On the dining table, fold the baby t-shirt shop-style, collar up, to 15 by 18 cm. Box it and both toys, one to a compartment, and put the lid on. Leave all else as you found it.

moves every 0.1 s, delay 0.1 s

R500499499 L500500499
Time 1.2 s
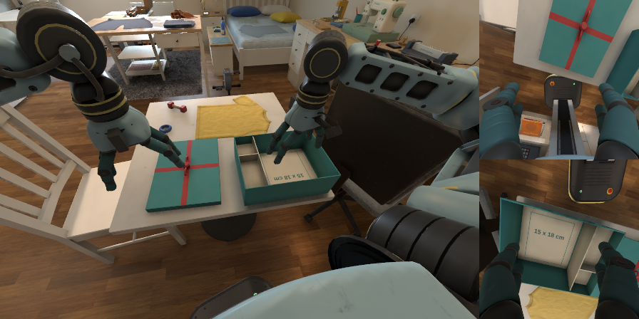C550 R539579335500600500410500457112t519434631i519566631m481566631r481434631e607537302 L454567308500600500591500542112t519566631i519434631m481434631r481566631e400524255 E475549

E508499
E528497
L499499498 E557495
E589492
E618490
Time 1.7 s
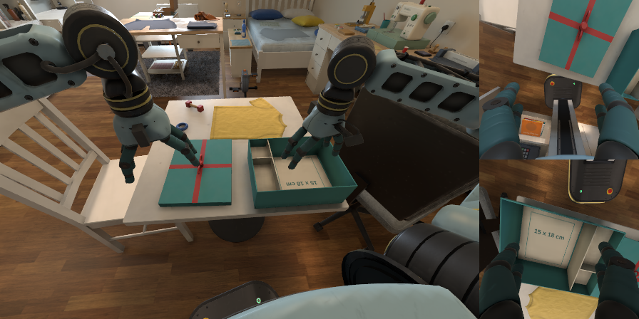C549 R553579328500600500404500470112t519434631i519566631m481566631r481434631e616538287 L465567313500600500596500529112t519566631i519434631m481434631r481566631e404525269 E483548

E640487
E654486
E659485
E654486
E639488
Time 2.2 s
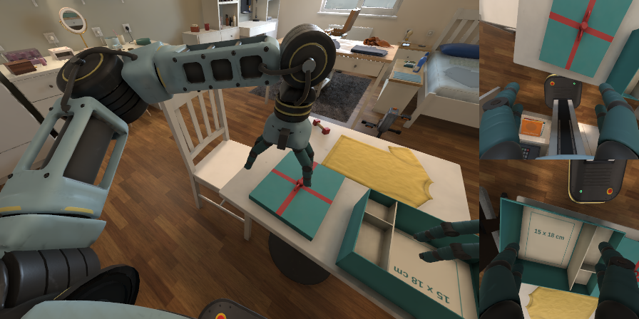C545 R606581265500600500411500545112t519434631i519566631m481566631r481434631e622539192 L531569316500600500589500455112t519566631i519434631m481434631r481566631e456526325 E527544

L499500500 E615490
E584492
E550495
hold
hold
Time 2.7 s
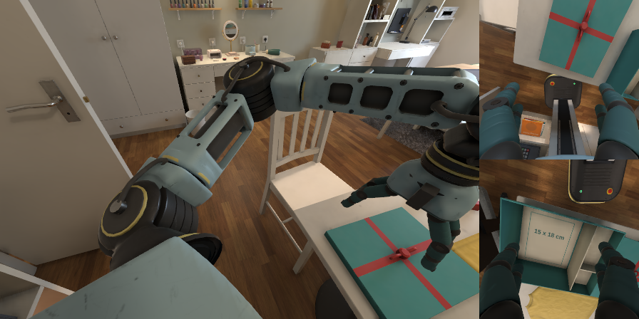C542 R609582209500600500444500583112t519434631i519566631m481566631r481434631e587540137 L569570290500600500555500417112t519566631i519434631m481434631r481566631e509527335 E556541

hold
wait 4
R498497501 L498497500
R498492501e501491501 L498492500e500492500
R498485500e501484501 L499485500e500485500
R499478500e500477500 L499478500e501478500
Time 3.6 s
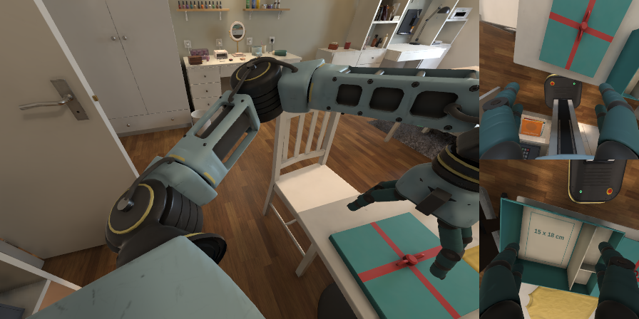C542 R608581207500600500446500584112t519434631i519566631m481566631r481434631e585540136 L570569289500600500554500416112t519566631i519434631m481434631r481566631e511527335 E557541

R499472500e500473501 L499472500e501474500
R499466500e501470501 L498466500e500471499
R499466500e501470502 L498466500e500471499
R498469500e501471501 L499470500e500473500
R498470501e501471501 L499471501e500472500
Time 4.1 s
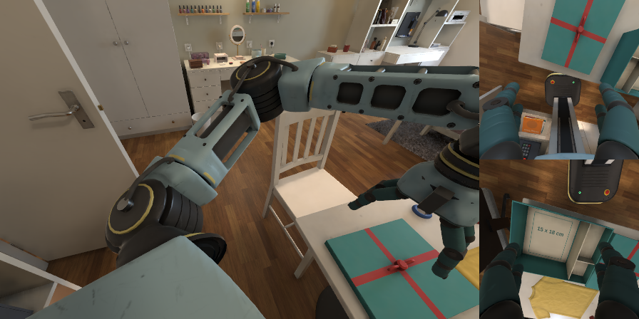C542 R608580207500600500446500584112t519434631i519566631m481566631r481434631e586539136 L570568288500600500554500416112t519566631i519434631m481434631r481566631e511526335 E557541

R499471501e501471501 L499471501e500472500
R499472500e501471501 L499472500e500473500
R499473500e500472500 L498473500e500473500
R498472500e500472501 L498472500e500473500
R498473500e501473501 L498473500e500474500
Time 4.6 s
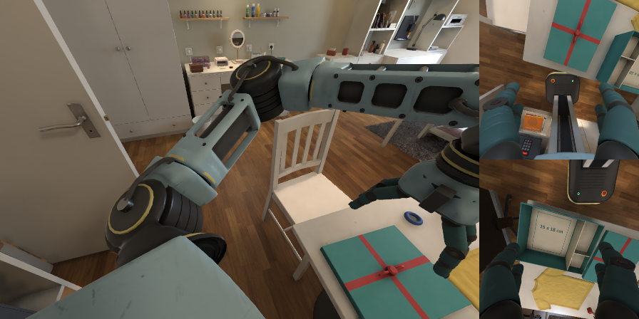C542 R608580207500600500446500584112t519434631i519566631m481566631r481434631e585539136 L570568288500600500554500416112t519566631i519434631m481434631r481566631e511526335 E557541

R498472500e501473501 L499473500e500474500
R499473500e501473501 L499473500e501474500
R499473500e501472501 L499473501e500473500
R499472500e501471501 L498472501e500473500
R498472500e500471501 L498473500e500473500
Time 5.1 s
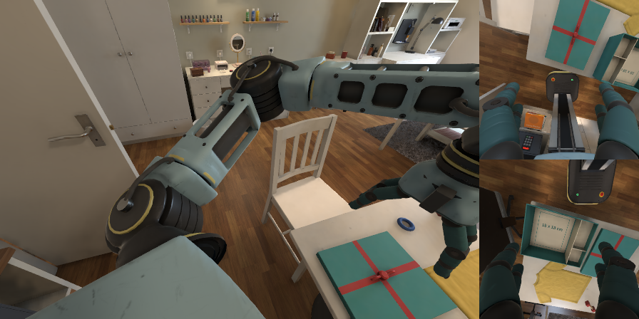C542 R608580207500600500446500584112t519434631i519566631m481566631r481434631e585539136 L570568288500600500554500416112t519566631i519434631m481434631r481566631e511526334 E557541

R498473501e501472501 L498474500e500474500
R498474501e501473501 L498474500e501474500
R499475500e501473501 L499475500e501474501
R499477500e500473500 L499477501e500475501
R498482500e500478500 L499483500e500480501
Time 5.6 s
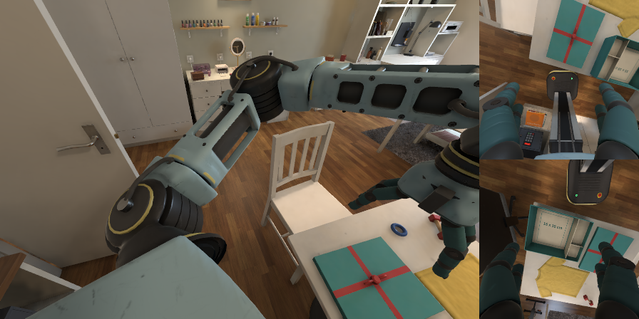C542 R608580207500600500446500584112t519434631i519566631m481566631r481434631e586539136 L570568288500600500554500416112t519566631i519434631m481434631r481566631e511526335 E557541

R498489500 L498490500
hold
L498498501
hold
hold
hold
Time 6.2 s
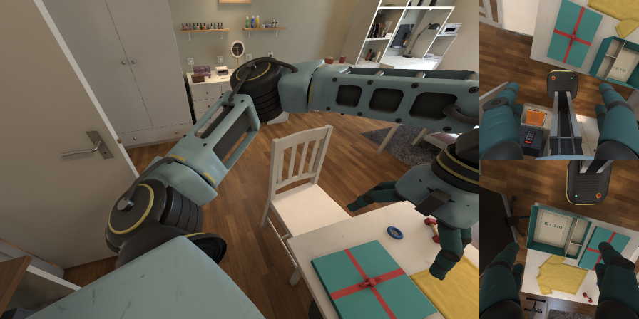C542 R608582207500600500446500584112t519434631i519566631m481566631r481434631e585540135 L570570289500600500554500416112t519566631i519434631m481434631r481566631e511527335 E557541

B500502499
B502508494
B505519485
B508531476
B510541468
B513550462
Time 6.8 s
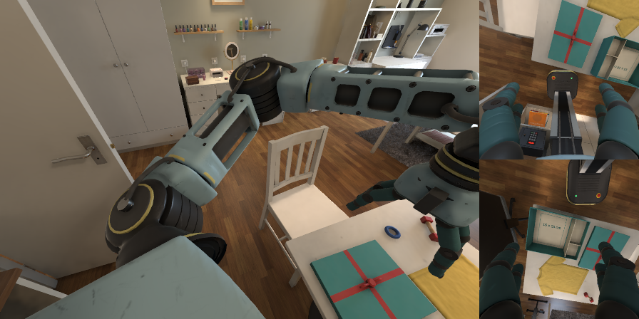C542 R608582208500600500446499584112t519434631i519566631m481566631r481434631e585539138 L570569290500600500554501416112t519566631i519434631m481434631r481566631e509527337 E557541

B515556456
B517561453
B518563451
B518564450
B517562451
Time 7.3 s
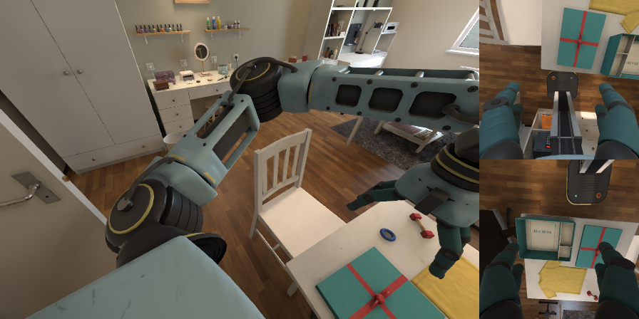C542 R608582207500600500446500584112t519434631i519566631m481566631r481434631e586540136 L570569289500600500554500416112t519566631i519434631m481434631r481566631e511527335 E557541

B516559454
B514553459
B512545465
B509536472
B506526480
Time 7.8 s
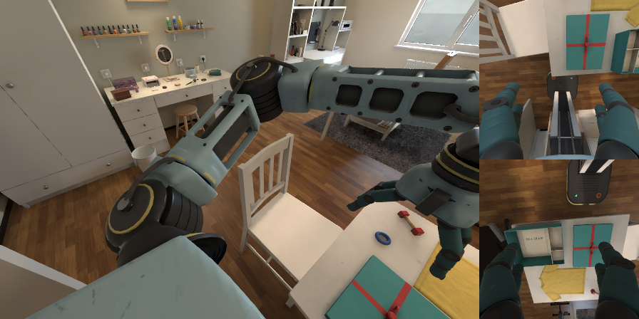C542 R609581207500600500446500584112t519434631i519566631m481566631r481434631e586540134 L571569288500600500554500416112t519566631i519434631m481434631r481566631e511527334 E557541

B503514488
hold
hold
hold
hold
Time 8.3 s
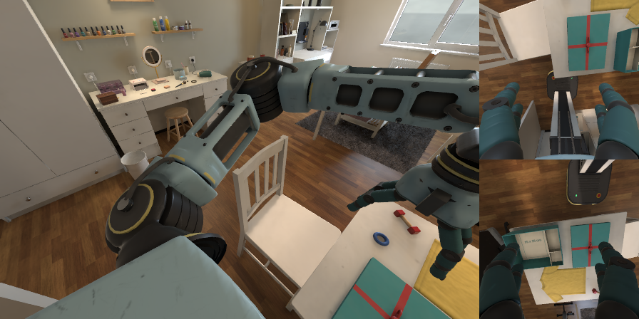C542 R608582207500600500446500584112t519434631i519566631m481566631r481434631e585540135 L570569288500600500554500416112t519566631i519434631m481434631r481566631e511527335 E557541

hold
hold
hold
hold
hold
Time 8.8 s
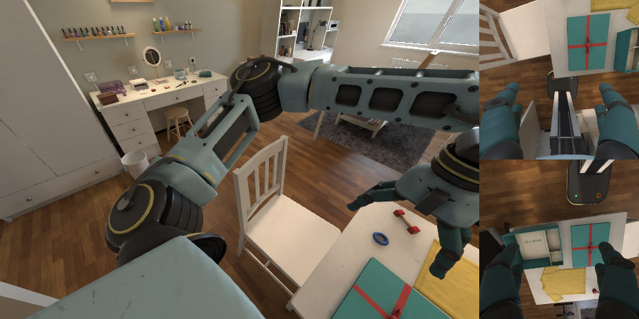C542 R608582207500600500446500584112t519434631i519566631m481566631r481434631e585540135 L570570288500600500554500416112t519566631i519434631m481434631r481566631e511527335 E557541

hold
hold
hold
B500501500
B500505500
B500511500
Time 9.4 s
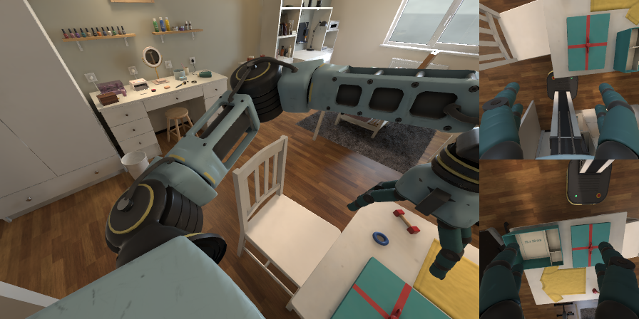C542 R608582207500600500446500584112t519434631i519566631m481566631r481434631e585540135 L570569289500600500554500416112t519566631i519434631m481434631r481566631e511527335 E557541

B500517500
B500523500
B500529500
B500534500
B500539500
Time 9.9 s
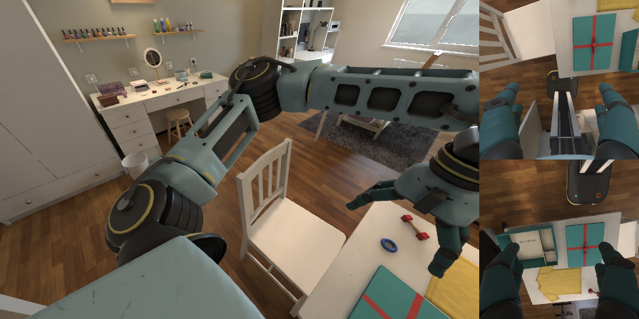C542 R608582208500600500446500584112t519434631i519566631m481566631r481434631e585539136 L570569289500600500554500416112t519566631i519434631m481434631r481566631e510527336 E557541

B501544500
B501549500
B500554500
B500558500
B500562500
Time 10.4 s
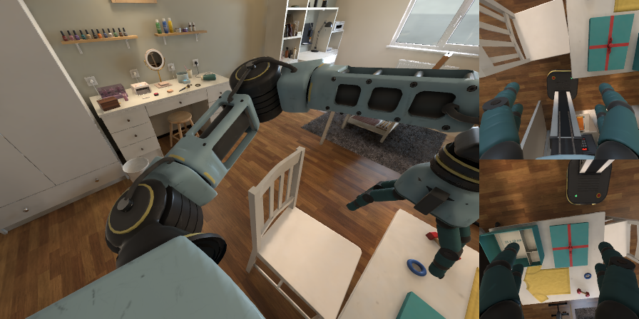C542 R608582208500600500446500584112t519434631i519566631m481566631r481434631e585539136 L570570289499600500554500416112t519566631i519434631m481434631r481566631e510527336 E557541

B501565500
B501567500
B501569500
B500572500
B500574499
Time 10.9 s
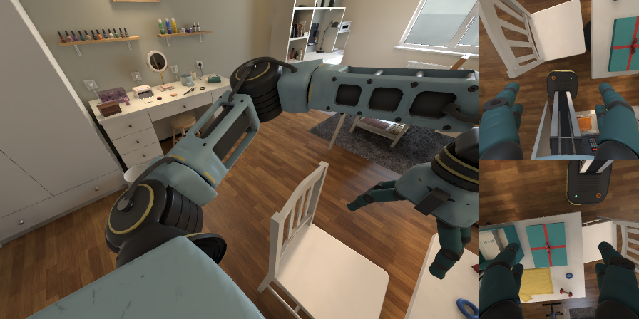C542 R608582207500600500446500584112t519434631i519566631m481566631r481434631e585540136 L570569289500600500554500416112t519566631i519434631m481434631r481566631e510527335 E557541

B500574499
B501575500
B501575501
B500574500
B500573500
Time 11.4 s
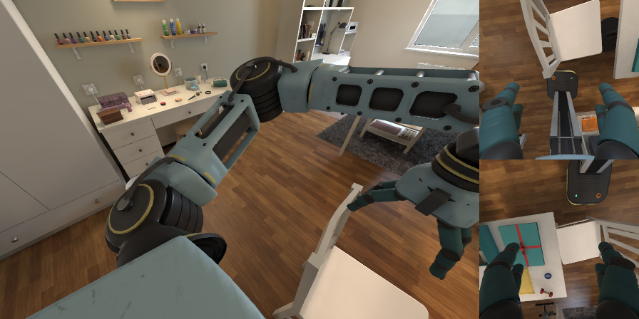C542 R608582207500600500446500584112t519434631i519566631m481566631r481434631e585540136 L570569289500600500554500416112t519566631i519434631m481434631r481566631e511527335 E557541

B500572500
B501569500
B501567499
B501564500
B500561500
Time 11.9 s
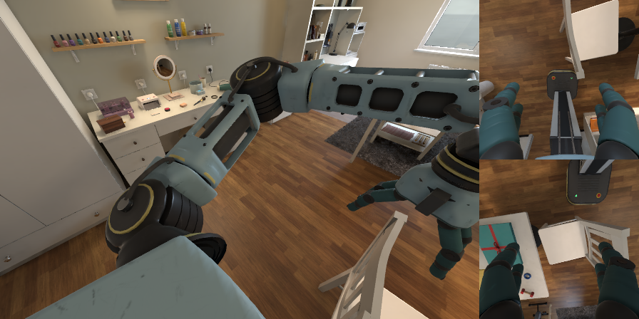C542 R608581207500600500446500584112t519434631i519566631m481566631r481434631e586540135 L570569288500600500554500416112t519566631i519434631m481434631r481566631e511527335 E557541

B500557500
B500553500
B500548500
B500544500
B500539500
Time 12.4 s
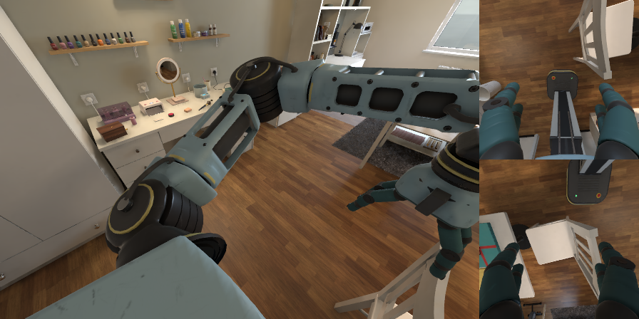C542 R608581207500600500446500584112t519434631i519566631m481566631r481434631e586540135 L570569288500600500554500416112t519566631i519434631m481434631r481566631e511527334 E557541

B501533500
B501527500
B500522500
B500516500
B500510500
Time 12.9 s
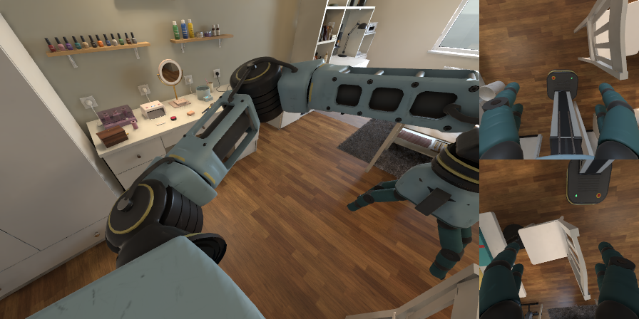C542 R608581207500600500446500584112t519434631i519566631m481566631r481434631e586540135 L570570288500600500554500416112t519566631i519434631m481434631r481566631e511527334 E557541

hold
B500502498
B502505494
B504509489
B506514486
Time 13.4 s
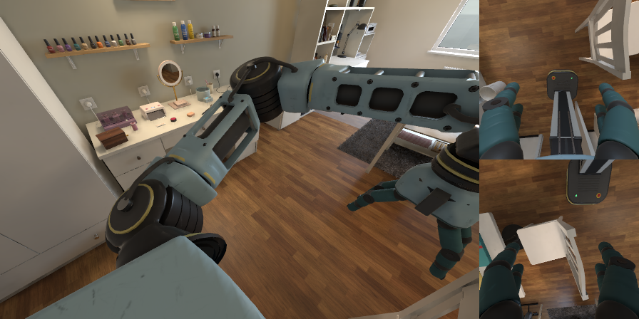C542 R608582207500600500446500584112t519434631i519566631m481566631r481434631e585540136 L570569289500600500554500416112t519566631i519434631m481434631r481566631e510527336 E557541

B507518482
B509521478
B510524474
B512528470
B514532466
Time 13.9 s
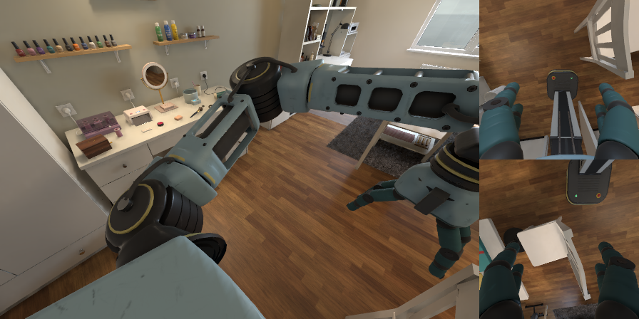C542 R608582207500600500446500584112t519434631i519566631m481566631r481434631e586540135 L570569289500600500554500416112t519566631i519434631m481434631r481566631e511527335 E557541

B516535462
B517539459
B518542456
B519545453
B521547449
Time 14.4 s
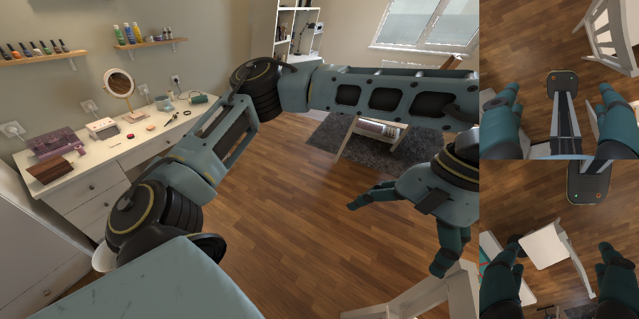C542 R608582207500600500446500584112t519434631i519566631m481566631r481434631e585539136 L570569289500600500554500416112t519566631i519434631m481434631r481566631e510527335 E557541

B523550446
B524553443
B525555441
B527557438
B528560436
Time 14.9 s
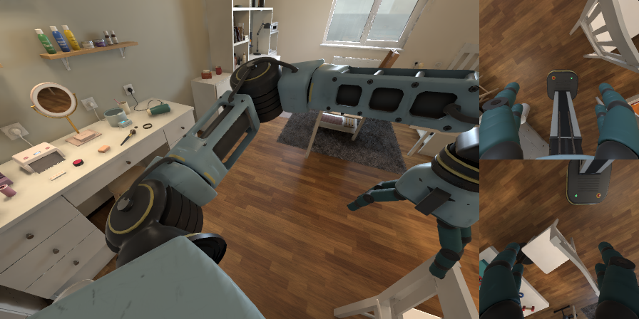C542 R608582207500600500446500584112t519434631i519566631m481566631r481434631e586540136 L570569289500600500554500416112t519566631i519434631m481434631r481566631e511527335 E557541

B528562434
B529563432
B530564430
B531566429
B532567428
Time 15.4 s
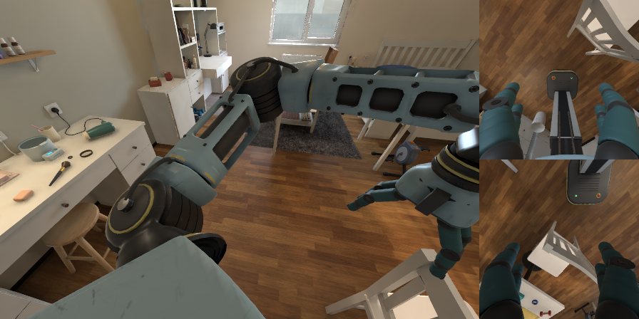C542 R609582207500600500446500584112t519434631i519566631m481566631r481434631e586540136 L571569289500600500554500416112t519566631i519434631m481434631r481566631e511527335 E557541

B533568426
B533569425
B533569425
B533569425
B533569425
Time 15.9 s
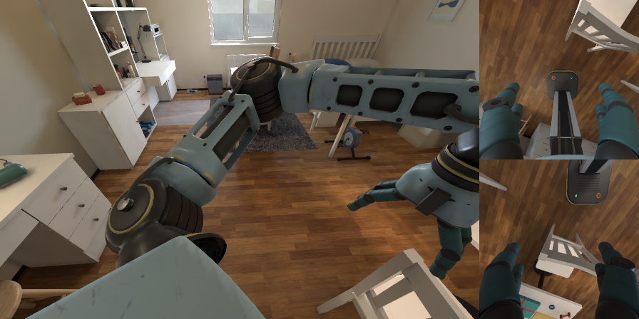C542 R609582207500600500446500584112t519434631i519566631m481566631r481434631e586540135 L571569289500600500554500416112t519566631i519434631m481434631r481566631e511527335 E557541

B532570425
B532569426
B532569426
B533568427
B532567428
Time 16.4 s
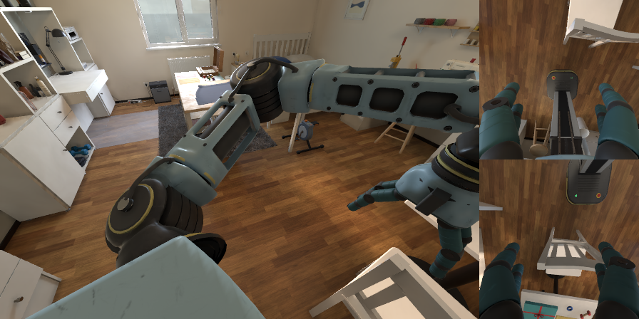C542 R609581207500600500446500584112t519434631i519566631m481566631r481434631e586540135 L571569289500600500554500416112t519566631i519434631m481434631r481566631e511527335 E557541

B531565429
B530564430
B529563432
B528561434
B527559436
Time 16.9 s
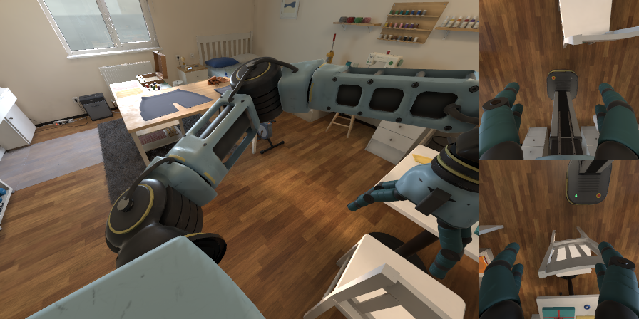C542 R608582207500600500446500584112t519434631i519566631m481566631r481434631e586540135 L570569289500600500554500416112t519566631i519434631m481434631r481566631e511527335 E557541

B527557439
B525555441
B524553444
B522550447
B521547450
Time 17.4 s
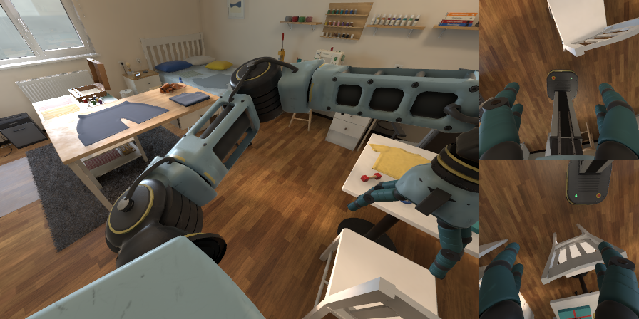C542 R608582207500600500446500584112t519434631i519566631m481566631r481434631e585540135 L570570289500600500554500416112t519566631i519434631m481434631r481566631e511527334 E557541

B520544453
B518541456
B517538459
B515534463
B513531467
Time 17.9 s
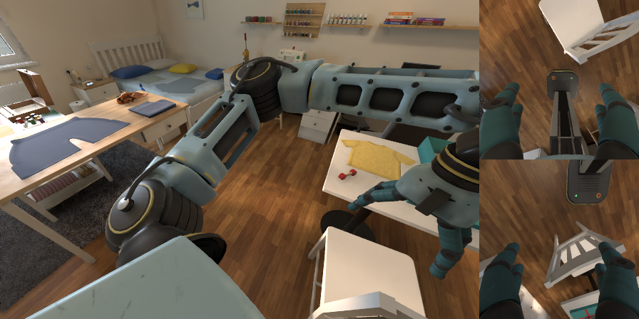C542 R608582207500600500446500584112t519434631i519566631m481566631r481434631e585540135 L570569288500600500554500416112t519566631i519434631m481434631r481566631e511527334 E557541

B511528471
B510524474
B509520478
B507516483
B505513487
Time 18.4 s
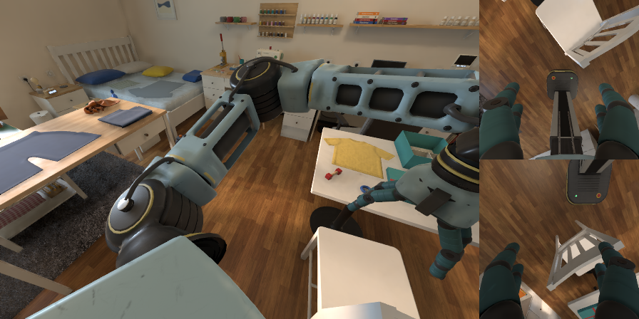C542 R608581207500600500446500584112t519434631i519566631m481566631r481434631e586540135 L570569288500600500554500416112t519566631i519434631m481434631r481566631e511527334 E557541

B504509491
B502505495
hold
hold
hold
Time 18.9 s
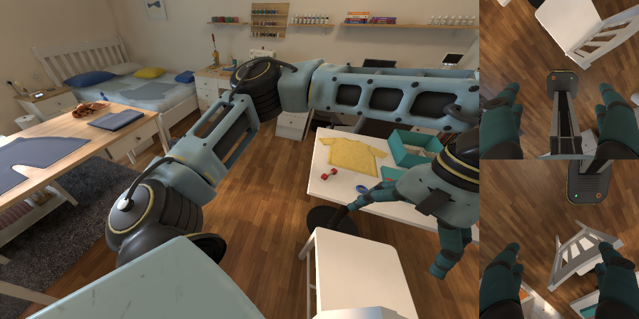C542 R608581207500600500446500584112t519434631i519566631m481566631r481434631e585540135 L570569288500600500554500416112t519566631i519434631m481434631r481566631e511527334 E557541

hold
hold
hold
hold
hold
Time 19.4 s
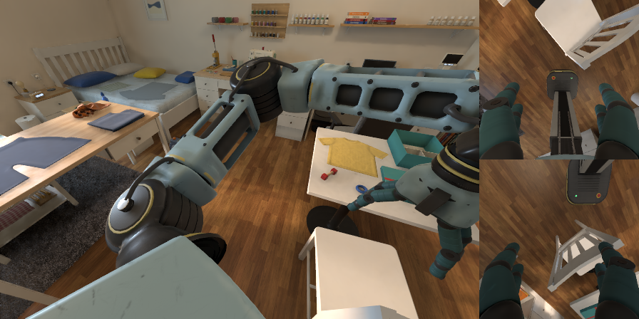C542 R608582207500600500446500584112t519434631i519566631m481566631r481434631e585540135 L570569289500600500554500416112t519566631i519434631m481434631r481566631e511527335 E557541

hold
B501502499
B502505498
B503509496
B504513494
B505517492
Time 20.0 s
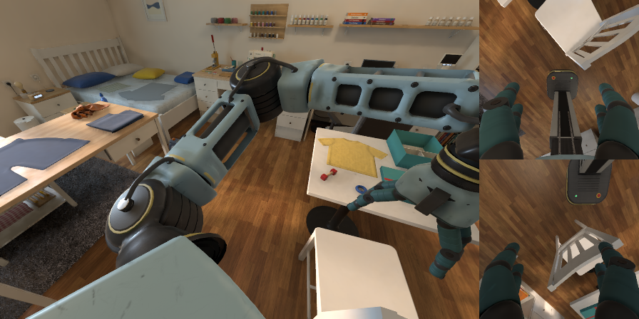C542 R608582207500600500446500584112t519434631i519566631m481566631r481434631e585540136 L570569289500600500554500416112t519566631i519434631m481434631r481566631e510527336 E557541

B507520490
B508524488
B510528486
B511531484
B512535483
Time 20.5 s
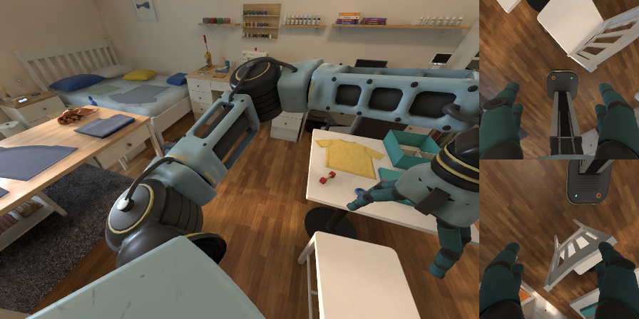C542 R608582207500600500446500584112t519434631i519566631m481566631r481434631e585540136 L570569289500600500554500416112t519566631i519434631m481434631r481566631e510527336 E557541

B513538482
B515541480
B516544478
B517548476
B518551475
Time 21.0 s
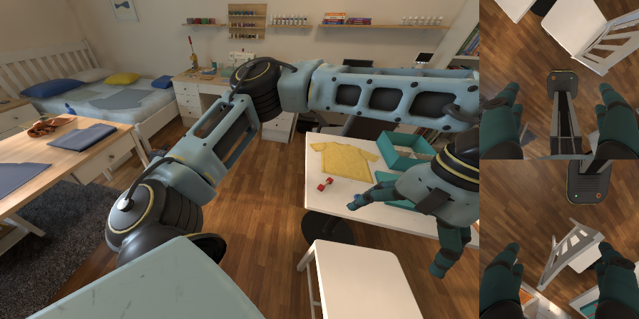C542 R608582207500600500446500584112t519434631i519566631m481566631r481434631e585540136 L570569289500600500554500416112t519566631i519434631m481434631r481566631e511527335 E557541

B519553474
B520555473
B521558472
B522560470
B522562469
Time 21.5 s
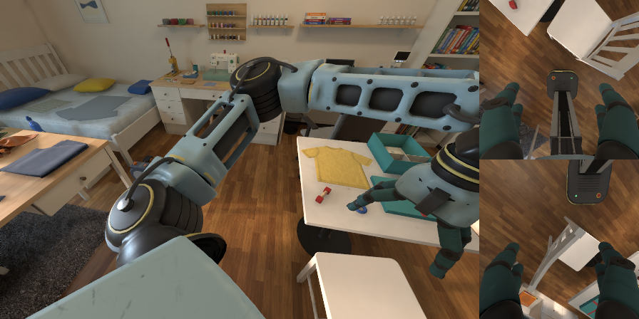C542 R608582207500600500446500584112t519434631i519566631m481566631r481434631e585540136 L570569289500600500554500416112t519566631i519434631m481434631r481566631e511527335 E557541

B523564468
B524566468
B525568467
B525569466
B526570465
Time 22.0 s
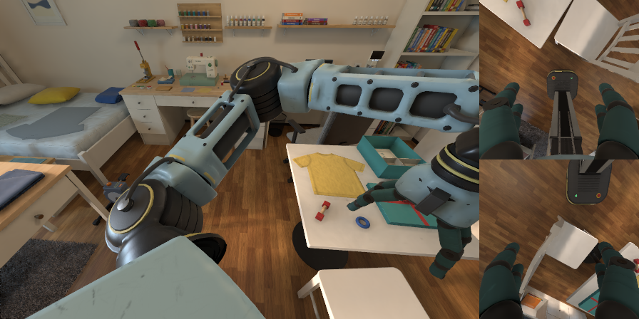C542 R608582207500600500446500584112t519434631i519566631m481566631r481434631e586540136 L570569289500600500554500416112t519566631i519434631m481434631r481566631e511527335 E557541

B526571465
B526572465
B526572465
B527572465
B527572464
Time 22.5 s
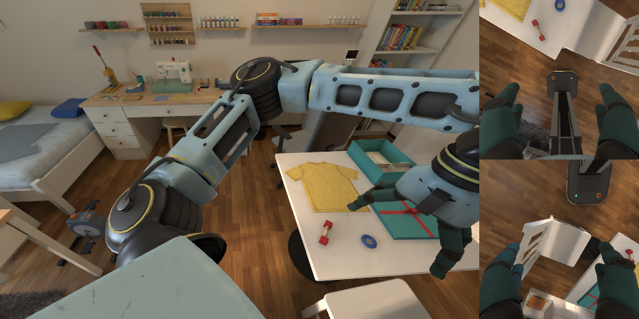C542 R608582207500600500446500584112t519434631i519566631m481566631r481434631e586540136 L570569289500600500554500416112t519566631i519434631m481434631r481566631e511527335 E557541

B527572464
B526572464
B526572465
B526571465
B526570466
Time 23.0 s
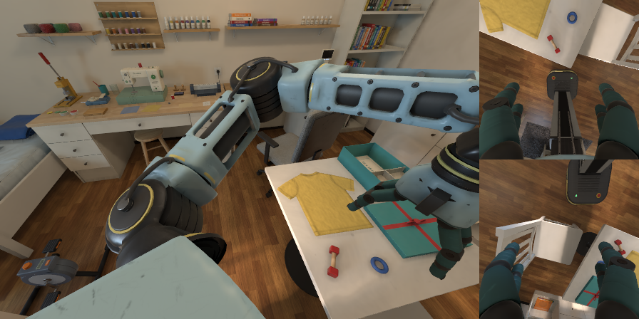C542 R608582207500600500446500584112t519434631i519566631m481566631r481434631e585540135 L570569289500600500554500416112t519566631i519434631m481434631r481566631e511527335 E557541

B525569466
B525568466
B524566467
B524564469
B523562470
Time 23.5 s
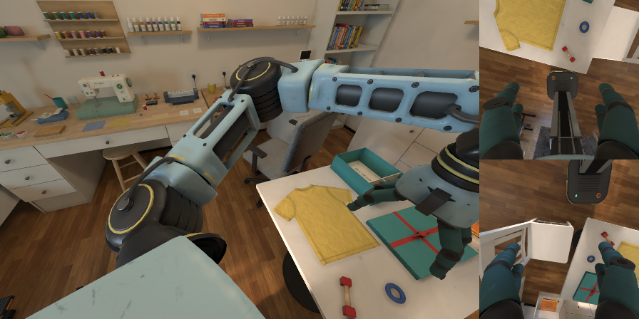C542 R608582207500600500446500584112t519434631i519566631m481566631r481434631e586540135 L570569289500600500554500416112t519566631i519434631m481434631r481566631e511527335 E557541

B522561470
B521558471
B520556472
B519553474
B518551475
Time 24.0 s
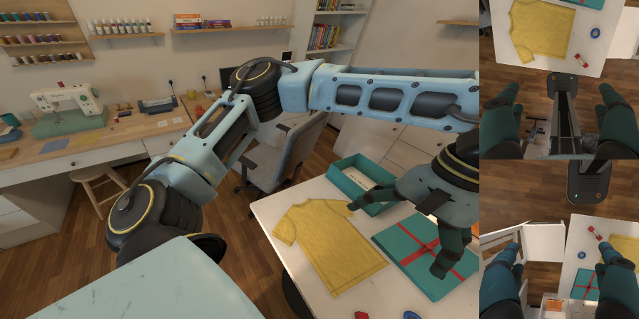C542 R608581207500600500446500584112t519434631i519566631m481566631r481434631e586540135 L570569288500600500554500416112t519566631i519434631m481434631r481566631e511527334 E557541

B517548477
B516545478
B515542479
B513538481
B512535483
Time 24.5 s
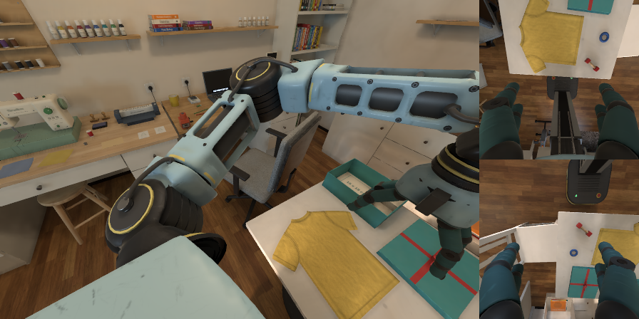C542 R608581207500600500446500584112t519434631i519566631m481566631r481434631e585540135 L570569288500600500554500416112t519566631i519434631m481434631r481566631e511527334 E557541

B511532484
B510529486
B508524488
B507521490
B506517492
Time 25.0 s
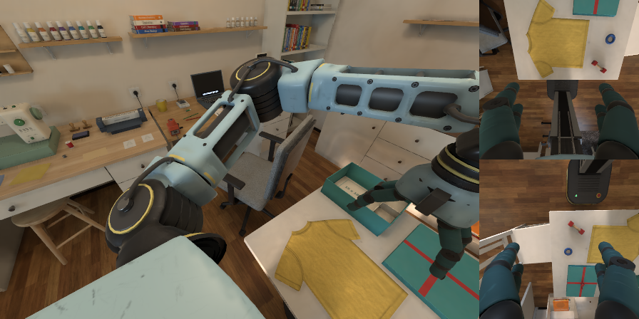C542 R608581207500600500446500584112t519434631i519566631m481566631r481434631e585540135 L570569288500600500554500416112t519566631i519434631m481434631r481566631e511527334 E557541

B505513493
B503509495
B502506497
hold
hold
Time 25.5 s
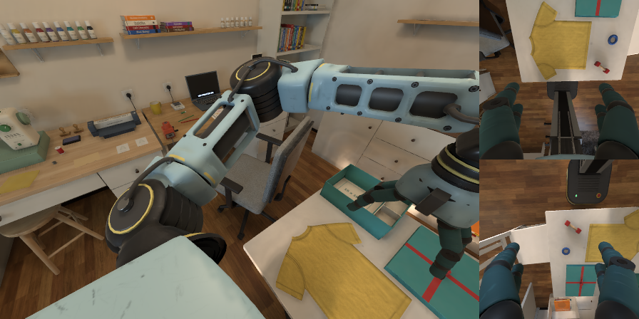C542 R608582207500600500446500584112t519434631i519566631m481566631r481434631e585540135 L570569288500600500554500416112t519566631i519434631m481434631r481566631e511527334 E557541

hold
E496502
E479509
E449522
E415537
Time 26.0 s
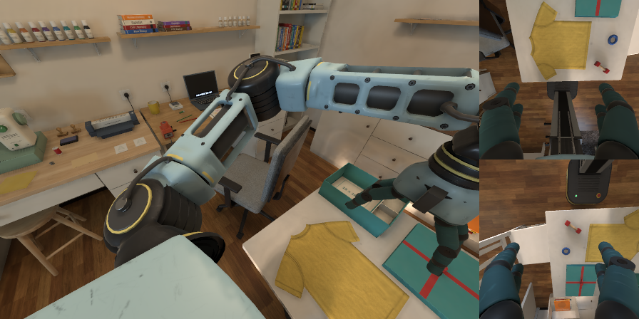C543 R609581210500600500444500583112t519434631i519566631m481566631r481434631e587540137 L569569290500600500556500417112t519566631i519434631m481434631r481566631e508526335 E556542

E385549
E367557
E361560
E370556
E392546
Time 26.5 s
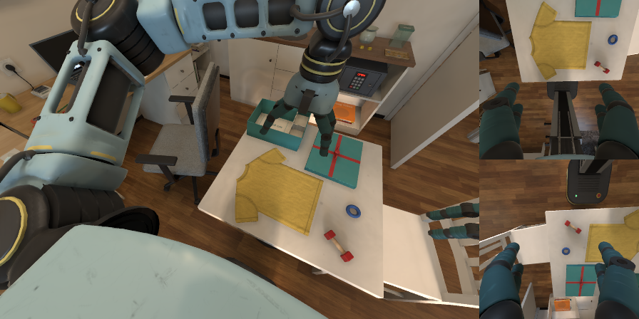C557 R603577275500600500408500539112t519434631i519566631m481566631r481434631e624535203 L526565321500600500592500461112t519566631i519434631m481434631r481566631e450522325 E523556

E426532
hold
hold
hold
hold
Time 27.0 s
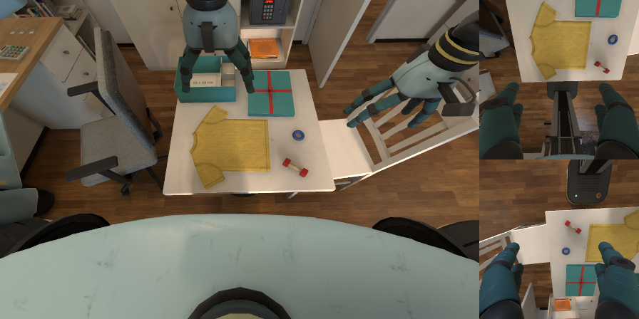C567 R579575314500600500400500500112t519434631i519566631m481566631r481434631e627533256 L491562327500600500600500499112t519566631i519434631m481434631r481566631e419520302 E500566

hold
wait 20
R499501499 L499501499
R499506499e500505501 L499506499e500507500
R499513499e500513501 L499513499e500514500
R499521499e500521501 L499521499e500522500
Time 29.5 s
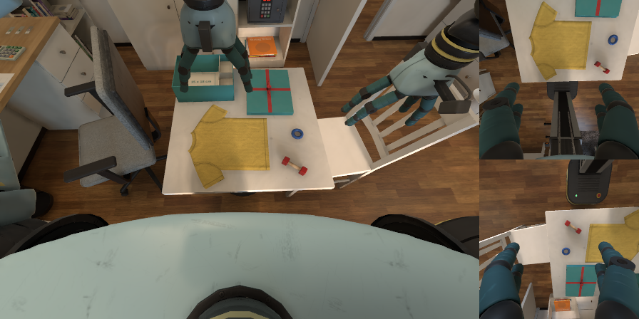C567 R579575315500600500400500500112t519434631i519566631m481566631r481434631e627532257 L490563327500600500600500500112t519566631i519434631m481434631r481566631e419519301 E500566

R499528499e500526501 L499528499e500527501
R499530499e500527500 L499531499e500529501
R499530498e500528500 L499531498e499529501
R499526498e500526501 L498527498e500527500
R499525498e500526501 L498526498e500527500
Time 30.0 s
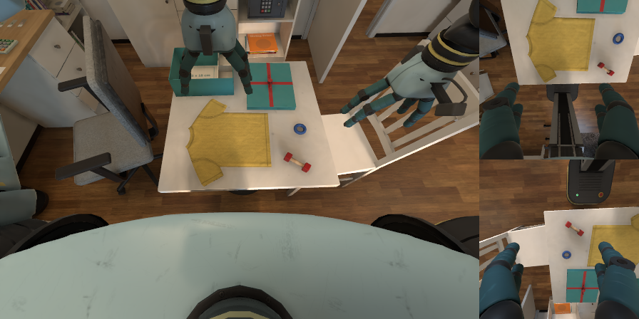C567 R579576315500600500400500500112t519434631i519566631m481566631r481434631e627532256 L490564327500600500600500500112t519566631i519434631m481434631r481566631e419519301 E500566

R499525499e499525501 L499525499e500527500
R499527499e500526501 L499527499e501528500
R499528499e500527501 L499528499e501529501
R499526499e500526501 L499527499e500528500
R499526499e500527501 L499527499e500528500
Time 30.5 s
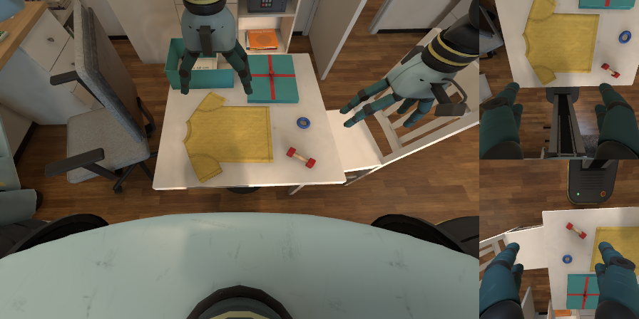C567 R579577315500600500400500500112t519434631i519566631m481566631r481434631e627532256 L490564327500600500600500500112t519566631i519434631m481434631r481566631e419519301 E500566

R499526499e499527501 L499526499e501527500
R499525499e499527501 L499525499e501527500
R499520499e499524502 L499520499e501525500
R499512499e499516502 L499513499e501518500
hold
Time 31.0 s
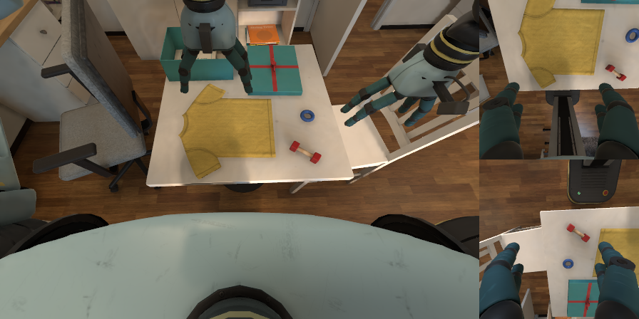C567 R579575315500600500400500500112t519434631i519566631m481566631r481434631e627532256 L490563327500600500600500500112t519566631i519434631m481434631r481566631e419519301 E500566

hold
hold
R498502499t500501500i500499500m500499500r500501500 L499501498t500499500i500501500m500501500r500499500
R491507499502500500500t500512500i500488500m500488500r500512500 L497508495500498500500t500488500i500512500m500512500r500488500
R484513499503500500500 L495516492500496500500
R479517499504500500500t500511500i500489500m500489500r500511500 L493523489499494500500t500489500i500511500m500511500r500489500
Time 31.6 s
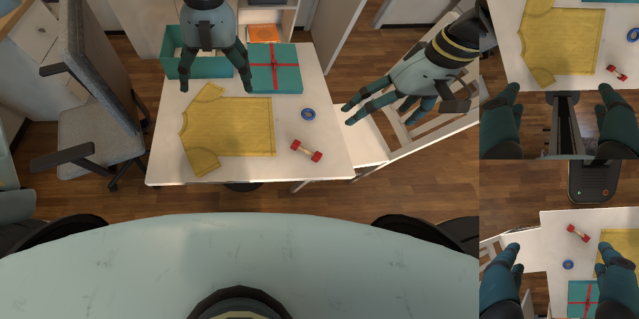C567 R578575315500600500400500500110t519437631i519563632m481563632r481437632e627533257 L490563326500600500600500501111t519563631i519436631m481436631r481564631e419520301 E500566

R477519499505500500500t500510499i500490499m500490499r500510499 L492525488499493499500t500489500i500511500m500511500r500489500
R476520499505500500500t500511500i500490500m500490500r500511500 L492525488499493499500t500489500i500511500m500511500r500489500
R476520499505500500500t500511500i500489500m500489500r500511500 L493525488500493500500t500489500i500511500m500511500r500489500
R476519499505500500500t500512500i500489500m500489500r500511500 L493525488500493500500t500489500i500511500m500511500r500489500
R476519499505500501500t500512500i500489500m500489500r500511500 L493525488500493500500t500489500i500511500m500511500r500489500
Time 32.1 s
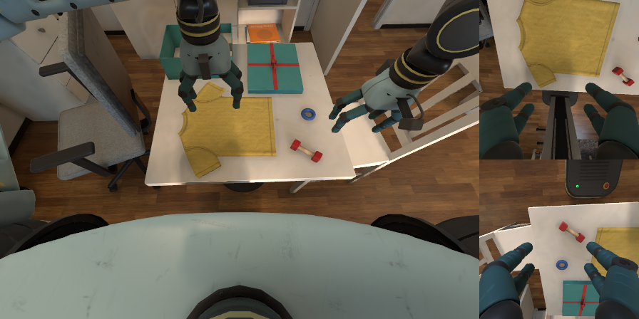C567 R570583315501600506400501500075t519455631i519547631m481547631r481454631e626531260 L487573322500600499600500510074t519545631i519454632m481454632r481546631e414524301 E500566

R476520498505500501500t500512500i500489500m500489500r500511500 L493525488499493500500t500489500i500511500m500511500r500489500
R476520498505500501500t500511500i500489500m500489500r500511500 L493525488499493500500t500489500i500511500m500511500r500489500
R476520499505500500500t500505500i500489500m500489500r500510500 L493525488499493499500t500495500i500511500m500511500r500489500
R477520499505500500500t500504500i500495500m500495500r500505500e493500519 L493525488499493499500t500495500i500505500m500505500r500495500
R477519499505500500500e492503521 L492526488499493499500t500498499i500502499m500502499r500498499
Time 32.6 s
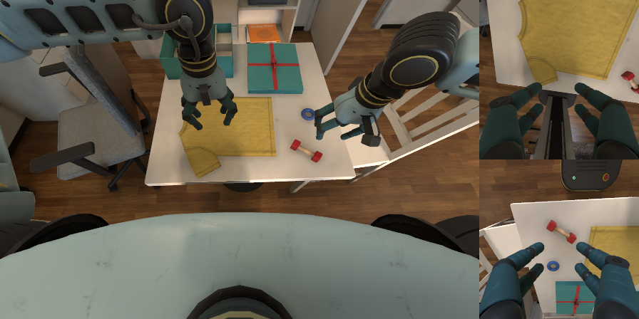C567 R560591315500599513400500500043t519472631i519531632m481531632r481469632e623529266 L485583318500600498598500520044t519529632i519469632m481469632r481531632e410528300 E500566

R476519499505499501500t500506499i500494499m500494499r500506499 L493525488499493500500t500494498i500506498m500506498r500494498
R476520499505499501500t500501500i500499500m500499500r500501500 L493525488500493500500t500499500i500502500m500502500r500498500
R476520499505500501500i500498500m500498500r500502500 L493525488500493500500e495508498
R476520499505500500500 L493525488500493500500e492507497
R476519499505500500500 L493525488499493500500e494509498
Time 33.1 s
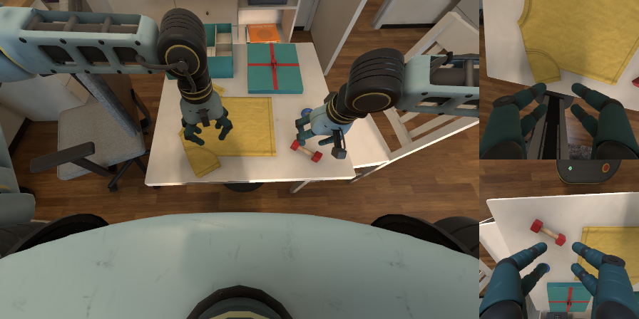C567 R551600315500598520400500500036t519475631i519527631m481527631r481473631e619529275 L482594313501600497596500530036t519526631i519474631m481474631r481527631e407532299 E500566

R476520499505500500500 L493525488499493500500e494509498
R477520499505500501500 L493525488499493499500
R477520499505500501500 L493525488500493499500
R477519499505500501500 L493525488500493500500
R477520499505499500500 L493525488500493500500
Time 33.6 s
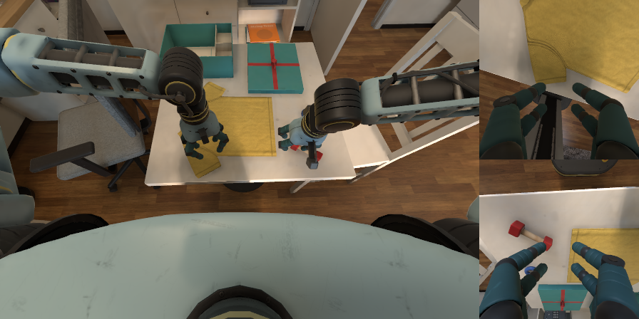C567 R541608315500596526400500500037t519474631i519527631m481527631r481473631e611528286 L480604308502600497592500539038t519527631i519473631m481473631r481527631e404536298 E500566

R477520499505499500500 L493525488499493500500
R477520499505500500500 L493525488499493500500
R476519499505500501500 L494525488499493500500
R476519499506500501500 L494525488500493500500
R477519499505500501500e472511520 L494523488500494499500
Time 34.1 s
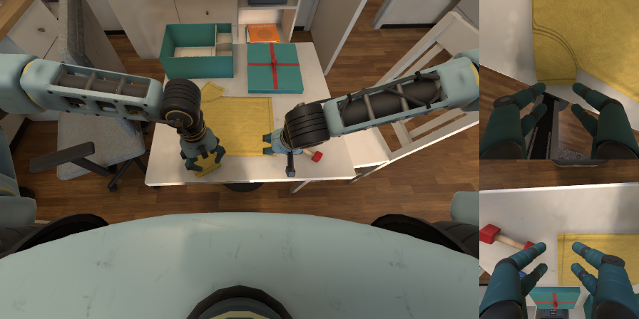C567 R532616316501594533400501500037t519474631i519527631m481527631r481473631e600532297 L477615304502600496588500548038t519527631i519473631m481473631r481527631e402541297 E500566

R484514498 L496517491500495499500
R491507498
L499503498500499500500
R500500499
R501500499501499500500
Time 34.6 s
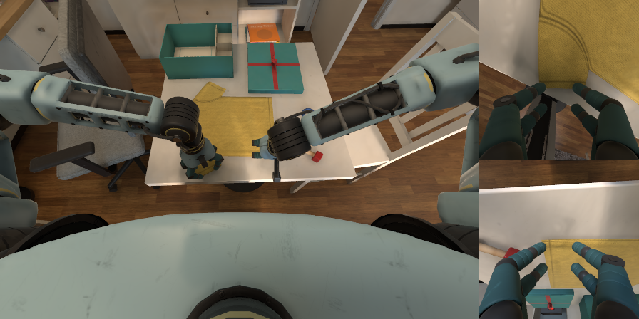C567 R526621316500593537400500500037t519474631i519527631m481527631r481473631e593535302 L476621301503600496584499554038t519527631i519473631m481473631r481527631e401544296 E500566

hold
hold
R500499499500500500500
R500500499498500500500 L501501498
R500501499493500500500 L501503498
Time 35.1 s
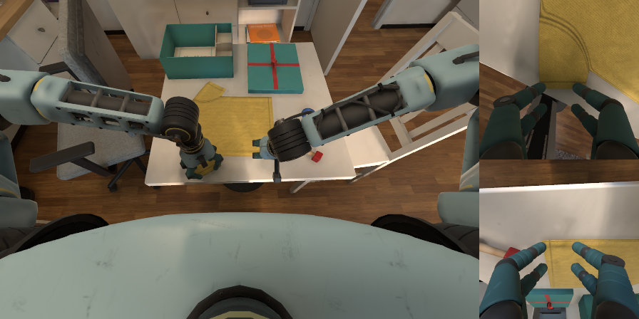C567 R526621315500593537400500499037t519474631i519527631m481527631r481473631e593535302 L475621301503600496585500553038t519527631i519473631m481473631r481527631e401544296 E500566

R500502499490500500500 L501504498499500500500
R500503499487500500500 L501505498
R499503499487500500500 L501505498499501500500
R499503498486501500500 L501506497
R499503498486501500500 L501506497499501499500
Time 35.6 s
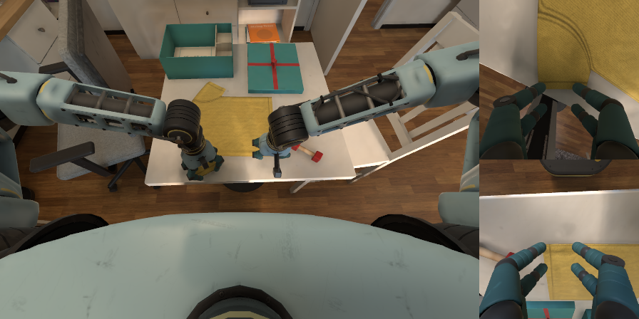C567 R526623315500597523400500499037t519474631i519527631m481527631r481473631e594535302 L476623301503600495585500553038t519527631i519473631m481473631r481527631e402545297 E500566

R500503498486500500500 L502506497
R500504498486500500500 L502506498
R500504499487500500500 L502505498
R500506499487500500500 L501505498499500500500
R500509499486500500500 L501506497499501499500
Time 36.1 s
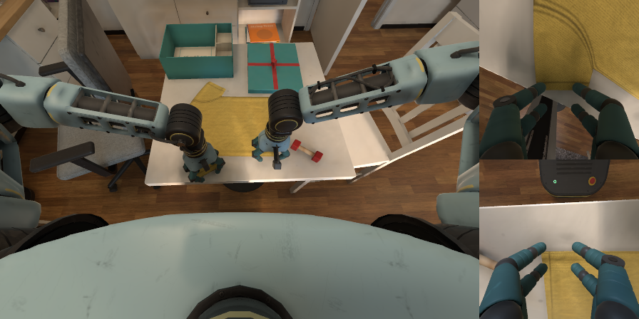C567 R525624314501600503400501500037t519474631i519527631m481527631r481473631e594537302 L476626300504600494585500552038t519527631i519473631m481473631r481527631e402547297 E500566

R500510499489500501500 L501505497
R500507499493500501500
L500501499500500500500
R500501499499500500500 L500500499
R500500499
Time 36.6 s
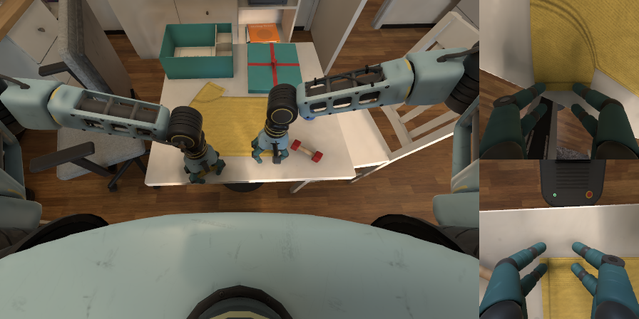C567 R525627314500600491400500500037t519474631i519527631m481527631r481473631e593540303 L477627299504600493586500552038t519527631i519473631m481473631r481527631e402548297 E500566

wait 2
R500500499 L500500499
R500501499 L500501499
R500502499 L500502499
R500502499 L500503499
R500502499
R500502499 L500502499
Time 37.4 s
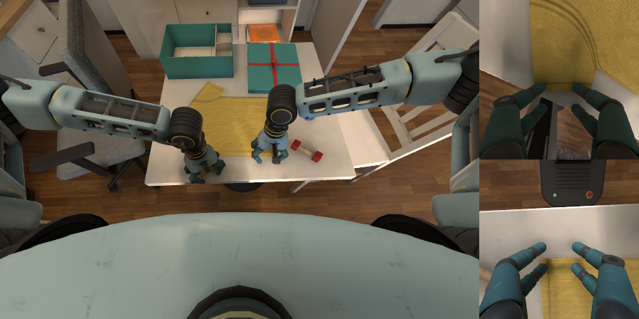C567 R525628314500600491400500500037t519474631i519527631m481527631r481473631e593540303 L477628299504600493585500552038t519527631i519473631m481473631r481527631e402548297 E500566

R500502499 L500502499
R500502499 L500503499
R500502500
R500502500 L501502499
R500502499 L501502499
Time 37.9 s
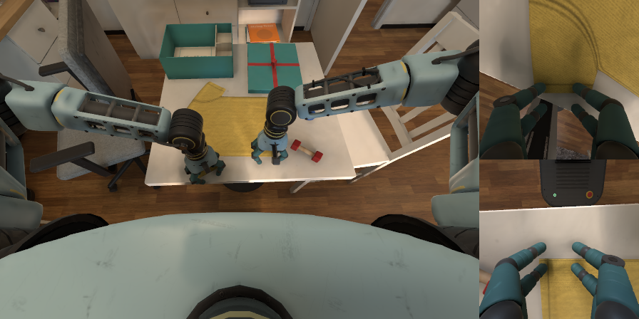C567 R525629314500600491400500500037t519474631i519527631m481527631r481473631e592541303 L477629299504600493585500552038t519527631i519473631m481473631r481527631e403548297 E500566

R500502499 L500503499
hold
hold
hold
Rt500505500i500494500m500494500r500506500 L500502500t500495500i500505500m500506500r500494500
R499502499 L501502500
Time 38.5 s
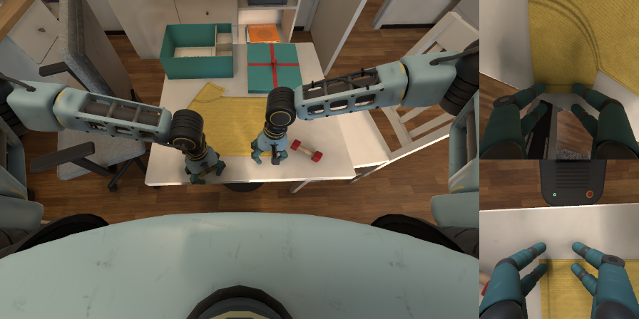C567 R525630314500600491400500500037t519474631i519527631m481526631r481473631e592541304 L477630299504600493585500552037t519527631i519473631m481473631r481527631e403549298 E500566

R498502499t500505500i500494500 Lt500495500i500505500m500506500r500494500
R498502499t500506500i500494500m500494500r500506500 L502501500t500495500i500505500m500506500r500494500
R498501499t500505500i500494500m500495500r500505500 Lt500495500i500505500m500506500r500494500
R498501499t500506500i500494500m500495500r500505500 L502502500t500495500i500505500m500506500r500494500
R497501499t500506500i500494500m500495500r500505500 Lt500495500i500505500m500506500r500494500
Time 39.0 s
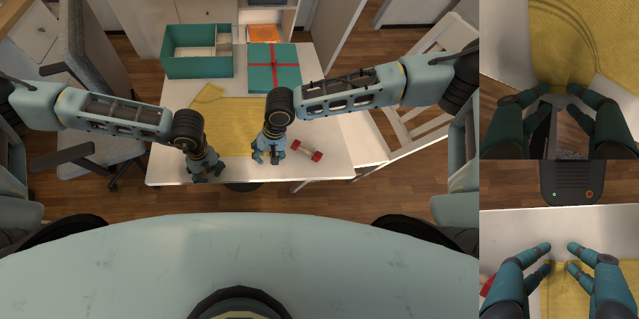C567 R525630314500600492400500500020t519482631i519518631m481520631r481481631e592541304 L477630300504600493586500552025t519520631i519479631m481481631r481519631e403549298 E500566

Rt500506500i500494500m500495500r500505500 L501502500t500495500i500505500m500506500r500494500
R497501499t500506500i500494500m500495500r500505500 L501502500t500495500i500505500m500506500r500494500
R497501500t500506500i500494500m500495500r500505500 L501502500t500495500i500505500m500506500r500494500
R497501500t500506500i500494500m500495500r500505500 L501501500t500495500i500504500m500506499r500494499
Rt500506500i500494500m500495500r500505500 L501502500t500496500i500504500m500506499r500494499
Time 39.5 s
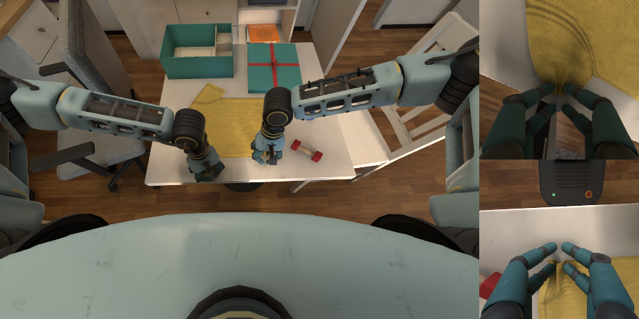C567 R523630314500600491400500500004t519490631i519510631m481514631r481487631e591542304 L478630300504600493586500552011t519513631i519486631m481489631r481511631e404549298 E500566

R498501499t500506500i500494500m500495500r500504500 L502502501t500495500i500504500m500506500r500494500
R497502499t500506499i500494499m500495500r500504500 Lt500495500i500504500
Rt500506499i500493499m500495500r500505500 Li500504500m500505500r500495500
Rm500494500 Lt500495500i500504500m500507499r500493499
R499501499m500494500r500501500 L500502499t500499500i500505500
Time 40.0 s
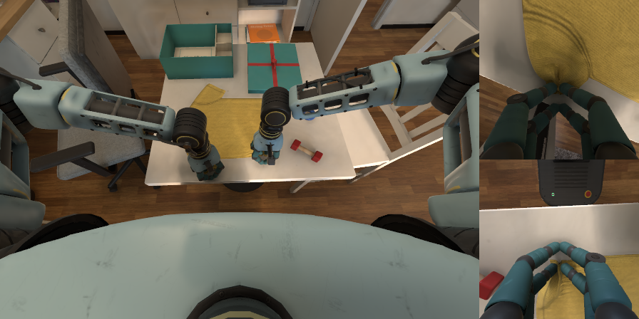C567 R522630314500600492400500500000t519495632i519508633m481509632r481490632e590542305 L478630301504600493585500552002t519507631i519489631m481493632r481507632e404549299 E500566

Rt500506497i500491496m500495498r500506498 Li500501499m500505498r500495498
Rt500511495i500483492m500488494r500514494 L500502499t500493497i500510496m500513494r500487494
Rt500516491i500476486m500480489r500522489 Lt500487494i500518491m500522488r500479488
Rt500519489i500472483m500476486r500526486 L500501499t500483491i500524487m500527483r500473483
Ri500472483 Lt500484492r500473484
Rt500518490
Lm500526484
hold
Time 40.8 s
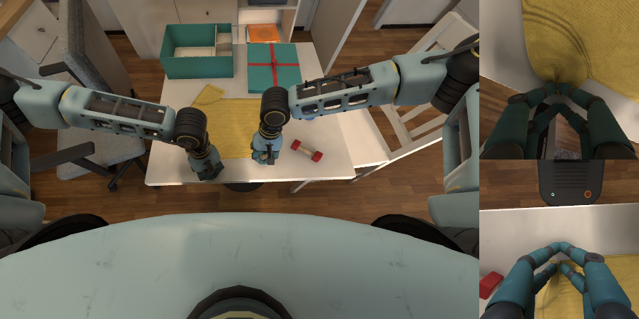C567 R522629314500600492400500500000t519497632i519507633m481508632r481491632e590542305 L478630301504600493585500552000t518506631i519490631m481495632r481505632e404549299 E500566

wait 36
R501500499 L499499499
R501499500499500500500 L499496499
R501497500 L499493499499501500500
R501496500498500500500 L499491499
R501495499 L499490499
R501495500498500500500 L499490500500501500500
R501494501497500500500 L499489502499502499500
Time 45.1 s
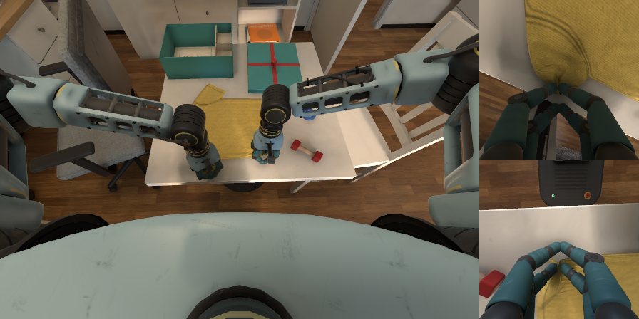C567 R522628314500599490400500500000t519497632i519507633m481508632r481491632e590541304 L478627300504600492586500551000t518506631i519490631m481495632r481505632e404548298 E500566

R500493502496500500500 L499487504498504499500
R500493502495500500500 L499486506497505498500
R500493503494500500500 L499485507496505498500
R501493503494500500500 L498485507496505498500
R501493503494500500500 L498484507496505499500
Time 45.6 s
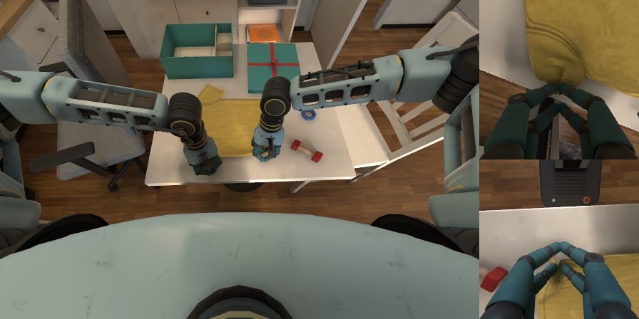C567 R522626315500599484400500500000t519497632i519507633m481508632r481491632e590541304 L478622302506599489588500547000t519506631i519490631m481495632r481505632e402546297 E500566

R501493504493500500500 L498484510496507498500
R501494506493500500500 L499484513495509498500
R501494506492500500500 L498485515495511498500
R501494507492500500500 L498485516495511498500
R501493507492500500500 L498485516495511498500
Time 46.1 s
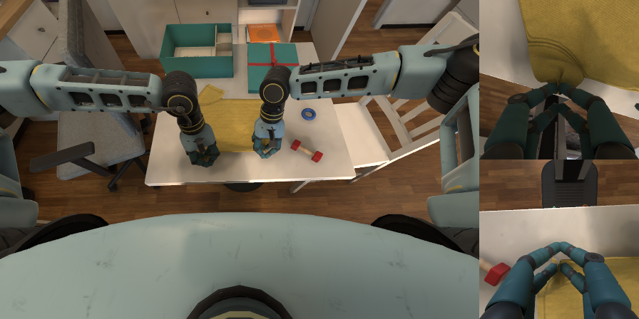C567 R523623317500597474400500500000t519497632i519507633m481508632r481491632e589542305 L477615307507598482593500537000t519506631i519490631m481495632r481505632e402544297 E500566

R500494507492500500500 L498485516494511498500
R500495507492500500500 L498487517494512499500
R500496508491500500500 L498490519493513499500
R501496509491500500500 L499491520493514499500
R501496509490500500500 L499492520493514499500
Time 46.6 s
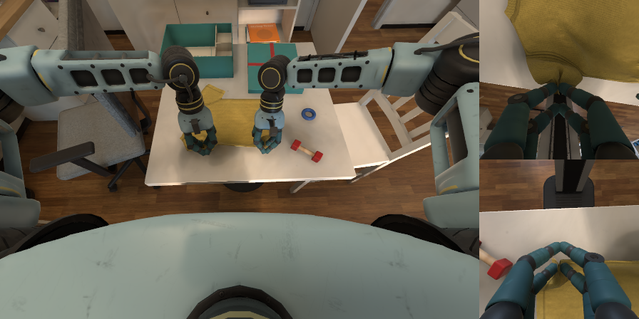C567 R523621320500593463400500500000t519497632i519507633m481508632r481491632e587544306 L476610314505596472598501521000t519506631i519490631m481495632r481505632e404543298 E500566

R501496509490500500500 L499492520494514499500
R501496508491500500500 L499493519494513499500
R500497505493500500500e489502503 L499495513496509499500
hold
R500499500 L500498501499502500500
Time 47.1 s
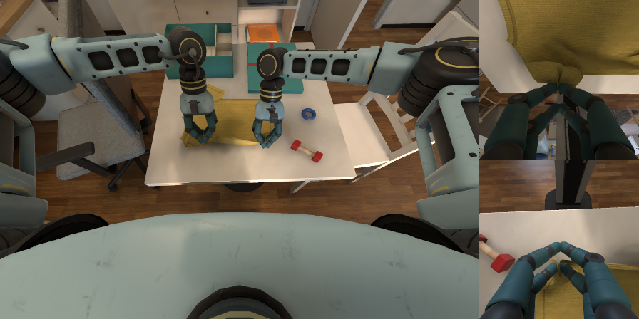C567 R523619323500587451400500500000t519497632i519507633m481508632r481491632e582547307 L475607322501593463600500502000t519506631i519490631m481495632r481505632e411543302 E500566

hold
hold
hold
R500500498 L500500499501500500500
R500500496 L500500497 B502500500
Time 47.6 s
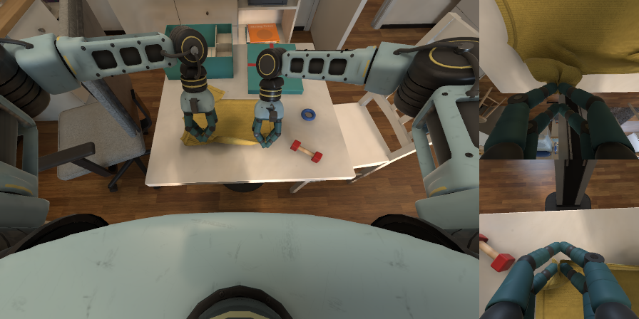C567 R523620324500586449400500500000t519497632i519507633m481508632r481491632e581547308 L475607322500592462600500501000t519506631i519490631m481495632r481505632e411544302 E500566

R500500494 L500500494 B505500500
R501500492 L500500492 B507500500
R501500490 L500500490 B509500500
R500499486 L500500486 B511500500
R500499484 L500499483 B513500500
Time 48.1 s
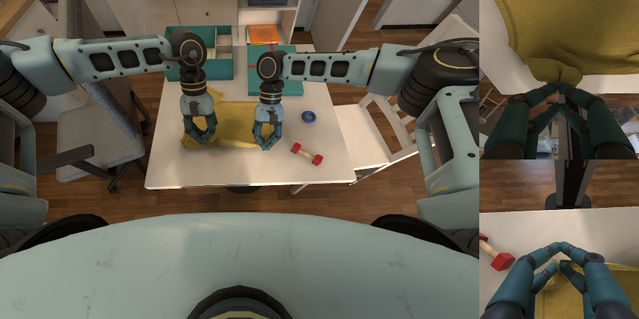C567 R523620321500586449400500500000t519497632i519507633m481508632r481491632e582547307 L475608320500593463600500501000t519506631i519490631m481495632r481505632e410544301 E500566

R500499482 L500499482 B514500500
R500500481 L500499481 B515500500
R500500479 L500500480 B515500500
R500500479 L500500479 B515500500
R500499479500500500500 L500500479e494497496 B515500500
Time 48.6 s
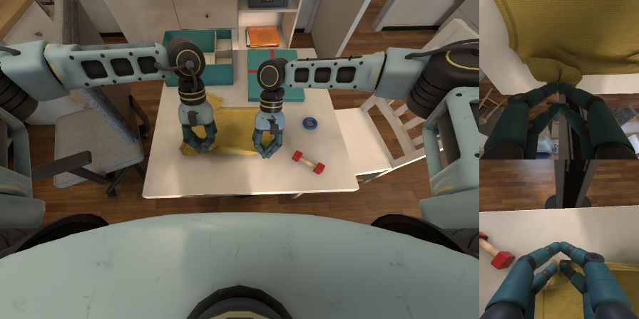C567 R523620313500586450400500500000t519497632i519507633m481508632r481491632e586547305 L475607312500593463600500501000t519506631i519490631m481495632r481505632e407544299 E500566

R500499479e506496498 L500499479 B515500500
R501499481 L500499480 B514500500
R501499482 L500499482 B513500500
R500499484 L500499484 B511500500
R500500486 L500500486 B509500500
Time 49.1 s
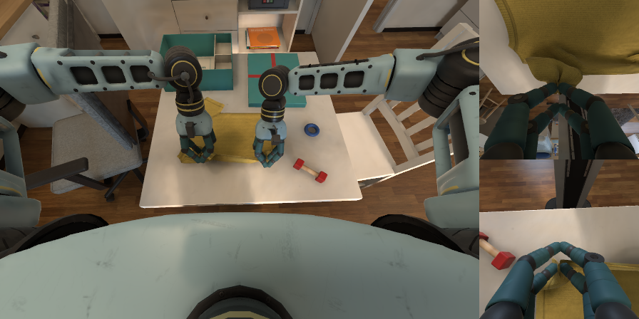C567 R523619306500586450400500500000t519497632i519507633m481508632r481491632e589545304 L475607305500593463600500501000t519506631i519490631m481495632r481505632e405542298 E500566

R500500489 L500500489 B507500500
R500500491 L500500492 B505500500
L500499495
hold
hold
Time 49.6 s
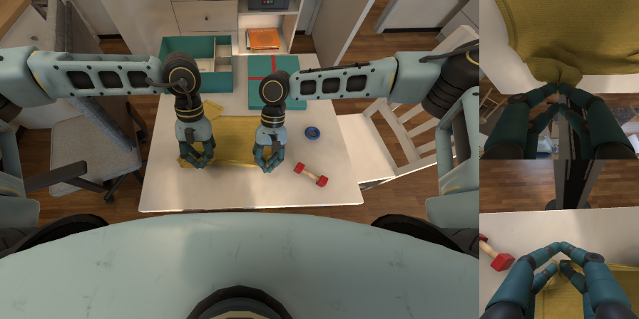C567 R523619302500586449400500500000t519497632i519507633m481508632r481491632e590545304 L475607301500593462600500501000t519506631i519490631m481495632r481505632e404542298 E500566

hold
hold
hold
hold
R501499502498500500500 L500500505498503500500
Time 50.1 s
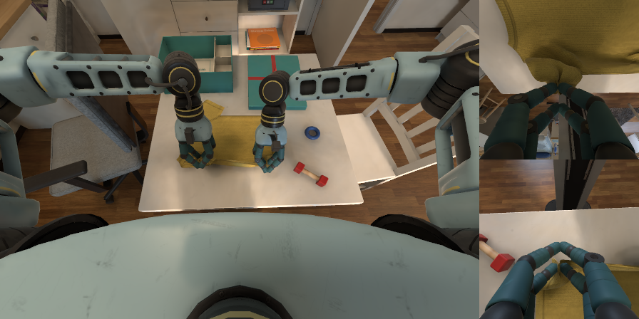C567 R523619302500586449400500500000t519497632i519507633m481508632r481491632e590545304 L475607301500593462600500501000t519506631i519490631m481495632r481505632e404542298 E500566

R501499505495500500500 L500501512496507500500
R501498508493500500500 L500501518495509500500
R501498509492500500500 L500501519495510501500
R501498509492500500500 L499501519495510501500
R501499508492500500500 L499502519494510501500
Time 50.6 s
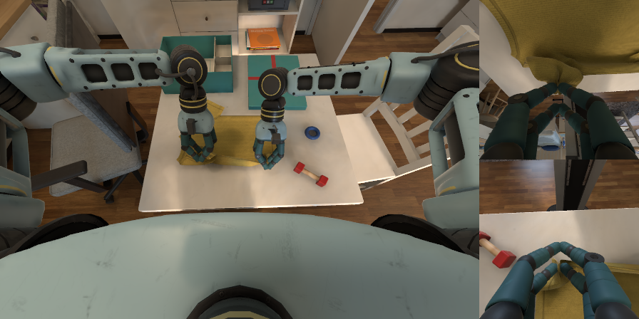C567 R523619305500582443400500500000t519497632i519507633m481508632r481491632e588546305 L475607307496590457600500491000t519506631i519490631m481495632r481505632e407543300 E500566

R501500507492500500500 L499504518494510501500
R501502508493500500500 L500507518494510501500
R501502508493500500500 L500509517495510501500
R501503508493500500500 L500509517495509501500
R501503507492500500500 L500510517495509502500
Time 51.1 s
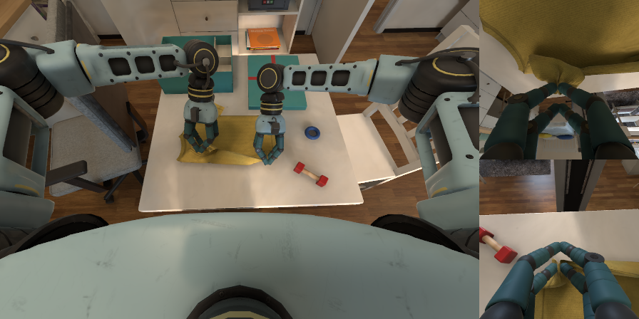C567 R524619308500575434400500500000t519497632i519507633m481508632r481491632e584550306 L474609314488586450597500477000t519506631i519490631m481495632r481505632e415546304 E500566

R501503507492500500500 L499510517495509502500
R501503507492500500500 L499511515496508502500
R501503506493500500500 L499511513496507501500
R501504506493500500500 L499512512497507501500
R501504505493500500500 L500512511497507502500
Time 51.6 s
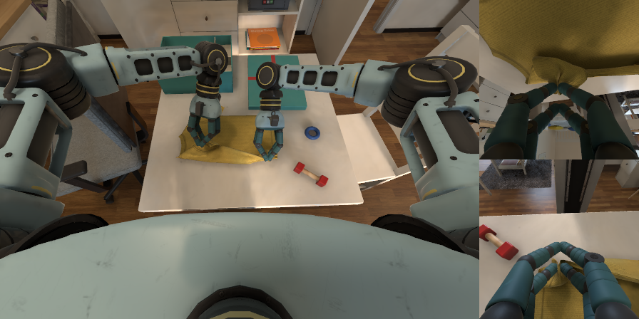C567 R524620311500567426400500500000t519497632i519507633m481508632r481491632e580554307 L474614321481582446594500466000t519506631i519490631m481495632r481505632e424549307 E500566

R501504506493500500500 L500512511497506502500
R501505505494500500500 L500512511497506502500
R501505505494500500500 L499511509497505501500
R500504503495500500500 L499511507498504501500
R500504503495500500500 L499511505498504501500
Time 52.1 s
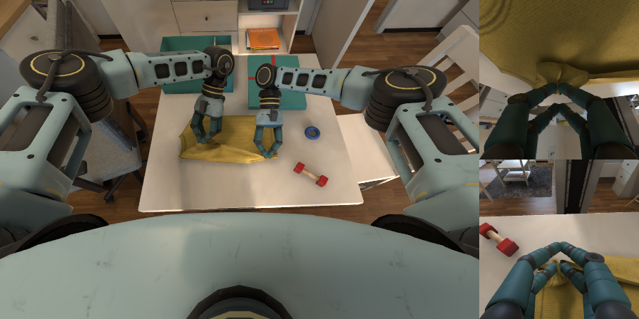C567 R524622314500559420400500500000t519497632i519507633m481508632r481491632e574558308 L474619326474579444591500458000t519506631i519490631m481495632r481505632e432552309 E500566

R500504502495500500500 L499510505
R501504503495500500500 L499510505499503501500
R501504502496500500500 L500509505499503501500
R501503502497500500500 L500507503
R500501500
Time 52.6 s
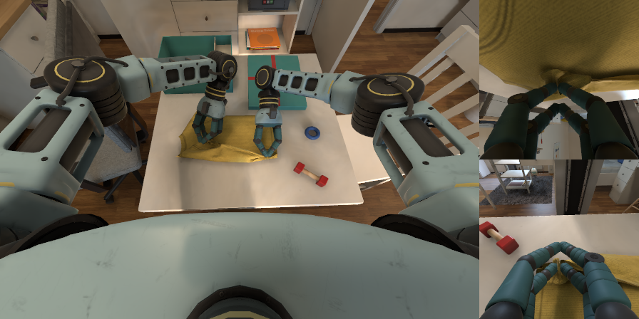C567 R525624316500554416400500500000t519497632i519507633m481508632r481491632e569562308 L473623328471577443589500454000t519506631i519490631m481495632r481505632e437555309 E500566

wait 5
L499499499
R501500498
hold
hold
hold
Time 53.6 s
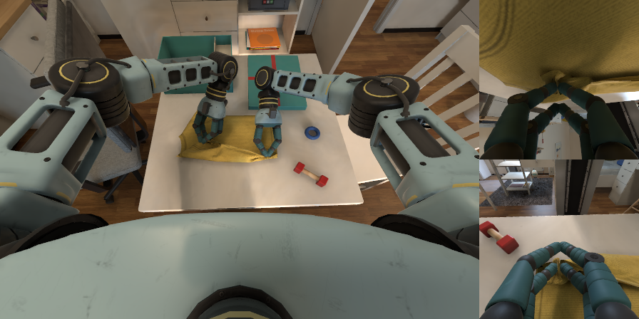C567 R525624316500553415400500500000t519497632i519507633m481508632r481491632e568563308 L473624329470577443589500454000t519506631i519490631m481495632r481505632e438556309 E500566

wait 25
R500498498499499499500 L499496497498498501500
R500496497498497499500 L499493494496496502500e504496501
R500495497497496499500 L499491493494495503500e508495502
R500495496496496500500 L499490492493495503500e507494501
R500496496496496500500 L499490492493494503500e506497501
R501496496496496500500 L499490492493494503500e506498501
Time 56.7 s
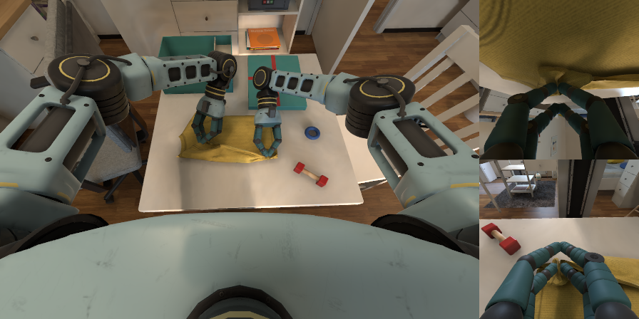C567 R525623315503550414400500496000t519497632i519507633m481508632r481491632e566563308 L473621327471573438591500458000t519506631i519490631m481495632r481505632e439554309 E500566

R501496496497496499500 L499490493493494503500e505499500
R500495496497496499500e489497501 L499490492493494503500e505499501
R500496496496496499500e487495501 L499492492492494503500e507502499
R500497496496497500500e487495501 L499493492492494503500
R501498495496498500500e487494501 L498495492491494503500e507504501
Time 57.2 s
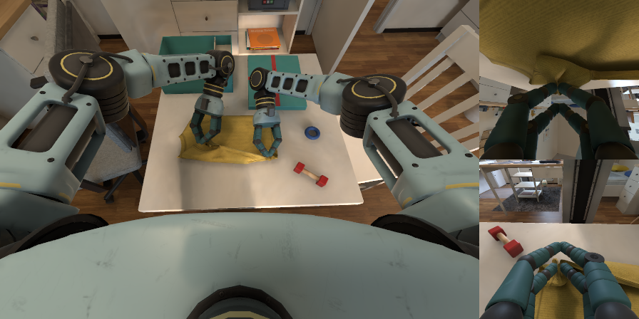C567 R525621314508546411400501491000t519497632i519507633m481508632r481491632e563562308 L473617324474565428594500466000t519506631i519490631m481495632r481505632e440553310 E500566

R501498495496498500500e488494501 L498495492491494503500e509501500
R501498495496498499500e486494501 L499495491491494503500e511497501
R501498495497497499500e486494501 L499495492491494503500e513495500
R500498495497497499500e485494500 L499495492491494503500e515493500
R500498495497498500500e485494500 L499495493492494502500e515492501
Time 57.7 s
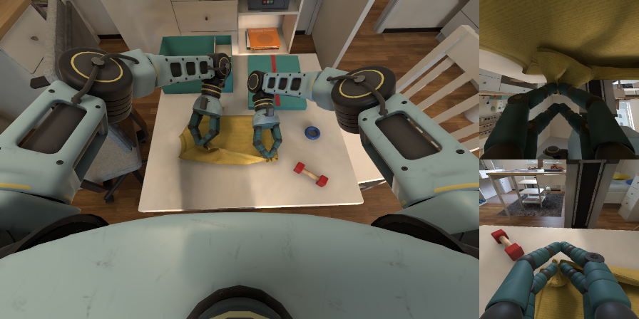C567 R525620312511540409401500488000t519497632i519507633m481508632r481491632e558560309 L473615321478554418597500474000t519506631i519490631m481495632r481505632e443553310 E500566

R500498496
R501498497499499500500 L499497497497497501500
R501499498 L499499498499499501500
hold
hold
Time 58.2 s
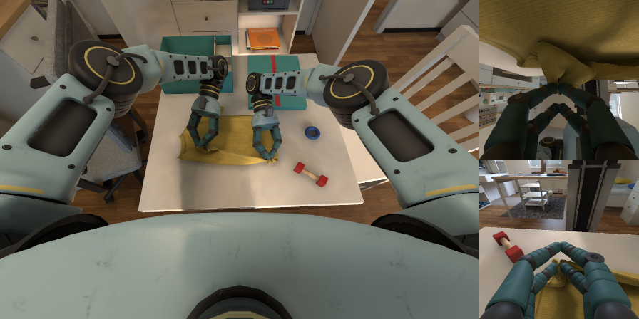C567 R525620311513538408401500486000t519497632i519507633m481508632r481491632e555557309 L472614319482547413598500480000t519506631i519490631m481495632r481505632e446551310 E500566

hold
hold
L500499498
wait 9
R501499498 L500495496499499500500
R501498497 L500492493497497500500
L500489492496496501500e497493500
R501497497499500500500 L499489491495496501500e499492500
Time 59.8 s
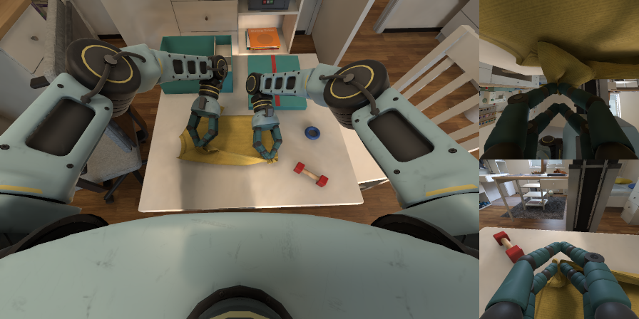C567 R525620311514538408401500485000t519497632i519507633m481508632r481491632e555557309 L472613318483546413598500480000t519506631i519490631m481495632r481505632e445550310 E500566

R502497497e504504499 L499489492495496501500e499492501
R502497497 L500489492495496501500e498493499
L500490491495495501500e499495501
R502498497 L500492491495496501500
Re503502499 L499493491495496501500
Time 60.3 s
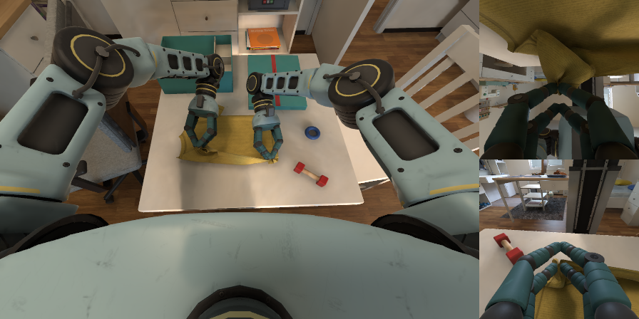C567 R526619311514537408401500485000t519497632i519507633m481508632r481491632e557557309 L473608315488540409599500486000t519506631i519490631m481495632r481505632e444546310 E500566

R501498497 L499495491495496501500
R501498497 L499495491495496501500
R502498497 L500495491495496501500
L500496493
hold
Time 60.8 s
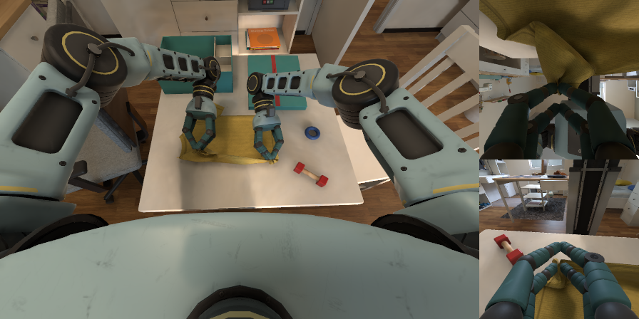C567 R526618310514537408401500485000t519497632i519507633m481508632r481491632e559557309 L473606312492533406600500492000t519506631i519490631m481495632r481505632e442545310 E500566

hold
hold
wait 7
R500499497500501499500e503504499 L500499494502498500500
R500499496500502499500e506505499 L500498489503497500500
R500499495500502500500e510506498 L501497484505496500500
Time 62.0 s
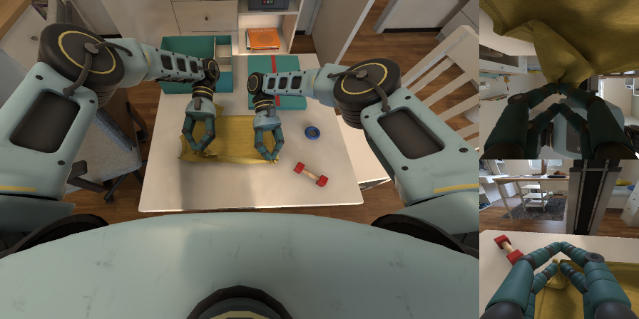C567 R526618310513537408401500486000t519497632i519507633m481508632r481491632e559557309 L473606311494532405600500494000t519506631i519490631m481495632r481505632e441545310 E500566

R500498495501502500500e509504499 L501496483506496499500e479486497
R500498495501502500500 L501497483506496499500e478488497
R500499495501502500500 L501497483506496500500e476489495
R500499494500502500500 L501499482507496500500e477490495
R500499494500502500500 L501501481507496500500e477491494
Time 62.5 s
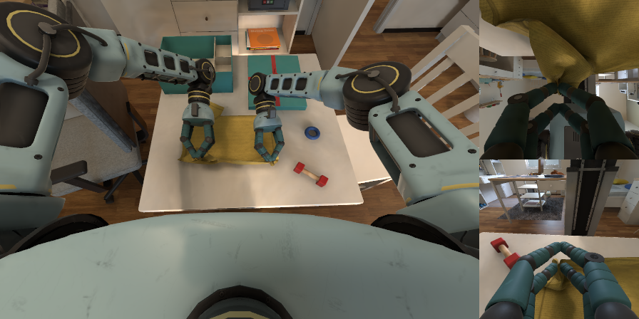C567 R526618308511538408401500489000t519497632i519507633m481508632r481491632e563558309 L473605305499539408600500499000t519506631i519490631m481495632r481505632e432538309 E500566

R500499493500502500500 L501503481508496500500e478493494
R500500493500502500500 L501504481508495500500e478496494
R500499493500503500500 L501504482508495500500e479494493
R500499493 L501503483508496500500e480496493
L501502487506497500500
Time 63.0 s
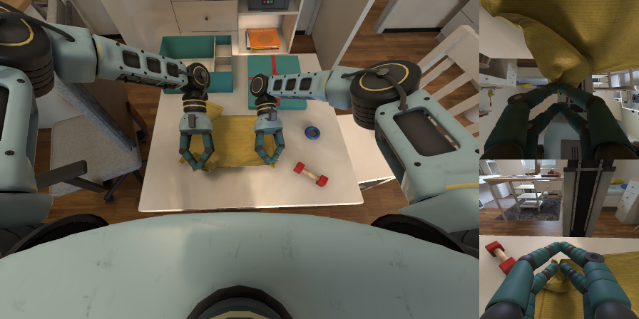C567 R526618306508537408400500492000t519497632i519507633m481508632r481491632e566557309 L474607297504548413600500505000t519506631i519490631m481495632r481505632e423535307 E500566

hold
hold
hold
hold
hold
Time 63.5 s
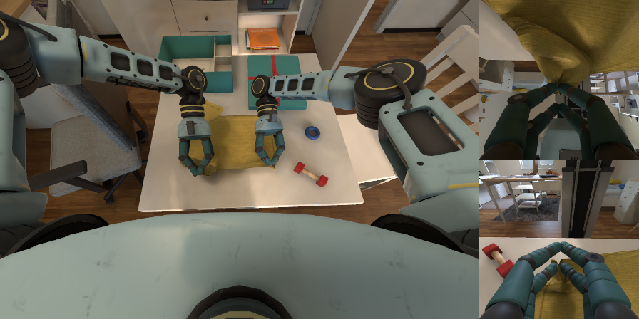C567 R526618305507537407400500493000t519497632i519507633m481508632r481491632e568557309 L474607294507553415600499508000t519506631i519490631m481495632r481505632e419534305 E500566

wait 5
R500500497501501500500 L500503494503498501500
R500501496 L499506489505496501500e487501495
R500501495502502500500 L499508485507495502500e483500493
R500501494502502500500 L499508484508494501500e479502491
R501501494502502500500 L499509483508494501500e481501491
R501501494502502500500 L500509484508494501500e482501491
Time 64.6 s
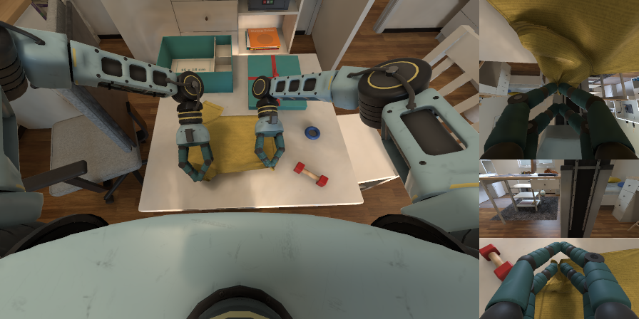C567 R525618304505539408400500495000t519497632i519507633m481508632r481491632e569556309 L474610291510558419599500512000t519506631i519490631m481495632r481505632e415534303 E500566

R500502495502501500500e508504498 L500509485508494502500e485503493
R500502495502501500500e508506498 L500510487507495502500e486505494
R500502495502500501500 L500511488506495501500e488508494
R500502494502500501500 L500511489506496501500e488507494
R500502495503500500500 L500511489506496501500e489507494
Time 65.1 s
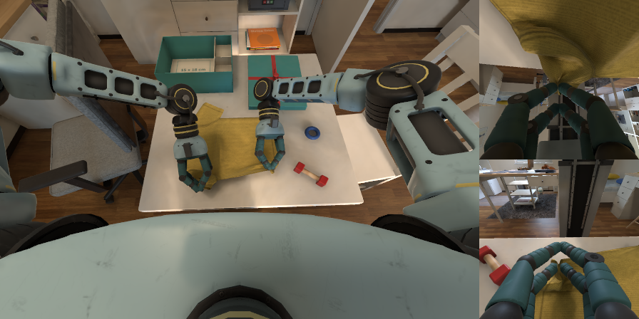C567 R525619302504541409400500496000t519497632i519507633m481508632r481491632e573557309 L474614285515567427598501520000t519506631i519490631m481495632r481505632e408535300 E500566

R500502495 L500510489506496501500e490506494
L500507492
hold
hold
hold
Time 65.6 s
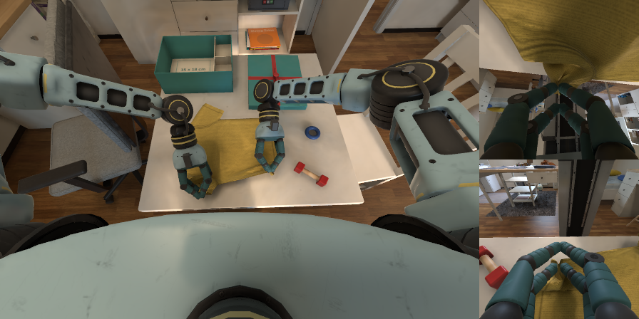C567 R525620301503544410400500496000t519497632i519507633m481508632r481491632e574556309 L474618282517571432597500525000t519506631i519490631m481495632r481505632e404537298 E500566

L500500499
hold
hold
L500500499
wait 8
R501499500 L500500504497501500500
R501499501499500500500 L500499510494503499500
R501499502498500500500 L501499514491504499500
R500499503497500500500 L501498515490504498500
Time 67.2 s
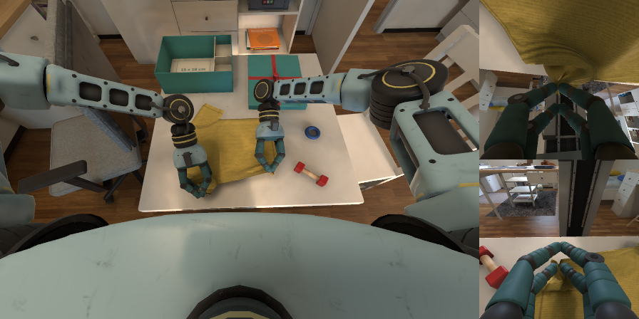C567 R525620301504543410400500496000t519497632i519507633m481508632r481491632e574556309 L474618283517570430597500524000t519506631i519490631m481495632r481505632e405538299 E500566

R500499503497500500500 L501498515490504498500
R500499503497500500500 L500498515490504498500
R501499503497500500500 L500498515491505498500
R501499503497499500500 L500498515492505499500
R501499503497499500500 L501498515493505499500
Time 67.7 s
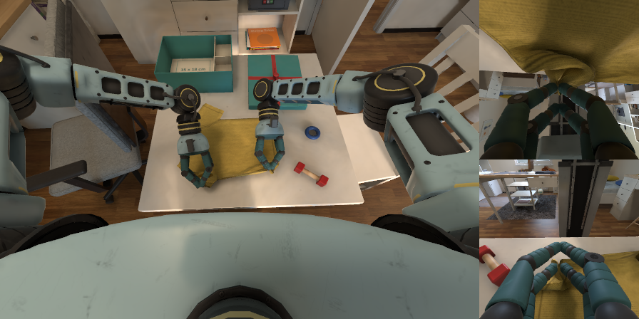C567 R525619303503539408400500496000t519497632i519507633m481508632r481491632e572558308 L474617290514558420598501517000t519506631i519490631m481495632r481505632e411543302 E500566

R501499503497499500500 L501498515494506499500
R501499503497499500500 L500498515494506499500
R501500503498499500500 L500499515495506499500
R500500502498499500500 L500499515496506500500
R500500502499499500500 L501499515497506500500
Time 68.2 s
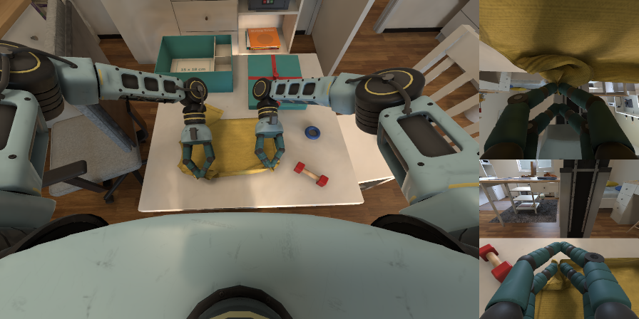C567 R526619304505535407400500495000t519497632i519507633m481508632r481491632e569560308 L474616296508550414600500509000t519506631i519490631m481495632r481505632e417547305 E500566

R501500502 L501498515498506500500
R501500502500498500500 L501498514498506500500
R501500502 L501498514498506500500
R501500503 L500499514498506500500
R501500503 L500499514499506500500
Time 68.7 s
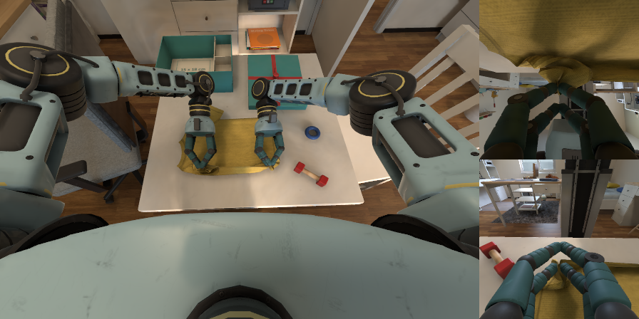C567 R526619305506534406400500493000t519497632i519507633m481508632r481491632e567561308 L474616303501547412600500501000t519506631i519490631m481495632r481505632e425550308 E500566

R501500503500499500500 L500500513500507500500
R501500502 L501499513500507500500
R500500502 L500499513500506500500
R500500502500499500500 L500499513500506500500
R500499502e491498500 L500500512500506500500
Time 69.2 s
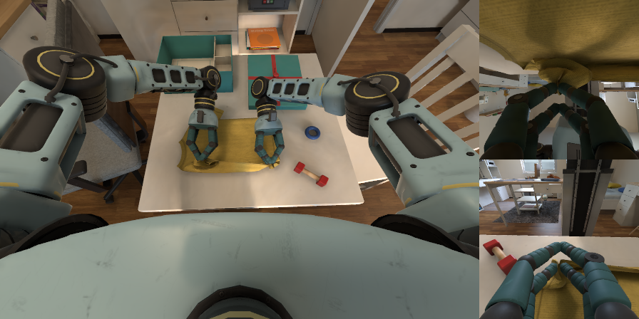C567 R526620307507534406400500492000t519497632i519507633m481508632r481491632e565562308 L474616309493546411600500492000t519506631i519490631m481495632r481505632e432552309 E500566

R501499501500499500500 L500500508
hold
hold
hold
hold
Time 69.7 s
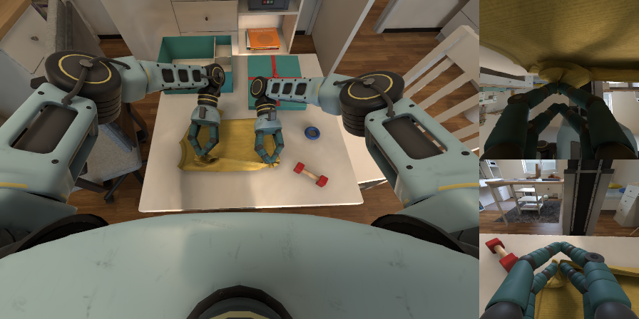C567 R526620308508534406400500491000t519497632i519507633m481508632r481491632e563562308 L474616312488546412599500487000t519506631i519490631m481495632r481505632e437554309 E500566

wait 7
R500500499 L500499501500501500500
R500501500 L500499504500503500500
R500501501e493499500 L500499506500504500500
R500501502e490499501 L500500507500504500500
R500501502501500499500e491498501 L500500506500504501500e518500501
R500501501e492499500 L500500506501504501500e519497501
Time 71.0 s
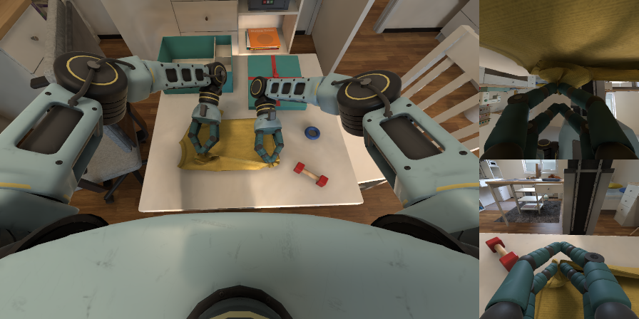C567 R526620309508534406400500491000t519497632i519507633m481508632r481491632e562561308 L473616314485545412599500483000t519506631i519490631m481495632r481505632e440555310 E500566

L500499504e516495501
Le510498501
hold
hold
hold
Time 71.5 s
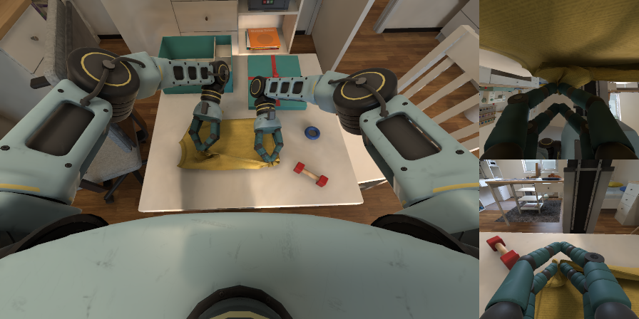C567 R526621309509535407400500491000t519497632i519507633m481508632r481491632e560561309 L473616316482546413598501480000t519506631i519490631m481495632r481505632e444553310 E500566

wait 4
L499499501t500489494i500520490m500522487r500478487
L499499503499500499500t500504499i500503497m500502496r500498496e513499500
L499499505t500521500i500483500m500479499r500521499e517497499
L499499506t500524500i500476500m500475499r500529499e520497499
L500497506501500500500t500525500i500475501m500474500
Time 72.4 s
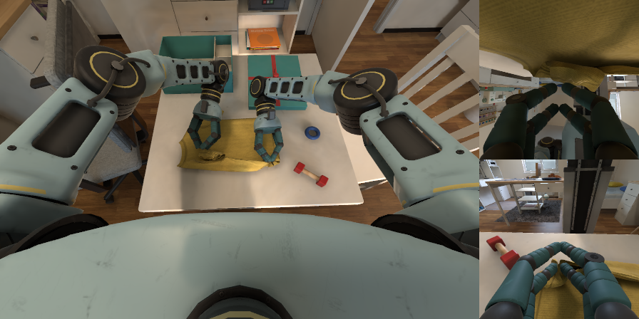C567 R526621309509535407400501491000t519497632i519507633m481508632r481491632e560561309 L473616318482545413598500480015t519516631i519485630m481488631r481512631e447552310 E500566

L500496506502501500500t500513500i500485500
L499496505503501499500i500494500
L499496505504500499500
L499496505
L500496505503500499500m500499500
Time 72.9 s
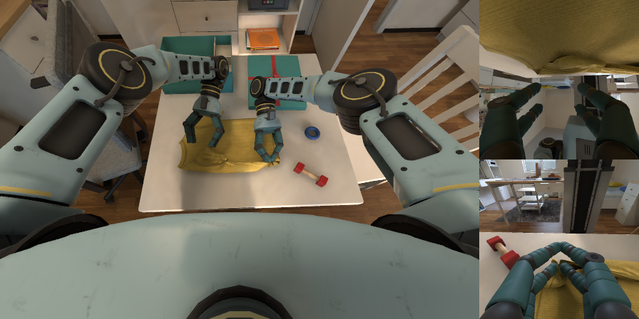C567 R526621309509535407400501491000t519497632i519507633m481508632r481491632e560561309 L473615321482548414598500479052t519534631i519466631m481467631r481534631e450551310 E500566

L500496504503500499500e498501500
L500496504503500499500e496503500
L499496504503500500500e496504500
L499496505503500500500
L499496505503500500500
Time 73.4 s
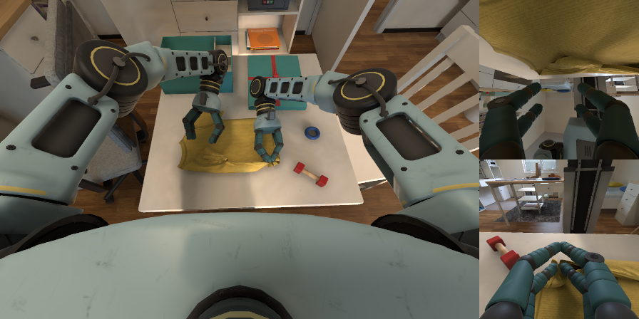C567 R526621309509535407400501491000t519497632i519507633m481508632r481491632e560561309 L473614323483552416598499480052t519534631i519466631m481466631r481534631e448550310 E500566

L499495505503500499500
L499495504503500499500
L499496504503500499500
L499496504503500499500
L499496504503500500500
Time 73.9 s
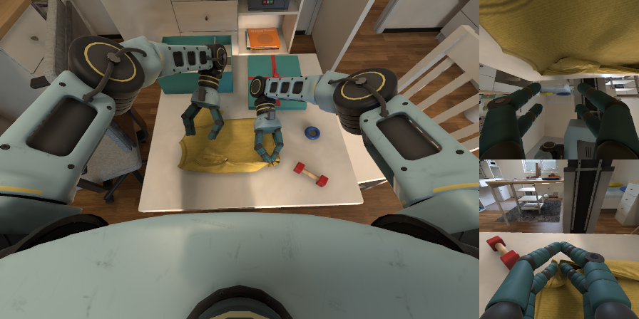C567 R526621309509535407400501491000t519497632i519507633m481508632r481491632e560561309 L473612326483555418598499479052t519534631i519466631m481466631r481534631e448549310 E500566

L499497503
L500498501502500500500
hold
hold
hold
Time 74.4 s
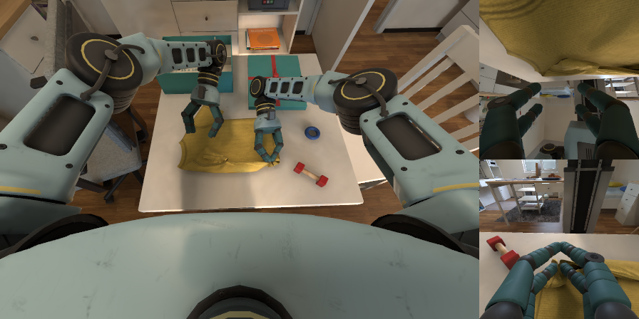C567 R526621309509535407400501491000t519497632i519507633m481508632r481491632e560561309 L473612327483558420598500479052t519534631i519466631m481466631r481534631e448548310 E500566

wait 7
R501500501500499501500
R502500503501498501500e489498501
R502500504e486495501
R502500504502497500500e484494501
R503500505e484495500
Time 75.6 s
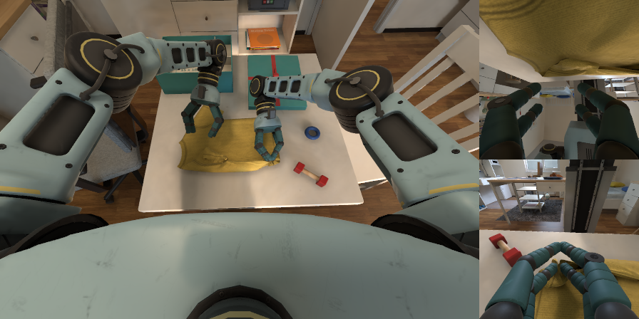C567 R526621310510535407401500489000t519497632i519507633m481508632r481491632e558560309 L473611327483558420598500479052t519534631i519466631m481466631r481534631e448548310 E500566

R503500505502497500500e484495499
R503500505e484497499
R502499504501498500500e483498499
R502499503501498500500
R501499501
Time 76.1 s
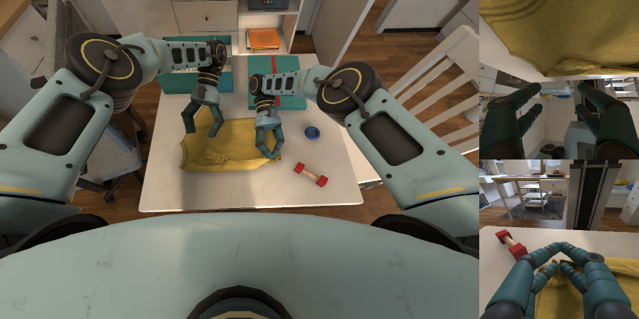C567 R527621313513537408401500486000t519497632i519507633m481508632r481491632e553557309 L473612327483558420598500479052t519534631i519466631m481466631r481534631e448548310 E500566

hold
hold
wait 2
R502500502502500501500t500517491i500473484m500477487r500524487
R503501505504500501500t500505495i500486491m500488493r500512493
R503501508505501501500t500488499i500507497m500506498r500494498
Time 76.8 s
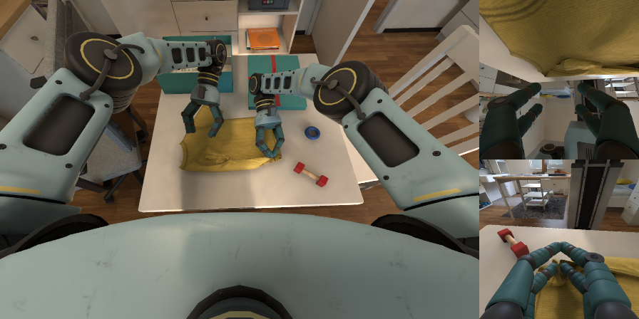C567 R528621313514538408401500485000t519497632i519507633m481508632r481491632e551557309 L473611327483558420598500480052t519534631i519466631m481466631r481534631e448548310 E500566

R502500509505501501500t500482499i500518498m500516499r500484499e502505500
R501499509506500501500i500519500m500518500r500482500e503504501
R501498509506500501500t500486500
R500497508506500501500t500493500i500507500m500507500r500494500
R500496506506501500500m500502500
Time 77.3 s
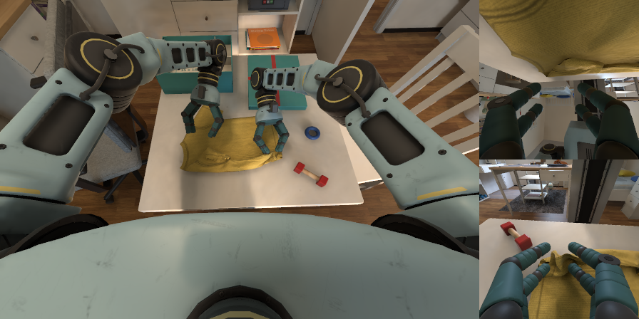C567 R528622318513544411401499486028t519479631i519523631m481524631r481476631e552557309 L473611327483558420598500479052t519534631i519466631m481466631r481534631e448548310 E500566

R500495505506501500500e507495502
R500494504506501500500
R500493503505501501500
R500493503505501501500
R500493503505502501500e511494501
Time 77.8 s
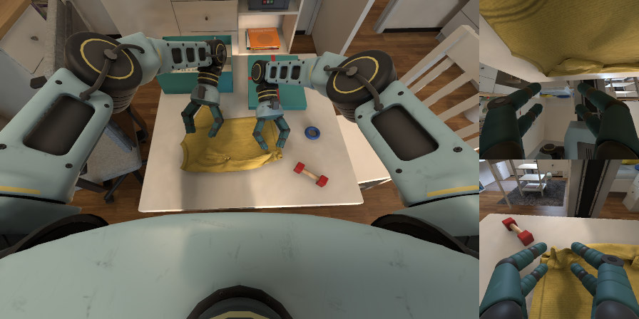C567 R528620320511552415401500487034t519475631i519525631m481526631r481474631e555553310 L473611327483558420598500480052t519534631i519466631m481466631r481534631e448548310 E500566

R500493503506502501500e512494502
R500494503506502501500e512494501
R500494503506501501500e509493501
R500493503505501500500e510495499
R500493503505501501500
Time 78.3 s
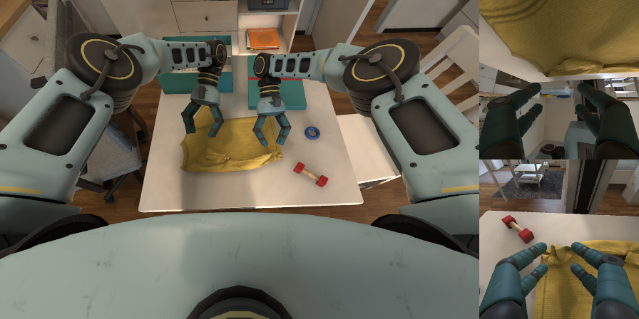C567 R528618322509558419401500489034t519475631i519525631m481526631r481474631e560549310 L473612327483558420598500479052t519534631i519466631m481466631r481534631e448548310 E500566

R500493503505502501500
R500494503505502501500
R500495502504501500500e505498500
hold
hold
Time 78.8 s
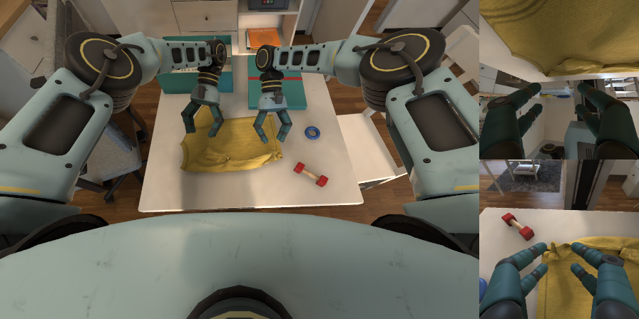C567 R528616324507564423400499491034t519475631i519525631m481526631r481474631e564546310 L473611327483558420598500480052t519534631i519466631m481466631r481534631e447548310 E500566

hold
hold
R501499496503498501500t500505500i500495500m500495500r500504500 L502500496504494501500t500494500i500506500m500506500r500494500
R502498493507497502500 L504499493508487502500t500488500i500512500m500512500r500488500
R503496491509495502500m500495500r500504500e520488498 L507499490511482503500t500488500i500512500m500512500r500488500e464482499
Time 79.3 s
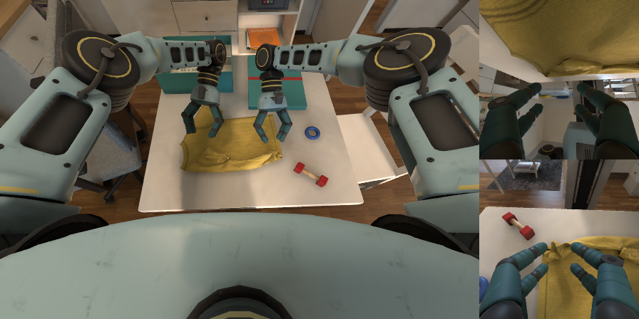C567 R528616324507565425401500490030t519477631i519524631m481524631r481476631e565546310 L473612327485559421598501482047t519532631i519468631m481468631r481532631e447547310 E500566

R503495490510495502500e522488497 L508497489512480503500t500488500i500512500m500513500r500487500e461481497
R503495490511494502500t500505499i500491498m500491498r500508498 L509497489512479502500t500488500i500513500m500513500r500487500e464482497
R503495491511495502500t500500501i500499500m500499500r500502500 L509498490512479502500t500493500i500507500m500507500r500493500e465483494
R504495491510494503500t500499500i500501500 L509498490512479502500t500495498i500508497m500508497r500492497e466486493
R504495491510495503500r500498501 L509498490512479503500t500496500i500505500m500505500r500495500e468486491
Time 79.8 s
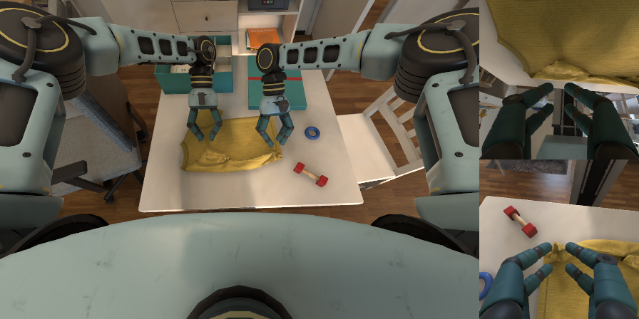C567 R529614321511576436402499482019t519482631i519517630m481517630r481482630e574540309 L477612323504571430599506511014t519515631i519484631m481485632r481516631e432539309 E500566

R504495490510494502500t500499500 L509498489512479503500t500495499i500507498m500507498r500493498
R503496490510495502500 L509498489512479503500t500491497i500513495m500513495r500487495
R504496490510494502500 L509498489512479502500t500499501i500501501m500500501r500499501
R503496491510495503500 L509498489512480502500t500498499i500504499m500504499r500496499e478486489
R503496490510494503500 L509498489512480503500t500504502i500495503m500495502r500505502e477489488
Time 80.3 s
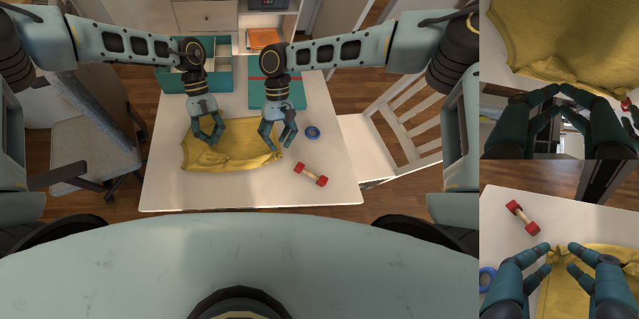C567 R531613318512585449403499474024t519480631i519520631m481520631r481480631e581533307 L481611320519583447591505541000t519509630i519493629m481493629r481508629e420531305 E500566

R504495490511495502500 L509498489512480503500t500502500m500497501r500503501
R504496490511494502500 L510499490511479503500t500502501
R504496490510494502500 L510501490510479504500e491489492
R503499492509494503500 L511504490508479506500e498492496
R503501492509494504500 L511506491506479508500e506492500
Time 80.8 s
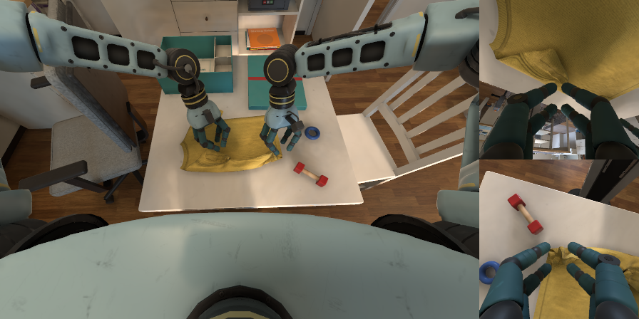C567 R532612314513592463406500466024t519480631i519520631m481520631r481480631e586528304 L485612316526591468575501566005t519511631i519489631m481490631r481511631e413526300 E500566

R503503493509493504500 L512508492505479509500e511492503
R503504493508493505500 L512508492504479510500e513492504
R502505494508493505500 L513508491504478510500e519491505
R502505494508493505500 L513508491504478510500e524487505
R502505493509493504500 L513508492504478509500e530483504
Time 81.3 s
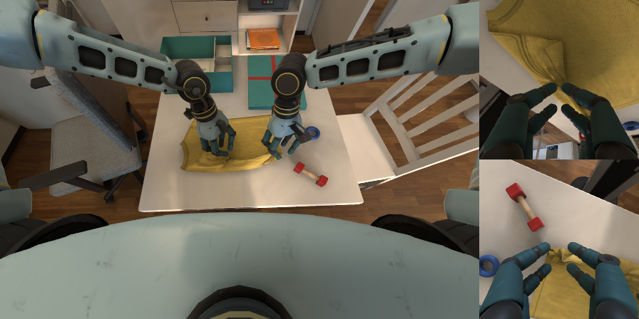C567 R533613312510597476410499457024t519480631i519520631m481520631r481480631e591526301 L490615313522596481552505585006t519511631i519489631m481490631r481511631e416522301 E500566

R503504493509493504500 L512509492505478509500e534480503
R503504493509492504500 L512508492505479509500
R502504494508492505500 L512508492505479510500
R502505493508492505500 L512508492504479510500
R502505493508493505500e514505493 L512509492504478510500
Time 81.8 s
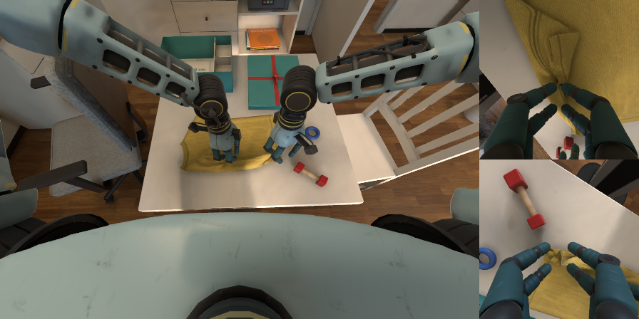C567 R534615310506599489415499447024t519480631i519520631m481520631r481480631e595525298 L495619311512599493523504597006t519511631i519489631m481489631r481511631e430515302 E500566

R502505493508493505500e516507492 L513509492504478509500
R502504494508493504500e515511493 L512508492504479509500
R501503495506495503500e510508495 L508506494503485506500
hold
L501501498501497501500
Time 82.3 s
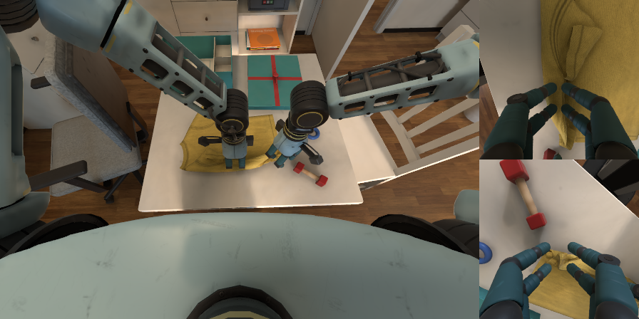C567 R535617308500600499420500440024t519480631i519520631m481520631r481480631e601527295 L499622309501600499496501600006t519511631i519489631m481489631r481511631e447510301 E500566

hold
hold
hold
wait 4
R499503499 L499502499
R499506499 L499504499
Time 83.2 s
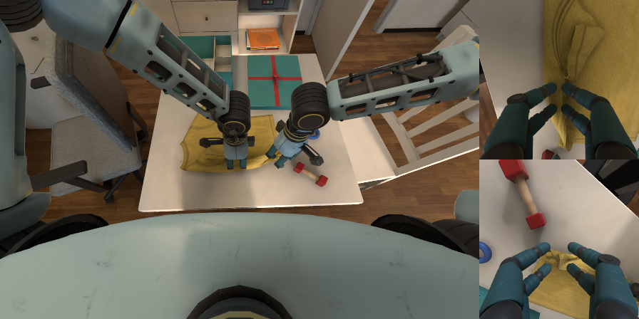C567 R535618308500600500420500439024t519480631i519520631m481520631r481480631e601528295 L499623308500600500494500600006t519511631i519489631m481489631r481511631e449510301 E500566

R499509499 L499505500
R499510499 L499506500
R499510500 L500506499
R499510500 L500506499
R499510499 L500506499
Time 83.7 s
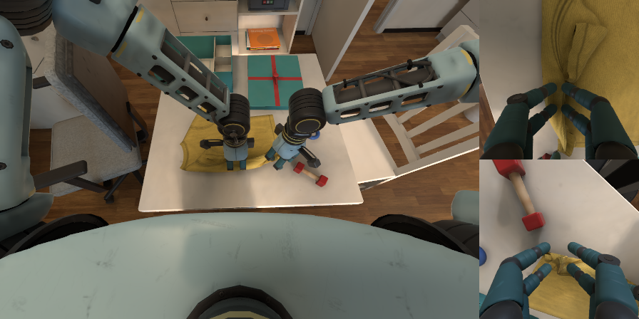C567 R535621308500600500420500439024t519480631i519520631m481520631r481480631e600529296 L499625308500600500494500600006t519511631i519489631m481489631r481511631e450511301 E500566

R499510499e499510503 L499506499
R500510499e501513502 L499506499
R500509499e503514501 L499506499
R500507500
hold
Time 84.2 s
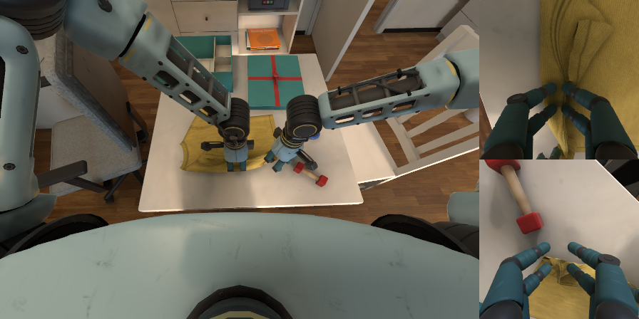C567 R535626308500600500420500439024t519480631i519520631m481520631r481480631e600533297 L499628308500600500494500600006t519511631i519489631m481489631r481511631e452513302 E500566

hold
L499500499
hold
hold
R499499499
hold
L499500500
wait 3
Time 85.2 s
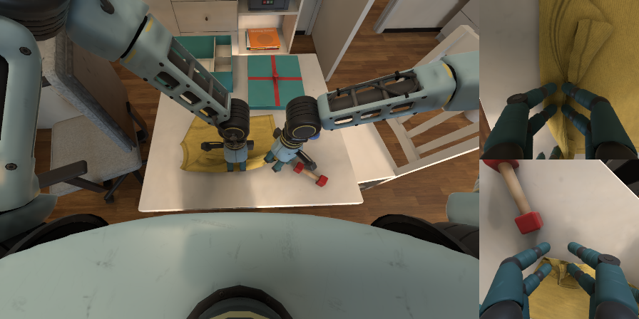C567 R535626309500600500420500439024t519480631i519520631m481520631r481480631e601534297 L499628309500600500494500600006t519511631i519489631m481489631r481511631e452513302 E500566

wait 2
L499501499
hold
L500502499
hold
L500501499
L499501499
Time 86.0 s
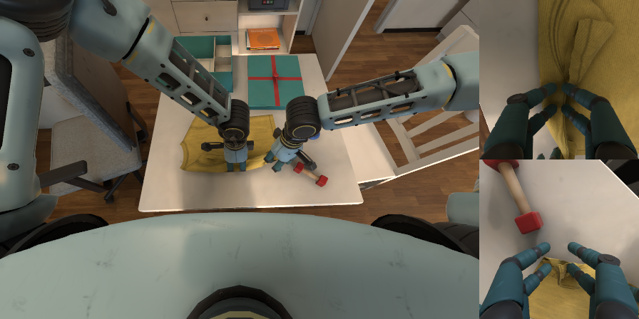C567 R535626309500600500420500439024t519480631i519520631m481520631r481480631e601534297 L499629309500600500494500600006t519511631i519489631m481489631r481511631e452513302 E500566

L499502499
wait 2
L499501499
hold
Lm500499501
hold
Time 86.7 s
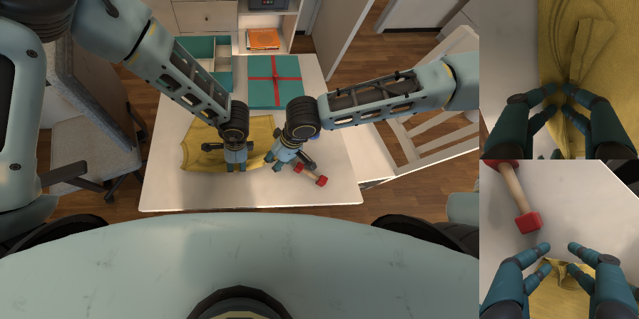C567 R535626309500600500420500439024t519480631i519520631m481520631r481480631e600534297 L499629309500600500494500600005t519511631i519489631m481490631r481511631e452514303 E500566

hold
Rt500505500i500495500m500495500r500504500
Lm500498501
Rt500505500r500505500 L500501499
Rt500505500i500495500m500495500r500505500
Rt500505500i500495500m500495500r500504500
Rt500505500r500504500
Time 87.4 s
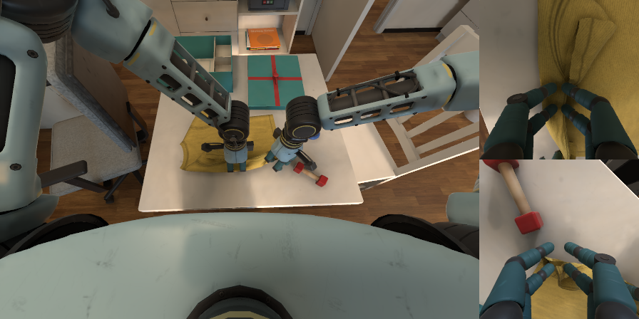C567 R535626309500600500420500439012t519486631i519514631m481514631r481485631e601534297 L499629309500600500494500600005t519511631i519489631m481490631r481511631e452514303 E500566

Rt500505500i500495500m500495500r500505500 Lm500497501
Rt500505500i500495500m500495500
Rt500505500m500495500r500505500
Rt500505500i500495500m500495500r500505500
Rt500505500i500495500m500495500r500505500 Lm500497501
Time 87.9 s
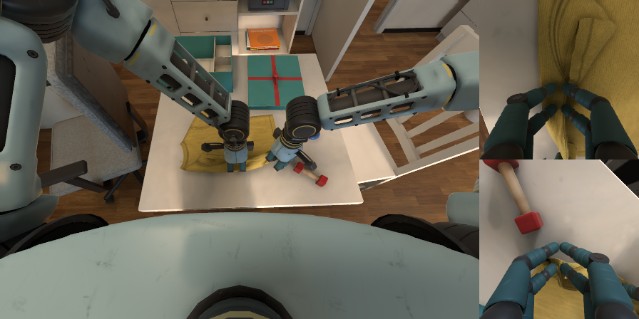C567 R535626309500600500420500439000t519494631i519508631m481508631r481490631e601534297 L499629309500600500494500600005t519511631i519489631m481490631r481511631e452514303 E500566

Rt500506500i500495500m500494500r500506500
Ri500494499m500493499r500507499
Ri500492499m500492499r500508499
Rt500506498i500493497m500492497r500508497
Rt500509495i500487494m500486493r500513494 Lm500497501
Rt500512493i500482491m500481490r500518491
Rt500513493r500519490 Lm500496501
Rt500512494i500482491m500481490 Li500499500
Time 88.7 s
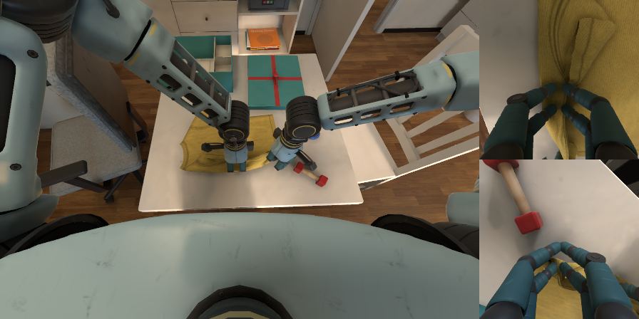C567 R535626309500600500420500439000t519497632i519508633m481507633r481491633e601534297 L499629309500600500494500600005t519511631i519489631m481489631r481511631e452514303 E500566

hold
hold
Rr500519491
hold
Lm500497501
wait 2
R501498499500495500500
R503496499500489500500
R504494500500485500500
R504493500500484500500
R504493500500483500500 Lm500498501
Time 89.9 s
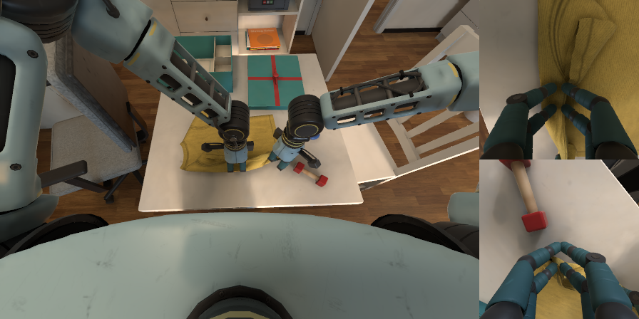C567 R536625309500600500428500431000t519497632i519508633m481507633r481491633e601534297 L499629309500600500494500600006t519511631i519489631m481489631r481511631e452514303 E500566

R504493500500483499500
R504494500500483499500
R504495501501483500500
R504496502501483500500 Li500499501
R504497502500483500500
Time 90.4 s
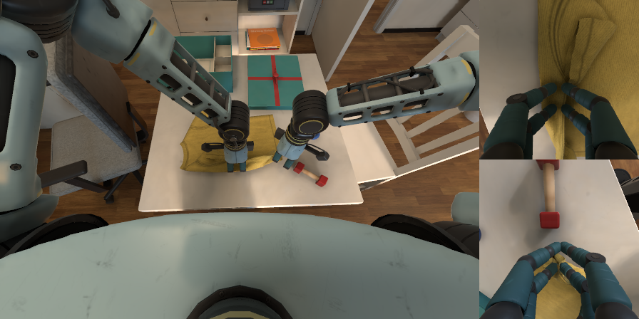C567 R538623309500600500447500415000t519497632i519508633m481507633r481491633e603533295 L499629309500600500494500600006t519511631i519489631m481489631r481511631e452514303 E500566

R503497502500483500500
R503497502500484500500
R503497502500484500500
R503498502500484500500
R503499502500483500500e505506497
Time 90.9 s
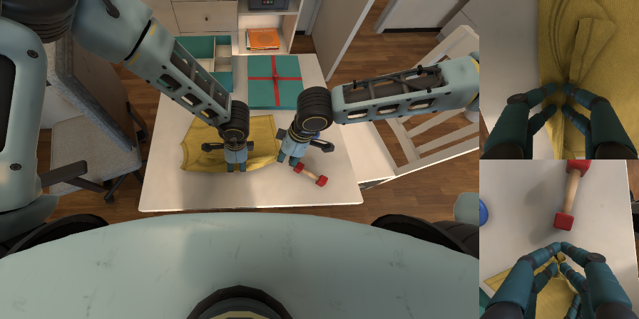C567 R539622310500600500468500405000t519497632i519508633m481507633r481491633e605532293 L499629309500600500494500600006t519511631i519489631m481489631r481511631e452514303 E500566

R503500503500483500500
R502500503500483499500
R502500504501483500500
R501500504501483500500
R501500503500484500500
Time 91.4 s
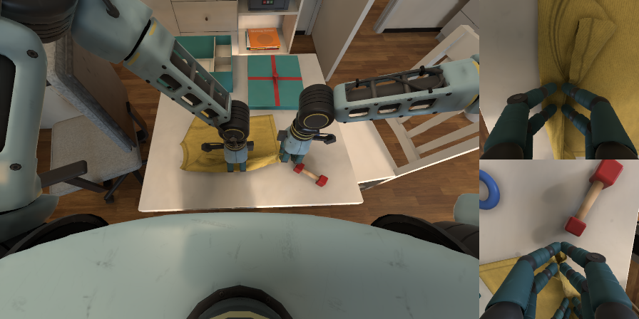C567 R540622312500600500492500400000t519497632i519508633m481507633r481491633e606534293 L499629309500600500494500600006t519511631i519489631m481489631r481511631e452514303 E500566

R501499502500489500500
hold
hold
L499501499
Lm500498502
Li500499500
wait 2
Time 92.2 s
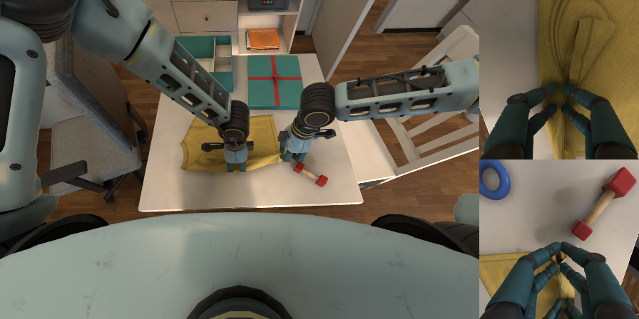C567 R541622313500600500504500400000t519497632i519508633m481507633r481491633e607534292 L499629309500600500494500600006t519511631i519489631m481489632r481511631e452514303 E500566

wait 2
Lm500497500
hold
R498498495503503499500
R498497491506506499500
R497496488508507499500
R497495487508508500500
R496495487508508500500
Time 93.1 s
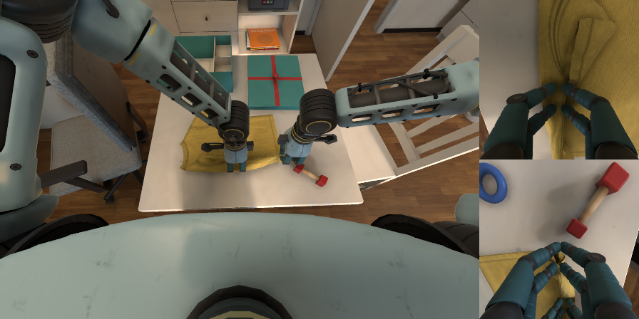C567 R540621310501600506498506400000t519497632i519508633m481507633r481491633e607533292 L499629309500600500494500600006t519511631i519489631m481489631r481511631e452514303 E500566

R496496487508509499500m500481491
R497498487508509499500 Lm500498500
R497500486508508499500 Lt499501501
R497501486508508499500 Lm500499501
R497502488507508498500 Lm500499501
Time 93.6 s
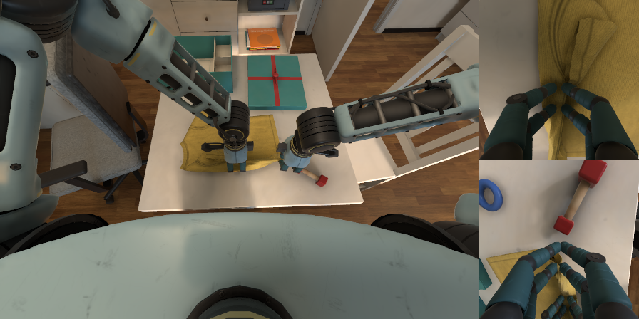C567 R539620306503598518486518403000t519497632i519508633m481507633r481491633e607533292 L499629309500600500494500600006t518511631i519489631m481488631r481511631e452514303 E500566

R497501492505506499500
hold
hold
hold
Lt501500500
hold
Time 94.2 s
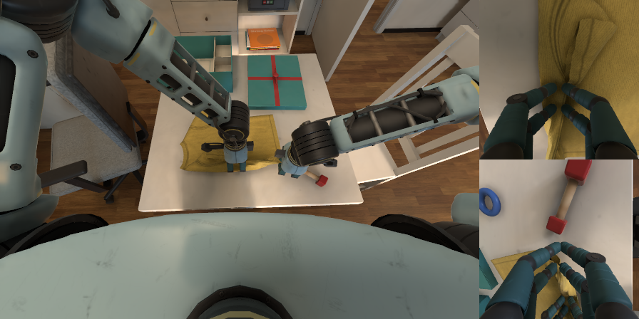C567 R539620303505597523480523405000t519497632i519508633m481507633r481491633e604534294 L499629309500600500494500600005t519511631i519489631m481489631r481511631e452514303 E500566

hold
Lt500500499m500499500
hold
hold
hold
Li500500501
hold
Lm500500501
Li500499501
hold
hold
hold
Lm500499500
Li500499500
hold
Li500498500
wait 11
R499500497496501501500 Lt500500501
R499501495492502502500
R498502494489503503500
R498503494488503503500
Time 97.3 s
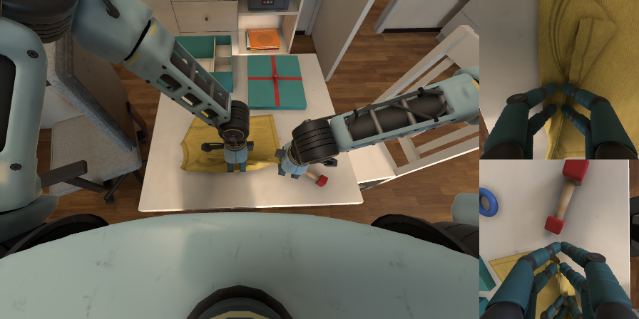C567 R539621303505598519479520404000t519497632i519508633m481507633r481491633e605534294 L499629309500600500494500600006t519511631i519489631m481489631r481511631e452514303 E500566

R498503494487504504500
R498503493487505504500e503501497
R497502492487505504500
R497502491488506504500
R497502491488506504500
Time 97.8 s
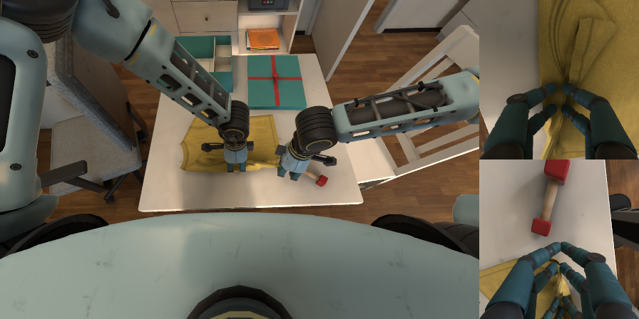C567 R538622300500600501473501404000t519497632i519508633m481507633r481491633e607535292 L499629309500600500494500600006t519511631i519489631m481489631r481511631e452514303 E500566

R498503491489506503500
R498502493492504502500 Lt500501500
Lt500501499
hold
hold
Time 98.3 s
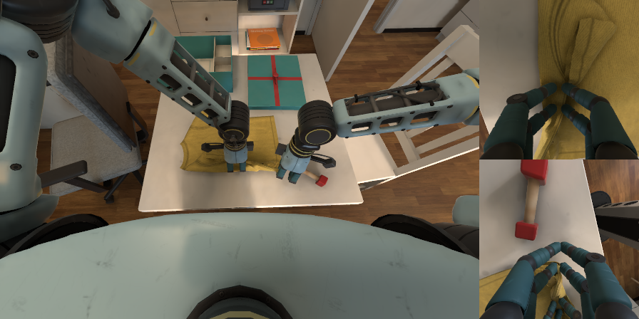C567 R537623297496599488467487407000t519497632i519508633m481507633r481491633e608537292 L499629309500600500494500600006t519511631i519489631m481489631r481511631e452514303 E500566

hold
Lt500499500i500503499m500504499r500497499
Lt500495499i500509497m500509497r500492497
Lt500494498i500511496m500511496r500490496
hold
Lt500498499i500504498m500505498r500495498
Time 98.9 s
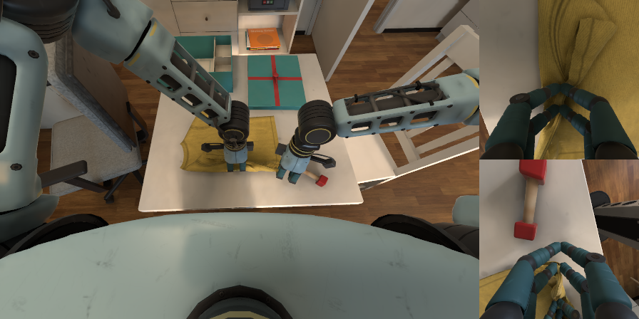C567 R537623297496599487467487407000t519497632i519508633m481507633r481491633e608537292 L499630309500600500494500600000t519508630i519495629m481494630r481507629e452514303 E500566

L499501499t500499500i500501500m500503499r500498500
R500499500499500500500 Lt500500501i500499500m500501499r500499500
R500499503495498498500 Lt500501501i500499501m500501500r500500501
R501498507491497496500 Lm500500501
R501498510489496494500 Li500499500
R501497511488495493500 Li500499501
R501497510487495493500
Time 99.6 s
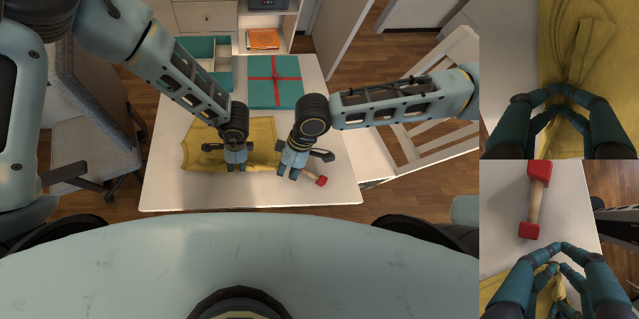C567 R538623298499598480469481407000t519497632i519508633m481507633r481491633e605537294 L499630309500600500494500600000t519509630i519494630m481494630r481508631e452514303 E500566

R501497510487495494500 Lm500499500r500499500
R502498511488495496500 Lr500499500
R502499511489494497500 Lr500499500
R502499511490494499500 Lr500500499
R501500511490494499500 Lr500501500
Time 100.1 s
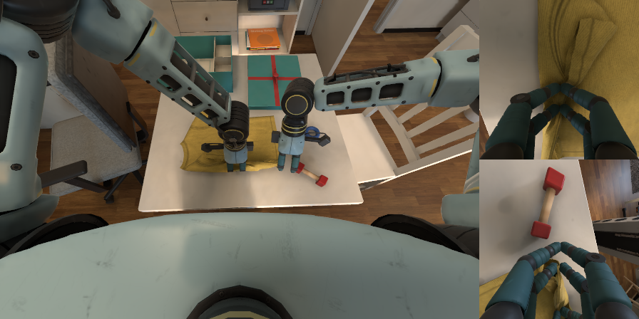C567 R539622303509592463474466410000t519497632i519508633m481507633r481491633e599539299 L499630308500600500494500600000t519509630i519494630m481493630r481508631e453514303 E500566

R501500512490494500500
R501501512491494500500
R501502512492493501500
R501503511493493503500e489506506
R501503512493493504500e489506506 Li500498501
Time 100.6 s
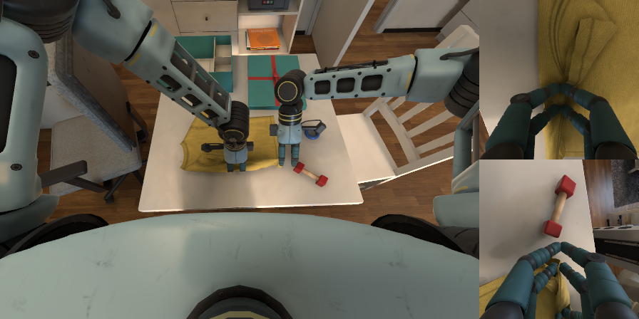C567 R540622308513586451481454413000t519497632i519508633m481507633r481491633e594542302 L499630308500600500494500600000t519509630i519494630m481493630r481509631e453514303 E500566

R502504512493493504500
R502504512493493504500
R501505512494493504500
R500505511495494504500
R500506510496494504500
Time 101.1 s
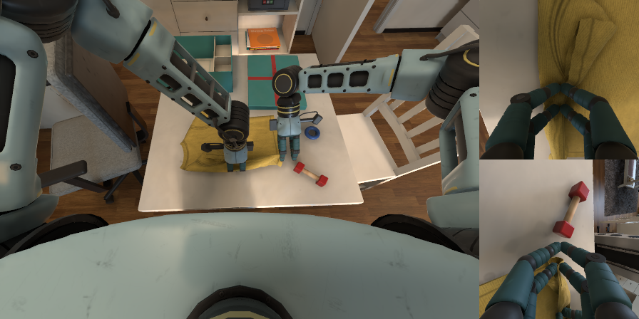C567 R541623313513582444493444417000t519497632i519508633m481507633r481491633e590545304 L499629308500600500494500600000t519509630i519494630m481493630r481509631e452514302 E500566

R500506510497494504500
R499507510497494504500
R499507510497494503500
R499507508498495503500
R499504506499496502500
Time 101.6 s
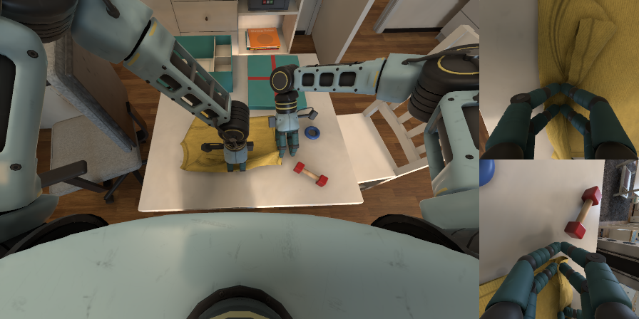C567 R540626317514579440503439421000t519497632i519508633m481507633r481491633e586549306 L499629308500600500494500600000t519509630i519494630m481493630r481509631e452514303 E500566

hold
R500500500
R500500499500500500500
hold
hold
hold
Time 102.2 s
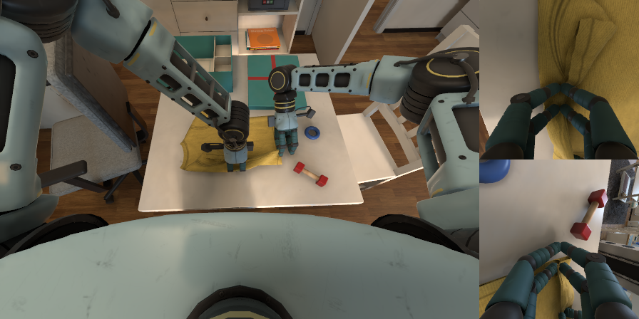C567 R541627319514578440507438422000t519497632i519508633m481507633r481491633e584550307 L499629308500600500494500600000t519509630i519494630m481493630r481509631e453514302 E500566

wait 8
R499497502
R500495505t500506496i500488493m500488493r500513493
R500494507501500500500t500493499i500501497m500502497r500500497
R500495507502500500500t500487499i500512499m500512498r500489498
R499496506503500500500t500486499i500513499m500514498r500487498
R499496505504500501500t500488500m500514499r500487499
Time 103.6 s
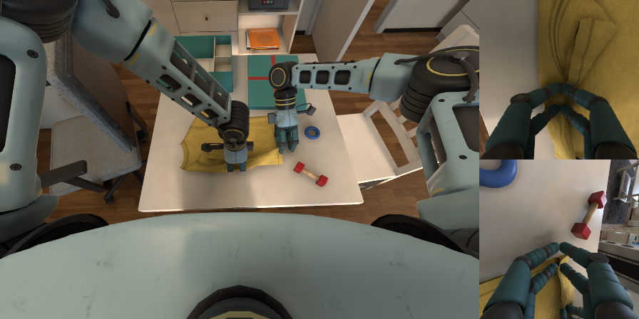C567 R541626321514579440507439421001t519491631i519509631m481509631r481490631e584549307 L499629308500600500494500600000t519509630i519494630m481493630r481509631e453514302 E500566

R499496505504500501500m500507500r500494500
R500497505504500501500i500503500
R500497505504499500500
R500497505505499500500m500499500e499493501
R499496505505500501500
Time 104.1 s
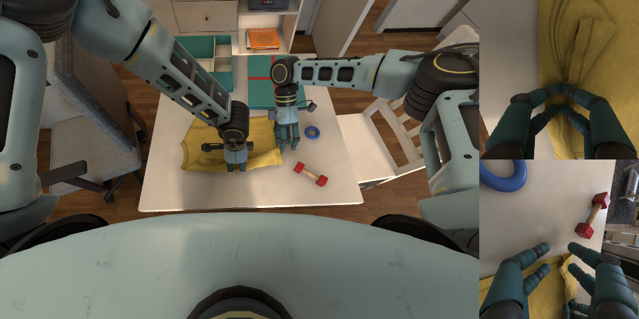C567 R541625323513582445508443418024t519480631i519520631m481522631r481479631e584548306 L499629308500600500494500600000t519509630i519494630m481493630r481509631e452514302 E500566

R499497504505500501500
R500497504504500501500
R500497504504500500500
R500497503503500500500
hold
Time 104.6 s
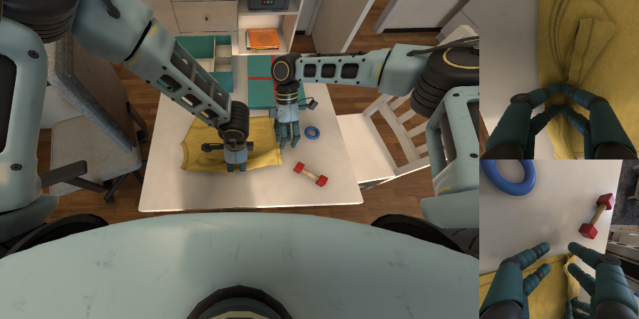C567 R541624326513586450509449415025t519480631i519521631m481521631r481479631e585546306 L499630308500600500494500600000t519509630i519494630m481493630r481509631e453514303 E500566

hold
hold
R498498503503500501500 L500488500
R496495506505500503500 L499477501t500503501i500495501m500496501r500503500
R495493509507500504500 L497471505500501501500t500508501i500490501m500490501r500508501
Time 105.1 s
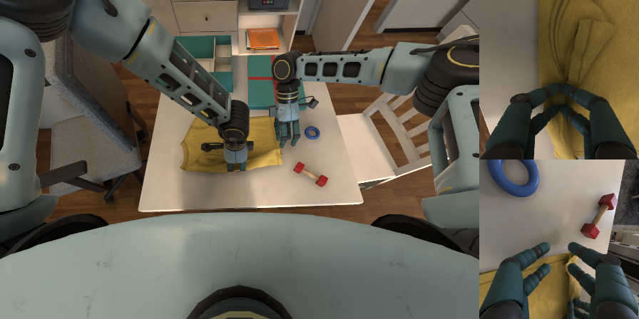C567 R540623327512587452509451413025t519480631i519521631m481521631r481479631e586545306 L499628308500600500494500600000t519509631i519493631m481493630r481509631e452514302 E500566

R495492509508500504500 L493474511500503501500t500511500i500487500m500487500r500511500
R495492510509500504500 L489481521500505501500t500509500m500489500
R495492511509500504500 L486489528500507500500r500506500
R495492511508500504500 L484493532500508500500
R495492511508501504500 L483495534500509500500e474515507
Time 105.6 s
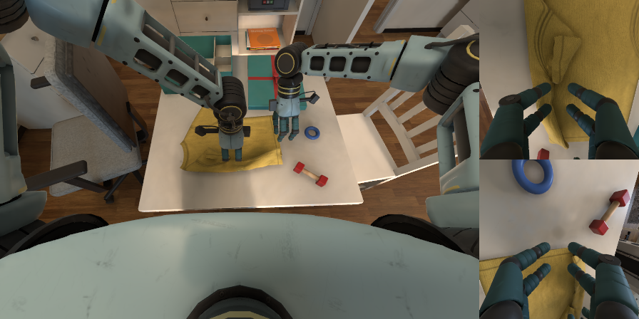C567 R538621331507593463512462408025t519480631i519521631m481521631r481479631e588543305 L496619316500600500500500600024t519520631i519480631m481480631r481520631e444510301 E500566

R494494511508501503500 L483495535500509500500e470522509
R493497512508501502500 L482496534500509500500e468527509
R492500513508500502500 L482496535500509500500e473524507
R491502514509500501500 L482496534501509500500e481519505
R491502514509501501500 L483497534501509500500
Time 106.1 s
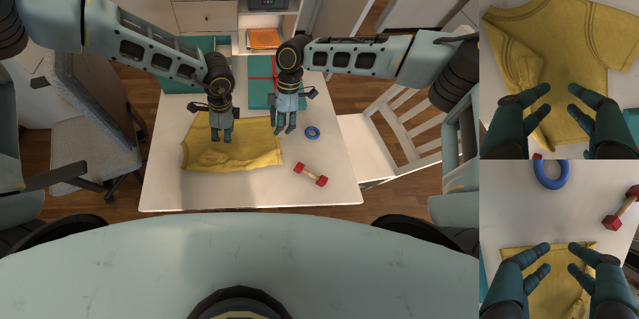C567 R536619337503596473512473404025t519480631i519521631m481521631r481479631e589541304 L489618330500600499513501599025t519520631i519479631m481479631r481520631e432518304 E500566

R491503514509501501500 L483498534501509500500
R491503514508501501500 L483501534501509500500e490522505
R491503514508500501500 L483505534500509500500e491525505
R491503514508500501500 L482508533500509501500
R492502514508501501500 L482508533501509501500
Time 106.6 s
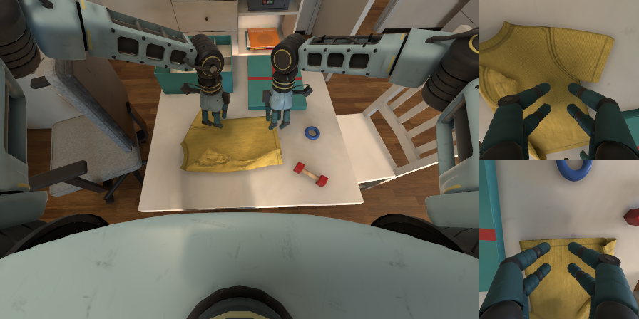C567 R532621343502599485512484402025t519480631i519521631m481521631r481479631e587541305 L482618345500600499526501597025t519520631i519479631m481479631r481520631e427526306 E500566

R492502514509501501500e491498504 L483508533501510500500
R492502514509501501500 L483508533501510500500
R491503515509501501500 L483508533501510500500
R492503514508501501500 L483508531501509500500
R494502509 L488505523501507500500
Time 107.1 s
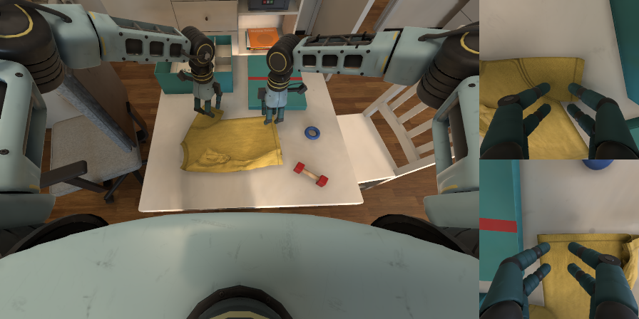C567 R529622350501600496510496401025t519480631i519521631m481521631r481479631e585541306 L475622359500600499539501592025t519520631i519479631m481479631r481520631e427534308 E500566

hold
hold
hold
R500499499 L500500499
L500500499
hold
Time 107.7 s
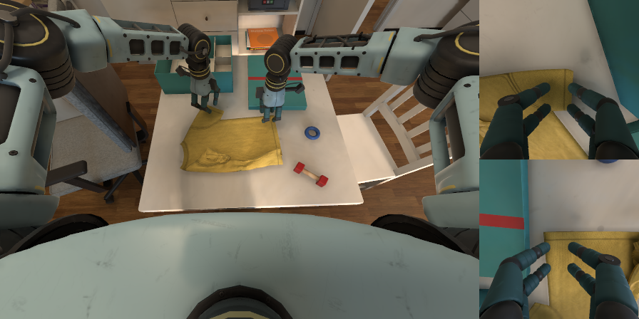C567 R527623352500600500510500401025t519480631i519521631m481521631r481479631e583541307 L473623363500600500544500590025t519520631i519479631m481479631r481520631e429537308 E500566

R500500500
R500503501 L500502499
R500506502 L500505499
R500508502 L500507500
R500509502 L501508500
R500509502 L501509500
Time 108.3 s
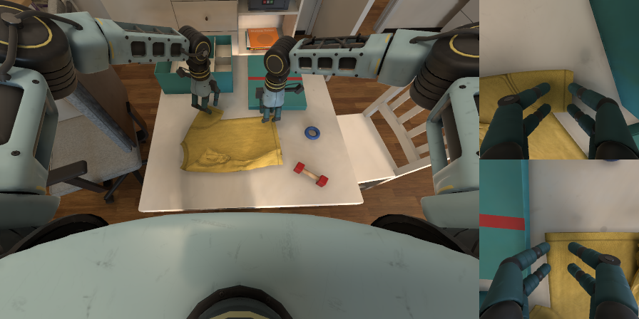C567 R527624353500600500510500400025t519480631i519521631m481521631r481479631e583542307 L473624363500600500544500590025t519520631i519479631m481479631r481520631e429538308 E500566

R500509503501500500500 L501509499
R500509503 L500508499
R500508502 L500508499
R501505502
hold
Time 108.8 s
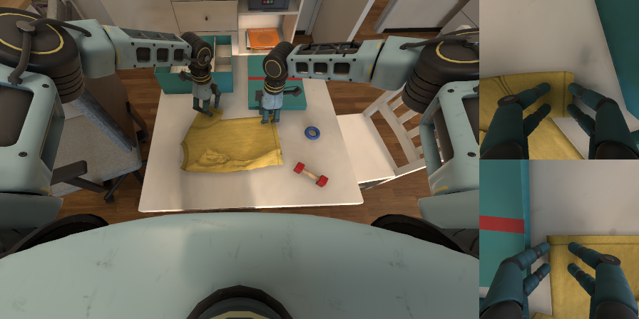C567 R527628354500600500510500401025t519480631i519521631m481521631r481479631e581544307 L473628364500600500544500590025t519520631i519479631m481479631r481520631e430540309 E500566

L500500499
R500500499
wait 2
L500500499
R500501499 L500501499
R500502499 L500502499
R500502499 L500503499
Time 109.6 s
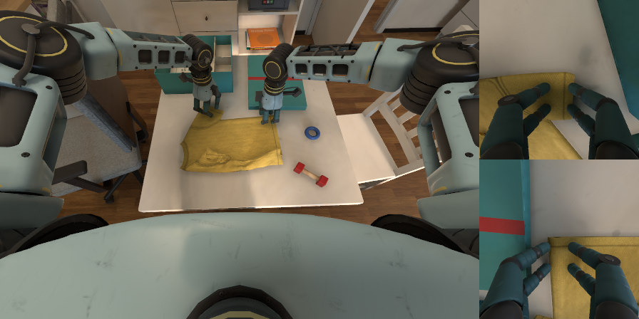C567 R528629355500600500510500401025t519480631i519521631m481521631r481479631e581545307 L473629364500600500544500590025t519520631i519479631m481479631r481520631e430541309 E500566

R500502499 L500503499
R500502499 L500503499
R500503499 L500503499
R500503499 L500503499500499500500t500501500r500501500
R500503499
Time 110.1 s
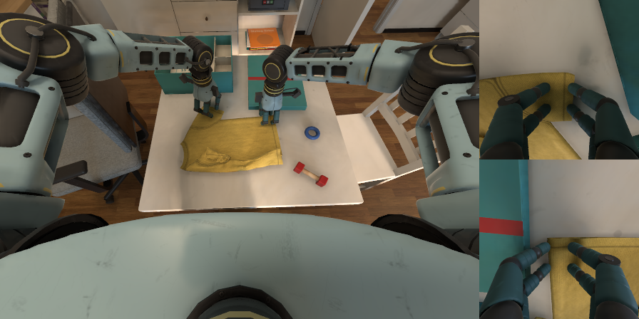C567 R528630355500600500510500401024t519480631i519520631m481520631r481479631e581546308 L473630364500600500544500590025t519520631i519479631m481479631r481520631e431542309 E500566

Rm500501501
hold
Ri500502501 Lr500502500
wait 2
Rt500505500i500497501m500496501r500505500 Lt500496500i500504500m500504500r500497500
R500502498 L499502498
R500502497t500505500i500496500m500496500r500505500 L499502497t500496500i500504500m500504500
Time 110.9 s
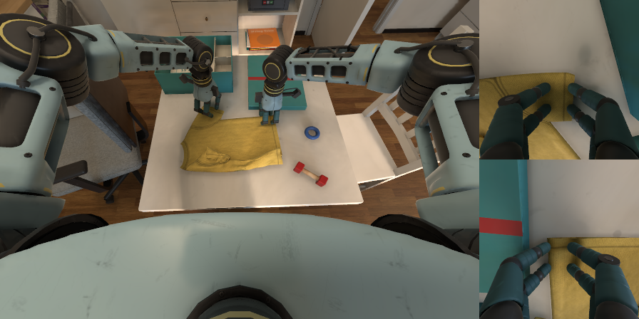C567 R528630355500600500510500401021t519482631i519519631m481519631r481481631e581546308 L473630364500600500543500590022t519519631i519481631m481481631r481520630e431542310 E500566

R500502497t500505500i500495500m500495500r500505500 L498503496t500496500i500504500m500504500r500497500
R500502497t500505500i500495500m500495500r500505500 L498503496t500496500i500504500m500504500r500497500
R501502497t500505500r500505500 L498502496t500496500i500504500m500504500
R501502497t500505500i500496500m500496500r500505500 L498502496t500496501i500504501m500504501r500497501
R501502497t500505500i500496500m500495500r500505500 Lt500496501i500504501m500504501r500497501
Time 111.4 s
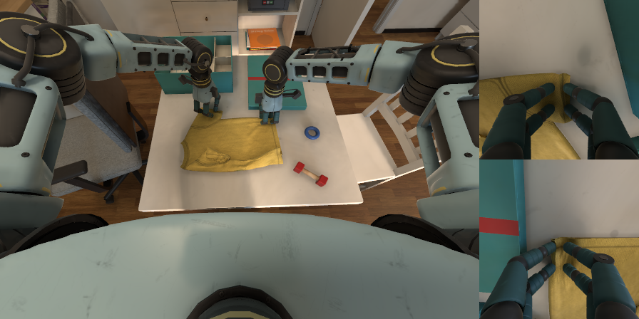C567 R528630354500600500510500401008t519489631i519513631m481513631r481487631e581546308 L473630363500600500543500590010t519513631i519486631m481486631r481516630e430541309 E500566

R501502496t500505500i500496500r500505500 L498503497t500496500i500504500m500504500
R500502496t500505500i500496500m500495500r500506500 L498503496t500495500i500505500m500505500r500496500
Rt500505500i500496500m500495500r500506500 Lt500495500i500505500m500505500r500495500
R500503498t500505500i500495500m500495500r500506500 Lt500495500i500505500m500505500
Rt500502500m500495500r500506500 L499503498t500499500i500506500m500505500r500496500
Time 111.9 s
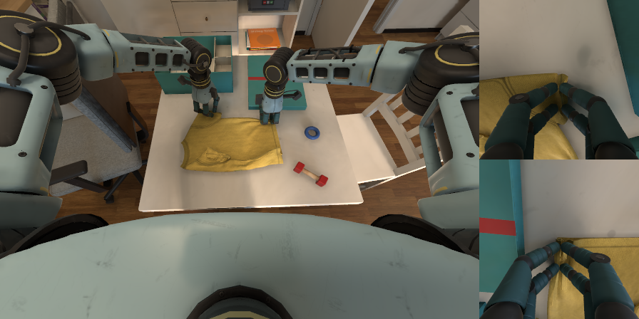C567 R528630353500600501510501401000t519494632i519510631m481508631r481493632e582545308 L472630362500600501543500590001t519508632i519491632m481492631r481511631e429541309 E500566

R500503498t500501499i500499499m500494499r500507499 L499503498t500500499i500505499m500506500r500495500
R500503498m500493499 Li500502499m500506499r500494500
R500503499t500507497i500493497m500493497r500508496 Lm500507499
R500502499t500512495i500484493m500485492r500517491 L500503499t500494498i500508497m500508496r500493497
Rt500517492i500477489m500477487r500524486 Lt500489495i500517492m500516491r500485492
Rt500517491i500475487m500475486r500526485 Lt500484493i500524487m500524486r500477487
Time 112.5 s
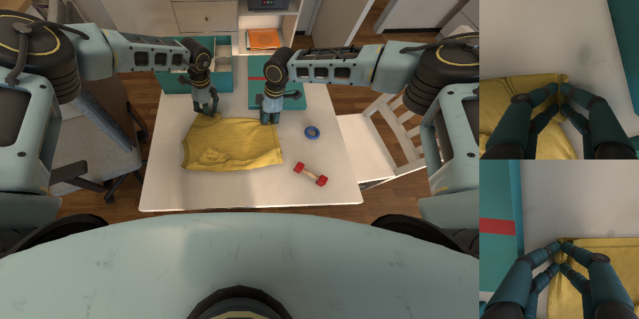C567 R528630353500600501510501401000t519495632i519510631m481507632r481494633e583545308 L472630362500600500543500590000t519509631i519492632m481493633r481510632e428540309 E500566

Rm500476486 Lt500483491i500525485m500525485r500476486
L499502499t500483492i500525486
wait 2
R500499498 L499499498
R500496498 L499495497500499500500
R500495497 L498493496501499499500
R500494496502499500500r500525485 L499492494502498499500
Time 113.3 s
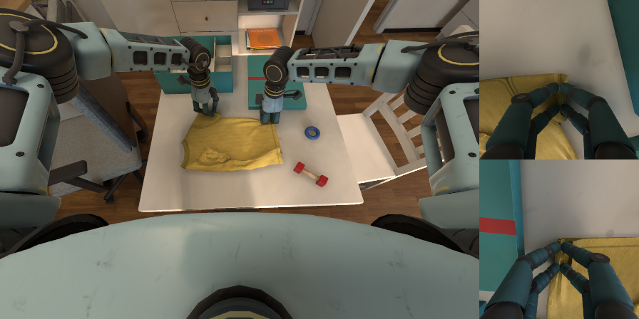C567 R528629352500600500510500401000t519495632i519510631m481507632r481495632e583545307 L472629361500600500542500591000t519508631i519493632m481494632r481510632e428540308 E500566

R500495495503499500500 L499493494503498498500
R501495495504500500500 L499493494503498498500
R501496496504500501500 L499494494503498498500
R501496496504500501500 L499494494503497499500
R501496496504500501500 L499495494504497499500
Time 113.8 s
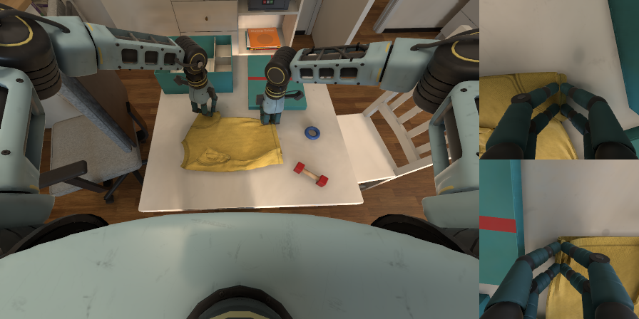C567 R528627351499600505511505401000t519495632i519510631m481506631r481496632e585543306 L472626359502600504540495592000t519508631i519493632m481494632r481510632e424536307 E500566

R500496495503500500500 L499495494e490498496
R500496497502500500500 L499496495502499499500
L499497497501499499500
R500499499
hold
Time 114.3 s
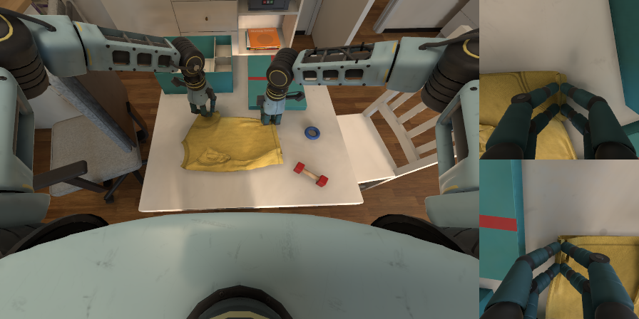C567 R528626350499600508511508401000t519495632i519510631m481506631r481496632e587542305 L471625358503600508537492592000t518509631i519493632m481494632r481510632e421535306 E500566

hold
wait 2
R500499497503500500500 L500498497502498500500
R501498496505500500500 L500496494504497499500
R501497494506500500500 L499495491505495499500
R501496494506500501500 L499494490505495498500e489496495
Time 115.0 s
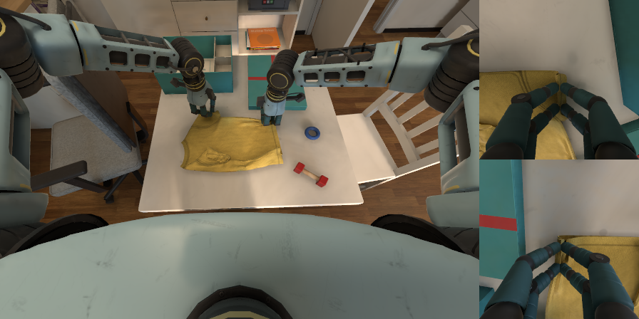C567 R528626349499599511510511401000t519495632i519510631m481506631r481496632e588541305 L471624357504599510535489593000t518509631i519493632m481494632r481510632e420534305 E500566

R500496494506500501500 L500494490505495498500e487498494
R500496494506501501500 L500494490505495498500e486501494
R500496494506501500500 L500494490505494498500e490497495
R500496493506500500500 L499495490505494499500e491496495
R501497493507500500500 L500496488506493499500e493497496
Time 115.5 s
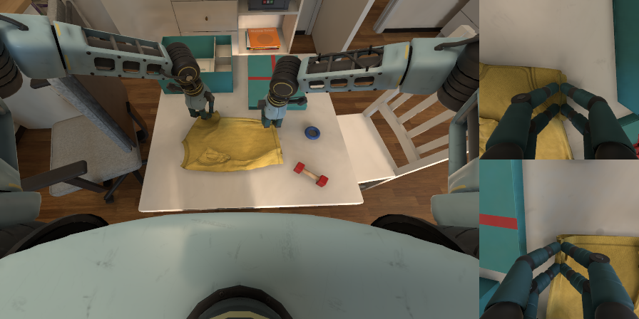C567 R528624347498598520510520402000t519495632i519510631m481506631r481496632e591540304 L471622354505598518527482594000t518509631i519493632m481494632r481510632e415532303 E500566

R501498493507500501500 L501497487506492499500e493498496
R501498493507500501500 L502497486506491499500e492500496
R500499493507500501500 L502497486506490499500e494501497
R500499493506500500500 L502497485506490499500
R500499492506500500500 L502498485506490499500
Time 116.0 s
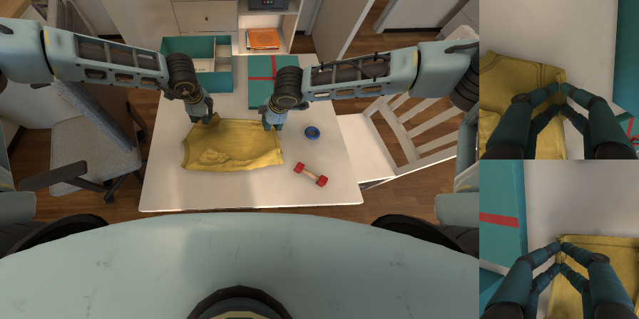C567 R528624345497596529510530405000t519495632i519510631m481506631r481496632e593538302 L471621349504596527516473595000t518509631i519493632m481494632r481510632e411531301 E500566

R501498492507500501500 L502498485506490499500
R501499492507500501500e503497498 L502498485506490499500
R501499492507500501500 L503498485506490499500
R501500492506500501500 L503499484505490500500
R501500492506500500500 L503500484504489500500
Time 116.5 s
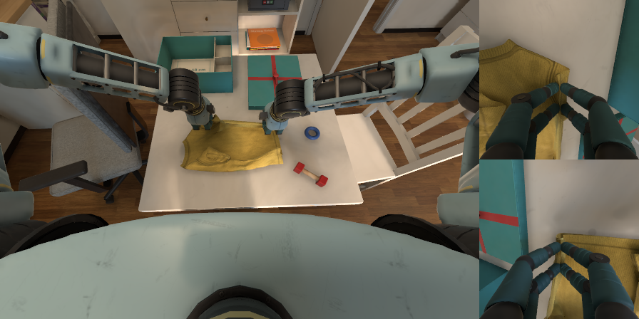C567 R529624343497592538509538408000t519495632i519510631m481506631r481496632e595538301 L472620343500594535502465594000t518509631i519493632m481494632r481510632e410530300 E500566

R501500492506500500500 L504500484504489500500
R501500492506500500500 L504500484505488500500
R500500492506500501500 L504500483505488501500
R500500492506500501500 L504500483505489501500
R500500492506500501500 L504501484504489501500
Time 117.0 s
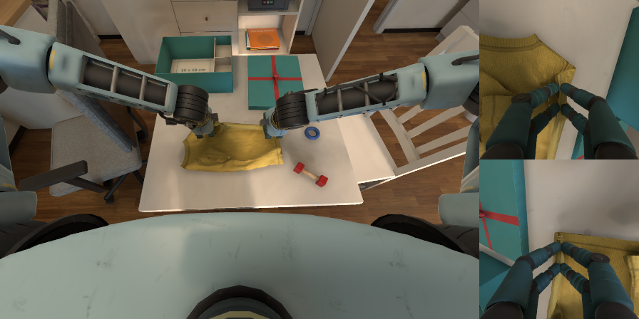C567 R529624340496589546509546412000t519495632i519510631m481506631r481496632e597538300 L473620337493591541487459590000t518509631i519493632m481494632r481510632e412531302 E500566

R501501492506500501500 L504501483504489501500
R500501492505500501500 L504502483503488501500
R501502492504500500500 L504502482503488501500
R500502491504500500500 L504502482503488501500e516503507
R500502492504500500500 L504502482503489501500e518503507
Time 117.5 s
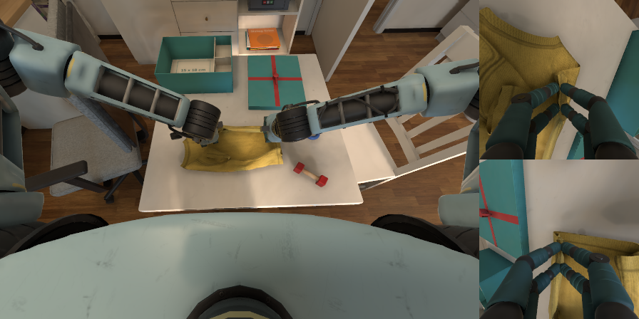C567 R529624337495585552508552415000t519496632i519510631m481506631r481496632e598540300 L475621331485589544473454585000t518509631i519493632m481494632r481510632e417532304 E500566

R500502492504500500500 L504502482503489501500
R500502492504500500500 L504502482503489501500
R500502492504500501500 L504501483503489501500
L502501488
hold
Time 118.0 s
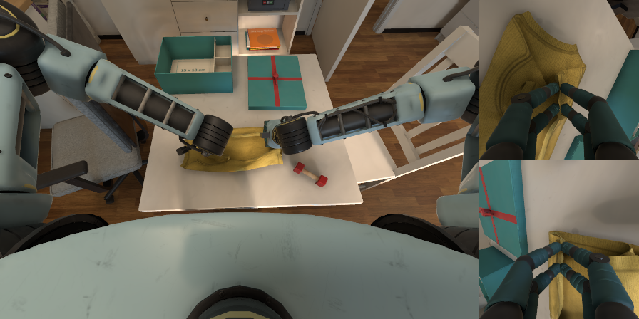C567 R529625334495582557508557418000t519496632i519510631m481506631r481496632e598542300 L476622324477587544461450577000t518509631i519493632m481494632r481510632e424534307 E500566

L500500497
hold
hold
R500501498 L501501496501498500500
R500502498 L501502494501496500500
R500502497 L501502492502495501500
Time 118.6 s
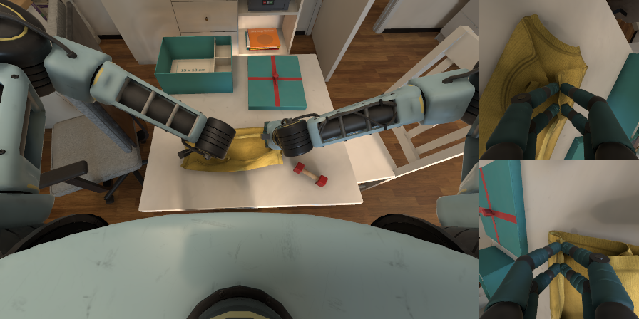C567 R529625334494582558508558419000t519496632i519510631m481506631r481496632e599543300 L477622322476586544459450576000t518509631i519493632m481494632r481510632e425535308 E500566

R500502497501499499500 L501502491502494501500
R500502497 L502502491502494501500
R500502497 L502502491501495500500
R500502497501500500500 L502503491501495500500
R500503497 L501504491501495500500
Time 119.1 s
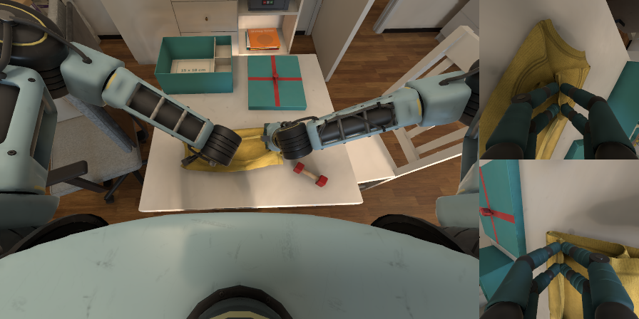C567 R529627333494581558509558419000t519496632i519510631m481506631r481496632e598543300 L477623319472585544454447572000t518509631i519493632m481494632r481510632e429537309 E500566

R500503497 L501504492501496501500
R500503497 L501504492501496501500
L501504493501496501500
R500502498 L501504492501496500500
R500501498 L501503494
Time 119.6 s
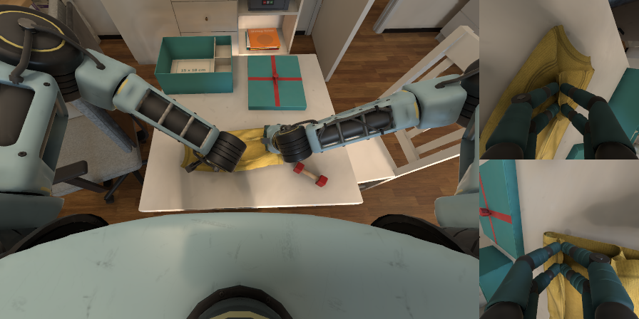C567 R529628332494581559509559420000t519496632i519510631m481506631r481496632e598545300 L478625316468584544450446568000t518509631i519493632m481494632r481510632e432540309 E500566

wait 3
Rr500523486 Lt501484492i500524486m500524486r500477487
Rt500509494i500483491m500486491r500514490 Lt501490495i500516491m500515491r500484492
Rt500495498i500499497m500502497r500497497 L500499499t501503498i500500497m500499497r500499497
R500499499t500486499i500510499m500513499r500485499 Lt500511499i500488499m500487499r500510499
Rt500484500i500513500m500514501r500484500 Lt500513500i500485500m500485500r500512500
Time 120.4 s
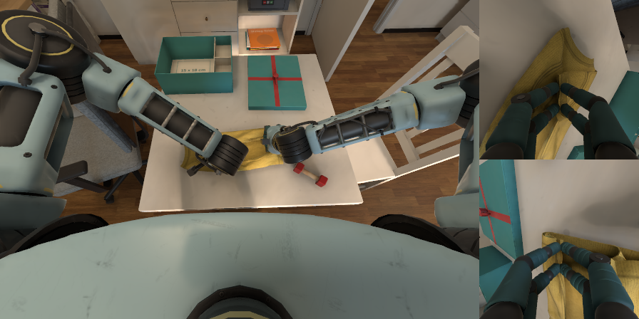C567 R529628332494581559509559420000t519494631i519509631m481507630r481495631e598545300 L478626315467584543449446567000t518509631i519493631m481493631r481509631e433541310 E500566

Lt500511501i500486501m500485500r500512501
Rt500494501i500506501 Lt500504501i500493501m500493501r500506501
Rt500499500 Li500498500m500498500r500502500
Ri500502501m500503500
Rm500503500
Ri500503501m500504500 L500499499
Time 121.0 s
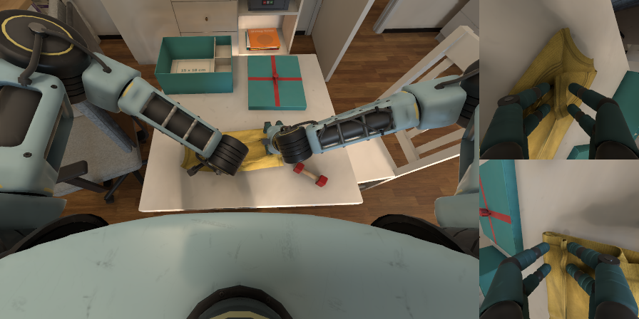C567 R530628332494581559509559420024t519479631i519519631m481519631r481479631e598545300 L478626315467584543449446567026t518521631i519479631m481479631r481521631e433541310 E500566

R499499498
Rm500504501 L500498498
R500498498i500504501 L501498498
R500498497 L501498497
R500497497 L501498497
R500497496 L501498497
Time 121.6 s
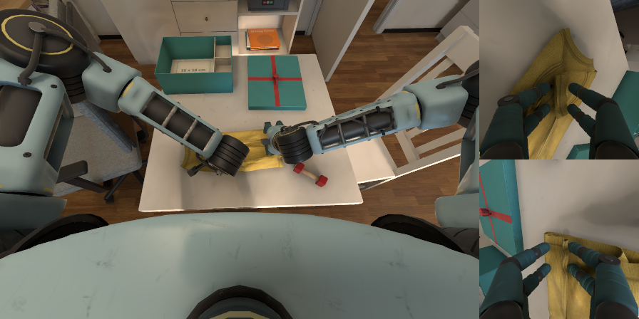C567 R530628331494581559509559420026t519479631i519521631m481521631r481479631e598545300 L478625314467584543449446567026t518521631i519479631m481479631r481521631e433541310 E500566

R499497496 L501497497
R499496496i500499500m500499500 L502497496
R499493495497500500500 L503494494498501499500
R500488493494500500500 L504491492496502498500
R500485491492500500500 L504488490495503496500
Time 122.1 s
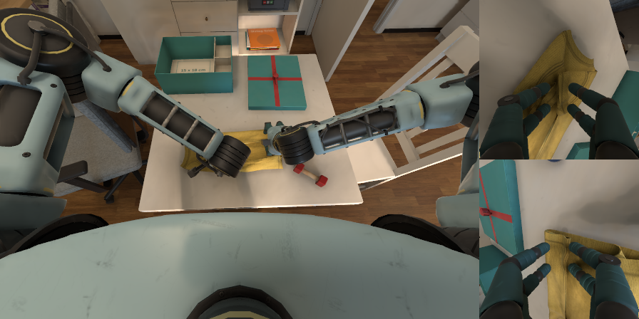C567 R529626330494582557509558419026t519479631i519522632m481522631r481479631e599544300 L479624313468585543449447567026t518521631i519479631m481479631r481521631e434540310 E500566

R500484490491501499500m500499500 L503488490494504496500
R502485493489504500500 L496487496492508495500
R504486496488508500500 L488487502489513495500
R506488498487510500500 L481486507488516495500e452482483
R507488499486511500500 L479487509487518495500e449484478
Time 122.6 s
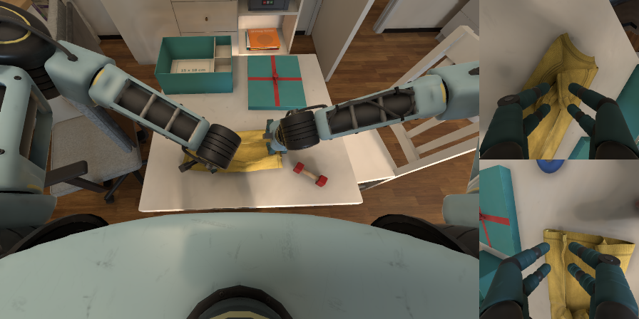C567 R530620327497589545504545411026t519479631i519521632m481521631r481479631e601539298 L478619311478591535454458578026t518521631i519479631m481479631r481521631e426537308 E500566

R507488498486512500500e502490497 L478486510488519495500e451486475
R507488498486512501500e502491497 L479486510487519495500
R507488499486512501500 L478486509487519495500
R508489499487512501500 L478487509488519495500
R509490500489513501500 L476489507490520497500
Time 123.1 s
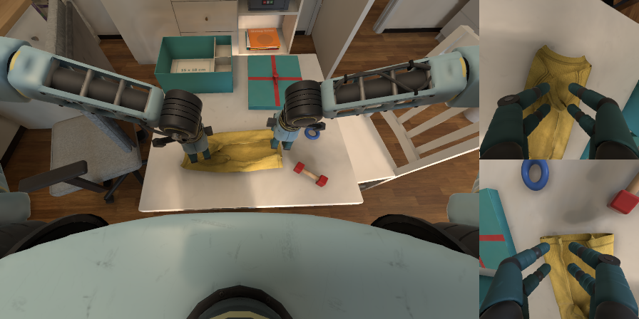C567 R534615326502596527488527404026t519479631i519521632m481521631r481479631e602535296 L470613315492597522475477594026t518521631i519479631m481479631r481521631e406531298 E500566

R509492499491515502500 L475491504493521499500
R510494499493517502500 L473493502494522500500
R510494500494518503500 L473494501495523501500
R510495500495518502500 L472495501495523501500
R510495500495518503500 L472495500495523502500
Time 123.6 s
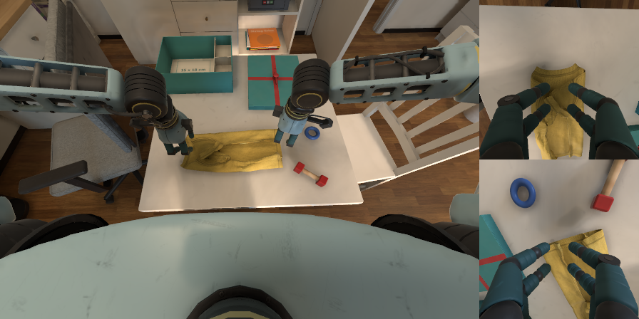C567 R538612326504599514466515407026t519479631i519521632m481521631r481479631e604534295 L460610317500599513504487599026t518521631i519479631m481479631r481521631e392532286 E500566

R510495500495518503500 L472495500495523502500
R511494499494517503500 L472495501495523502500
R511494499494517502500 L472495501495523502500
R511495500494517502500 L473494501495523501500
R510495500495518503500e504498495 L473494501495523502500
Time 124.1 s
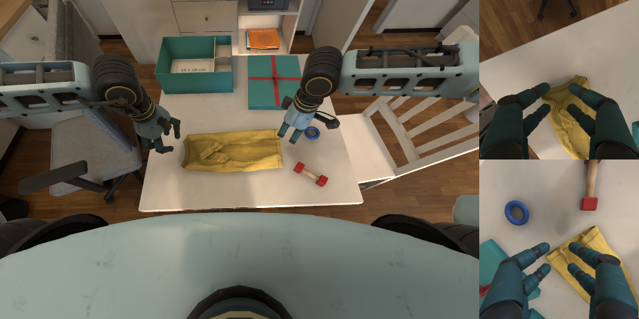C567 R542610326502600506444506417026t519479631i519521632m481521631r481479631e607535292 L448608317501600505536495593026t518521631i519479631m481479631r481521631e385534277 E500566

R510495500495517503500 L474494501495522501500
R507496499496512502500 L481496500497516501500
hold
hold
hold
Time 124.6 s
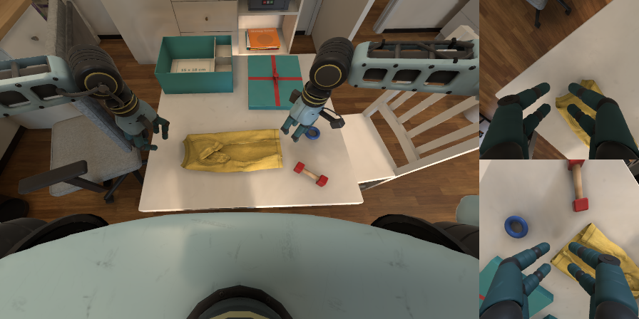C567 R545609326500600500430500429026t519479631i519521632m481521631r481479631e610534290 L440606318501600500557499582026t518521631i519479631m481479631r481521631e381536270 E500566

hold
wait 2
Le502495502
L501499500
hold
hold
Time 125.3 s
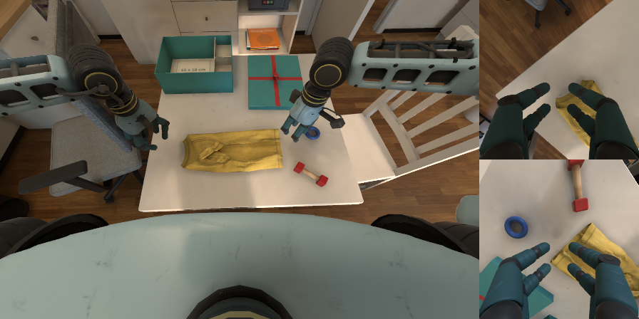C567 R545609326500600499430499429026t519479631i519521632m481521631r481479631e609534290 L440606318500600500557499582026t518521631i519479631m481479631r481521631e382535271 E500566

hold
L500500498
R500499498 L500500497 B501500500
R499500495 L499500494 B504499500
R498500492 L498500492 B507498500
R497500490 L497500490 B509497500
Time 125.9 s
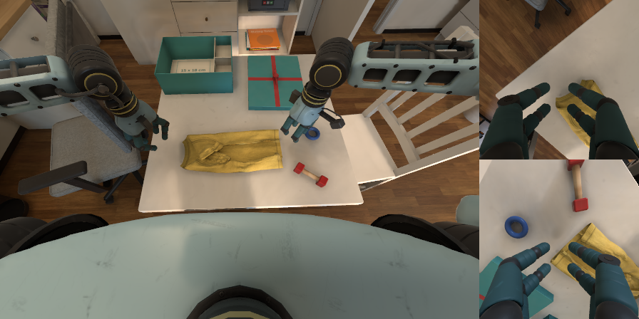C567 R545609326500600500430500429026t519479631i519521632m481521631r481479631e610534290 L440606317501600501557499582026t518521631i519479631m481479631r481521631e382535270 E500566

R497500487 L496500487 B511496500
R496499484 L495499484 B513495500
R495499482 L495499482 B514495500
R494500481 L495499481 B514496500
R494500481 L494500481 B514496500
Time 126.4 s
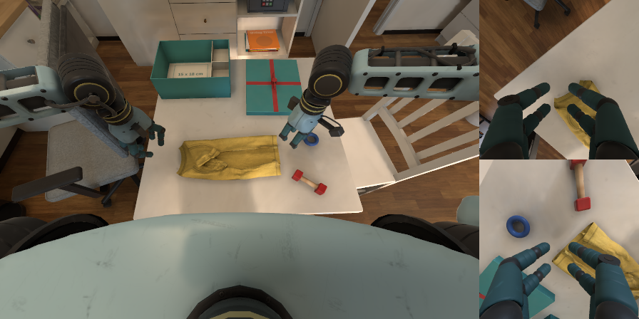C567 R543609320500600500430500429026t519479631i519521632m481521631r481479631e610534289 L438606311501600501557499582026t518521631i519479631m481479631r481521631e379537264 E500566

R494500481 L494500481 B513495500
R495499483 L495500483 B512496500
R496500485 L496499485 B511497500
R497499488 L496499488 B509497500
R497500491 L496499491 B506498500
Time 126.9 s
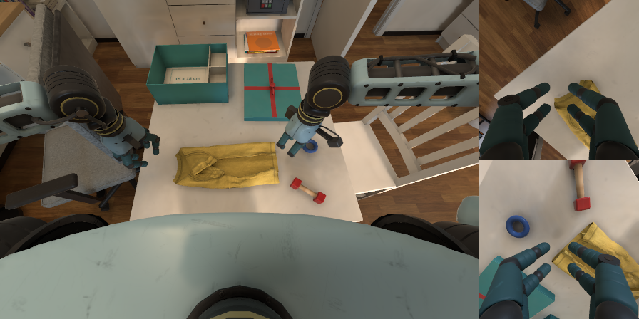C567 R541609313500600500430500429026t519479631i519521632m481521631r481479631e610534288 L436606305500600501557499582026t518521631i519479631m481479631r481521631e376541257 E500566

R499499493 L499499493
hold
R499499497
R500500499 L500500499
hold
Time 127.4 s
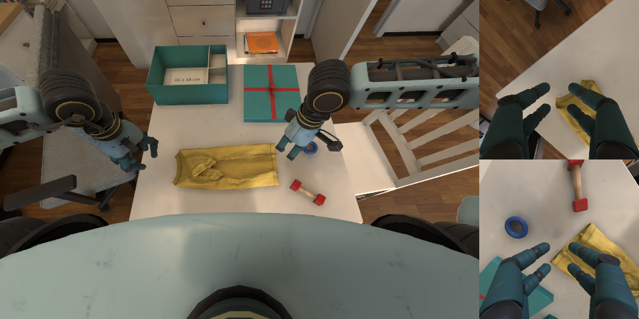C567 R540609311500600500430500429026t519479631i519521632m481521631r481479631e611534289 L435606303500600501557499582026t518521631i519479631m481479631r481521631e376542255 E500566

hold
hold
hold
R497502498500495500500t500488500i500512500m500512500r500488500 L504503499500506500500
R494504497500490500500t500476500i500523500m500524500r500476500 L508506500500511500500
R491506497500486500500t500477500i500523499m500524500r500477500 L511509500500515500500
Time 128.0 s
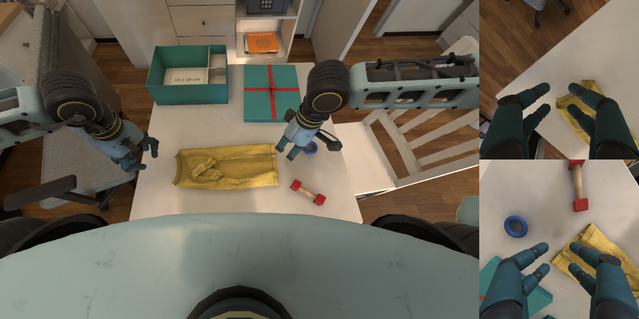C567 R540609311500600499432499427036t519474631i519526632m481525631r481475631e610534289 L436607303500600500559499580026t518521631i519479631m481479631r481521631e376542255 E500566

R490506496500484500500i500516499 L512510500500517500500
R489506496500484500500 L512511500500517500500
R489506496500484500500 L512510499500518500500
R490506496501484501500 L512510499500517500500
R490506496501484501500 L512510500501517500500
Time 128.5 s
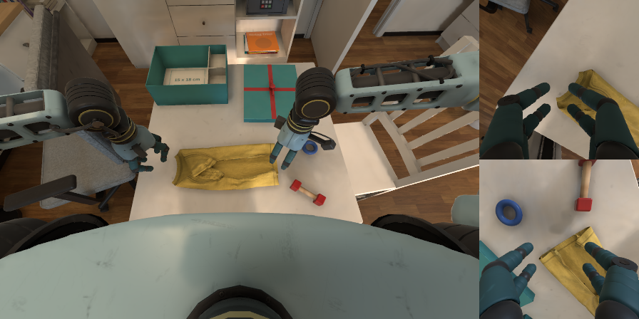C567 R535612310500600499449499414074t519455631i519545631m481545631r481455631e607535293 L441611303500600500577500564026t518521631i519479631m481479631r481521631e378540262 E500566

R490506496500483501500 L512511500500517500500
R490506496500483500500 L512510500500518500500
R490506496500484500500 L512510500500518500500
R490506496501484500500e490499508 L512510500500517500500
R489506496500484500500 L512510499500517500500
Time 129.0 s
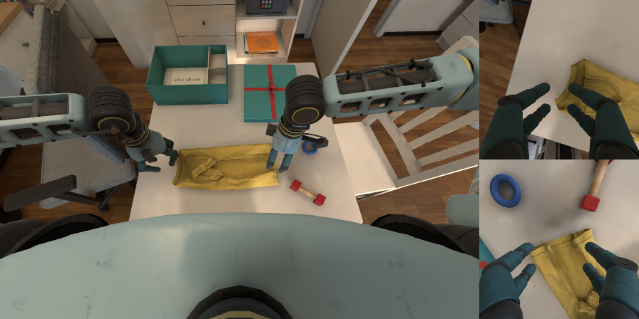C567 R531614309500600500471500404074t519455631i519545631m481546631r481455631e603537296 L445616304500600500590500543026t518521631i519479631m481479631r481521631e380539269 E500566

R489506496500484500500 L512510499500517499500
R489507496500484500500 L512510500501517499500
R490507496500484500500 L512511500501517500500
R490507496500484500500 L512511500500517500500
R491506496500485501500 L511510500500517500500
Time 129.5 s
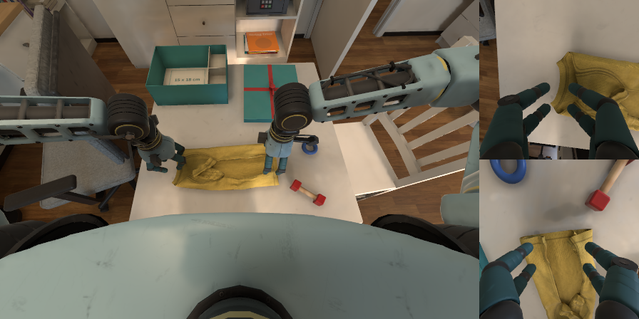C567 R527617307501600500493500400074t519455631i519545631m481546631r481455631e598537300 L450620304500600500598500520026t518521631i519479631m481479631r481521631e384539275 E500566

R494504497501489501500 L508507499500512500500
hold
R499500498
L501499499
hold
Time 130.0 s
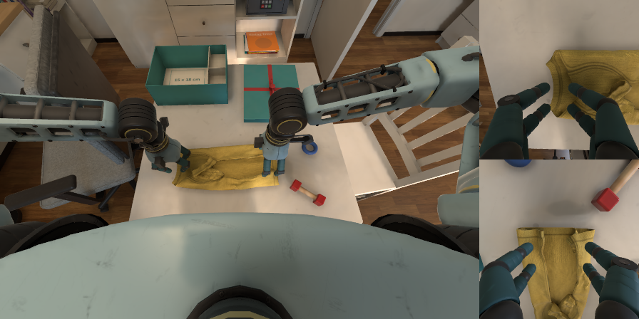C567 R524619307500600500506500400074t519455631i519545631m481546631r481455631e596538301 L452623304500600500600500507026t518521631i519479631m481479631r481521631e386539279 E500566

hold
R500503500 L501503499
R500507501 L501506499
R500510501499500500500 L502509499
R500511502 L502509500
R501510503 L502508500
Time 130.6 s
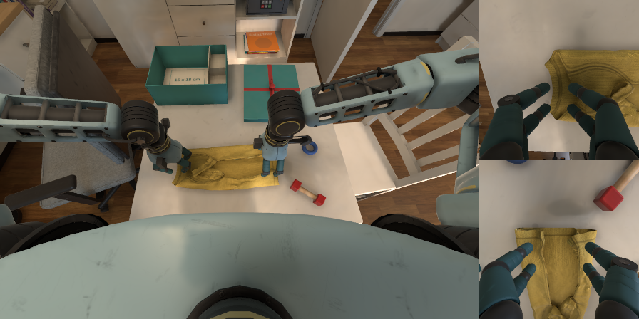C567 R524621307500600500506500400074t519455631i519545631m481546631r481455631e596539301 L453625304500600500600500507026t518521631i519479631m481479631r481521631e387540280 E500566

R501510503 L501506499
R501509503 L500505499
R500509503 L500504499
R500508504 L501504499
R500508503 L501504499e498508499
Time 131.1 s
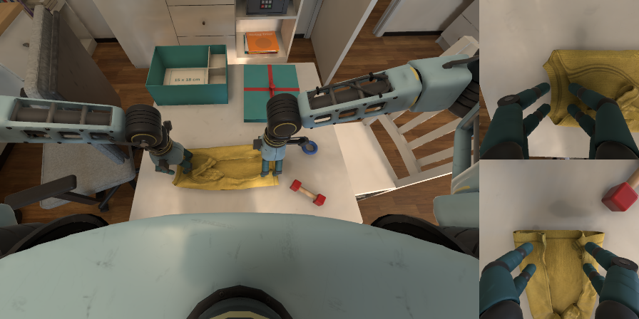C567 R524625309500600499505499400074t519455631i519545631m481546631r481455631e595541302 L453627304500600500600500507026t518521631i519479631m481479631r481521631e387541281 E500566

R501508503e496501502 L501505499e499510499
R501508503e496501502 L500505499e498510498
hold
R500503501
hold
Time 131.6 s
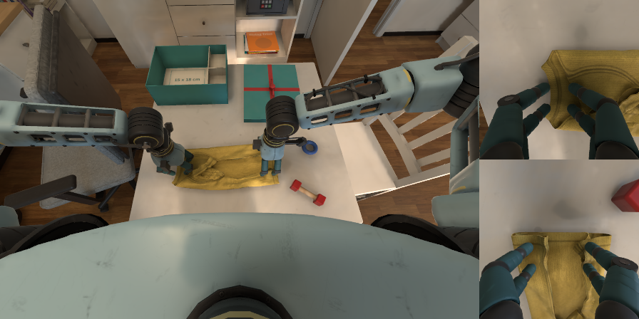C567 R524628310500600499506499400074t519455631i519545631m481546631r481455631e594542303 L453629304500600500600500507026t518521631i519479631m481479631r481521631e387544281 E500566

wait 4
R501500499
R501501499
hold
hold
R500500499
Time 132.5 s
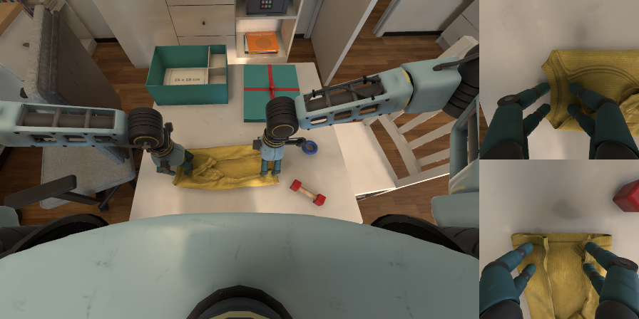C567 R524629310500600499505499400074t519455631i519545631m481546631r481455631e594542303 L453629304500600500600500507026t518521631i519479631m481479631r481521631e387544281 E500566

R500500499
hold
R500501499
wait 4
L501500499
Rm500500499 L501501499
R501501499 L501502499
L500503500
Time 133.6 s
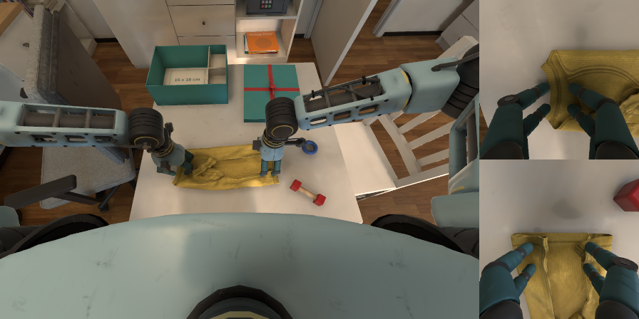C567 R524629310500600499506499400075t519455631i519545631m481546631r481455631e594543303 L453629304500600500600500507026t518521631i519479631m481479631r481521631e387544281 E500566

L500503500
L500503499
hold
Rm500500501 L500502499500500500500
R500501500
Ri500501500
hold
Lt501501500
hold
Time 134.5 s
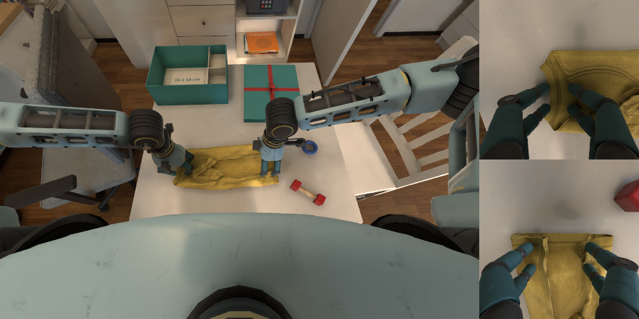C567 R524629310500600499506499400075t519454631i519546631m481546631r481455631e594543303 L453630304501600500600499507025t519520630i519479631m481479631r481521631e387544281 E500566

Lt501502500r500501501
hold
Lt500502501
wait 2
Rt500499500i500500501 Lt500496501i500505500m500505500r500495500
L501502500
L502502500t500495500m500505500r500494500
L502502500t500494500i500505500m500505500r500494500
L502502499t500495500i500505500m500505500r500494500
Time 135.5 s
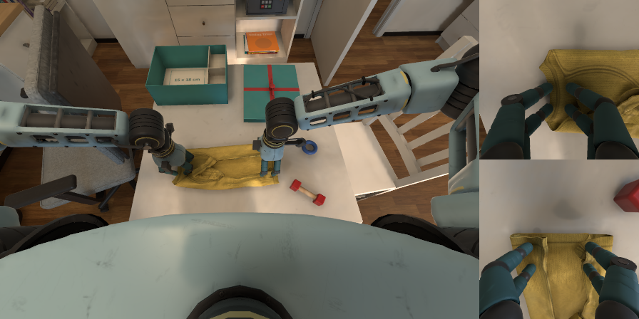C567 R524629310500600499506499400076t519454631i519546632m481546631r481455631e593543303 L454630304501600501600499507017t519516631i519483631m481483631r481516631e387544282 E500566

L502502499t500495500i500505500m500505500r500494500
L503502499t500495500i500505500m500505500r500494500
Ri500500499 L503502499t500495500i500505500m500505500r500494500
L503502499t500496500i500505500m500505500r500495500
L502502499t500496500i500505500m500505500r500495500
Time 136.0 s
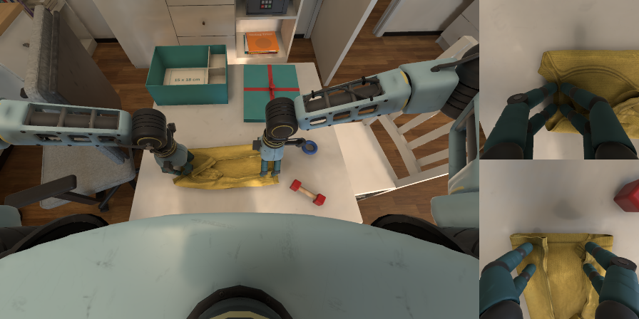C567 R524629310500600499506499400076t519454631i519546631m481546631r481455631e593543303 L455630304500600500600500507002t519508631i519490631m481490631r481508631e388544283 E500566

Rt500500501m500499500 L502502499t500496500i500505500m500506500r500494500
Lt500495500i500506499m500507499r500494499
Lt499500500i500507499m500503499r500493499
Rt500501500 Lt500494497i500512495m500513494r500489495
Rt500499499i500498500m500498500r500502500 Lt500487493i500522488m500523488r500479488
Rt500502499i500493500m500493500r500507500 Lt500481490i500529482m500531482r500472482
Rt500505500i500489500m500490500r500511500
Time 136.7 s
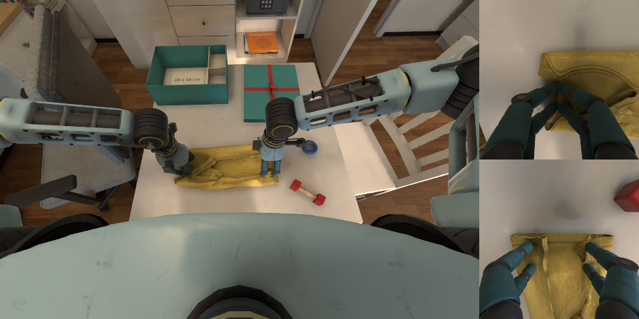C567 R524629310500600499506499400075t519454632i519546631m481545631r481455631e594543303 L456630304500600500600500507000t519507631i519491633m481490633r481506632e389544284 E500566

Rt500504500i500492500m500492500r500508500
Rt500504500i500494500m500494500
Rt500503500m500496500r500503500
hold
Rt500502500
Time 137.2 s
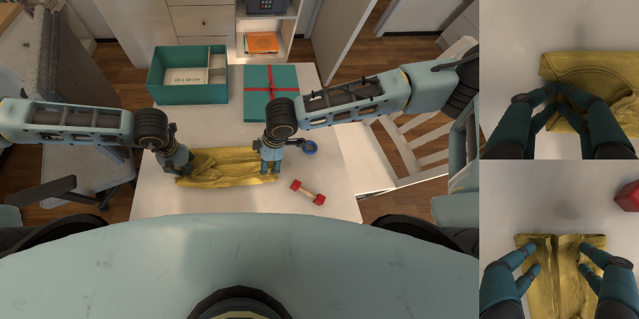C567 R524629310500600499506499400061t519459631i519536631m481538631r481464631e594543303 L456630304500600500600500507000t519507631i519491632m481490633r481505632e389544284 E500566

hold
hold
Rt500501500
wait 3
R500500499t500497500i500504500m500503500r500496500
R500500498t500492500i500511500m500509500r500489500
Rt500489500i500514500m500513500r500486500
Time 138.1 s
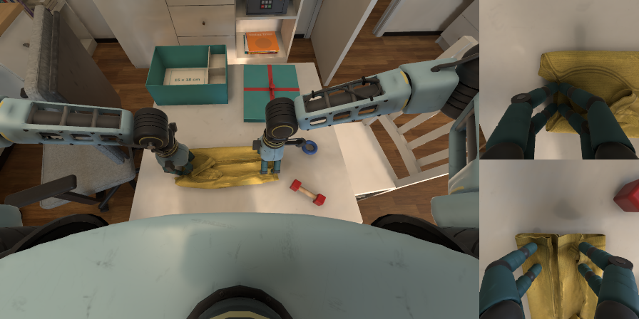C567 R524629310500600499506499400061t519460631i519537631m481538631r481463631e594543303 L456630304500600500600500507000t519507631i519491632m481490633r481505632e389544284 E500566

R500501498t500490500i500513500m500513500r500488500
R500501497t500493500i500510500m500510500
Ri500508500m500507500
R500500497i500503500m500506500
Rt500498500i500499500m500504500r500498500
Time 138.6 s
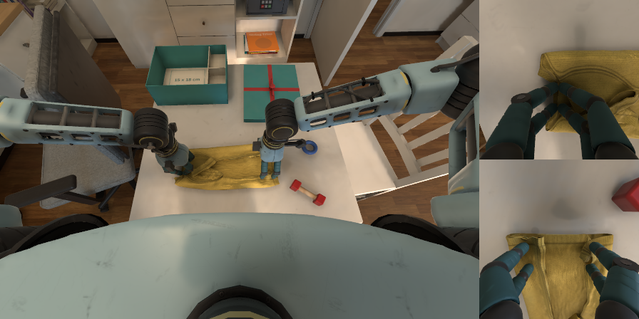C567 R524629310500600499505499400089t519448631i519553631m481551631r481451631e593543303 L456630304500600500600500507000t519507631i519491632m481490633r481506632e389544284 E500566

Rt500503500i500493500m500495500r500505500
Rt500508501i500487501m500487501r500512501
R500501499t500513501i500481501m500479500r500519500 L499502499
Rt500511500i500484500
Ri500491499m500489499r500509499
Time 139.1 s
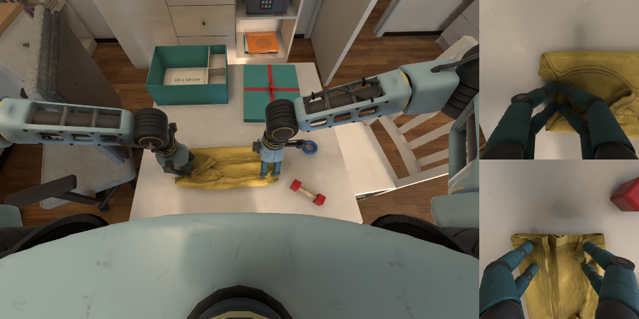C567 R524629309500600499506499400067t519456632i519540632m481541632r481462632e594543303 L456630304500600500600500507000t519507631i519491632m481490633r481506632e389544284 E500566

R501501499t500506499i500495499m500493499r500506499
Rt500506499i500497499m500495499r500504499
hold
R500500500t500504500
hold
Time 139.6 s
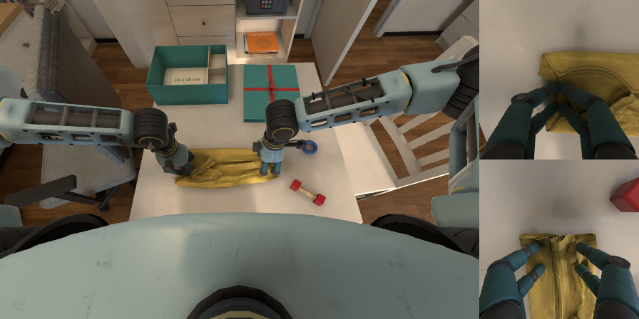C567 R524629309500600499506499400050t519466631i519532631m481532630r481470631e594543303 L456630304500600500600500507000t519507631i519492632m481490633r481506632e388544284 E500566

Rt500502500
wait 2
Rt500485500i500509500m500509500r500491500
hold
Rt500486500i500509500m500509500r500491500
Rt500493500i500509500m500509500r500491500
Ri500507500m500507500r500492500
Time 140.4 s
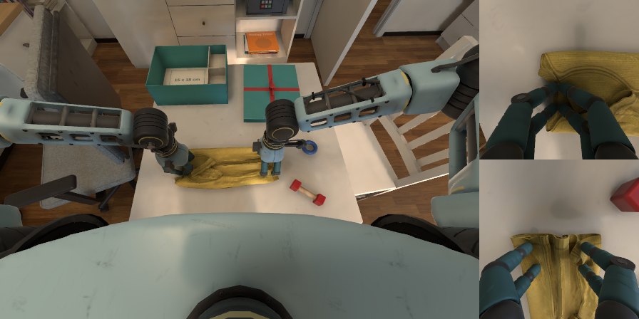C567 R524629309500600499505499400071t519453631i519540631m481539630r481462631e594543303 L456630304500600500600500507000t519507631i519492632m481490633r481506632e388544284 E500566

Ri500506500m500506500r500493500
Ri500505500m500505500r500494500
Ri500504500
Ri500504500m500504500r500496500
hold
Rr500497501
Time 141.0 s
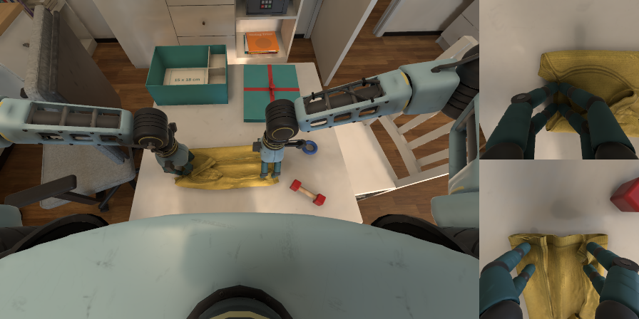C567 R524629309500600499506499400082t519450631i519549631m481547630r481453631e594543303 L456630304500600500600500507000t519507631i519492632m481490633r481506632e388544284 E500566

Rm500502501
Rm500502501r500498500
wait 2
Rm500501500 L500499499
L501496499
L501494499
L501492499500501500500
L502491499
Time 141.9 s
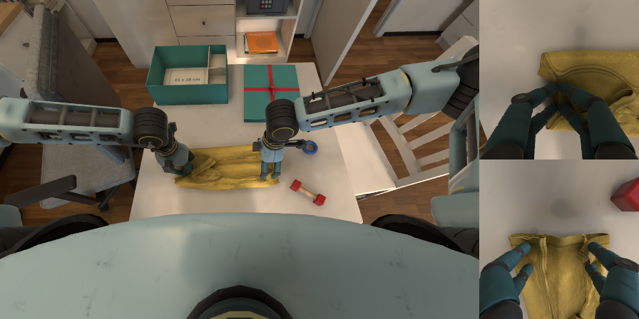C567 R524629309500600499505499400083t519450631i519550631m481549631r481450631e594543303 L456629304500600500600500507000t519507631i519492632m481491633r481506632e389544283 E500566

L502489500
L504486500
L507482500
L508480499
L510479500
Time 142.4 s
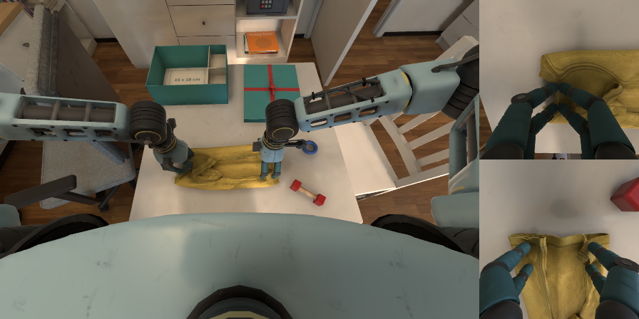C567 R524629309500600499506499400083t519450631i519550631m481549631r481450631e594543303 L457624304500600500600500506000t519507631i519492632m481491633r481506632e388542283 E500566

L509478500
L510478500
L512479500
L515480500
L517481500
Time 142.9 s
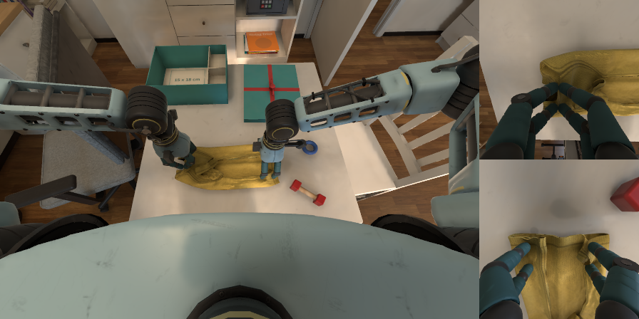C567 R524629309500600499506499400083t519450631i519550631m481549631r481450631e594543303 L461615305500600500600500506000t519507631i519492632m481491633r481506632e390539285 E500566

L518481500
L518481500
L518482500e514487512
L520483500
L521485501
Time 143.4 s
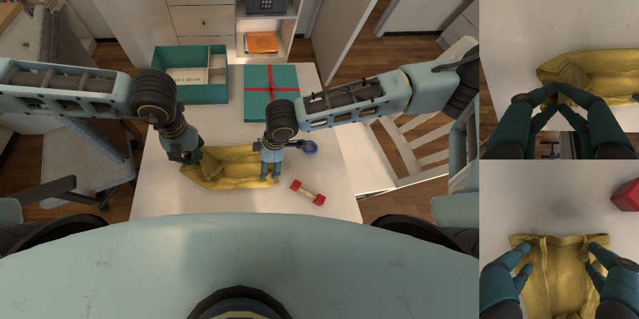C567 R524629309500600499506499400083t519450631i519550631m481549631r481450631e594543303 L468607305500600500600500506000t519507631i519492632m481491633r481506632e395535290 E500566

L522487500
L522487501
L522488501500500500500
L521488500
L516492500
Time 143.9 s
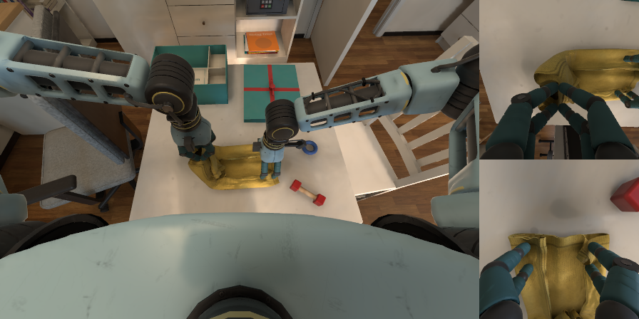C567 R524629309500600499505499400083t519450631i519550631m481549631r481450631e594543303 L477602305500600500600500506000t519507631i519492632m481491633r481506632e403531296 E500566

hold
hold
hold
hold
L500499499
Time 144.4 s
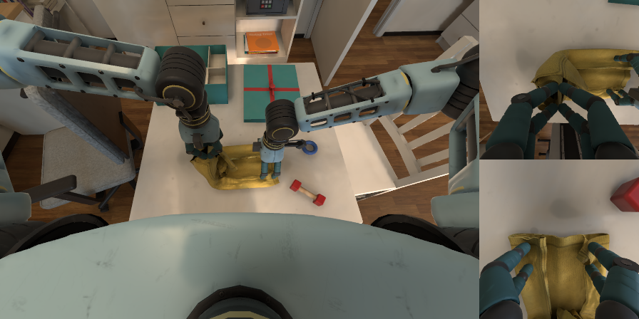C567 R524629309500600499505499400083t519450631i519550631m481549631r481450631e594543303 L481600306500600500600500506000t519507631i519491632m481491633r481506632e406530298 E500566

hold
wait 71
R499500499 L499500500
R498500500 L497500500 B499498500
R496500501 L495500501 B498496500
R494500501 L494499501 B498494500
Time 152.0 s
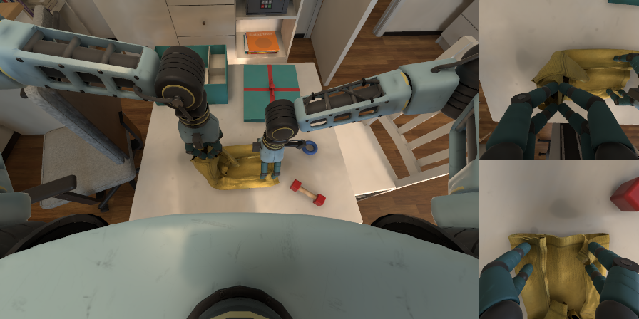C567 R524629309500600499505499400083t519450631i519550631m481549631r481450631e594543303 L480600306500600500600500506000t519506631i519491632m481491633r481506632e406530298 E500566

R492500502 L492499502 B498492500
R489501503 L490499503 B497490500
R487501504 L488500504 B496489500
R486500504 L486500504 B495489500
R484500505 L484500505 B495488500
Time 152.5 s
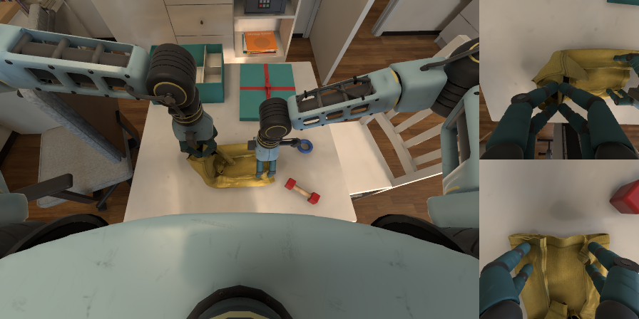C567 R520629310500600499505499400083t519450631i519550631m481550631r481450631e590543304 L477600307500600500600500506000t519506631i519491632m481491633r481506632e403531295 E500566

R483500505 L482499506 B495486500
R482500506 L482499506 B495485500
R482500506 L482499506 B495485500
R481500507 L481500506 B495485500
R480500507 L480500506 B494484500
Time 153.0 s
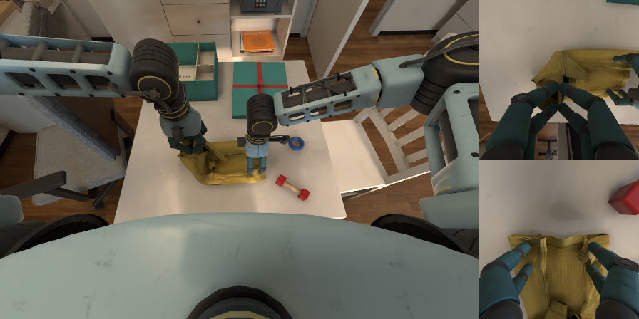C567 R513629313500600499506499400083t519450631i519550631m481550631r481450631e583545307 L470600310500600500600500506000t519506631i519491632m481491633r481506632e397532291 E500566

R480500506 L480500506 B494484500
R481500506501500500500 L481499506 B494485500
R482500506 L482499506 B495486500
R483500506 L482500506500500501500 B495487500
R484500505 L484500505 B496488500
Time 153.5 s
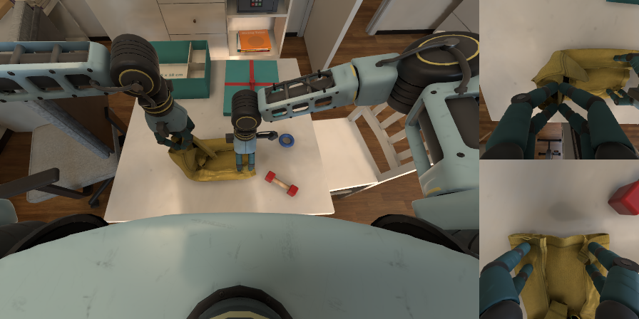C567 R505629316500600499505499400083t519450631i519550631m481550631r481450631e576546309 L461600313500600500600500506000t519506631i519491632m481491633r481506632e391534285 E500566

R485500505 L485499505 B496489500
R487500504 L487499504 B497490500
R488500504 L489499504 B497491500
R491500503e490499501 L491500503 B497493500
R493500502 L493500502 B498495500
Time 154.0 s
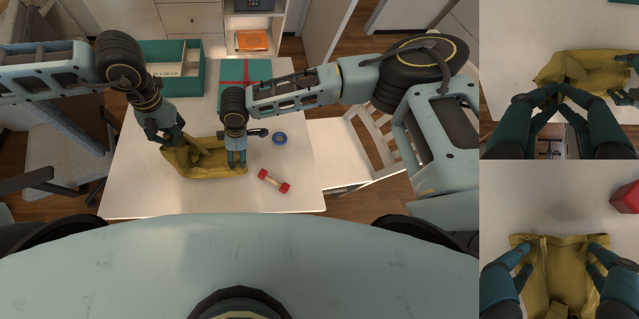C567 R499629318500600499505499400083t519450631i519550631m481550631r481450631e570547310 L455600315500600500600500506000t519506631i519491632m481491633r481506632e388535281 E500566

R495500500 L495499500 B499497500
L497500500
R499500500
hold
hold
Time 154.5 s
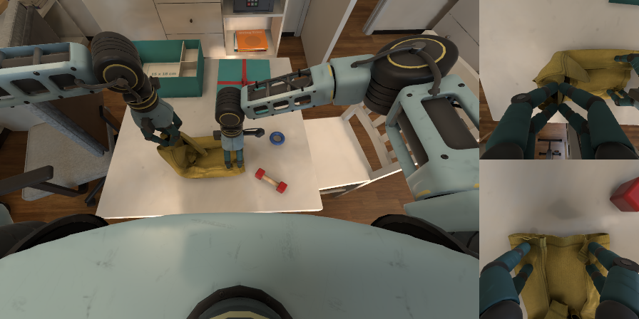C567 R497630319500600499505499400083t519450631i519550631m481550631r481450631e568548310 L453601316500600500600500506000t519506631i519491632m481491633r481506632e387536280 E500566

hold
R502493499 L503497499500500501500
R502486499 L505495499500500503500
R503480499 L506494499500500504500
R503479499 L507493499500500504500
R503478499 L507493499500500504500
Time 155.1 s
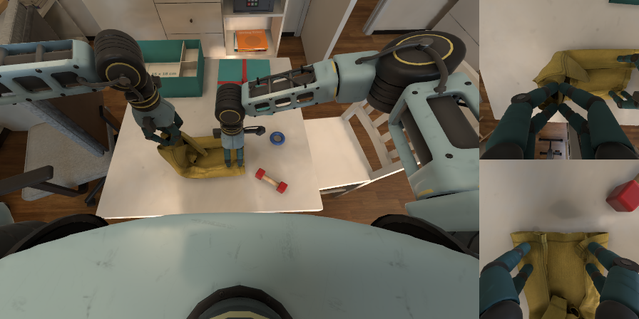C567 R497627319500600500505500400083t519450631i519550631m481550631r481450631e569546310 L454600316497600500600503506000t519506631i519491632m481491633r481506632e388535281 E500566

R503481499 L506494500
hold
hold
L501499499
hold
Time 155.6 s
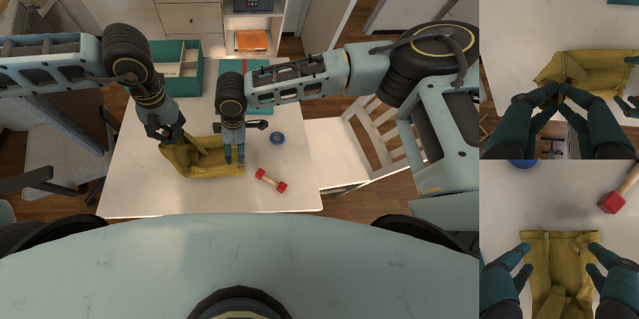C567 R498621319500600500505500400083t519450631i519550631m481550631r481450631e571543310 L456598316494600500600506506000t519506631i519491632m481491633r481506632e390534284 E500566

hold
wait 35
R513492499500501500500 L505498499500500503500
R525484499 L510497499500500506500
R535478499500502500500 L514496500500500509500
R538477498500502500500 L516495499500500510500
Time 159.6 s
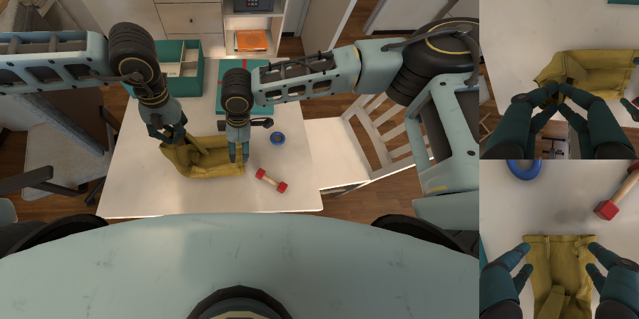C567 R503618319500600500505500400083t519450631i519550631m481550631r481450631e574542310 L457598316490600499599510506000t519506631i519491633m481491633r481506632e393533286 E500566

R539476498500502500500 L515495499500500510500
R538476498500502500500 L514496499500500509500
R538475499500502500500e535485483 L514496499500500509500
R539476499500502500500 L514497500499500509500
R542480499500503499500 L516498500499500510500
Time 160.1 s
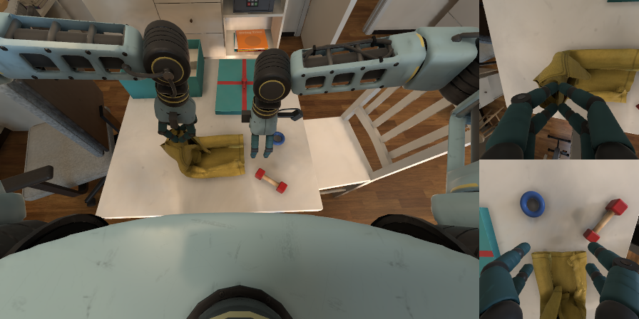C567 R518608319499600500502500400083t519450631i519550631m481550631r481450631e590537304 L463596316477597499597523506000t519506631i519491633m481491633r481506632e402529295 E500566

R545484499500503499500 L518501500499499511500
R548487498499504499500 L520503500500500512500
R549488498499504500500 L520504500500500512500
R550488498499504500500 L520503500500500512500
R549488498500504499500 L520503500500500512500
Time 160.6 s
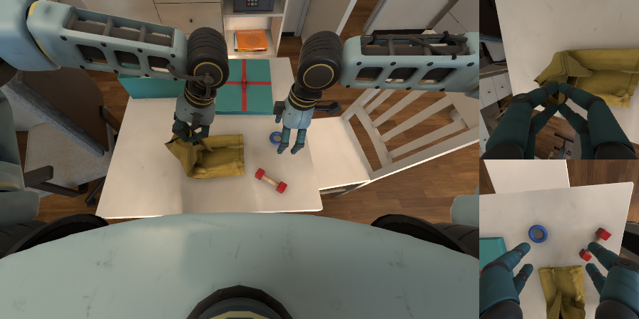C567 R537602318499600500497500400083t519450631i519550631m481550631r481450631e606535293 L469597316461592498592539506000t519506631i519491633m481491633r481506632e416528303 E500566

R549488499500504499500e531501463 L520504500500500512500e545494511
R549489498500504499500e528502462 L520505500499500512500e548490508
R548492498500504499500 L520507500499500512500e552490505
R546494498500504499500 L521509500500500513500e554492502
R545496498500505499500 L521511500500500513500e554503502
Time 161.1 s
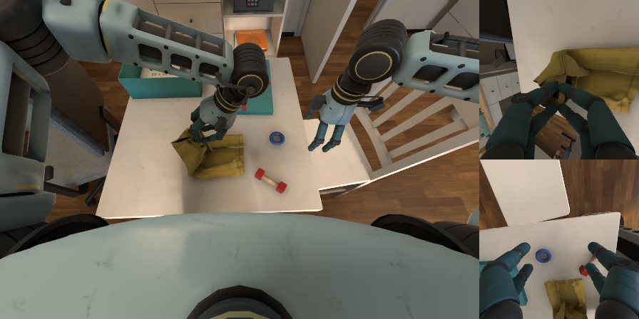C567 R557598318499600500491500400083t519450631i519550631m481550631r481450631e619536277 L477599317445584496584555505000t519506631i519491633m481491633r481506632e435526307 E500566

R545497498500505499500 L522512501500500514500e552509500
R545497498500505499500 L522513500499500514500
R543497498500505499500 L521514500499501513500
R538497498500504499500 L519514500500501511500
R531498497500503499500 L516515500500501508500
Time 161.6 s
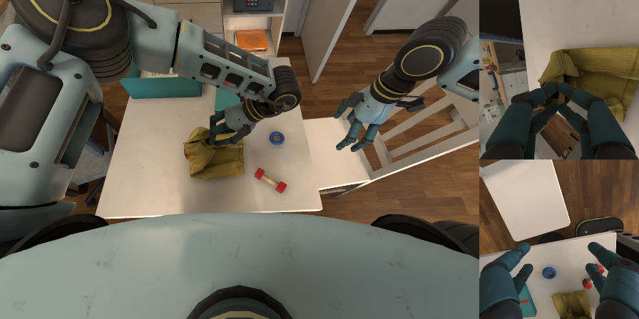C567 R575596318499600500484500401083t519450631i519550631m481550631r481450631e626540262 L486604317430571495571570504000t519506631i519491633m481491633r481506632e456529308 E500566

R527499497500503499500 L514516500500500507500
R524499497 L513516500500500506500
R524499497500502500500 L513516499500500506500e524526494
R523500497500502500500 L513515499500500505500
R516500498 L509511499
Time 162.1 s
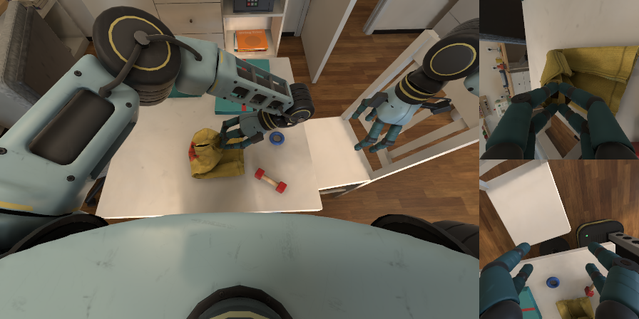C567 R587596317500600500481500402083t519450631i519550631m481550631r481450631e628543254 L492610318423563494563578504000t519506631i519491633m481491633r481505632e468538305 E500566

hold
R502499499
hold
hold
L499499499
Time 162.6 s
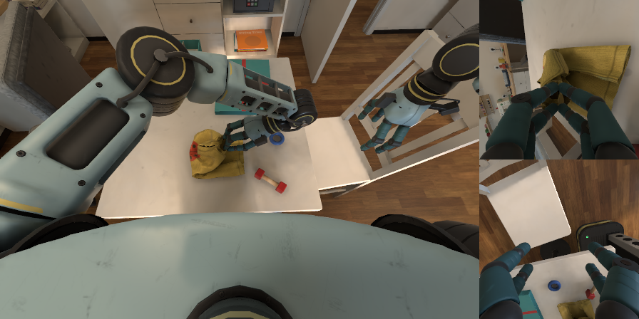C567 R590596317500600500480500402083t519450631i519550631m481550631r481450631e629544251 L494613318422562495562579504000t519506631i519491633m481491633r481505632e471543304 E500566

hold
hold
L498499499
hold
L498500499
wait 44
L501503499
L504507500500501499500
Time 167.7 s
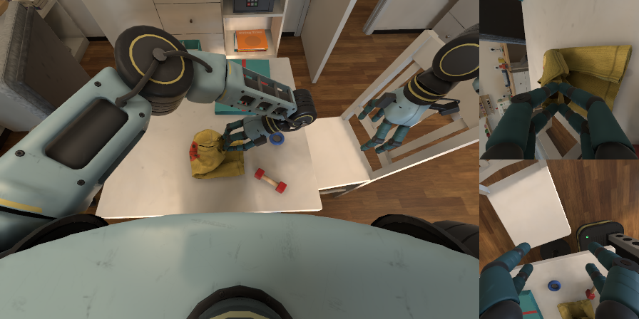C567 R590596317500600500480500402083t519450631i519550631m481550631r481450631e629544251 L494613318422562495562579504000t519506631i519491633m481491632r481506632e471542304 E500566

L507511500501501498500
L508512500501501497500
L507512500501500496500
L507512499500500496500
L506511500500500496500
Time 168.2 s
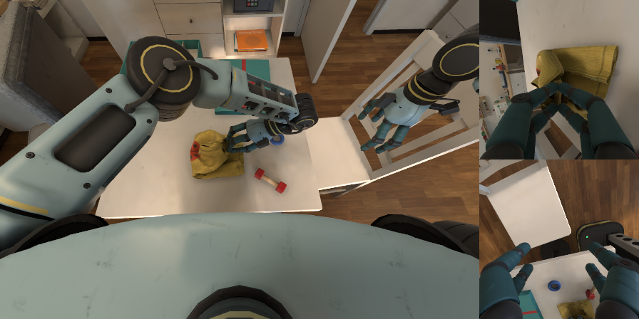C567 R590596317500600500480500402083t519450631i519550631m481550631r481450631e629544251 L496617318423564496564577504000t519506631i519491633m481491632r481506632e473545303 E500566

L505510499500500496500
L504509500501500495500
L504509499501500495500
L504509500501500495500
L504509499500500495500
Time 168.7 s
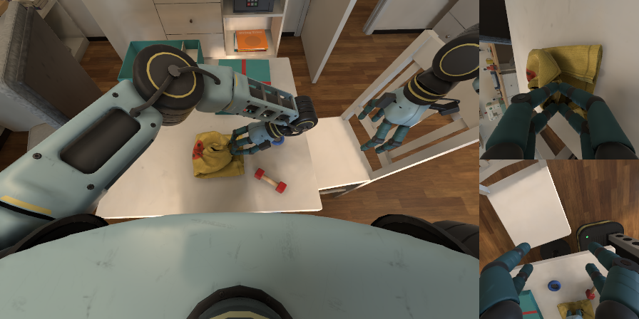C567 R590596317500600500480500402083t519450631i519550631m481550631r481450631e629544251 L499621319427568496568573504000t519506631i519491633m481491632r481506632e474547303 E500566

L504509499500500495500
L503509499500500496500
L502506499500500497500
hold
hold
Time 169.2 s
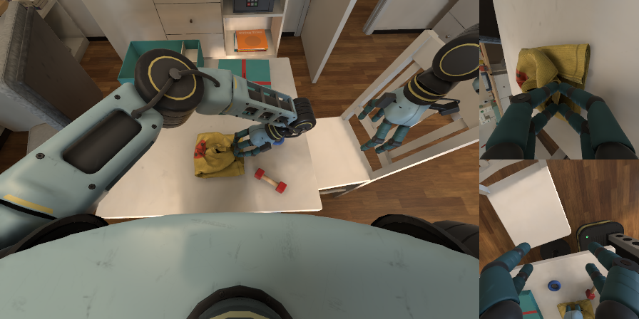C567 R590596317500600500480500402083t519450631i519550631m481550631r481450631e629544251 L501625319431572496572569505000t519506631i519491633m481491632r481506632e474549303 E500566

hold
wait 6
Rt500510500i500489500m500489500r500512500 Lt500485492i500527484m500527484r500475484
Rt500512500i500487500m500488500r500513500 Lt500496497i500513492m500513492r500489492
Rt500511500i500487500m500488500r500513500 Lt500510500i500495498m500495498r500508498
Rt500511500i500488500m500489500r500512500 Lt500516501i500487499m500487499r500516499
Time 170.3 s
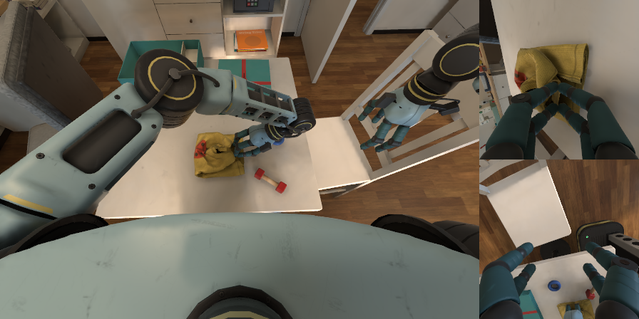C567 R590596317500600500480500402070t519457631i519543631m481544631r481457631e629544251 L501625319431573496573569505000t519506631i519491633m481491632r481506632e473549303 E500566

Rt500512500i500488500m500488500r500512500 Lt500517501i500485499m500485500r500517500
Rt500512500i500488500m500488500r500512500 Lt500510500i500489500m500488500r500513500
Rt500512500i500488500m500488500r500512500 Lt500503500m500495500r500505500
Rt500513500i500488500m500488500r500512500
Rt500513500i500488500m500487500r500512500
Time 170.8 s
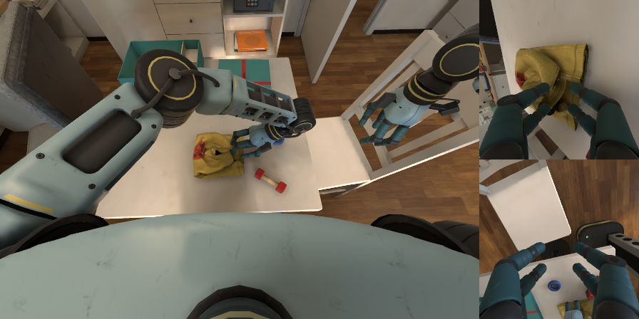C567 R590596317500600500480500402036t519474631i519527631m481528631r481474631e629544251 L501625319431573496573569505028t519523631i519478631m481478631r481522631e473549303 E500566

Rt500506500i500489500m500488500r500511500
Rt500506500i500495500m500494500r500505500
Rt500501500i500498500
Rt500506498i500495498m500494498r500505498
Rt500501500i500498500m500497500r500502500
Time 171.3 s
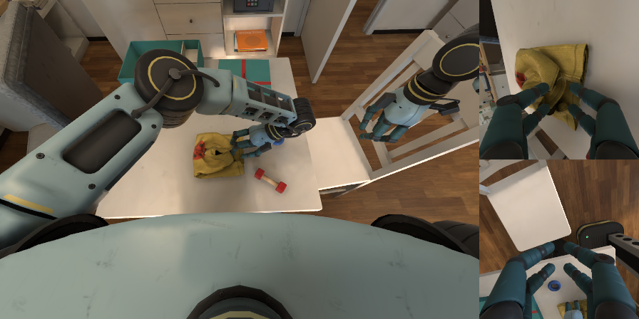C567 R590596317500600500480500402012t519486631i519515631m481515631r481486631e629544251 L501625319431573496573569505028t519522631i519478631m481478631r481522631e473549303 E500566

Rt500504498i500495498m500494498r500505498
Rt500506498i500492497m500491497r500508497 L500499499
Rt500499501i500500501m500501501r500499501 L500498499
Rt500497501m500503501
Ri500504502r500496502 L500498499500500499500
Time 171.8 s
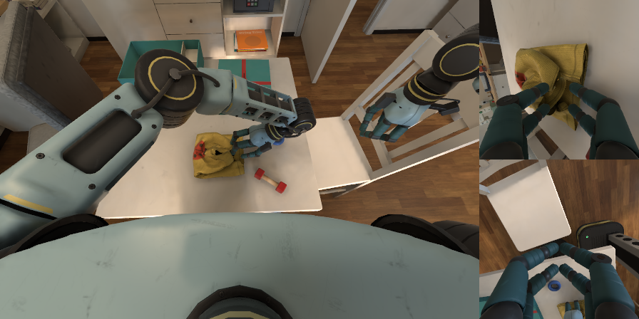C567 R590596317500600500480500402000t519492630i519508629m481507629r481492629e629544251 L501625319431573496573569505028t519522631i519478631m481478631r481522631e474549303 E500566

L501497499501500498500
L503496499501500497500
L504495499501500496500
L504492499500500495500
L504488499500500492500
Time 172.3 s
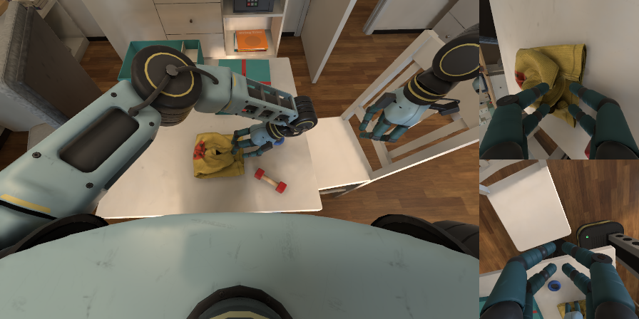C567 R590596317500600500480500402008t519488631i519512631m481512631r481488631e629544251 L502624319434575496574567505028t519522631i519478631m481478631r481522631e473548304 E500566

L505483500501500489500
L505481500501500487500
L506479499501500487500
L506480499501500487500
R494500499500499500500 L498479499500500486500
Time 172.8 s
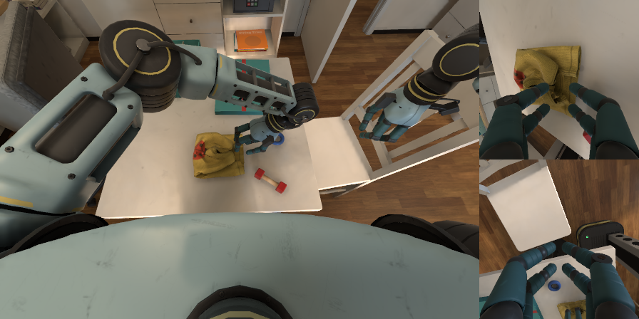C567 R590596317500600500480500402008t519488631i519512631m481512631r481488631e629544251 L505618319445583497583555505028t519522631i519478631m481478631r481522631e467541306 E500566

R483501500500497500500 L482477499500500485500
R472502500500496499500 L466475498501500483500
R465503500500494499500 L456474498501500482500
R463504500500494499500 L453474497501499482500
R463504500500494500500 L453474497500499482500
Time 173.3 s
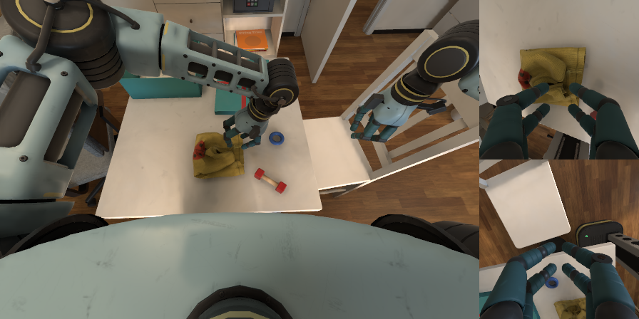C567 R583597317500600500484500401008t519488631i519512631m481512631r481488631e628543255 L498609319465594499593535506028t519522631i519478631m481478631r481522631e446532309 E500566

R462504500500494501500 L453478496500500484500
R457505499500495501500e488488532 L452487497500500488500
R452505499500495500500e485486537 L451496497500500492500
R450505500500495500500e481488541 L450501498500500495500
R449505500500495500500e478490542 L450503498500500496500
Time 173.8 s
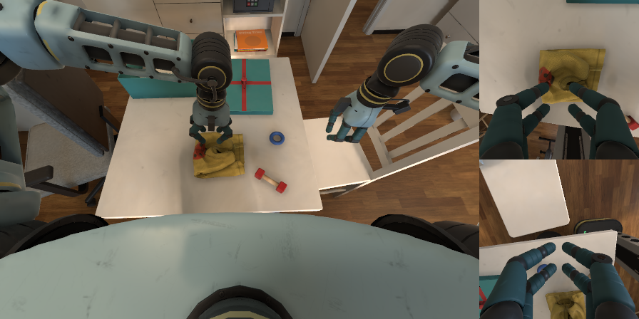C567 R567599318500600500491500400008t519488631i519512631m481512631r481488631e624538268 L480601318486599500599514506028t519522631i519478631m481478631r481522631e415527303 E500566

R449506500500496501500 L450504497500500496500
R449506499500496501500 L451504497500500496500
R449506499500496501500 L451503497500500495500
R449505499500495501500 L451503498500500495500
R449506499500495501500e463496537 L451504497500500496500e462512456
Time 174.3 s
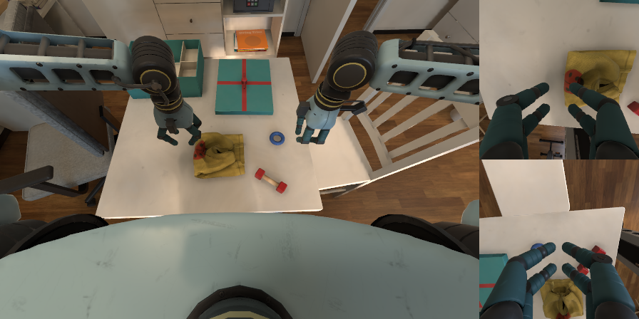C567 R546602318501600500498500400008t519488631i519512631m481512631r481488631e614536285 L460603317493600500600507506028t519522631i519478631m481478631r481522631e395531289 E500566

R449506500501495501500e460496535 L451504497500500496500e468511455
R449506500501495500500 L452504497500500496500e471513454
R457505499 L459503497500500496500
R472503499500498501500 L474502498
R488501499500499501500 L488500499
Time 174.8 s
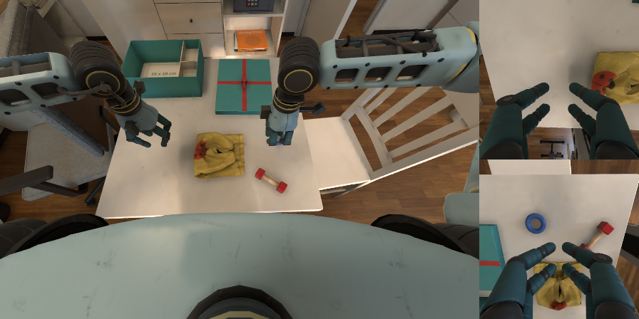C567 R526604318501600500505500400008t519488631i519512631m481512631r481488631e598534299 L441605316500600500600500506028t519522631i519478631m481478631r481522631e381536270 E500566

hold
hold
hold
hold
hold
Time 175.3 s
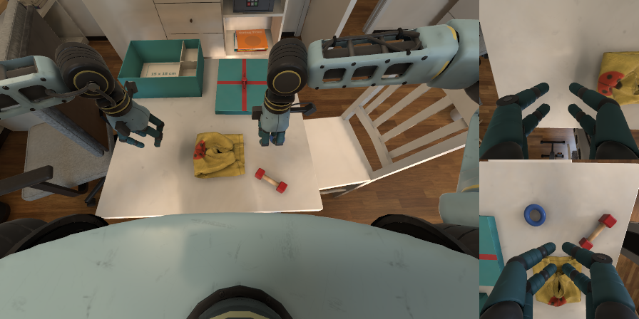C567 R523604318500600500506500400008t519488631i519512631m481512631r481488631e595534301 L438605316501600500600499506028t519522631i519478631m481478631r481522631e380538267 E500566

hold
L502499499
hold
hold
hold
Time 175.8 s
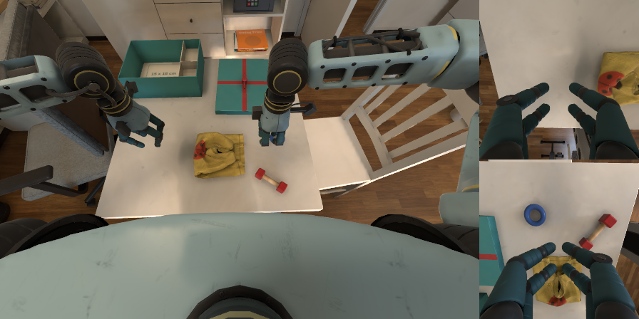C567 R523604318500600500506500400008t519488631i519512631m481512631r481488631e595534301 L438605316501600500600499506028t519522631i519478631m481478631r481522631e380537267 E500566

R489502499501500497500t500503500i500497500m500497500r500503500
R478505499501500494500t500503499i500495498m500495498r500505498
R468507499501500491500t500503500i500498500m500498500r500502500
R464508499501500491500t500504498i500493497m500493497r500507497
R463509498501500490500t500499501i500501501m500501501r500499501
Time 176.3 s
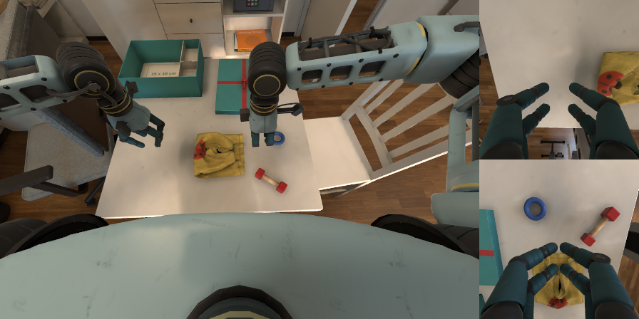C567 R516606318508600500506500400002t519491630i519509630m481509630r481491630e587534305 L438605316501600500600499506028t519522631i519478631m481478631r481522631e380537267 E500566

R465509498501500491500t500503499i500494498m500494498r500506498e445502513
R469510498501500492500t500497501i500503501m500503501r500498501e451503509
R475511498501500494500t500502499i500496498m500496498r500504498e461504505
R478513498501500495500t500499501i500503501m500502501r500498501
R480514498501500496500r500498501
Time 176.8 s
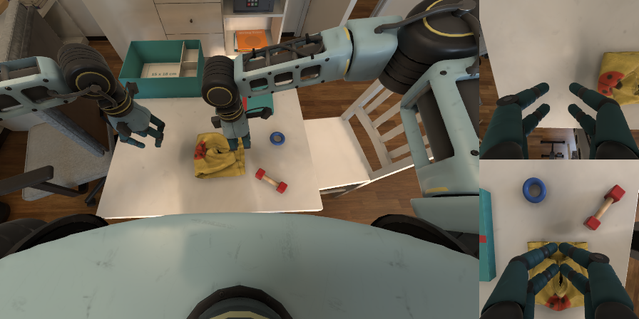C567 R503611318520598501506500400000t519491630i519506629m481507630r481493630e567536310 L438605316501600500600499506028t519522631i519478631m481478631r481522631e380537267 E500566

R481514498501500496500
R482514498501500496500
R487513498
R493511499
R498510499
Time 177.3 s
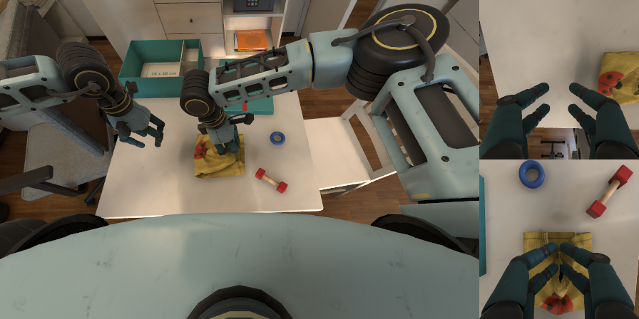C567 R496616317526597502505500400002t519491631i519509631m481509631r481491631e555539310 L438605316501600500600499506028t519522631i519478631m481478631r481522631e380537267 E500566

R500510499
R501510499
R501510499
R500510499500500500500
R500510499
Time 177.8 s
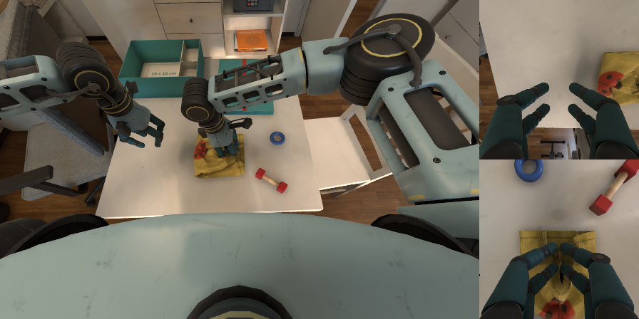C567 R495621317526597502506500400002t519491631i519509631m481509631r481491631e553542310 L438605316501600500600499506028t519522631i519478631m481478631r481522631e380537267 E500566

R500510499
R500510499
hold
hold
R501501499
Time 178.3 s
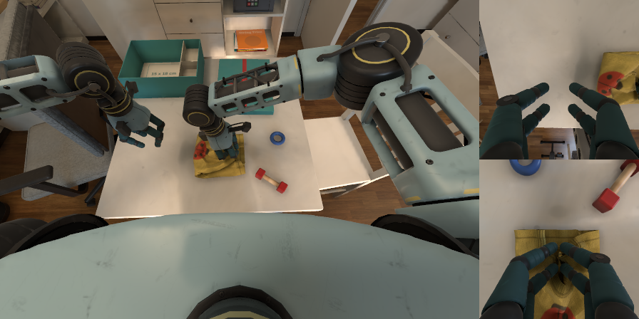C567 R495624317526597502506500400002t519491631i519509631m481509631r481491631e552544310 L438605316501600500600499506028t519522631i519478631m481478631r481522631e380537267 E500566

hold
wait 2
R501500499t500489500i500511500m500511500r500489500
R502502499t500479500i500521500m500521500r500479500
R502503499t500481500m500520500
R503503499
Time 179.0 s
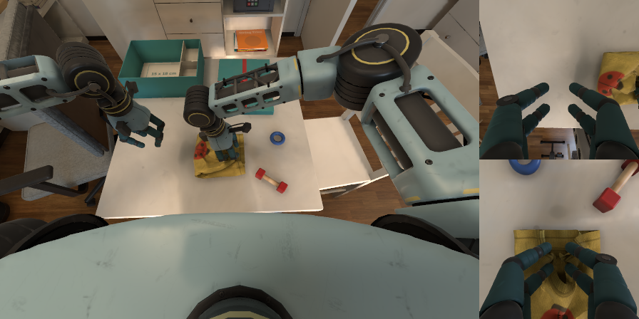C567 R495625317526597502506500400027t519477631i519521631m481520631r481479631e552545310 L438605316501600500600499506028t519522631i519478631m481478631r481522631e380537267 E500566

Ri500506500
R503501500
R503500500
R503500500
R503500499
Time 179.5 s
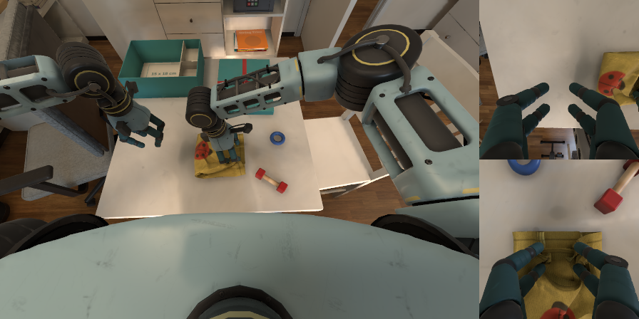C567 R496626317526597502506500400043t519470631i519530631m481530631r481470631e553545310 L438605316501600500600499506028t519522631i519478631m481478631r481522631e380537267 E500566

R504500499
R504499499
R504499500
R504499500
hold
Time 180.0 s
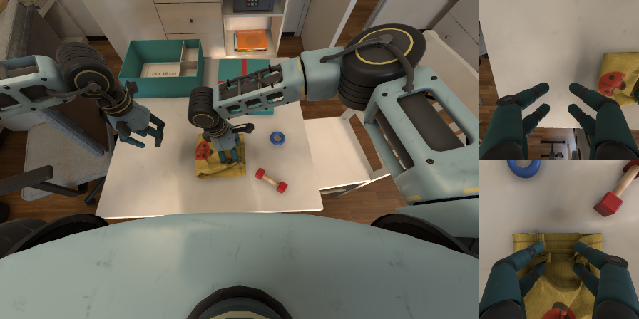C567 R497626317526597502506500400043t519470631i519530631m481530631r481470631e554545310 L438605316501600500600499506028t519522631i519478631m481478631r481522631e380537267 E500566

R503500499
R503500499
R504500499e500498500
Re500498500
hold
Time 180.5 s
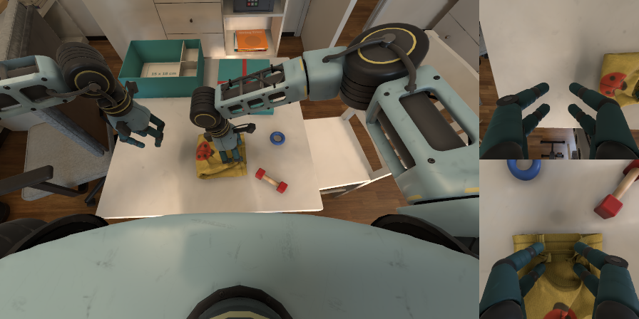C567 R498626318526597502505500400043t519470631i519530631m481530631r481470631e555545310 L438605316501600500600499506028t519522631i519478631m481478631r481522631e380538267 E500566

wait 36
Rt500499500i500501500m500501500r500499500
R502499499t500487500i500513500m500513500r500487500
R503499499t500479500i500522500m500522500r500478500
R504499500m500520500
R504500500500499501500m500516500
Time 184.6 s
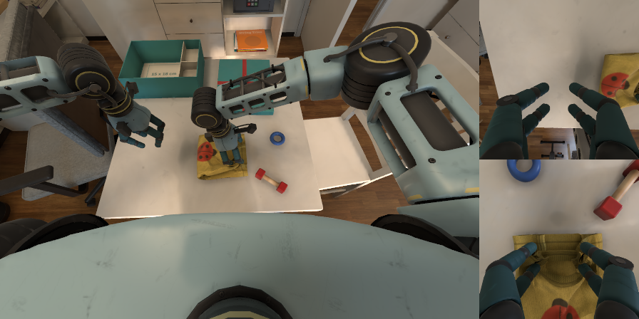C567 R499626317526597502506500400071t519456632i519543631m481542631r481458632e555544310 L438605316501600500600499506028t519522631i519478631m481478631r481522631e380538267 E500566

Rm500511499
R503500499m500508499
R503499499t500499500m500506499
R504499499500500501500m500503499
hold
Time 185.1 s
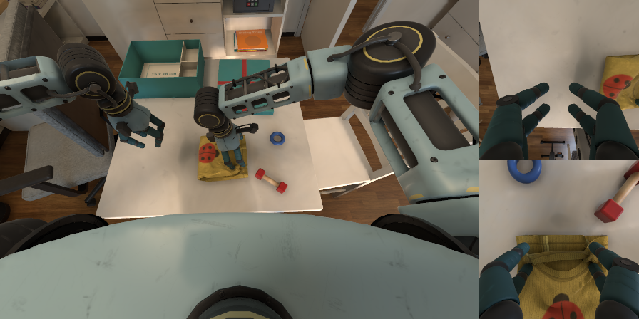C567 R500626318525597502506500400086t519449631i519551631m481556631r481449631e557544311 L438605316501600500600499506028t519522631i519478631m481478631r481522631e380538267 E500566

R504500499m500500499
Rm500499500
R504500500500499501500m500497501
Rm500496501
R504499500
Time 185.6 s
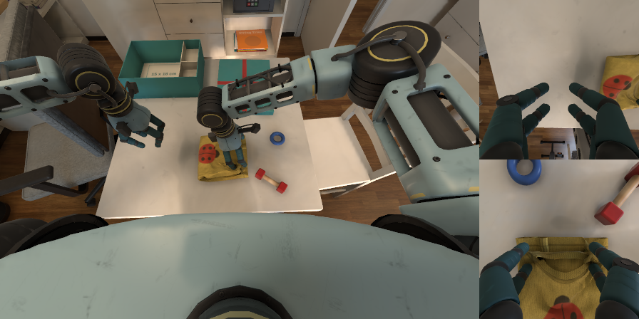C567 R501626318524597502507500400087t519449631i519551631m481555631r481449631e558544311 L438605316501600500600499506028t519522631i519478631m481478631r481522631e380538267 E500566

hold
R503499499
R503500499500500501500
R503500499
R503500499
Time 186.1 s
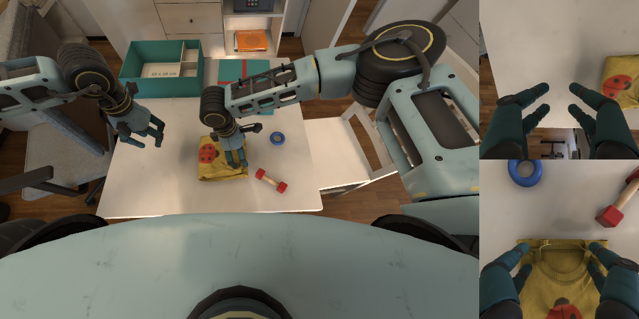C567 R502626318523597502507500400087t519449631i519551631m481552631r481449631e560544311 L438605316501600500600499506028t519522631i519478631m481478631r481522631e380538267 E500566

hold
hold
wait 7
R501494499
R501488499
R501484499
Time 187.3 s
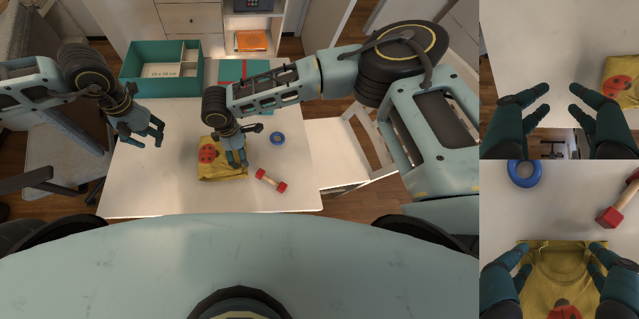C567 R502626318523597502507500400087t519449631i519551631m481552631r481449631e560544311 L438605316501600500600499506028t519522631i519478631m481478631r481522631e380538267 E500566

R501482499
R501482499
R503482500
R513483500499500503500e520487498
R526483499499500506500
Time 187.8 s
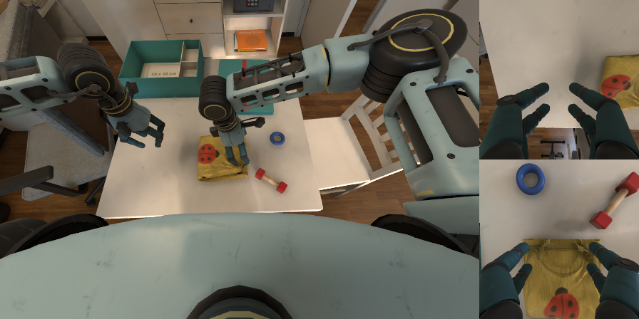C567 R502619318522597502507500400087t519449631i519551631m481552631r481449631e562540311 L438605316501600500600499506028t519522631i519478631m481478631r481522631e380538267 E500566

R536483499499499509500
R540484499499499510500 L502499499
R541484499499500510500
R541485499499500509500
R541484499499500509500
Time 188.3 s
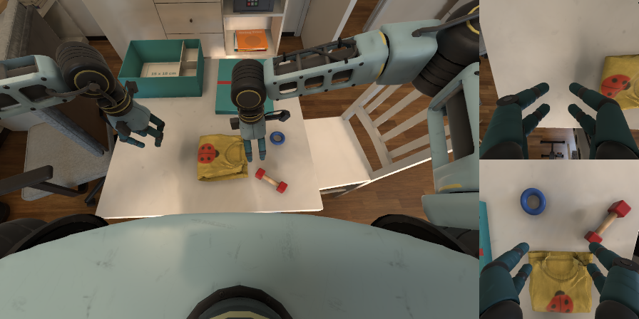C567 R515612318511599501508500400087t519449631i519551631m481552631r481449631e581535307 L438604316501600500600499506028t519522631i519478631m481478631r481522631e380537267 E500566

R539485499499500509500e551496473
R528489499
hold
hold
hold
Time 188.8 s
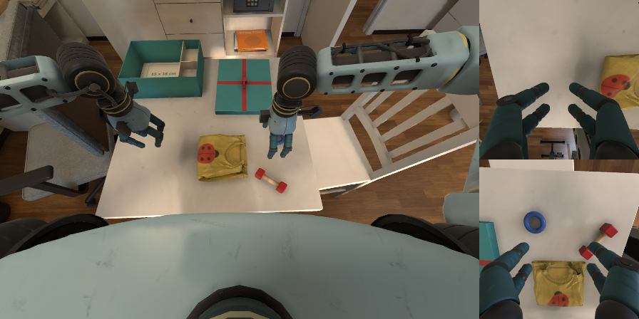C567 R528607318500600500508500400087t519449631i519551631m481552631r481449631e599534299 L438605316501600500600499506028t519522631i519478631m481478631r481522631e380538268 E500566

hold
R501500499
L507502498t500506500i500494500m500494500r500506500
L519508496
L530513495500499500500
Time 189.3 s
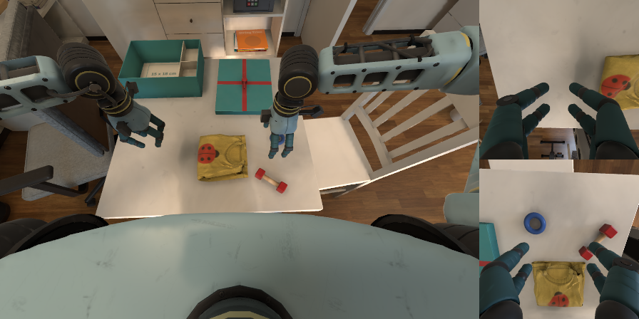C567 R528607318500600500508500400087t519448631i519551631m481552631r481449631e600534298 L438605316501600500600499506030t519523631i519477631m481477631r481523631e380537268 E500566

L536516493
L538516493500499500500
L538516492
L536517493
L530519494500500500500
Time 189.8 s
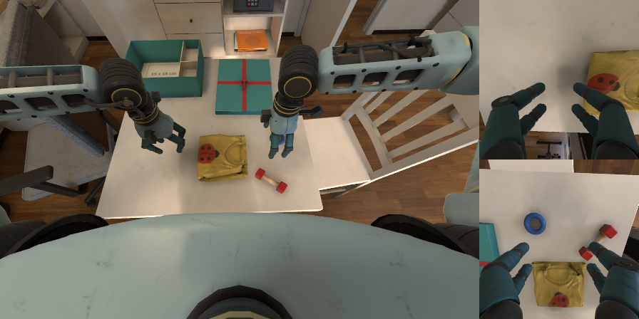C567 R528607318500600500508500400087t519448631i519551631m481552631r481449631e599534298 L452611314500600500600500507040t519528631i519472631m481472631r481528631e387536280 E500566

L526521496
L523522497
L519520497
L513516498
L509511499
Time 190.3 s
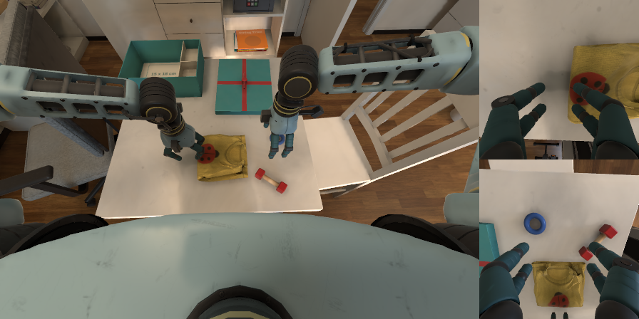C567 R528607318500600500508500400087t519449631i519551631m481552631r481449631e599534298 L463620313499600500600501507040t519528631i519472631m481472631r481528631e395538290 E500566

L506509499
L507508499e507500507
L508507499
L510506500
L510506500
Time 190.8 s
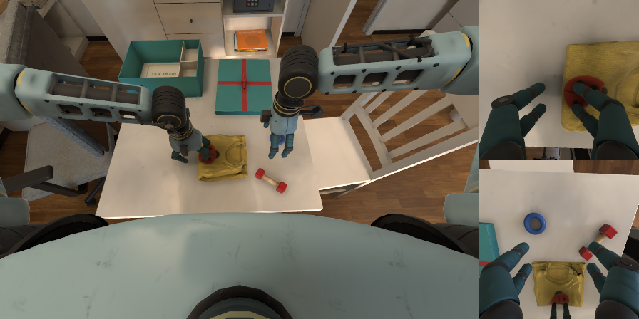C567 R528607318500600500508500400087t519449631i519551631m481552631r481449631e600534298 L466624313500600500600500507040t519528631i519472631m481472631r481528631e398540294 E500566

L509505500
hold
hold
hold
hold
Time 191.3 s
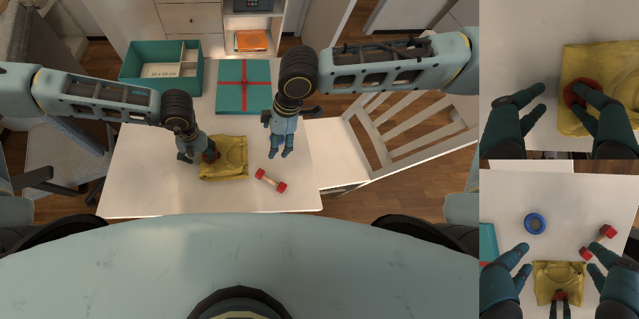C567 R528607318500600500508500400087t519448631i519551631m481552631r481449631e599534298 L469626313500600500600500507040t519528631i519472631m481472631r481528631e401541296 E500566

L500499499501500495500
L499500499501500490500
L498500499501500485500
L498500499501500484500
L498500499502500483500
L498500499502499484500
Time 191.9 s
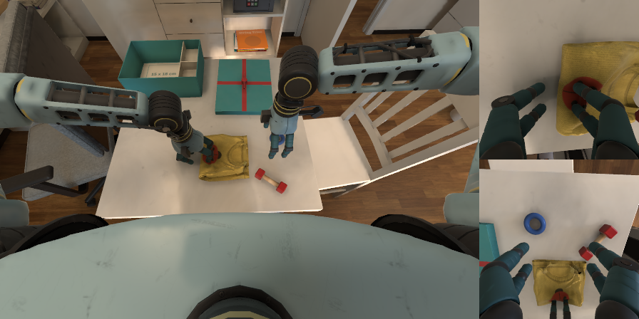C567 R528607318500600500508500400087t519448631i519551631m481552631r481449631e599534298 L469626313513599501599487507040t519528631i519472631m481472631r481528631e395542290 E500566

L499501499501500483500
L500502499501500483500
L500503499501500483500
L500503499501500483500
L501503499501500483500
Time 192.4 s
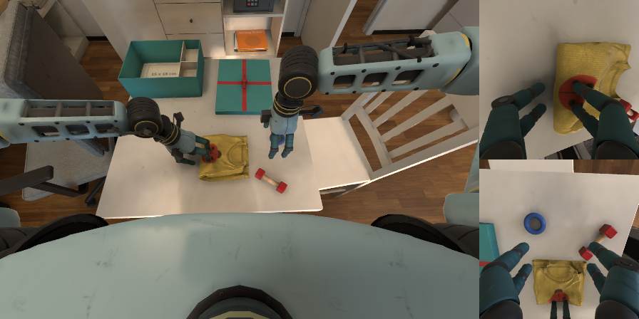C567 R528607318500600500508500400087t519448631i519551631m481552631r481449631e600534298 L469627313536593503593464507040t519528631i519472631m481472631r481528631e386546280 E500566

L501503499502500483500
hold
L500501500501500493500
hold
hold
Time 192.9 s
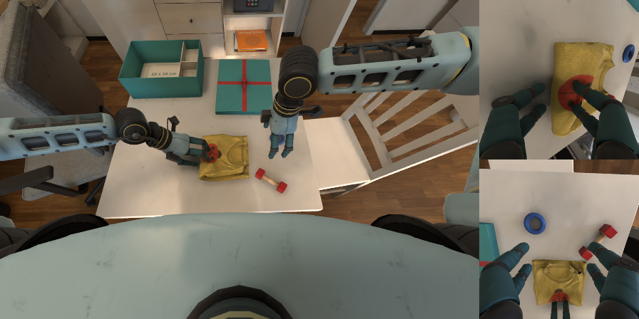C567 R528607318500600500508500400087t519449631i519551631m481552631r481449631e600534298 L470628313554584504584446506040t519528631i519472631m481472631r481528631e382549273 E500566

hold
hold
L502500499t500495500i500505500m500505500r500495500
L503501499
L505502499t500495500m500505500
L505502499t500495500i500505500m500505500r500495500
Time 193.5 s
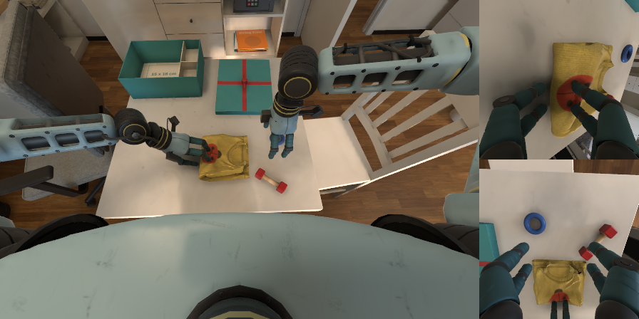C567 R528607318500600500508500400087t519448631i519551631m481552631r481449631e600534298 L470628313555584504583445506034t519525631i519475631m481475631r481525631e382549273 E500566

L505502499t500495500i500505500m500505500r500495500
L505502500t500495500m500505500
L505502500t500495500i500505500m500505500r500495500
L506502500t500495500i500505500m500505500r500495500
L506502499t500495500m500505500
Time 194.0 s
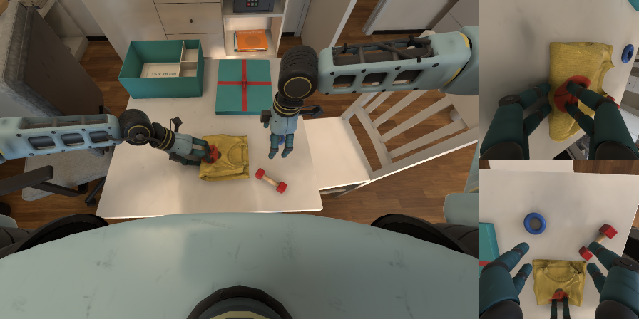C567 R528607318500600500508500400087t519448631i519551631m481552631r481449631e600534298 L472629313555584504583445506021t519518631i519481631m481481631r481519631e383550275 E500566

L505502499t500495500i500505500m500505500r500496500
Lt500495500i500505500m500505500r500496500
Lt500495500m500505500r500495500
L501500499t500494500i500505500m500505500
Lt500494500i500505500m500505500r500495500
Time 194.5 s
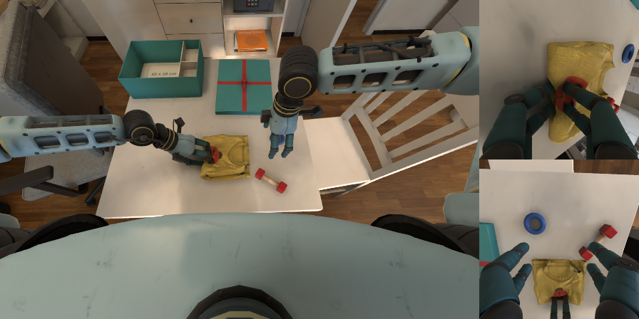C567 R528607318500600500508500400087t519449631i519551631m481552631r481449631e600534298 L474630313555584504583445506008t519511631i519486631m481487631r481513631e384550276 E500566

Lt500494500i500506500m500506500r500495500
Lt500493499i500506499m500506499r500494499
Lt500493499i500507499m500507499r500493499
Lt500497499i500504499m500508499
Lt500494497i500508497m500507497r500493497
Lt500486493i500519491m500518491r500483492
Lt500480489i500528485m500526484r500474485
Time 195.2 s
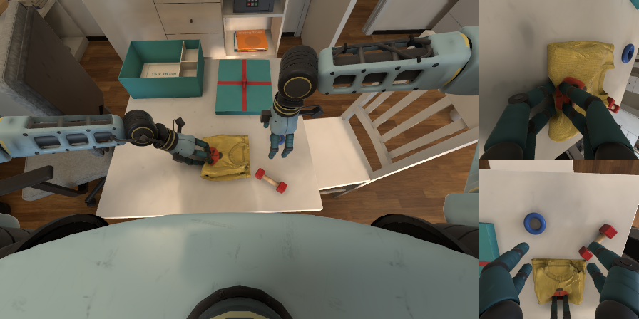C567 R528607318500600500508500400087t519448631i519551631m481552631r481449631e600534298 L474630313555584504583445506001t519506632i519488632m481492632r481510632e384550276 E500566

Lt500479488i500530482m500529482r500471483
Li500530483m500528483
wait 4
L500496499
L500493499500500501500
L500490499
L500488499
L501484500500500502500e500492501
L501479500500500503500e500490501
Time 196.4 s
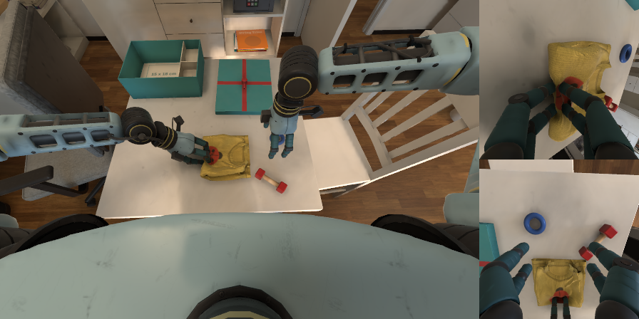C567 R528607318500600500508500400087t519448631i519551631m481552631r481449631e599534298 L473627313554584504584446506001t519505632i519489632m481492632r481510632e384549276 E500566

L502475500500500504500e501487503
L502473499499500504500
L502473499499500505500r500472484
L503473499500500505500
L503474499500500505500
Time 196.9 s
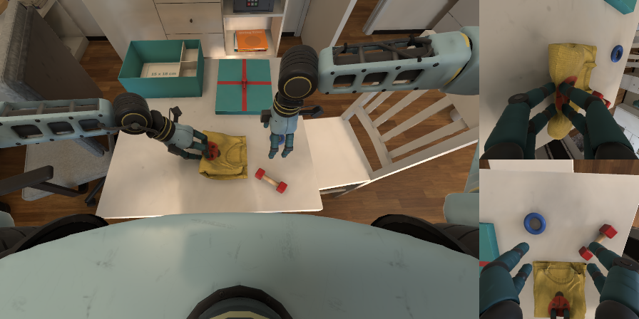C567 R528607318500600500508500400087t519449631i519551631m481552631r481449631e599534298 L474618313550587504587450507001t519505632i519489632m481492632r481510632e384545276 E500566

L503474500500500505500
L503474499499500505500
L503475499499500505500
L502482499
hold
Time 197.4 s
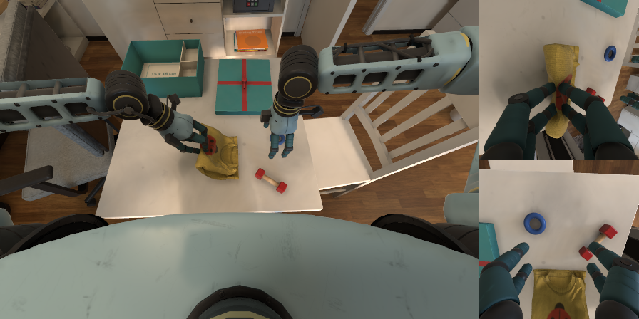C567 R528607318500600500508500400087t519448631i519551631m481552631r481449631e599534298 L475607313543590503590457507001t519505632i519489632m481492632r481510632e385540277 E500566

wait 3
L501500499
hold
R500498499 L501498499
R500492499e500493500 L500492499e500491501
R500483499e500484500 L500483499e500482500
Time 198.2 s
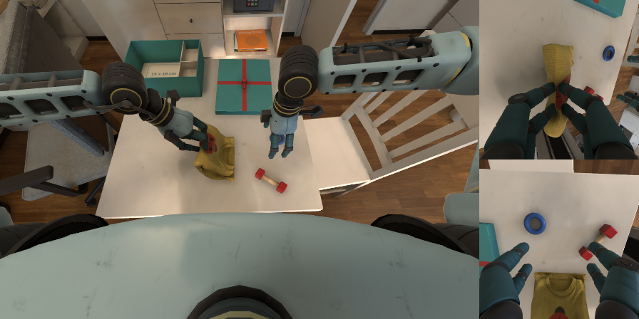C567 R528607318500600500508500400087t519449631i519551631m481552631r481449631e599534298 L475605313542591503591458507001t519505632i519489632m481492632r481510632e385539278 E500566

R500474499e501477499 L500474499e500476500
R501472498e501476499 L501472499e500476500
R501473499e501477499 L501472499e500477500
R501477499e500479500 L500477499e500479501
R500477500e500477501 L500477499e500477501
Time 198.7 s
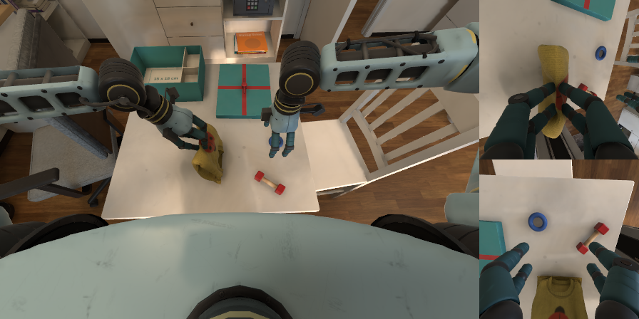C567 R528605318500600500508500400087t519449631i519551631m481552631r481449631e600533298 L475603314542591503591458507001t519505632i519489632m481492632r481510632e385538278 E500566

R500474499e500474501 L500474499e500474501
R500474499e499473501 L500474499e501472501
R500479498e499476501 L500479499e501475502
hold
hold
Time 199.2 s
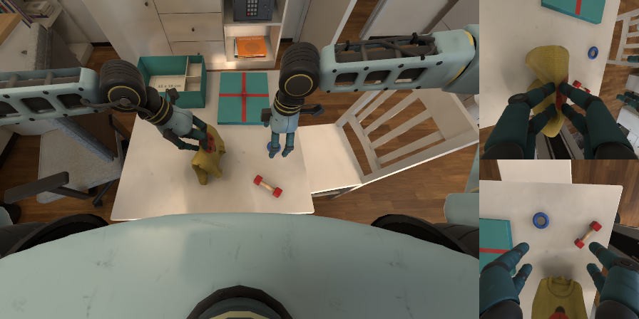C567 R528606318500600500508500400087t519448631i519551631m481552631r481449631e600534298 L475604313542591503591458507001t519505632i519489632m481492632r481510632e385539278 E500566

hold
hold
hold
hold
L500496500501499500500
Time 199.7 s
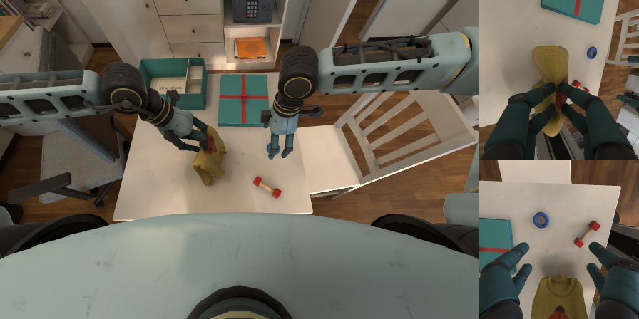C567 R528607318500600500508500400087t519448631i519551631m481552631r481449631e600534298 L475605313542591503591458507001t519505632i519489632m481492632r481510632e385539278 E500566

L498492503501498501500
L496485508500497502500
L493479512500495502500
L491475516500493502500
L489475518500492503500
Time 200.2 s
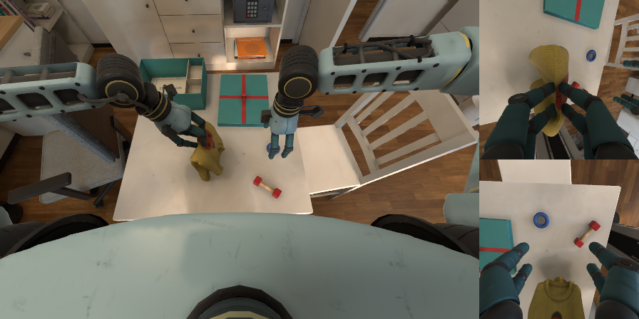C567 R528607318500600500508500400087t519448631i519551631m481552631r481449631e600534298 L474601316540591504591459510001t519505632i519489632m481492632r481510632e385538278 E500566

L487476519500491503500
L486478521500490502500
L484481522500489502500
L483483524500488502500
L482485524500487502500
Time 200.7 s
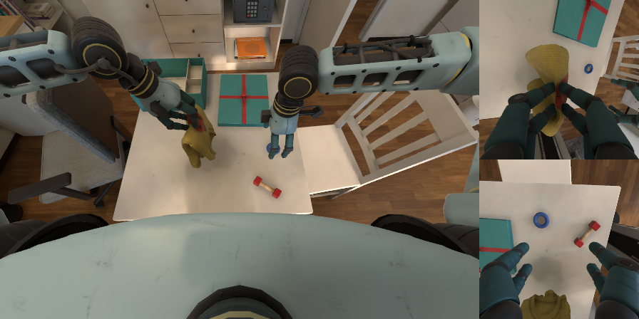C567 R528607318500600500508500400087t519449631i519551631m481552631r481449631e600534298 L468592324537593509590462522001t519505632i519489632m481492632r481510632e385535276 E500566

L481486525499486501500
L481487526500486501500
L481488526500486501500e502493501
L481488526500486501500
L481488526500485501500
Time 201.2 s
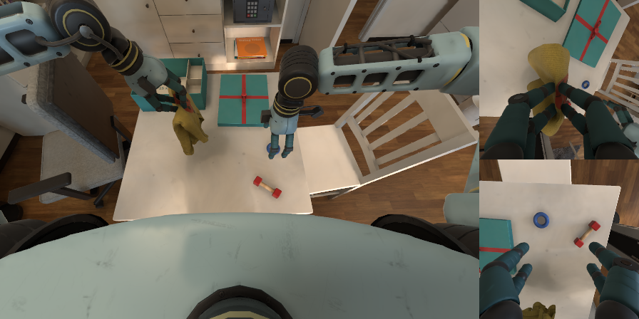C567 R528607318500600500508500400087t519448631i519551631m481552631r481449631e600534298 L460586335533593515585464539000t518505632i519489632m481492632r481510632e385534276 E500566

L481489526500485501500
L481490526500486501500
L480491526500486501500
L480492526500486501500
L480493527500485501500
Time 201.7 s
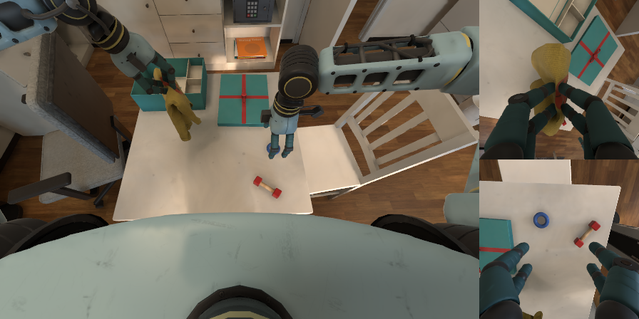C567 R528607318500600500508500400087t519449631i519551631m481552631r481449631e600534298 L452582347528594520576465555000t518505632i519488632m481492632r481510632e386532277 E500566

L480495527500486501500
L481496527501486501500
L480497527501486501500
L480497527501485500500
L480498527501485500500
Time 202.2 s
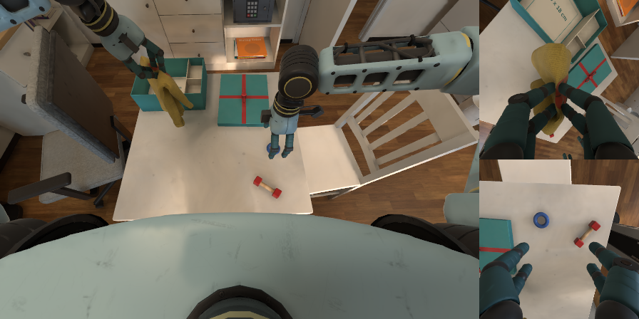C567 R528607318500600500508500400087t519449631i519551631m481552631r481449631e600534298 L443580358523594525564466569000t518505632i519488632m481492632r481510632e388531280 E500566

L480498527501485500500
L481498526500486501500
L481498526500486500500e511495512
L482498524501487500500
L485498520501489500500
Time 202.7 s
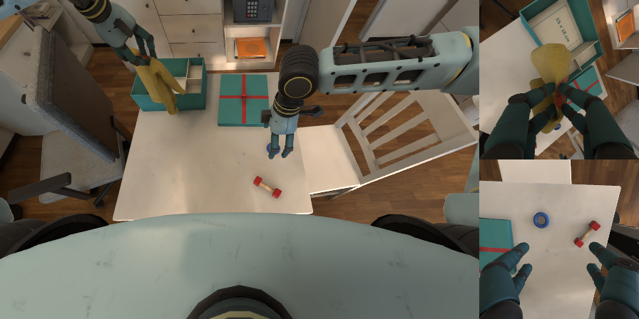C567 R528607318500600500508500400087t519448631i519551631m481552631r481449631e600534298 L435580370517594529548466581000t518505632i519488632m481492632r481510632e392530285 E500566

L489498514501492501500
hold
hold
hold
hold
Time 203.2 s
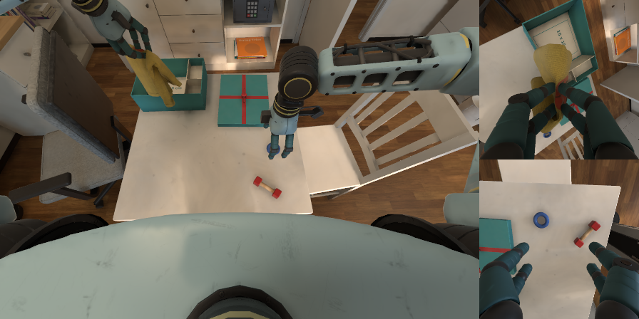C567 R528607318500600500508500400087t519449631i519551631m481552631r481449631e600534298 L430580376514594531540466585000t518505632i519488632m481492632r481510632e394530287 E500566

hold
hold
E506498
E526492
E557484
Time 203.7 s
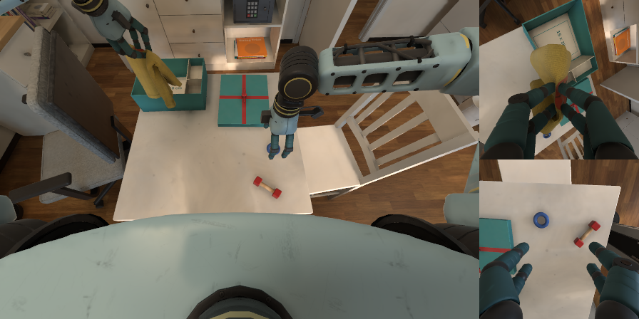C567 R528607318500600500508500400087t519448631i519551631m481552631r481449631e600534298 L431580376514594531540466585000t518505632i519488632m481492632r481510632e394530288 E500566

E591474
L500499499 E619466
E637460
E642459
E633462
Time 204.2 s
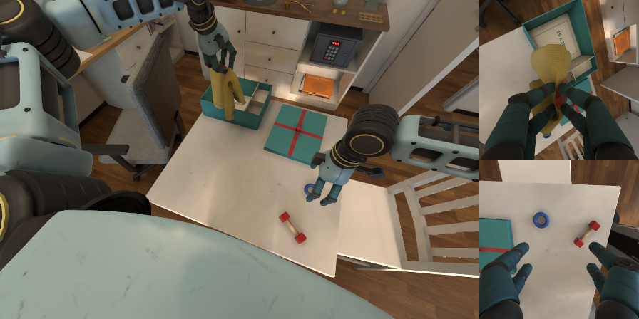C559 R562609294500600500462500408087t519449631i519551631m481552631r481449631e616536244 L501582391527594522574466558000t518505632i519488632m481492632r481510632e429531328 E527558

R500500499 E611469
E578478
hold
hold
hold
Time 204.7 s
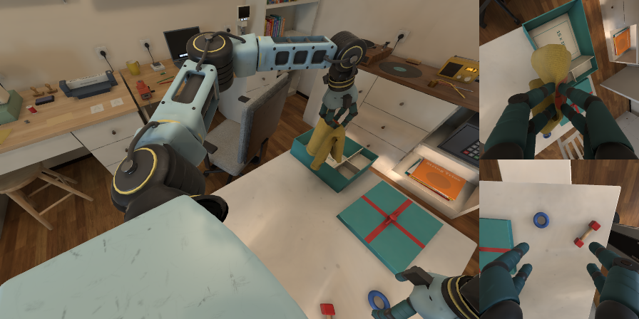C550 R584612252500600500419500442087t519448631i519551631m481552631r481449631e604539180 L583584365534594505593466510000t518505632i519488632m481492632r481510632e489534350 E559549

hold
hold
hold
hold
hold
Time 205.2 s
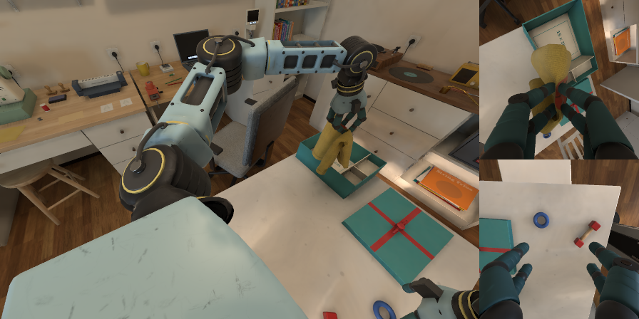C550 R584612250500600500418500443087t519449631i519551631m481552631r481449631e603539178 L586585364534594504594466508000t518505632i519488632m481492632r481510632e491534351 E560549

hold
hold
hold
hold
hold
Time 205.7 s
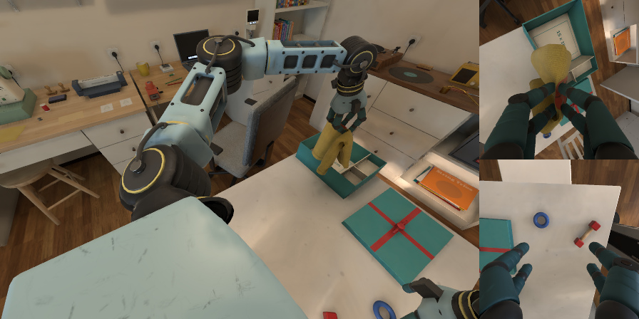C550 R584612250500600500417500443087t519449631i519551631m481552631r481449631e603539178 L586585364534594504594466508000t518505632i519488632m481492632r481510632e491534351 E560549

hold
hold
hold
hold
hold
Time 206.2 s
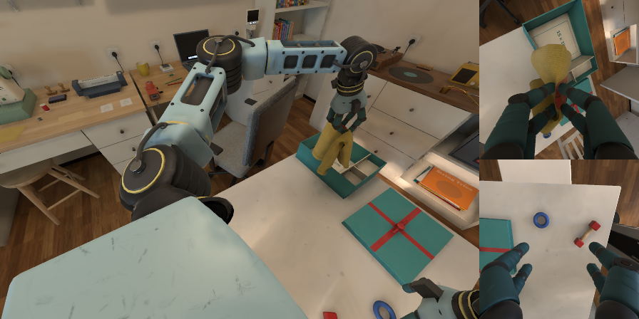C550 R584612250500600500417500443087t519449631i519551631m481552631r481449631e603539178 L586585364534594504594466508000t518505632i519488632m481492632r481510632e491534351 E560549

L498499499500499500500
L498499500 B500501498
L497499500 B500501497
L496499501500499500500 B499501496
L495499501 B499501496
L494499501500498500500 B499502494
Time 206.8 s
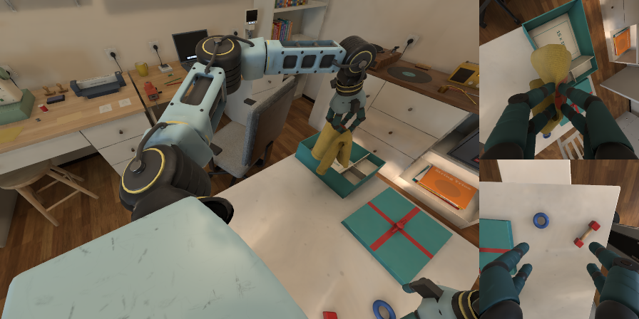C550 R584612250500600499417500443087t519448631i519551631m481552631r481449631e603539178 L586585364534594504594466509000t518505632i519488632m481492632r481510632e491534351 E560549

L494499502 B499502493
L493499504500498500500 B499502493
L492499504500498500500 B499502492
L491499504500498500500 B499503491
L490499504500497500500 B499503490
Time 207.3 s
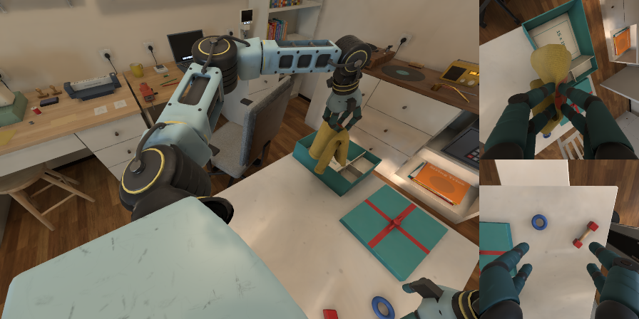C550 R584612250500600500417500444087t519448631i519551631m481552631r481449631e603539178 L583584365534594505593466511000t518505632i519488632m481492632r481510632e488534351 E560549

L489499505500497500500 B499503489
L489499506500497500500 B498503488
L488499506500497500500 B498504488
L487499506500496500500 B498504487
L485499506500496500500 B498505486
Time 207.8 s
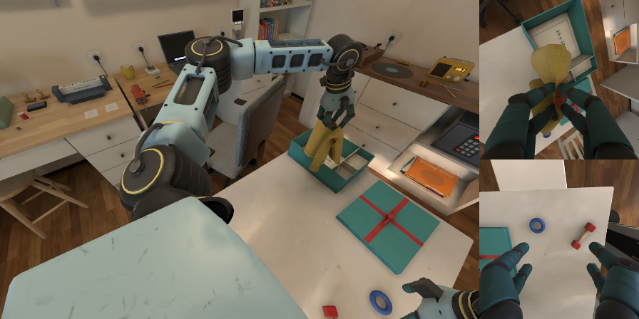C550 R584612250500600500417500443087t519449631i519551631m481552631r481449631e603539178 L579585368534594506593466515000t518505632i519488632m481492632r481510632e485535352 E560549

L485499506500496500500 B498505485
L484499507500496500500 B498505484
L484499507500496500500 B498504483
L483499507500495500500 B498505483
L482499507500495500500 B498505482
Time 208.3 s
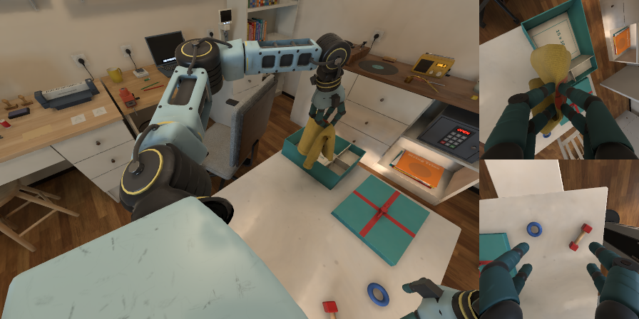C550 R584612250500600500417500443087t519449631i519551631m481552631r481449631e603539178 L573585371534594508592466520000t518505632i519488632m481492632r481510632e479536352 E560549

L481500507500495500500 B498506481
L480500508500495500500 B497506481
L480499507500495501500 B497506481
L478499507500495501500 B497506480
L478498507500494500500 B498506479
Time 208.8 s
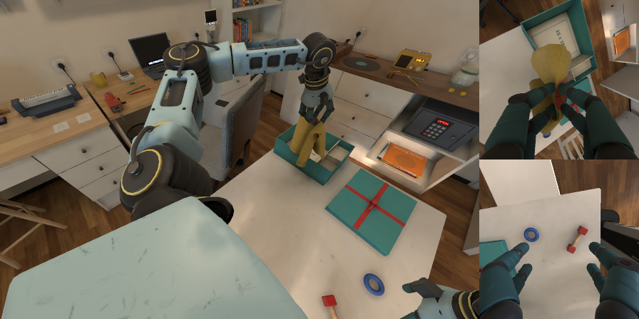C550 R584612250500600500417500443087t519449631i519551631m481552631r481449631e603539178 L566585375533594510590466526000t518505632i519488632m481492632r481510632e473538353 E560549

L478499507500494500500 B497506478
L477499507500494500500 B497507478
L477499506500494500500 B497507477
L475499506500494500500 B497507477
L475499507500494500500 B497507477
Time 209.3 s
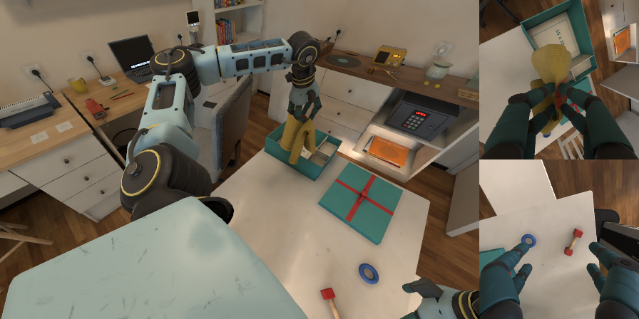C550 R585612250500600500417500443087t519449631i519551631m481552631r481449631e603539178 L557584378532594513588466533000t518505632i519488632m481492632r481510632e465540352 E560549

L475499506500494500500 B497507477
L475499506500494500500 B497507476
L474499505500493501500 B497507475
L473499504500493501500 B497508475
L473499504500493501500 B497508475
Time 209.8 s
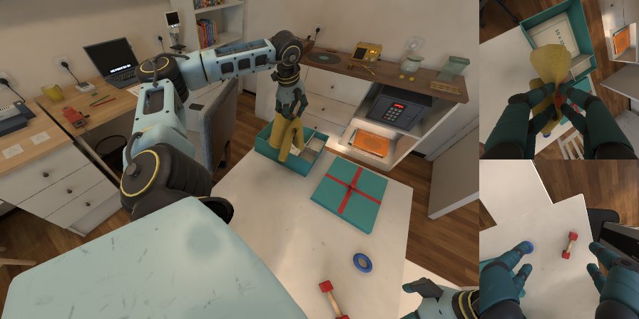C550 R585612250500600500417500443087t519449631i519551631m481552631r481449631e603539178 L547585381531594515585466541000t518505632i519488632m481492632r481510632e457544351 E560549

L472499504500493500500 B497508475
L472499503500493500500 B497507475
L472499502500493500500 B496507475
L473499502500494500500 B496508474
L472499502500493500500 B497508474
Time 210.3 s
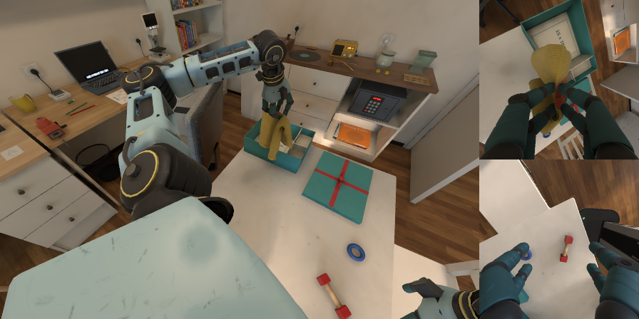C550 R585612250500600499417500443087t519448631i519551631m481552631r481449631e603539178 L535585383529594518580466549000t518505632i519488632m481492632r481510632e448548348 E560549

L471500502500493500500 B497508474
L472500502500493500500e484514490 B497508475
L472499500500493501500e485516490 B496508474
L471499499500493501500e485514490 B497507474
L472499498500493501500e485514489 B497507474
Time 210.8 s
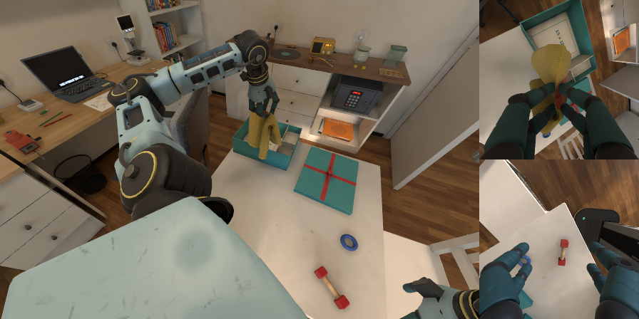C550 R585612250500600499417500443087t519449631i519551631m481552631r481449631e603539178 L524584385527594521575465556000t518505632i519488632m481492632r481510632e441553344 E560549

L472499498500493500500 B497508475
L473499498500494500500 B496508475
L471499498499494500500 B497507475
L472499497500494500500 B497507475
L473499496500493501500 B497507476
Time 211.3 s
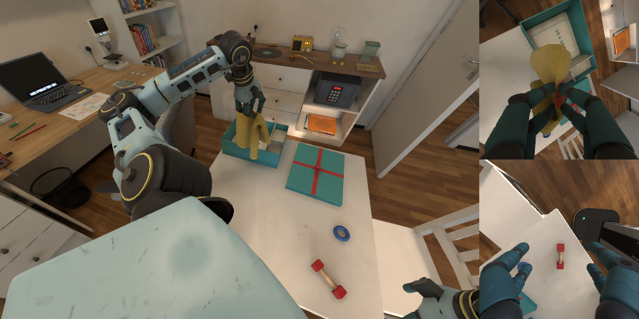C550 R585612250500600499417500443087t519448631i519551631m481552631r481449631e604539178 L512584385525594523570465563000t518505632i519488632m481492632r481510632e435559338 E560549

L474499496500493501500 B497508476
L473499496500493500500 B497507476
L474499496500494500500 B497507477
L475499494500494500500e490513486 B497507477
L475499494500494500500 B497507477
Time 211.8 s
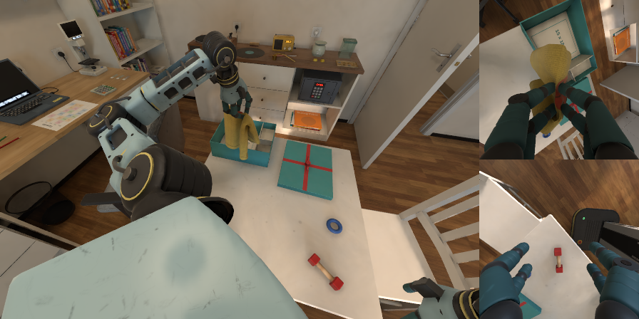C550 R585612250500600499417500443087t519448631i519551631m481552631r481449631e604539178 L502584384523594526563465569000t518505632i519488632m481492632r481510632e429563333 E560549

L476500494500494500500 B497507478
L476499494500494501500 B497506479
L477499494500494500500 B497506479
L478499493499494500500 B497506479
L478499493499494500500e493509487 B497506480
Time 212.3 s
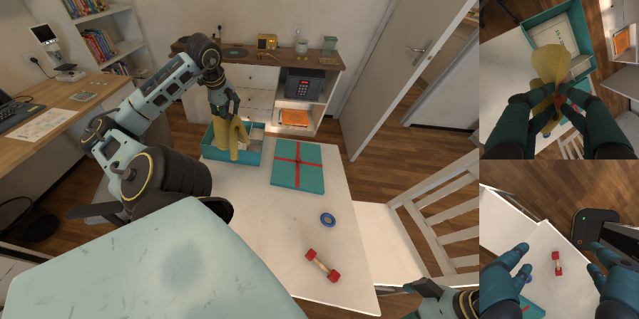C550 R585612250500600499417500443087t519448631i519551631m481552631r481449631e604539178 L492584382521594528558465574000t518505632i519488632m481492632r481510632e425568327 E560549

L479499493500495500500e494509487 B498506481
L480499493500495501500e495509488 B498506481
L481499493500495501500 B498506482
L481499493500495500500 B497505483
L482499492500496500500 B497505484
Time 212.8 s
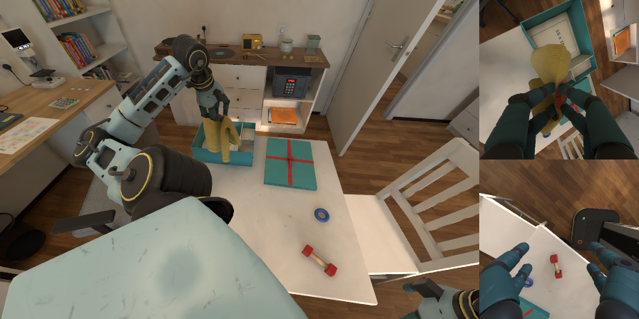C550 R585612250500600499417500443087t519448631i519551631m481552631r481449631e604539178 L483585380518594529552466578000t518505632i519488632m481492632r481510632e422571321 E560549

L482499492500496500500 B498504484
L484499493500496500500 B498504484
L485500494500496500500 B498504485
L486499494500496500500e497506491 B498505486
L486499494500496500500e498506492 B499504488
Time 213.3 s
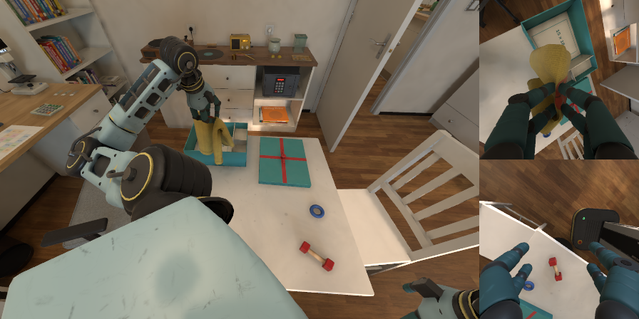C550 R585612250500600500417500444087t519449631i519551631m481552631r481449631e603539178 L476585377517594530547466581000t518505632i519488632m481492632r481510632e420573316 E560549

L487499494500496500500e498506492 B499504488
L488499494 B499503489
L490499493500497501500 B498503490
L490499494 B498503491
L491499494500498500500 B499503491
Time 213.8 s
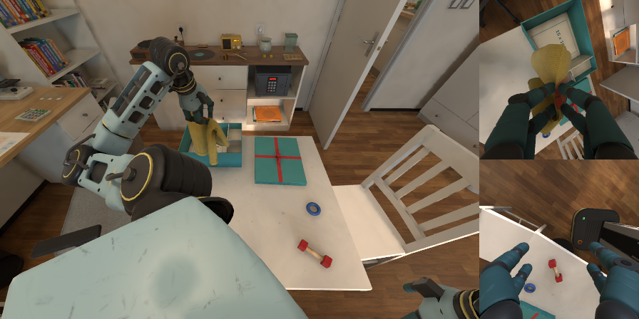C550 R585612250500600499417500443087t519448631i519551631m481552631r481449631e603539178 L471584375515594531543466583000t518505632i519488632m481492632r481510632e419575312 E560549

L491499496500498500500 B499502492
L493500496500498500500 B499502494
L494499495500498500500 B499501495
L494499495 B500501495
L495499496 B500501496
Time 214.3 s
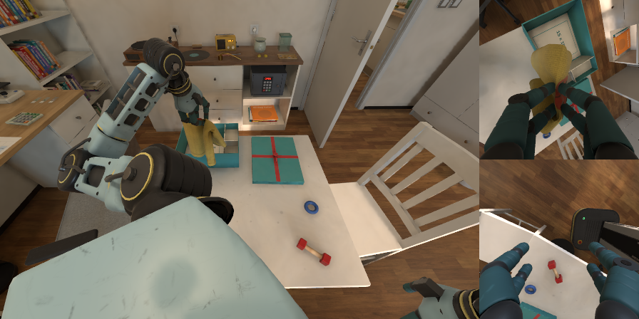C550 R585612250500600499418500443087t519449631i519551631m481552631r481449631e604539178 L468584374514594531541466585000t518505632i519488632m481492632r481510632e418576309 E560549

L497499497500499500500 B500501497
hold
L498499498
hold
hold
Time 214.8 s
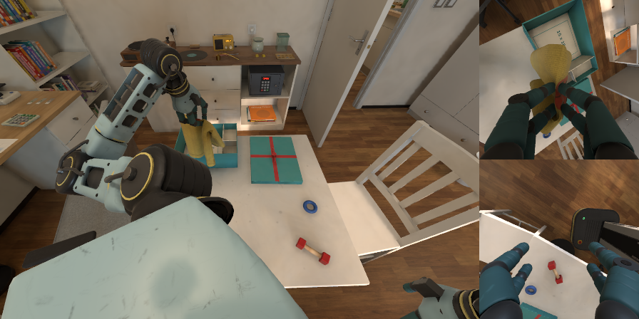C550 R585612250500600499418500443087t519448631i519551631m481552631r481449631e604539178 L467584373514594531540466585000t518505632i519488632m481492632r481510632e418576308 E560549

hold
hold
hold
hold
hold
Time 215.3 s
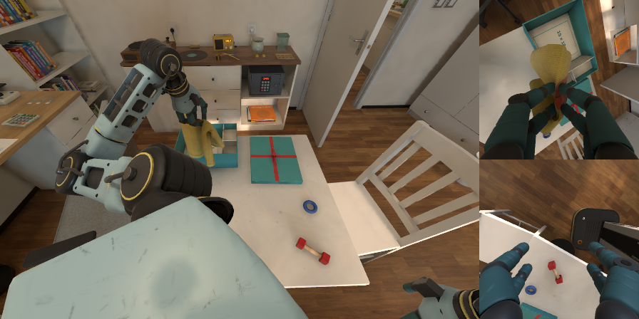C550 R585612250500600499417500444087t519448631i519551631m481552631r481449631e604539178 L467584373514594531540466585000t518505632i519488632m481492632r481510632e418576308 E560549

hold
hold
hold
hold
hold
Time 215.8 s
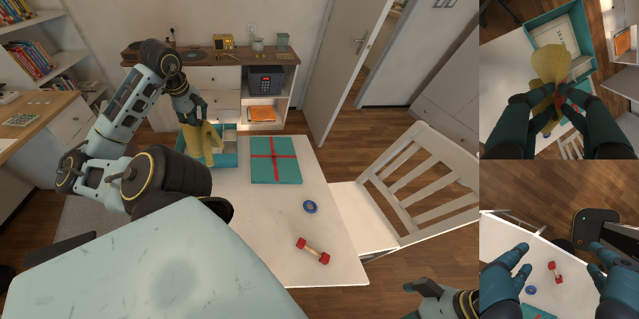C550 R585612250500600500417500444087t519448631i519551631m481552631r481449631e604539178 L467584373514594531540466585000t518505632i519488632m481492632r481510632e418576308 E560549

hold
hold
hold
hold
hold
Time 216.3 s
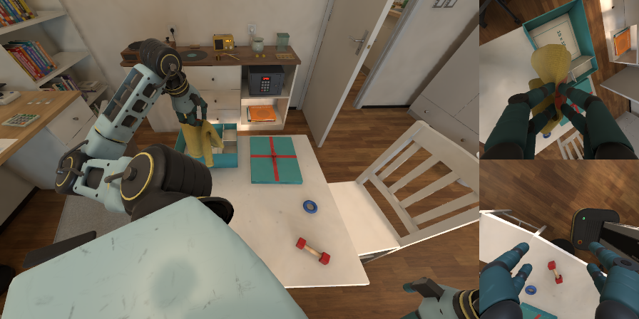C550 R585612250500600500417500443087t519449631i519551631m481552631r481449631e604539178 L467584373514594531540466585000t518505632i519488632m481492632r481510632e418576308 E560549

hold
hold
hold
hold
hold
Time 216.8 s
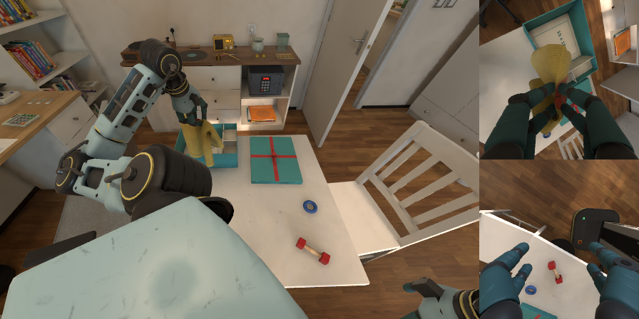C550 R585612250500600500417500443087t519448631i519551631m481552631r481449631e604539178 L467584373514594531540466585000t518505632i519488632m481492632r481510632e418576308 E560549

hold
hold
hold
L499499501500499500500
L497498503500497500500e497491501
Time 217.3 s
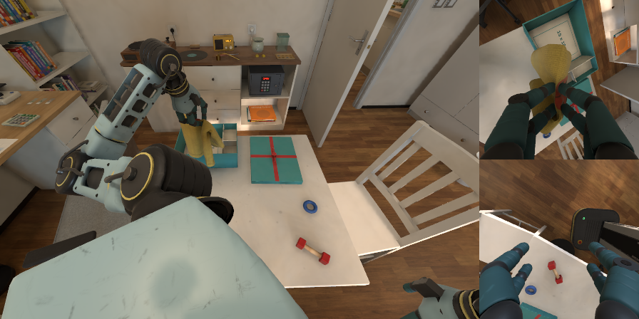C550 R585612250500600500417500443087t519448631i519551631m481552631r481449631e604539178 L467584373514594531540466585000t518505632i519488632m481492632r481510632e418576308 E560549

L495497508501495499500e494486499
L493495512501493499500e492481499
L491495516502491499500e493480501
L491494518502490499500e496482505
L491495518502489499500e499488507
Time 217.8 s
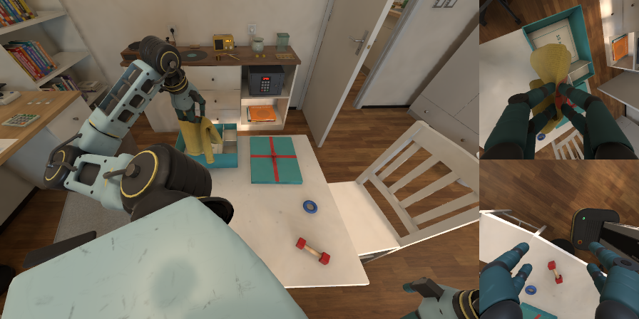C550 R585612250500600500417500444087t519448631i519551631m481552631r481449631e604539178 L465584377512594532534465587000t518505632i519488632m481492632r481510632e416571309 E560549

L490495518502489499500e501493508
L490496518502490500500e502495508
L490497519503490500500e503496509
L491498519503490500500
L491499520503489499500
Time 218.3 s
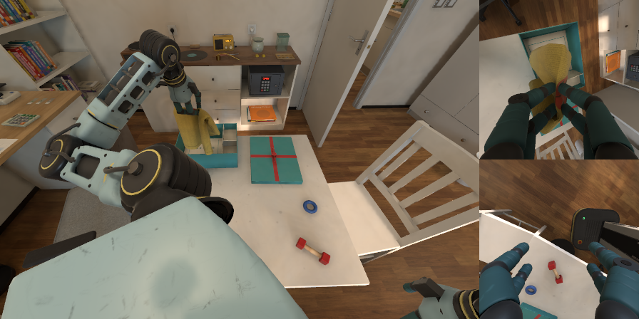C550 R585612250500600500417500443087t519449631i519551631m481552631r481449631e604539178 L461582386508593536521463591000t518505632i519488632m481492632r481509632e416567312 E560549

L492500520503489499500
L491501520503489500500
L492502519503490500500
L492503518502490500500
L493506516502492500500e503500506
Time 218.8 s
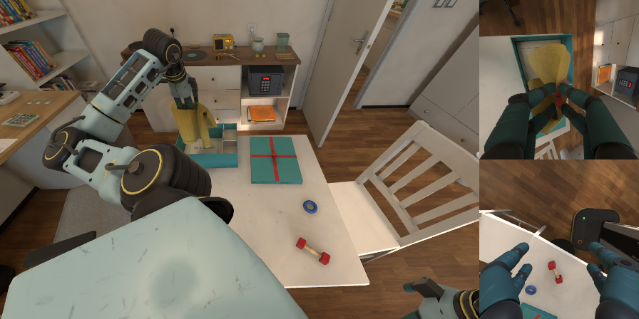C550 R585612250500600500417500443087t519449631i519551631m481552631r481449631e604539178 L457582395503592540507460591000t518505632i519488632m481492632r481509632e417565315 E560549

L494509514502493500500
L495514509502495500500
L496517506501496500500
L498520502
L499521500
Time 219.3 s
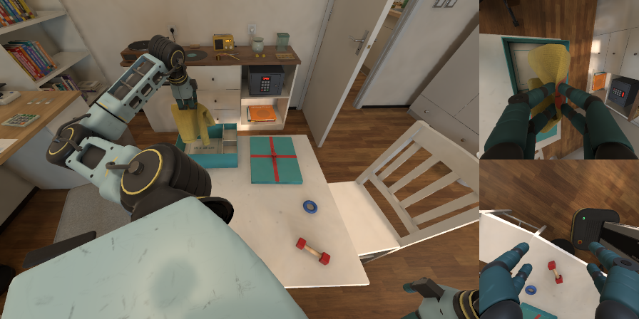C550 R585612250500600500417500443087t519448631i519551631m481552631r481449631e604539178 L455587400499591542498458591000t518505632i519488632m481492632r481509632e418565317 E560549

L499518499
L500513498e500506497
Le500505498
L500503498
hold
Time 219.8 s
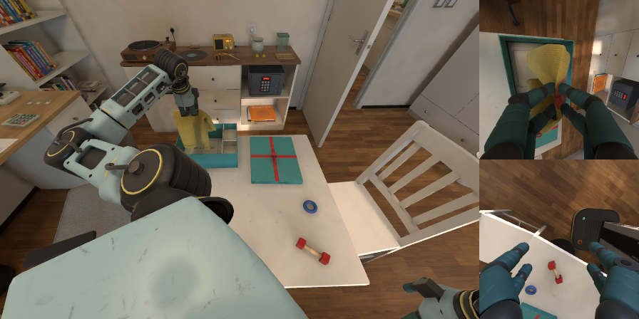C550 R585612250500600500417500444087t519448631i519551631m481552631r481449631e604539178 L455594401499591542497458591000t518505632i519488632m481492632r481509632e417566315 E560549

hold
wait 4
L500498498
hold
hold
hold
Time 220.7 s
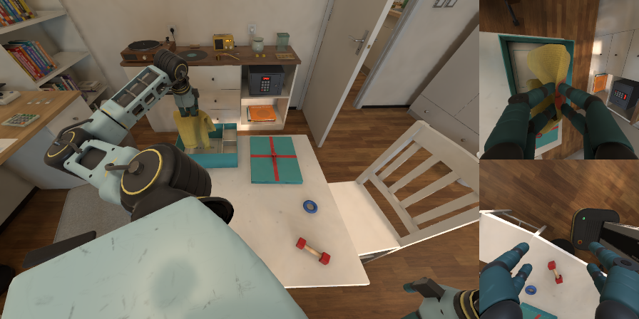C550 R585612250500600500417500443087t519448631i519551631m481552631r481449631e604539178 L455594401499591542497458591000t518505632i519488632m481492632r481509632e417566315 E560549

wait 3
L500499497
L500500494
L501502489
L502503484499500500500
L503504481498500500500
L504505480
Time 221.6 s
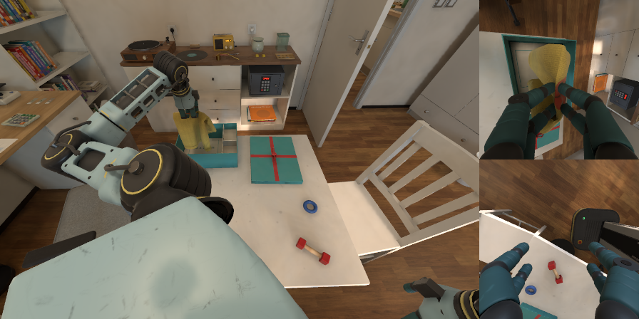C550 R585612250500600499417500443087t519448631i519551631m481552631r481449631e604539178 L455595398499591542497458591000t518505632i519488632m481492632r481509632e417567313 E560549

L504505479498500500500
L504506479498500499500e498505490
L503506479497499499500e498505490
L502507480t501480489e498506489
L502509480497500500500e498503490
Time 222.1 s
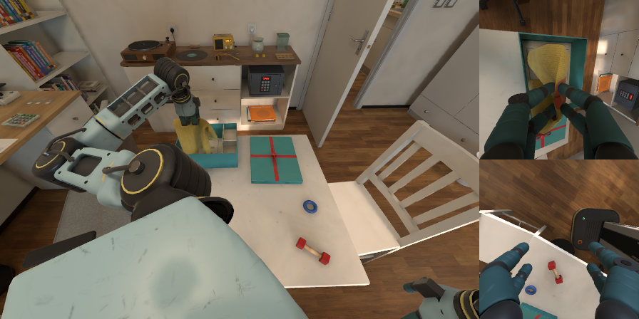C550 R585612250500600499417500443087t519448631i519551631m481552631r481449631e604539178 L457597390499592539497461592000t518505632i519488632m481492632r481509632e415568308 E560549

L501510481e497505487
L501511481498500500500
L500511482498500500500
L499512483
L498513485
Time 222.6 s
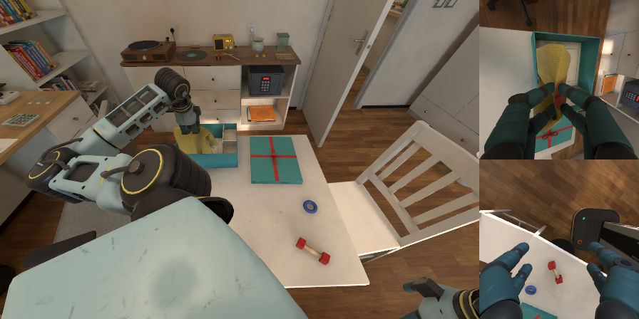C550 R585612250500600499417500443087t519449631i519551631m481552631r481449631e604539178 L457602383499593536497464593000t518505632i519488633m481492632r481509632e414570303 E560549

L497515488499500499500
L496517490e495489489
L495518492e492475491
L495517494e491466494
L495513495e493471495
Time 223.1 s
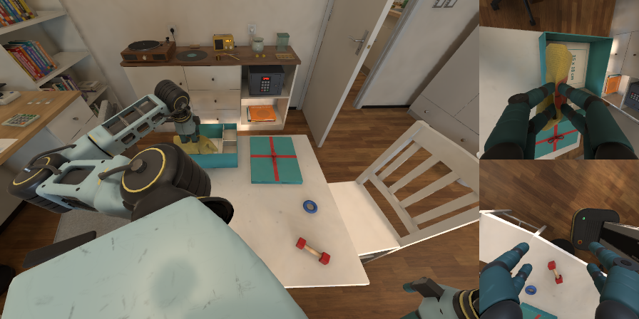C550 R585612250500600499417500443087t519448631i519551631m481552631r481449631e604539178 L456609378499594535497465594000t518505632i519488633m481492632r481509632e412567298 E560549

L496509496500500500500e496479498
hold
L499502498
hold
hold
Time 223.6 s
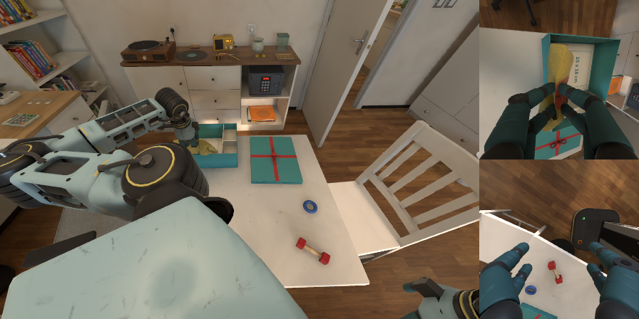C550 R585612250500600499417500443087t519449631i519551631m481552631r481449631e604539178 L455613377499594535497465594000t518505632i519488633m481492632r481509632e410559297 E560549

hold
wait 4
L499497501
L500494505
L500488511501500500500
L501484516502500500500
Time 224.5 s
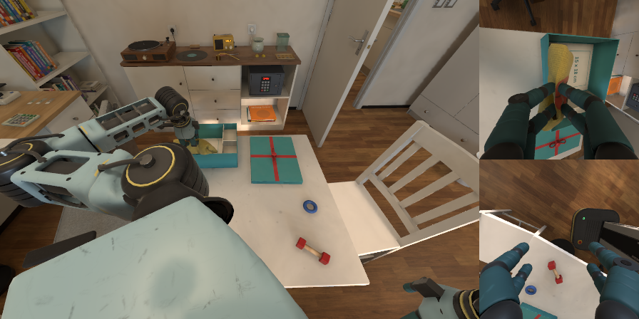C550 R585612250500600500417500443087t519448631i519551631m481552631r481449631e604539178 L455612378499594535497465594000t518505632i519488633m481492632r481509632e410559298 E560549

L501482521503500500500
L502483524503500500500
L502486526504500500500e506501520
L502489528504499500500
L502492529504499500500
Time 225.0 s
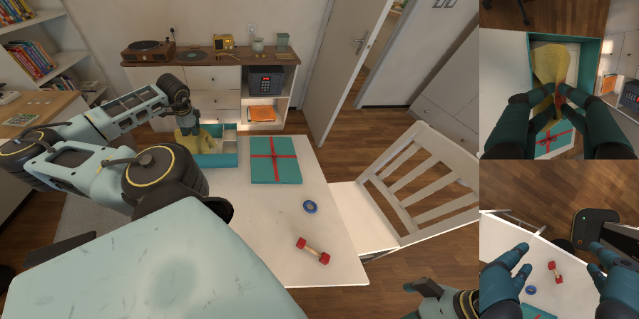C550 R585612250500600500417500443087t519448631i519551631m481552631r481449631e604539178 L456606388499593538497462592000t518505632i519488633m481492632r481509632e411558304 E560549

L502494530505500500500
L502495530505500500500
L502496530505500500500
L502496530505500500500e510501521
L502496530504500500500e510501520
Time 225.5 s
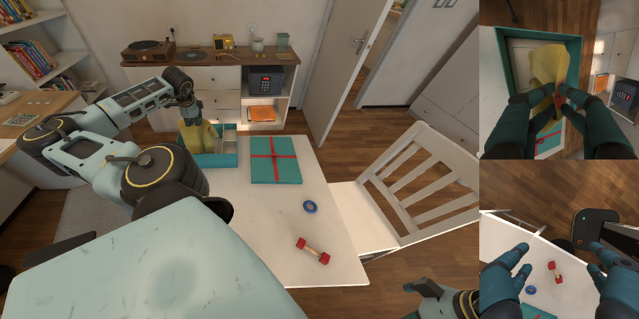C550 R585612250500600500417500443087t519448631i519551631m481552631r481449631e604539178 L457604401499590543497457590000t518505632i519488632m481492632r481509632e415558313 E560549

L502497530504500500500e512501522
L502499531504500500500
L502500531504500500500
L502502530504499500500
L502503529
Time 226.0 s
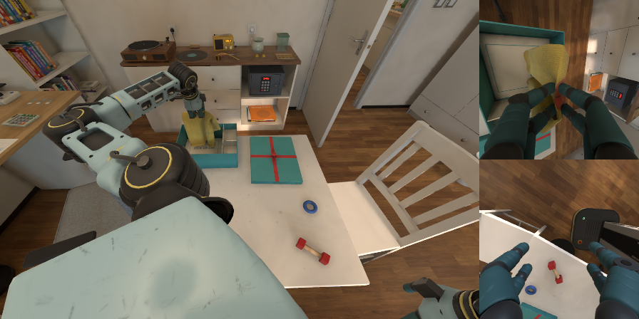C550 R585612250500600500417500443087t519448631i519551631m481552631r481449631e604539178 L458604414499588547497453588000t518505632i519488632m481492632r481509632e419558321 E560549

L501504527503500501500
L501502522
L500501516502500500500
L500500508
hold
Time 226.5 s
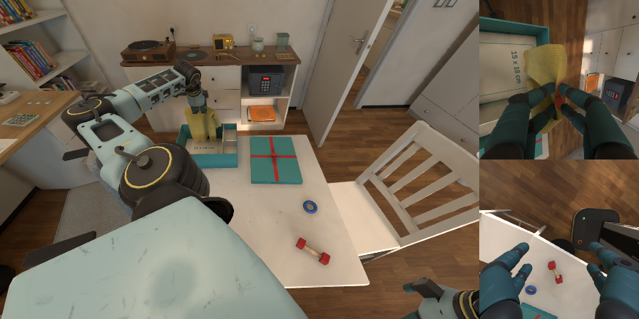C550 R585612250500600500417500443087t519448631i519551631m481552631r481449631e604539178 L458606424499587549498451587000t518505632i519488632m481492632r481509632e424556329 E560549

hold
hold
hold
hold
hold
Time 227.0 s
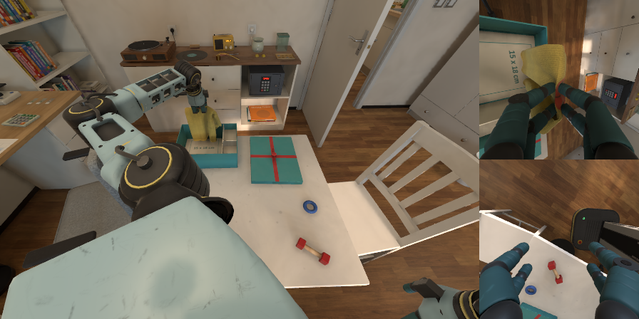C550 R585612250500600500417500443087t519449631i519551631m481552631r481449631e604539178 L459606425499587550497450587000t518505632i519488632m481492632r481509632e425556329 E560549

hold
L499501498
L499504498501500500500
L499510496
L499514494e498505497
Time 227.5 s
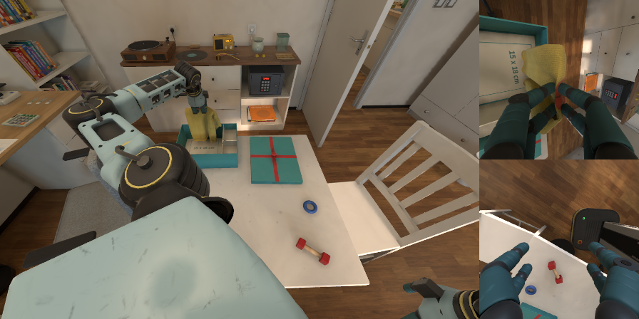C550 R585612250500600500417500443087t519448631i519551631m481552631r481449631e604539178 L458607425499587550497450587000t518505632i519488632m481492632r481509632e424556329 E560549

L497514490
L496512487
L494510482
L494509480
L493508478
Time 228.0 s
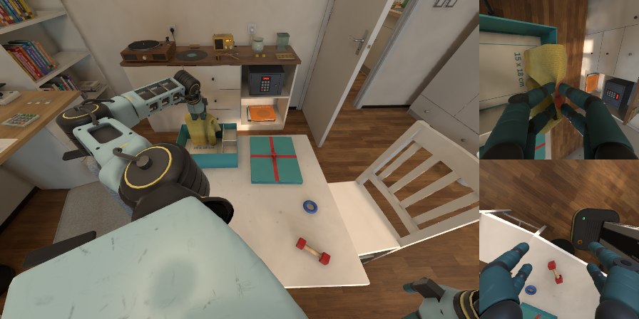C550 R585612250500600499418500443087t519449631i519551631m481552631r481449631e604539178 L457612421499586550498450586000t518505632i519488632m481492632r481509632e422557326 E560549

L494507478
L494507478
L495508479
L495508479
L496508480e493503486
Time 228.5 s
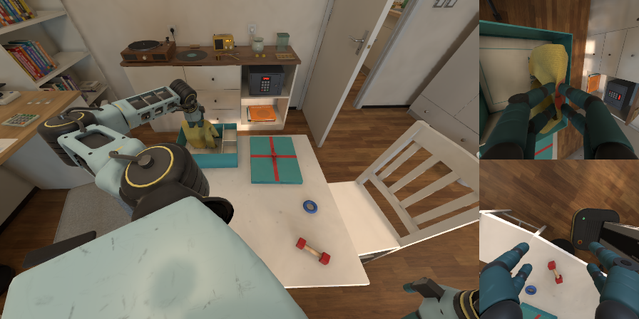C550 R585612250500600499417500443087t519449631i519551631m481552631r481449631e604539178 L455616412499586551498449586000t518505632i519488632m481492632r481509632e418558319 E560549

L497506483e495504489
L498504488e496504491
L499502492
hold
hold
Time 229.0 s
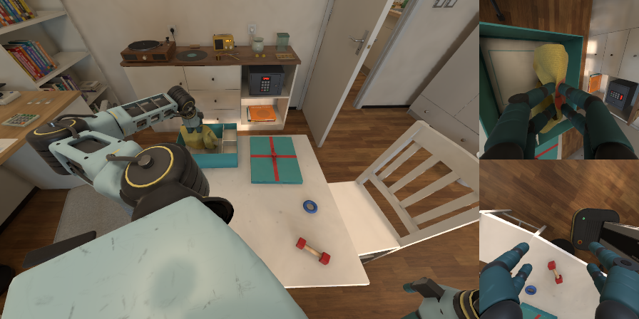C550 R585612250500600499417500443087t519448631i519551631m481552631r481449631e604539178 L454618407499586550497450586000t518505632i519488632m481492632r481509632e416559315 E560549

hold
hold
hold
hold
hold
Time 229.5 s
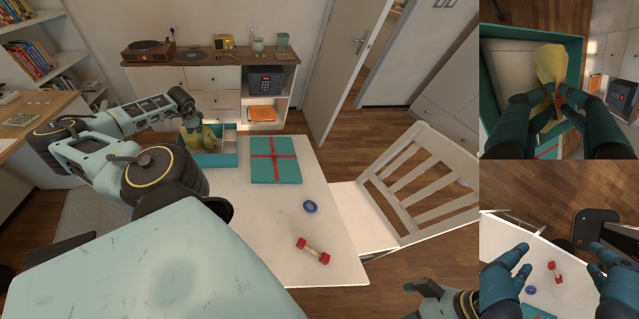C550 R585612250500600500417500443087t519448631i519551631m481552631r481449631e604539178 L454618407499586550497450586000t518505632i519488632m481492632r481509632e415559314 E560549

hold
L499499501
L499500503
L500502508
L500503511
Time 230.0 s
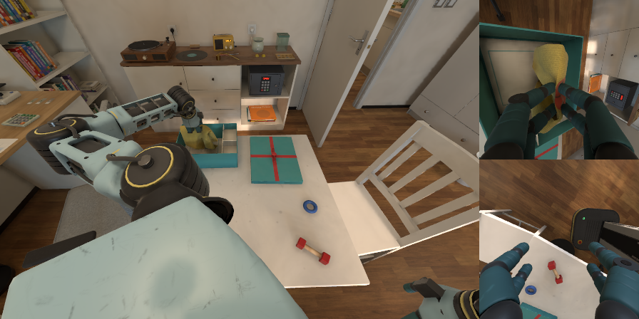C550 R585612250500600500417500443087t519448631i519551631m481552631r481449631e604539178 L454618408499586550498450586000t518505632i519488632m481492632r481509632e416559315 E560549

L500504514
L500505515
L500506515
L500506514
L500505511
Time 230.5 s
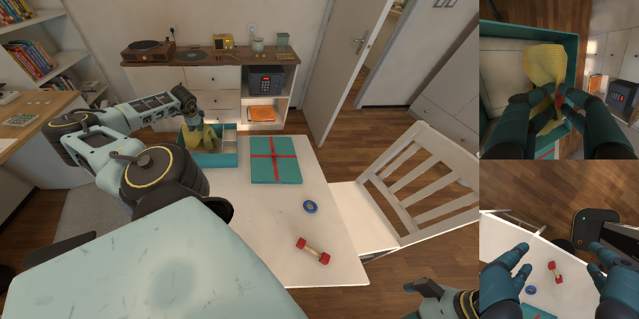C550 R585612250500600500417500443087t519448631i519551631m481552631r481449631e604539178 L454621414499587550497450587000t518505632i519488632m481492632r481509632e418559320 E560549

L500503508
hold
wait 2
L500499499
hold
hold
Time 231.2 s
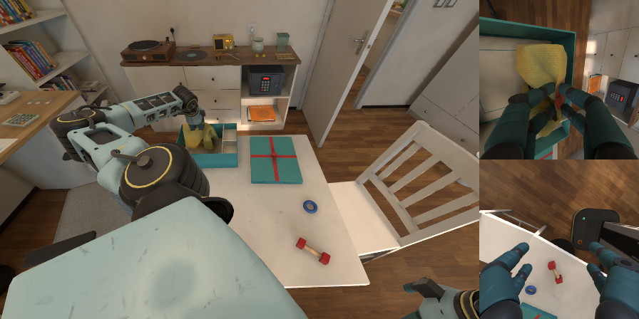C550 R585612250500600500417500444087t519449631i519551631m481552631r481449631e604539178 L454622417499586550497450586000t518505632i519488632m481492632r481509632e420559323 E560549

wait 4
L500499498500500501500
L499500497500500502500
L499501495499500503500
L499503493499500505500
L499504491499499506500
L498505490499499507500
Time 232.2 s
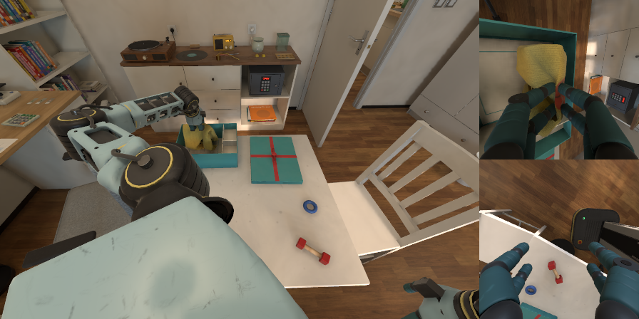C550 R585612250500600500417500443087t519448631i519551631m481552631r481449631e604539178 L454623416496587550499450587000t518505632i519488632m481492632r481509632e420558323 E560549

L498505489498499506500
L498506488497499505500
L498508487497498504500e501502501
L499508487497497503500
L499507488497497503500
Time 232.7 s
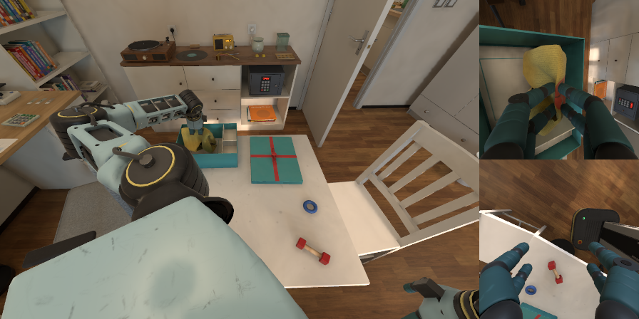C550 R585612250500600500417500444087t519449631i519551631m481552631r481449631e604539178 L453626412488588547502453588000t518505632i519488633m481492632r481509632e420557323 E560549

L499505491
L499503494498499501500
hold
hold
L500499499
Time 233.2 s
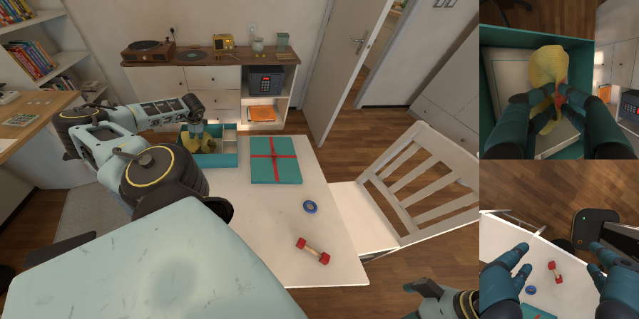C550 R585612250500600499417500443087t519448631i519551631m481552631r481449631e604539178 L453628409485589544501456590000t518505632i519488633m481492632r481509632e420557324 E560549

hold
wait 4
L499500497
L500503494498499499500
L500506490496499498500
L501510487494499496500
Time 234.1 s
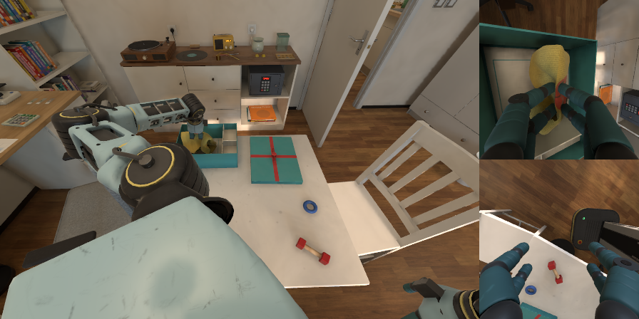C550 R585612250500600500417500443087t519449631i519551631m481552631r481449631e604539178 L453629408485589542500457590000t518505632i519488633m481492632r481509632e420557324 E560549

L500512485492499496500
L500513485491499495500
L500513486491500496500
L501512487491500495500
L501512488491500496500
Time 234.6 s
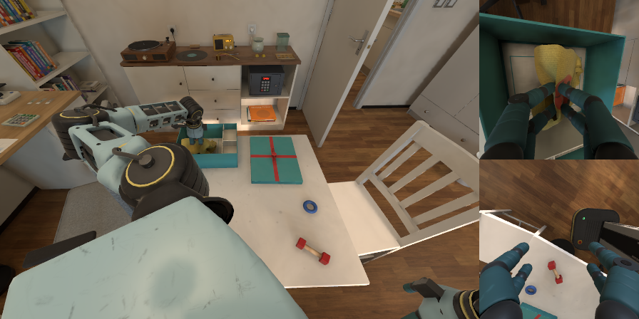C550 R585612250500600500417500443087t519448631i519551631m481552631r481449631e604539178 L453634402490594532497468595000t518505632i519488633m481492632r481509632e420558323 E560549

L501512489491500496500e503505503
L500512491491501496500
L501512492491501496500
L500512492491501496500
L500511493491501496500
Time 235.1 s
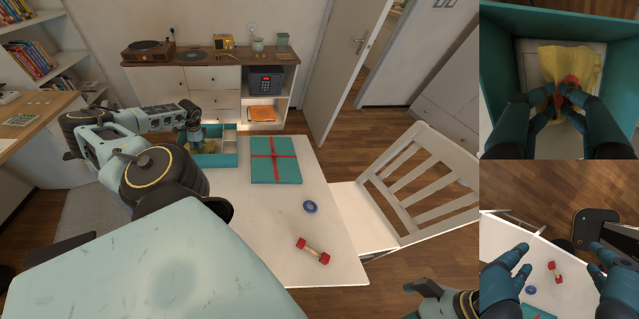C550 R585612250500600500417500443087t519448631i519551631m481552631r481449631e604539178 L454640398496598519497480598000t518505632i519488633m481492632r481509632e421559325 E560549

L500509494493501497500
L500506496495500498500
L500503497497500499500
hold
hold
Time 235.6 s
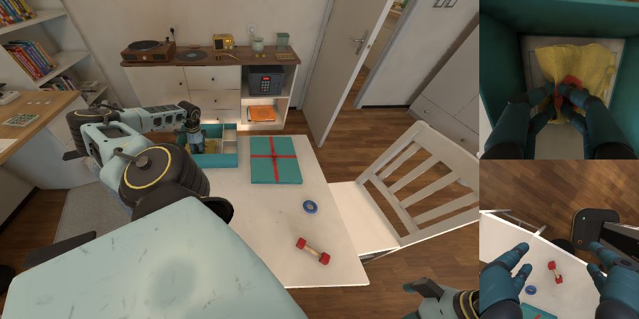C550 R585612250500600500417500443087t519449631i519551631m481552631r481449631e604539178 L454643397499599511497489599000t518504632i519488633m481492632r481509631e423560327 E560549

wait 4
L500501498499501500500
L500503497497502499500
L501506496494504499500
L501508495492505500500
L501508495493504500500
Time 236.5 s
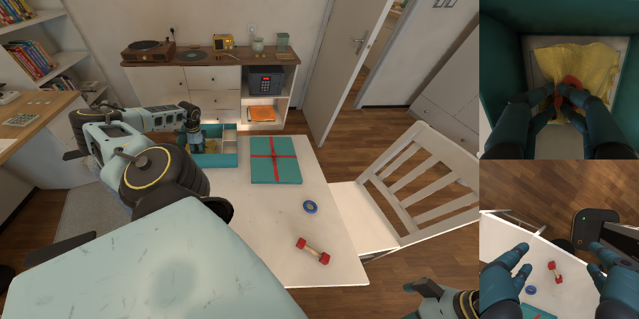C550 R585612250500600500417500443087t519449631i519551631m481552631r481449631e604539178 L454645396500600508499492600000t518504632i519488633m481492632r481509631e424560328 E560549

L501506496494504500500
hold
hold
hold
hold
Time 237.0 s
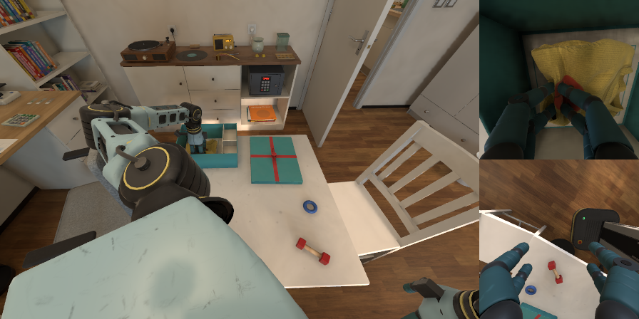C550 R585612250500600500417500443087t519449631i519551631m481552631r481449631e604539178 L455647395500600500504500600000t518504632i519488633m481492632r481509631e427560331 E560549

hold
Lt501486492i500525486m500522487r500479488
Lt501501497i500509494m500506495r500494496
Lt501513499i500495498m500492498r500508499
Lt501515500i500492499m500489499r500511500
Lt500515501i500489500m500488500r500512501
Lt500507500i500493500m500492500
Lt500502500i500498500m500497500r500503500
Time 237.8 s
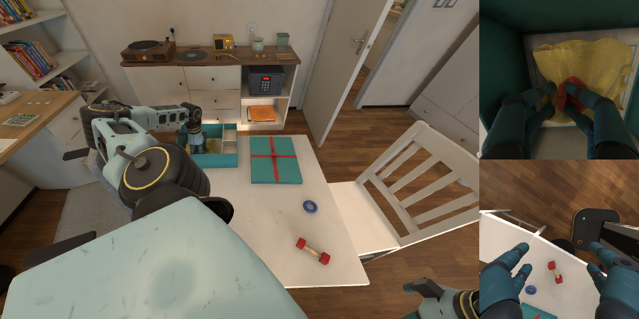C550 R585612250500600500417500443087t519449631i519551631m481552631r481449631e604539178 L455647395500600500504500600020t519518631i519482631m481483631r481517631e427560331 E560549

Lt500499500
Li500503500m500503500r500496499
Lt500496499i500508498m500508498r500491498
L499497500t500493498i500511497m500511497r500488497
L499494502t500495499i500507498m500508498r500492498
L499487504500501500500i500503500m500503500r500497500
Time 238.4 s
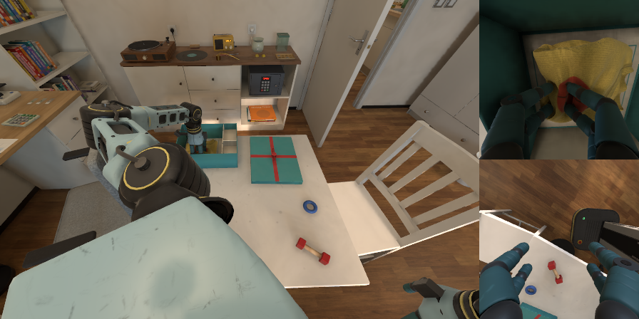C550 R585612250500600500417500443087t519449631i519551631m481552631r481449631e604539178 L455647395500600500504500600015t519517630i519486630m481485630r481514630e427559331 E560549

L500480506500503500500i500499501
L501474507500506500500m500499501r500501501e500498501
L502471507500509500500t500501501i500498501m500499501r500501501e500500500
L503470506500512500500m500499501r500501501
L504471506500514500500
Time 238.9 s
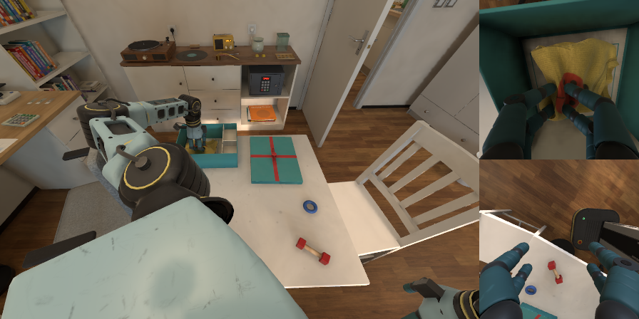C550 R585612250500600499417500443087t519449631i519551631m481552631r481449631e604539178 L455639398500600500510500600011t519515630i519488630m481487630r481512630e426559331 E560549

L504475505500515500500t500503501i500495501m500495501r500506501
L504479504500515500500t500504501i500493501m500494501r500507501
L503483503500515500500t500504500
L503487502500515500500r500504500
L503490501500516500500m500498500
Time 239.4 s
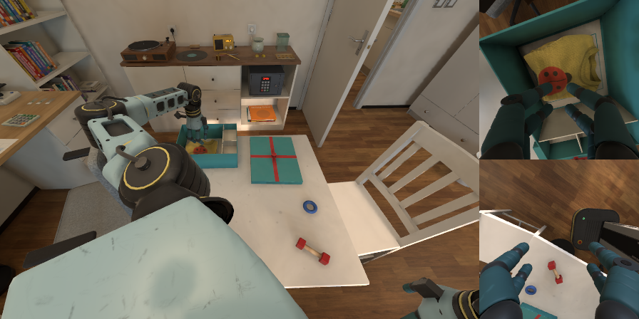C550 R585612250500600499417500444087t519448631i519551631m481552631r481449631e604539178 L456630400500600500530500595021t519519631i519482631m481482631r481518631e427558331 E560549

L503491501500516500500
L503492501500516500500
L503493500500516500500e502502502
L503493500500515500500
L503493500500515500500
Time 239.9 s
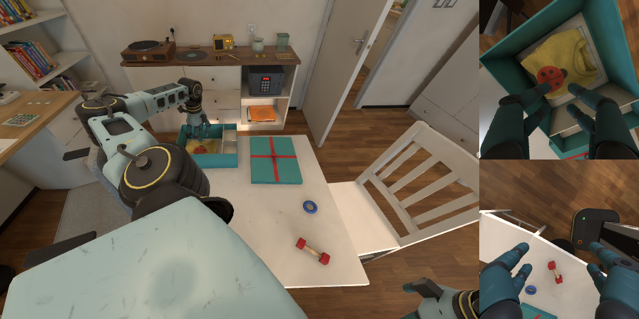C550 R585612250500600499417500443087t519448631i519551631m481552631r481449631e604539178 L458627401500600500551500586023t519520631i519480631m481480631r481520631e427557332 E560549

L502493501500515500500
L502493501500515500500
L502494500500512500500
L502495500500509500500
hold
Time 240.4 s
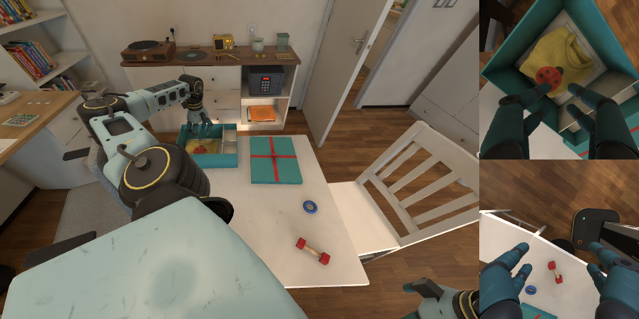C550 R585612250500600500417500443087t519449631i519551631m481552631r481449631e604539178 L459624402500600499567500574023t519520631i519480631m481480631r481520631e428557333 E560549

L500498499501503500500
hold
hold
hold
L499500498500502500500t500504500i500496500m500496500r500504500
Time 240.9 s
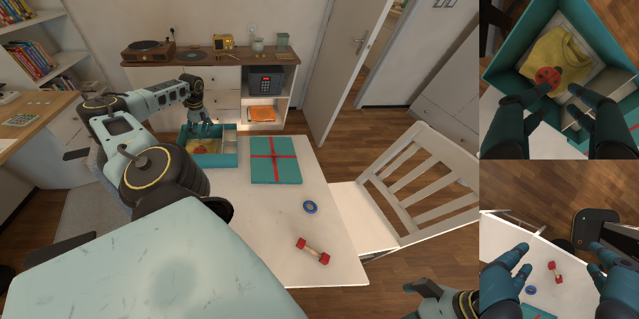C550 R585612250500600500417500443087t519448631i519551631m481552631r481449631e604539178 L459623402500600500571500570023t519520631i519480631m481480631r481520631e428557333 E560549

L499501498500505500500t500507500i500493500m500493500r500507500
L498504496500510500500
L497506495500514500500
L496508494500517500500
L496509494500519500500e498503498
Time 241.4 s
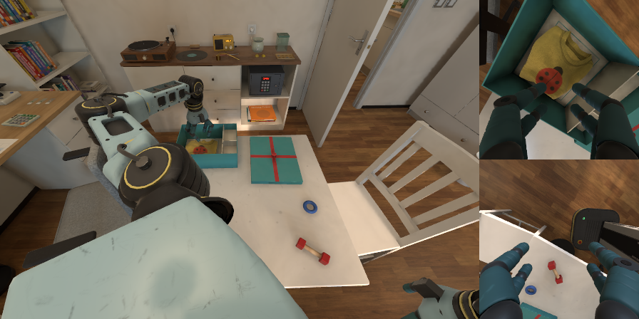C550 R585612250500600499417500443087t519448631i519551631m481552631r481449631e604539178 L459625401500600500579500562037t519527631i519474631m481474631r481526631e427557332 E560549

L496509494500520500500e498504497
L496509494500520500500e498504497
L496509494500520500500e498503497
L496511493500520500500
L495514493500521500500
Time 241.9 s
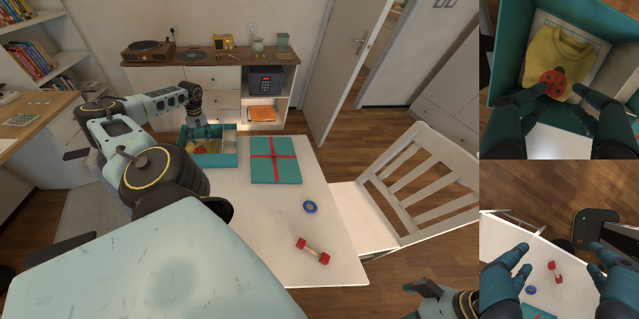C550 R585612250500600500417500444087t519449631i519551631m481552631r481449631e604539178 L457629399500600500593500537037t519527631i519473631m481473631r481527631e426558331 E560549

L495518493500521500500
L495524493500520500500
L495530493501518500500
L495535493501514500500e503505503
L496536494500510500500e505506504
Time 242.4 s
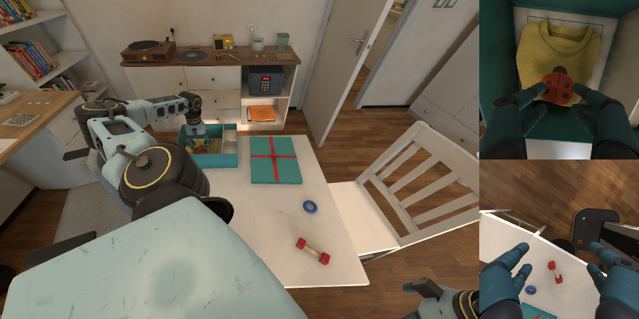C550 R585612250500600500417500443087t519448631i519551631m481552631r481449631e604539178 L455639397499600500600501510037t519527631i519473631m481473631r481527631e426558331 E560549

L498530495500506499500
L499522497
L499512498
hold
hold
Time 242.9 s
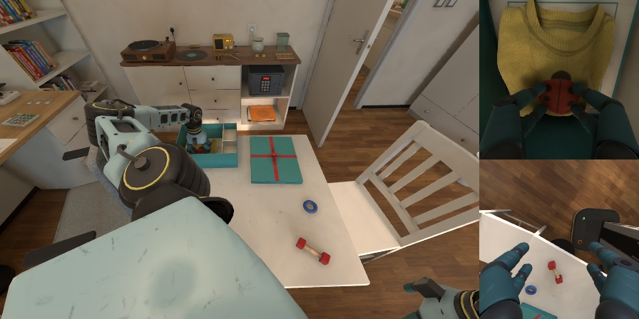C550 R585612250500600500418500443087t519448631i519551631m481552631r481449631e604539178 L455649396500600500600500503037t519527631i519473631m481473631r481527631e428559332 E560549

hold
L500501498t500505500i500495500m500495500r500505500
L501502498t500517500i500481499m500483499r500519499
L501503497t500519500i500474499m500481500r500526499
L501503497i500474498m500484500r500526498
L501504497i500480498m500490500r500520498
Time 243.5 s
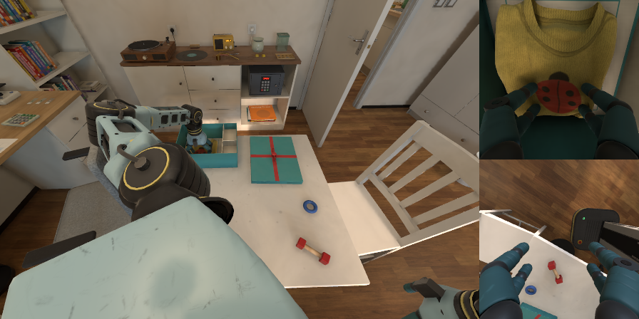C550 R585612250500600500417500443087t519449631i519551631m481552631r481449631e604539178 L455650395500600500600500503069t519542631i519457631m481460631r481542631e428559333 E560549

L501503497i500488498m500496500r500513498
L501503497
L501503497t500499500i500499500m500501500r500501500
Lt500495500i500511502m500507500r500488502
Lt500491500i500519503m500512500r500481503
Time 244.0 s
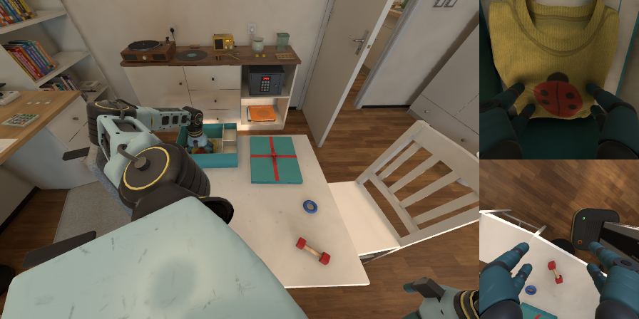C550 R585612250500600500417500443087t519449631i519551631m481552631r481449631e604539178 L455652395500600500600500503087t519546631i519443629m481455631r481558629e428559333 E560549

Lt500490500i500521502m500515499r500479502
Li500515501m500510500
Lt500494499m500506499
Lt500495499i500506499m500504499r500495499
Lt500495500
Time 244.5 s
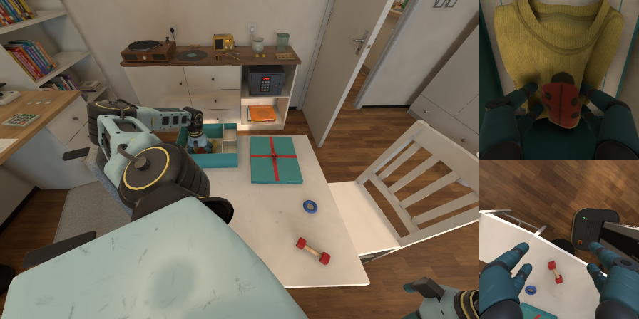C550 R585612250500600500417500443087t519448631i519551631m481552631r481449631e604539178 L455652394500600500600500503057t519534631i519461632m481468631r481537632e429559333 E560549

Lm500502500
hold
Lt500498500
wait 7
Lt500518501i500490500m500490501r500510500
hold
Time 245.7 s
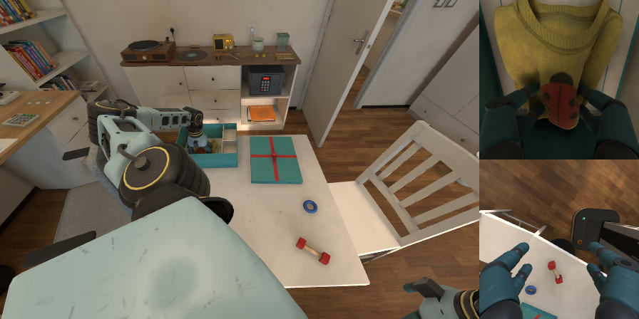C550 R585612250500600500417500443087t519449631i519551631m481552631r481449631e604539178 L455652394500600500600500503050t519530631i519464631m481470631r481535631e429559333 E560549

Lt500518500i500490500m500490501r500510500
Lt500510499i500493500m500490500r500508500
Li500494500m500490499r500507500
Li500495500m500490499r500506500
Li500495500m500492499r500505500
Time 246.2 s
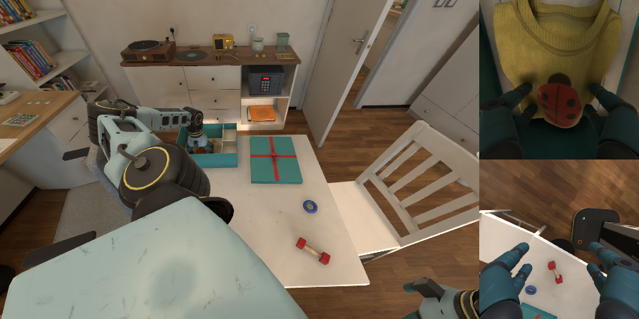C550 R585612250500600500417500444087t519448631i519551631m481552631r481449631e604539178 L455652394500600500600500503083t519551631i519452631m481457631r481548631e429559333 E560549

Lm500494500
hold
Lm500497500
hold
Lm500498500
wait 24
L499494498
L499486498
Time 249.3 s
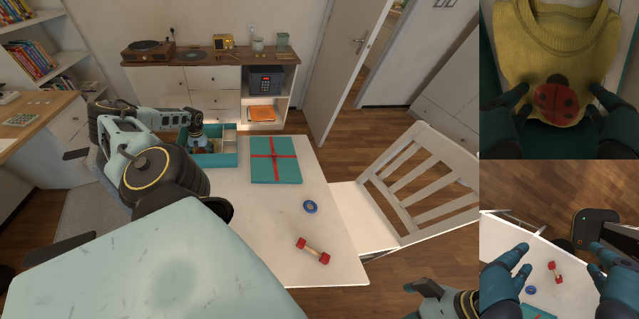C550 R585612250500600500417500443087t519449631i519551631m481552631r481449631e604539178 L455652394500600500600500503087t519552631i519449631m481449631r481551631e429559333 E560549

L500473498
L500461499
L500452499e488497486
L499455499
L499470499
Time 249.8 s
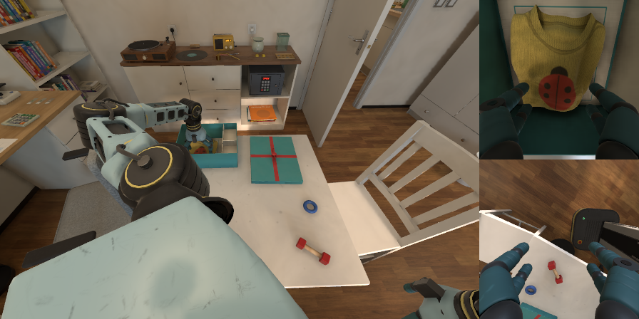C550 R585612250500600499417500443087t519448631i519551631m481552631r481449631e604539178 L455641394500600500600500503087t519552631i519448631m481449631r481551631e425558329 E560549

hold
hold
L500498499
hold
Lt500497500i500502500m500503500r500498500
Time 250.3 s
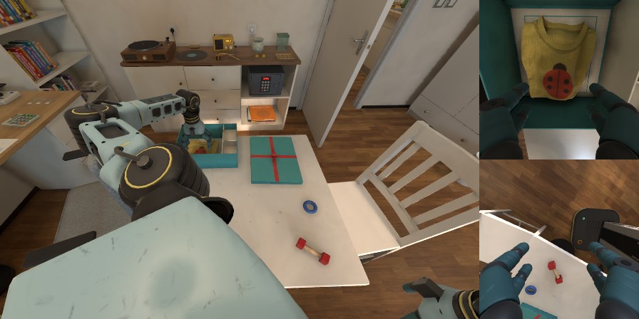C550 R585612250500600499417500443087t519449631i519551631m481552631r481449631e604539178 L455634394500600500600500503087t519552631i519448631m481449631r481551631e423558328 E560549

L499501498t500488500i500512500m500512500r500488500
L499503498t500487500m500512500
L498508497t500488500i500512500m500512500r500488500
L498513496t500499500i500502500m500502500r500499500
L497517495t500494499i500510499m500510499r500490499
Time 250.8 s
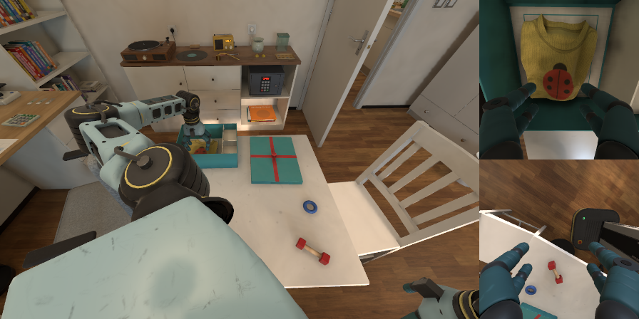C550 R585612250500600500417500444087t519449631i519551631m481552631r481449631e604539178 L455636394500600500600500503062t519538631i519460631m481461631r481540631e424558328 E560549

L497519495t500496500i500505500m500505500r500495500
L497520496i500505500
L498520497t500494500i500508499m500508499r500492499
L499520497t500499500i500501500m500500501r500499500e504505504
L499520497m500499500
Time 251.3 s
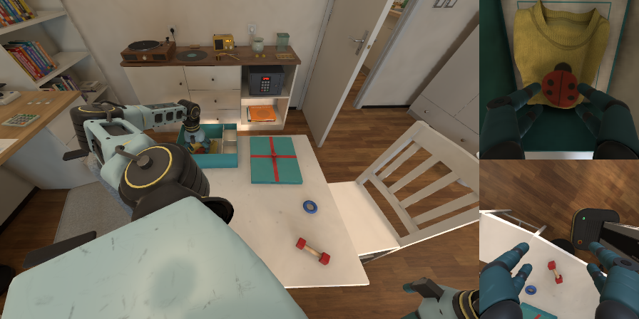C550 R585612250500600500417500443087t519449631i519551631m481552631r481449631e604539178 L454644393500600500600500503049t519533631i519468631m481468631r481532631e424558329 E560549

L499517497
L499512498
L500507499
Lr500501500
L499501499
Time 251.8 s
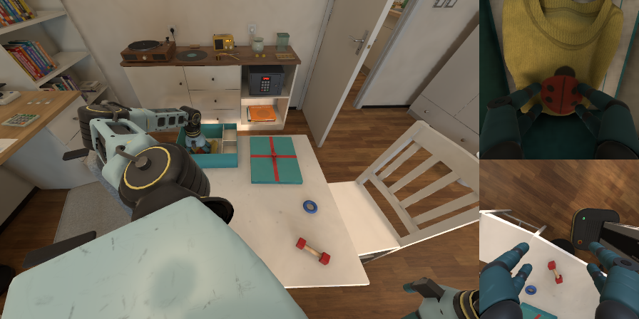C550 R585612250500600500417500443087t519449631i519551631m481552631r481449631e604539178 L454650392500600500600500503051t519533631i519467631m481466631r481533631e426560330 E560549

hold
Lr500501500
hold
Lr500502500
L500501498
L500502498
L500504499
L500504499
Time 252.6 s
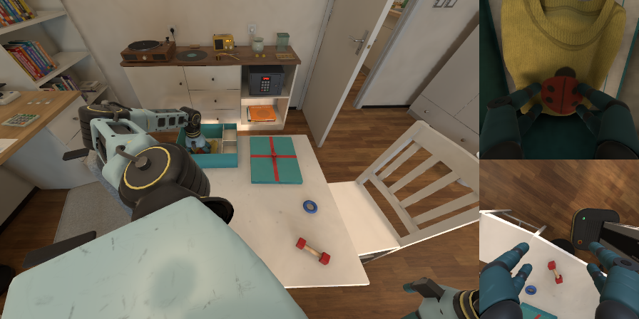C550 R585612250500600500417500443087t519449631i519551631m481552631r481449631e604539178 L454651392500600500600500503051t519533631i519467631m481466631r481535631e426560330 E560549

L500504499t500501500
L500504499i500499500
L499505499
L499505499t500501501r500500501
L499505499
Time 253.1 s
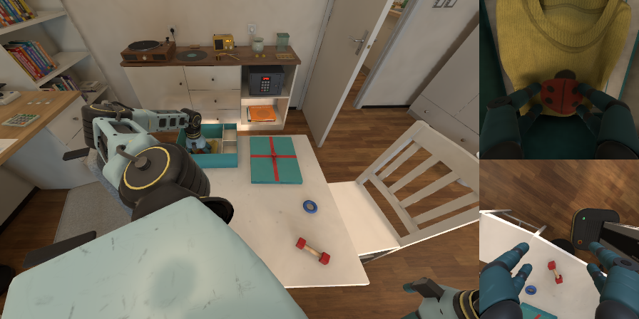C550 R585612250500600500417500443087t519448631i519551631m481552631r481449631e604539178 L454652392500600500600500503051t519534631i519467631m481466631r481535631e427560331 E560549

L500499499i500498501
hold
L499499499
Lm500499501
hold
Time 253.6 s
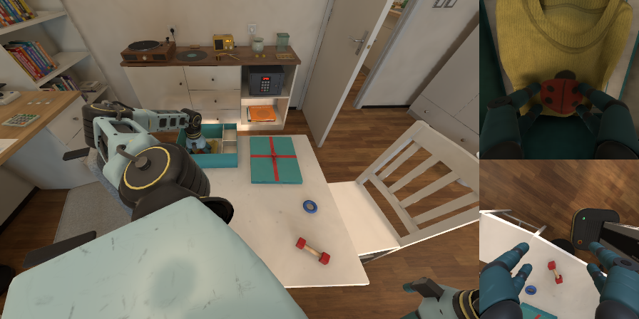C550 R585612250500600500417500443087t519449631i519551631m481552631r481449631e604539178 L454652392500600500600500503052t519535632i519466631m481466631r481534632e427560331 E560549

hold
Lt500499499
hold
Lt500505500i500494500m500494500r500505500
Lt500516500i500490500m500491500r500510500
Lt500515500r500510500
Lt500513500m500492500r500510500
Lt500509500r500509499
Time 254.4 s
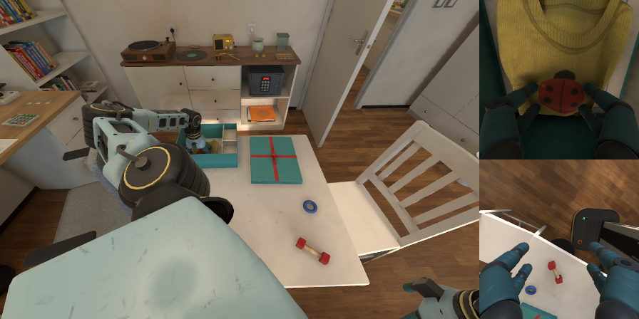C550 R585612250500600500417500443087t519449631i519551631m481552631r481449631e604539178 L454652392500600500600500503069t519546631i519461631m481461632r481540632e427560331 E560549

Lt500507500r500508499
Lt500507500
Lt500507500r500505500
hold
hold
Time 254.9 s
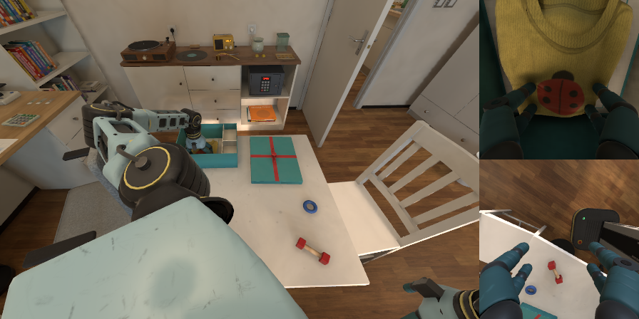C550 R585612250500600500417500443087t519448631i519551631m481552631r481449631e604539178 L454652392500600500600500503083t519558631i519458631m481457632r481549631e427559331 E560549

Lr500503501
hold
Lr500503501
Lr500504500
Lr500505500
Lr500505500
Lr500505500
L500498499
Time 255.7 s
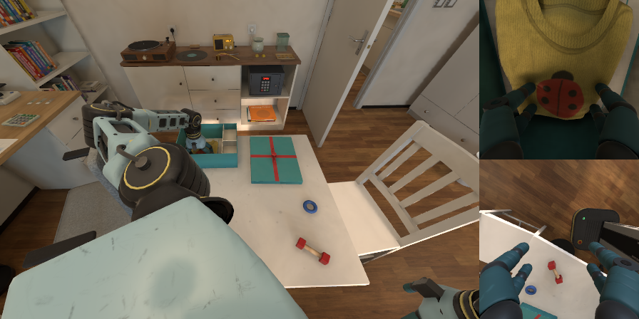C550 R585612250500600500417500443087t519448631i519551631m481552631r481449631e604539178 L454652392500600500600500503086t519561631i519458631m481457632r481558632e427559331 E560549

L500493499
L500485499
L499473499
L500461499
L499453499r500500499e489494488
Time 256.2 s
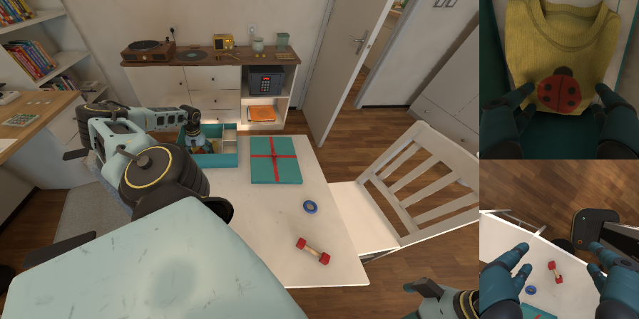C550 R585612250500600499417500443087t519448631i519551631m481552631r481449631e604539178 L454647392500600500600500503088t519561631i519457631m481456632r481561632e426559330 E560549

L501450499e490496488
L502460498
L501476498
hold
hold
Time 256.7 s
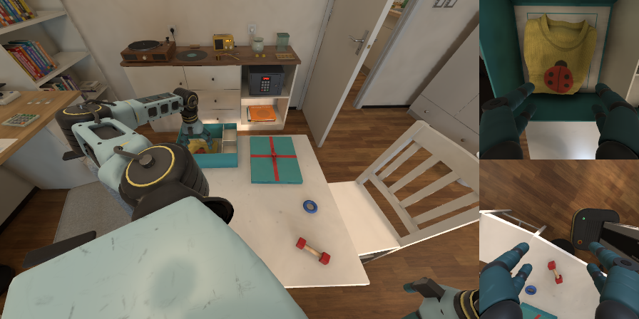C550 R585612250500600500417500443087t519448631i519551631m481552631r481449631e604539178 L454631392500600500600500503088t519561631i519456631m481456632r481561631e422557326 E560549

hold
L501493498t500496500i500504500m500503500r500495501
L502487496500499500500t500489500i500511500m500511500r500488501
L507479492500498500500t500489500r500488500
L513474488500497500500t500489500i500511500m500511500r500489500
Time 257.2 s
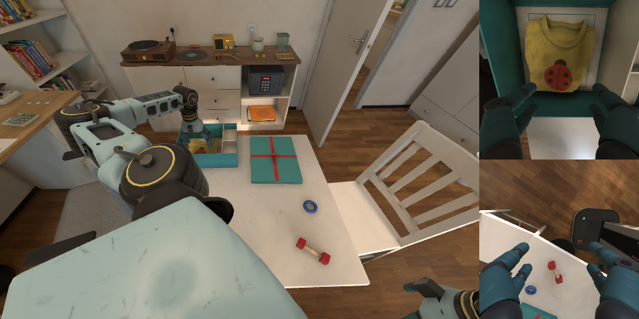C550 R585612250500600499417500443087t519449631i519551631m481552631r481449631e604539178 L455629392500600500600500503076t519554632i519462632m481461632r481554632e421556325 E560549

L522476481500495500500t500489499i500505499m500506499r500490499
L529481475500493500500t500489500i500505500m500505500r500489500e496500494
L535487470500492500500t500489500i500504500m500505500r500489500e498500497
L539491468500492500500t500488500m500504500r500488500e499503498
L540494466500492500500t500489500r500488500
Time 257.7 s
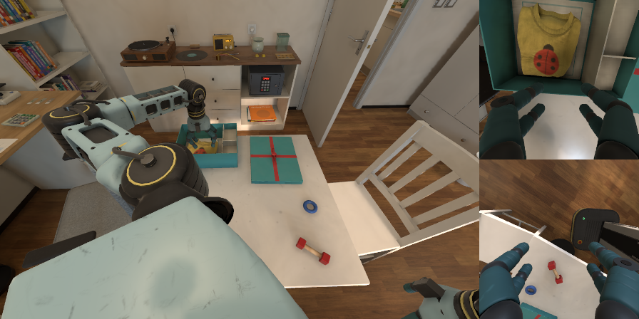C550 R585612250500600499417500443087t519448631i519551631m481552631r481449631e604539178 L465621383500600501599500512051t519538631i519471631m481470631r481539631e420555323 E560549

L541496465499491499500t500498499i500504499m500504499r500497499
L541497465499491499500t500494499i500512497m500512497r500489498
L540497465499491499500t500498499i500503499m500503499r500497499e506499509
L539499464500491500500t500491499i500509498m500509498r500488498e508501511
L539501463500490500500t500499501i500494502m500494502r500500501e508501512
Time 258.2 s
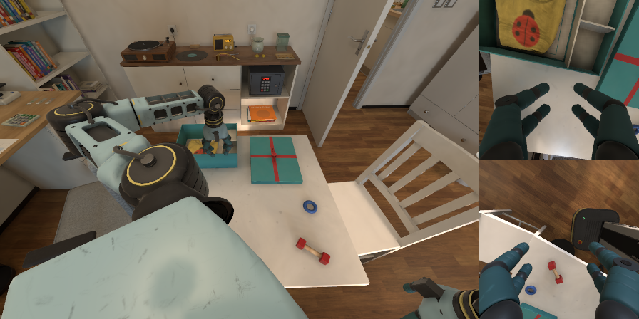C550 R585612250500600499417500444087t519448631i519551631m481552631r481449631e604539178 L482620370500600500597500524034t519528630i519478630m481478630r481528630e420555324 E560549

L538503462500490499500i500494501m500494501e511500514
L537504461499490499500e513500516
L537504461499490499500
L537504461499490500500
L537504461500490500500
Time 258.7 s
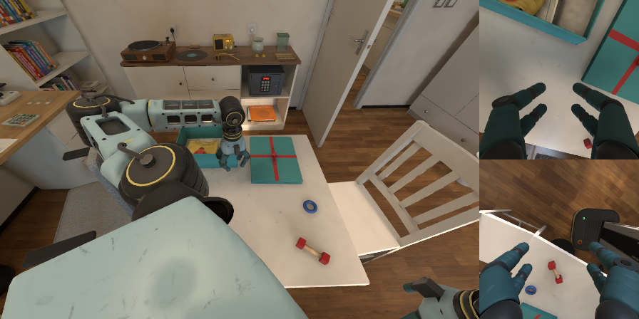C550 R585612250500600499417500443087t519449631i519551631m481552631r481449631e604539178 L498621355500600500593500537038t519527631i519473631m481473631r481528631e425555330 E560549

L537505461500490499500
L537505460500490499500
L536505460499490499500
L536504461499490499500
L537504461499490499500
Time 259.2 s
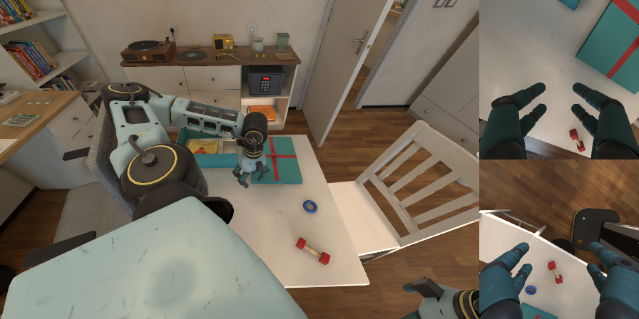C550 R585612250500600499417500443087t519448631i519551631m481552631r481449631e603539178 L513623339500600500586500550039t519527631i519472631m481472631r481528631e437553341 E560549

L537504461500490500500
L537505461500490500500
L537505461500490499500e561494520
L537505460499490499500e562494514
L536504461499490499500e564494510
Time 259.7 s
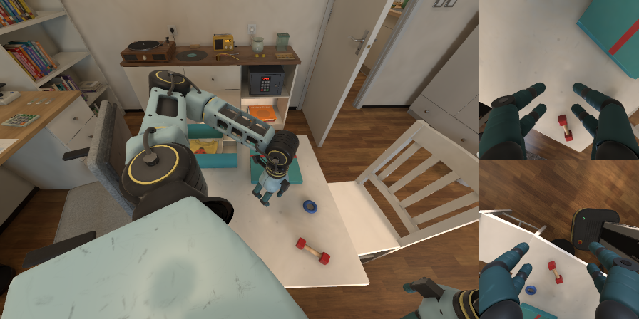C550 R585612250500600499417500443087t519448631i519551631m481552631r481449631e603539178 L528626323499600501579500562039t519527631i519472631m481472631r481528631e458551352 E560549

L537504461500490499500
L536504461500490499500
L537505461500490499500
L537506462499490499500
L536508462499490499500
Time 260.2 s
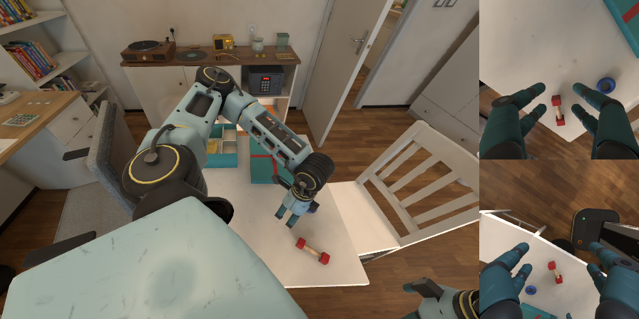C550 R585612250500600499417500443087t519449631i519551631m481552631r481449631e603539178 L543628308499600501569500572039t519527631i519472631m481472631r481528631e485550354 E560549

L534513464499491499500e554506483
L532518466500492499500e549511481
L529524470500493499500e544515479
L526528473500494499500e538517479
L520525480500495499500
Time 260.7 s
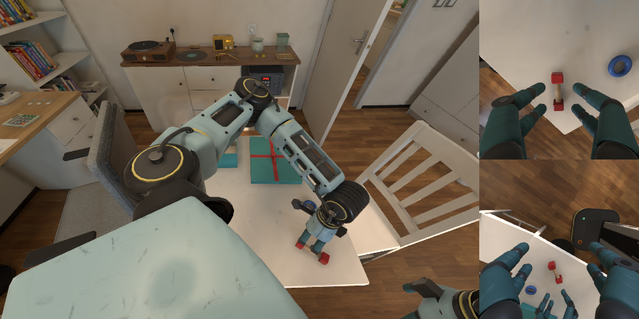C550 R584612250500600500417500443087t519449631i519551631m481552631r481449631e603539178 L557635294499600500560500580039t519527631i519472631m481472631r481528631e507553347 E560549

L515519486
L508511492500498499500
hold
hold
hold
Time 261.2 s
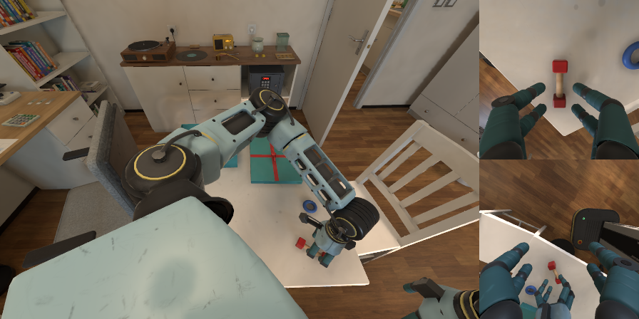C550 R584612250500600500418500443087t519449631i519551631m481552631r481449631e603539178 L562641289500600501556500583039t519527631i519472631m481472631r481528631e515557342 E560549

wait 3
L499500501
hold
L499500501
hold
hold
L499503500t500496500i500504500m500504500r500495500
L499508500t500495499i500506499m500506499r500493499
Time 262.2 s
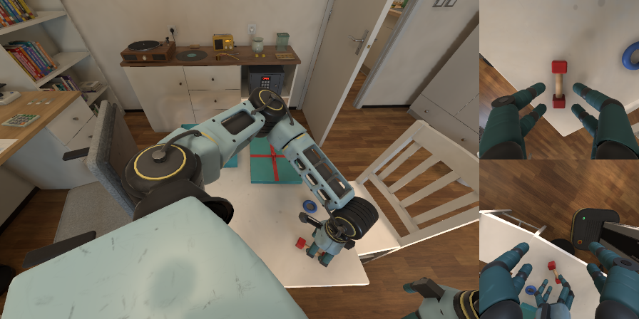C550 R584612250500600500417500443087t519449631i519551631m481552631r481449631e603539178 L562641289500600501556500583039t519527631i519472631m481472631r481528631e515558342 E560549

L499515500499500500500t500496500i500504500m500504500r500496500
L499521500t500494499i500507499m500507499r500492499
L499525500t500490497i500514496m500515496r500485495
L498526500t500501500i500500501m500500501r500501500
L499522500m500496501
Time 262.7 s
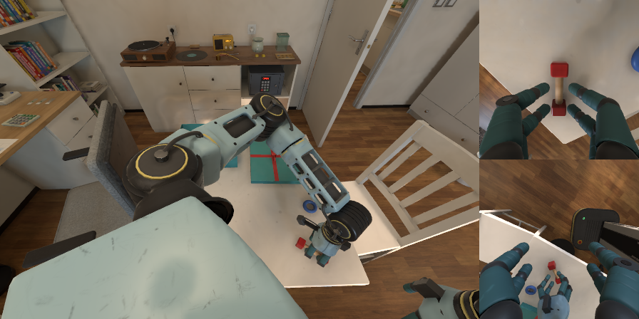C550 R584612250500600500417500443087t519449631i519551631m481552631r481449631e603539178 L562647290500600500556500583022t519519630i519481630m481481630r481518630e515561341 E560549

L499516500
L499509499
L499504499i500498500
hold
hold
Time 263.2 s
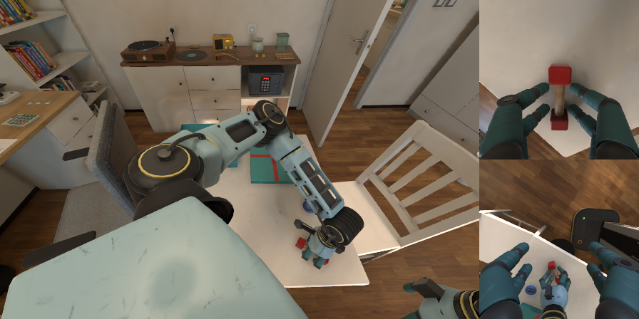C550 R584612250500600500417500443087t519449631i519551631m481552631r481449631e603539178 L562654289500600500556500583029t519523631i519478631m481477631r481523631e516564340 E560549

hold
Lt500495500i500505500m500504500r500496500
hold
Lm500504500r500496500
Lt500495500i500505500m500504500r500496500
Lt500495500i500505500m500504500r500496500
Li500505500m500504500r500496500
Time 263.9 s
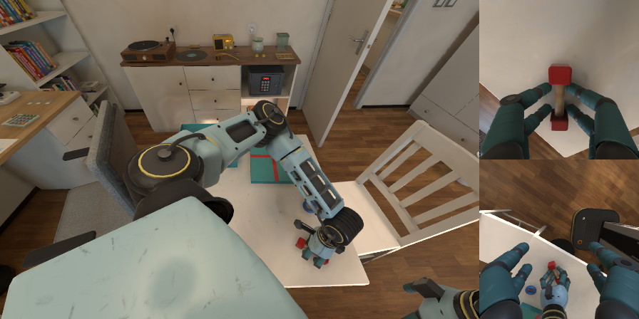C550 R584612250500600500417500443087t519448631i519551631m481552631r481449631e603539178 L562654289500600500556500583020t519518631i519482631m481481631r481519631e516564340 E560549

Lt500495500i500505500m500504500r500496500
Lt500499500i500502500m500504500r500496500
Lt500501500i500500499m500504500r500496500
Lt500498499i500503499m500501500r500499500
Lt500493497i500510496m500507497r500493497
Lt500488495i500517493m500515493r500485493
Lt500486495i500521491m500519491r500481491
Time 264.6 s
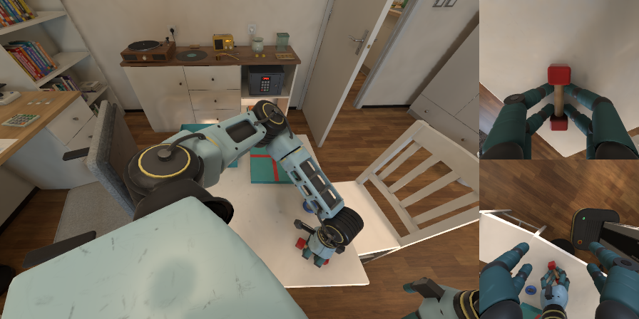C550 R584612250500600500417500443087t519449631i519551631m481552631r481449631e603539178 L562654289500600500556500583011t519513631i519486631m481486631r481514631e516564340 E560549

Lt500487495
hold
hold
Lr500483492
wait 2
L499494500
L498488501500501500500
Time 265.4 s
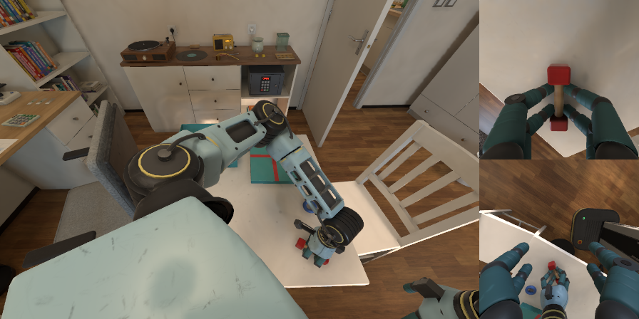C550 R584612250500600500417500443087t519448631i519551631m481552631r481449631e603539178 L562654289500600500556500583009t519512631i519487631m481487630r481513630e516564340 E560549

L497477504
L494469508500502500500
L490465514500504500500
L486465520500505500500
L482467526500506500500e473477517
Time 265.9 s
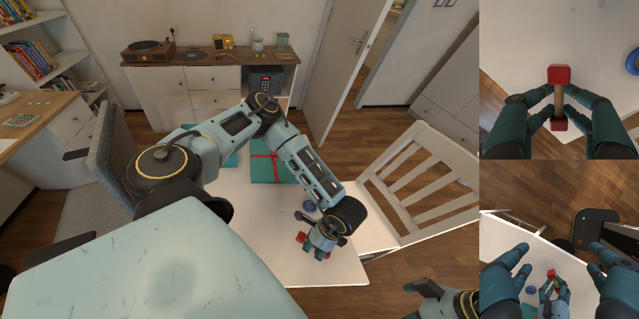C550 R584612250500600500417500443087t519449631i519551631m481552631r481449631e603539178 L560644293500600500559500581009t519512631i519487631m481487630r481513630e512560343 E560549

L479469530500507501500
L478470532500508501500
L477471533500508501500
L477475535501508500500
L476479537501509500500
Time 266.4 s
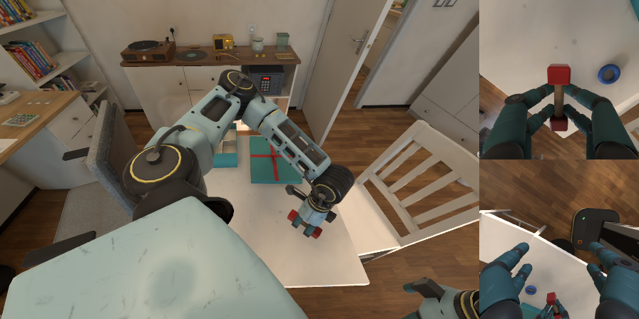C550 R584611250500600500417500443087t519448631i519551631m481552631r481449631e603539178 L552631305500600499567500574009t519512631i519487631m481487630r481513630e498551351 E560549

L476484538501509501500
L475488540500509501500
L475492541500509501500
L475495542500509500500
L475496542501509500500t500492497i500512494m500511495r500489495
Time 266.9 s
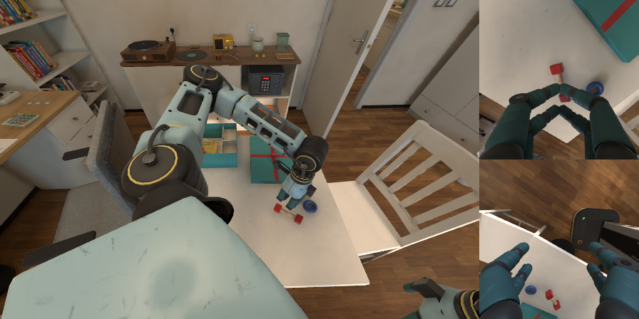C550 R585611250500600500417500443087t519449631i519551631m481552631r481449631e603539178 L542625322500600499576500565000t519507628i519495628m481494628r481506627e478549354 E560549

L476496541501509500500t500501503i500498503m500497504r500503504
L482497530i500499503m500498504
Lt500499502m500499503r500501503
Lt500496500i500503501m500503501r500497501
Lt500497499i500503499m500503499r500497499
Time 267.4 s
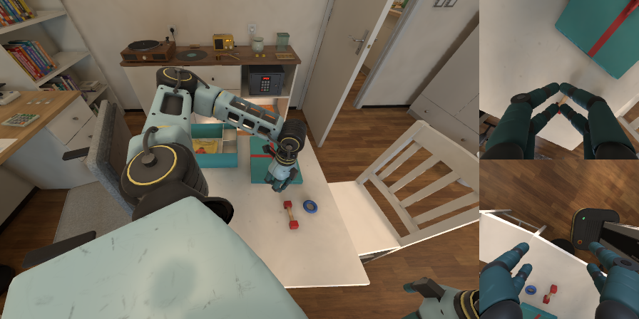C550 R585611250500600500417500443087t519449631i519551631m481552631r481449631e603539178 L535624334500600499582500558000t519507631i519493631m481492631r481508631e463550353 E560549

Lt500493497i500510496m500509496r500491496
Lt500495498i500507497m500506497r500494497
L500500498500501500500t500499499i500503498m500502499r500498499
L502502496500503500500t500509500i500492499m500492500r500508500
L506505493500507500500t500516500i500483500m500483500r500517500
L510509489500510500500t500516500i500482500m500482500r500518500
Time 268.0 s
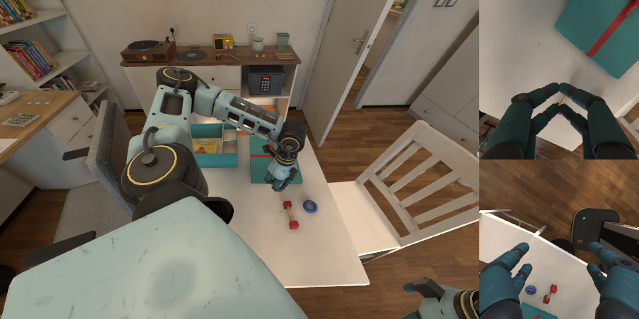C550 R585611250500600500417500443087t519449631i519551631m481552631r481449631e603539178 L535625334500600500582500557000t519508631i519493631m481493631r481508631e464550353 E560549

L514512486500513500500t500513500
L515513485500515500500
L516513484500516499500t500503500
L516514484500516499500
L516514483500516499500
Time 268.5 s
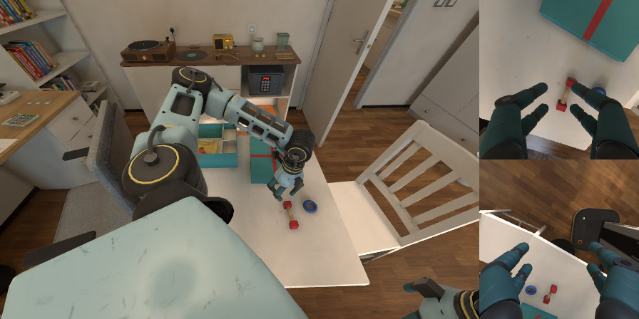C550 R585611250500600500417500443087t519449631i519551631m481552631r481449631e603539178 L540629330500600500591500541034t519525631i519475631m481475631r481525631e472550354 E560549

L516515483501516500500
L515519484501515500500
L514524485500514500500
L512529487500512500500
L510533489500509499500e524510496
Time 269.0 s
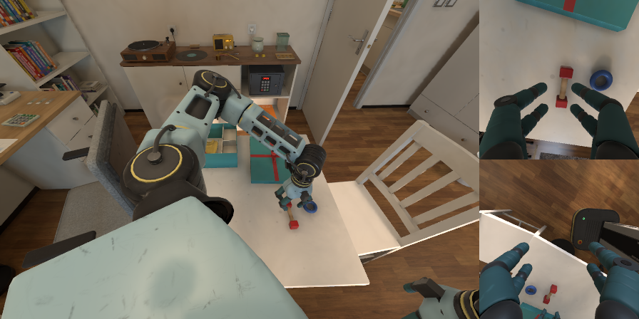C550 R585611250500600500417500443087t519449631i519551631m481552631r481449631e603539178 L547637323499600500598500520034t519525631i519475631m481475631r481526631e483553354 E560549

L506536493500506499500
L503537496
L501532498
L499524499
L499514499
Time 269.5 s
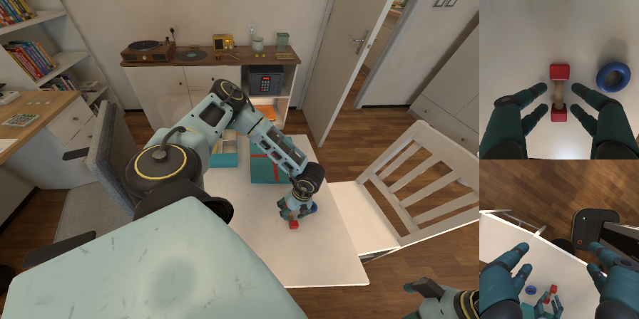C550 R584611250500600500417500443087t519449631i519551631m481552631r481449631e603539178 L550651321500600500599500512034t519525631i519475631m481475631r481526631e492558352 E560549

hold
hold
hold
Lt500497500i500502500m500502500r500498500
Lt500495500i500505500m500505500r500495500
Lt500495500
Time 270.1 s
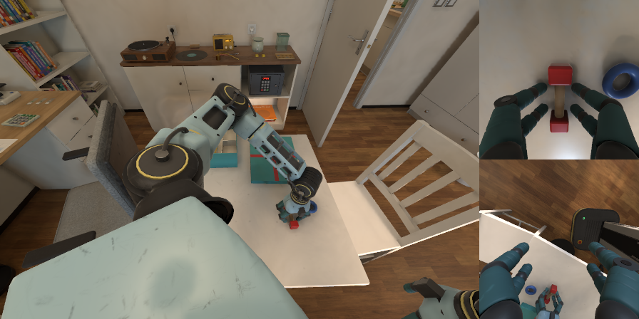C550 R584611250500600500417500443087t519448631i519551631m481552631r481449631e603539178 L550655320500600500599500512034t519525631i519475631m481475631r481525631e492560351 E560549

Lt500495500i500505500m500505500r500495500
Lt500495500i500505500m500505500r500495500
Lt500495500i500505500m500505500r500496500
Lt500495500i500505500m500505500r500496500
Lt500495500i500505500m500505500r500496500
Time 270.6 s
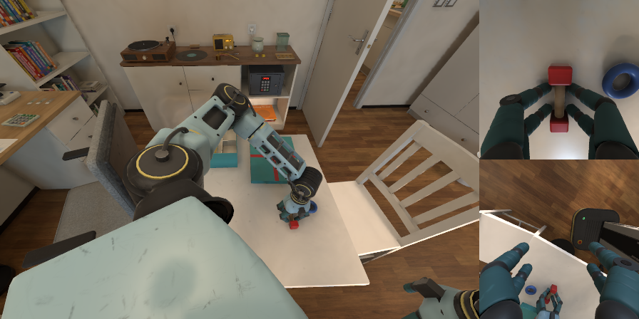C550 R584611250500600500417500443087t519449631i519551631m481552631r481449631e603539178 L550655320500600500599500512019t519517631i519482631m481482631r481518631e492560351 E560549

Lt500495500i500505500m500505500r500496500
Lt500495500i500505500m500505500r500496500
Lt500500499i500500499m500505500r500496500
Lt500497499i500505498m500503499r500497499
Lt500494497i500510496m500508496r500492497
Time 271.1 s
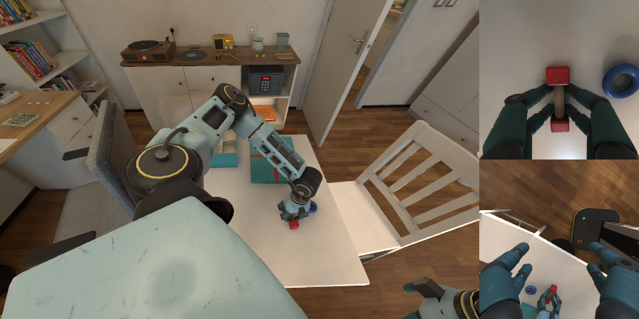C550 R584611250500600500417500443087t519448631i519551631m481552631r481449631e603539178 L550655321500600500599500512011t519513632i519485632m481487632r481515631e492560351 E560549

Lt500492497i500512496m500509496r500491496
Li500511496m500509496r500491496
hold
hold
hold
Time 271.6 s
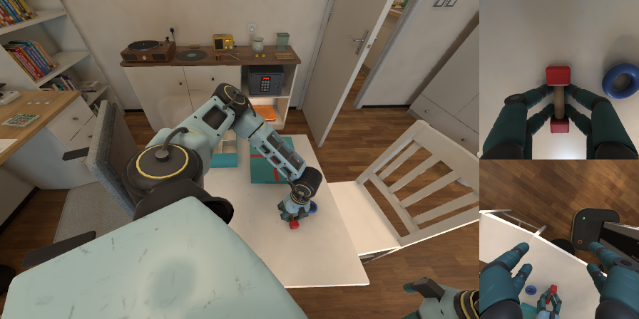C550 R584611250500600500417500443087t519449631i519551631m481552631r481449631e603539178 L550655320500600500599500512009t519512631i519487631m481488631r481513630e492560351 E560549

L499497500
L498493500
L495489502
L492487505500501500500
L486488509
L481491513500502500500
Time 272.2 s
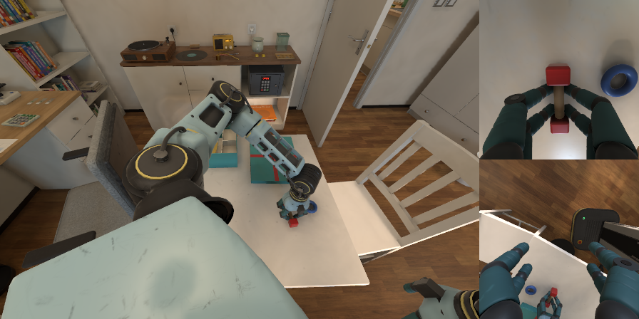C550 R584611250500600500417500443087t519449631i519551631m481552631r481449631e603539178 L548652322500600500599500511009t519512631i519487631m481488631r481513630e490558352 E560549

L478494515
L477495515500502500500
L476496516
L476496516500502501500
L476497516
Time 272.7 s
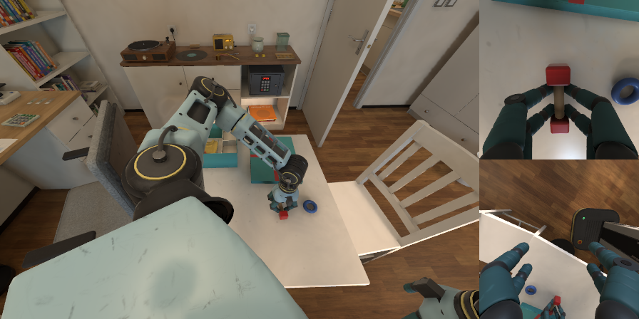C550 R585611250500600500417500443087t519448631i519551631m481552631r481449631e603539178 L540649328501600500600499509009t519512631i519487631m481488631r481513630e479556354 E560549

L476497515500502501500
L476497515
L476497516
L476498516501501500500
L476498516501502500500
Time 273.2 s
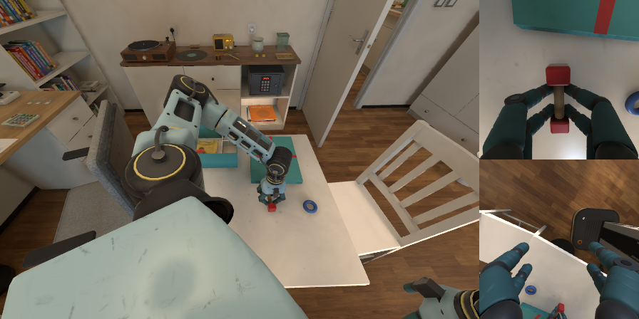C550 R585611250500600500417500443087t519448631i519551631m481552631r481449631e603539178 L530648335500600500600500507009t519512631i519487631m481488631r481513630e467555353 E560549

L476498515
L478497514
L482498511500501500500
L487498508
L492499504
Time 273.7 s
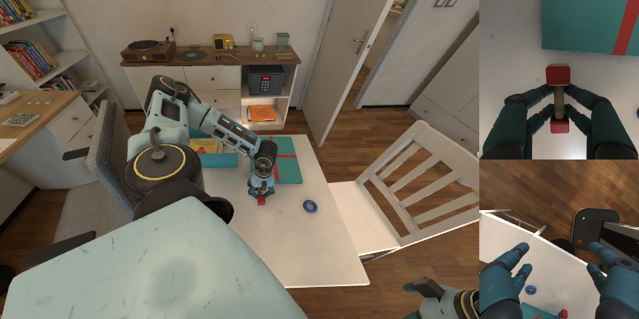C550 R585611250500600500417500443087t519449631i519551631m481552631r481449631e603539178 L521648341500600500600500505009t519512631i519487631m481488631r481513630e456554351 E560549

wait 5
L500499499
hold
L500499498
hold
hold
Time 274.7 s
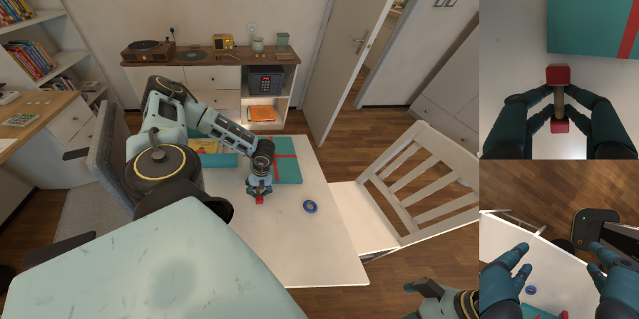C550 R585611250500600500417500443087t519448631i519551631m481552631r481449631e603539178 L520648342500600500600500505009t519512631i519487631m481488631r481513630e454554350 E560549

L500499499
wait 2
L498496501
L495492504
L491485509
L488478514
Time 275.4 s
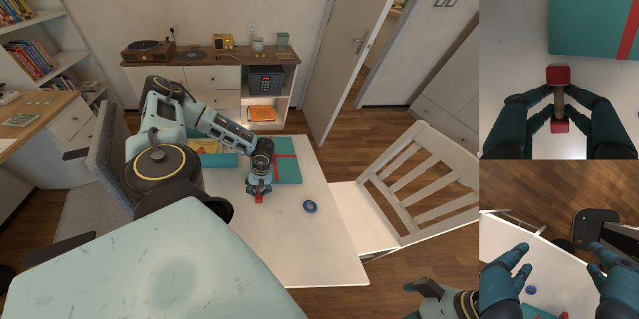C550 R585611250500600500417500443087t519448631i519551631m481552631r481449631e603539178 L519646342500600500600500505009t519512631i519487631m481488631r481513630e453554350 E560549

L485473518500501500500
L484471520
L483471521
L483471522
L482474523e479502486
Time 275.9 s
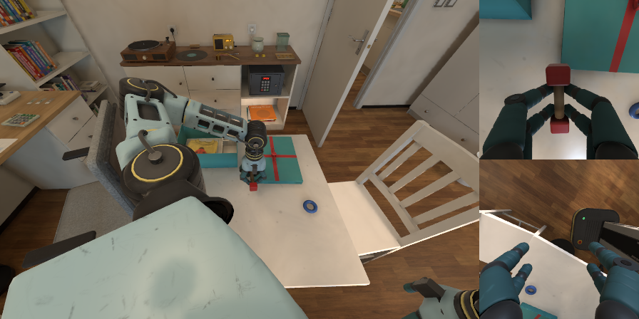C550 R585611250500600500417500443087t519448631i519551631m481552631r481449631e603539178 L513636350500600500600500504009t519512631i519487631m481488631r481513630e443552345 E560549

L482477525
L482480528
L482483530
L482484532
L482485532500501501500
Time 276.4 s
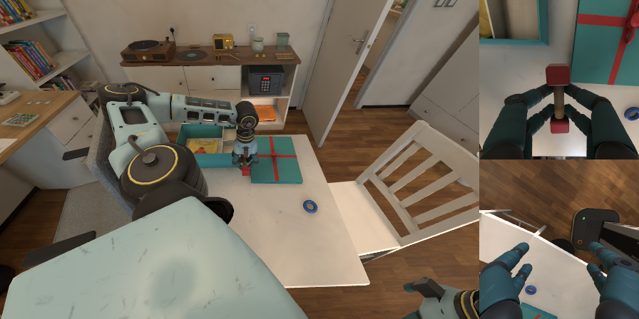C550 R585611250500600500417500443087t519449631i519551631m481552631r481449631e603539178 L506627362501600500600499504009t519512631i519487631m481488631r481513630e435553340 E560549

L483486532
L483487533
L485490534
L486493535501500500500e505502503
L489496536e508502506
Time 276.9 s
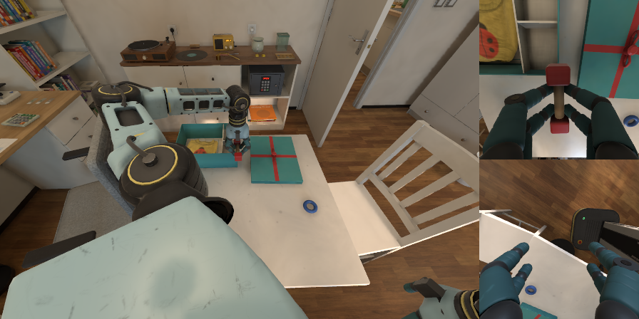C550 R585611250500600500417500443087t519449631i519551631m481552631r481449631e603539178 L499622376500600499600500503009t519512631i519487631m481488631r481513630e434552339 E560549

L490497537t500494498m500509496
L491499538
L491499538
L491499538
L491499538
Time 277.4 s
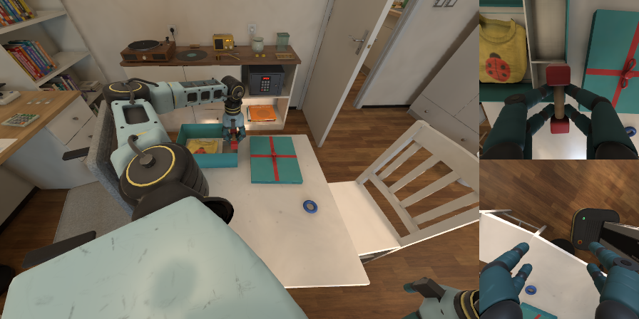C550 R585611250500600500417500443087t519448631i519551631m481552631r481449631e603539178 L495622392500600499600500503009t519512631i519487631m481488631r481513630e438552342 E560549

L491499538
L491499538
L491500538
L492502536
L493507533
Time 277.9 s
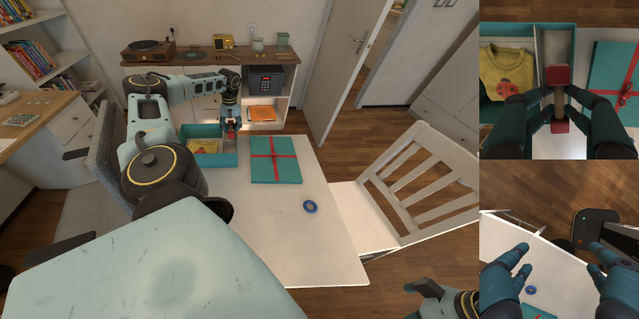C550 R585611250500600500417500443087t519448631i519551631m481552631r481449631e603539178 L492622408500600499600500503009t519512631i519487631m481488631r481513630e447551347 E560549

L493511528
L495513520
L496512512
L498508505
hold
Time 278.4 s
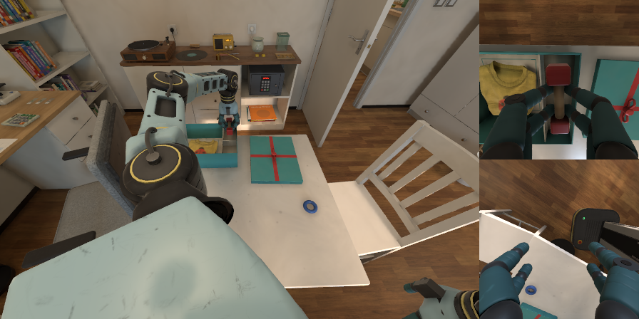C550 R585611250500600500417500443087t519448631i519551631m481552631r481449631e603539177 L490627418500600499600500503009t519512631i519487631m481488631r481513630e457551351 E560549

hold
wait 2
L499500498
L500501498
L500502498500501500500
L500504497
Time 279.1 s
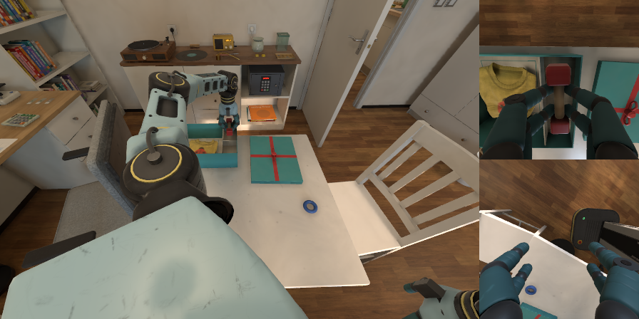C550 R585611250500600499417500444087t519449631i519551631m481552631r481449631e603539177 L489628418500600500600500503009t519512631i519487631m481488631r481513630e458552351 E560549

L500505497
L500506497
L500506498
L500506498
L500506498
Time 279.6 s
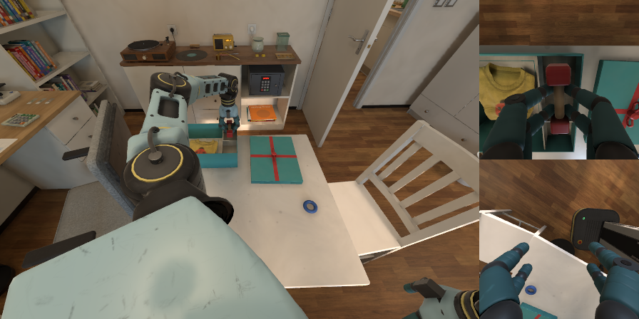C550 R585611250500600500417500443087t519449631i519551631m481552631r481449631e603539177 L490630418500600500600500502009t519512631i519487631m481488631r481513630e459552351 E560549

L500506498
L500505498
L500504498
L499503498
hold
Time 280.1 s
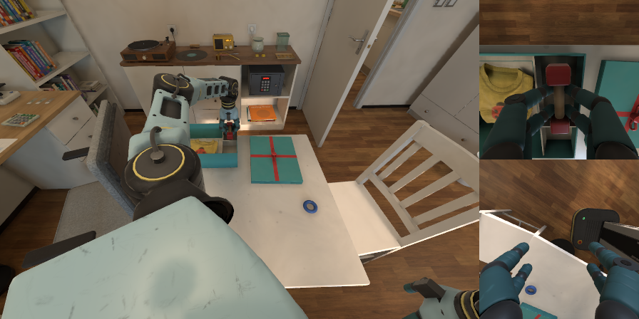C550 R585611250500600500417500443087t519449631i519551631m481552631r481449631e603539177 L490633418500600500600500502009t519512631i519487631m481488631r481513630e459553352 E560549

hold
hold
Lt500495499i500508497m500507497r500493498
Lt500498499i500503499m500503499r500497499
Lt500501500i500499500m500499500r500501500
Lt500503500i500497500m500497500r500503500
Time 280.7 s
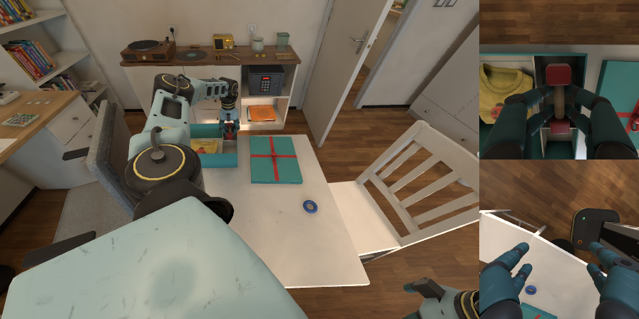C550 R585611250500600500417500443087t519448631i519551631m481552631r481449631e603539177 L490634418500600500600500502010t519512631i519487631m481488631r481514631e460553352 E560549

Lt500504500i500496500m500497500r500504500
hold
Li500499500m500498500r500501500
Lt500501500m500498500
Lt500501500
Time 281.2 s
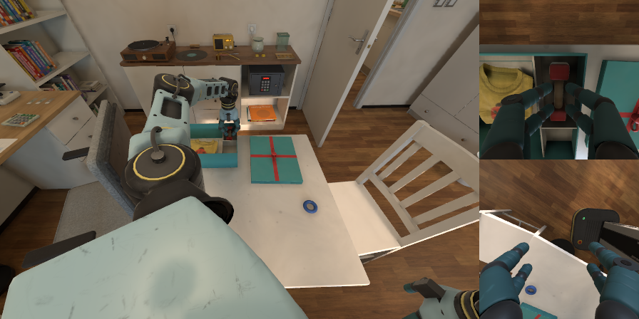C550 R585611250500600500417500443087t519448631i519551631m481552631r481449631e603539177 L490634418500600500600500502018t519517631i519483631m481484631r481518631e460553352 E560549

hold
Lm500499500
Li500499500
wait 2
L500494498
L500487498
L502477496501499500500
L504471493501497500500
L511471487501495500500
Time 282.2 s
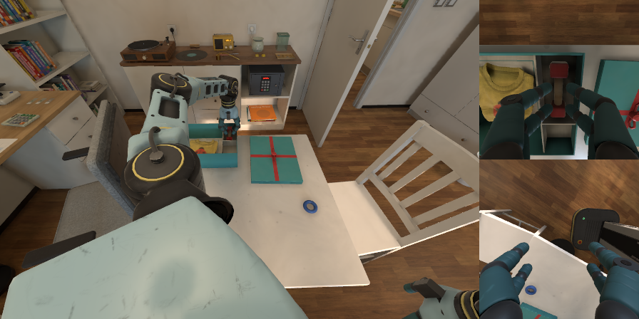C550 R585611250500600499417500443087t519449631i519551631m481552631r481449631e603539177 L490631417500600500600500502019t519518631i519482631m481482631r481517631e458552351 E560549

L518477479500493500500
L525485471500492500500
L530491466499490500500
L532495463499489500500
L533497462499489500500
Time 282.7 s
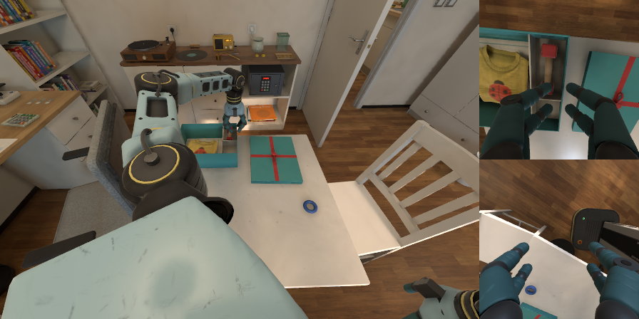C550 R585611250500600499417500443087t519448631i519551631m481552631r481449631e603539178 L498622409500600501599500512019t519518631i519482631m481482631r481517631e452551349 E560549

L533498462500489500500
L533499462500489500500
L534501462500488500500
L534502462499488499500
L534503462499487499500
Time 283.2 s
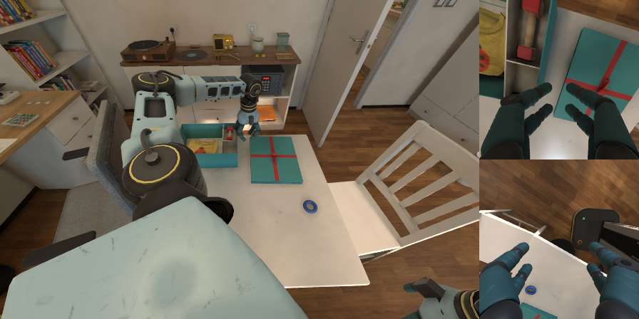C550 R585611250500600499417500443087t519449631i519551631m481552631r481449631e603539178 L511622394499600501596501528019t519518631i519482631m481482631r481517631e451551349 E560549

Re499500501 L534504462499488499500e515496505
L534504462500488500500
L533503463500488500500
L533503463500487500500
L533503462499487500500
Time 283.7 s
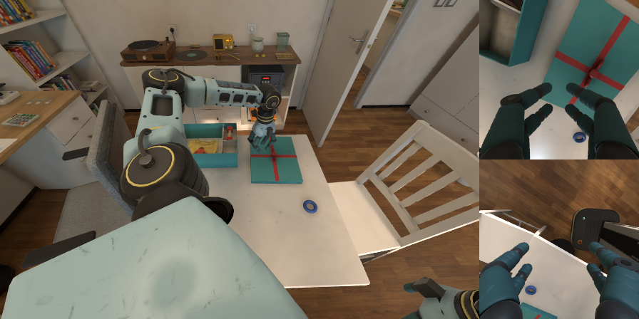C550 R585611250500600499417500443087t519449631i519551631m481552631r481449631e603539178 L526624379499600501590500544019t519518631i519482631m481482631r481517631e457549351 E560549

L534503462499487499500
L534504462500488499500
L534504462500488499500
L534504462500488500500
L534503462499488500500
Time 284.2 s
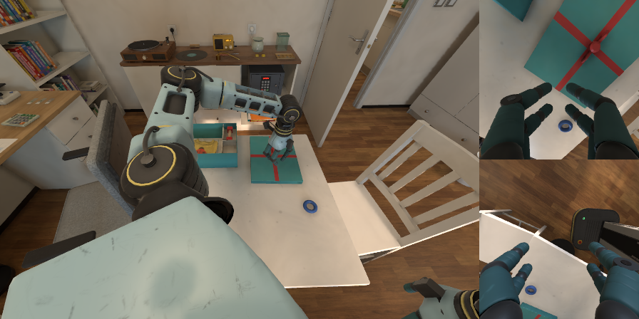C550 R585611250500600499417500443087t519448631i519551631m481552631r481449631e603539178 L540625365499600501580500559019t519518631i519482631m481482631r481517631e467549353 E560549

L534503462500488500500
L533503463500487499500e536497499
L533504463500487499500
L533503463500488499500
L533504463500488499500
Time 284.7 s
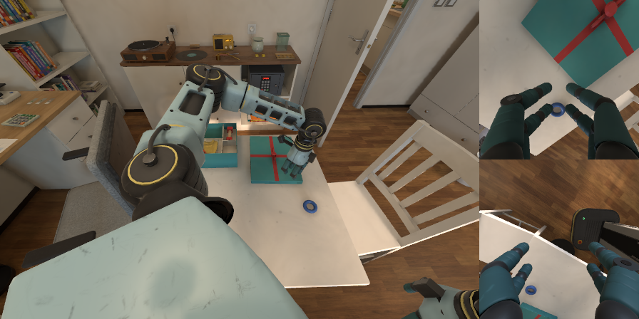C550 R585611250500600499417500443087t519448631i519551631m481552631r481449631e603539178 L554627350499600501568500573019t519518631i519482631m481482631r481517631e481548354 E560549

L532508464500489500500
L531513466499489500500
L527519468499490500500
L524523472500491499500
L517522478500494499500
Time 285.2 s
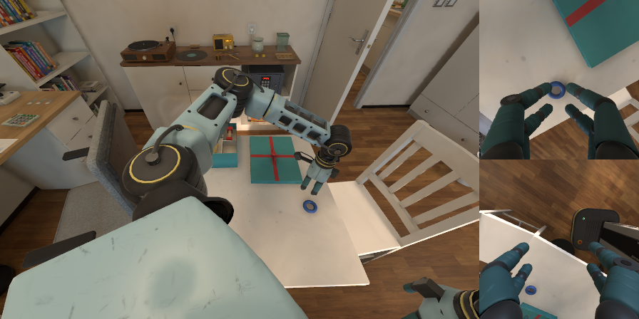C550 R584611250500600500417500443087t519448631i519551631m481552631r481449631e603539178 L567632336499600500556501583019t519518631i519482631m481482631r481517631e497550351 E560549

L511517485500496499500
L506510491
hold
hold
hold
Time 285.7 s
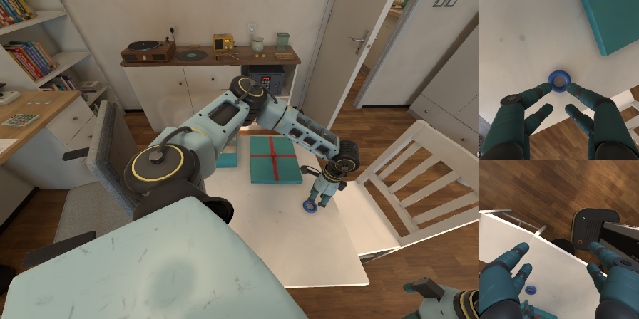C550 R584611250500600500417500443087t519448631i519551631m481552631r481449631e603539178 L572638330499600500551501586019t519518631i519482631m481482631r481517631e504554348 E560549

hold
L499501500t500512500i500488500m500488500r500512500
L499502500t500520500i500480500m500480500r500521500
L499506500m500481500
L499509499
L499512499t500504500
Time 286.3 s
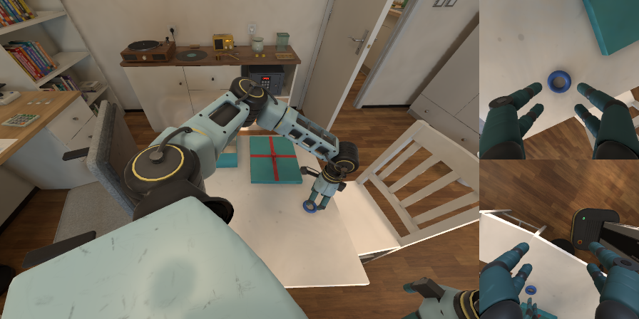C550 R584611250500600500417500444087t519448631i519551631m481552631r481449631e603539178 L572640330499600500551501586054t519535631i519465631m481466631r481535631e504554348 E560549

L499513499r500502500
L499513500t500501500
L498513500
L498513500
L498513500e503504498
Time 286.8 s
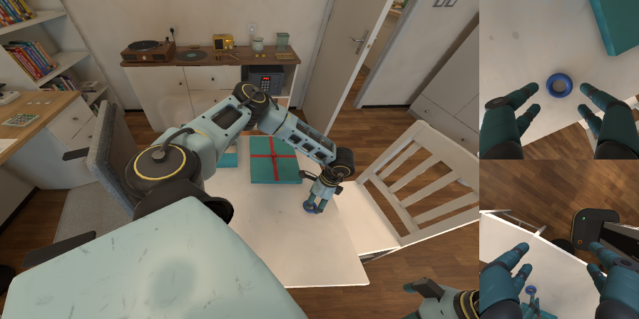C550 R584611250500600500417500443087t519448631i519551631m481552631r481449631e603539178 L572645330499600500551501586059t519538631i519462631m481462631r481538631e505557347 E560549

L499513500e505504497
L500513499500500499500
L499513499
L499512500
L499510500
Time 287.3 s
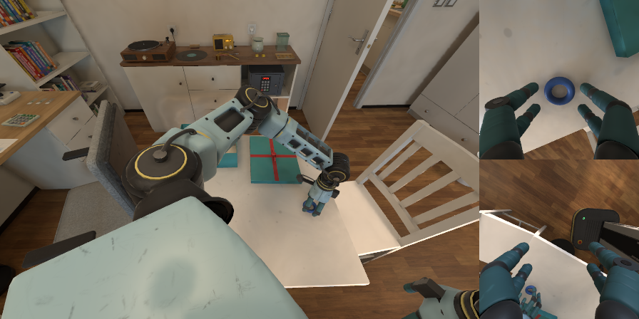C550 R584611250500600500417500444087t519448631i519551631m481552631r481449631e603539178 L572651330500600500551500586059t519538631i519462631m481462631r481538631e506559346 E560549

L499507499
hold
L499501499
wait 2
L499500500
L499501500
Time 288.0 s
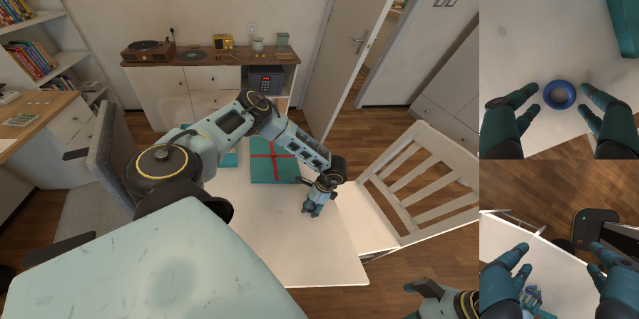C550 R584611250500600500417500443087t519449631i519551631m481552631r481449631e603539178 L571653330500600500551500586059t519538631i519462631m481462631r481538631e507560346 E560549

L499502500
L499502499
L500503499
L500503499
L500503499
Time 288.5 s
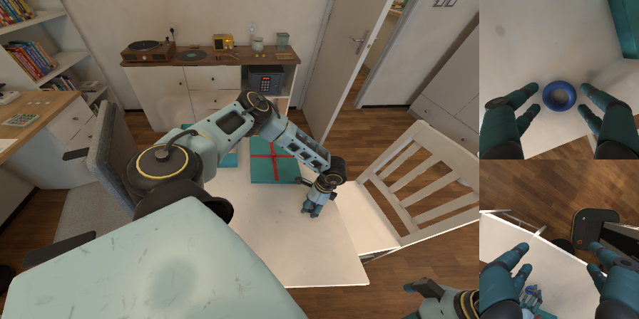C550 R584611250500600500417500443087t519448631i519551631m481552631r481449631e603539178 L572654330500600500551500586059t519538631i519462631m481462631r481538631e507561346 E560549

L499503499
L499503499
L499503499
hold
L499499500
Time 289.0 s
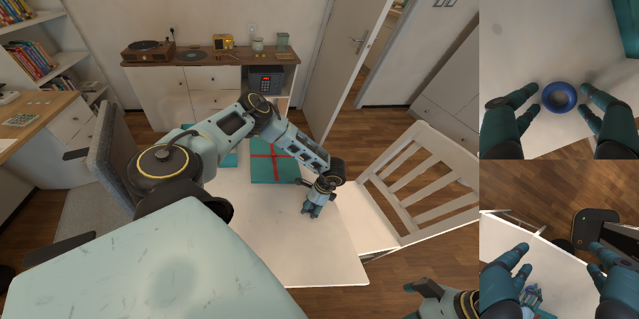C550 R584611250500600500417500443087t519449631i519551631m481552631r481449631e603539178 L572656330500600500551500586059t519538631i519463631m481462631r481538631e508561346 E560549

hold
Li500499500
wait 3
Lt500495500i500505500m500505500r500495500
hold
Lt500495500i500505500m500505500r500495500
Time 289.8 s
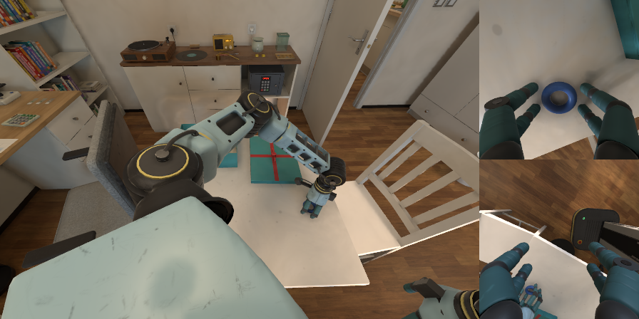C550 R584611250500600500417500443087t519449631i519551631m481552631r481449631e603539178 L572655330500600500551500586059t519537631i519462631m481463631r481537631e507561346 E560549

L499500499t500495500i500505500m500505500r500495500
Lt500495500i500505500m500505500r500495500
Lt500495500i500505500m500505500r500495500
Lt500495500i500505500m500505500r500495500
Lt500495500i500505500m500505500r500495500
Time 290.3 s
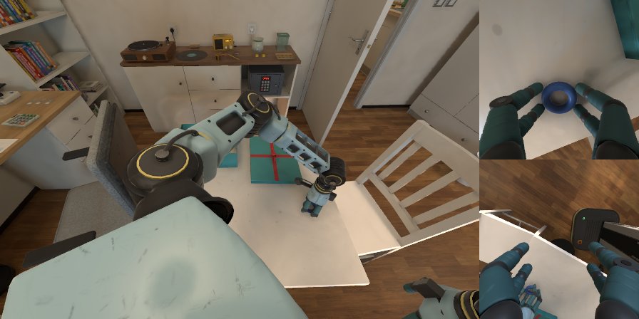C550 R584611250500600500417500443087t519449631i519551631m481552631r481449631e603539178 L572655330500600500551500586045t519530631i519470631m481470631r481530631e507561346 E560549

Lt500499500i500505500m500501500r500495500
Lt500498500i500502500m500502500r500498500
Lt500495498i500507498m500508498r500493498
hold
Lt500495499
hold
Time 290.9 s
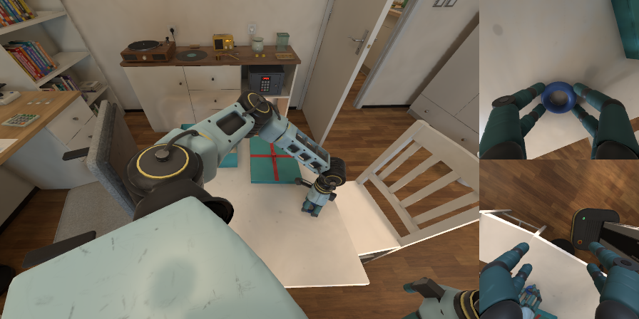C550 R584611250500600500417500443087t519449631i519551631m481552631r481449631e603539178 L571655330500600500551500586039t519527631i519472631m481472631r481527631e507561346 E560549

L500501500
hold
hold
L499500499
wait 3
L499501500
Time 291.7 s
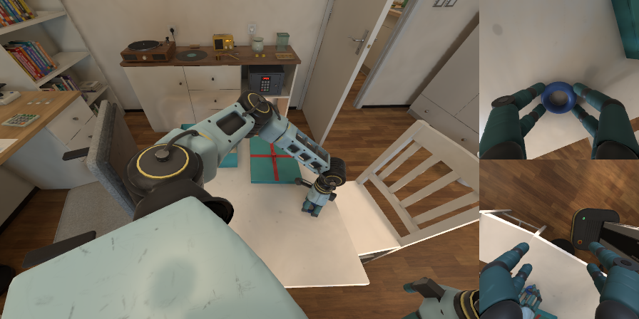C550 R584611250500600500417500443087t519449631i519551631m481552631r481449631e603539178 L572655330500600500551500586039t519527631i519472631m481472631r481527631e507561346 E560549

hold
hold
L499500500
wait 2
L499497500
L497493500500499500500
L491490502500497500500
L483490504501495500500
L474492506501493500500
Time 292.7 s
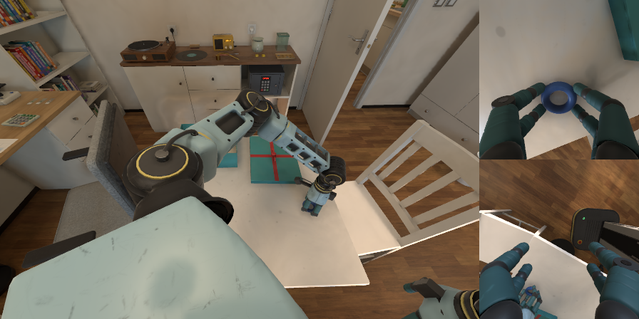C550 R584611250500600500417500443087t519448631i519551631m481552631r481449631e603539178 L571654330500600500550500587039t519527631i519473631m481472631r481527631e506560346 E560549

L469495508500491500500
L466497508500490500500
L465498509500490500500
L465498508500490500500
L465498508500490500500
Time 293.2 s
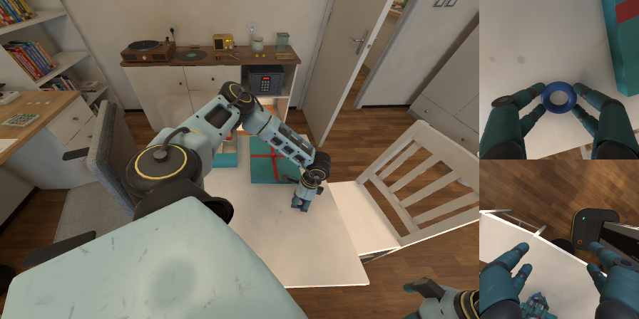C550 R584611250500600500417500443087t519449631i519551631m481552631r481449631e603539178 L559652333500600501539499592039t519527631i519473631m481472631r481527631e495558351 E560549

L465498508500491500500
L465498508500491501500
L465499508500491501500
L465499508499491501500
L465499509500492500500
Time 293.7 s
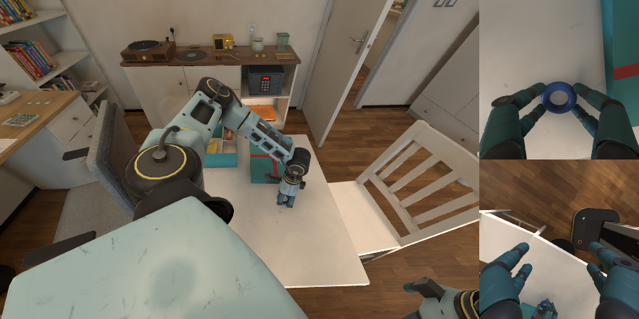C550 R585611250500600500417500443087t519449631i519551631m481552631r481449631e603539178 L545651337500600501526499596039t519527631i519473631m481472631r481527631e481556353 E560549

L465499508500492500500
L466499508500492500500
L468499507500492501500
L474499505500494501500
L481499504500496501500
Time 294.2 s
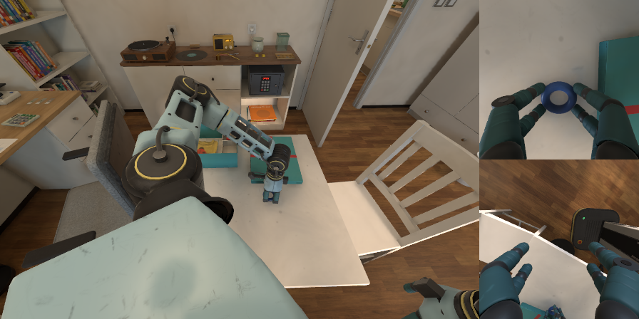C550 R585611250500600500417500443087t519448631i519551631m481552631r481449631e603539178 L531651341500600500515500599039t519527631i519473631m481472631r481527631e467555353 E560549

L489499502
L495499500500499500500
hold
hold
hold
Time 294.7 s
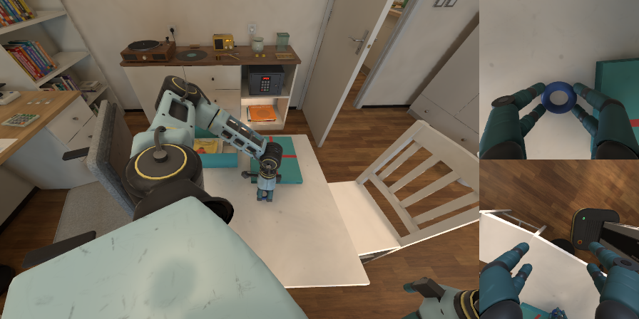C550 R585611250500600500417500443087t519449631i519551631m481552631r481449631e603539178 L526651342500600500511500599039t519527631i519473631m481472631r481527631e462555352 E560549

L498496501
L495492503500499500500
L491485506500498500500
L488479509500497500500
L485475512500497500500
L484472513500497500500
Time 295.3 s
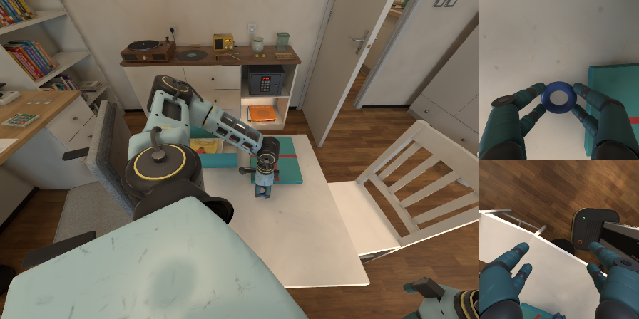C550 R585611250500600500418500443087t519448631i519551631m481552631r481449631e603539178 L523646344500600500509500600039t519527631i519473631m481472631r481527631e458554351 E560549

L483471514500497500500
L483472514500497500500
L482474516500497500500
L481477518500497501500
L479481521500497501500
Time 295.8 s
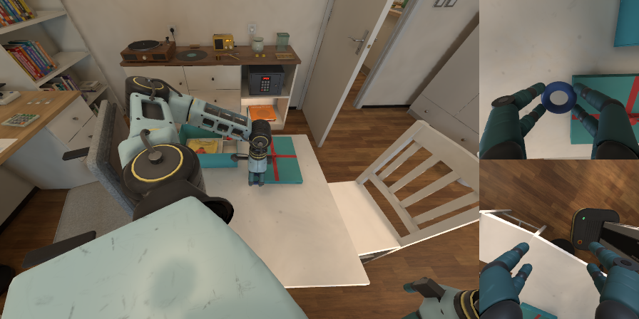C550 R585611250500600500417500443087t519449631i519551631m481552631r481449631e603539178 L517635351501600500505500600039t519527631i519473631m481472631r481527631e446552347 E560549

L479483523
L478485524500498500500e481502487
L478485525500498500500e482503488
L478486524500497500500e484506488
L478486525e486502490
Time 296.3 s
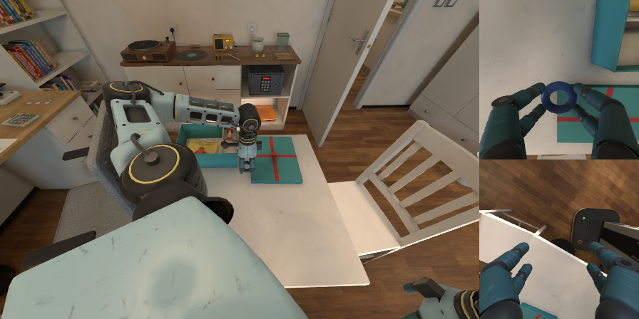C550 R585611250500600500417500443087t519448631i519551631m481552631r481449631e603539178 L508628361500600499501501600039t519527631i519473631m481472631r481527631e437552342 E560549

L479488526501498501500e490503492
L480490527e492501494
L482493529501499501500
L483496530
L484497531500499500500
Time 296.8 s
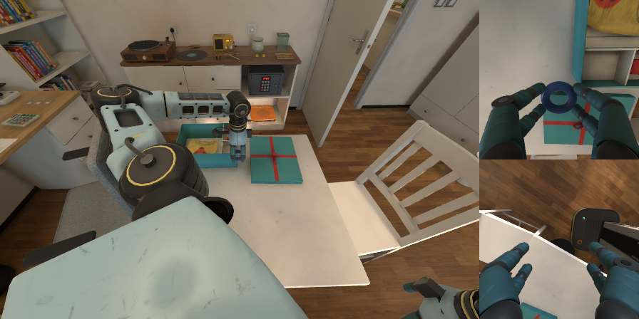C550 R585611250500600500417500443087t519448631i519551631m481552631r481449631e603539178 L500624372500600500499500600039t519527631i519473631m481472631r481527631e433553338 E560549

L484498531500499500500
L484498532
L485499531501499500500
L486503529
L488506525
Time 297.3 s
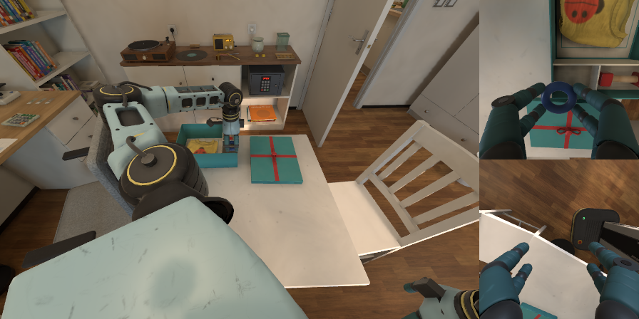C550 R585611250500600500417500443087t519448631i519551631m481552631r481449631e603539178 L493624385500600499498501600039t519527631i519473631m481472631r481527631e434553339 E560549

L491509517
L494509510
L497507504
hold
hold
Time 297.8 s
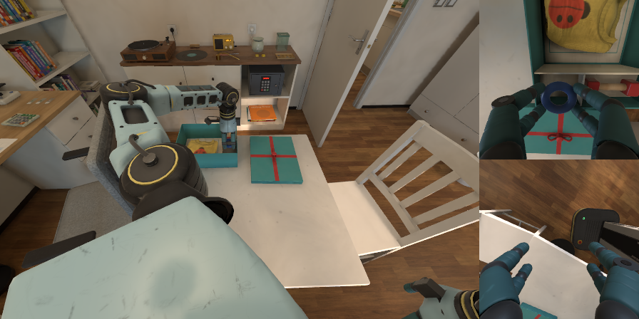C550 R585611250500600500417500443087t519448631i519551631m481552631r481449631e603539178 L491628392500600500498500600039t519527631i519473631m481472631r481527631e437552341 E560549

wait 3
L500500498
L500502498
L499504498
L499505498
L499506498
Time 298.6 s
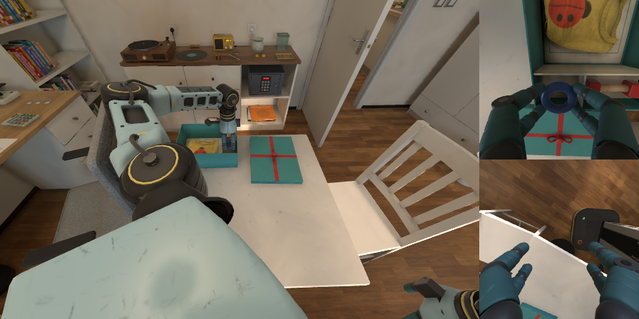C550 R585611250500600500417500443087t519448631i519551631m481552631r481449631e603539178 L490629392500600500497500600039t519527631i519473631m481472631r481527631e437552341 E560549

L499506498
L499507499
L500507499
L500506499
L500504498
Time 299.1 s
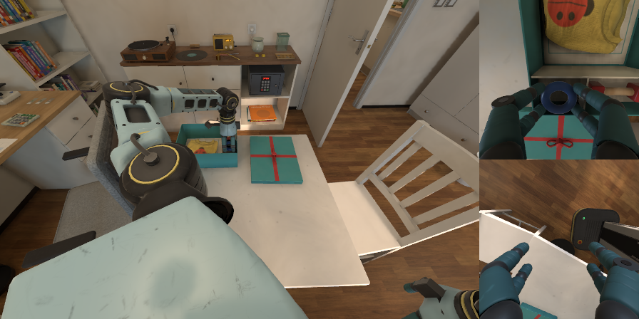C550 R585611250500600500417500443087t519449631i519551631m481552631r481449631e603539178 L490632392500600500497500600039t519527631i519473631m481472631r481527631e437552341 E560549

L500502498
hold
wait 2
Lt500498500i500503500m500503500r500497500
Lt499500500i500501500m500501500r500500501
Lt500502500i500498500m500498500r500502500
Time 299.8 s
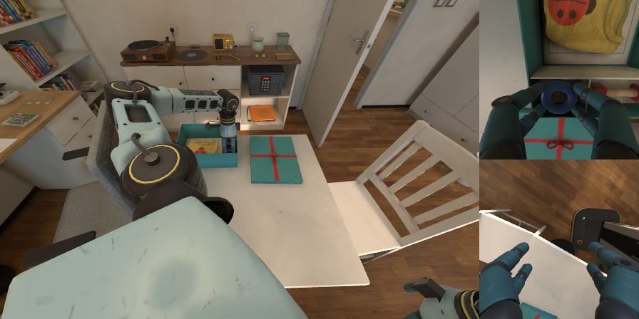C550 R585611250500600500417500444087t519449631i519551631m481552631r481449631e603539178 L490633391500600500497500600039t519528631i519472631m481472631r481527631e438552342 E560549

L499499499t500503500i500497500m500497500r500503500
hold
hold
hold
L500499499r500501500
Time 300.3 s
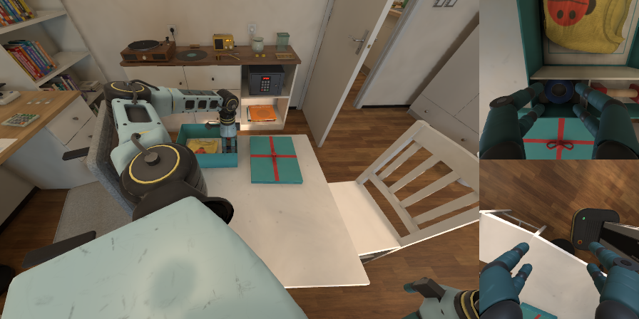C550 R585611250500600500417500443087t519449631i519551631m481552631r481449631e603539178 L490633391500600500497500600045t519531631i519469631m481469631r481531631e438552342 E560549

hold
Lt500501500i500499500
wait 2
L500494499t500495500i500505500m500505500r500495500
L500488499501502500500i500505500
L502479499501505500500t500495500m500505500r500495500
L504473499500509500500t500499500i500501500m500501500r500499500
L510475499500514500500t500496499i500506499m500506499r500494499
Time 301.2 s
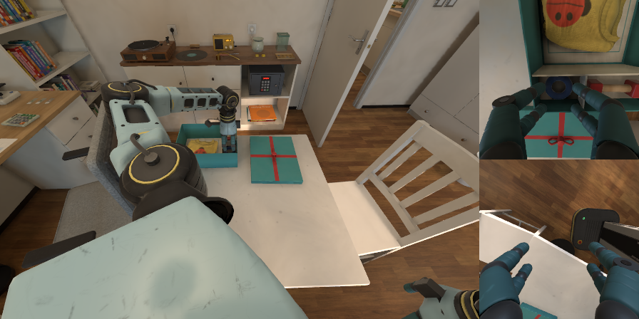C550 R585611250500600499417500443087t519449631i519551631m481552631r481449631e603539178 L491629391500600501501499600037t519527631i519473631m481473631r481527631e437552341 E560549

L516481500500518500500t500498500i500503500m500502500r500498500
L521489500500521500500t500497499i500505499m500505499r500495499
L525494500500522500500t500501500i500499500m500500501r500500501
L525497500500523500500t500500501i500499500r500501500
L526498500500523500500t500500501
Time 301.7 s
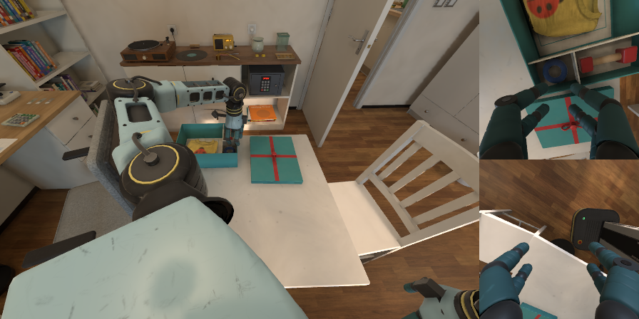C550 R585611250500600499417500444087t519448631i519551631m481552631r481449631e603539178 L498623392500600500527500596032t519524630i519477630m481477631r481523631e440551343 E560549

L526498500500523500500m500499500r500501500
L527498500501523500500
L527498500501524500500
L527498500501524500500
L526499500500524500500
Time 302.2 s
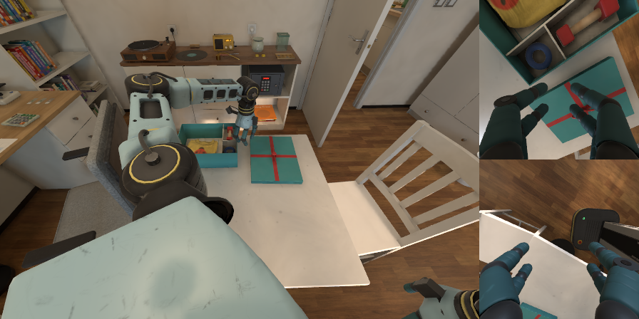C550 R585611250500600500417500443087t519449631i519551631m481552631r481449631e603539178 L509623393500600500557500582032t519524631i519476631m481475631r481524631e448551348 E560549

L526500500500523500500
L527502499500523500500e525497509
Re500499500 L528503499500523499500e526496508
L529504500500524499500
L529505500501524499500
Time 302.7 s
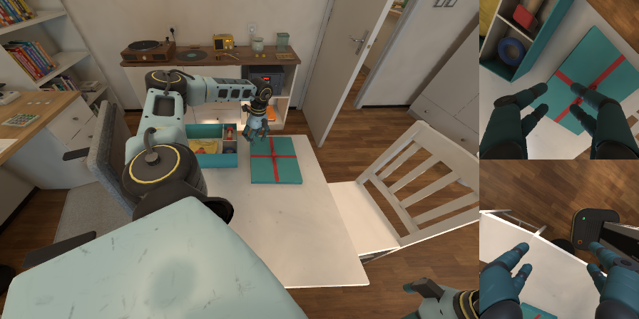C550 R585612250500600500417500444087t519449631i519551631m481552631r481449631e603539178 L520624393500600500581500558032t519524631i519476631m481475631r481524631e457550351 E560549

L529505500501524500500
L529506499501523500500
L529506499500523500500
L528507500500523500500
L527509500500522499500
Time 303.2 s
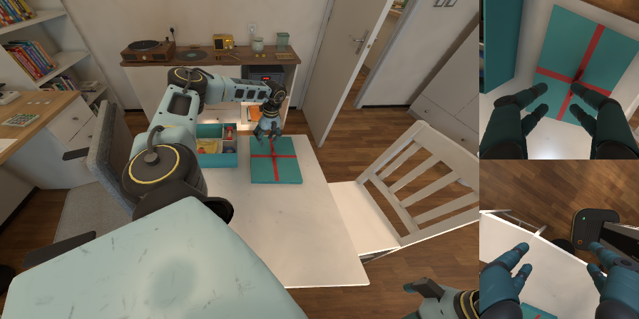C550 R585611250500600500417500443087t519448631i519551631m481552631r481449631e603538178 L532627393500600500596500528032t519524631i519476631m481475631r481524631e469550353 E560549

L526512499501521499500
L522519499501518499500
L517524499501514500500
L511525499500509500500
L506520498500505500500
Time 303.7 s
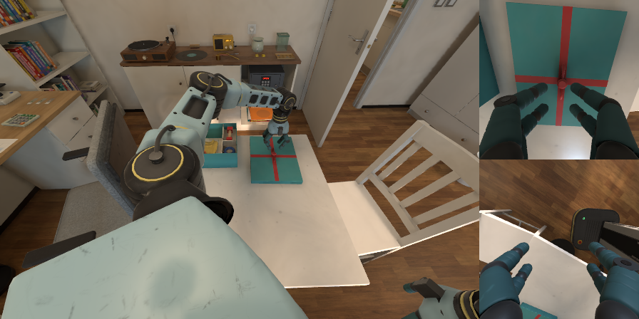C550 R584611250500600500417500443087t519449631i519551631m481552631r481449631e603538178 L542634394500600500600500502032t519524631i519476631m481475631r481525631e480553354 E560549

L503512498
hold
hold
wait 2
L500501499t500494500i500504501m500505500r500495500
L499504499
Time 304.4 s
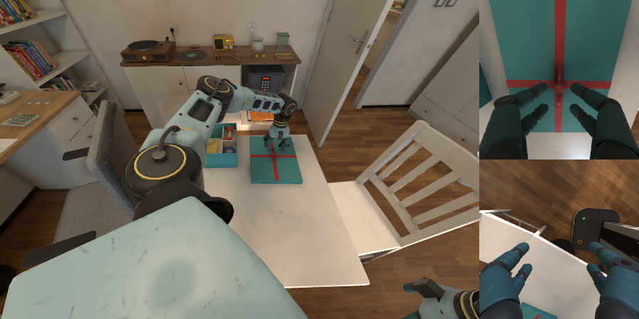C550 R584611250500600500417500443087t519448631i519551631m481552631r481449631e603538178 L543638394500600500600500499032t519524631i519476631m481475631r481525631e484555353 E560549

L499508499501501500500t500494500m500505500r500495500
L500512499t500496500i500505500m500505500r500495500
L500514499t500498499i500503499m500503499r500498499
L499516499t500495498i500508498m500507498r500493498
L499516499t500498499i500503499m500503499r500498499
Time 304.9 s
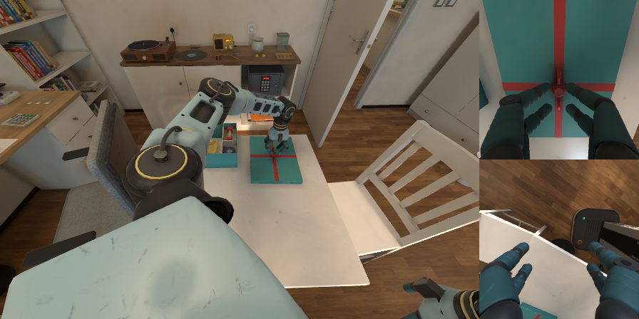C550 R584611250500600500417500443087t519449631i519551631m481552631r481449631e603538178 L543642394500600500600500498019t519517631i519481631m481482631r481518631e485557353 E560549

L500516499t500496499i500506498m500506498r500494499
L500513499m500504499
L500509499t500502501i500499501m500498501r500501501
Lm500497502
hold
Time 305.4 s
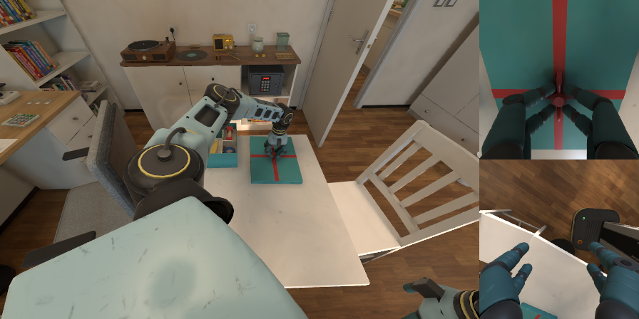C550 R584611250500600500417500443087t519448631i519551631m481552631r481449631e603538178 L543649394500600500600500498010t519513630i519487629m481487629r481513630e487560352 E560549

Lr500502501
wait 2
Lt500495500i500505500m500505500r500495500
Lr500495500
Lt500495500m500506500r500495500
Lt500495500i500505500m500506500r500495500
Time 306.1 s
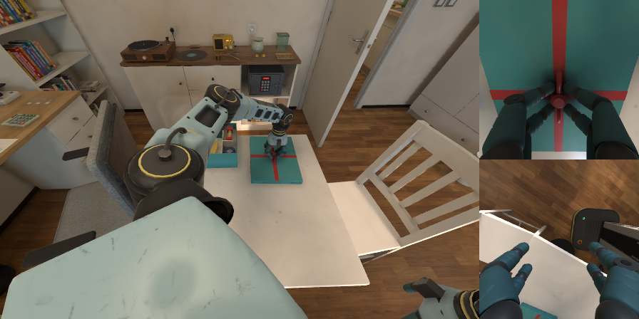C550 R584611250500600500417500443087t519448631i519551631m481552631r481449631e603538178 L543649394500600500600500498009t519512631i519487631m481487631r481513631e488560352 E560549

Lt500495500i500505500m500505500r500495500
Lt500495500i500505500m500506500r500495500
Lt500501500i500501500m500501500r500495500
Lt500496498i500506498m500507497r500495498
Lt500491495i500514493m500515492r500487493
Lt500485492i500522488m500523487r500480488
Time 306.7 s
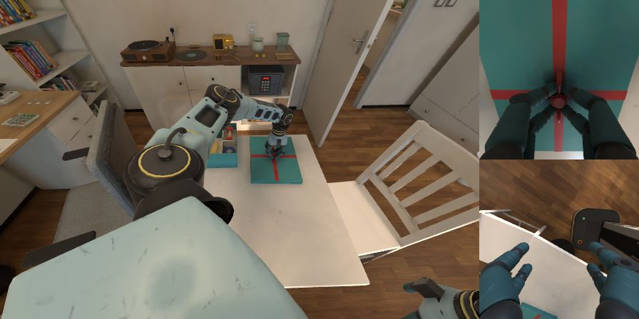C550 R584611250500600500417500443087t519449631i519551631m481552631r481449631e603538178 L543649394500600500600500498002t519509631i519491632m481491632r481508632e488560352 E560549

Li500521488m500523487r500479488
hold
Lm500521488
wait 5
L499498498
hold
hold
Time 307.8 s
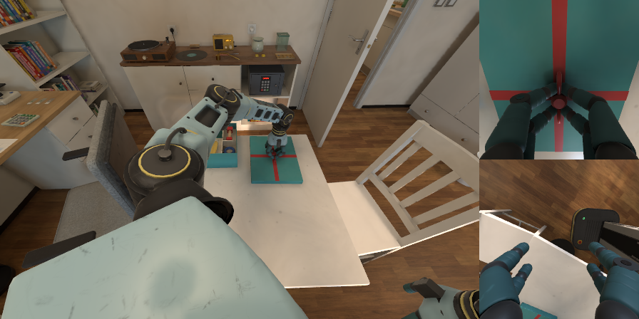C550 R584611250500600499417500443087t519449631i519551631m481552631r481449631e603538178 L543649394500600500600500498000t519507630i519493630m481493631r481507631e488560352 E560549

hold
L500496499
L500495499
L500492498
L499490498
L499488498
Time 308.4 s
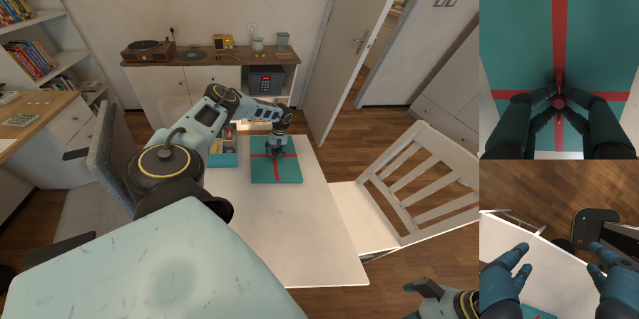C550 R584611250500600499417500443087t519449631i519551631m481552631r481449631e603538178 L543648394500600500600500498000t519507630i519493630m481493631r481507631e487560352 E560549

L499488499
L500489499
L500491499e503494501
hold
hold
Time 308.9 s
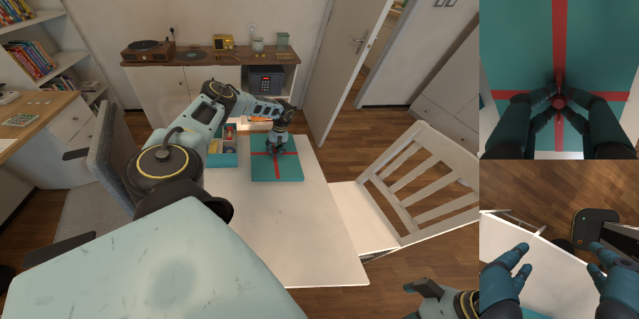C550 R584611250500600499417500443087t519449631i519551631m481552631r481449631e603538178 L543644394500600500600500498000t519507630i519493630m481493631r481507631e486558353 E560549

hold
hold
hold
L499494499
L499489499
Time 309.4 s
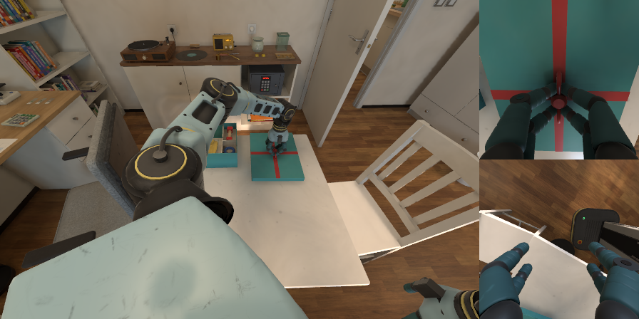C550 R584611250500600499417500443087t519449631i519551631m481552631r481449631e603538178 L543644394500600500600500498000t519507630i519493630m481493631r481507631e486557353 E560549

L499480499
L498473499
L497468499
L497465499
L498464499t500488495r500479488
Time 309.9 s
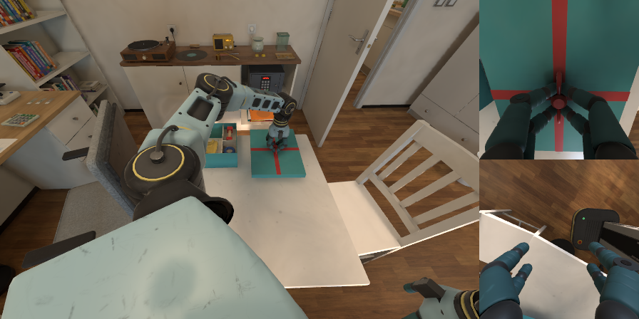C550 R584611250500600499417500443087t519449631i519551631m481552631r481449631e603538178 L543636394500600501600500498000t519507630i519493630m481493631r481507631e483553353 E560549

L497465499499499501500
L495468500499497501500
L492471500500495500500
L489477500500493500500
L485482501500491500500
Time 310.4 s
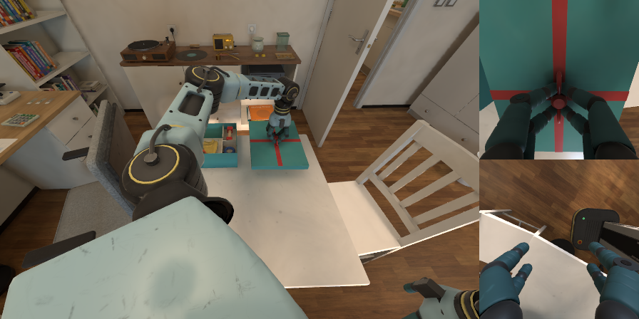C550 R584611250500600499417500444087t519448631i519551631m481552631r481449631e603538178 L541623394500600500600500501000t519507630i519493630m481493631r481507631e478549354 E560549

L481488501500488500500
L477493502500486500500
L475496503500484500500
L475497503500483500500
L475498502500483500500
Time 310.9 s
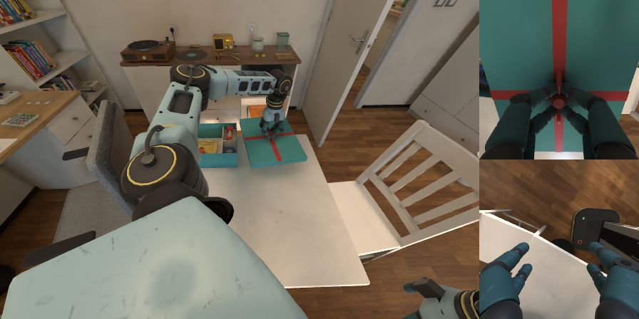C550 R585611250500600499418500443087t519449631i519551631m481552631r481449631e603538178 L534618395500600500598500518000t519507630i519493630m481493631r481507631e470548354 E560549

L474498502500483501500
L474498503500483501500
L474498503500483500500
L474498503500483500500
L474498502500483500500
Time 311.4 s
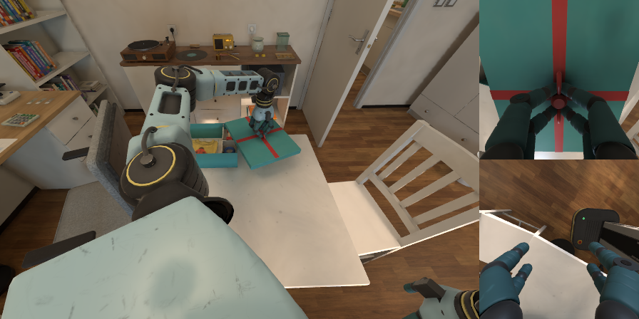C550 R585611250500600500417500443087t519448631i519551631m481552631r481449631e603538178 L523618397500600500591500541000t519507630i519493630m481493631r481507631e462549352 E560549

L474498502500483500500
L474498503500483500500
L474498503500483500500
L474498503500483500500
L474498503500483500500
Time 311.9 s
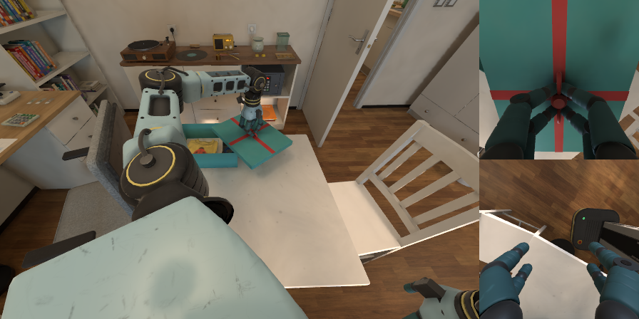C550 R585611250500600500417500443087t519448631i519551631m481552631r481449631e603538178 L513618399500600500579500562000t519507630i519493630m481493631r481507631e454550350 E560549

L474498502500483501500
L475498502500483501500
L475498502500483500500
L474498503500483500500
L474498503500483500500
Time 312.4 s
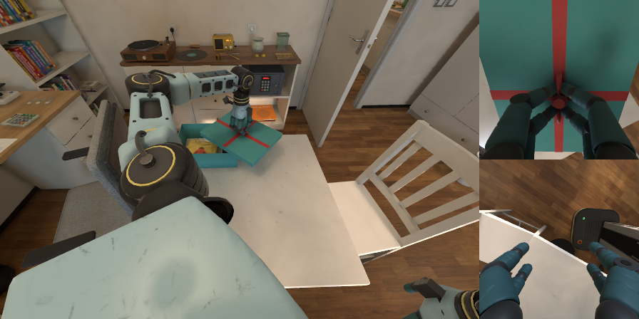C550 R585611250500600500417500443087t519449631i519551631m481552631r481449631e603538177 L502618400500600500561500579000t519507630i519493630m481493631r481507631e448550348 E560549

L474498503500483500500
L474498503500483500500
L474498502500483500500
L474499502500483501500
L474498502500483501500
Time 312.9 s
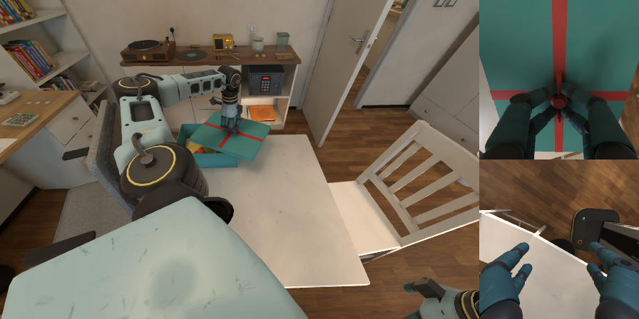C550 R585611250500600499417500443087t519448631i519551631m481552631r481449631e603538177 L492617402500600500540500592000t519507630i519493630m481493631r481507631e442551345 E560549

L474498503500484500500
L473498503500484500500e490505492
L472499503500485500500
L471500503500486500500
L469500503501488500500
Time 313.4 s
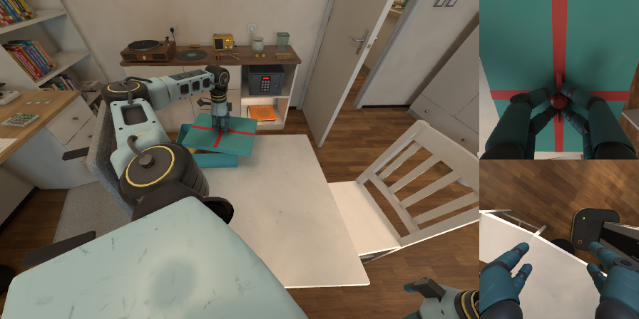C550 R585611250500600499417500443087t519449631i519551631m481552631r481449631e603538178 L481617404500600499518501598000t519507630i519493630m481493631r481507631e438552341 E560549

L468501503501489500500
L468502503501491501500t499488494i501520488m501521488r501479487
L469503503500492501500
L471504503500493500500
L479506501500495500500
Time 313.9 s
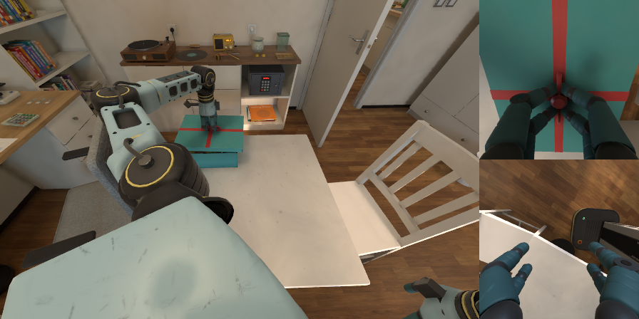C550 R585611250500600500417500443087t519449631i519551631m481552631r481449631e603538178 L469618406500600500503500600000t519507630i519493630m481493631r481507630e433553338 E560549

L488507500500497500500
L495505499
hold
L500500499
hold
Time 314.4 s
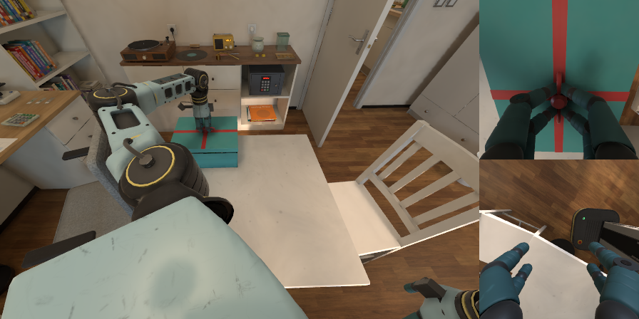C550 R585611250500600499417500443087t519449631i519551631m481552631r481449631e603538177 L463621406500600500498500600000t518507630i519493630m481493631r481507630e432553337 E560549

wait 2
L500499498
L500500498
L501502498
L501502498499500500500
L501503499
L500503499
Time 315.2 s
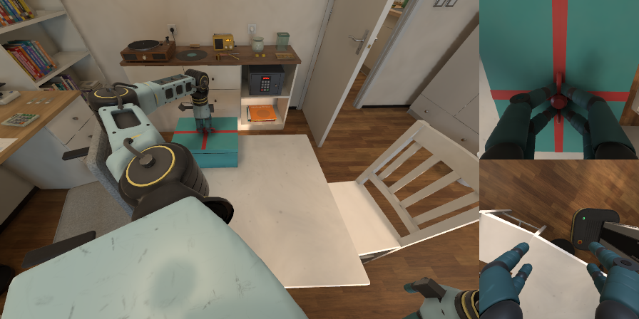C550 R585611250500600500417500443087t519449631i519551631m481552631r481449631e603538178 L463622406500600499498501600000t518507630i519493630m481493631r481507630e433553338 E560549

L500503499
L500502498
L500502498
L500502498
L499503499
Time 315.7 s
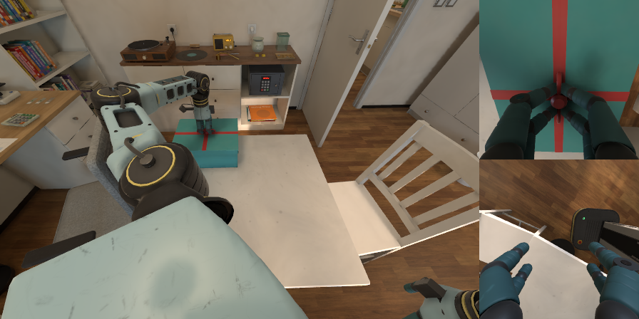C550 R585611250500600499418500443087t519448631i519551631m481552631r481449631e603538177 L464624406500600499498501600000t518507630i519493630m481493631r481507630e433553338 E560549

L499503499
L499503499
L500503499
L500503498
L500503498
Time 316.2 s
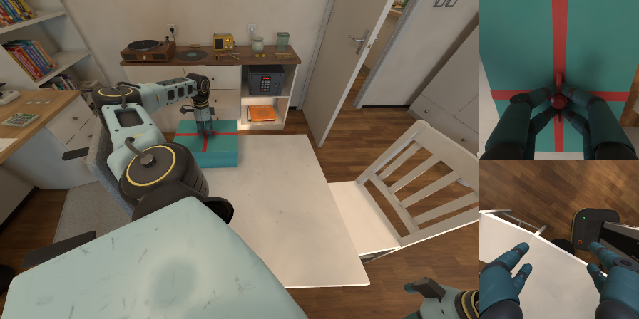C550 R585611250500600499417500443087t519448631i519551631m481552631r481449631e603538177 L464626406500600499498501600000t518507630i519493630m481493631r481507630e434553338 E560549

L500502498e501504500
L500502499
L500503499
L499503499
L499503499
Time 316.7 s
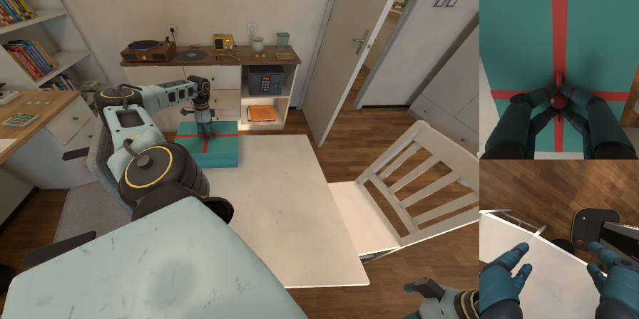C550 R585611250500600499417500444087t519448631i519551631m481552631r481449631e603539178 L464628406500600499498501600000t518507630i519493630m481493631r481507630e434555339 E560549

L499502498
L500503498
L500503498
L500502499
hold
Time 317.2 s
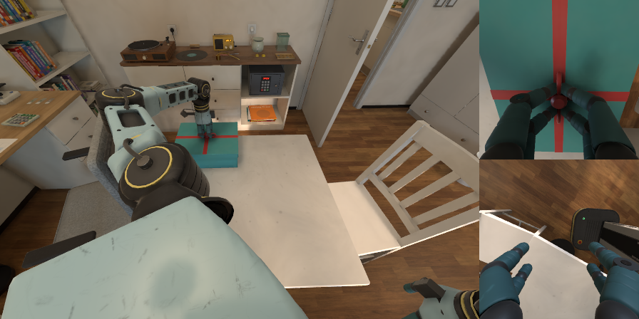C550 R585612250500600499417500443087t519449631i519551631m481552631r481449631e603539178 L464630406500600499498501600000t518507630i519493630m481493631r481507630e434555339 E560549

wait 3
L500501499
hold
L500502498
hold
L499503499
L499503499
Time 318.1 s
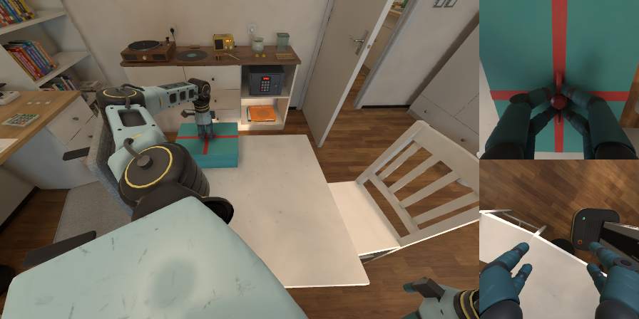C550 R585612250500600500417500443087t519449631i519551631m481552631r481449631e603539178 L464630407500600499498501600000t518506630i519493630m481493631r481507630e435555339 E560549

L499504499
hold
L499499500
L499499499
hold
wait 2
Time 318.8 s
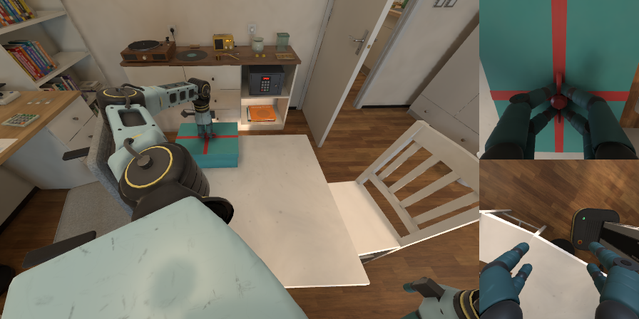C550 R585612250500600499418500443087t519448631i519551631m481552631r481449631e603539178 L464630407500600499498501600000t518506630i519493630m481493631r481507630e435555339 E560549

hold
Lt500490496i500518491m500518491r500481490
Lt500496498i500508496m500508496r500492496
Lt500501500i500499500m500499500r500501500
Lt500503500i500497500m500497500r500503500
Lt500504500i500496500m500496500r500504500
L500499499t500515500i500485500m500485500r500515500
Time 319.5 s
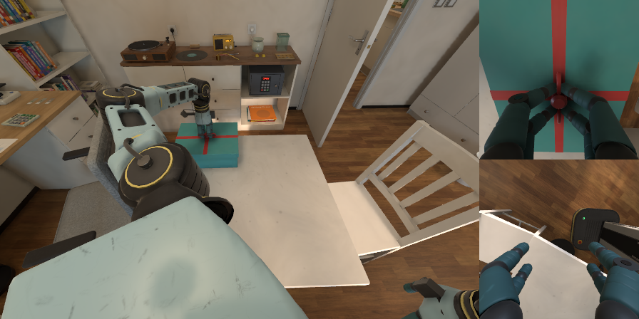C550 R585612250500600500417500444087t519449631i519551631m481552631r481449631e603539178 L464630407500600499498501600002t519509631i519491631m481491631r481509631e434555339 E560549

L500495499t500526500i500474500m500472499r500527500
L500490498t500522500i500478500m500470498r500524500
L499481498501500500500t500513500i500486500m500484499r500515500
L499473498m500495500r500505500
L499469495501501500500m500502501
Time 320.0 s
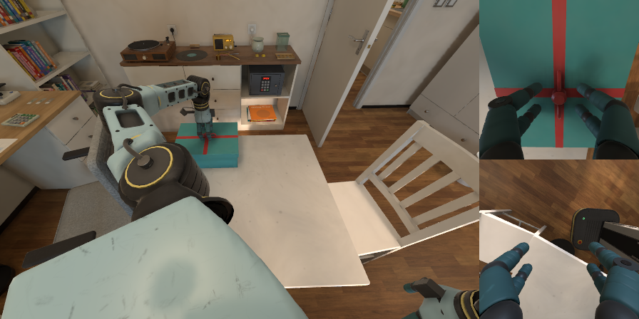C550 R585612250500600499417500443087t519449631i519551631m481552631r481449631e603539178 L464626406500600499498501600050t519534631i519467631m481463630r481534631e434554338 E560549

L501469491501502500500
L502473482501505500500
L504478475500507500500
L505482468500510500500e482505481
L506485465500511500500e483506481
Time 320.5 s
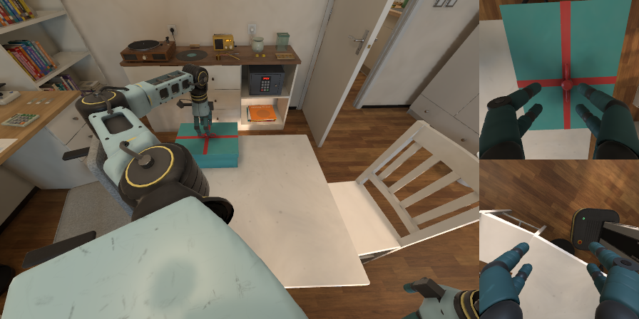C550 R585612250500600499417500443087t519449631i519551631m481552631r481449631e603539178 L464615401500600501503499600051t519534631i519466631m481466631r481534631e429554334 E560549

L506488463499512500500
L508490463499512500500
L510493463499513500500
L512495463499513499500
L514497463499514499500e490503485
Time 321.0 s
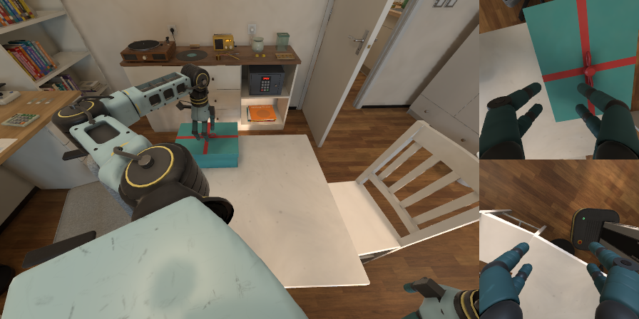C550 R585611250500600499417500443087t519448631i519551631m481552631r481449631e604539178 L468611387500600501520499598051t519534631i519466631m481466631r481534631e422556326 E560549

L515499463499514499500e492504487
L516500463499515500500e493505488
L516500463499515500500
L517499463499515500500
L516499463499515500500
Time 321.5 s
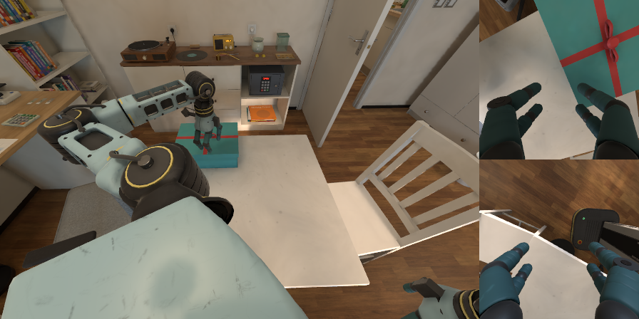C550 R585612250500600499417500443087t519449631i519551631m481552631r481449631e604539178 L474611372500600501540499592051t519534631i519466631m481466631r481534631e418557320 E560549

L516499463499515500500
L516499464500514499500e497502493
L516500464500514499500
L516500464499514499500
L515500464499514500500
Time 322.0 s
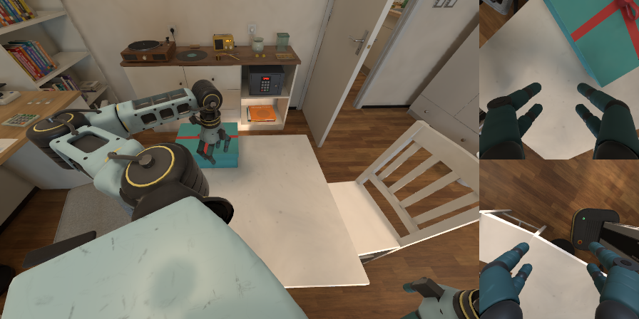C550 R585612250500600499417500443087t519448631i519551631m481552631r481449631e604539178 L481611358500600501558499582051t519534631i519466631m481466631r481534631e416557317 E560549

L514499466499513500500
L512499473499511500500e499501500
L509499480499508500500
hold
hold
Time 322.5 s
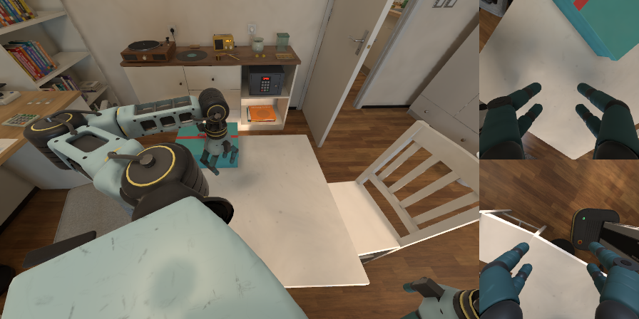C550 R585612250500600500418500443087t519448631i519551631m481552631r481449631e603539178 L486611346500600500570500571051t519534631i519466631m481466631r481534631e416556316 E560549

hold
hold
hold
hold
hold
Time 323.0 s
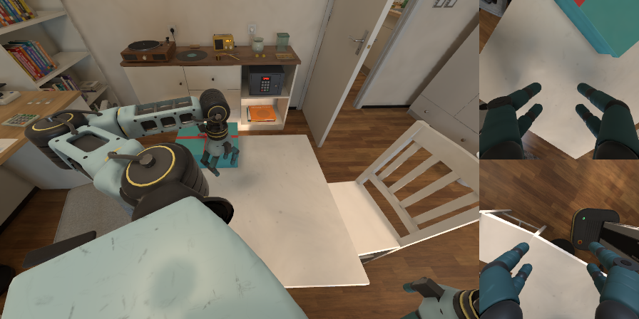C550 R585612250500600500417500443087t519449631i519551631m481552631r481449631e603539178 L486611346500600500571500571051t519534631i519466631m481466631r481534631e416556317 E560549

L500500499
hold
hold
hold
hold
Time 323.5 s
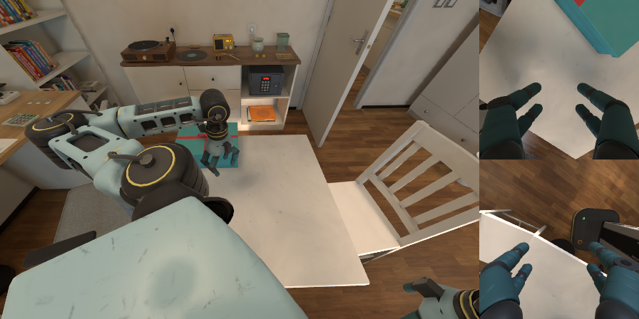C550 R585612250500600500417500444087t519449631i519551631m481552631r481449631e603539178 L487611346500600500571500571051t519534631i519466631m481466631r481534631e416556317 E560549

done
